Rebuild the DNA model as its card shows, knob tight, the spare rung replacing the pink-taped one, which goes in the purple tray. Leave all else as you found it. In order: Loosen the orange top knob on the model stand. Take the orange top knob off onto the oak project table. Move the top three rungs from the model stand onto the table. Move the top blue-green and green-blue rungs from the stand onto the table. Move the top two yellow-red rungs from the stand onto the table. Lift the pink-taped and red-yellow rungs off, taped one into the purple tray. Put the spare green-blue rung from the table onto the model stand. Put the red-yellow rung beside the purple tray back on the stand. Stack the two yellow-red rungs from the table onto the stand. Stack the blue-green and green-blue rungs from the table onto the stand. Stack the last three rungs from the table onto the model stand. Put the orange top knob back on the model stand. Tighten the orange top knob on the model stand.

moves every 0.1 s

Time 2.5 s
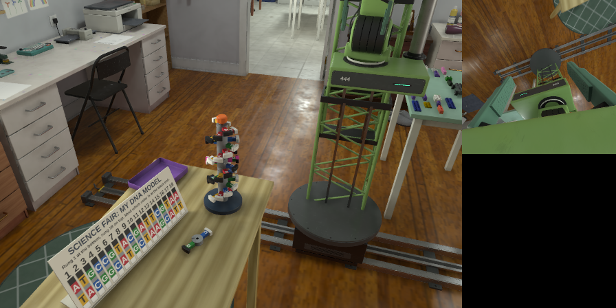C533 R606568528500600500409500542104e637415594

hold
B500500496
B500500486
B500500472
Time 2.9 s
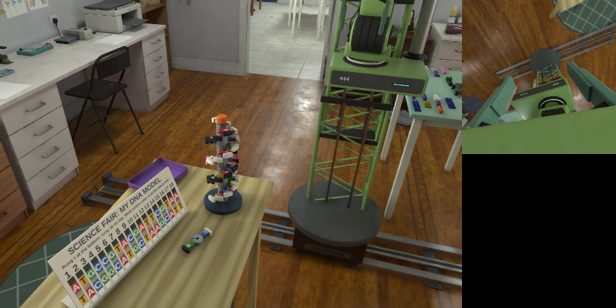C533 R603568529500600500410500544104e637415594

B500500459
B500500447
B500500437
B500500430
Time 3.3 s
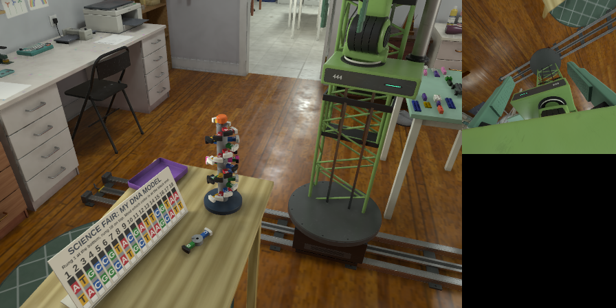C533 R589568537500600500419500559104e633415596

B500500427
B500500425
B500500426
B500500431
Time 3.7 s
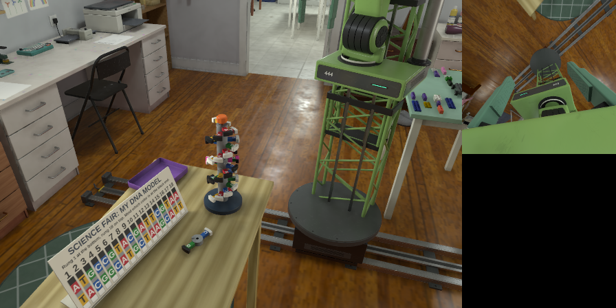C533 R573568552500600500434500575104e629415599

B500500438
B500500447
B500500458
B500500472
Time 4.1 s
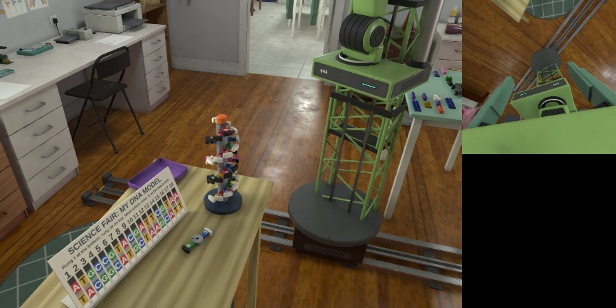C533 R564568563500600500446500584104e626415602

B500500486
hold
hold
hold
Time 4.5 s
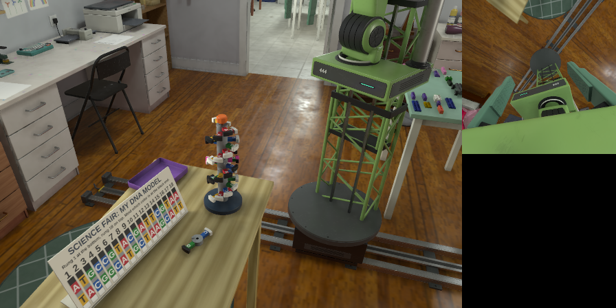C533 R563568565500600500447500585104e626415603

hold
R496502496500505500466
R492505490500510499500
R485509481500517498500
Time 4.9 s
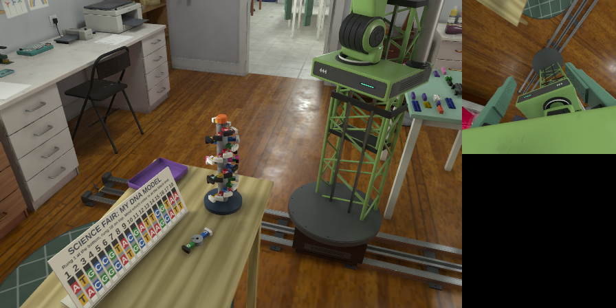C533 R561569562501600500456500590089e623416601

R479513475500524498500
R471517466500531499500
R466521459501535499500
R464523456501535499500
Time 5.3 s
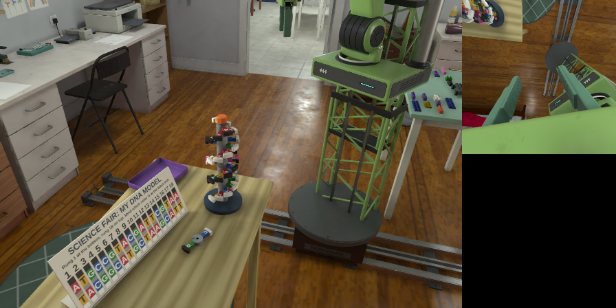C533 R548577546504600500502499600070e604419587

R463523455501535500500
R462521455501535502500
R461522455501535502500
R462523455500535502500
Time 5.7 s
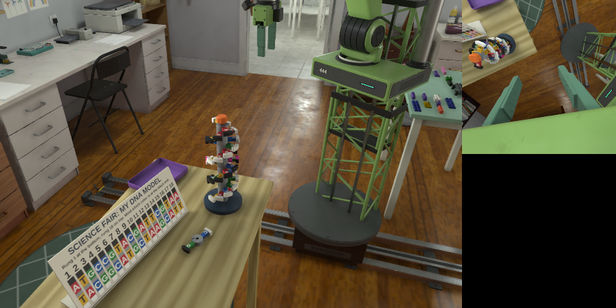C533 R532587527503600501552498585070e584427569

R462523456500535503500
R462523455500536503500
R461524453500536502500
R460524453500537502500
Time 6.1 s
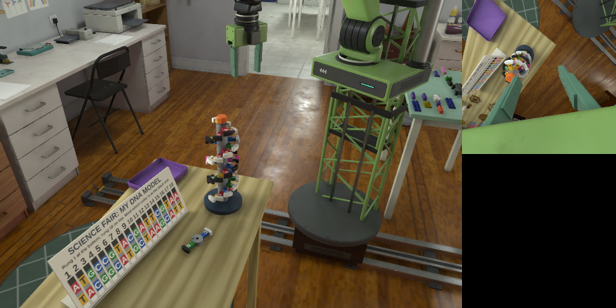C533 R515597507500600501589499547070e568438552

R461523455500537502500
R466520460499535502500
R472517466499531501500
R479512475499524500500
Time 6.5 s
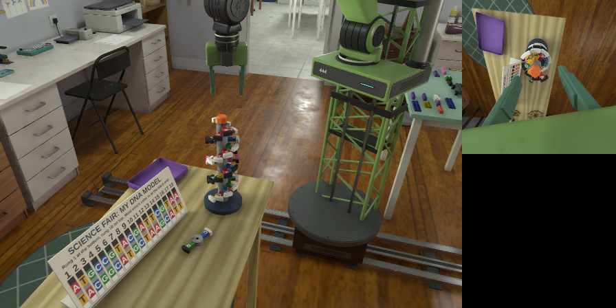C533 R502606491500600501600500499070e556450538

R485509483499517500500
R492505491499511500500
R497502496
hold
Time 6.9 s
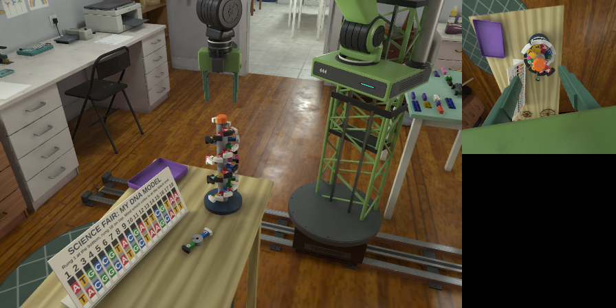C533 R499608487500600500599500485070e553454535

hold
R500504500499506501479
R500510498500513501500
R499518496500522500500
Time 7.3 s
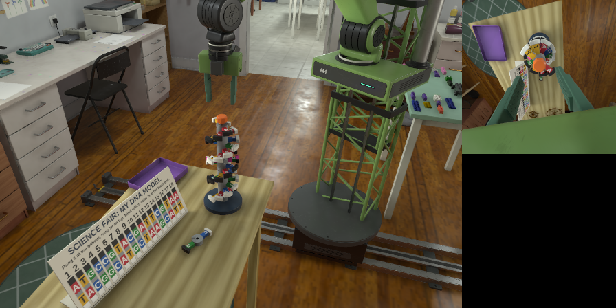C533 R499611486500600500596500472054e552455534

R498524495500528500500
R498526497500524500500
R499526498500517500500
R500523499500509500500
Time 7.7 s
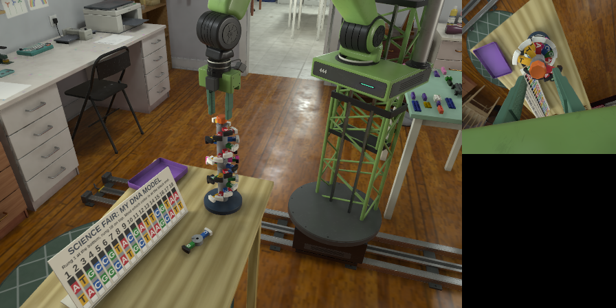C533 R498622485500600500582500443049e547462529

R500518500
R501510500
hold
hold
hold
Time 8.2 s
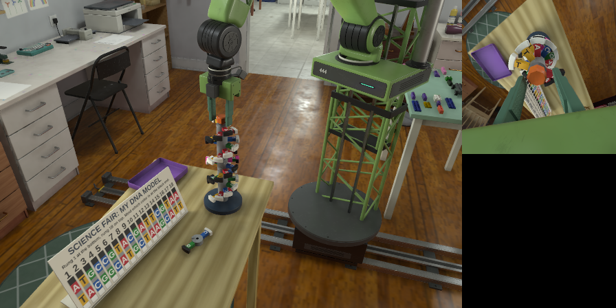C533 R498625485500600500582500443049e545465527

hold
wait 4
R501501503
R503502506500501500500
R502502505
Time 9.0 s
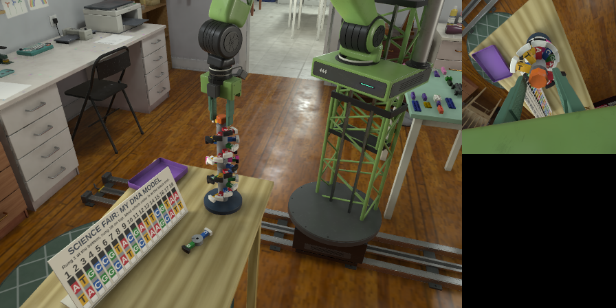C533 R499626487500600500582500442049e545464527

R501501502
hold
hold
R500500500500500500460
R500500500500500500460
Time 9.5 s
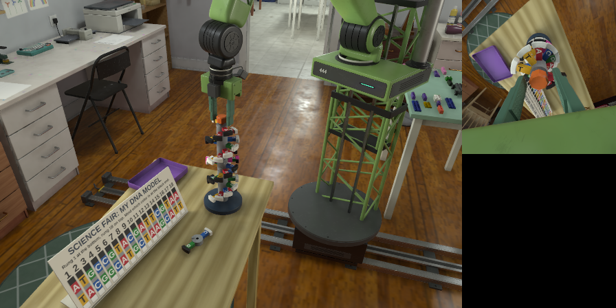C533 R499626487500600500582500442048e545464527

R500500500500500500460
R500500500500500500462
hold
hold
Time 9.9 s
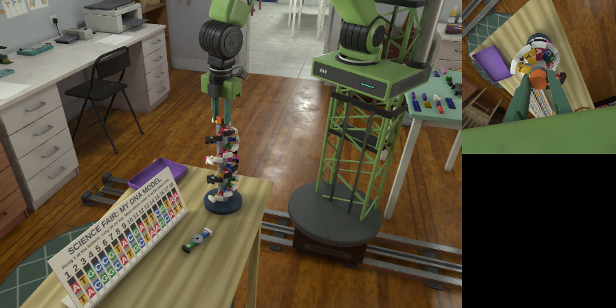C533 R499626487500600500582500442031e545464527

hold
R500502500
R500504500500499500500
R500504500500496500500
R500505500500490500500
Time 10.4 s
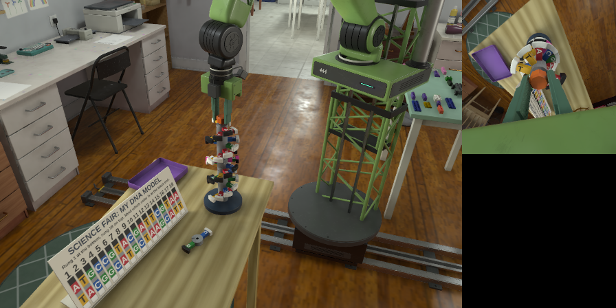C533 R499626487500600500583500445031e545464527

R500504500500477500500
R500504500500464500500
R500504500500458500500
R500504500500457500500
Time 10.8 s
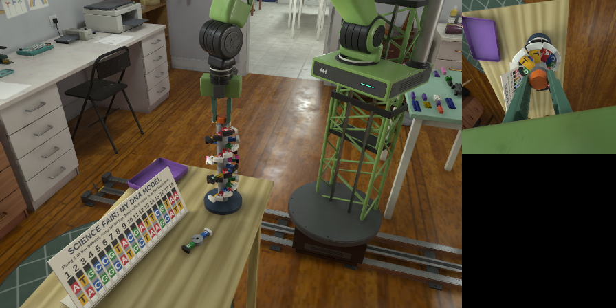C533 R499626487500600500600500493031e545464527

R500504500500458500500
R500504500500458500500
R499504500500458500500
R499504500500458500500
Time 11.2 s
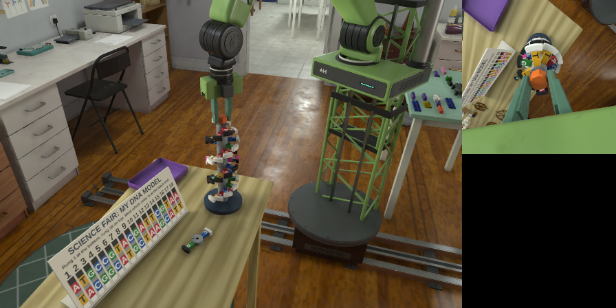C533 R499626487500600500585500552031e545464527

R499504500500458500500
R499504500500458500500
R499503500500458500500
R499503500500458500500
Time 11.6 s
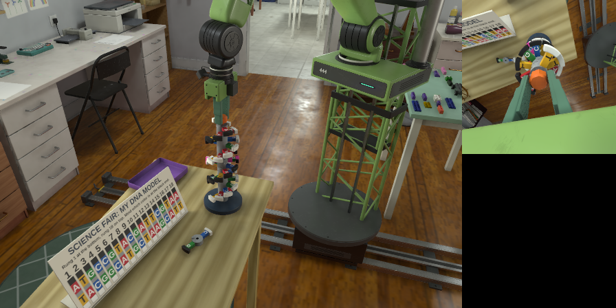C533 R499626487500600500539500592031e545464527

R499502500500459500500
R499502500500459500500
R499501500500458500500
R499500500500458500500
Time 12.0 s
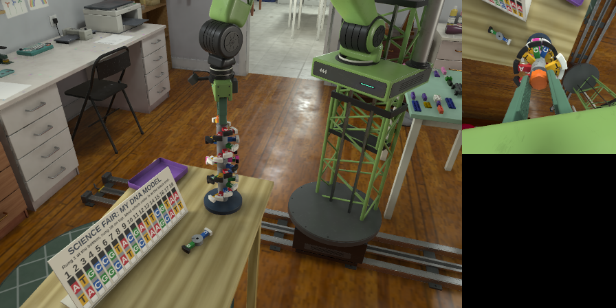C533 R499626487500600500479500598031e545464527

R499500500500458500500
R499500500500458500500
R499499500500458500500
R499499500500458501500
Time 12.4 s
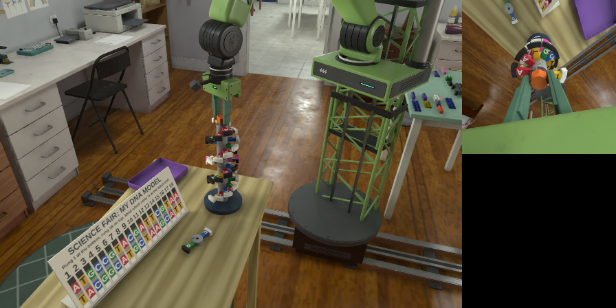C533 R499626487500600500426500567031e545464528

R499499500500458501500
R499499499500458500500
R499499499500459500500
R499499500500459501500
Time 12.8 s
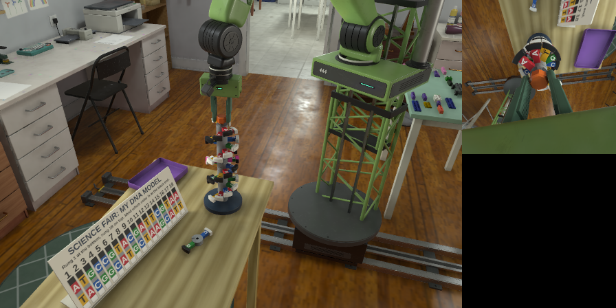C533 R499626487500600500401500512031e545464527

R500500500500458501500
R499499499500458500500
R499499499500459500500
R500500500500459501500
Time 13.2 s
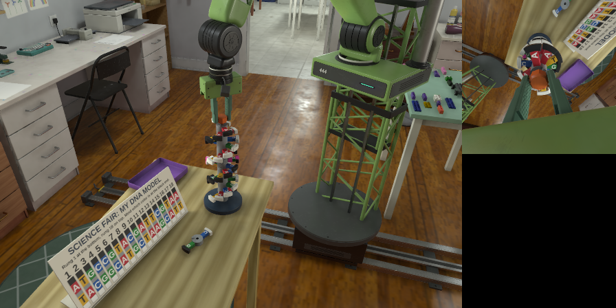C533 R499626487500600500413500452031e545464527

R500500500499459501500
R500499499500459500500
R500499499500459500500
R500499499499459500500
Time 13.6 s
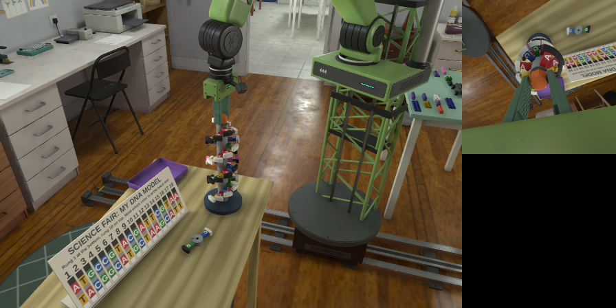C533 R499626487500600500457500410031e545464527

R500499500499458500500
R500499500500458501500
R500499500500459500500
R500499500500459500500
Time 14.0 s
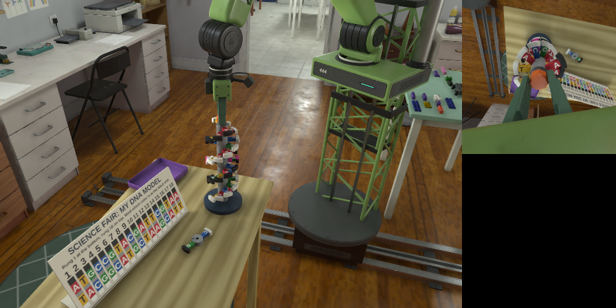C533 R499626487500600500517500402031e545464527

R500499500500459500500
R500499500500470500500
R500499500499486500500
hold
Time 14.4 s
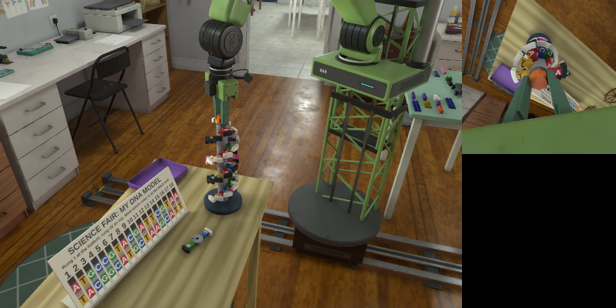C533 R499626487500600500551500414031e545464527

R500499500500500500500
hold
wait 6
R500498500500504500511
R500498500500510500500
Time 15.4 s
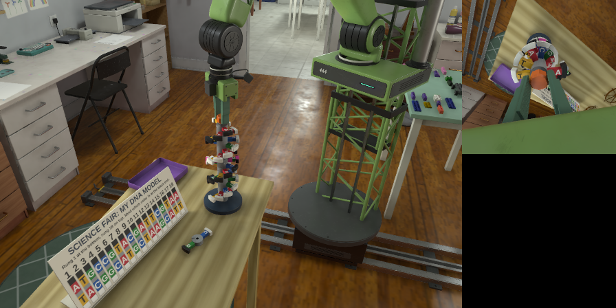C533 R499626487500600500548500412032e545464527

R500499500500522500500
R500501500500534500500
R500501500500540500500
R500500500500541500500
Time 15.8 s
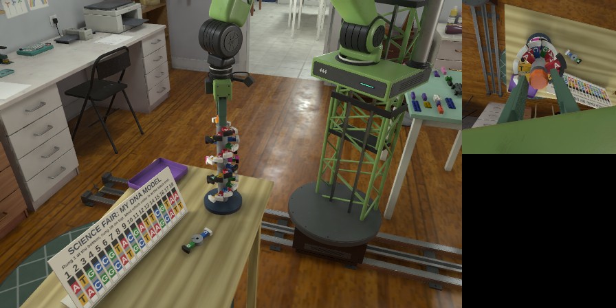C533 R499626487500600500506500400042e545464528

R500500500500541500500
R500500500500541500500
R500500500500541500500
R500500500500540500500
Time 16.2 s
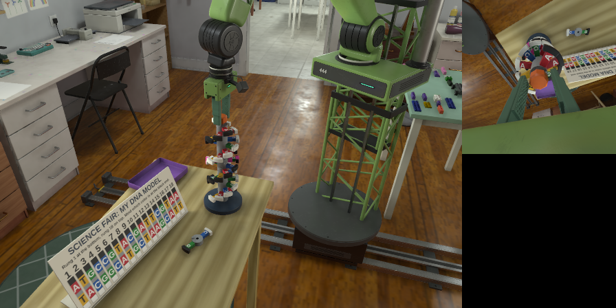C533 R499625487500600500447500415042e545464528

R500500500500540500500
R500500500500541500500
R500500500500541500500
R500500500500541500500
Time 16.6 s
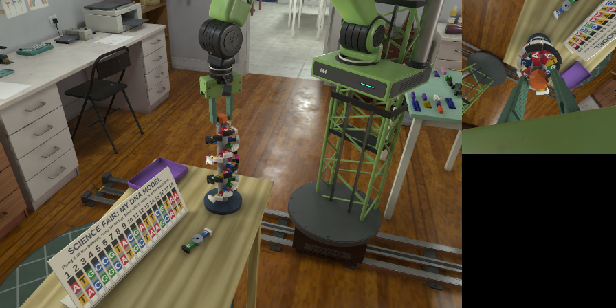C533 R499626487500600500408500461042e545464528

R500500500500541500500
R500500500500541500500
R500500500500540500500
R500500500500540500500
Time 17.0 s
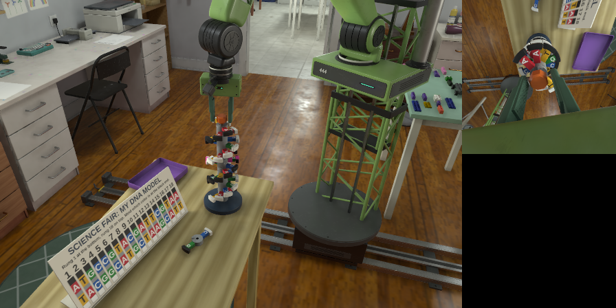C533 R499626487500600500402500521042e545464528

R501500500500541500500
R500500500500541500500
R500500500500541500500
R500500500500541500500
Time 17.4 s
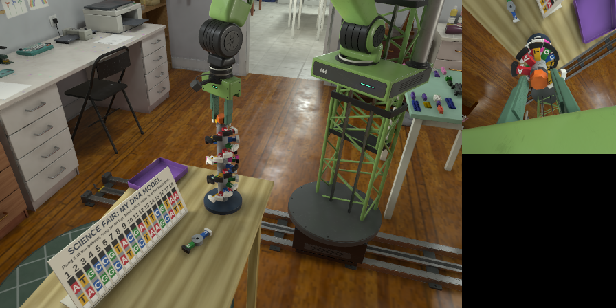C533 R499625487500600500432500574042e545464528

R500500500500541500500
R500500500500541500500
R500500500500540500500
R500500500500540500500
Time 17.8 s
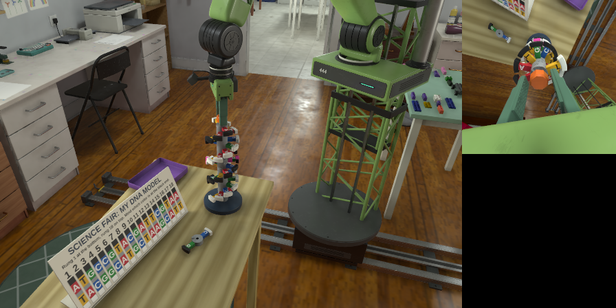C533 R499626487500600500487500599042e545464528

R500500500500541500500
R500500500500541500500
R500500500500541500500
R500500500500541500500
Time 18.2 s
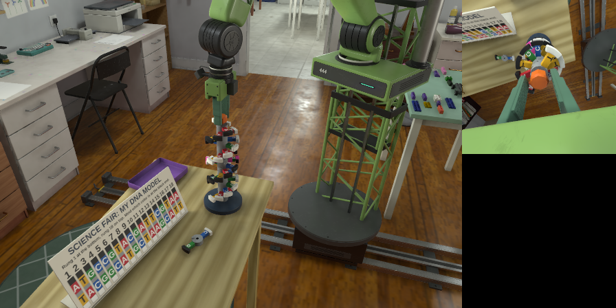C533 R499626487500600500547500589042e545464528

R500500500500541500500
R500500500500540500500
R500500500500540500500
R500500500500541500500
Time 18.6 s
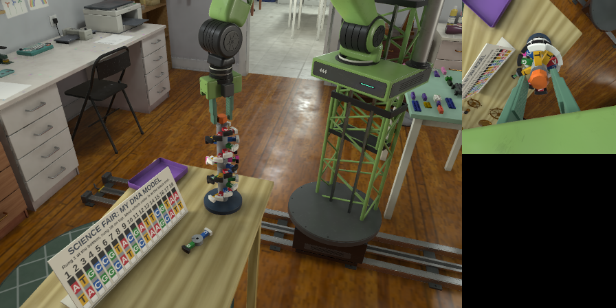C533 R499626487500600500589500546042e545464528

R500500500500541500500
R500500500500541501500
R500500501500541501500
R501500500500541500500
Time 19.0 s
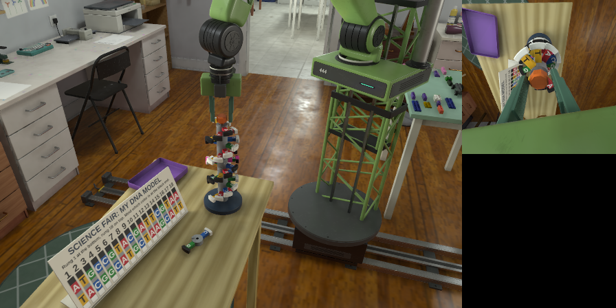C533 R499626487499600500599501486042e545464528

R500500500500540500500
R500500500500535500500
R500500500500520500500
R500500500500507500500
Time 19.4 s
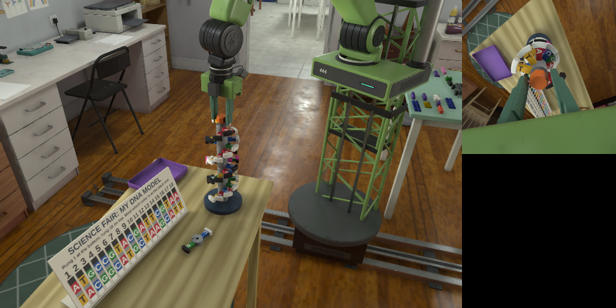C533 R499625487500600500581500442042e545464528

hold
hold
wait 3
R500501500
hold
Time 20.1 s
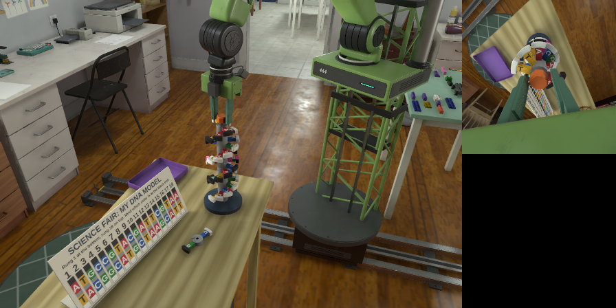C533 R499626487500600500581500441042e545464527

hold
hold
R500500500500496500460
R500500500500490500460
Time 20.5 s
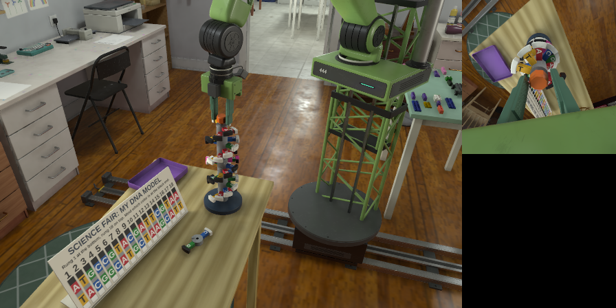C533 R499626487500600500583500445039e545464527

R500500500500477500460
R500500500500466500465
R500500500500460500500
R500500500500459500500
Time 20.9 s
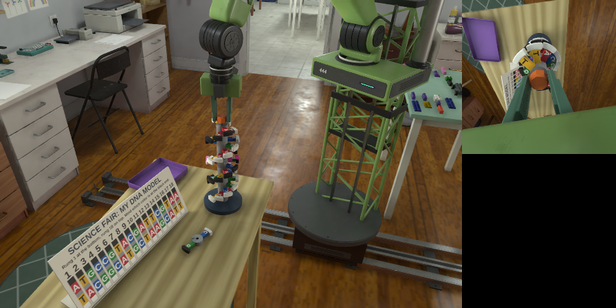C533 R499626487500600500600500492031e545464527

R500500500500459500500
R500500500500459500500
R500500500500459500500
R500500500500460500500
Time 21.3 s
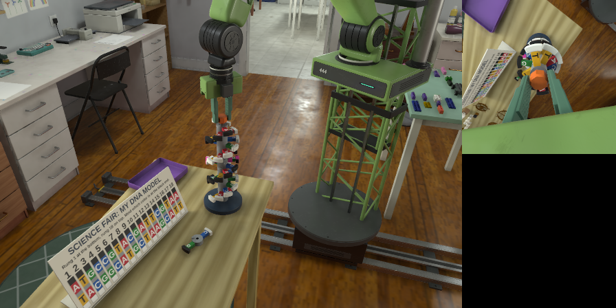C533 R499626487500600500586500551031e545464528

R500500500500460500500
R500500500500459500500
R500500500500459500500
R500500500500459500500
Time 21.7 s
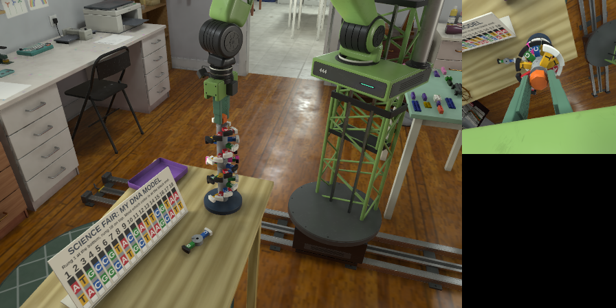C533 R499626487500600500541500591031e545464528

R500500500500459500500
R500500500500459500500
R500500500500459500500
R500500500500459500500
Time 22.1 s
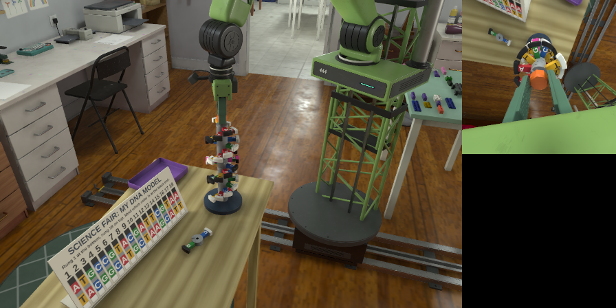C533 R499626487500600500481500598031e545464528

R500500500500459500500
R500500500500459500500
R500500500500459500500
R500500500500459500500
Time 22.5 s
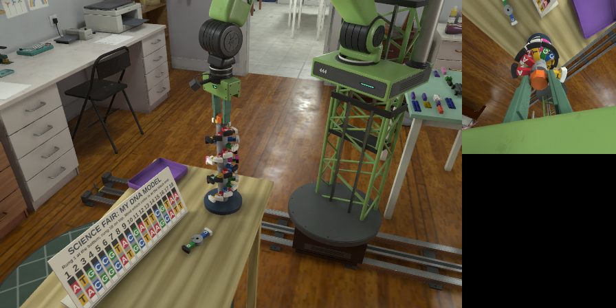C533 R499626487500600500428500569031e545464528

R500500500500459500500
R500500500500460500500
R500500500500460500500
R500500500500459500500
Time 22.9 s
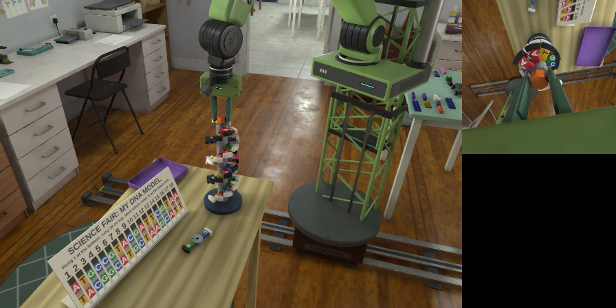C533 R499626487500600500401500516031e545464528

R500500500500459500500
R500500500500459500500
R500500500500459500500
R500500500500459500500
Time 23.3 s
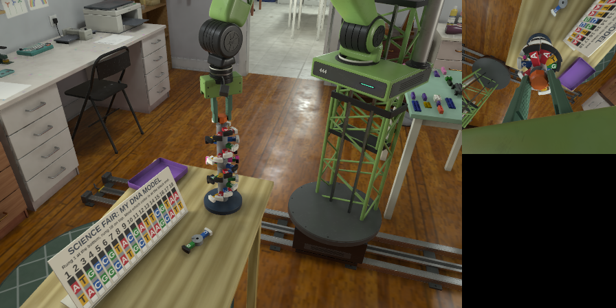C533 R499626487500600500410500456031e545464528

R500500500500459500500
R500500500500459500500
R500500500500459500500
R500500500500459500500
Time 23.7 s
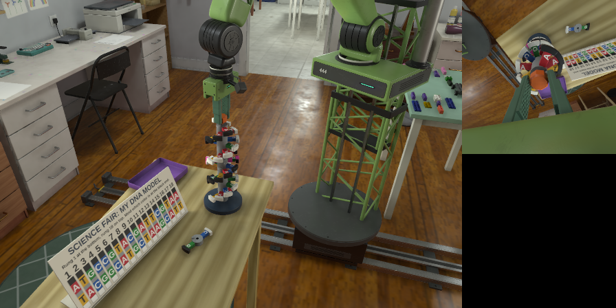C533 R499626487500600500453500412031e545464528

R500500500500459500500
R500500500500459500500
R500500500500460500500
R500500500500460500500
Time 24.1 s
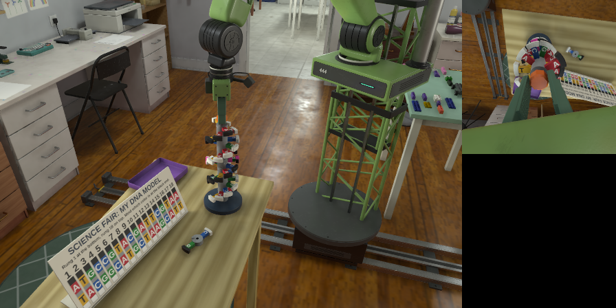C533 R499626487500600500511500401031e545464528

R500500500500459500500
R500500500500464500500
R500500500500479500500
hold
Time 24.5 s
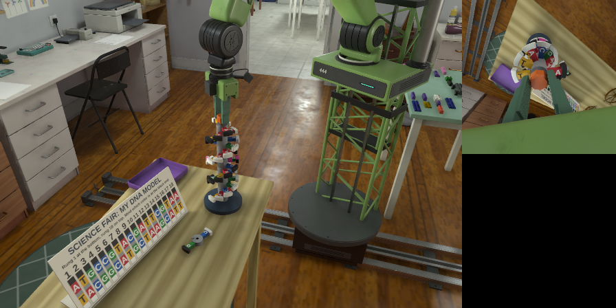C533 R499626487500600500551500414031e545464528

hold
R500500500500504500510
R500500500500510500500
R500500500500523500500
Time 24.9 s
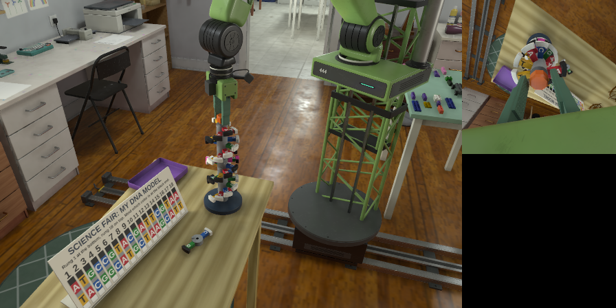C533 R499626487500600500541500409041e545464528

R500500500500534500500
R500500500500540500500
R500500500500541500500
R500500500500541500500
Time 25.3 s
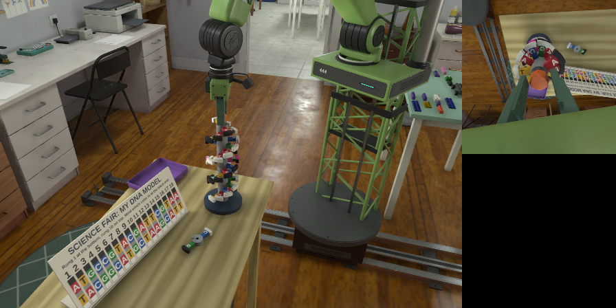C533 R499626487500600500483500401041e545464528

R500500500500541500500
R500500500500541500500
R500500500500540500500
R500500500500540500500
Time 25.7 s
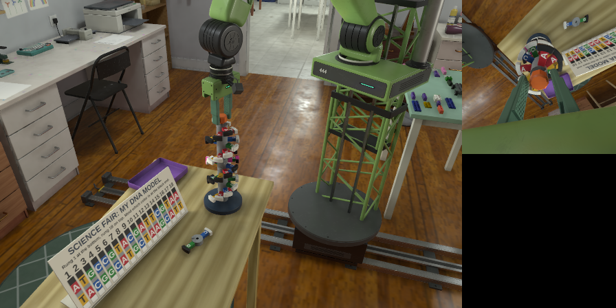C533 R499626487500600500429500429041e545464528

R500500500500541500500
R500500500500541500500
R500500500500541500500
R500500500500541500500
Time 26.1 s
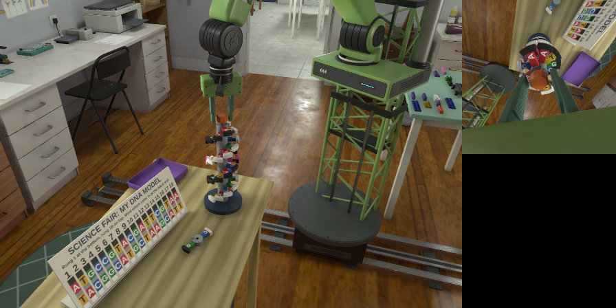C533 R499626487500600500401500483041e545464528

R500500500500541500500
R500500500500541500500
R500500500500540500500
R500500500500540500500
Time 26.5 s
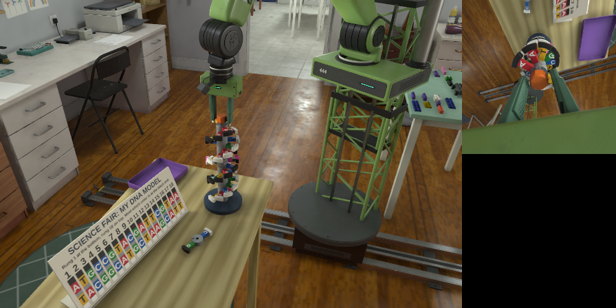C533 R499625487500600500410500543041e545464528

R500500500500541500500
R500500500500541500500
R500500500500541500500
R500500500500541500500
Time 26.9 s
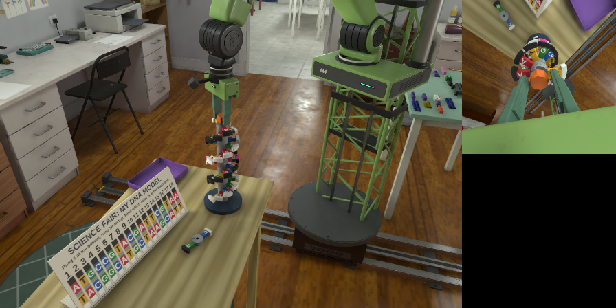C533 R499625487500600500451500587041e545464528

R500500500500541500500
R500500500500540500500
R500500500500540500500
R500500500500541500500
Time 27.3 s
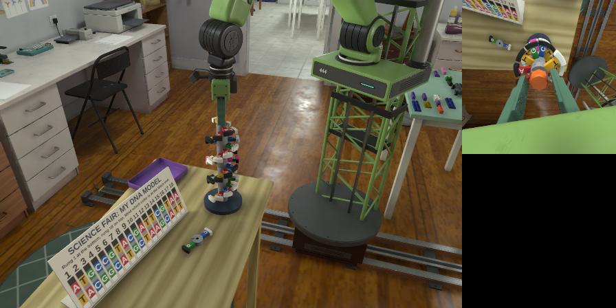C533 R499625487500600500510500600041e545464528

R500500500500541500500
R500500500500541500500
R500500500500541500500
R500500500500541500500
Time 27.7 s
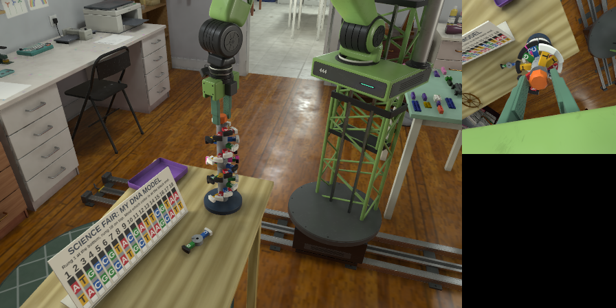C533 R499625487500600500566500576041e545464528

R500500500500541500500
R500500500500541500500
R500500500500540500500
R500500500500540500500
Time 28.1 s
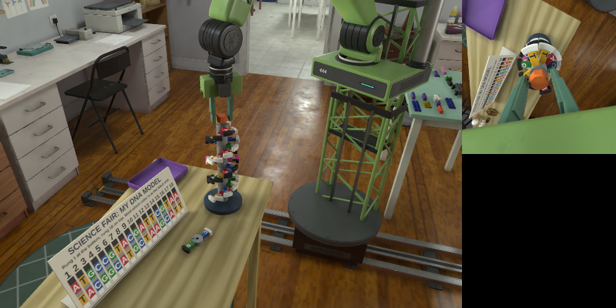C533 R499625487500600500597500524041e545464528

R500500500500541500500
R500500500500541501500
R500500500500541501500
R500500500500541500500
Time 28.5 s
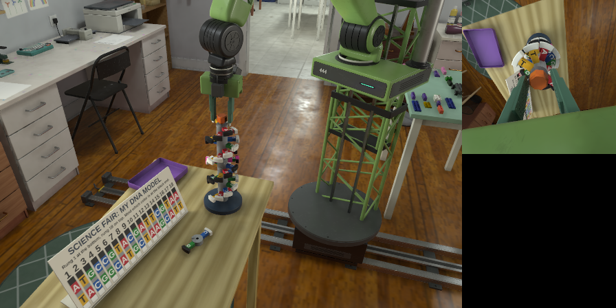C533 R499625487499600500593500464041e545464528

R500500500500536500500
R500500500500520500500
hold
hold
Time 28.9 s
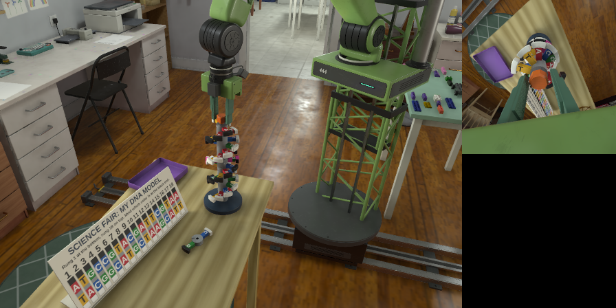C533 R499625487500600500581500441041e545464528

R500500500500496500460
R500500500500490500500
R500500500500478500500
R500500500500466500500
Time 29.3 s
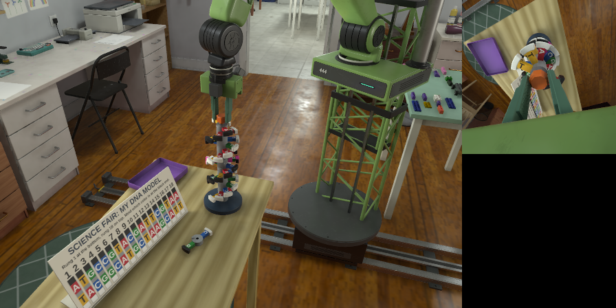C533 R499625487500600500593500462031e545464528

R500500500500460500500
R500500500500459500500
R500500500500459500500
R500500500500459500500
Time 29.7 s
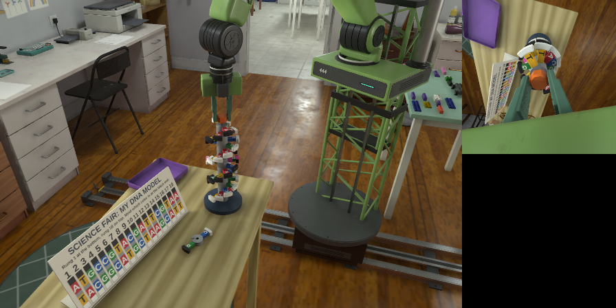C533 R499625487500600500597500522031e545464528

R500500500500459500500
R500500500500459500500
R500500500500459500500
R500500500500459500500
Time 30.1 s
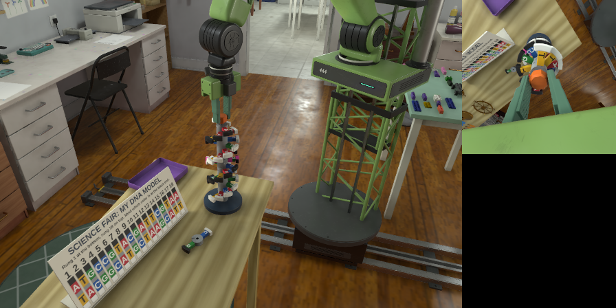C533 R499625487500600500567500575031e545464528

R500500500500460500500
R500500500500460500500
R500500500500459500500
R500500500500459500500
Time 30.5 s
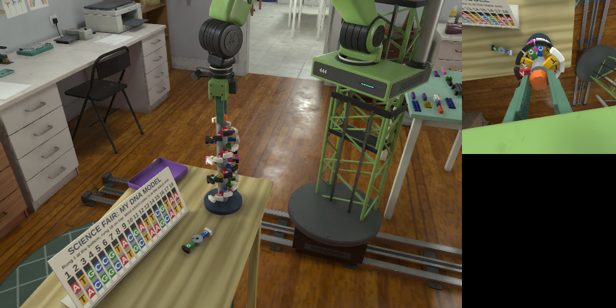C533 R499625487500600500512500599031e545464528

R500500500500459500500
R500500500500459500500
R500500500500459500500
R500500500500459500500
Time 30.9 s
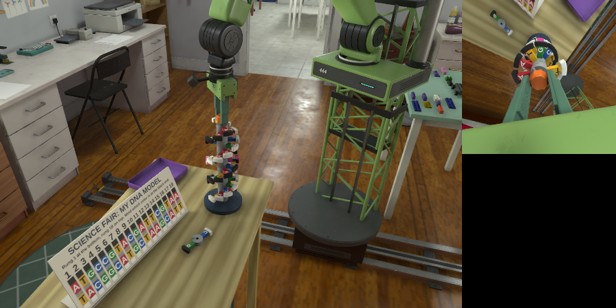C533 R499625487500600500452500588031e545464528

R500500500500459500500
R500500500500459500500
R500500500500459500500
R500500500500459500500
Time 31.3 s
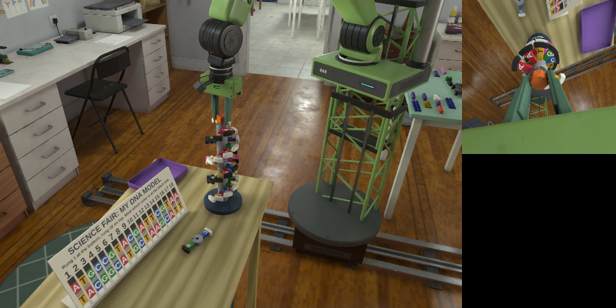C533 R499625487500600500410500544031e545464528

R500500500500460500500
R500500500500460500500
R500500500500459500500
R500500500500459500500
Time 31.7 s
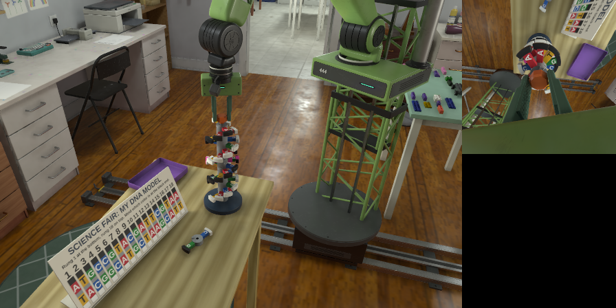C533 R499625487500600500401500485031e545464528

R500500500500459500500
R500500500500459500500
R500500500500459500500
R500500500500459500500
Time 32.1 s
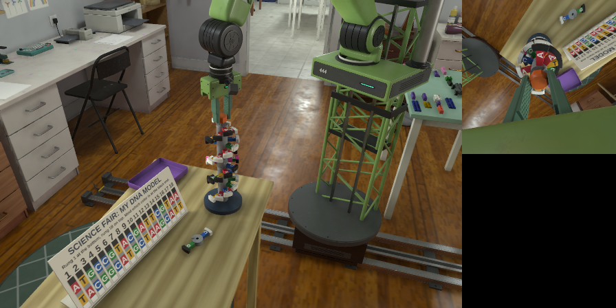C533 R499625487500600500428500431031e545464528

R500500500500459500500
R500500500500459500500
R500499500500459500500
R500499500500459500500
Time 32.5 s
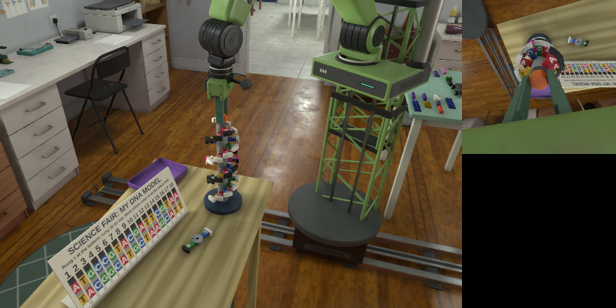C533 R499625487500600500481500402031e545464528

R500499500500459500500
R500498500500460500500
R500498500500460500500
R500498500500464500500
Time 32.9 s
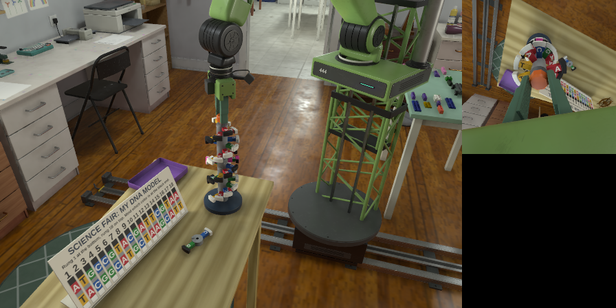C533 R499625487500600500540500408031e545464528

R500498500500479500500
hold
hold
R500500500
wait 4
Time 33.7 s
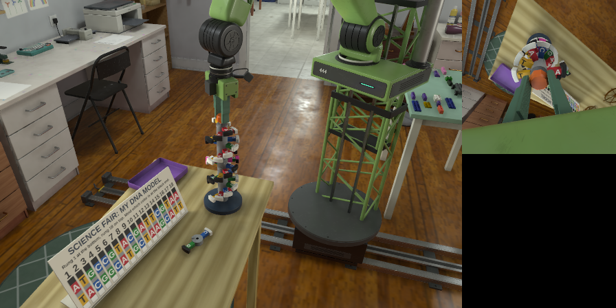C533 R499625487500600500550500413031e545464528

R500499500500504500511
R500498500500510500500
R500498500500522500500
R500499500500534500500
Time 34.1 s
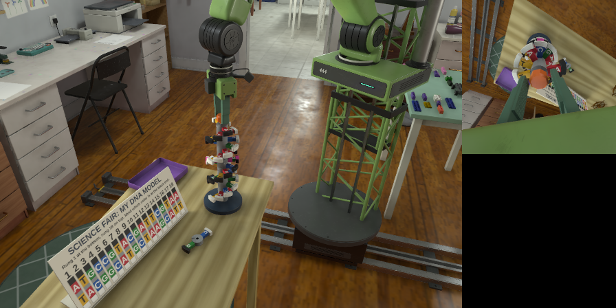C533 R499625487500600500535500406042e545463528

R500500500500540500500
R500500500500541500500
R500500500500541500500
R500501500500540500500
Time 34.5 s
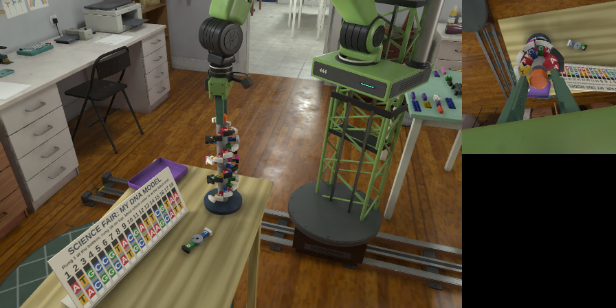C533 R499625487500600500475500403042e545463528

R500501500500540500500
R500500500500541500500
R500500500500541500500
R500500500500541500500
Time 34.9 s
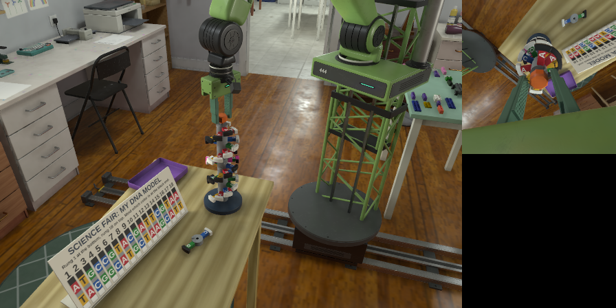C533 R499625487500600500424500435042e545463528

R500500500500541500500
R500500500500541500500
R500500500500540500500
R500500500500540500500
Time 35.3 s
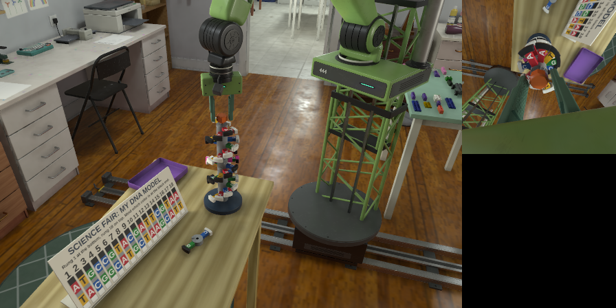C533 R499625487500600500400500491042e545464528

R500500500500541500500
R500500500500541500500
R500501500500541500500
R500500500500541500500
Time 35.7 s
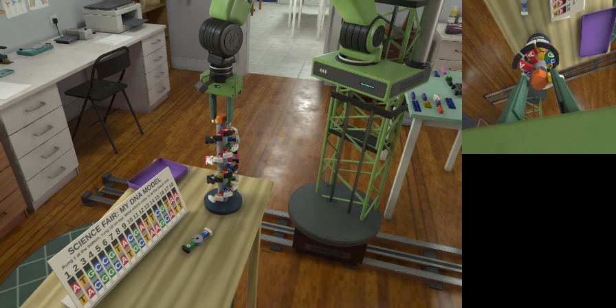C533 R499625487500600500413500550042e545464528

R500500500500541500500
R500500500500540500500
R500500500500540500500
R500500500500541500500
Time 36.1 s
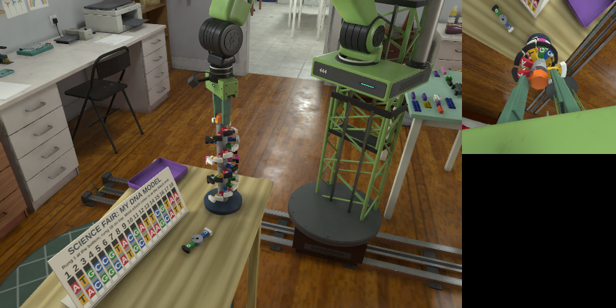C533 R499625487500600500457500590042e545464528

R500500500499541500500
R500501500499541500500
R500500500500541500500
R500500500500541500500
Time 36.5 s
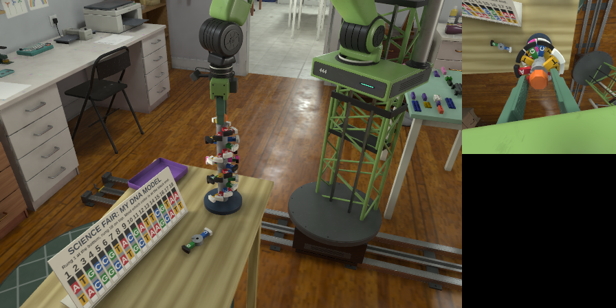C533 R499625487500600500518500598042e545464528

R500500500500540500500
R500500500500540500500
R500500500500541500500
R500500500500541500500
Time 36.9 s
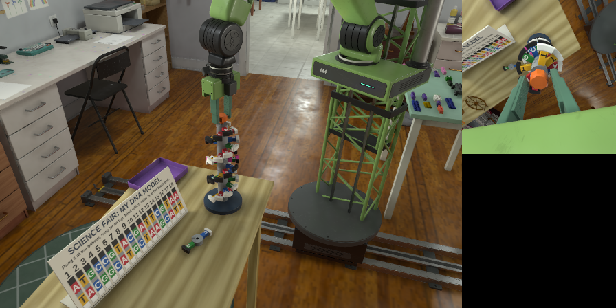C533 R499625487500600500571500570042e545464528

R500500500500541500500
R500501500500541500500
R500501500500541500500
R500500500500540500500
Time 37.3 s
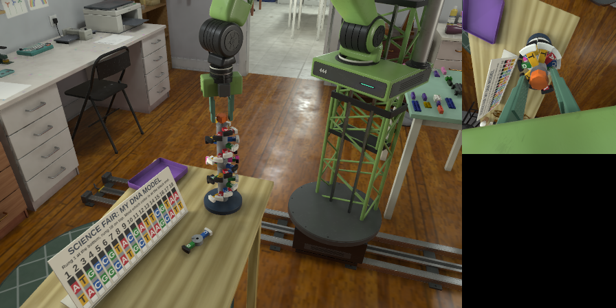C533 R499625487500600500599500516042e545464528

R500500500500540500500
R500500500500541500500
R500500500500541500500
R500500500500536500500
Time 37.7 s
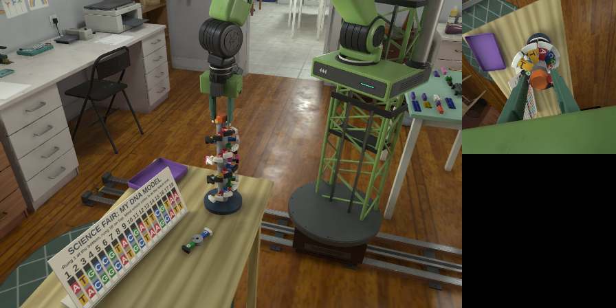C533 R499625487500600500590500457042e545464528

R500500500500520500500
R500500500500506500500
hold
hold
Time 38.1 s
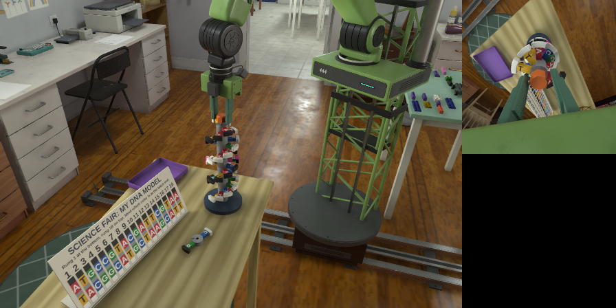C533 R499625487500600500581500441042e545464528

R500500500500496500460
R500500500500490500460
R500500500500478500461
R500500500500466500500
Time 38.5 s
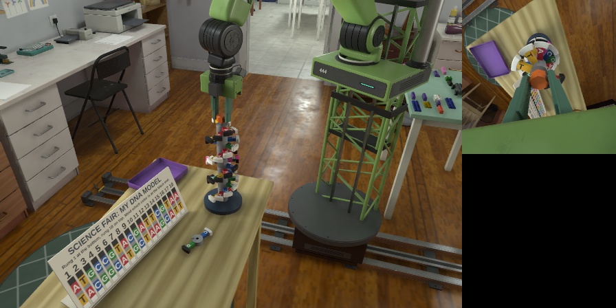C533 R499625487500600500590500456031e545464528

R500500500500460500500
R500500500500459500500
R500500500500459500500
R500500500500459500500
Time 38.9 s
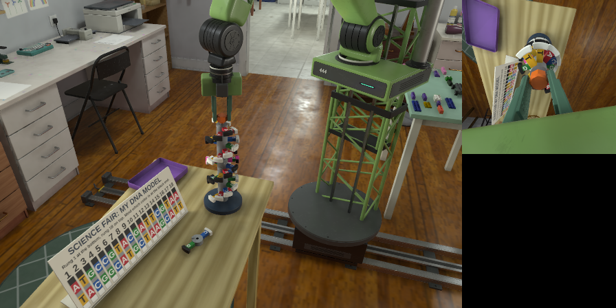C533 R499625487500600500599500515031e545464528

R500500500500459500500
R500500500500459500500
R500500500500459500500
R500500500500459500500
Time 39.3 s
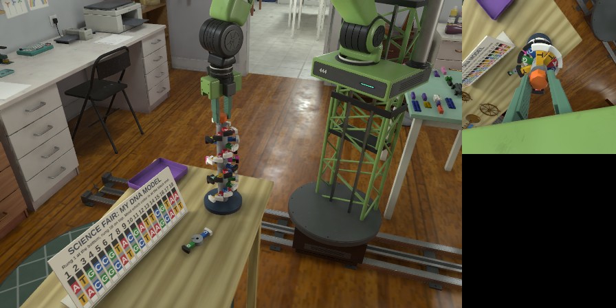C533 R499625487500600500572501569031e545464528

R500500500500459500500
R500500500500460500500
R500500500500460500500
R500500500500459500500
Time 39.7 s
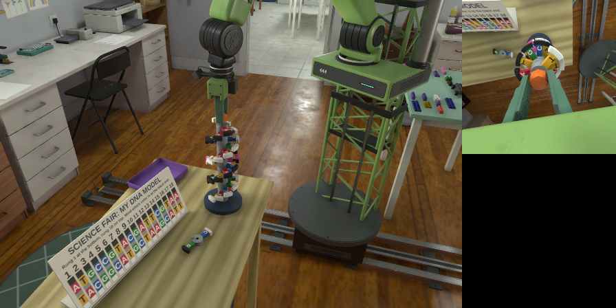C533 R499625487500600500520500598031e545464528

R500500500500459500500
R500500500500459500500
R500500500500459500500
R500500500500459500500
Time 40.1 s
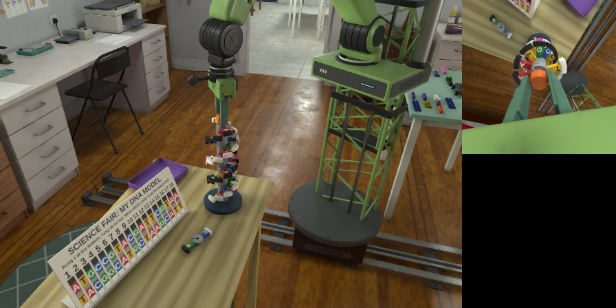C533 R499625487500600500459500591031e545464528

R500500500500459500500
R500500500500459500500
R500500500500459500500
R500500500500459500500
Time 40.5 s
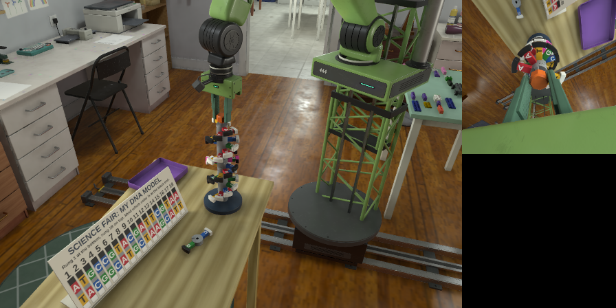C533 R499625487500600500414500551031e545464528

R500500500500459500500
R500500500500459501500
R500500500500460501500
R500500500500460500500
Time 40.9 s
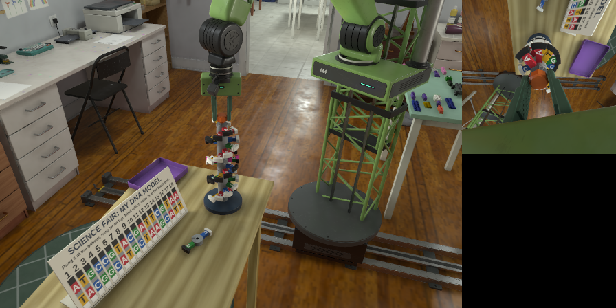C533 R499625487500600500400500493031e545464528

R500500500500459500500
R500500500500459501500
R500500500500459501500
R500500500500459500500
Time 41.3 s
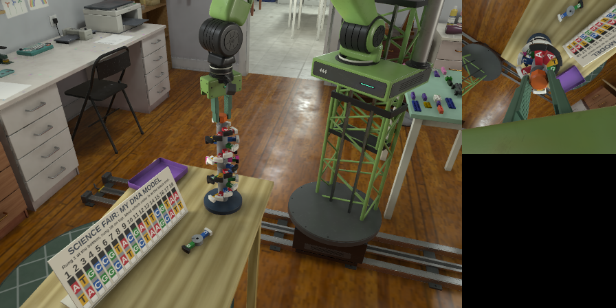C533 R499625487500600500423500436031e545464528

R500500500500459500500
R500500500500459500500
R500499500500459500500
R500499500500459500500
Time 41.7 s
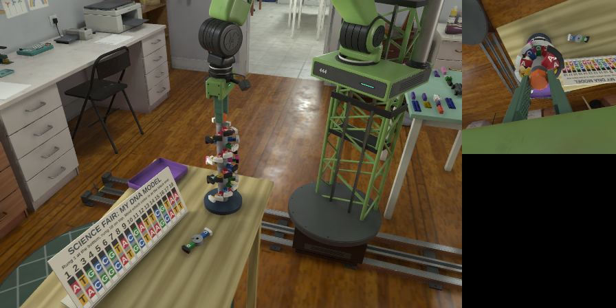C533 R499625487500600500474500404031e545464528

R500499500500460500500
R500498500500460500500
R500498500499459500500
R501498500499464500500
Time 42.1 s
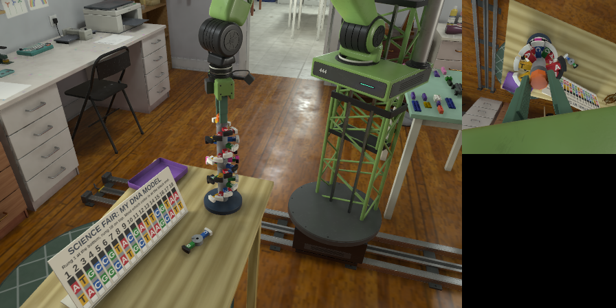C533 R499625487500600500534500406031e545464528

R500498500500479500500
hold
hold
R500500500500500500500
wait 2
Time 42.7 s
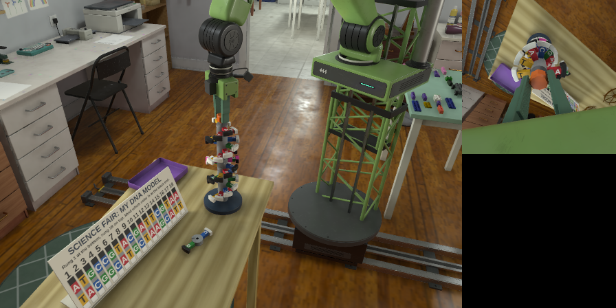C533 R499625487500600500551500414031e545464528

hold
hold
R500499500500504500511
R500498500500510500500
R500498500499523500500
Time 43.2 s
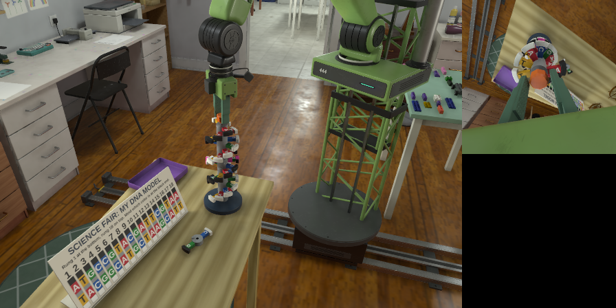C533 R499624487500600500541500409042e545463528

R500499500499535500500
R500500500500540500500
R500500500501540500500
R500500500500541500500
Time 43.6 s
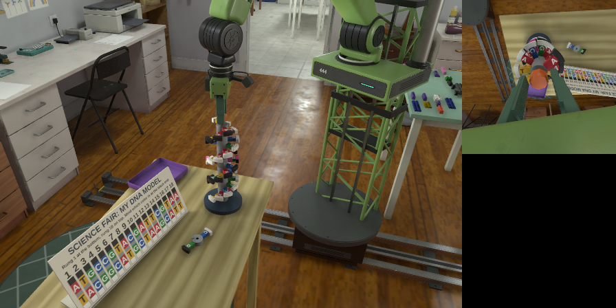C533 R499624487500600500483500401042e545463528

R500500500500541500500
R501500500500541500500
R501501500500541500500
R500500500500541500500
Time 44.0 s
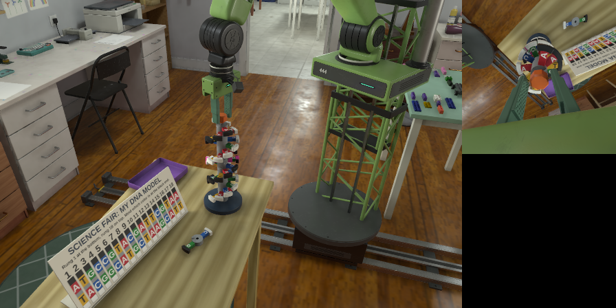C533 R500625487500600500429500430042e546463528

R499500500500540500500
R500500500500540500500
R500500500500541500500
R500500500500541500500
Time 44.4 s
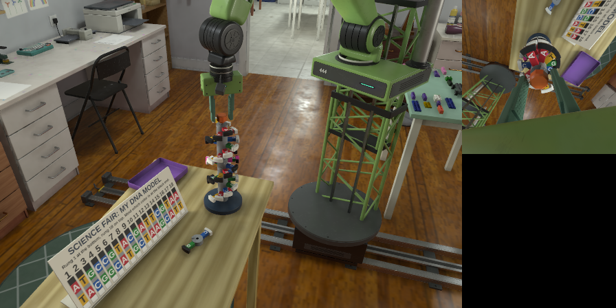C533 R499624487500600500401499483042e545463528

R500500500500541500500
R500501500500541500500
R500500500500541500500
R500500500500541500500
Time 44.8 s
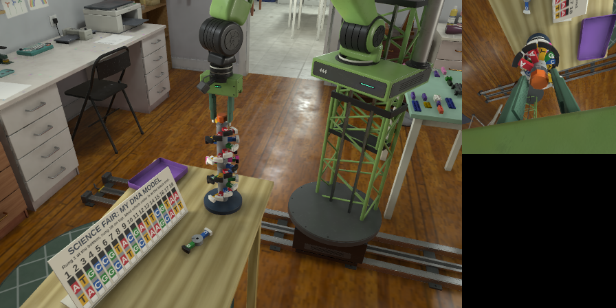C533 R499625487500600500410500543042e545463528

R500500500499540500500
R500500500499540500500
R500500500500541500500
R500500500500541500500
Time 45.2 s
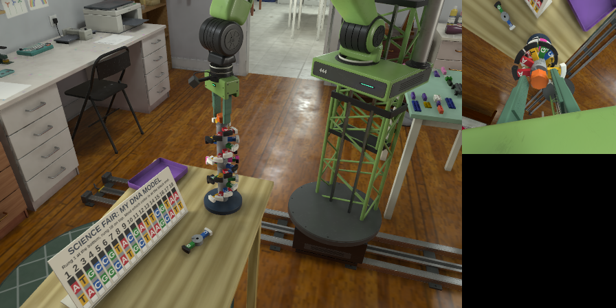C533 R499625487499600500451500587042e545463528

R500501500500541500500
R500500500500541500500
R500500500500541500500
R500500500500541500500
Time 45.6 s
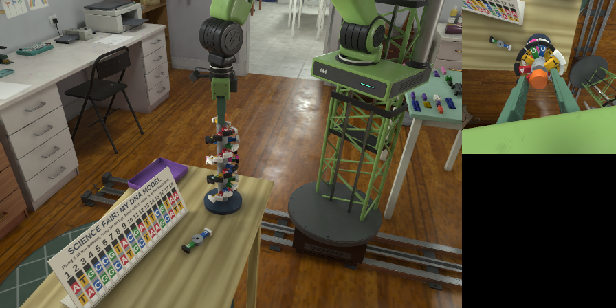C533 R499625487499600500511500599042e545463528

R500500500500540500500
R500500500500540500500
R500500500499541500500
R500501500499541500500
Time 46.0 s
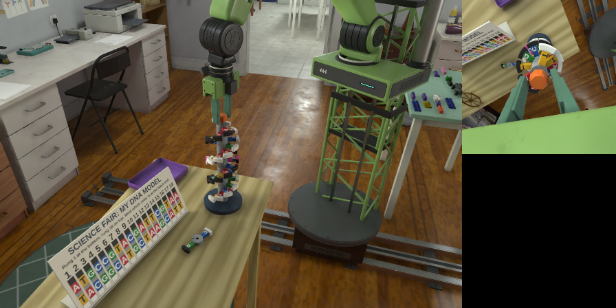C533 R499625487499600499566501575042e545463528

R500501500500541500500
R500500500500541500500
R500500500500541500500
R500500500500541500500
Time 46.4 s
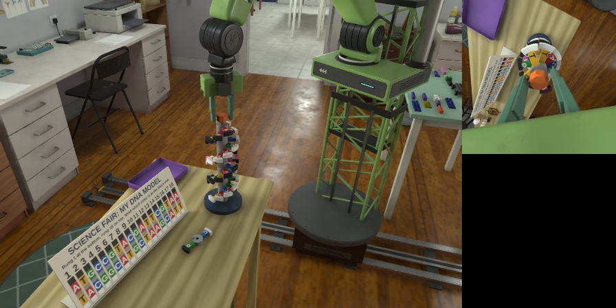C533 R499625487499600500597501523042e545463528

R500500500500540500500
R500500500500540500500
R500500500500541500500
R500501500500541500500
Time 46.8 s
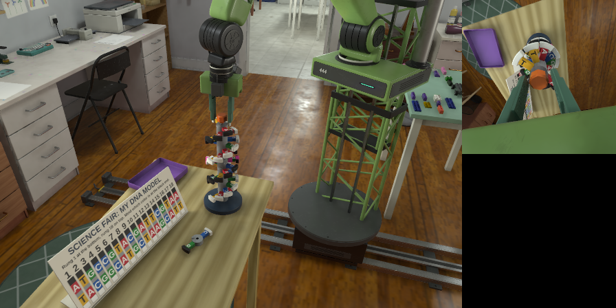C533 R499625487500600500593500463042e545464528

R500500500500536500500
R500500500500520500500
R500500500500506500500
hold
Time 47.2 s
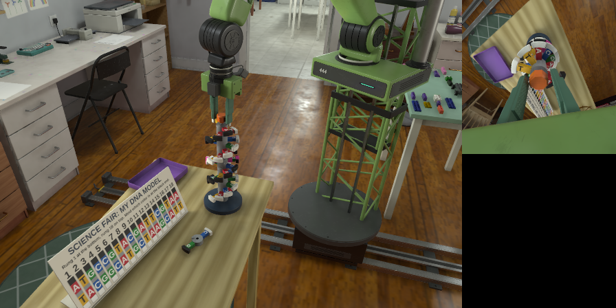C533 R499625487500600500581500441042e545464528

hold
R500500500500496500460
R500500500500490500460
R500500500500478500460
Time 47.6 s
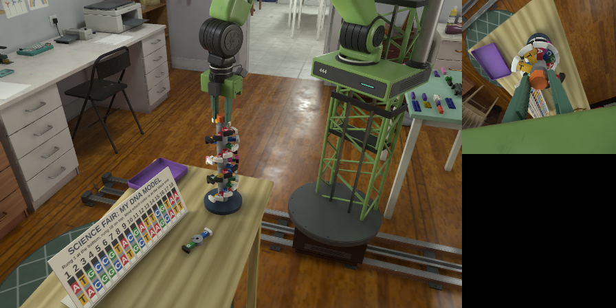C533 R499625487500600500587500450032e545464528

R500500500500466500500
R500500500500460500500
R500500500500459500500
R500500500500459500500
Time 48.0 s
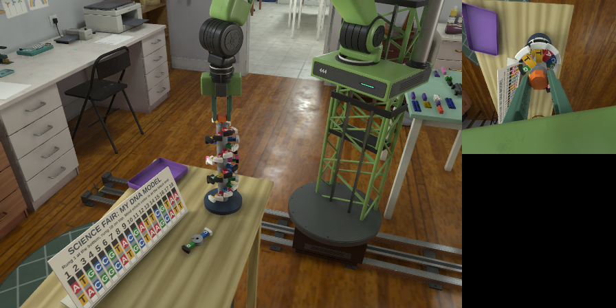C533 R499625487499600500600501507031e545464528

R500500500500459500500
R500500500500459500500
R500500500500459500500
R500500500500459500500
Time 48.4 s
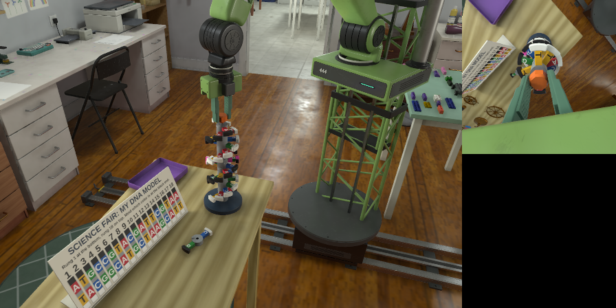C533 R499625487499600500577501563031e545464528

R500500500500459500500
R500500500500459500500
R500500500500460500500
R500499500500460500500
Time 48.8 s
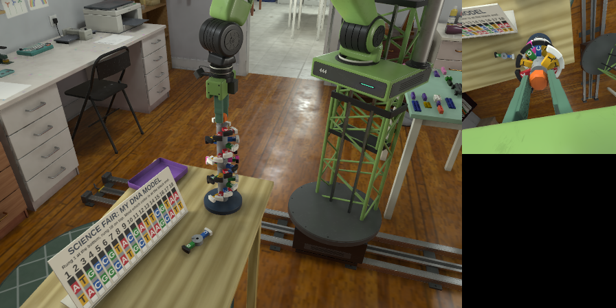C533 R499625487500600499527501596031e545464528

R500499500500459500500
R500500500500459500500
R500500500500459500500
R500500500501459500500
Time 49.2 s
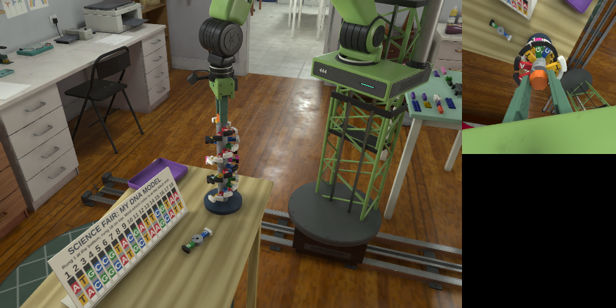C533 R499625487500600499466500594031e545463528

R500500500500459500500
R500500500500459500500
R500500500500459500500
R500500500500459500500
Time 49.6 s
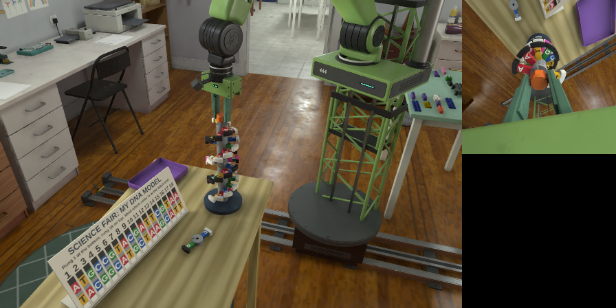C533 R499625487500600500418500557031e545464528

R500500500500460500500
R500500500500460500500
R500500500500459501500
R500500500500459501500
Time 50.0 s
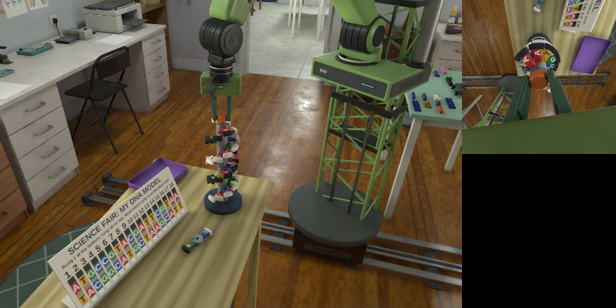C533 R499625487499600500400499500031e545464528

R500499500500459500500
R500500500500459500500
R500500500500459500500
R500500500500459500500
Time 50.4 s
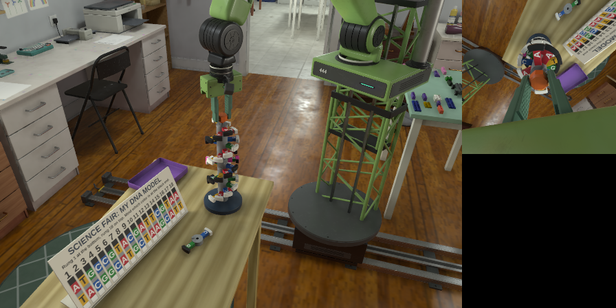C533 R499625487500600499418499442031e545463528

R500500500500460500500
R500500500500460500500
R500500500500459500500
R500499500500459500500
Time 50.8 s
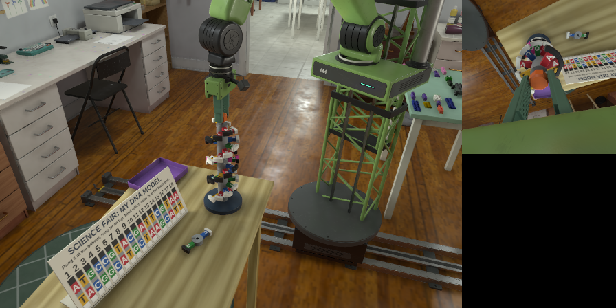C533 R499625487500600499466500406031e545463528

R500499500500459500500
R500499500500459501500
R500499500500459501500
R500499500500459500500
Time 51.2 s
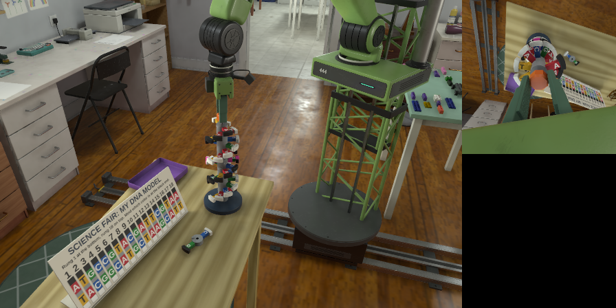C533 R499624487499600500527500404031e546463528

R500499500500464500500
R500499500500480500500
hold
R500500500
R500500500500500500500
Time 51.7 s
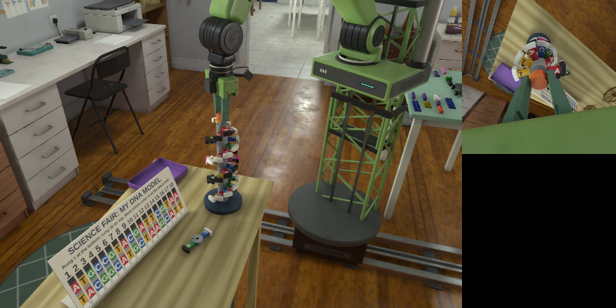C533 R499624487500600500550500414031e546463528

R500498500
R500492500
R500485500
R500480498
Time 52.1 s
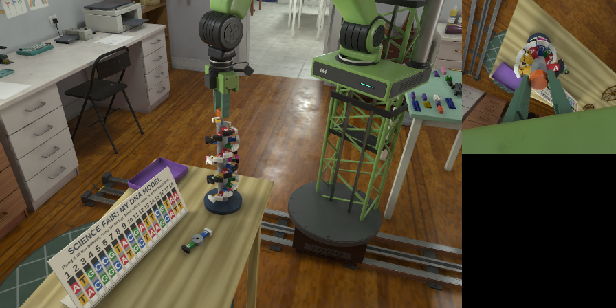C533 R499620487500600499550500414031e547461530

R499480492500502500500
R498487480500505500500
R496496466500509500500
R495506453500512500500
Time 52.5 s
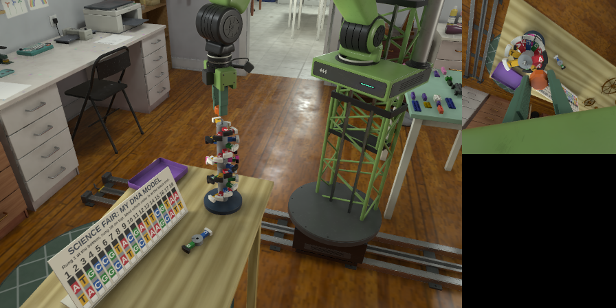C533 R498615476500600500542500409031e550460528

R495516448500513500500
R497529449499515500500
R498540455499516500500
R499548463499517500500
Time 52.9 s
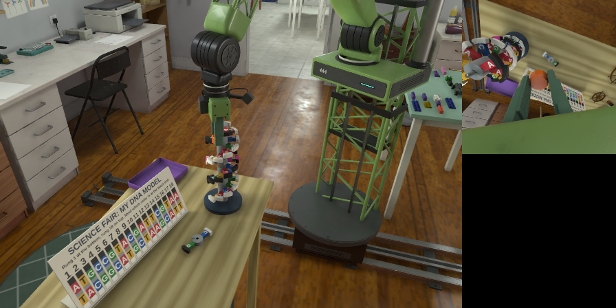C533 R497629455500600500520500402031e547474512

R501553470500517500500
R501556475500516500500
R501559479500516501500
R502559481500516501500
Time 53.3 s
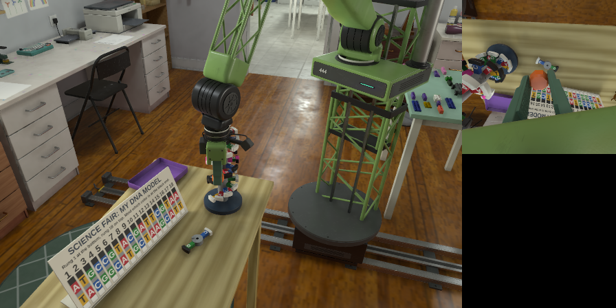C533 R498653445500600500495500400031e541493497

R502558482500515500500
R501559483499515500500
R501559484499515500500
R502557485499514500500
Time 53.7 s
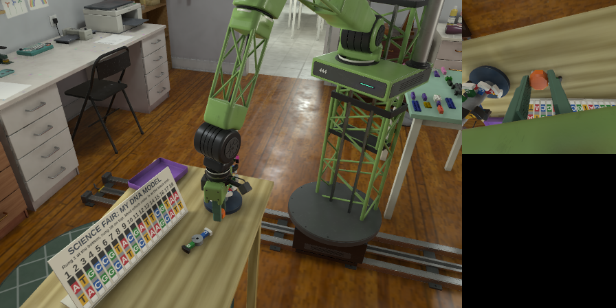C533 R498679437500600500473500404031e536514486

R502554488500511500500
R501547494500507501500
R501537497
R500527499499501500500
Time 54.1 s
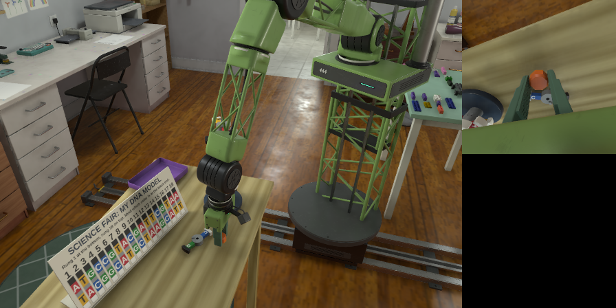C533 R499698435500600500465500406031e534532479

R499519500
R500514501
R501508500
R500504500
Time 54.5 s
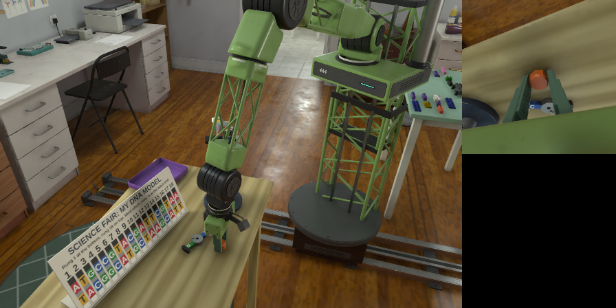C533 R499703435500600500464500407031e532538478

hold
R500501500
hold
hold
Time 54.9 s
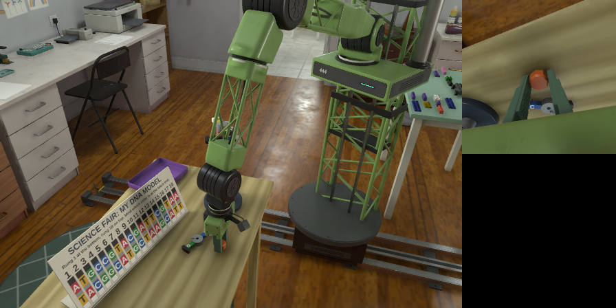C533 R499703435500600500464500407031e532538478

R500501500500500500525
hold
R500500500
hold
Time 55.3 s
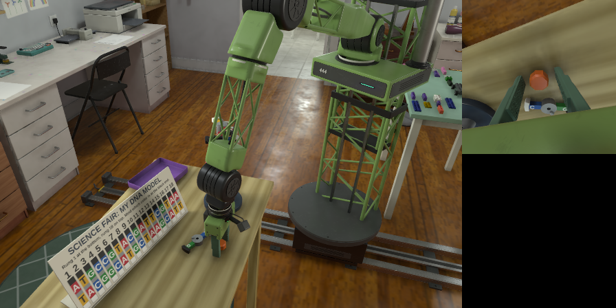C533 R499703435500600500464500407056e532538478

hold
R500495500
R500487500
R500477501
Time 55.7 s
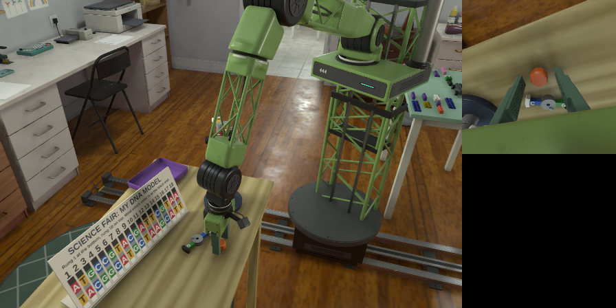C533 R499699435500600500464500407056e533536478

R500470501500501500500
R500460504500503500500
R500452508500506500500
R500445513500511500500
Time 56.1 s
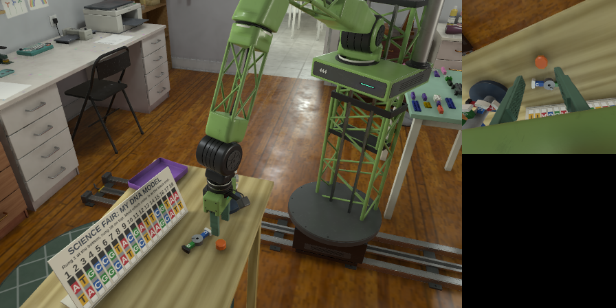C533 R499681437500600499458499409056e535521483

R500441516500515500500
R500440519499519500500
R501440521499523500500
R501441522499526500500
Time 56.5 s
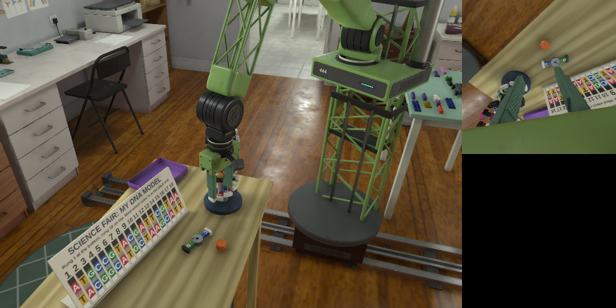C533 R499655446499600498432497426056e540498494

R501442522498527500500
R501443524498529500500
R502444527499531500500
R502449533499533500500
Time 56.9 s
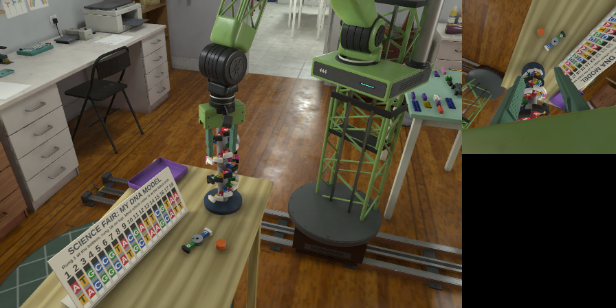C533 R500630457497600496407495463056e547477509

R502454540499533499500
R501464546500532498500
R500474550502531497500
R499487547503525497500
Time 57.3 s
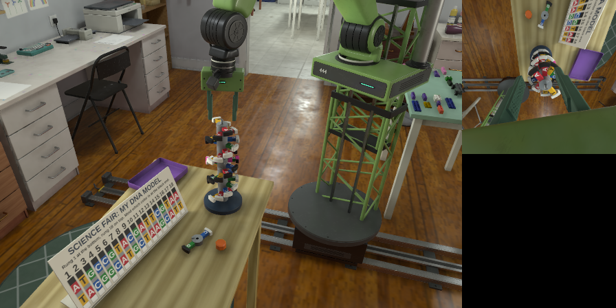C533 R500616477497600497401498510056e551461525

R498497541503519497500
R499510527502512498500
R499520513501505499500
R500528503
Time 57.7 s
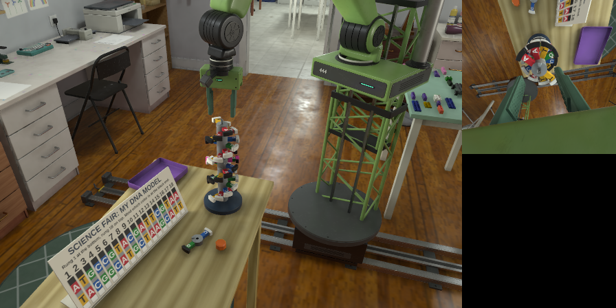C533 R499622487500600499403500524056e548461530

R500532500
R500532500
R500529500
R500523500
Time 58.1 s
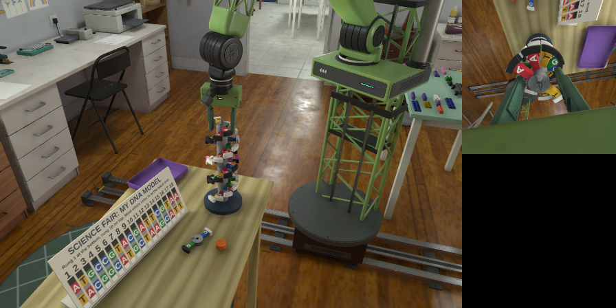C533 R499635487500600500403500524056e541469524

R500517500
R500510500
hold
hold
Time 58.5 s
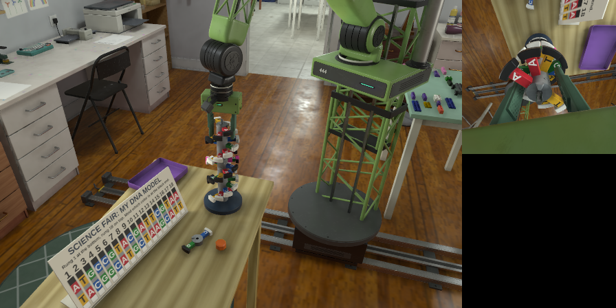C533 R499638487500600500403500524056e539472522

R500500500500500500460
R500500500500500500460
R500500500500500500460
R500500500500500500460
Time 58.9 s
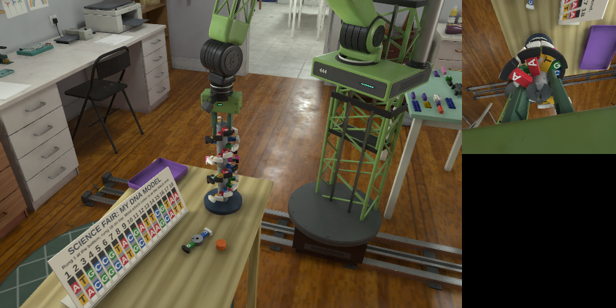C533 R499638487500600500403500524033e539472522

hold
hold
hold
R500495500
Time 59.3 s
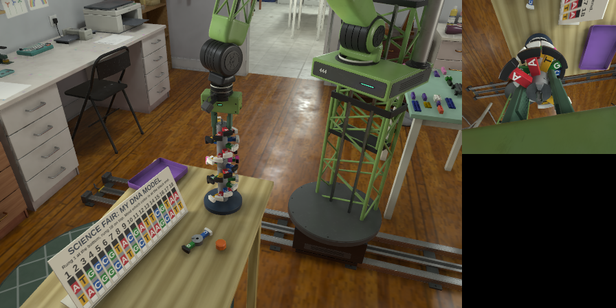C533 R499638487500600500403500524033e539472522

R500487500
R500476500
R500466500
R500462500
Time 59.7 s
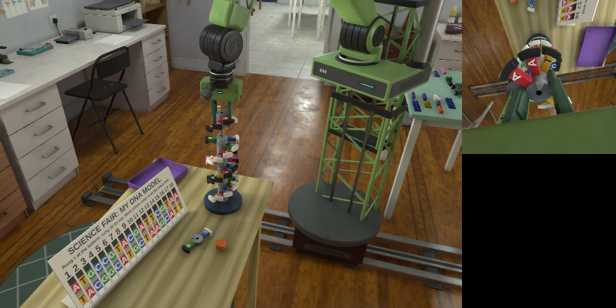C533 R499627487500600500403500524033e543466526

R500462500
R500470493500501499500
R500479484500502498500
R497492470
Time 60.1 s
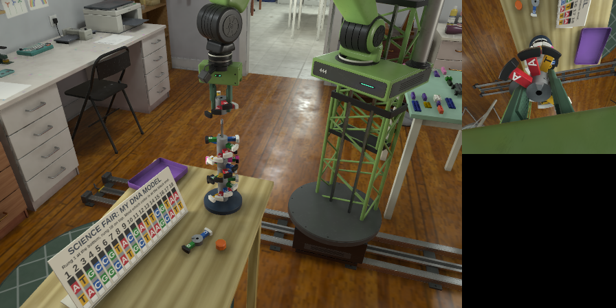C533 R499615482501600500403501526033e549459530

R494502457501500499500
R488515450501499500500
R481527450500497500500
R475535454499496501500
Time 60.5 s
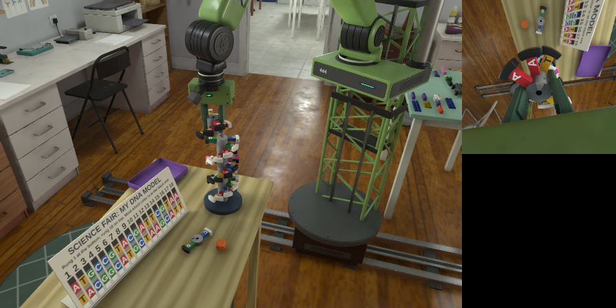C533 R493623461502600501403502523033e546470517

R473538456499495502500
R474540458499495502500
R474541459499495501500
R473541460499495501500
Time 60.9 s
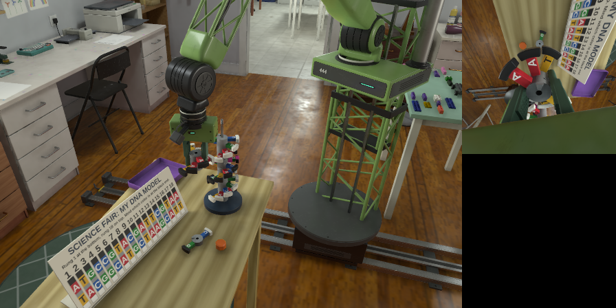C533 R482640443501600501401500516033e537491503

R474542459499496501500
R476543459499496500500
R476543459499496500500
R476544461499496500500
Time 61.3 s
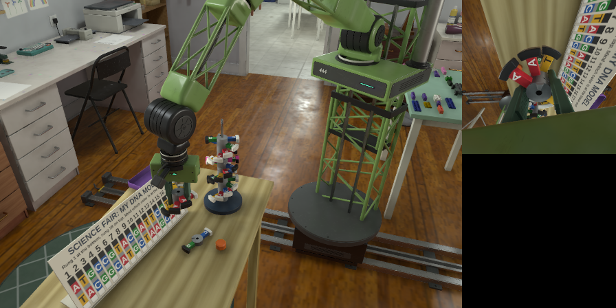C533 R472658426501600501400501510033e530515491

R476544462500495500500
R476544464500495500500
R477544466499496501500
R479544469499496501500
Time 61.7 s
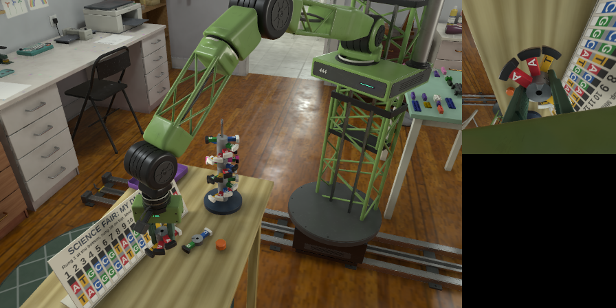C533 R462677410501600501400501503033e524544482

R481544471499496501500
R484545476499497501500
R490542485499498501500
R495537492
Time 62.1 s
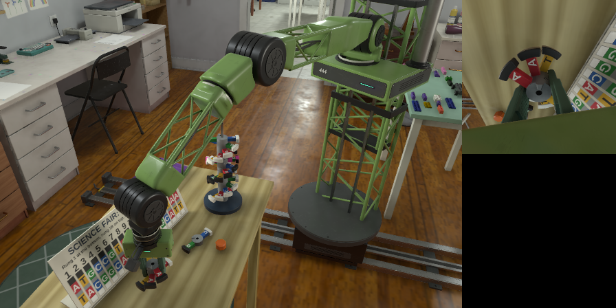C533 R457695401501600501400501499033e522573478

R498528497499499501500
R500521499
R500513500
R500510500
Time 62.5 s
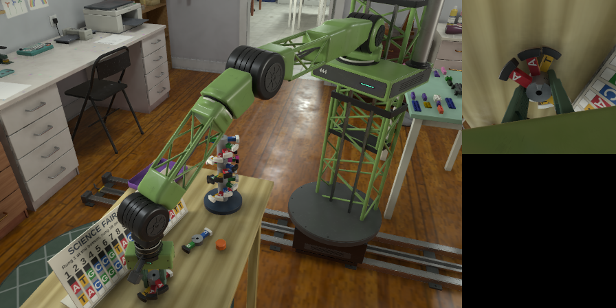C533 R457703401500600500400500498033e522582477

hold
hold
R500501500500500500523
hold
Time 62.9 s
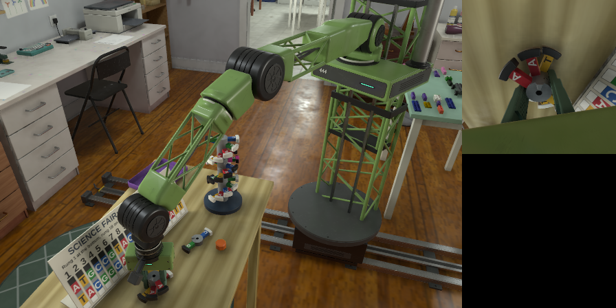C533 R457704401500600500400500498038e522583477

hold
hold
hold
hold
R500497500
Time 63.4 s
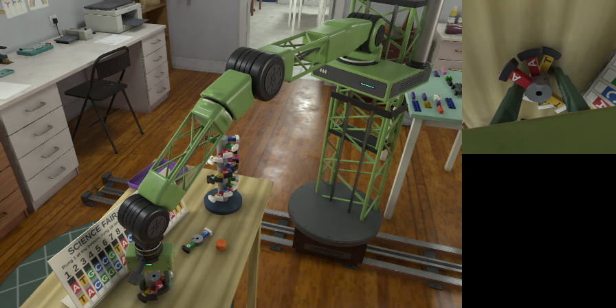C533 R457704401500600500400500498056e522583477

R500490500
R500482500
R500475501
R500471501499501500500
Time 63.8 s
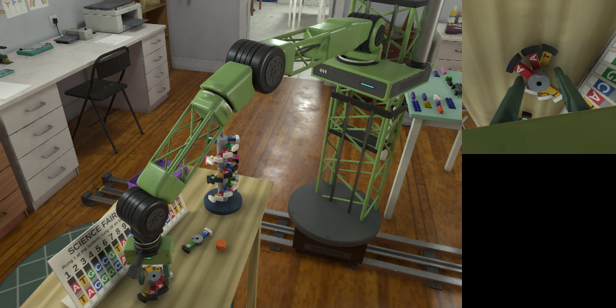C533 R457697401500600500400500498056e522576477

R501467502498502499500
R506467505496506498500
R512469509493512496500
R518469513489517496500
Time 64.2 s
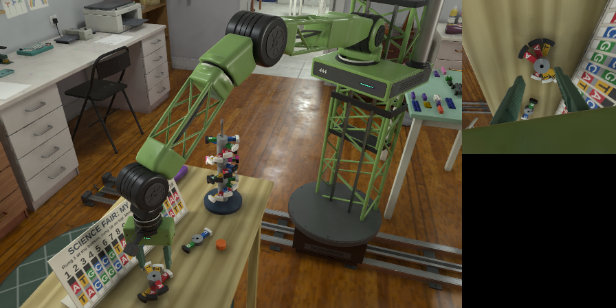C533 R459683403502600493400503508056e522557480

R522470517488519497500
R525470519489520499500
R525470521490520501500
R525470524491519503500
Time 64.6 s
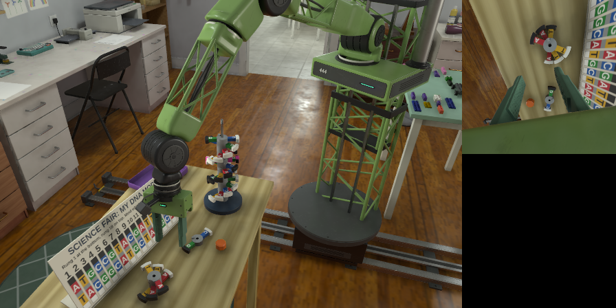C533 R469670411499597476407508536056e526528488

R525469529492516507500
R525468532493514510500
R526466535494513513500
R526465538496512514500
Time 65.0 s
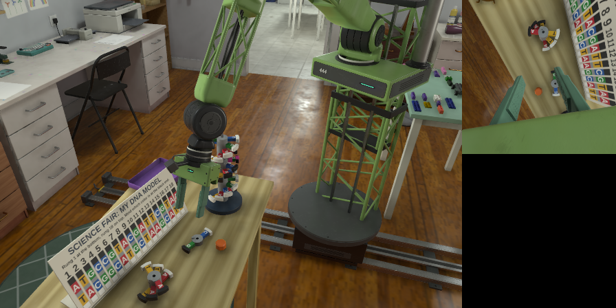C533 R480656425478592467417500556056e536502495

R527465537496511513500
R528467536495511512500
R530468539495513510500
R531468541495517508500
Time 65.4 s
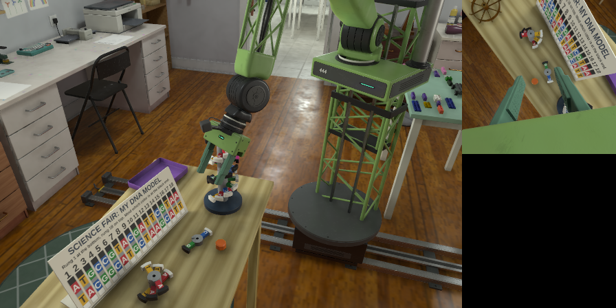C533 R492641441456583466429491570056e550483500

R532471543495523505500
R531475545495527502500
R528481547495530500500
R522487548495532499500
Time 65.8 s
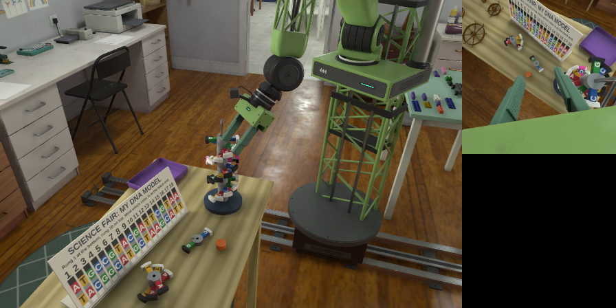C533 R505629461442579479461495592056e563470504

R514495548495533499500
R505502547497532500500
R494509541499526502500
R485516532500518502500
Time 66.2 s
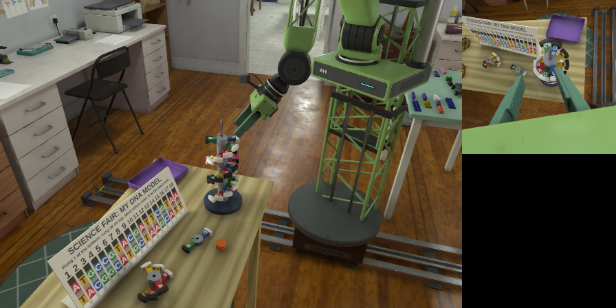C533 R508629482437577502504501600056e565468505

R479522518501509501500
R478524507
R481523501
R483520501
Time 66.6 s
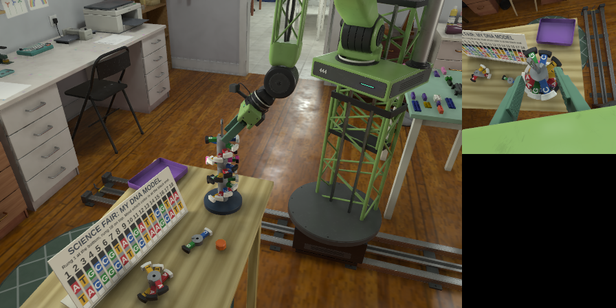C533 R499638487436577508512500599056e555477502

R487516501
R491512501
R495506501
hold
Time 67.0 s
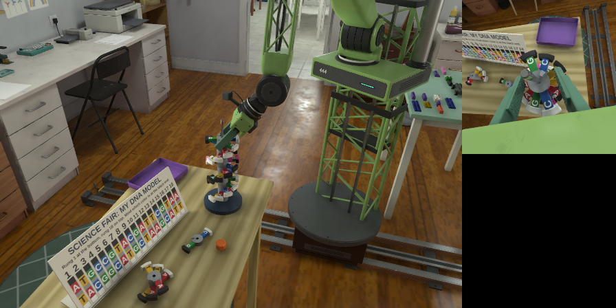C533 R495643487436577508512500599056e550482501

hold
R501500499500500500460
R500500499500500500460
R500500500500500500460
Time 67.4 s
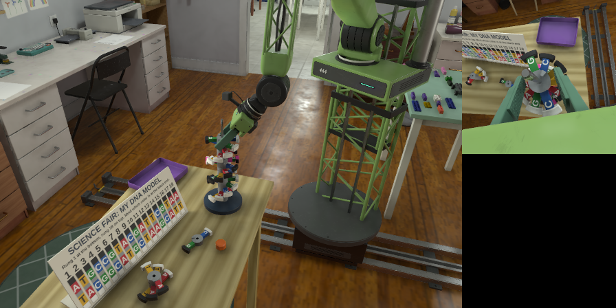C533 R495644487436577508512500599049e550482501

R500500500500500500460
R500500500500500500464
hold
hold
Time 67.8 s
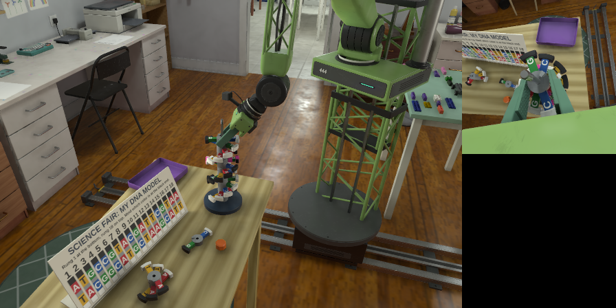C533 R495644487436577508512500599033e550482501

R500495499
R500488499
R500477499
R500467499
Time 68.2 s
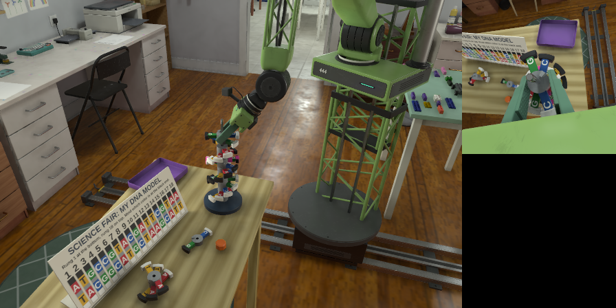C533 R495639487437577508512500599033e552478503

R500460499499500501500
R500457499
R500458499
R500462500
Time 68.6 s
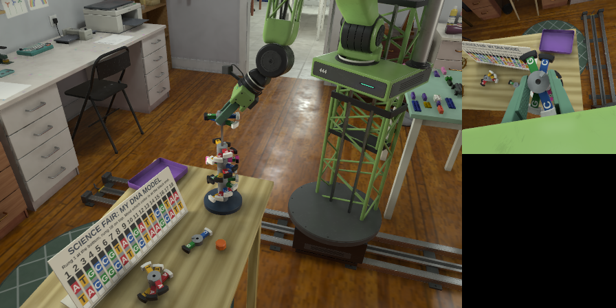C533 R495622487436576508512500599033e560464513

R500471507500498499500
R500482518501494499500
R496494528501490499500
R492507532501487499500
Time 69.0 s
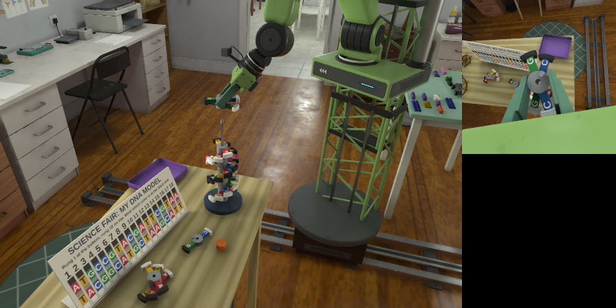C533 R495613494436577503504499600033e562456523

R488518530501486500500
R485526525501487500500
R483532521501487500500
R481539518501486500500
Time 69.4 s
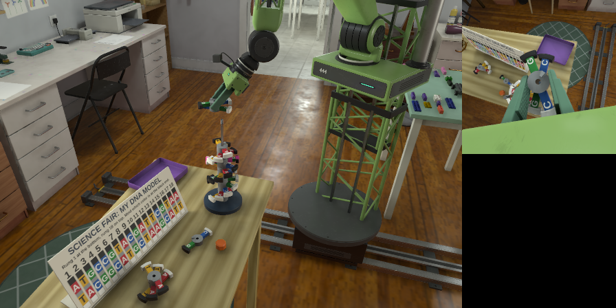C533 R488623505437577491484498599033e547462528

R481544516500485500500
R482549513500483499500
R483553511499481499500
R486556507498479500500
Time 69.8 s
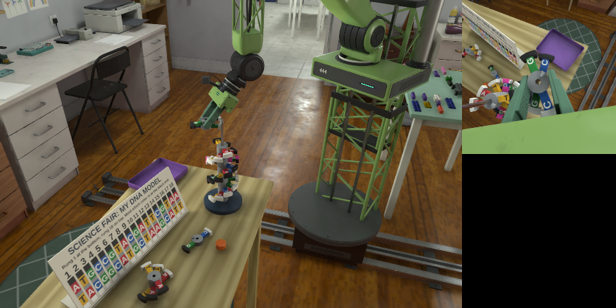C533 R481644511442578476460498592033e524480531

R488559504498478500500
R491560502498477500500
R493561502498477500500
R494560501498480501500
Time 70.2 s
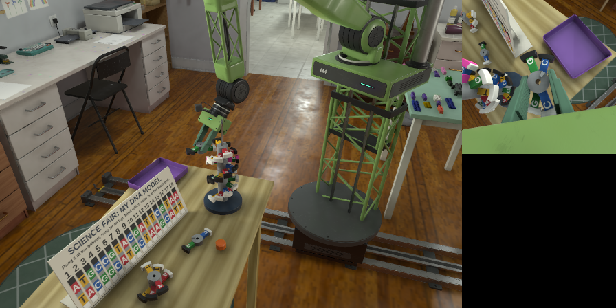C533 R477670513453577457432500573033e500506537

R495559501499483501500
R497552501500489501500
R498543501500495500500
R500532500
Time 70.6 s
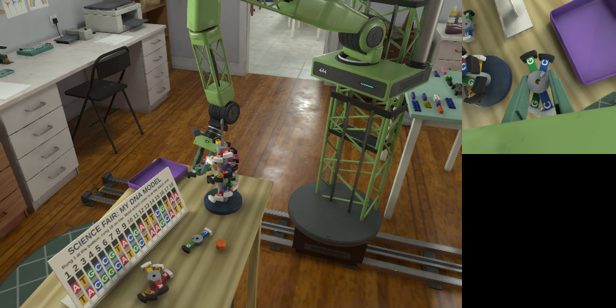C533 R475693513461576449421500561033e487530540

R500524500
R500516500
R500511500
R500506500
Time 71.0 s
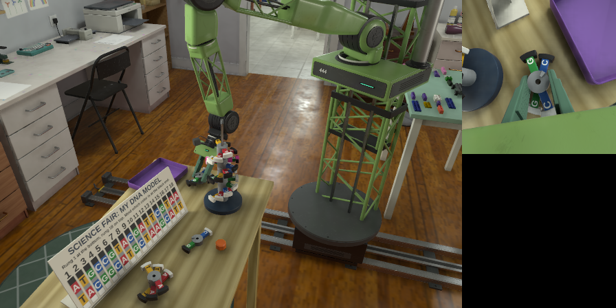C533 R475701513461576449420500561033e484538538

hold
hold
R500500500
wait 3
R500500500500500500523
hold
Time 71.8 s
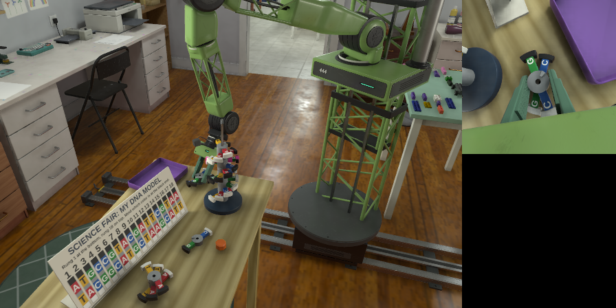C533 R475701513461576449421500561039e484538538

hold
hold
hold
R501496501
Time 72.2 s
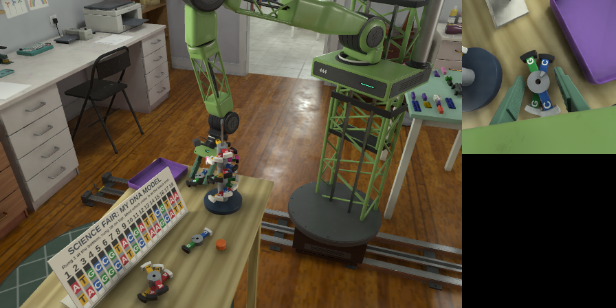C533 R475701513461576449421500561056e484538538

R503489503
R507481508500499500500
R511474513500498500500
R516463510500492499500
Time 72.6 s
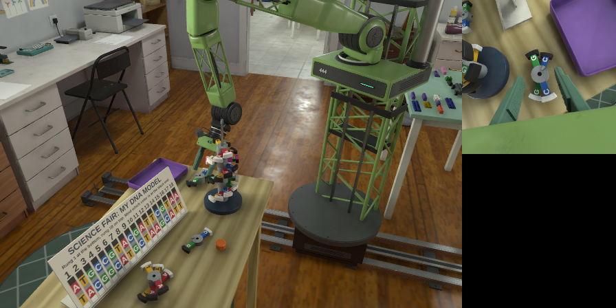C533 R479692517463577448419501559056e485531542

R519453501499485498500
R521445494499480498500
R522440490499477497500
R522437488499475498500
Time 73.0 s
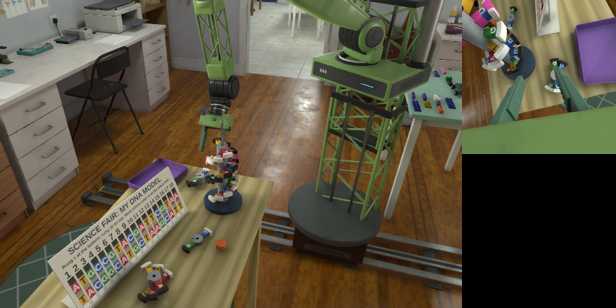C533 R488668514482577438405504532056e493507550

R521438488499475499500
R520441483499475500500
R518443476499475501500
R514455468500478502500
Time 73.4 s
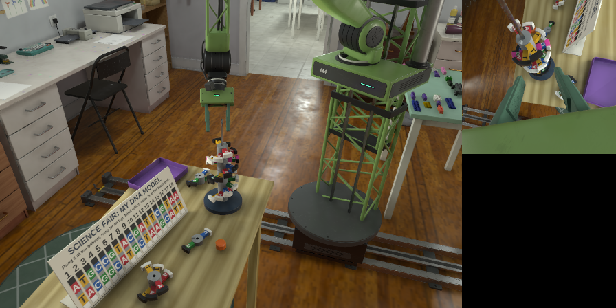C533 R496643506504576435400503496056e508483555

R509474458500482503500
R504496456500488502500
R503513465500494501500
R503521475
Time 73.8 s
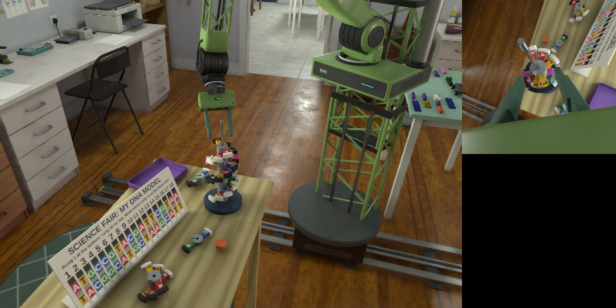C533 R499643490512577437402500481056e515481544

R504523480500499500500
R503520483
R502515487
R501510492
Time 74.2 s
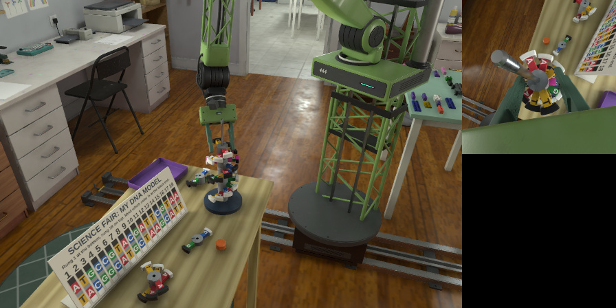C533 R500650483513577437402500481056e513488536

R501504497
hold
hold
hold
R500500500500500500460
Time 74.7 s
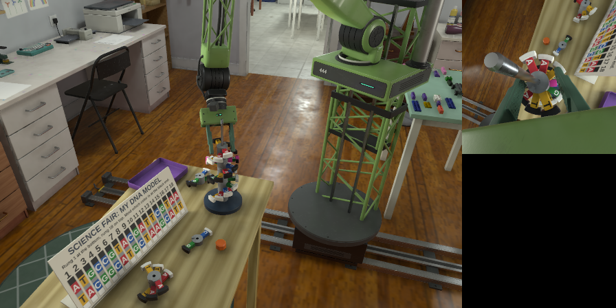C533 R500651483513577437402500481056e513489535

R500500500500500500460
R500500500500500500460
R500500500500500500460
R500500500500500500466
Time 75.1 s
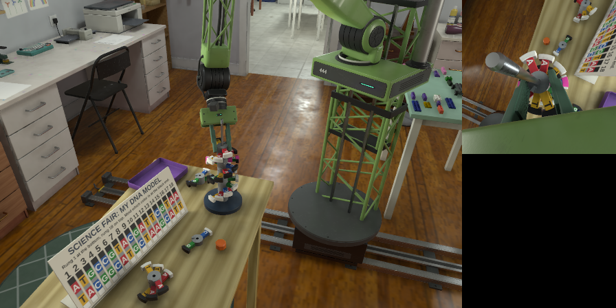C533 R500651483513577437402500481033e513489535

hold
R499496500
R499489500
R499478500
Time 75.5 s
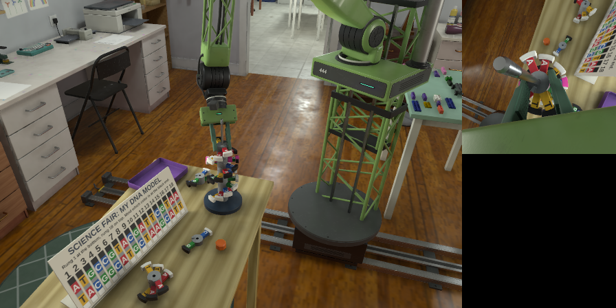C533 R500649483513577437402500481033e514488536

R499467500
R499459500
R499456500
R500455500
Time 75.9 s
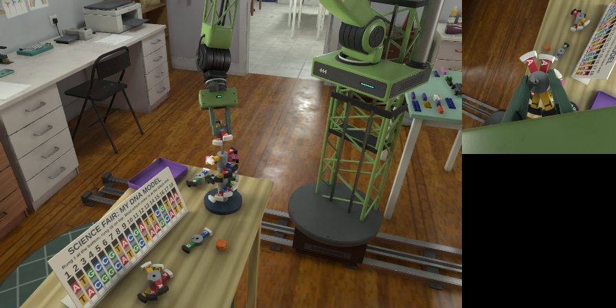C533 R500634483513577437402500481033e522475541

R500455500
R499458500
R499464498
R497471488499500501500
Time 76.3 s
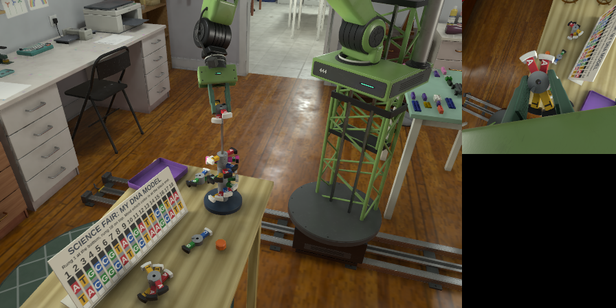C533 R500616483513577437402500481033e533462547

R494477473
R492490459
R489505449500499500500
R488520446500498500500
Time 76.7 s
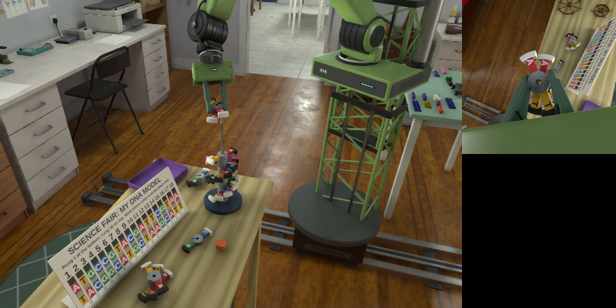C533 R497612467513577437402500480033e536463540

R488531448500498500500
R490539452499498500500
R491544455499498500500
R491547457
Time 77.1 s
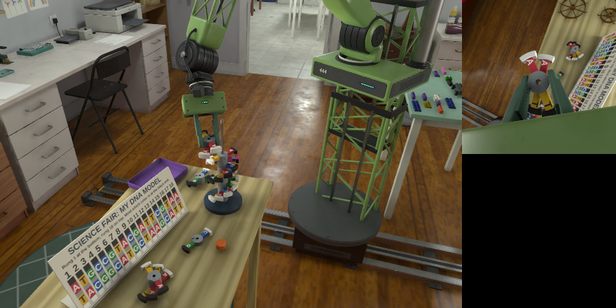C533 R493627445516577438403500476033e530480523

R492547458
R493548459
R494548459
R493549460500501500500
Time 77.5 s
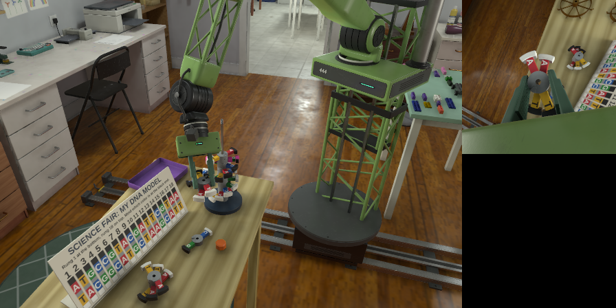C533 R490648427516577438403500476033e524501508

R494551461500502500500
R494552463
R494552464499502501500
R494553466499503501500
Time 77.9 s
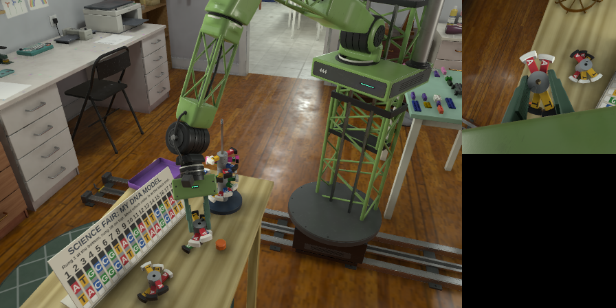C533 R487669411515577437403500478033e522523494

R495554469
R496551476500502500500
R498545485500502500500
R499536494
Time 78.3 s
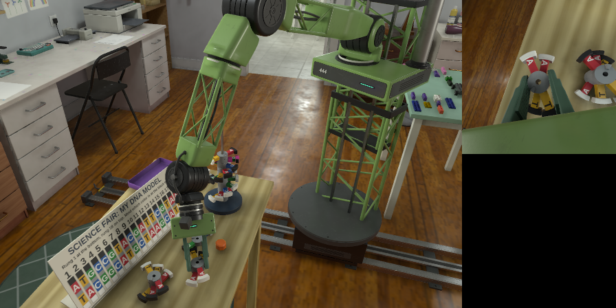C533 R486691400513577437402501480033e520545486

R499528499
R499520500
R499513501
R500508501
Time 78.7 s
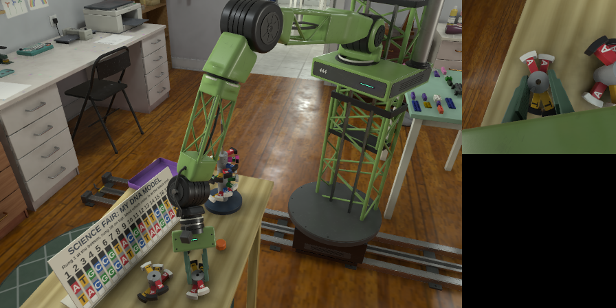C533 R486700399512576437402500481033e519553484

hold
hold
hold
R500500500500500500523
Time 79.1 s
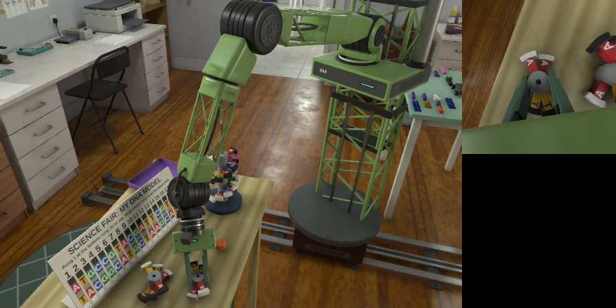C533 R486701400512577437402500481033e519554484

hold
hold
hold
hold
hold
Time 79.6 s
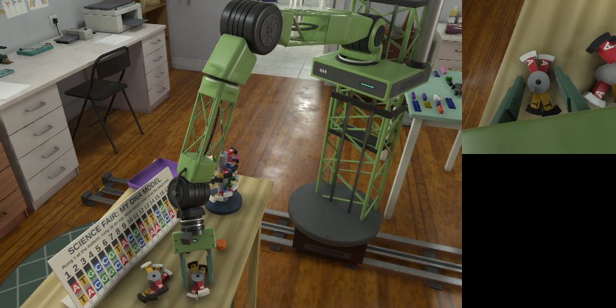C533 R486701400512577437402500481056e519554484

R500497501
R499490504
R498482510
R498476517
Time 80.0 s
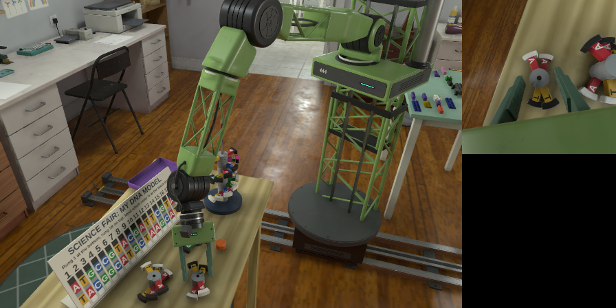C533 R485696403512576437402500481056e519550485

R502469522500504500500
R511464525502510499500
R519461527504515498500
R524462528505519498500
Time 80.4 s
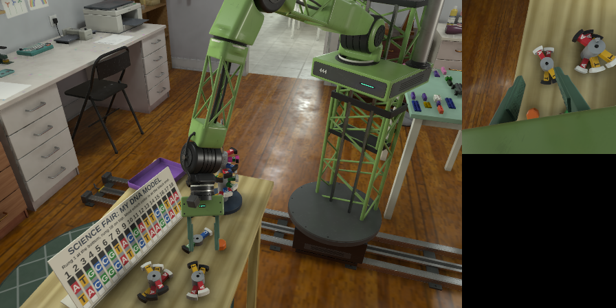C533 R490680414503578438400502498056e522530490

R526462531506521498500
R529462535506521498500
R530462539505521497500
R529463541503519497500
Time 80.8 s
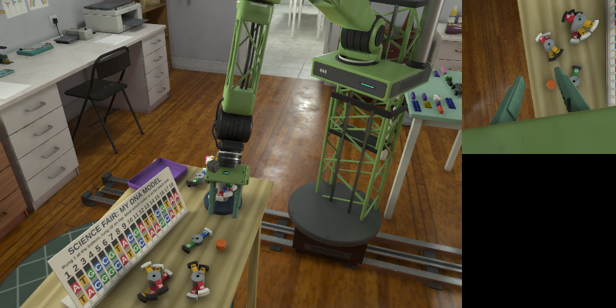C533 R502664429487583445405504529056e535506493

R527463543501518498500
R524465546499517498500
R522468549498517499500
R518473553498519500500
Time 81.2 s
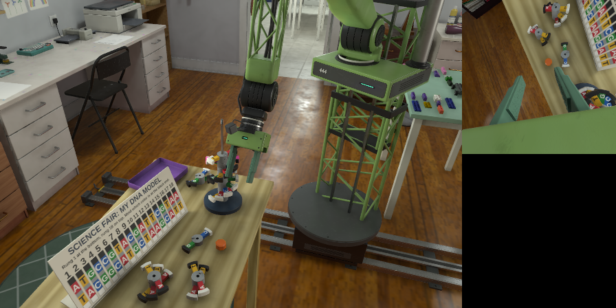C533 R512649450474582448415507553056e544486501

R515478556499521500500
R511484560501522501500
R504490562502523502500
R494497559502522503500
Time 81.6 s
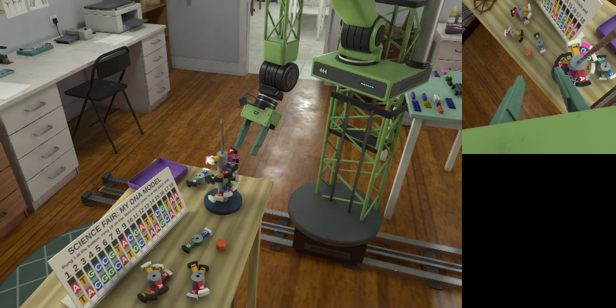C533 R515643476457581460437505577056e548476508

R483505551501519505500
R473511536500514507500
R470516520500509507500
R473520504
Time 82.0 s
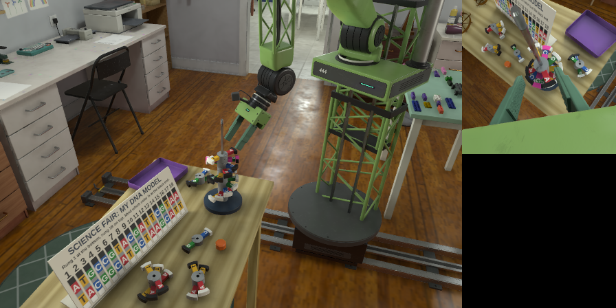C533 R504648489444577469451500587056e541482509

R479523494
R483523490
R486520491
R488515494
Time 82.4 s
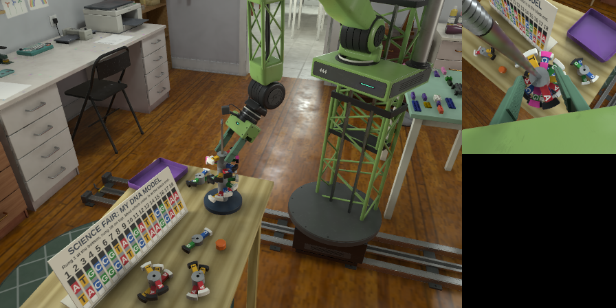C533 R497657485444577469452500587056e534492506

R492510496
R496505498
hold
hold
R500500501500500500460
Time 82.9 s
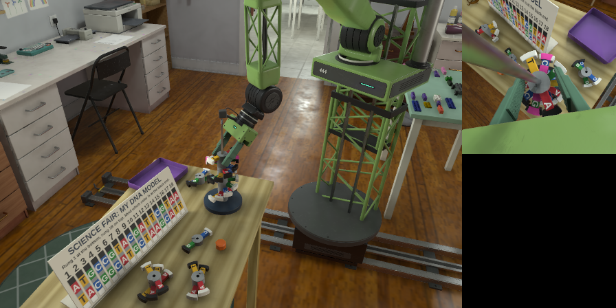C533 R496659485444577469452500587056e532494505

R500500500500500500460
R500500500500500500460
R501500500500500500460
R500500500500500500490
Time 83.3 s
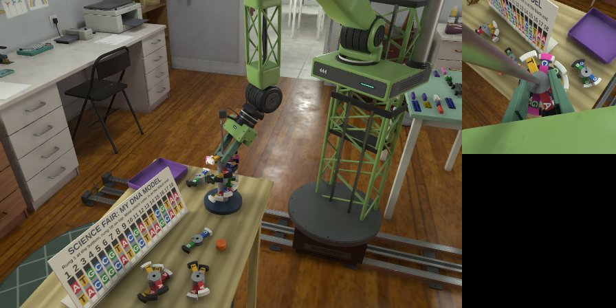C533 R496659485444577469452500587033e532494505

R500500500500500500490
R500500500500500500490
R500494500
R500486500
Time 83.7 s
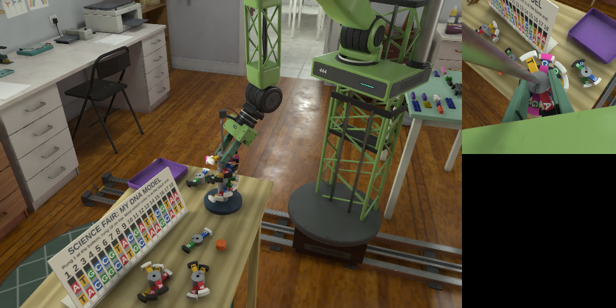C533 R496658485444577469451500587033e532494505

R501474501
R500465500
R500458500
R500456500
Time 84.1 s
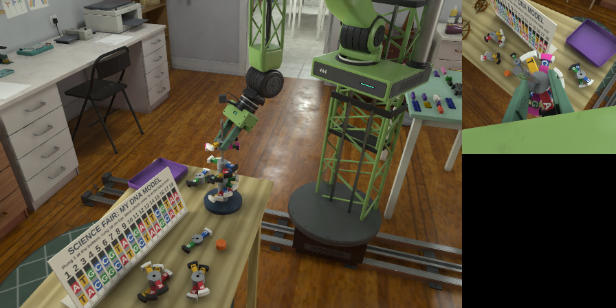C533 R496644485444577469452500587033e539480512

R500456500
R501457500
R501457500
R500458501
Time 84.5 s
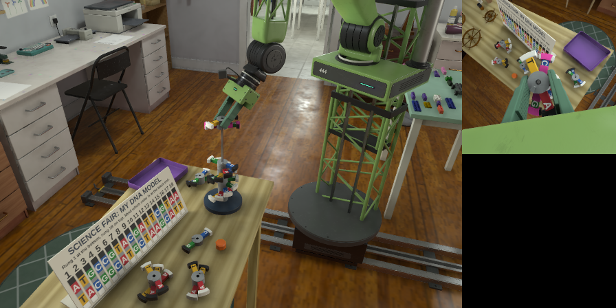C533 R496625485444577469452500587033e550464523

R499464504
R496474508
R486487516
R477498527
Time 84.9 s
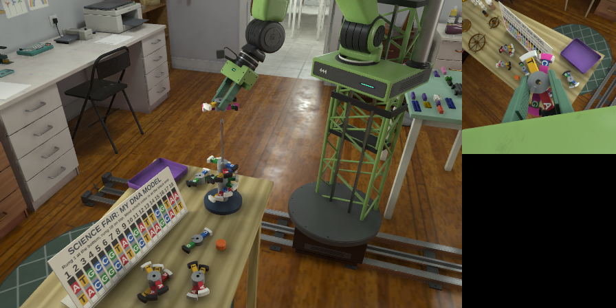C533 R494614489444577469451500587033e554455532

R466514531501500500500
R459528528501498500500
R456539521501497500500
R457543517500496500500
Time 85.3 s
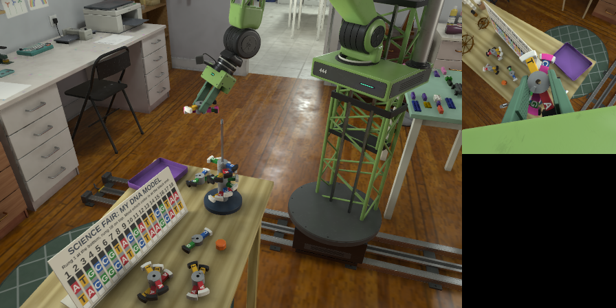C533 R477624500445577468449499586033e537464538

R459546514500495500500
R460548513499495500500
R462548514499495500500
R463548514499495500500
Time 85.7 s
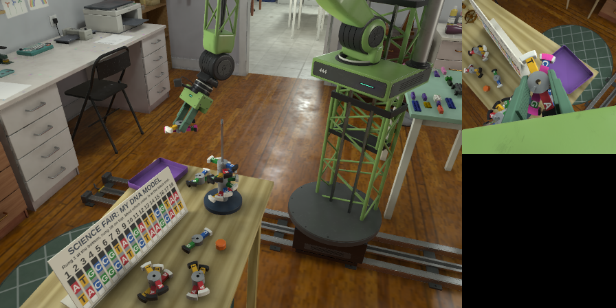C533 R459645506448577464443500582033e515483541

R464549513499494500500
R465550513499494501500
R466550514499495501500
R467551513500495501500
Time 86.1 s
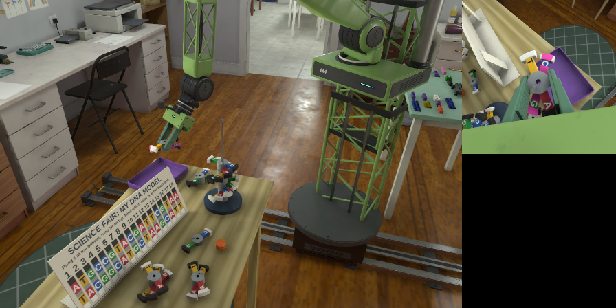C533 R444666512451577459436501577033e496504547

R472551511500496501500
R479550509500497501500
R488544506
R496538502
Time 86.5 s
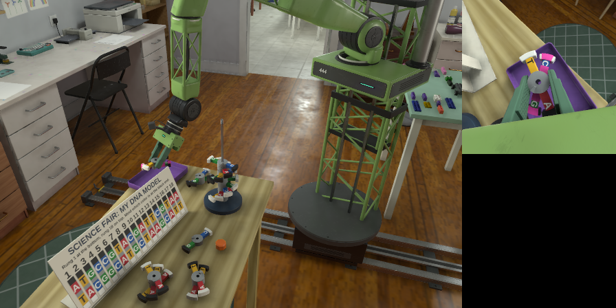C533 R434688516452576456433500574033e484526551

R500531500
R501524500
R500516500
R500511500
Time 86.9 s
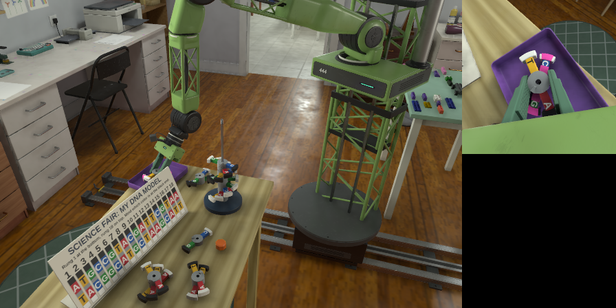C533 R434699516452576456433500574033e480536549

R500506500
hold
hold
R500501500500500499523
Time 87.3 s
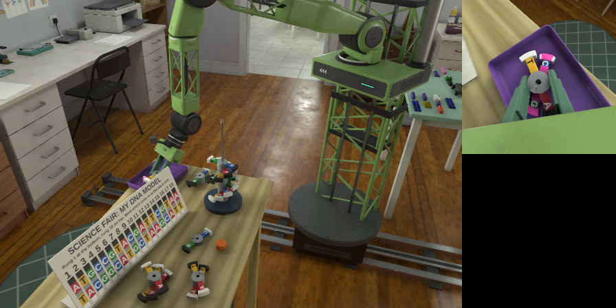C533 R434700516452576457433500574033e480537549

hold
R500501500500500500500
hold
hold
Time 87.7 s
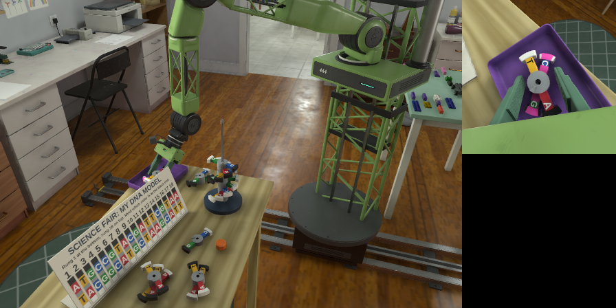C533 R434700516452576457433500574056e480538549

hold
R501497500
R503491502
R506483505
R510477509500501500500
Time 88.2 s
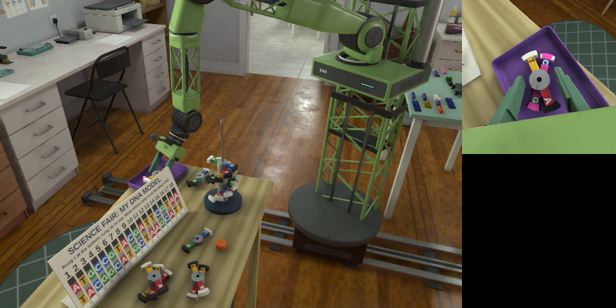C533 R436697517452576457433500574056e481534550

R512473507500503500500
R509467497500509501500
R503460486500515502500
R499452476500519503500
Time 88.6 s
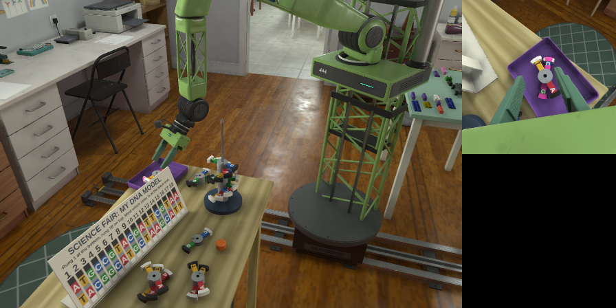C533 R439682516446575463443499582056e488520546

R498448471500520502500
R500448466500519501500
R503451463499517500500
R509457458499515497500
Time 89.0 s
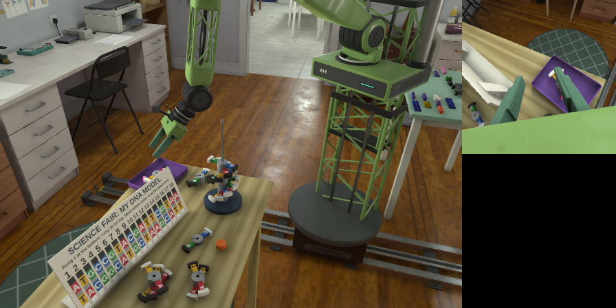C533 R439660502436574479467499595056e506502531

R514464454498513495500
R521472449497510494500
R527482446497507493500
R532494444497505493500
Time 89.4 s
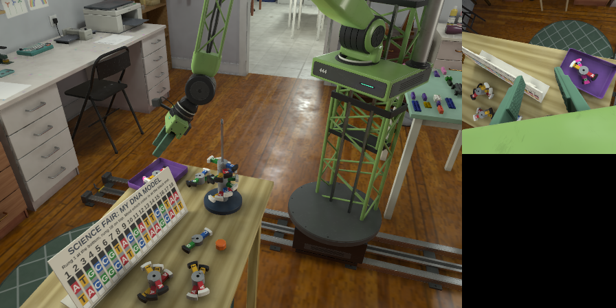C533 R448648481441579485483505598056e522492519

R535505445498503495500
R536516448499501497500
R536525452
R533534457501498501500
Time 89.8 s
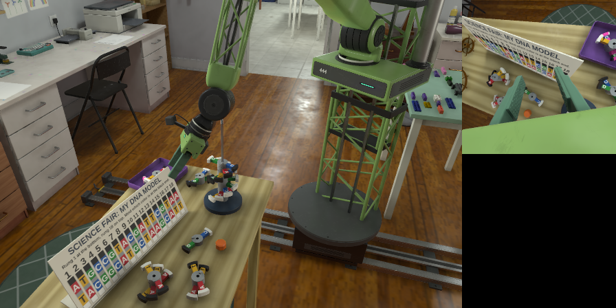C533 R464654458444582486486508599056e532497502

R532540462502497503500
R531546468502496505500
R529549475502495506500
R527549484502494505500
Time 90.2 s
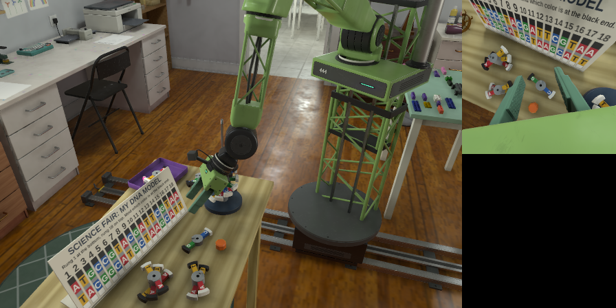C533 R477673444440579485480503598056e539514484

R524544491502495504500
R519534497501496503500
R513523501
R507511502500499500500
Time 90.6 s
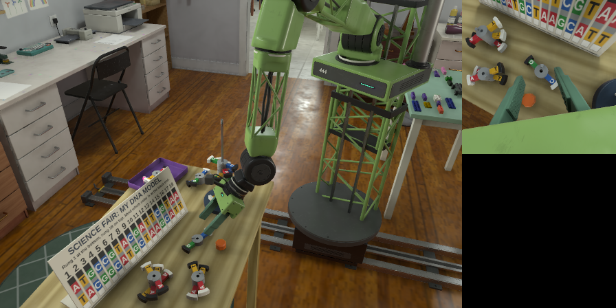C533 R485688442438576483474500597056e541528476

R503505501
hold
hold
hold
hold
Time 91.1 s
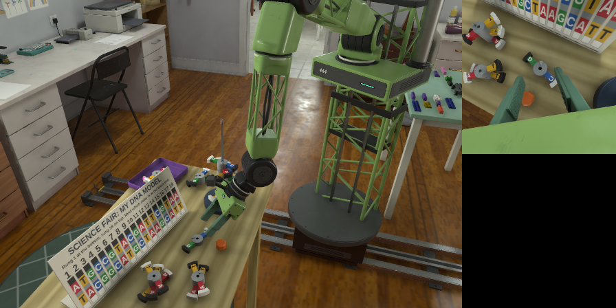C533 R486689442438576483474500596056e541529475

R495506499
R489514498
R484521496500499500500
R482522495
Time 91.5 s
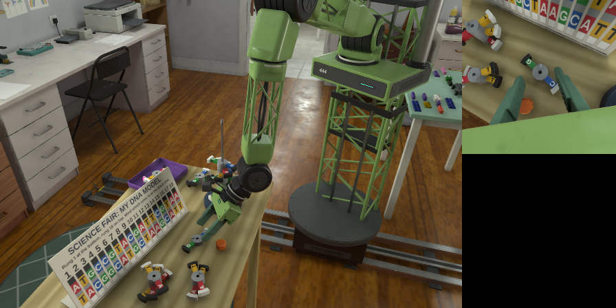C533 R482695441438576483473500596056e538534475

R484519496
R488514497
R494507499
hold
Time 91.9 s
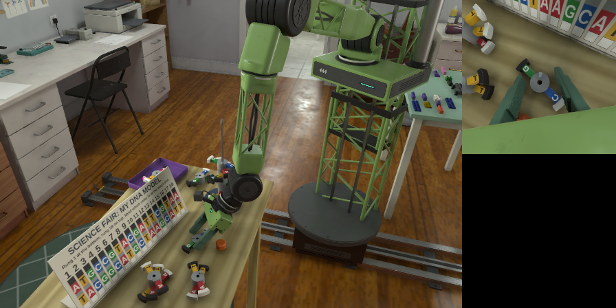C533 R477701440438576482473500596056e534541475

hold
hold
R500500499500500500460
R500500500500500500460
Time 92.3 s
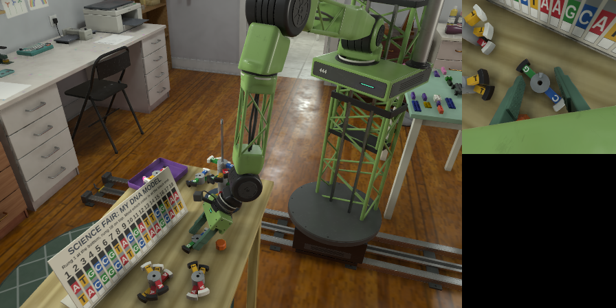C533 R477701440438576482473500596054e534541475

R500500500500500500460
R500500500500500500460
R500500500500500500464
hold
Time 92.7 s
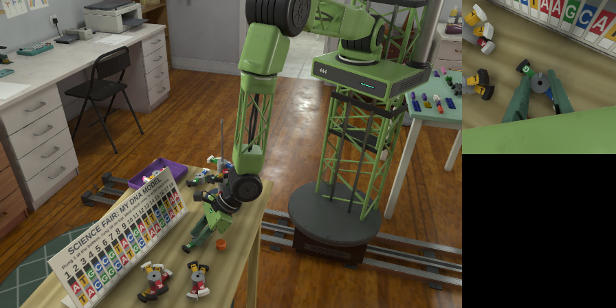C533 R477701440438576482473500596032e534541475

R500498500
R500492500
R500485500
R501475499500499500500
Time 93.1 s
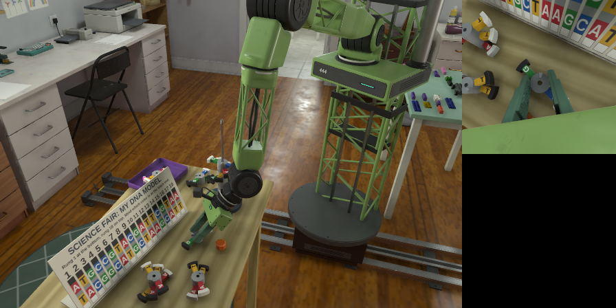C533 R477696440438576482473500596032e535538476

R501467497501496500500
R502457493501488500500
R503450489501481499500
R504449488500478499500
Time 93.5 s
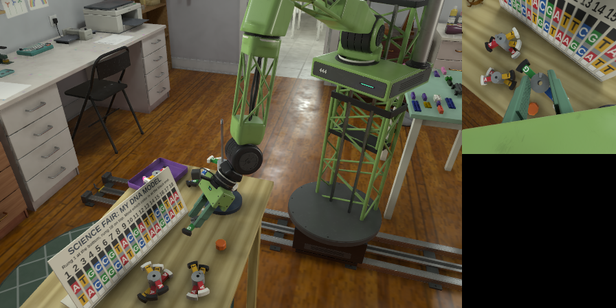C533 R478677436443577471454499589032e537521482

R504452489499477499500
R505458491499478499500
R504461493499480499500
R503466496499481500500
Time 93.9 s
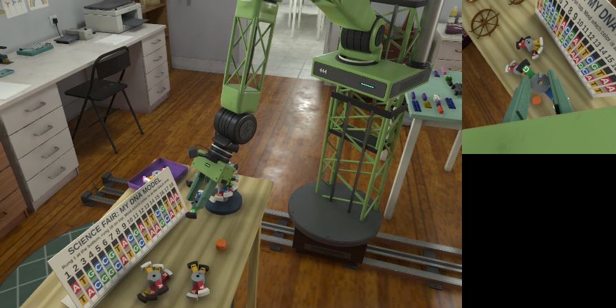C533 R480659433455577454429501570032e536505493

R502469498499481501500
R502472500499481501500
R502473501500482501500
R502476502500482501500
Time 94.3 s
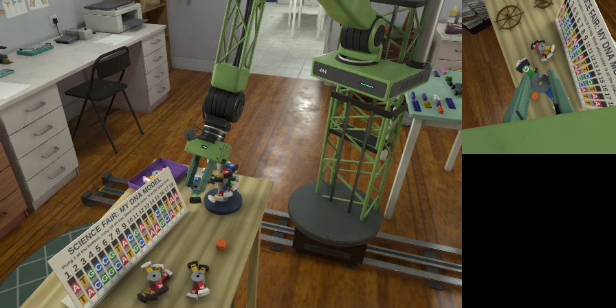C533 R481647433468576443412499548032e535495502

R502477504500482502500
R502479506500481502500
R503479508500480502500
R504480511500480501500
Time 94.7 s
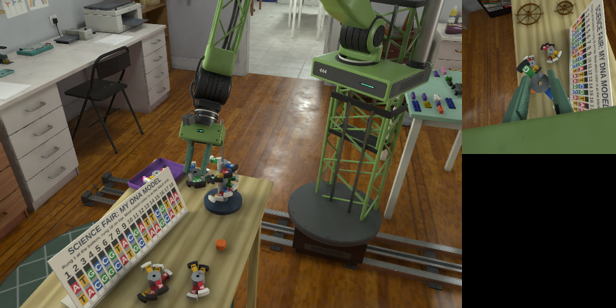C533 R482638436483575436402496521032e532488511

R506480514500480501500
R507480517500479501500
R510480521501478500500
R512481525501478499500
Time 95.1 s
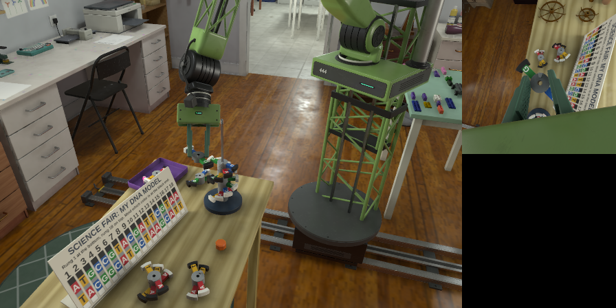C533 R486629444503576435401496490032e529482521

R515479531501477498500
R519477537502474497500
R522476542502472497500
R525477547501470497500
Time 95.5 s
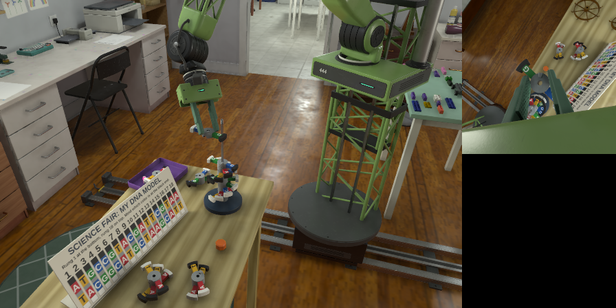C533 R494619460529576442411499454032e528475532

R526480551501468497500
R522489549501468498500
R517498543500470499500
R509505531500476500500
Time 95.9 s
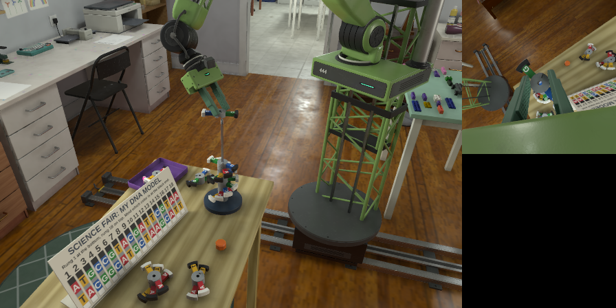C533 R502615480552576461440500420032e526472540

R504507521500483501500
R503506511500490501500
hold
hold
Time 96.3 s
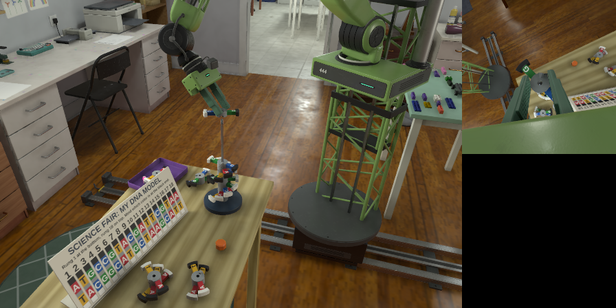C533 R503617485556576468450500414032e524474540

R500500500
hold
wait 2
R501505500500499500500
R501510500
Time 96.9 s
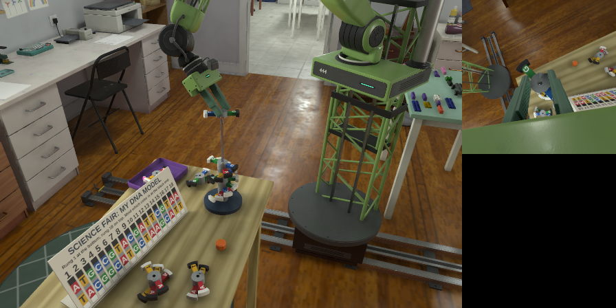C533 R503619485556576468450500413032e524474540

R500512500
R500513500
R500518500
R500526500
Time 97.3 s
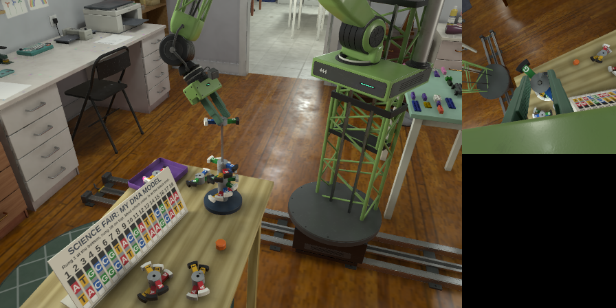C533 R503626485556576468450500413032e521478538

R500532500
R500537500
R500539500
R500539500500500501500
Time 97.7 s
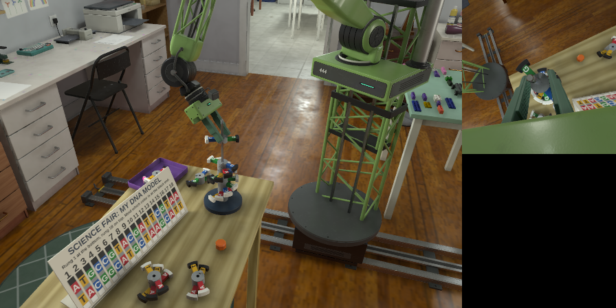C533 R503642485556576468450500413032e514489534

R500538500
R500536500
R500529500
R499520500
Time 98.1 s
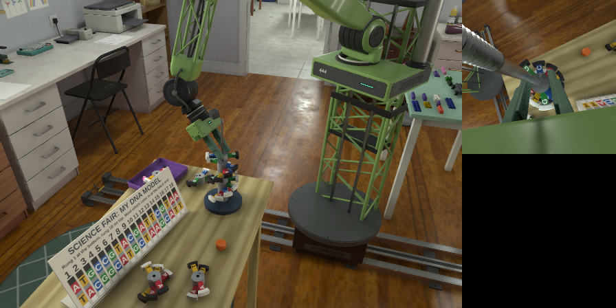C533 R503656485556577468450500413032e508500530

R500513500
R500509500
R500505500
hold
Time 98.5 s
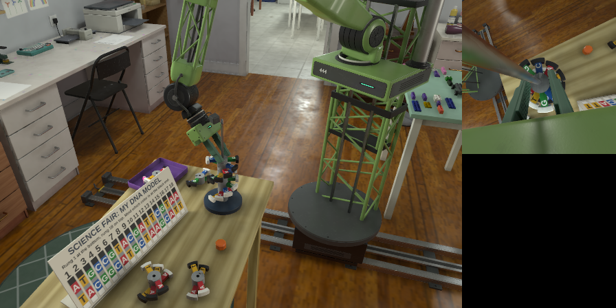C533 R503658485556577468450500413032e506503529

hold
R500500500
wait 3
R500500500500500500524
hold
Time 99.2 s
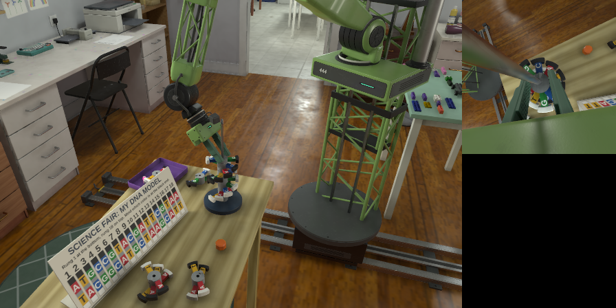C533 R503658485555577468450500413032e506503529

hold
hold
hold
hold
hold
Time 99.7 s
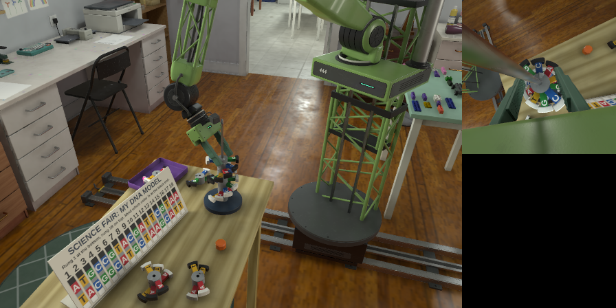C533 R503658485555577468450500413056e506503529

R498495501
R495488503
R488480507500502500500
R480476511500505499500
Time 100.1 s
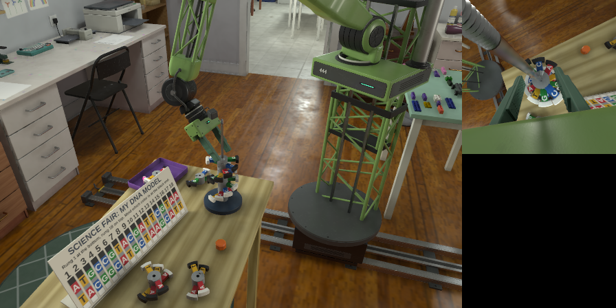C533 R501654486555577467449500414056e507500532

R473479515499514498500
R468486517498526497500
R465494517498533498500
R464501516497535499500
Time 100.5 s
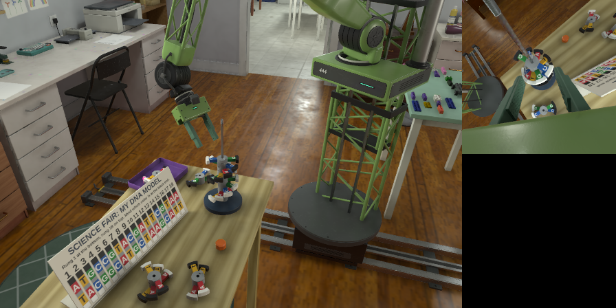C533 R488647493543574449424500435056e503495545

R464510515498534499500
R463518517499533500500
R465523517500532500500
R467526518501531500500
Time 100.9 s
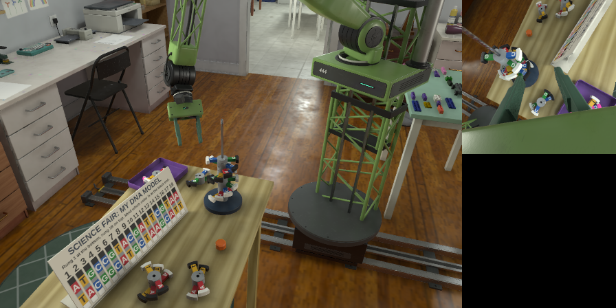C533 R472654500514573433402500480056e497498555

R467529519501529501500
R469531520502528501500
R470531521502529500500
R472530521502529500500
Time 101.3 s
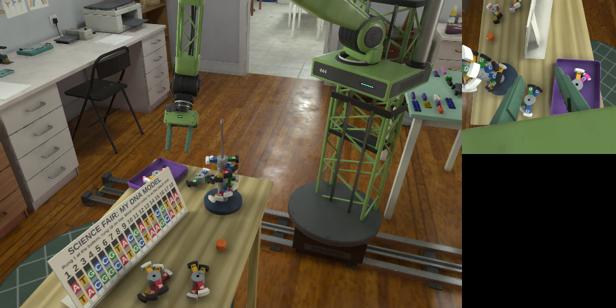C533 R458666508485574435403500523056e491506558

R473529521503528500500
R474529521502529500500
R474529520501530500500
R478526518501526500500
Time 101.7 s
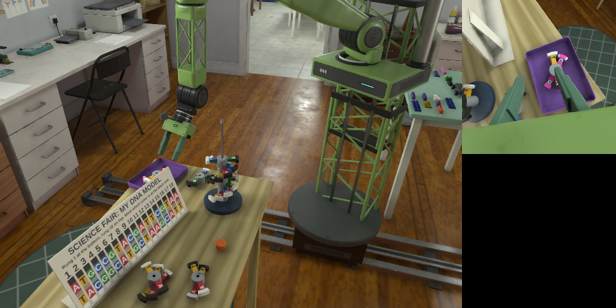C533 R446679518460576449421500562056e486516556

R483519514501519500500
R489512508501512500500
R495506503
R499501500500501501500
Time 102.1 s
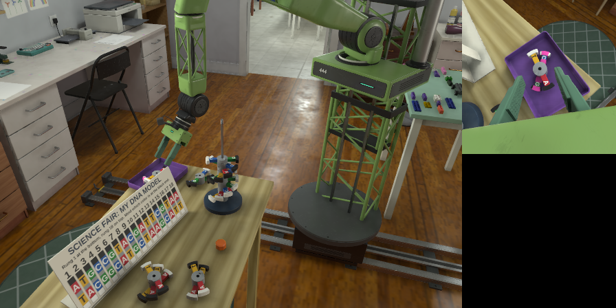C533 R441685522452577458435500576056e485521553

R500500500
R500501500500500500500
hold
hold
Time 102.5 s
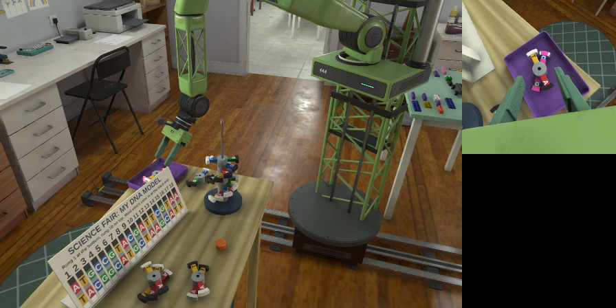C533 R441685522451577458435500576056e485521553

hold
R496506496500501500500
R492513492
R488521488
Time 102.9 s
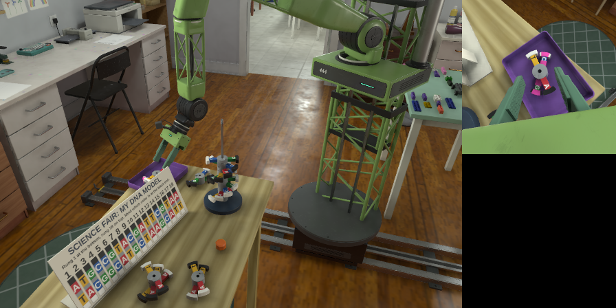C533 R439689520451577459435500576056e484524552

R485522488
R487519490500501500500
R491514492
R496507496
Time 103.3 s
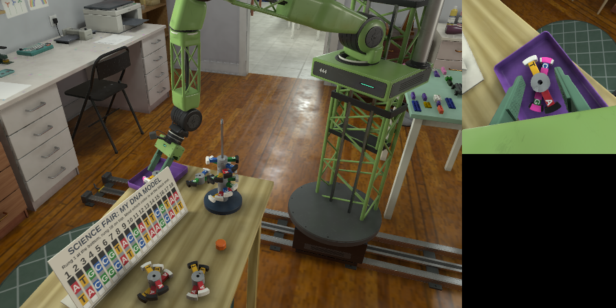C533 R434696516451577459436500577056e482533548

R499502499
hold
hold
R500501500500500500460
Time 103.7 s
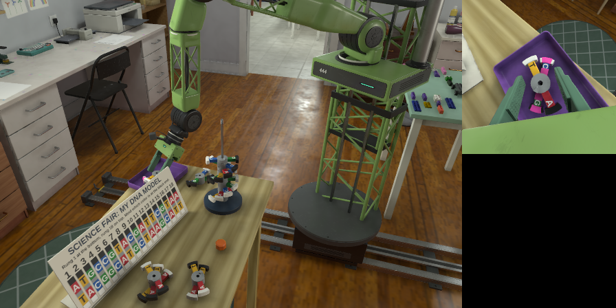C533 R434696516451577459436500577056e482533548

R500500500500500500460
R500500500500500500460
R500500500500500500460
R500500500500500500490
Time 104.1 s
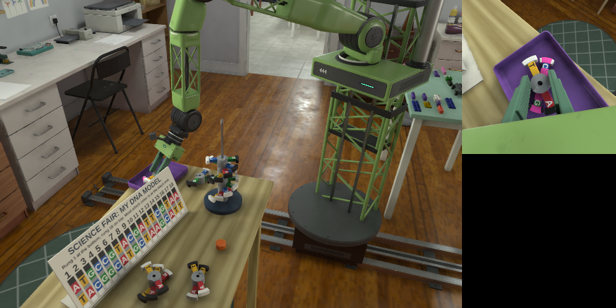C533 R434696516451577459436500577033e482533548

R500500500500500500490
R500499500500500500490
R500492500
R500483500
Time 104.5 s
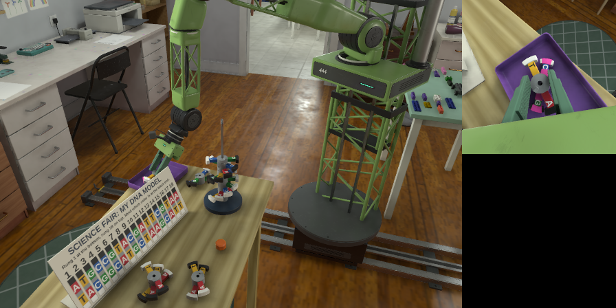C533 R434694516450577459436500577032e482532548

R503472499
R506463497
R515454492500501500500
R522447488500503500500
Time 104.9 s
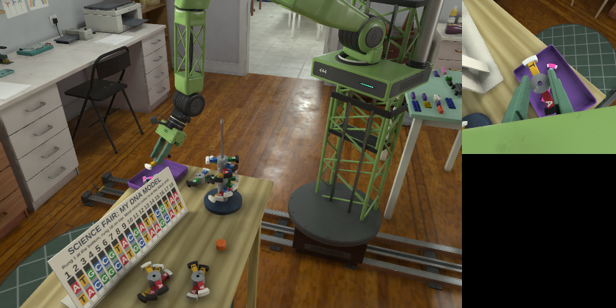C533 R438677514450576459437500578032e489518548

R528444485500504500500
R531444484500504501500
R533446483500505501500
R534447483500506500500
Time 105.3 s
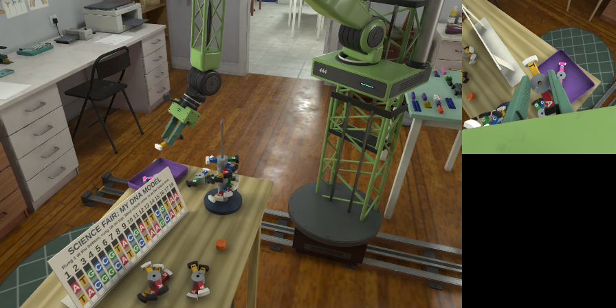C533 R452653507446576463443499582032e505494542

R536448482500505500500
R538449482500505500500
R539451481500505500500
R541452482499505500500
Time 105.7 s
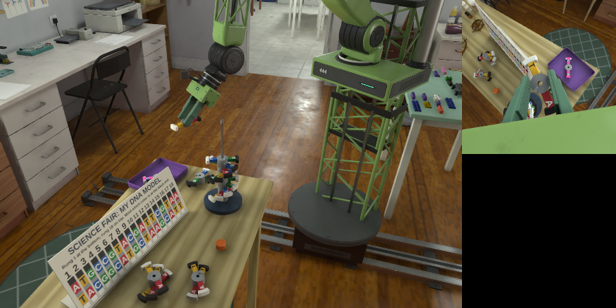C533 R469631499443576467449500586032e526473537

R543454482499504500500
R544457481499504500500
R544469478500504500500
R541484477501503499500
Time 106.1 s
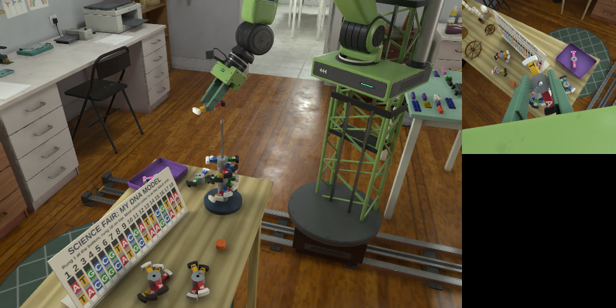C533 R488615490441575470455500589032e549458533

R531499479
R520508485501500499500
R509509492
R503504497500500499500
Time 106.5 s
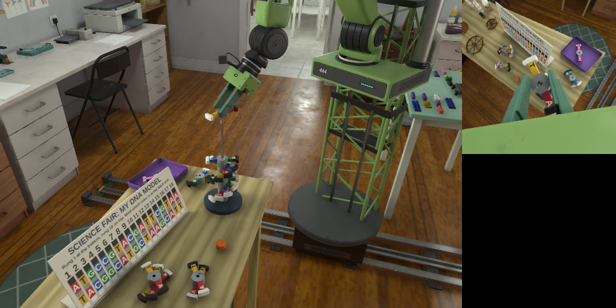C533 R496617485442576471455500589032e555458527

R501501500
hold
hold
hold
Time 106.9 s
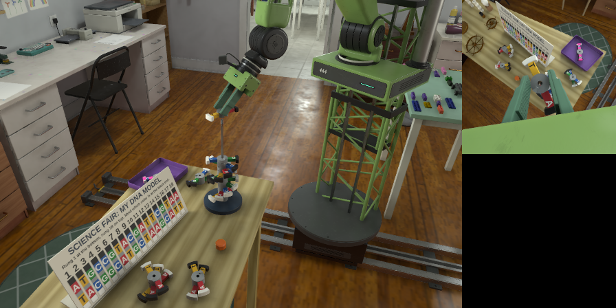C533 R496617485442577471455500590032e555458527

hold
R499505499
R499511499500501500500
R499514499
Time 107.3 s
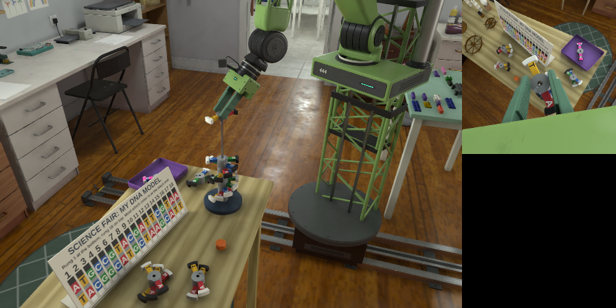C533 R495620485442577472456500590032e554460525

R500515499
R500522500
R499531500
R500538500
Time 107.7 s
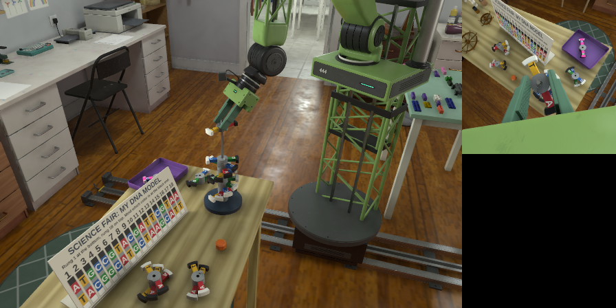C533 R495631485442577472456500590032e548467519

R500540500
R500541500
R500540500
R500533500
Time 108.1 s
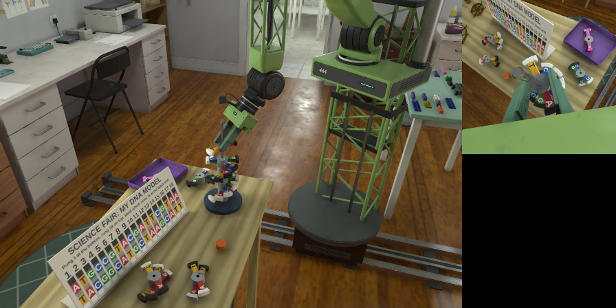C533 R495648485442577472456500590032e539483510

R500524500
R500515500
R500510500
R500506500
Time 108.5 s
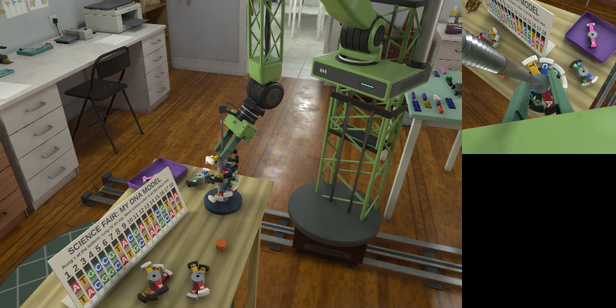C533 R495655485442576471456500590032e535490506

hold
hold
hold
R500500500
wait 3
R500500500500500500523
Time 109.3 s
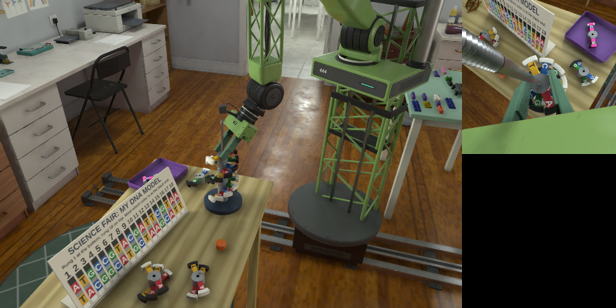C533 R495655485442576472456500590032e535491506

hold
hold
hold
hold
hold
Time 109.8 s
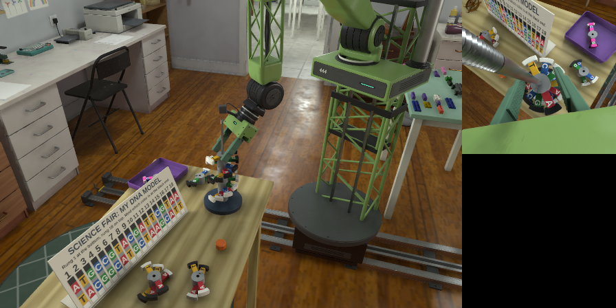C533 R495655485442576472456500590056e535491506

R501498500
R503492501
R508485503
R515478507
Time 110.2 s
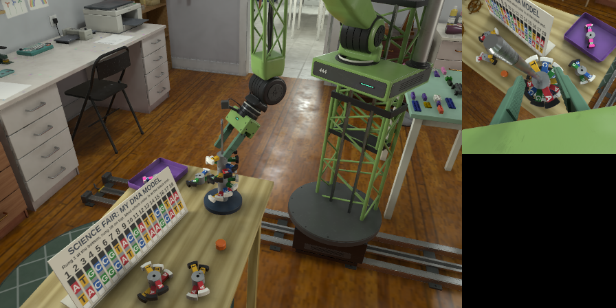C533 R498650486442576472456500590056e537487507

R524477505501498498500
R535480499501494495500
R538486487500489493500
R533492471499485492500
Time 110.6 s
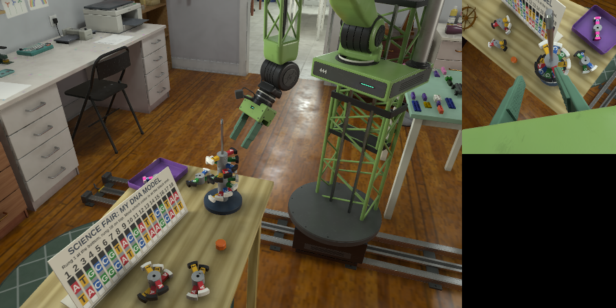C533 R512642483452581466446504584056e546477509

R522497456498481493500
R509501443497478495500
R497503437497477497500
R488507435497477499500
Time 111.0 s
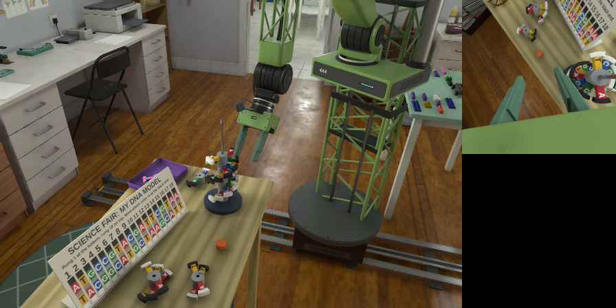C533 R515643459470582451423510563056e549477507

R483512437496477500500
R481517439497477501500
R481522443498478503500
R481529448498478503500
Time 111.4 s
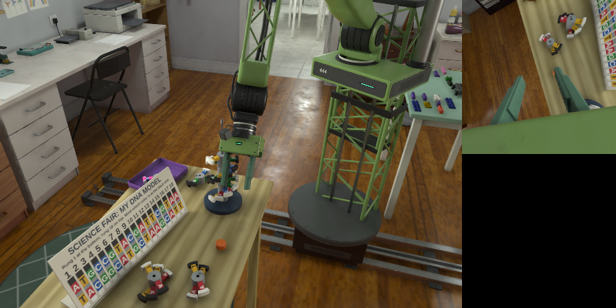C533 R508651433486579441406509534056e542489501

R480535453499478503500
R477541459499478504500
R475545464499479504500
R470548471498481503500
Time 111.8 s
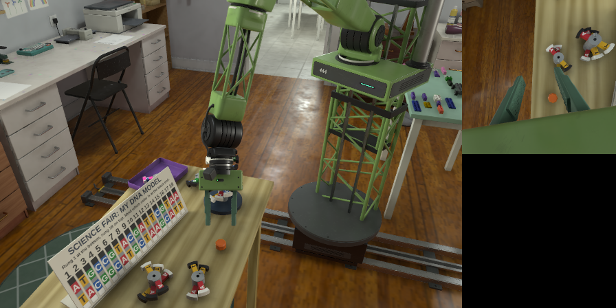C533 R498668417502579439400504503056e532510493

R468548477498483503500
R469544483498486503500
R473538487497489502500
R479529493498492502500
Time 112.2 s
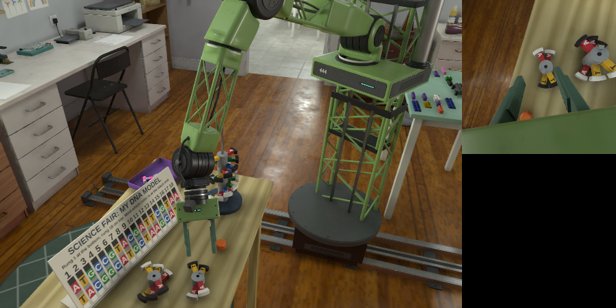C533 R486686410512577438401501483056e520534490

R486520496498495501500
R493509498
hold
R499500500
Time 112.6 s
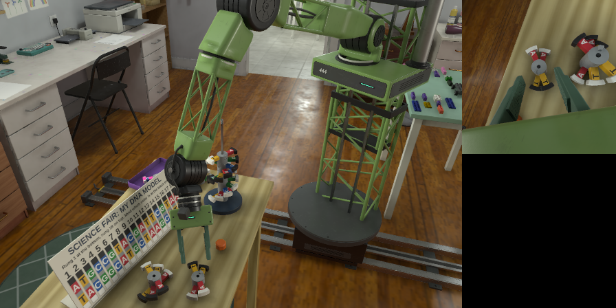C533 R484689409513576437402500480056e517541490

hold
hold
hold
R501507495
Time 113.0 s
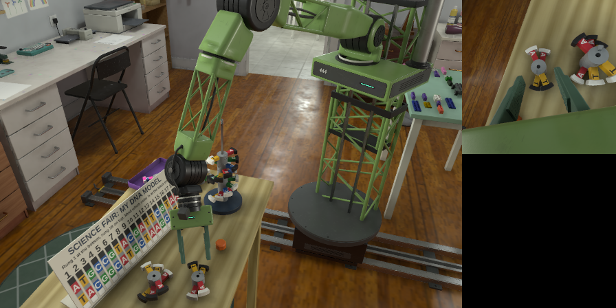C533 R484690409513576437402500480056e517541490

R502514489
R503521483
R503522481
R503520484500500501500
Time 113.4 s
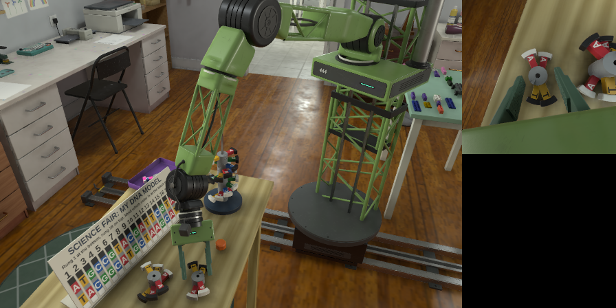C533 R485698402513577437402500480056e518550486

R503515488
R501506494
hold
R500500500
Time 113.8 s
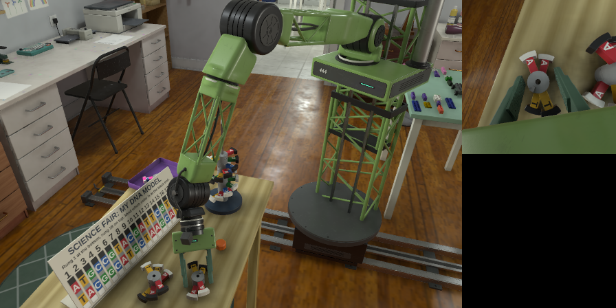C533 R485701400512577437402500480056e519554484

hold
hold
hold
R500500500500500500460
R500500500500500500460
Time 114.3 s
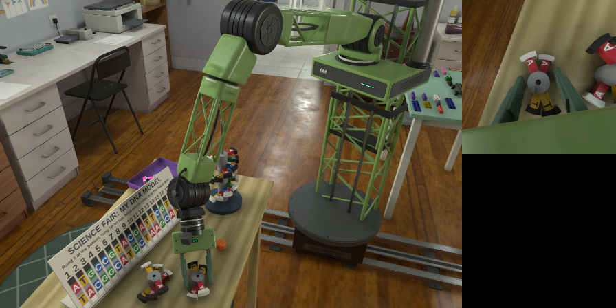C533 R486701400512577437402500480048e519554484

R500500500500500500460
R500500500500500500460
R500500500500500500490
R500500500500500500490
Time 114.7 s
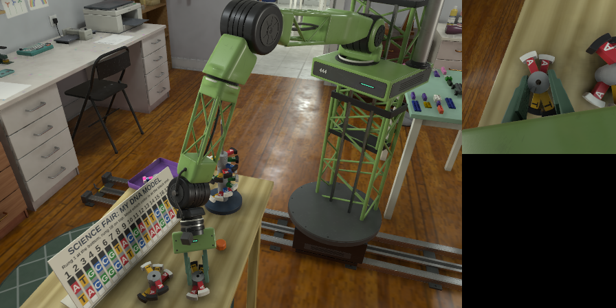C533 R486701400512577437402500480033e519554484

R500496500500500500490
R500489500
R500479502
R500470505
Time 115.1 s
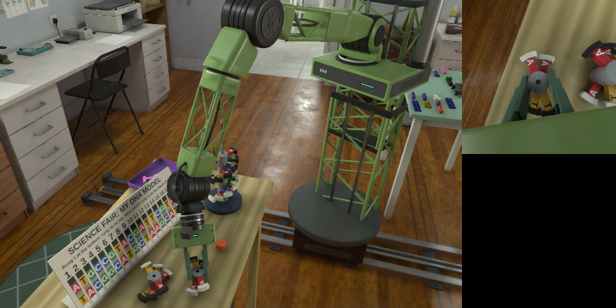C533 R486695400512577437402500480033e520550485

R499461512500499499500
R498455524500498499500
R497452533500498500500
R498451539501497500500
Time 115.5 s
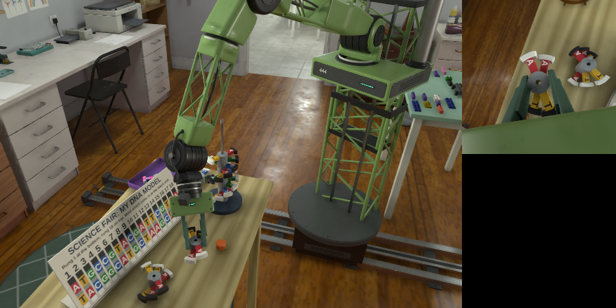C533 R485676411514576437402500479033e519532492

R498452542
R498453544501498499500
R498454544500498499500
R498455545500498500500
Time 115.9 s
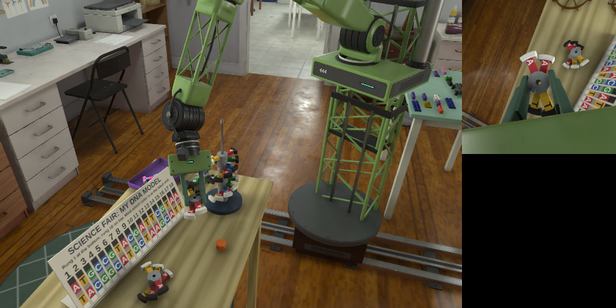C533 R484655430515577438403500476033e519510506

R498456546500498500500
R499456546
R499457547
R499457547500499500500
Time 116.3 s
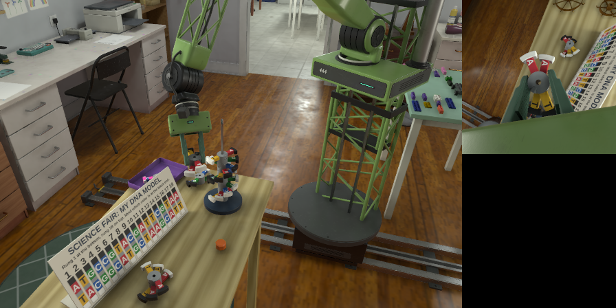C533 R483636450516577438403500475033e520491522

R501457548
R504458548500500501500
R509460548
R516464547501501501500
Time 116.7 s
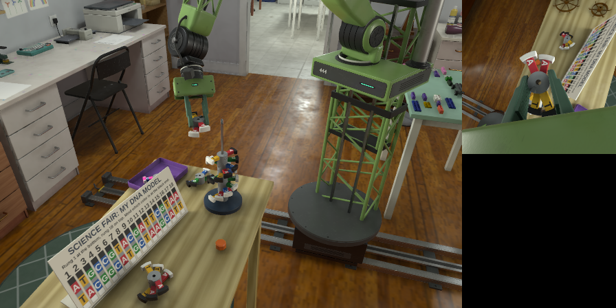C533 R486619471514577437403498475033e525473539

R522475541501502501500
R530488531501503500500
R530501520500503498500
R525509510500502497500
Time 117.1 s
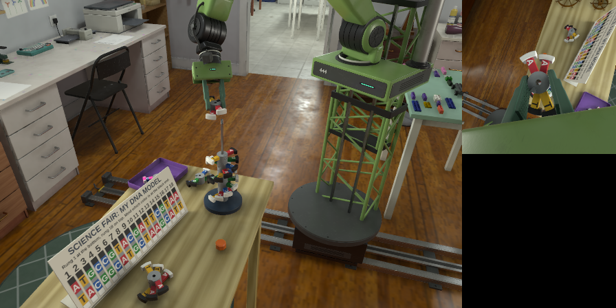C533 R497615482512577437402499480033e532462548

R515509504500501498500
R507505500
R502502500
hold
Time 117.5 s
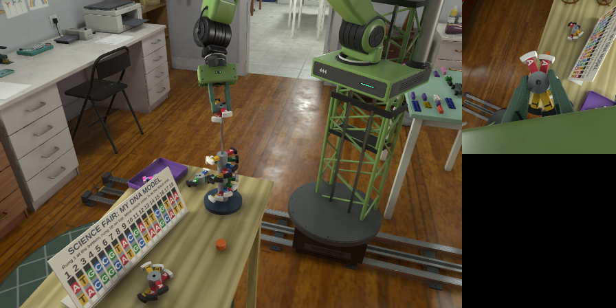C533 R500617483513577437402500480033e532463547

R500500500500501500500
hold
hold
hold
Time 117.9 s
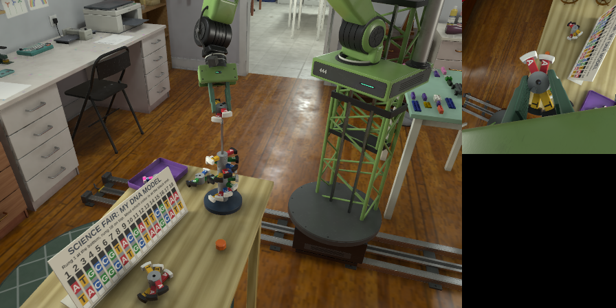C533 R500617483512577437402500481033e532463547

R501505499
R502510499500499500500
R501513499
R500514500
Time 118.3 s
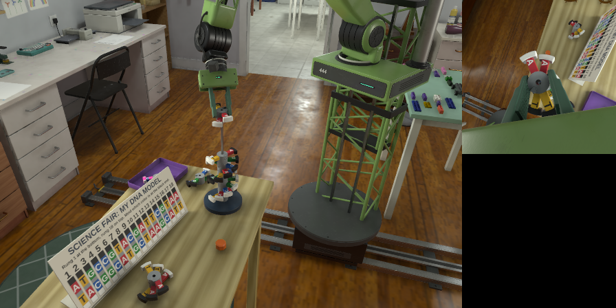C533 R501621483513577437402500480033e530465545

R500519501
R500526500
R500533500
R500538500
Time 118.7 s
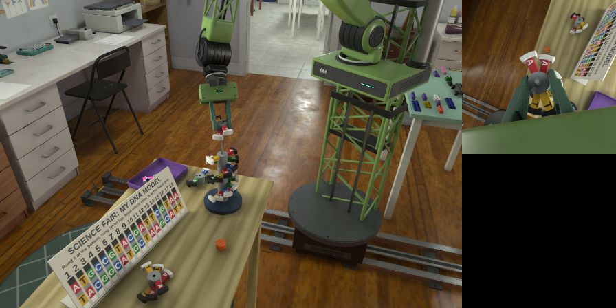C533 R501633483513577437402500480033e524473541

R500539500
R500537500
R500529501
R500521501
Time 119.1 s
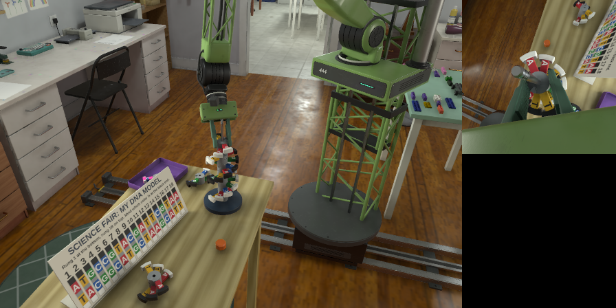C533 R501648483513577437402500480033e515486536

R500514500
R500509500
R500505500
hold
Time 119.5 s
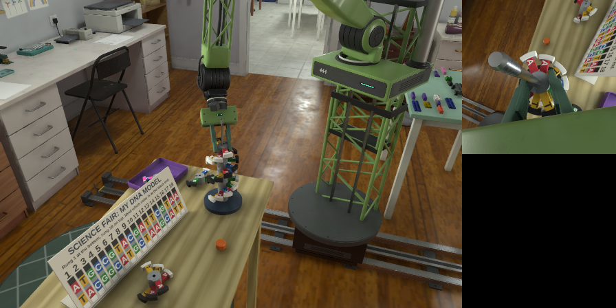C533 R501651483512576437402500480033e513489535

hold
R500500500
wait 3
R500500500500500500523
hold
hold
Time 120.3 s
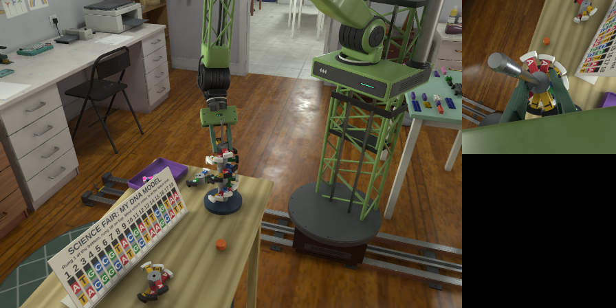C533 R500651483512577437402500480042e513489535

hold
hold
hold
R500498501
R500492503
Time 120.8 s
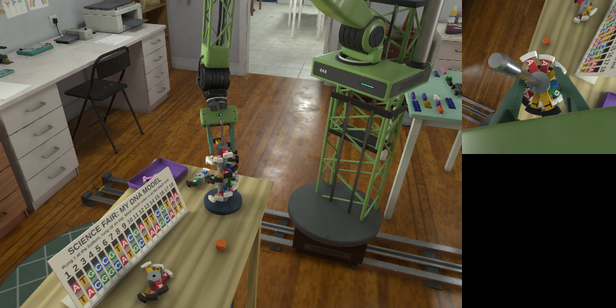C533 R500651483512577437402500480056e513489535

R499485509
R497479517500501500500
R495478527500504499500
R495486539499509498500
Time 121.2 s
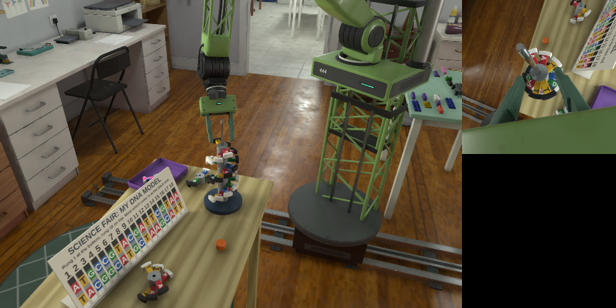C533 R499643490511577437401500483056e515482542

R494500546499515497500
R491520546499521496500
R488537539499525496500
R484551530500525497500
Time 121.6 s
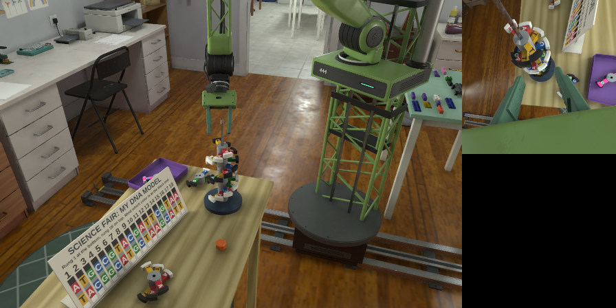C533 R495650508496575434401505512056e505487553

R481557522501524499500
R479559517502523501500
R479557514502522502500
R480552512502519503500
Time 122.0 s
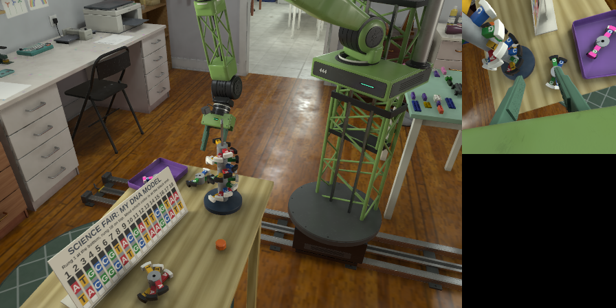C533 R487674517474576441411505545056e491511550

R483543510503515503500
R488531507502510503500
R493520504501506502500
R496510502501503501500
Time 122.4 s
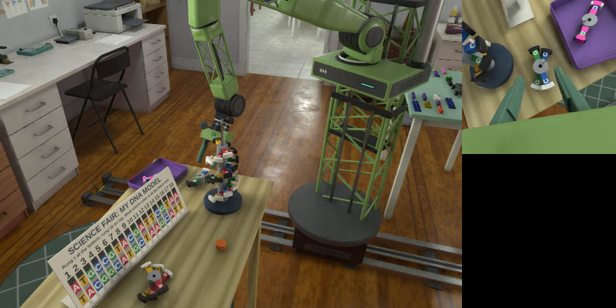C533 R481689521462577448419501559056e485527546

R499503500
hold
hold
hold
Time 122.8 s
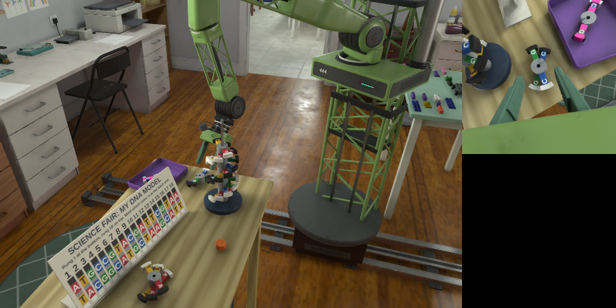C533 R481690521462577449420500560056e485527545

R496506495500501500500
R492514491
R490521487500501500500
R489522486
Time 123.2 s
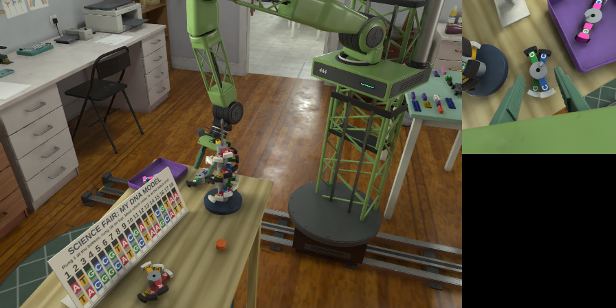C533 R478695517461577449421500561056e485532542

R490519487
R493513490
R497506495
hold
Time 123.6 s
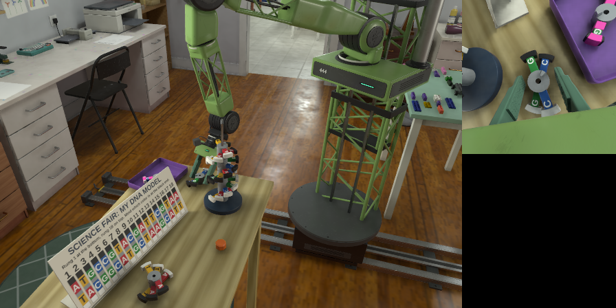C533 R475701513461577449421500561056e485538538

hold
hold
R500500500500500500460
R500500500500500500460
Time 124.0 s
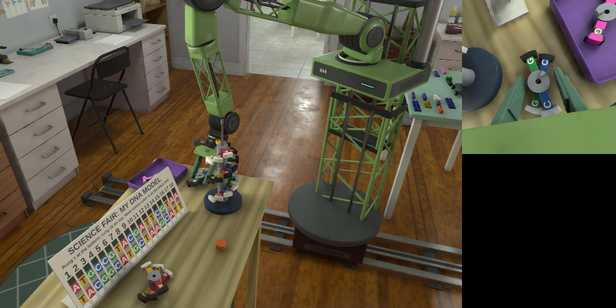C533 R475701513461577449421500561048e485538538

R500500500500500500460
R500500500500500500460
hold
hold
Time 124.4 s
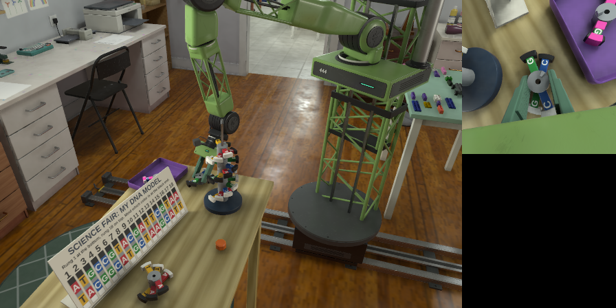C533 R475701513461577449421500561033e485538538

R500499500
R500493500
R500484500
R500472500500501500500
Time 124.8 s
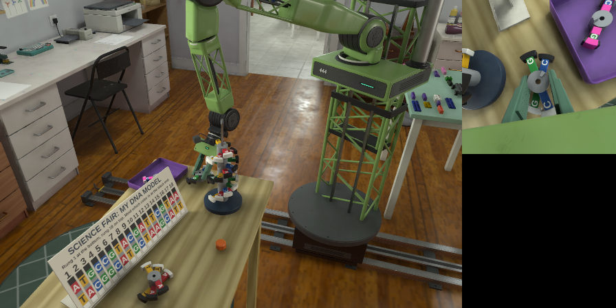C533 R475696513461577449421500561033e485535539

R500462500500503500500
R502452500500509500500
R503444500500514500500
R506438500501518500500
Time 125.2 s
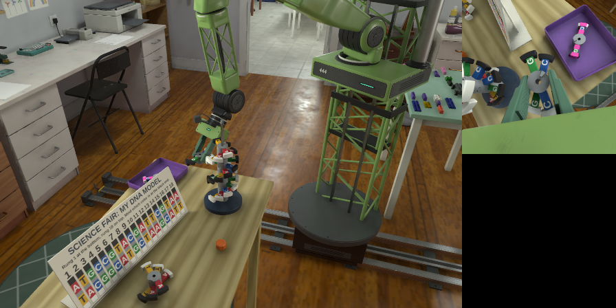C533 R476675513454577456431500573033e495514538

R508436500501521500500
R509436497501523500500
R510437495501523501500
R513437492501522501500
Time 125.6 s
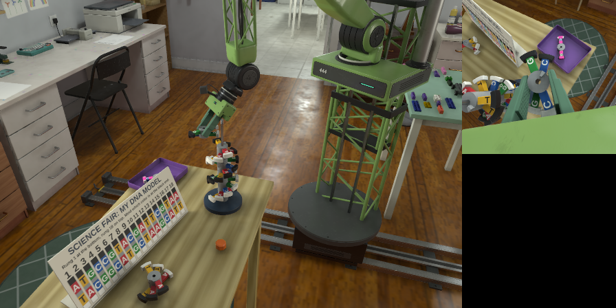C533 R480647512441577474458499591033e518486532

R515439489501520501500
R518444485500518500500
R519449482500516500500
R519456479499515500500
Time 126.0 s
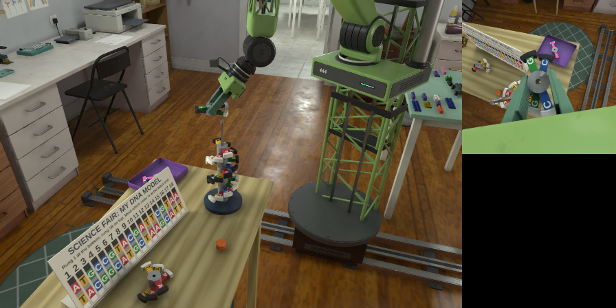C533 R488624506436577490483499599033e544464529

R520463475499514500500
R518474472499513500500
R515486468499514500500
R510498469500513500500
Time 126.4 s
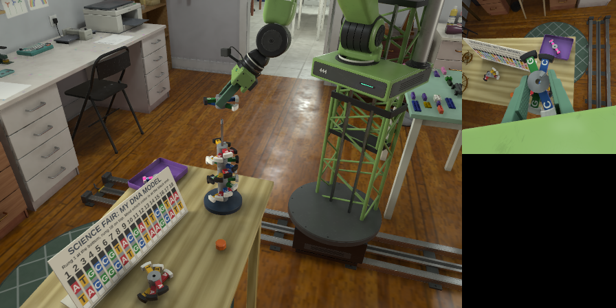C533 R495614493436577502504501600033e560457524

R504507475501510500500
R499510484501507500500
R498506492
hold
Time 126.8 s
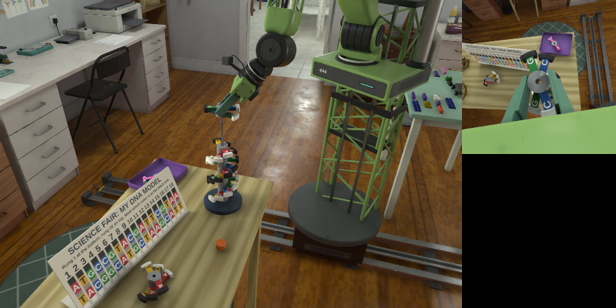C533 R495617487436576508512499599033e562461516

R500500500
hold
hold
hold
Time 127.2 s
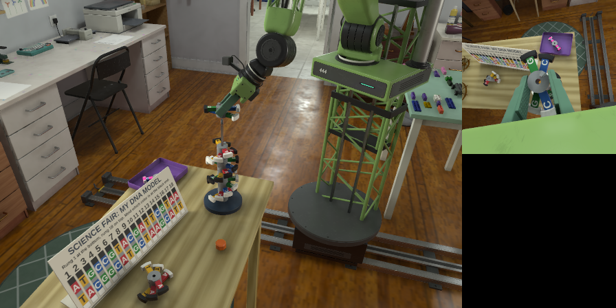C533 R495617487436576508512500599033e562461515

R500505501
R500511501
R499513500
R500513500
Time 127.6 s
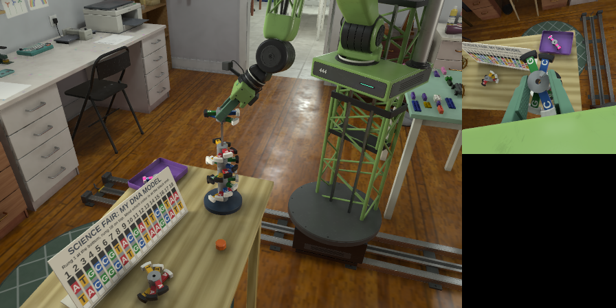C533 R495621487436576508512500599033e560464513

R500519500
R500528500
R500534500
R500536500
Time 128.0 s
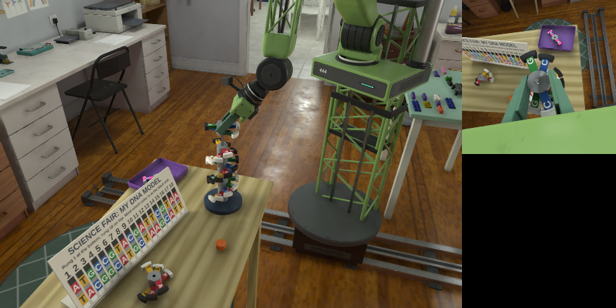C533 R495634487436576508512500599033e555472507

R500530500
R500522500
R501514500
R500510500
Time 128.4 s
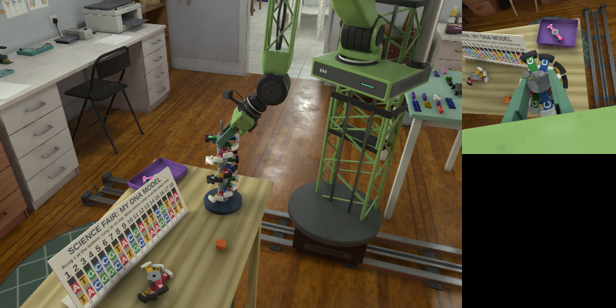C533 R495643487436576508512500599033e551481501

R500505500
hold
hold
R500501500500500500523
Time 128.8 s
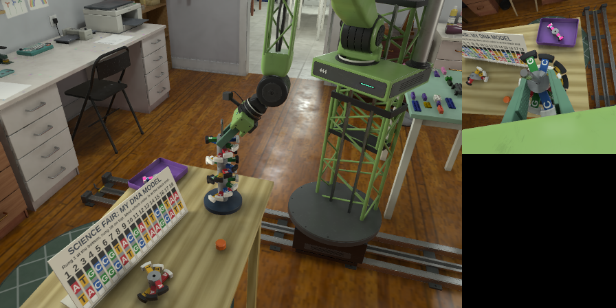C533 R495643487436576508512500599033e550482501

hold
hold
hold
R500499500
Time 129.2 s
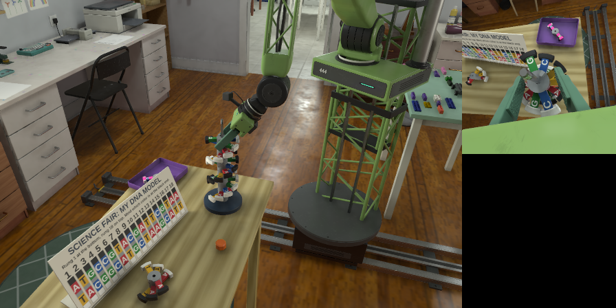C533 R495644487436576508512500599056e550482501

R502494500
R506486500
R513479498
R520477495500499499500
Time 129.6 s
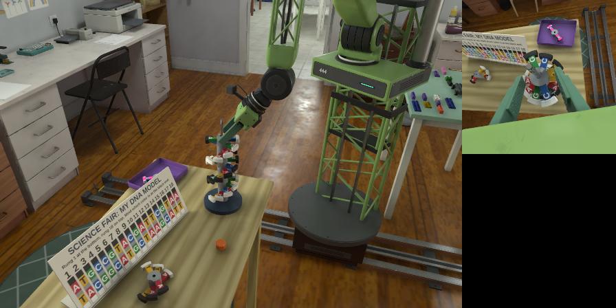C533 R499637487436576508512500599056e554477502

R527479485499495497500
R530483475499489495500
R521489465500480495500
R509493458502472497500
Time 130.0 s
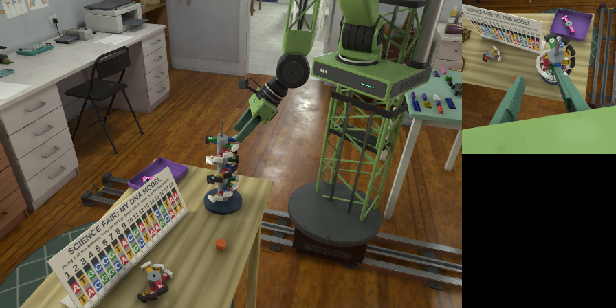C533 R509631475441580494489500599056e564469504

R495498454504468499500
R485504452505467500500
R475512451505468500500
R470518451505470499500
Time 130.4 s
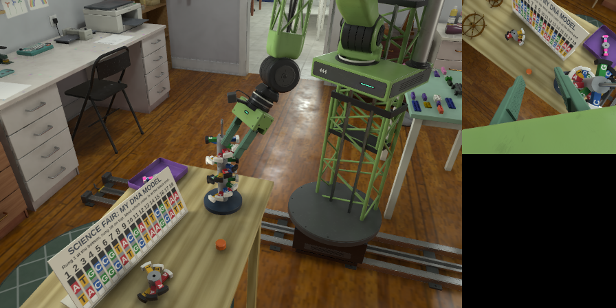C533 R502633454449582474445493583056e560472504

R467525453505475497500
R466531457505480495500
R467535460504484491500
R468537462504487488500
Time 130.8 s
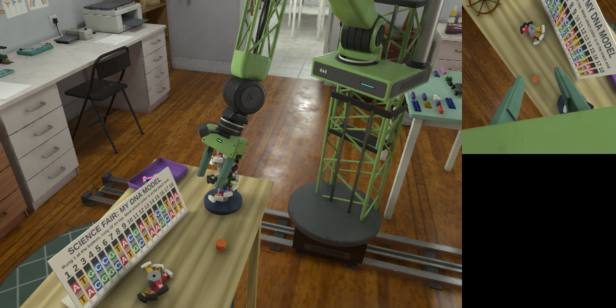C533 R489647436466588468424494564056e547486499

R469538462504489487500
R470538461504489486500
R472535461505488487500
R473533464506486488500
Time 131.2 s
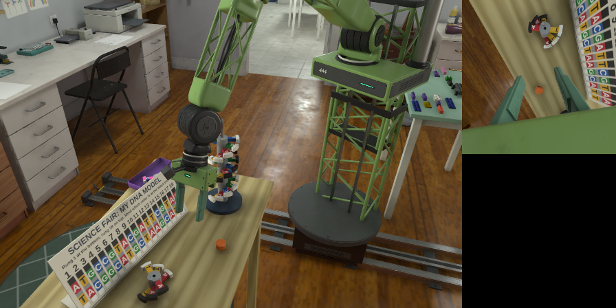C533 R477662420490595471414506550056e533508493

R473531468507484491500
R472530472507482494500
R473528476508480498500
R474527479509480501500
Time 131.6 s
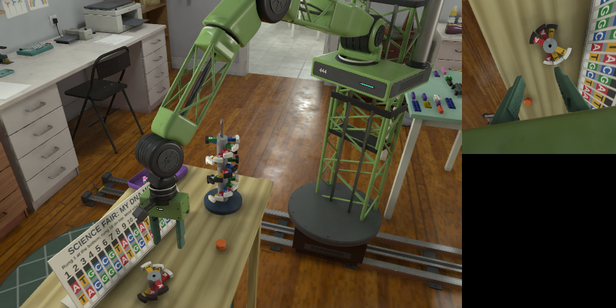C533 R466675408503598483404508525056e524535486

R476526481510481503500
R477523484510482504500
R482518488509486504500
R488513492507490503500
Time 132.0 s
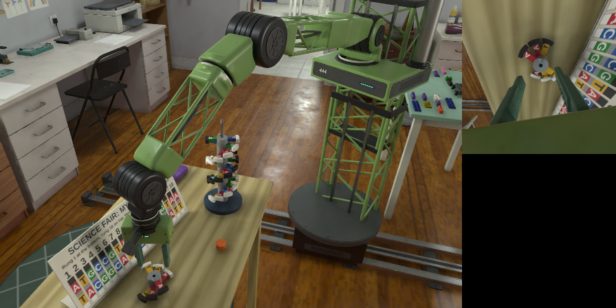C533 R457684402502600498400502502056e522561479

R495507495503494502500
R498503498501498501500
R500499499500500501500
R500500499
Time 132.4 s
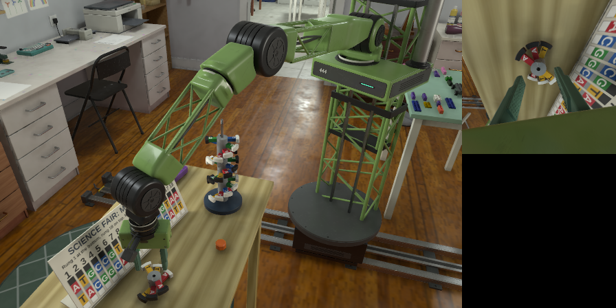C533 R456685401500600500400500499056e523567478

hold
hold
hold
hold
R500507500
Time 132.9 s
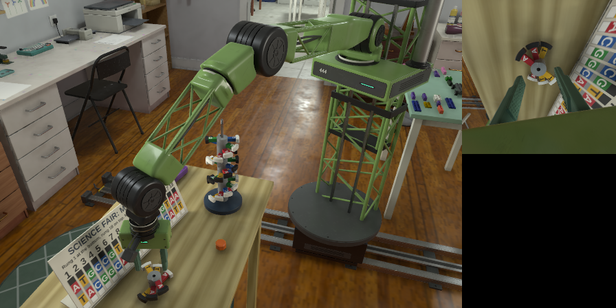C533 R456685401500600500400500499056e523566478

R500515500
R500523500
R500527500
R501529500
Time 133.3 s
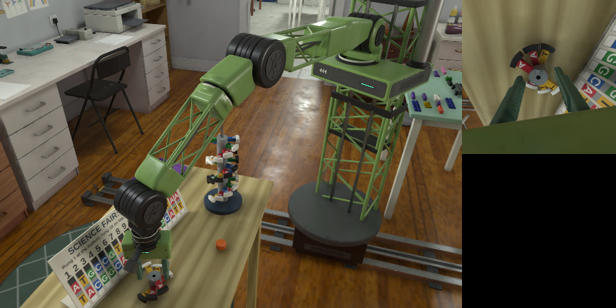C533 R456695401500600500400500499056e522574477

R500527500
R500521500
R500515500
R500508500
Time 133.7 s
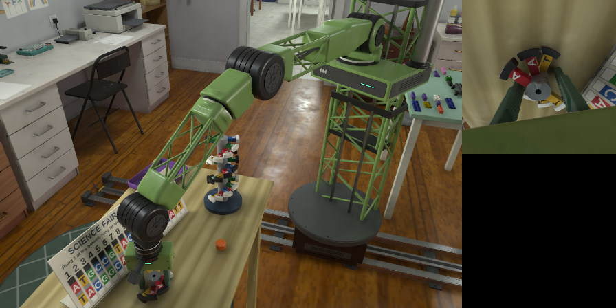C533 R456704401500600500400500499056e522582477

hold
hold
hold
R500500500500500500460
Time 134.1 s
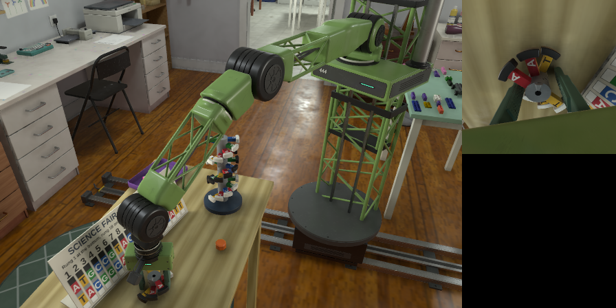C533 R456704401500600500400500499056e522583477

R500500500500500500460
R500500500500500500460
R500500500500500500460
R500500500500500500466
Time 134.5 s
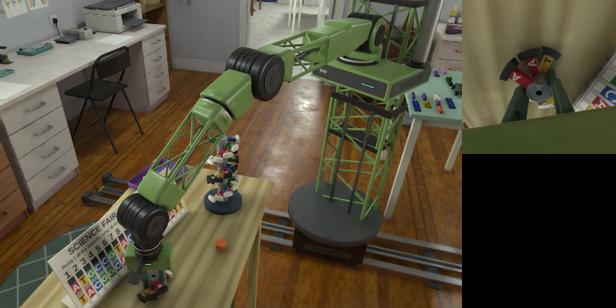C533 R456704401500600500400500499033e522583477

hold
R500499500
R500492500
R500483500
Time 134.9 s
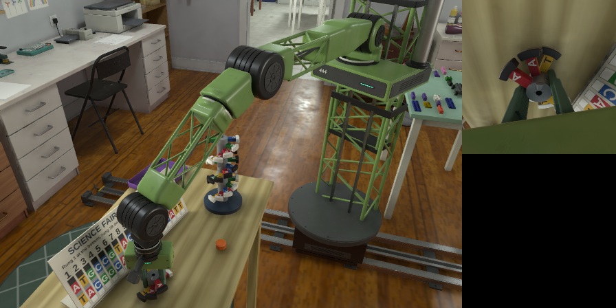C533 R456701401500600500400500499033e522582477

R502472502
R504466506501501500500
R508459513501502500500
R513457521501503499500
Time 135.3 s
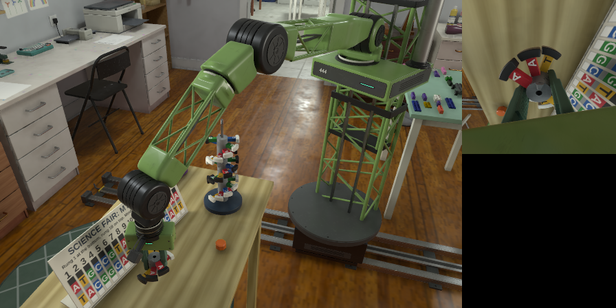C533 R459686405500600500400500501033e523565478

R518455527501504499500
R521455531501505499500
R523455534500505499500
R524454537500505499500
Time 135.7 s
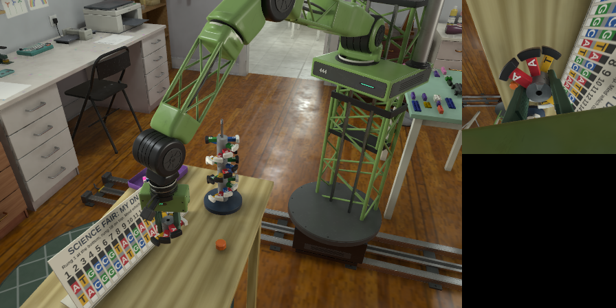C533 R468667418500600500400500508033e526534484

R525454539500504500500
R526455540500504500500
R526455541500505500500
R525456541501505500500
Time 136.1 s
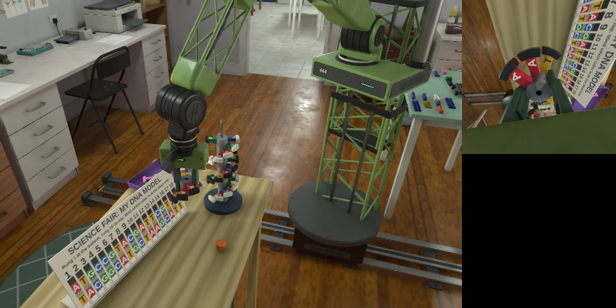C533 R479648436499600499401499515033e533505495

R526456541501504500500
R527457541501504499500
R528458543501505498500
R528460544502505498500
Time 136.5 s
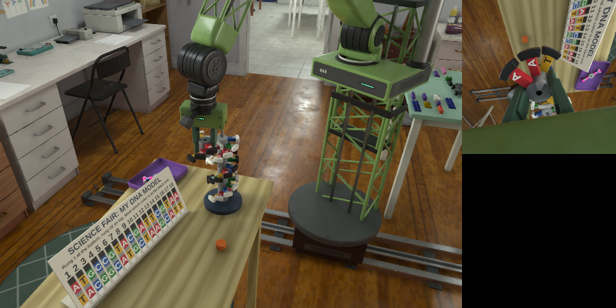C533 R491629454500600499402500521033e542482508

R527463546502505498500
R526466549502505498500
R520475551
R512488551500501499500
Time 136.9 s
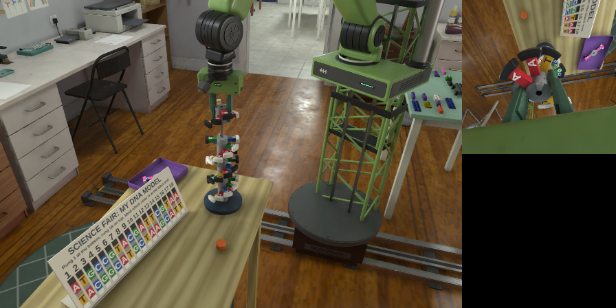C533 R500617475501600501403501526033e550464523

R504501543500500500500
R497508531500499501500
R495509517500498501500
R497505508500499501500
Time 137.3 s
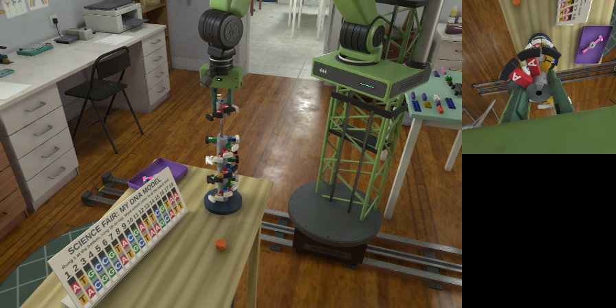C533 R500620487500600500403500525033e548460530

R499501502
hold
hold
hold
hold
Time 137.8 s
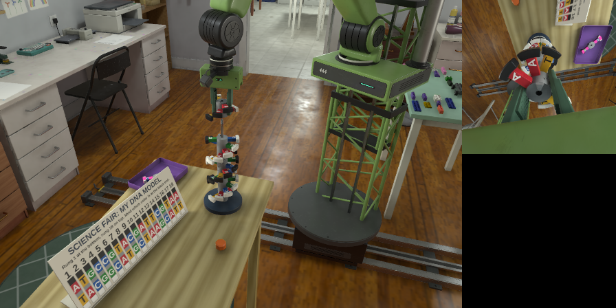C533 R500620487500600500403500525033e548460530

R499505500
R499510500
R499513500
R500514500
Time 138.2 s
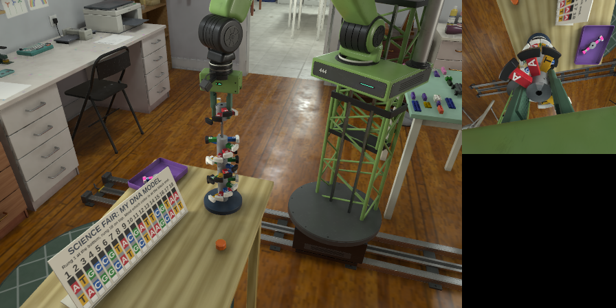C533 R499623487500600500403500525033e546463528

R500521500
R500528500
R500527500
R500520500
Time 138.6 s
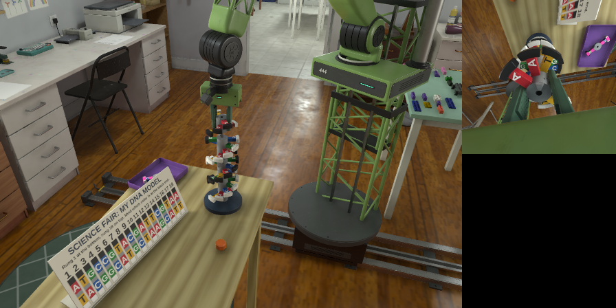C533 R499634487500600500403500525033e541469524

R500515500
R500511500
hold
R500501500
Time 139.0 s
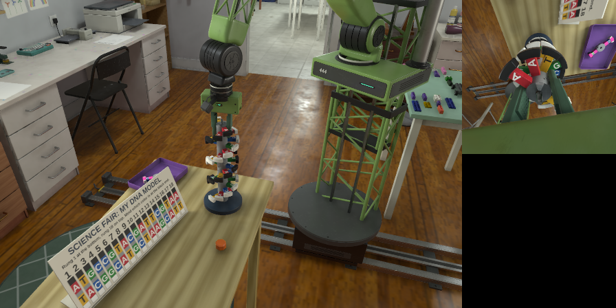C533 R499638487500600500403500525033e539472522

hold
hold
R500500500500501500523
hold
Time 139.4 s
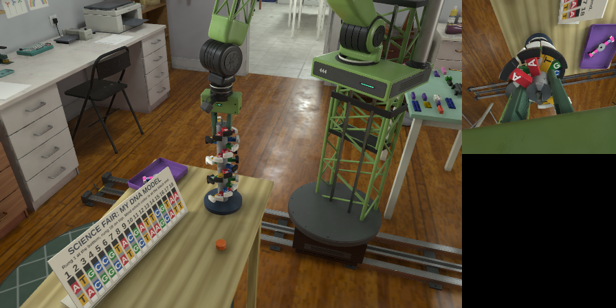C533 R499638487500600500403500525033e539472522

R500500500500500500500
hold
hold
hold
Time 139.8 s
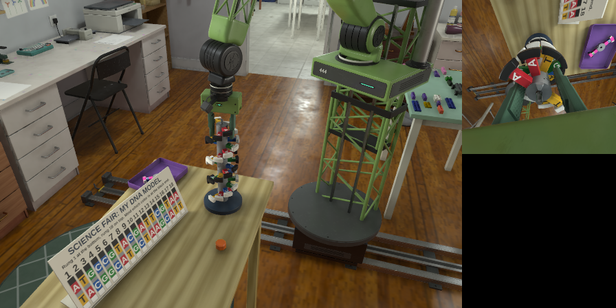C533 R499638487500600500403500525056e539472522

hold
hold
R500499500
R500493500
R500485500
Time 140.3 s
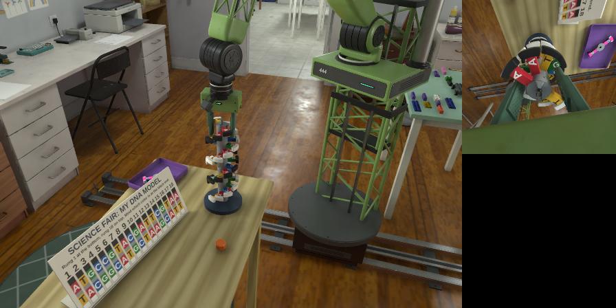C533 R499636487500600500403500525056e540472523

R500477500
R500471500
R500469500
R500470499
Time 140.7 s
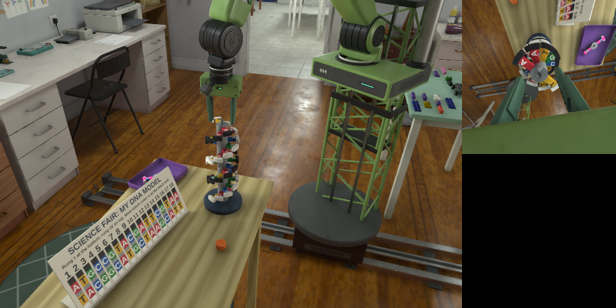C533 R499624487500600500403500525056e545464527

R500476493499498500500
R501482484499495501500
R501491470499489502500
R501500457498484502500
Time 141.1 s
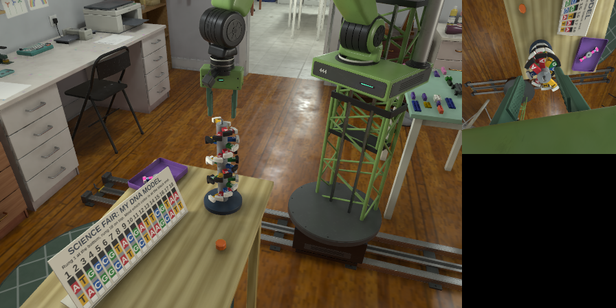C533 R500618477498600498401498514056e550461527

R499515450498478502500
R498527449499474501500
R498540453501473501500
R498547460501473500500
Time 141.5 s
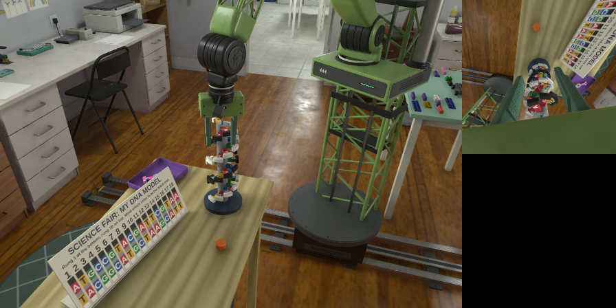C533 R499631457498600498403497476056e548473512

R498552466501474500500
R498554470501475500500
R499557472501476500500
R500558475501478500500
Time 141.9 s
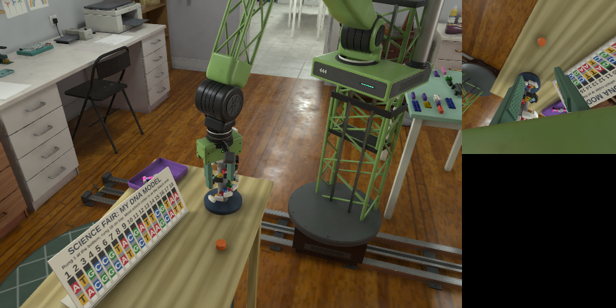C533 R499654443499600499419499442056e542493497

R499559479500480500500
R499558482500482500500
R500554486500485500500
R501548489500488500500
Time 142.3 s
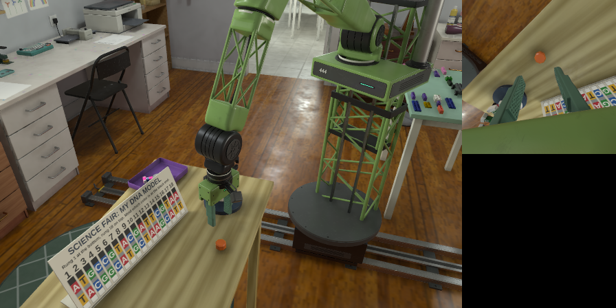C533 R499679436500600500436500423056e537515485

R501536493500492500500
R500525496500495500500
R500513499
R500505500
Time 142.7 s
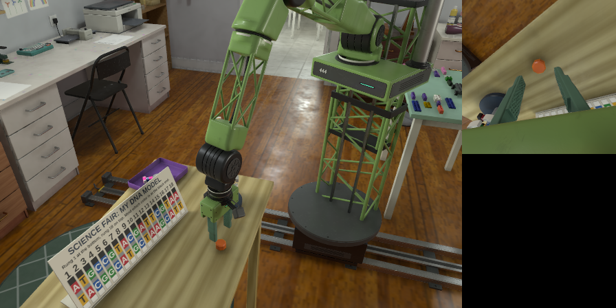C533 R499688435500600500441500419056e535525481

hold
hold
R500500500
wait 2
R500509500
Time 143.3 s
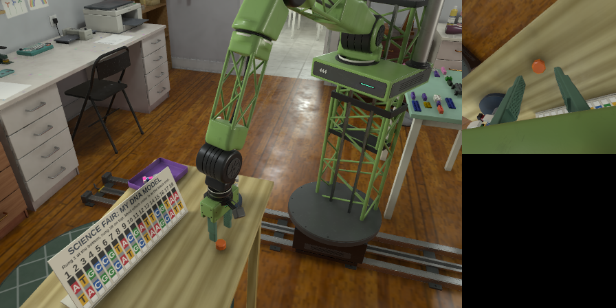C533 R499688434500600500441500419056e535525481

R500518500
R500527500
R500529500
R500525500
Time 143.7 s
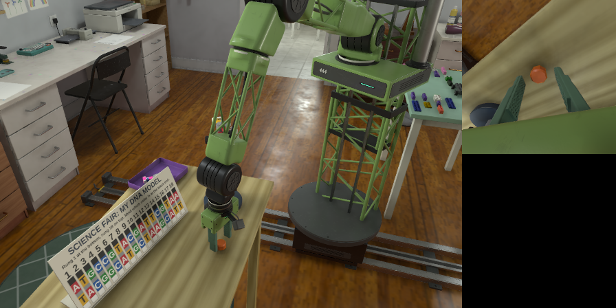C533 R499699434500600500441500419056e533534479

R500519500
R500509500
hold
hold
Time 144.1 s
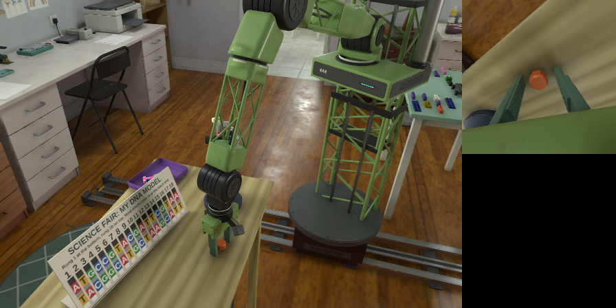C533 R499703435500600500441500419056e533538478

R500500500500500500460
R500500500500500500460
R500500500500500500460
R500500500500500500460
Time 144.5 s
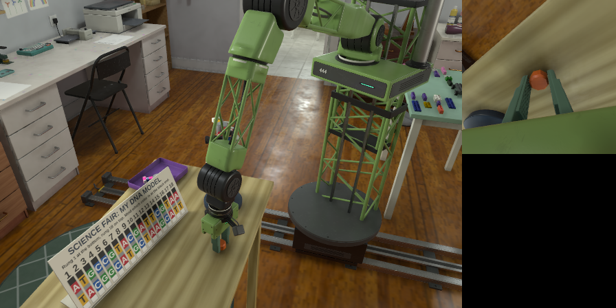C533 R499703434500600500441500419031e533538478

hold
hold
R500499500
R500492500
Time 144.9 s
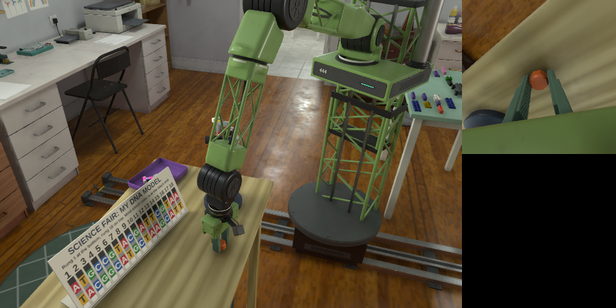C533 R499703434500600500441500419030e533538478

R500483501500499500500
R500471502500498500500
R500462503500496500500
R499450506500491500500
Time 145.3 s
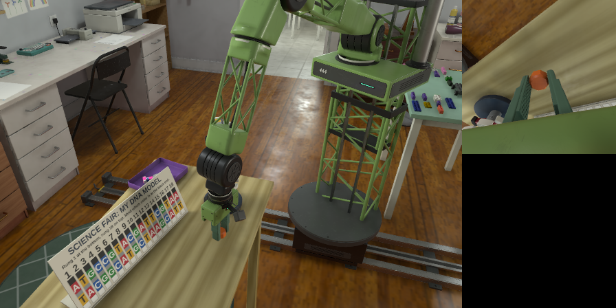C533 R499689436500600500445500417030e534528480

R497442511500485500500
R496437515500482500500
R496436517501481499500
R496436518501480499500
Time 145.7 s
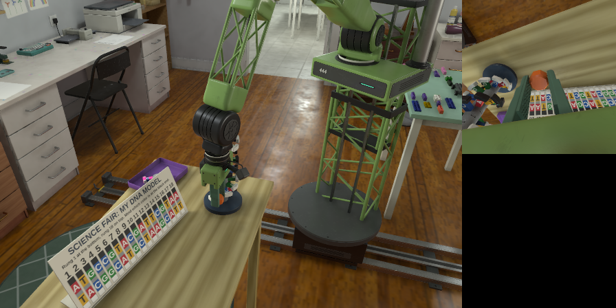C533 R497662442500600500469500405030e538506491

R496437519500480500500
R496437521500479500500
R497438523500478500500
R497441528500478500500
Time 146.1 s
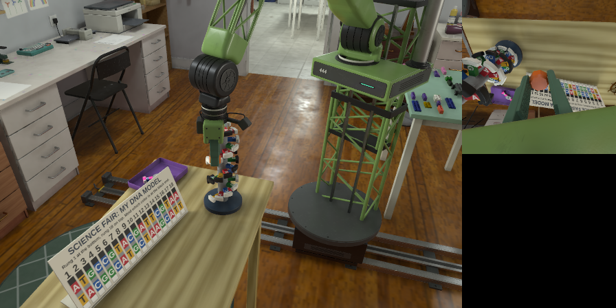C533 R496635452499600499501499400030e543484504

R498445535500478500500
R500454545501478500500
R503465552501479500500
R506482554501481500500
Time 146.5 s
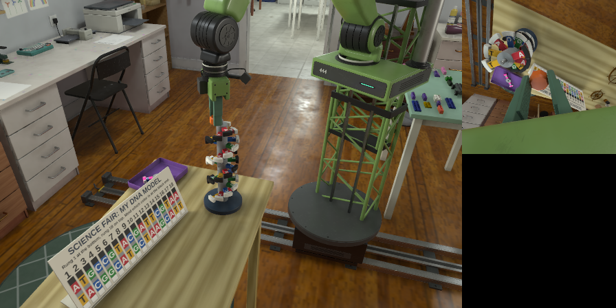C533 R496617472499600499533499406030e548466522

R508497550501484499500
R508506538501488499500
R506509525501492499500
R505507512
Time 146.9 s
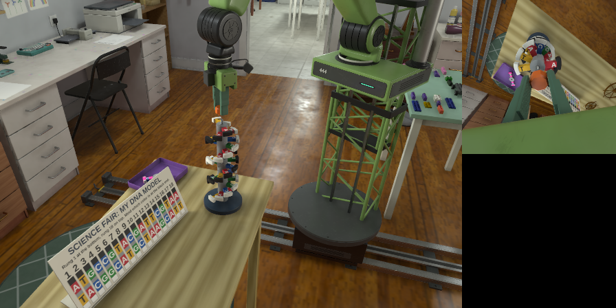C533 R499619486500600500548500412030e548460530

R502503504500499500500
R500500501
hold
hold
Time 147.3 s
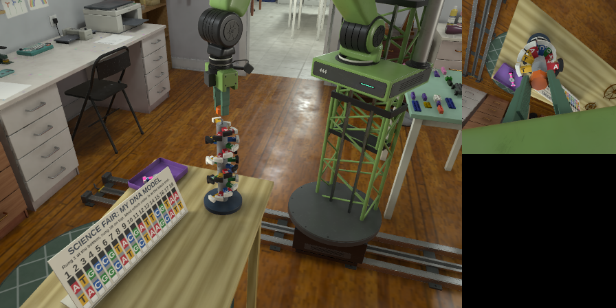C533 R499619487500600500548500412030e548460530

hold
R500500500
hold
R500501500
R501505500
R501509500
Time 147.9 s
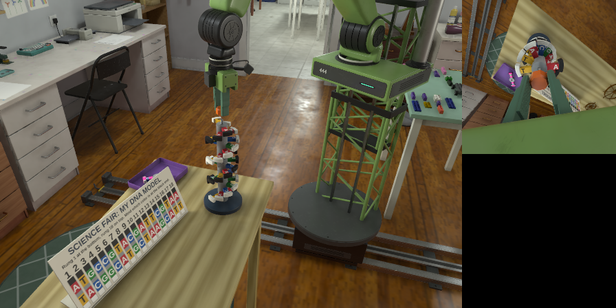C533 R499620487500600500548500412030e547461530

R500510500
R500509500
R500508500
R500508500
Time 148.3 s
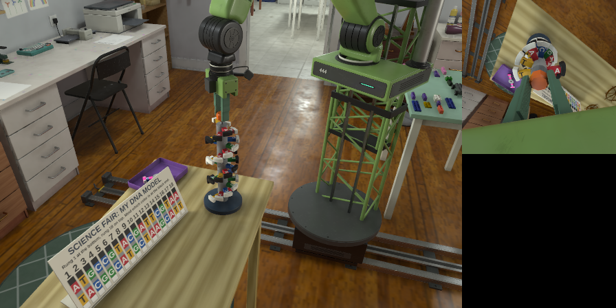C533 R499624487500600500548500412030e546463528

R500505500
hold
hold
R500501500501503500500
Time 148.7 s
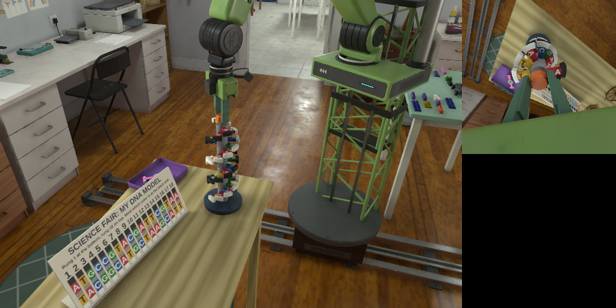C533 R499625487500600499548499412030e545464528

R500501500501509500500
R500501500501522500500
R500501500501535500500
R500501500501540500500
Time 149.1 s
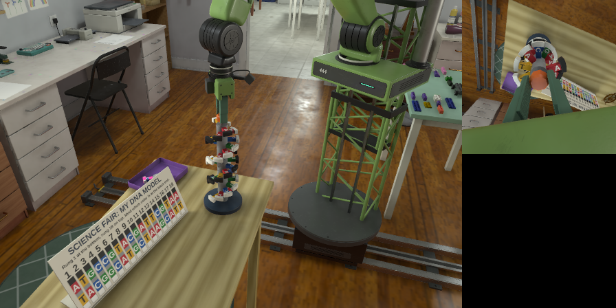C533 R499625487500600499519499402030e545464528

R500501500501541500500
R500501500501541500500
R500501500501541499500
R500501500501541499500
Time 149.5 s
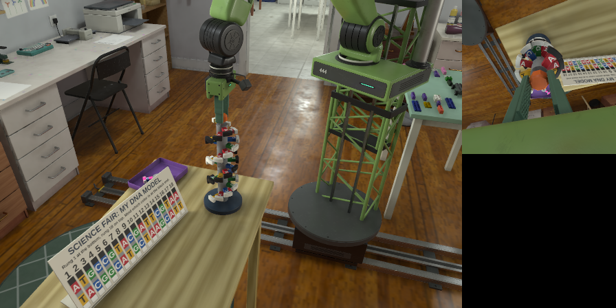C533 R499625487500600499459499409030e545464528

R500501500501541499500
R500501500501541499500
R500501500501541499500
R500501500500540499500
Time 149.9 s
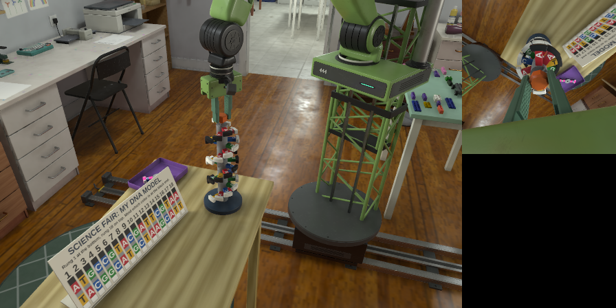C533 R499625487499600500414499449030e545464528

R500501500500540499500
R500501500500541499500
R500501500500541499500
R500501500500541499500
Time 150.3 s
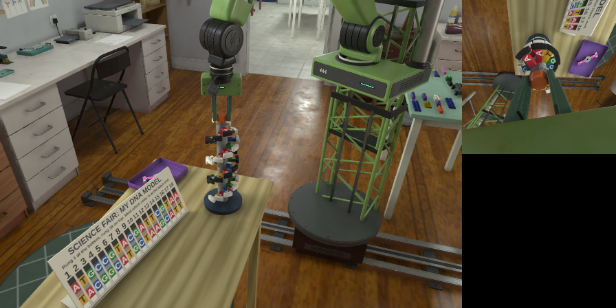C533 R499625487499600500400499508030e545464528

R500501500500541499500
R500501500500541499500
R501501500499541499500
R501501500499541499500
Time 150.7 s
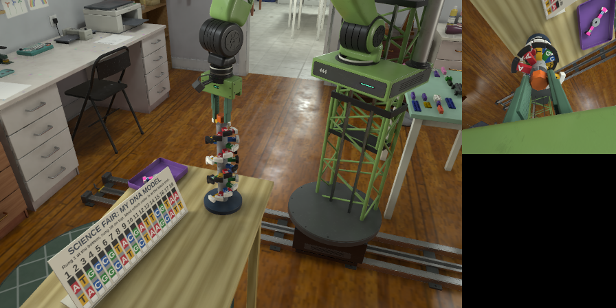C533 R499625487499600500423499564030e545464528

R500501500499540499500
R500501500499540499500
R501501500499541499500
R501501500499541500500
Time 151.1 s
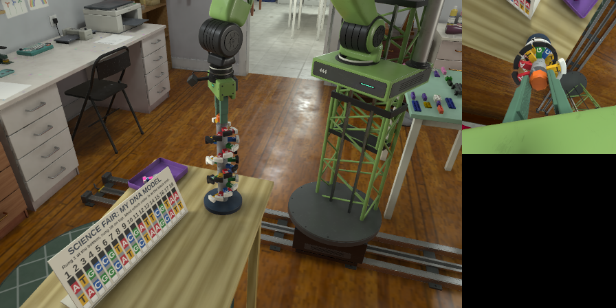C533 R499625487500600501474499596030e545464528

R501501500499541500500
R501501500499541500500
R500501500499541500500
R500501500499541500500
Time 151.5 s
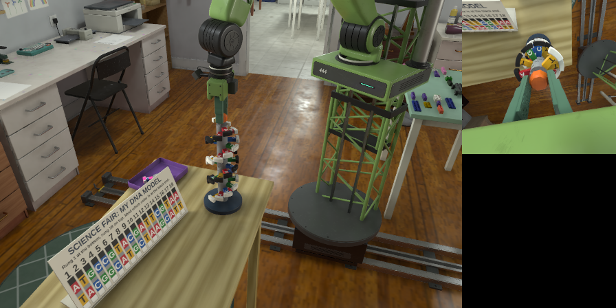C533 R499625487500600501534499594030e545464528

R500501500499540500500
R500501499499540500500
R500501499499541501500
R500501499500541501500
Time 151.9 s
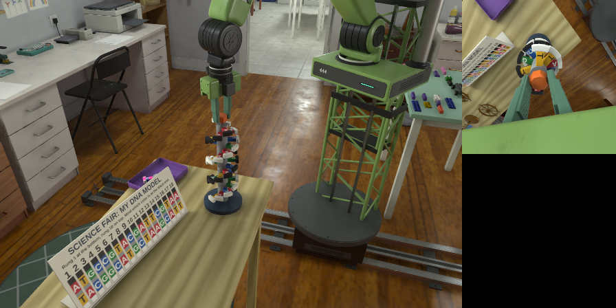C533 R499625487500600500582500558030e545464528

R500501499500541500500
R500501500499541501500
R500501500500541501500
R500501500500541501500
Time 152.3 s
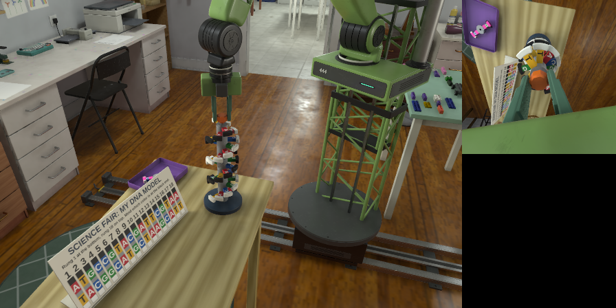C533 R499625487501600500600499500030e545464528

R500501499500541501500
R500501500500541501500
R500501500500535501500
R500501500501520500500
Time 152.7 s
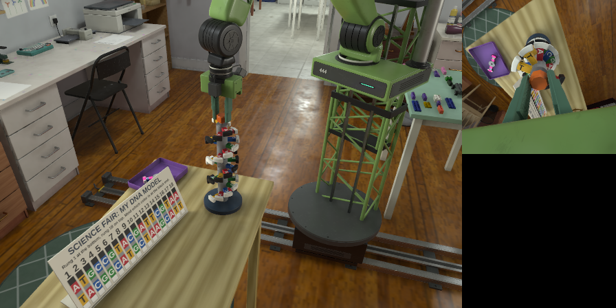C533 R499625487500600499583499445030e545464528

hold
hold
R500501500500496501511
R500501500500490501500
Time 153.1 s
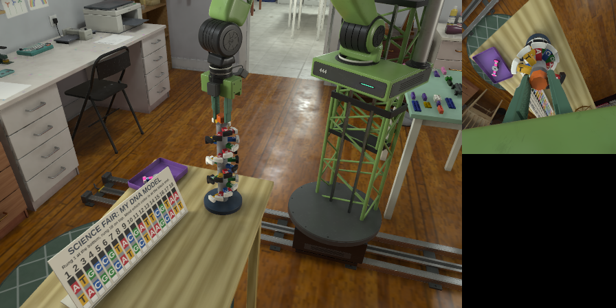C533 R499625487500600499581499442034e545464528

R500501500501477500500
R499500500501465500500
R499500500500460500500
R500500500500459500500
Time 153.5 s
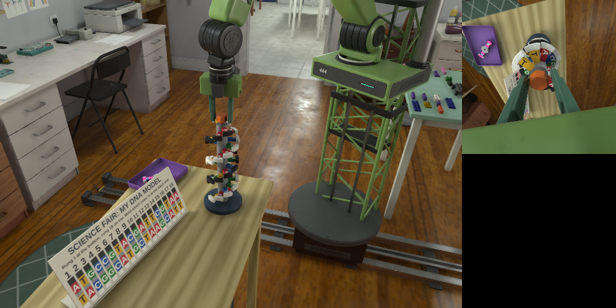C533 R499626487500600500599500483042e545464528

R500500500500459500500
R500500500500459500500
R500500500500459500500
R500500500500459500500
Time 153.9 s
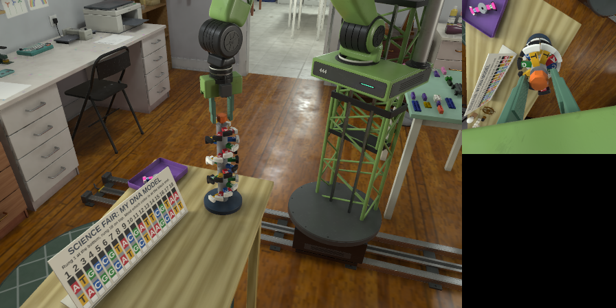C533 R499626487500600500590500543042e545464528

R500500500500460500500
R500499500500460500500
R500500500500459500500
R500500500500459500500
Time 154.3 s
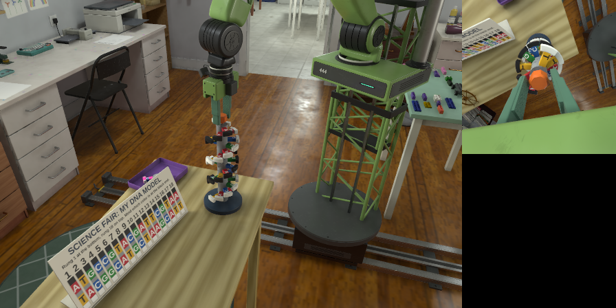C533 R499625487500600500549500587042e545464528

R500500500500459500500
R500500500500459500500
R500500500500459499500
R500500500500459499500
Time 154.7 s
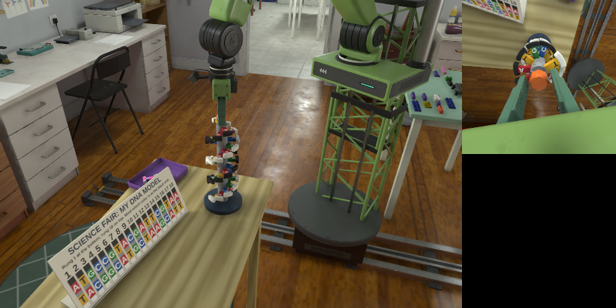C533 R499625487500600500489500599042e545464528

R500500500500459500500
R500500500500459500500
R500500500500459500500
R500500500500460500500
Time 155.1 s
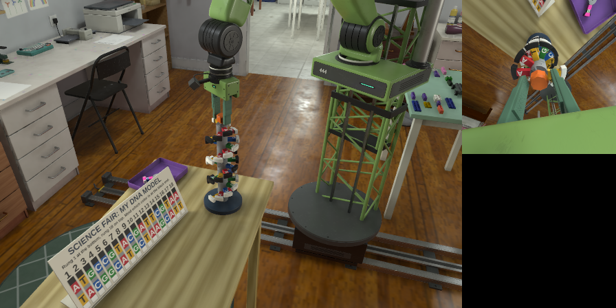C533 R499625487500600500434500575042e545464528

R501500500500460500500
R500500500500459500500
R500500500500459500500
R500500500500459500500
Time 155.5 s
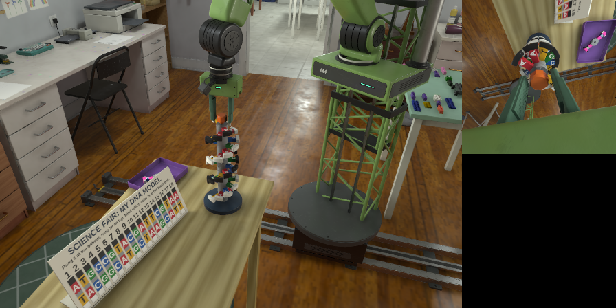C533 R499625487500600500403500523042e545464528

R500500500500459500500
R500500500500459500500
R500500500500459500500
R500500500500459500500
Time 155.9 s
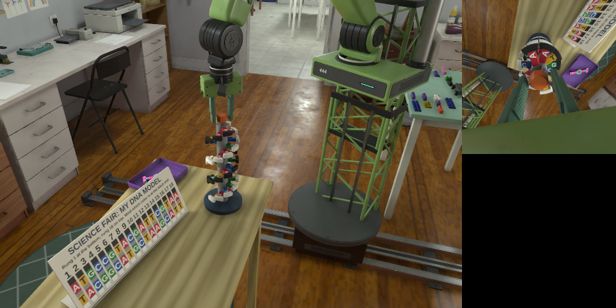C533 R499625487500600500407500463042e545464528

R500500500500459500500
R500500500500459500500
R500500500500464500500
R500500500500480500500
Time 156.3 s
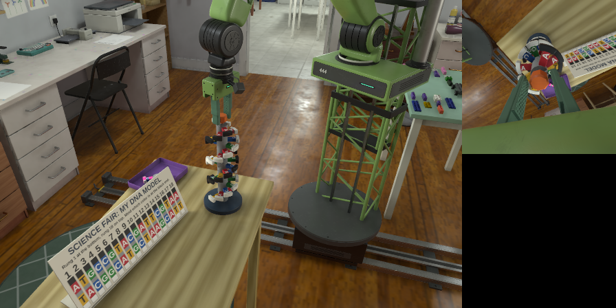C533 R499625487500600500444500417042e545464528

hold
hold
R500500500500504500460
R500500500500510500460
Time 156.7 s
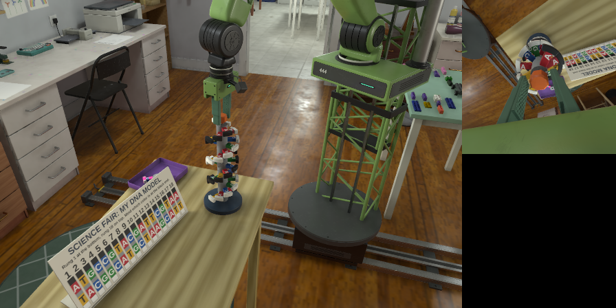C533 R499625487500600500446500416041e545464528

R500500500500522500460
R500500500500534500500
R500500500500540500500
R500500500500541500500
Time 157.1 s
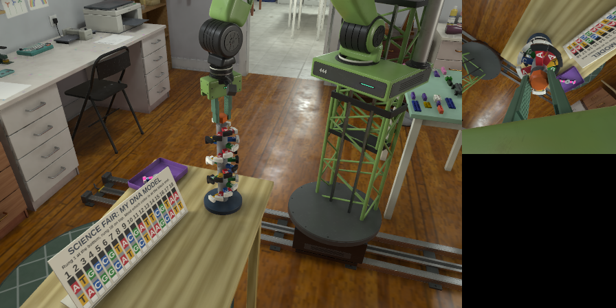C533 R499625487500600500415500447031e545464528

R500500500500541500500
R500500500500541500500
R500500500500541500500
R500500500500541500500
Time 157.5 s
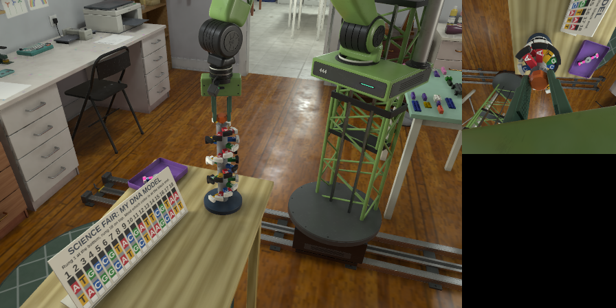C533 R499626487500600500400500506030e545464528

R500500500500540500500
R500500500500540500500
R500500500500541500500
R500500500500541500500
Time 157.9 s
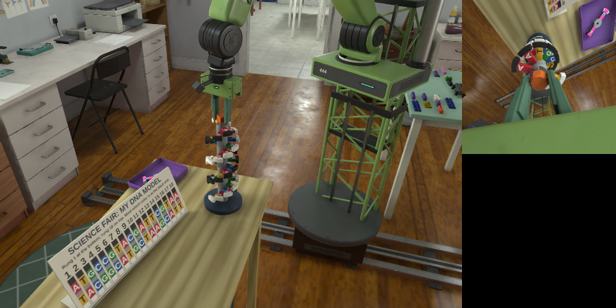C533 R499626487500600500422500562030e545464528

R500500500500541500500
R500500500500541500500
R500500500500541500500
R500500500500540500500
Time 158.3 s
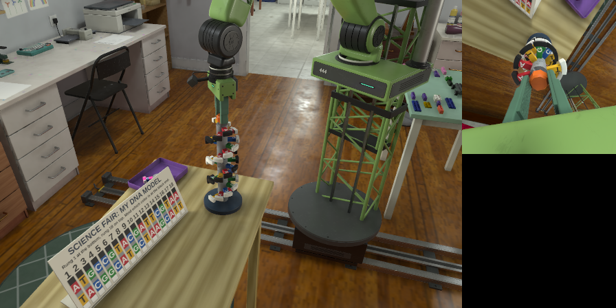C533 R499626487500600500472500596030e545464528

R500500500500540500500
R500500500500541500500
R500500500500541500500
R500500500500541500500
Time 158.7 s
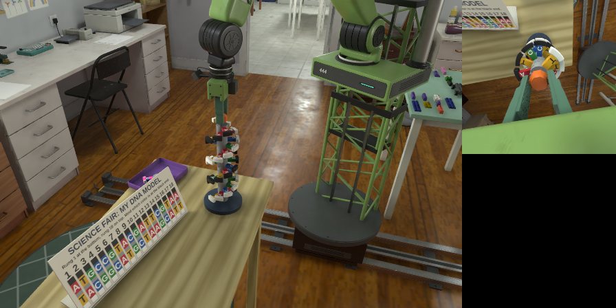C533 R499626487500600500532500595030e545464528

R500500500500541500500
R500500500500541500500
R500500500500540500500
R500500500500540500500
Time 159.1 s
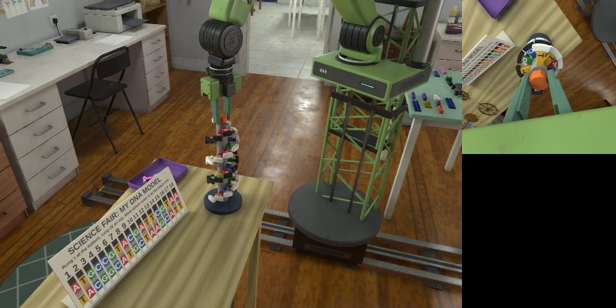C533 R499626487500600500581500559030e545464528

R500500500500541500500
R500500500500541500500
R500500500500541500500
R500500500500541499500
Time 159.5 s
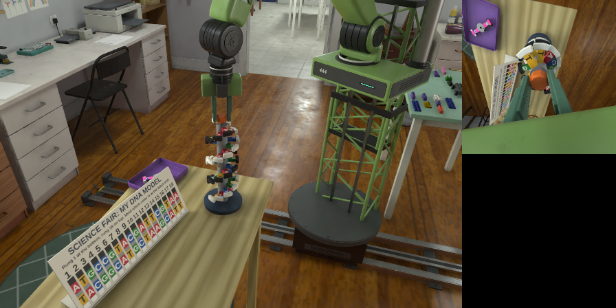C533 R499626487500600500600500502030e545464528

R500500500500541499500
R500500500500541500500
R500500500500536500500
R500500500500520499500
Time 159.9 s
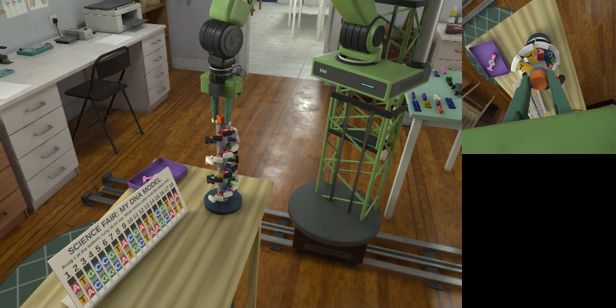C533 R499626487500600500584500446030e545464528

hold
hold
R500500500500496500511
R500500500500490500500
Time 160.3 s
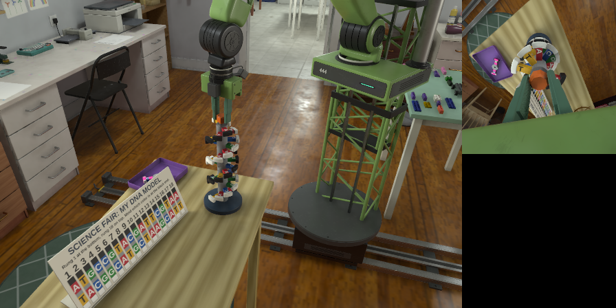C533 R499626487499600500582500443031e545464528

R500500500500478499500
R500500500500466499500
R500500500500460500500
R500500500500459500500
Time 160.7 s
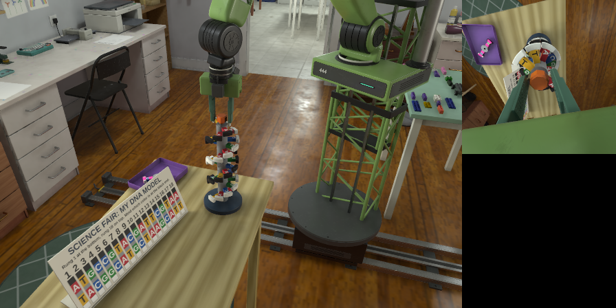C533 R499626487500600500599500485042e545464528

R500500500500459500500
R500500500500459500500
R501499500500459500500
R500499500500459500500
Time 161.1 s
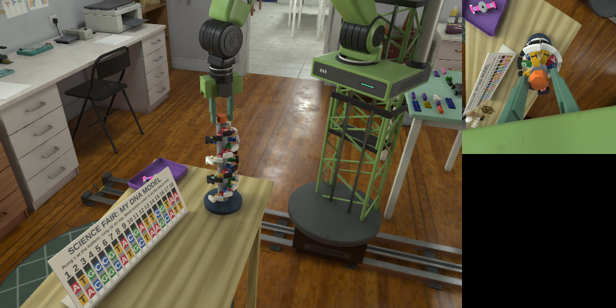C533 R499625487500600500589500545042e545464528

R500500500500459500500
R500501500500459500500
R500500500500459500500
R500500500500459500500
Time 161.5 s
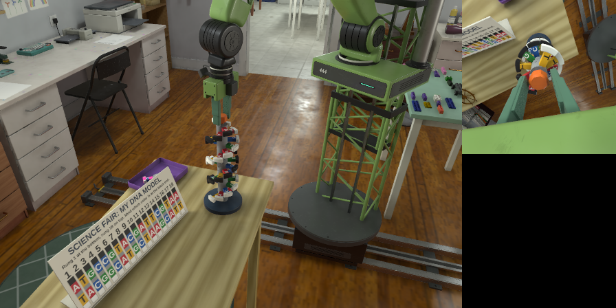C533 R499626487500600500547500588042e545464528

R500500500500459500500
R500500500500459500500
R500500500500459500500
R500500500500459500500
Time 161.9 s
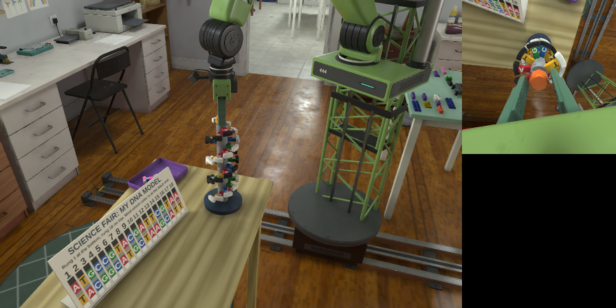C533 R499625487500600500487500599042e545464528

R500500500500459500500
R500500500500459500500
R500500500500459500500
R500500500500459500500
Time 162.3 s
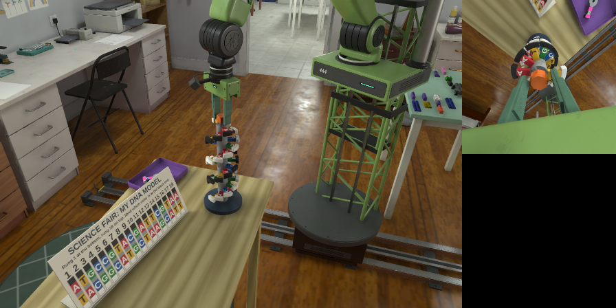C533 R499626487500600500432500574042e545464528

R500500500500460500500
R500500500500460500500
R500500500500459500500
R500500500500459500500
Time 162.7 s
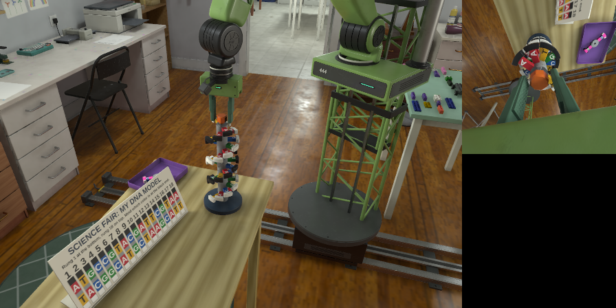C533 R499626487500600500402500521042e545464528

R500500500500459500500
R500500500500459500500
R500500500500459500500
R500500500500459500500
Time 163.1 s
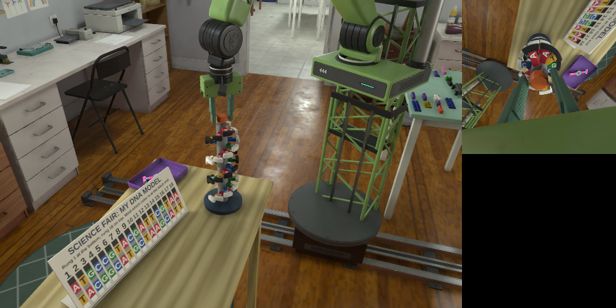C533 R499625487500600500408500461042e545464528

R500500500500459500500
R500500500500459500500
R500500500500464500500
R500500500500480500500
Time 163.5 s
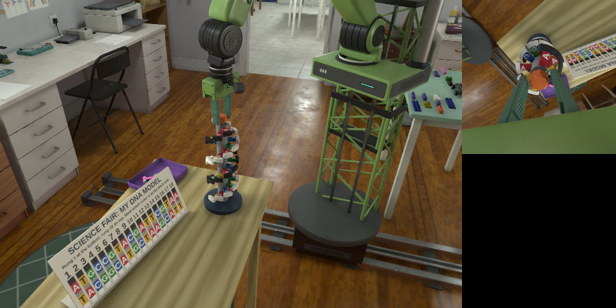C533 R499625487500600500445500416042e545464528

R500500500500494500500
hold
hold
R500500500500504500460
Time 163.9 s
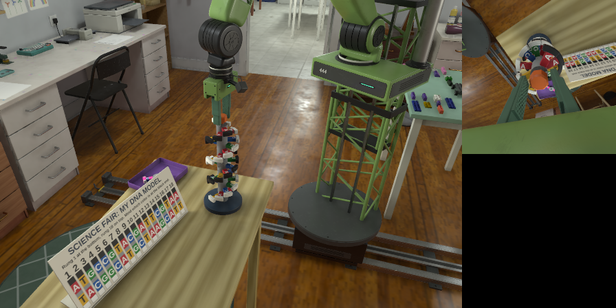C533 R499625487500600500450500413042e545464528

R500500500500510500460
R500500500500522500460
R500500500500534500465
R500500500500540500500
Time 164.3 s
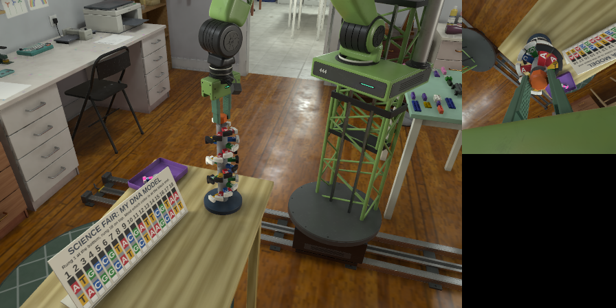C533 R499626487500600500426500433031e545464528

R500500500500541500500
R500500500500541500500
R500500500501541500500
R500500500501542500500
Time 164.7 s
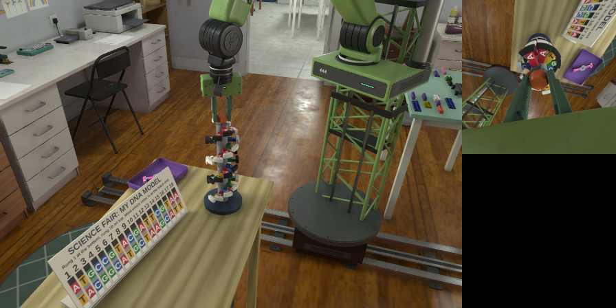C533 R499626487500600500401500489030e545464528

R500500500500542500500
R500500500500541500500
R500500500500541500500
R500500500500541500500
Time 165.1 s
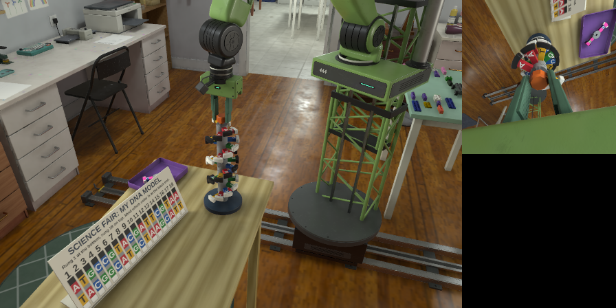C533 R499626487500600500413500549030e545464528

R500500500500541500500
R500500500500541500500
R500500500500541500500
R500500500500541500500
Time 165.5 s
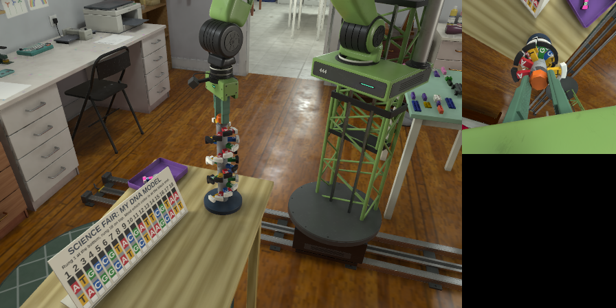C533 R499626487500600500457500590030e545464528

R500500500500541500500
R500500500500541500500
R500500500500541500500
R500500500500541500500
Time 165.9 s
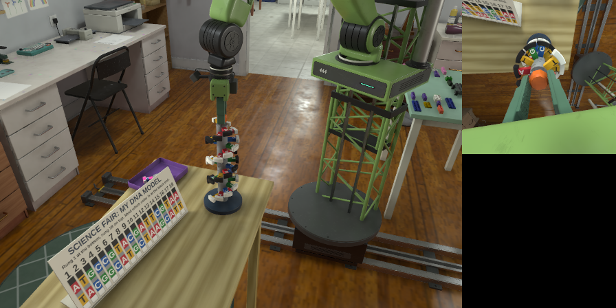C533 R499626487500600500517500599030e545464527

R500500500500541500500
R500500500500541500500
R500500500500541500500
R500500500500541500500
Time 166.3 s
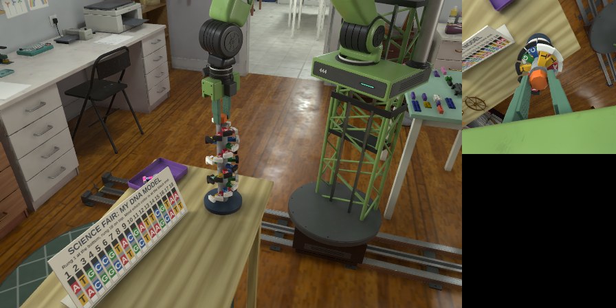C533 R499626487500600500571500570030e545464527

R500500500500541500500
R500500500500541500500
R500500500500541500500
R500500500500541500500
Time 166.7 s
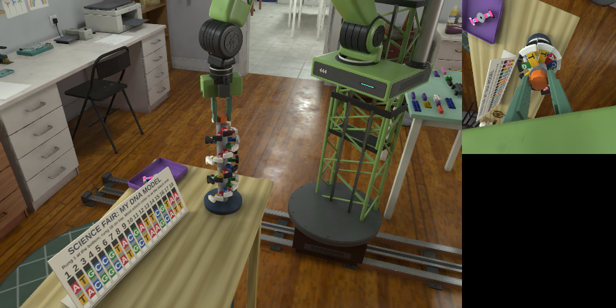C533 R499626487500600500599500516030e545464527

R500500500500541500500
R500500500500541500500
R500500500500542500500
R500500500500536500500
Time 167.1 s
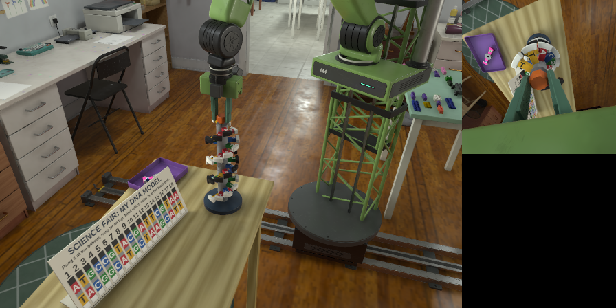C533 R499626487500600500590500456030e545464527

R500500500500520500500
R500500500500507500500
hold
hold
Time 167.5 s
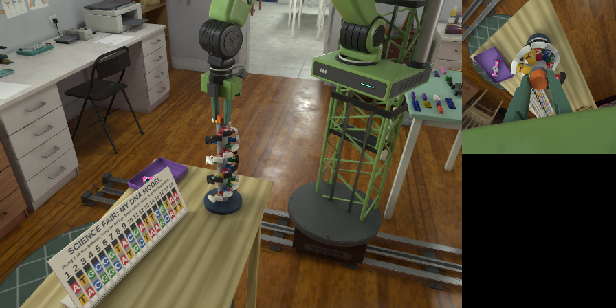C533 R499626487500600500580500440030e545464527

R500500500500496500511
R500500500500490500500
R500500500500477500500
R500500500500466500500
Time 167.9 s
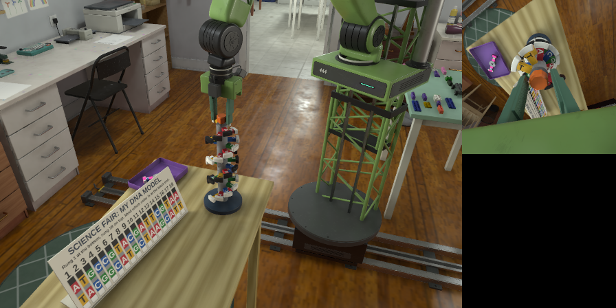C533 R499626487500600500589500455042e545464527

R500500500500461500500
R500500500500459500500
R500500500500459500500
R500500500500460500500
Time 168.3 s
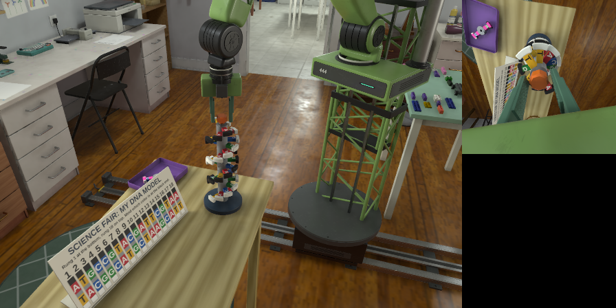C533 R499626487500600500599500513042e545464527

R500500500500460500500
R500500500500460500500
R500500500500459500500
R500500500500459500500
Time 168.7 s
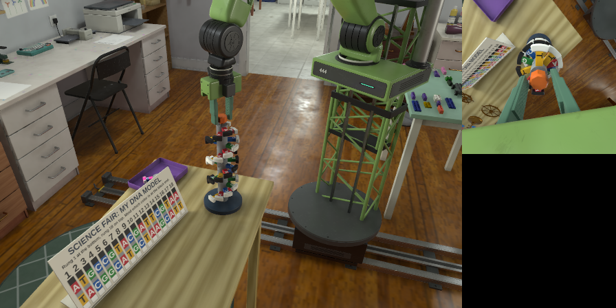C533 R499626487500600500574500568042e545464527

R500500500500460499500
R500500500500460499500
R500500500500460500500
R500500500500460500500
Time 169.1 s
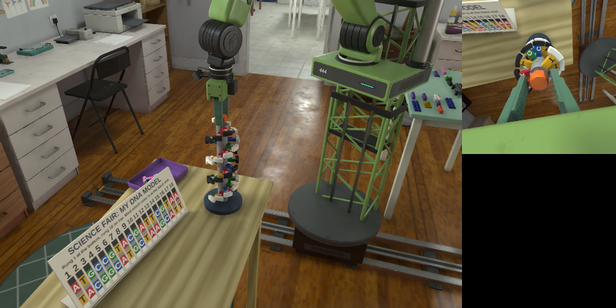C533 R499626487500600500522500597042e545464527

R500500500500459500500
R500500500500459500500
R500500500500460500500
R500500500500460500500
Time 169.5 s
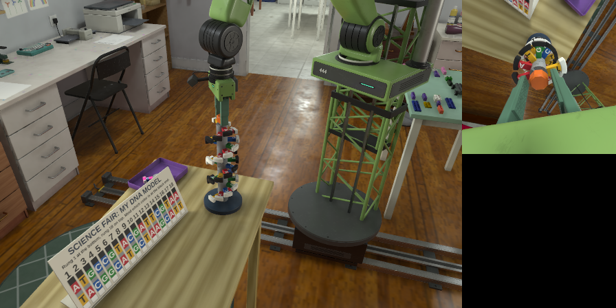C533 R499626487500600500462500593042e545464527

R500500500500460500500
R500500500500459500500
R500500500500459500500
R500500500500460500500
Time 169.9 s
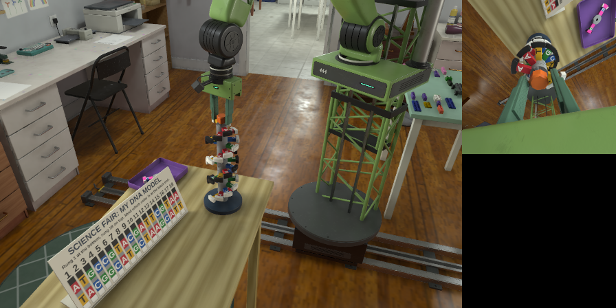C533 R499626487500600500416500554042e545464527

R500500500500460500500
R500500500500460500500
R500500500500460500500
R500500500500459500500
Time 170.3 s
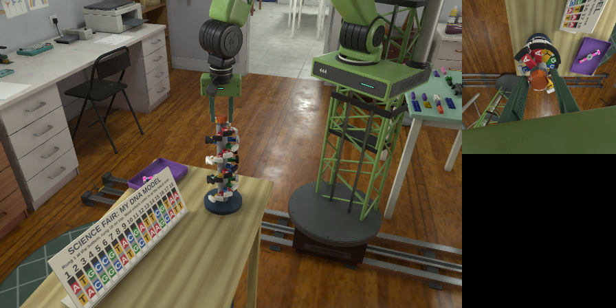C533 R499626487500600500400500497042e545464527

R500500500500459500500
R500500500500460500500
R500500500500460500500
R500500500500460500500
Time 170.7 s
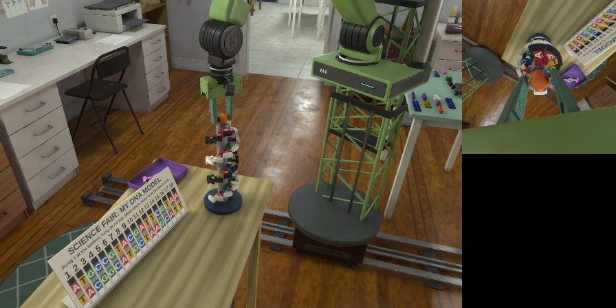C533 R499626487500600500420500440042e545464528

R500500500500465500500
R500500500500480500500
R500500500500493500500
hold
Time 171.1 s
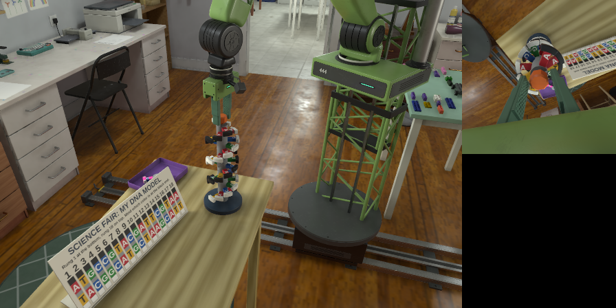C533 R499626487500600500444500417042e545464528

hold
R500500500500504500487
R500500500500510500500
R500500500500523500500
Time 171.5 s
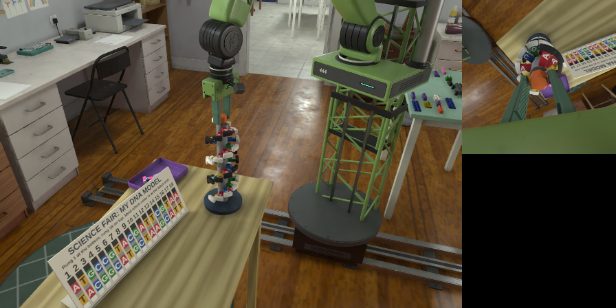C533 R499626487500600500438500421032e545464527

R500500500500534500500
R500500500500539500500
R500500500500541500500
R500500500500541500500
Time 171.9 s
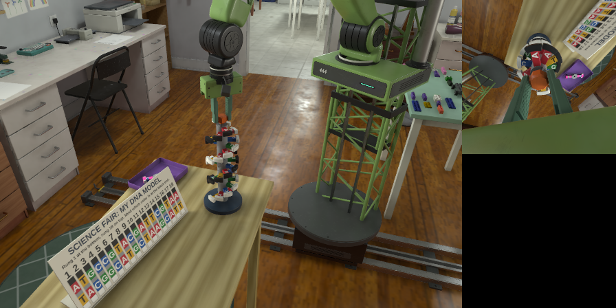C533 R499626487500600500406500466031e545464527

R500500500500540500500
R500500500500540500500
R500500500500540500500
R500500500500541500500
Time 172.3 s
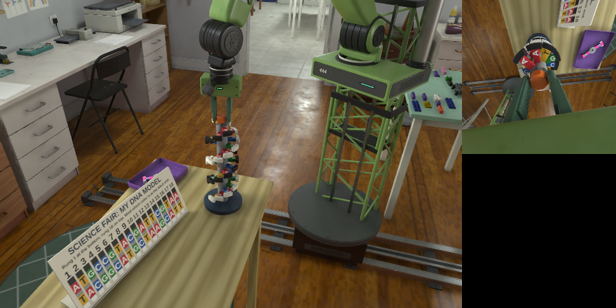C533 R499626487500600500403500525031e545464527

R500500500500541500500
R500500500500540500500
R500500500500540500500
R500500500500540500500
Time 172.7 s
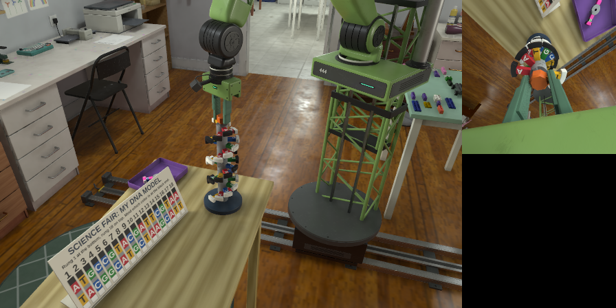C533 R499626487500600500435500576031e545464527

R500500500500540500500
R500500500500541500500
R500500500500541500500
R500500500500540500500
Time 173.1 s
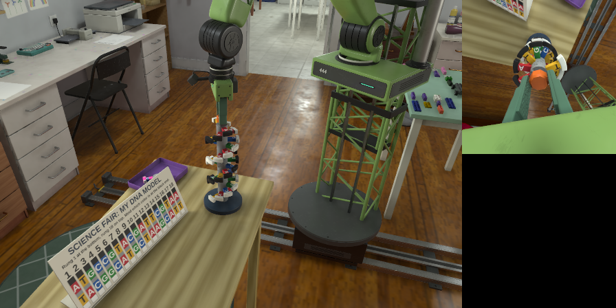C533 R499626487500600500490500600031e545464527

R500500500500540500500
R500500500500540500500
R500500500500541500500
R500500500500541500500
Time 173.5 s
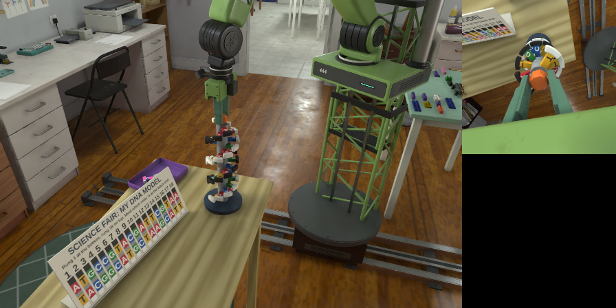C533 R499626487500600500549500587031e545464527

R500500500500540500500
R500500500500540500500
R500500500500540500500
R500500500500540500500
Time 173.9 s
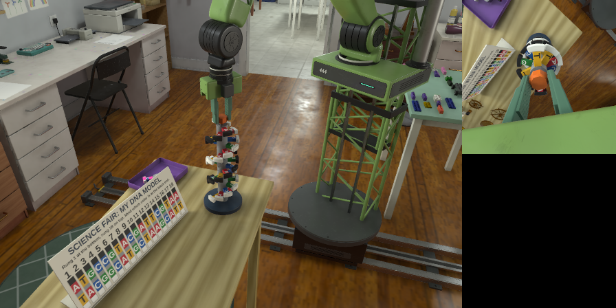C533 R499626487500600500590500544031e545464527

R500500500500541500500
R500500500500541500500
R500500500500540500500
R500500500500540500500
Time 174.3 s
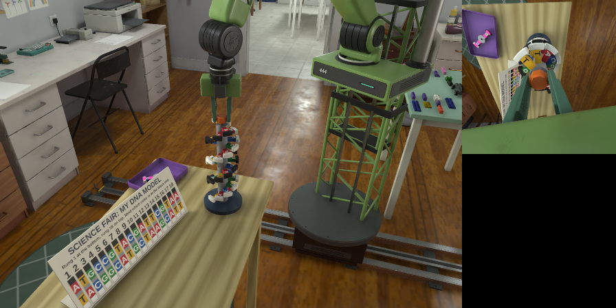C533 R499626487500600500599500485031e545464527

R500500500500541500500
R500500500500536500500
R500500500500520500500
hold
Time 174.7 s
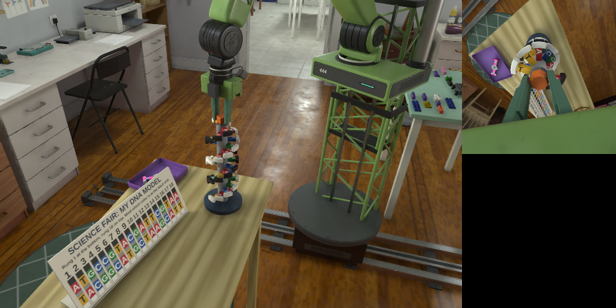C533 R499626487500600500581500441031e545464527

hold
R500500500500496500510
R500500500500490500500
R500500500500478500500
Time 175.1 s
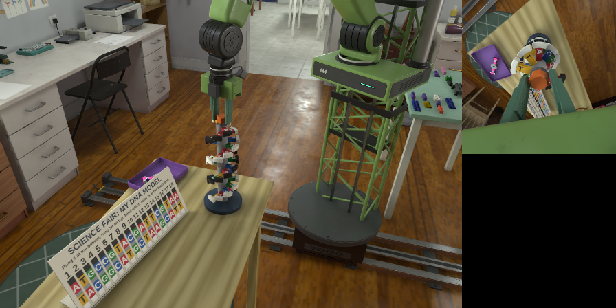C533 R499626487500600500584500446041e545464527

R500500500500466500500
R500500500500461500500
R500500500500460500500
R500500500500460500500
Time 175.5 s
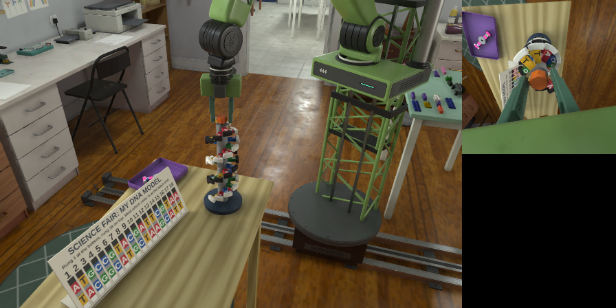C533 R499626487500600500600500498041e545464527

R500500500500460500500
R500500500500460500500
R500500500500460500500
R500500500500460500500
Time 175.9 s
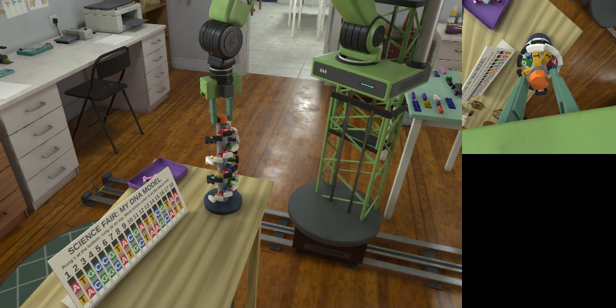C533 R499626487500600500583500555041e545464527

R500500500500460500500
R500500500500460500500
R500500500500460500500
R500500500500460500500
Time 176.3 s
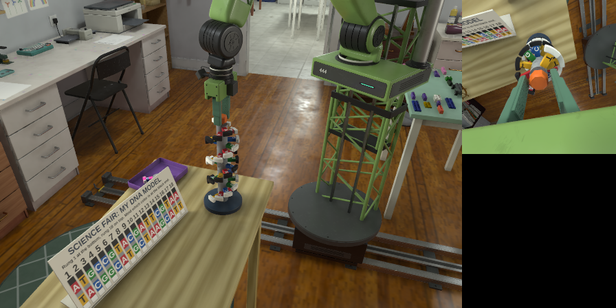C533 R499626487500600500537500593041e545464527

R500500500500460500500
R500500500500460500500
R500500500500460500500
R500500500500460500500
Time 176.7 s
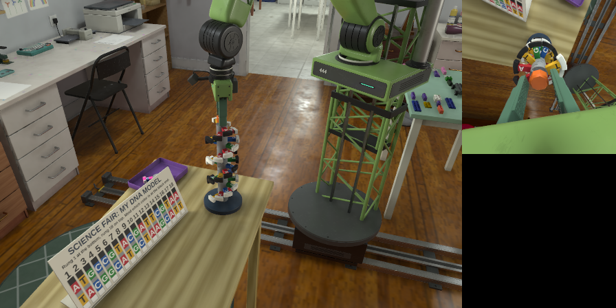C533 R499626487500600500478500598041e545464527

R500500500500460500500
R500500500500460500500
R500500500500460500500
R500500500500460500500
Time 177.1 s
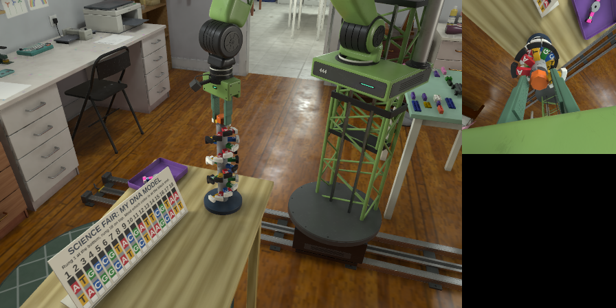C533 R499626487500600500427500568041e545464527

R500500500500460500500
R500500500500460500500
R500500500500460500500
R500500500500460500500
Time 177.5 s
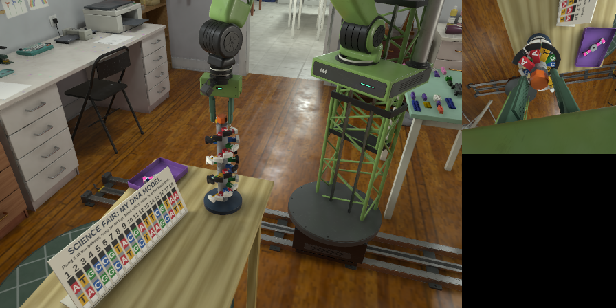C533 R499626487500600500401500515041e545464527

R500500500500460500500
R500500500500460500500
R500500500500460500500
R500500500500459500500
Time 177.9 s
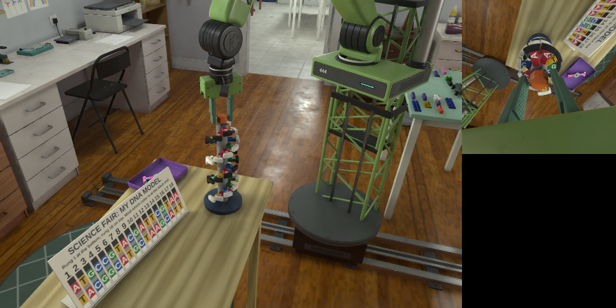C533 R499626487500600500410500456041e545464527

R500500500500459500500
R500500500500460500500
R500500500500460500500
R500500500500463500500
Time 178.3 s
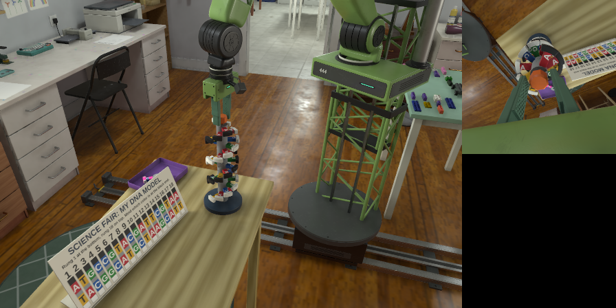C533 R499626487500600500452500412041e545464527

R500500500500477500500
hold
R500500500500499500500
hold
R500500500500501500487
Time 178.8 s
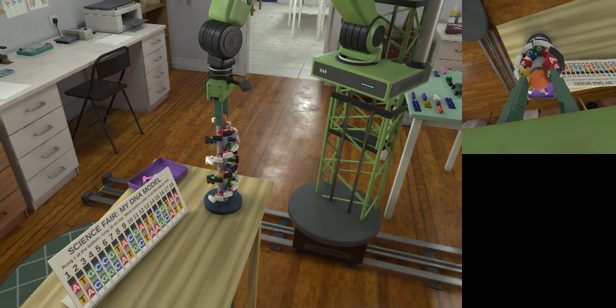C533 R499626487500600500471500404041e545464527

R500500500500504500500
R500500500500509500500
R500500500500522500500
R500500500500534500500
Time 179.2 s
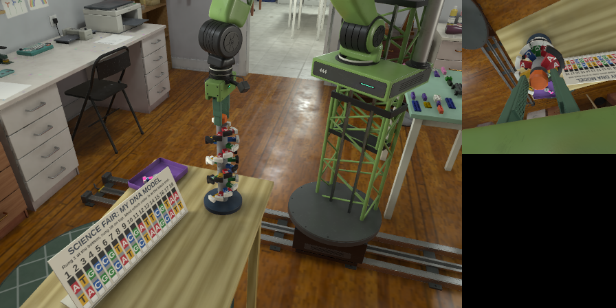C533 R499626487500600500455500411041e545464527

R500500500500539500500
R500500500500540500500
R500500500500541500500
R500500500500541500500
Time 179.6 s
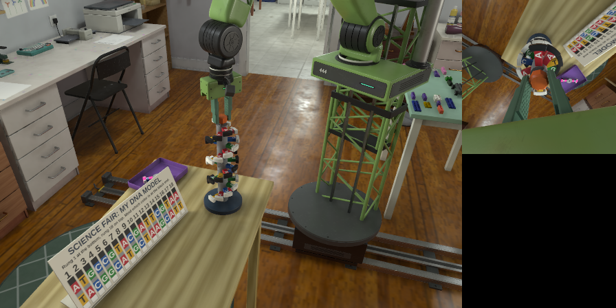C533 R499626487500600500412500452031e545464527

R500500500500540500500
R500500500500540500500
R500500500500540500500
R500500500500540500500
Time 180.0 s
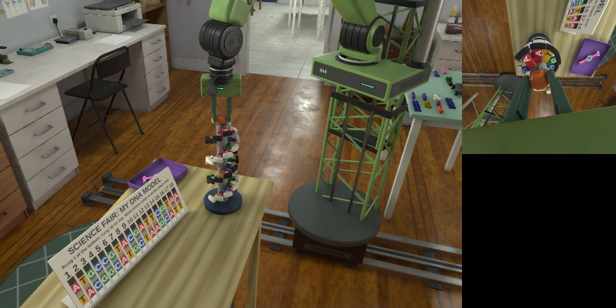C533 R499626487500600500401500510031e545464527

R500500500500540500500
R500500500500540500500
R500500500500541500500
R500500500500541500500
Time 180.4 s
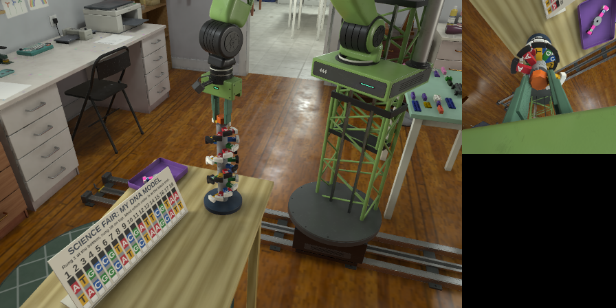C533 R499626487500600500424500565031e545464527

R500500500500540500500
R500500500500540499500
R500500500500540499500
R500500500500540500500
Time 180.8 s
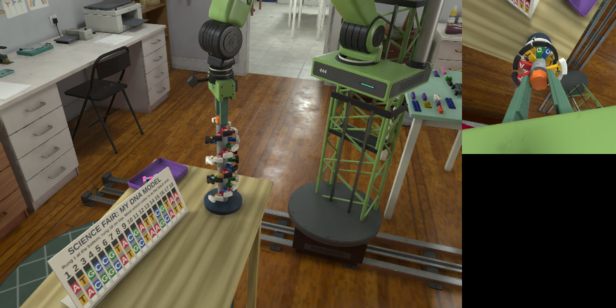C533 R499626487500600500475500597031e544464527

R500500500500540500500
R500500500500541500500
R500500500500541500500
R500500500500540500500
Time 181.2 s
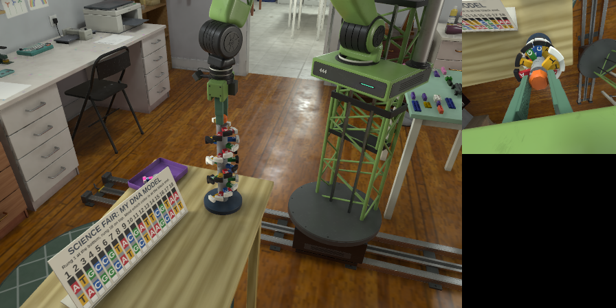C533 R499626487500600500535500594031e545464527

R500500500500540500500
R500500500500540500500
R500500500500540500500
R500500500500541500500
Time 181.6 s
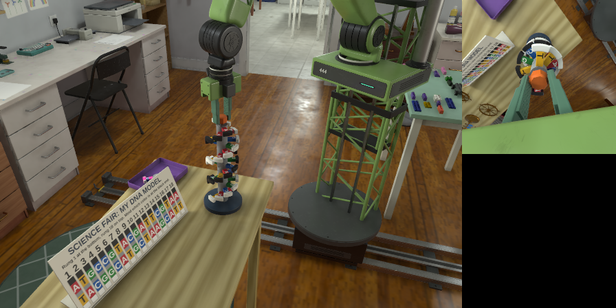C533 R499626487500600500582500558031e545464527

R500500500500541500500
R500500500500540500500
R500500500500540500500
R500500500500531500500
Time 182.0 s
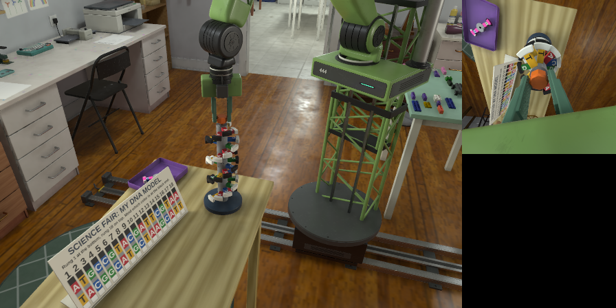C533 R499626487500600500600500502032e545464527

R501500500500515500500
hold
hold
R500501500500501500538
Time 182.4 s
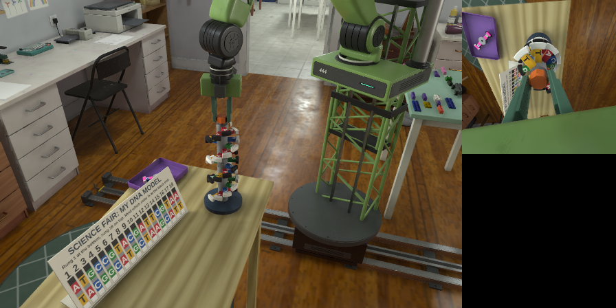C533 R499626487500600500599500490032e545464527

hold
hold
hold
hold
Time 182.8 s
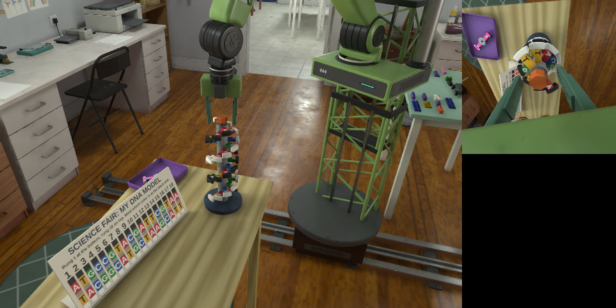C533 R499626487500600500599500489070e545464527

hold
hold
R500495500
R500489500
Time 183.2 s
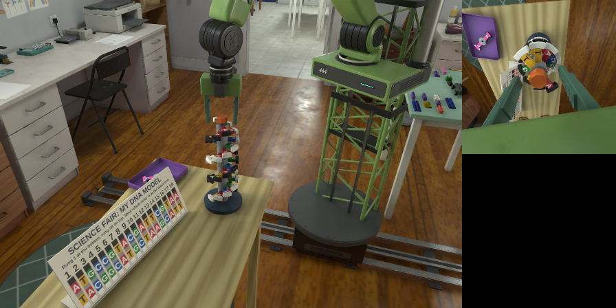C533 R499625487500600500599500489070e545464528

R500479500
R500470500
R500465500
R500464500
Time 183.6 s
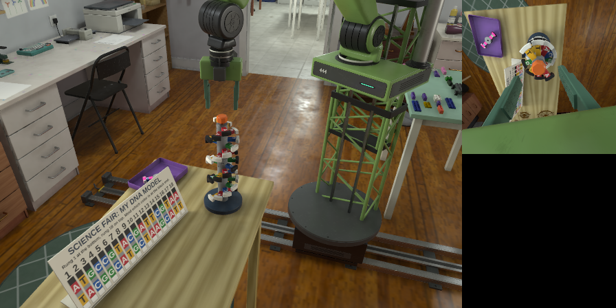C533 R499612487500600499599500489070e550457532

R500470500
R500478500
R500488500
R500495500
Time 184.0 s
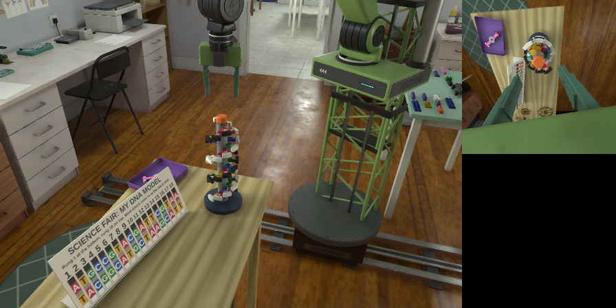C533 R499604487500600500599500489070e555452537

hold
hold
hold
hold
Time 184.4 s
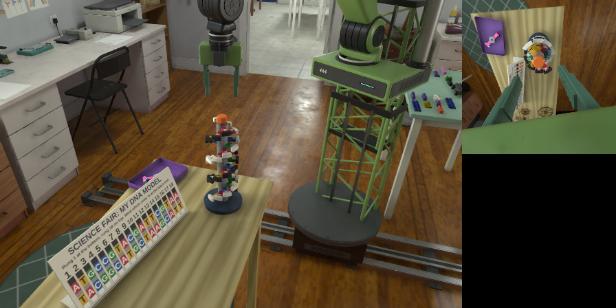C533 R499604487500600500599500489070e555452537

hold
hold
hold
hold
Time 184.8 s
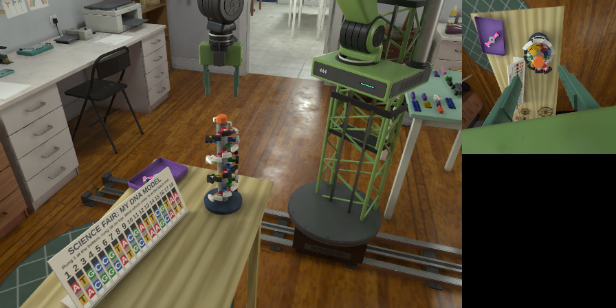C533 R499604487500600500599500489070e555452537

done
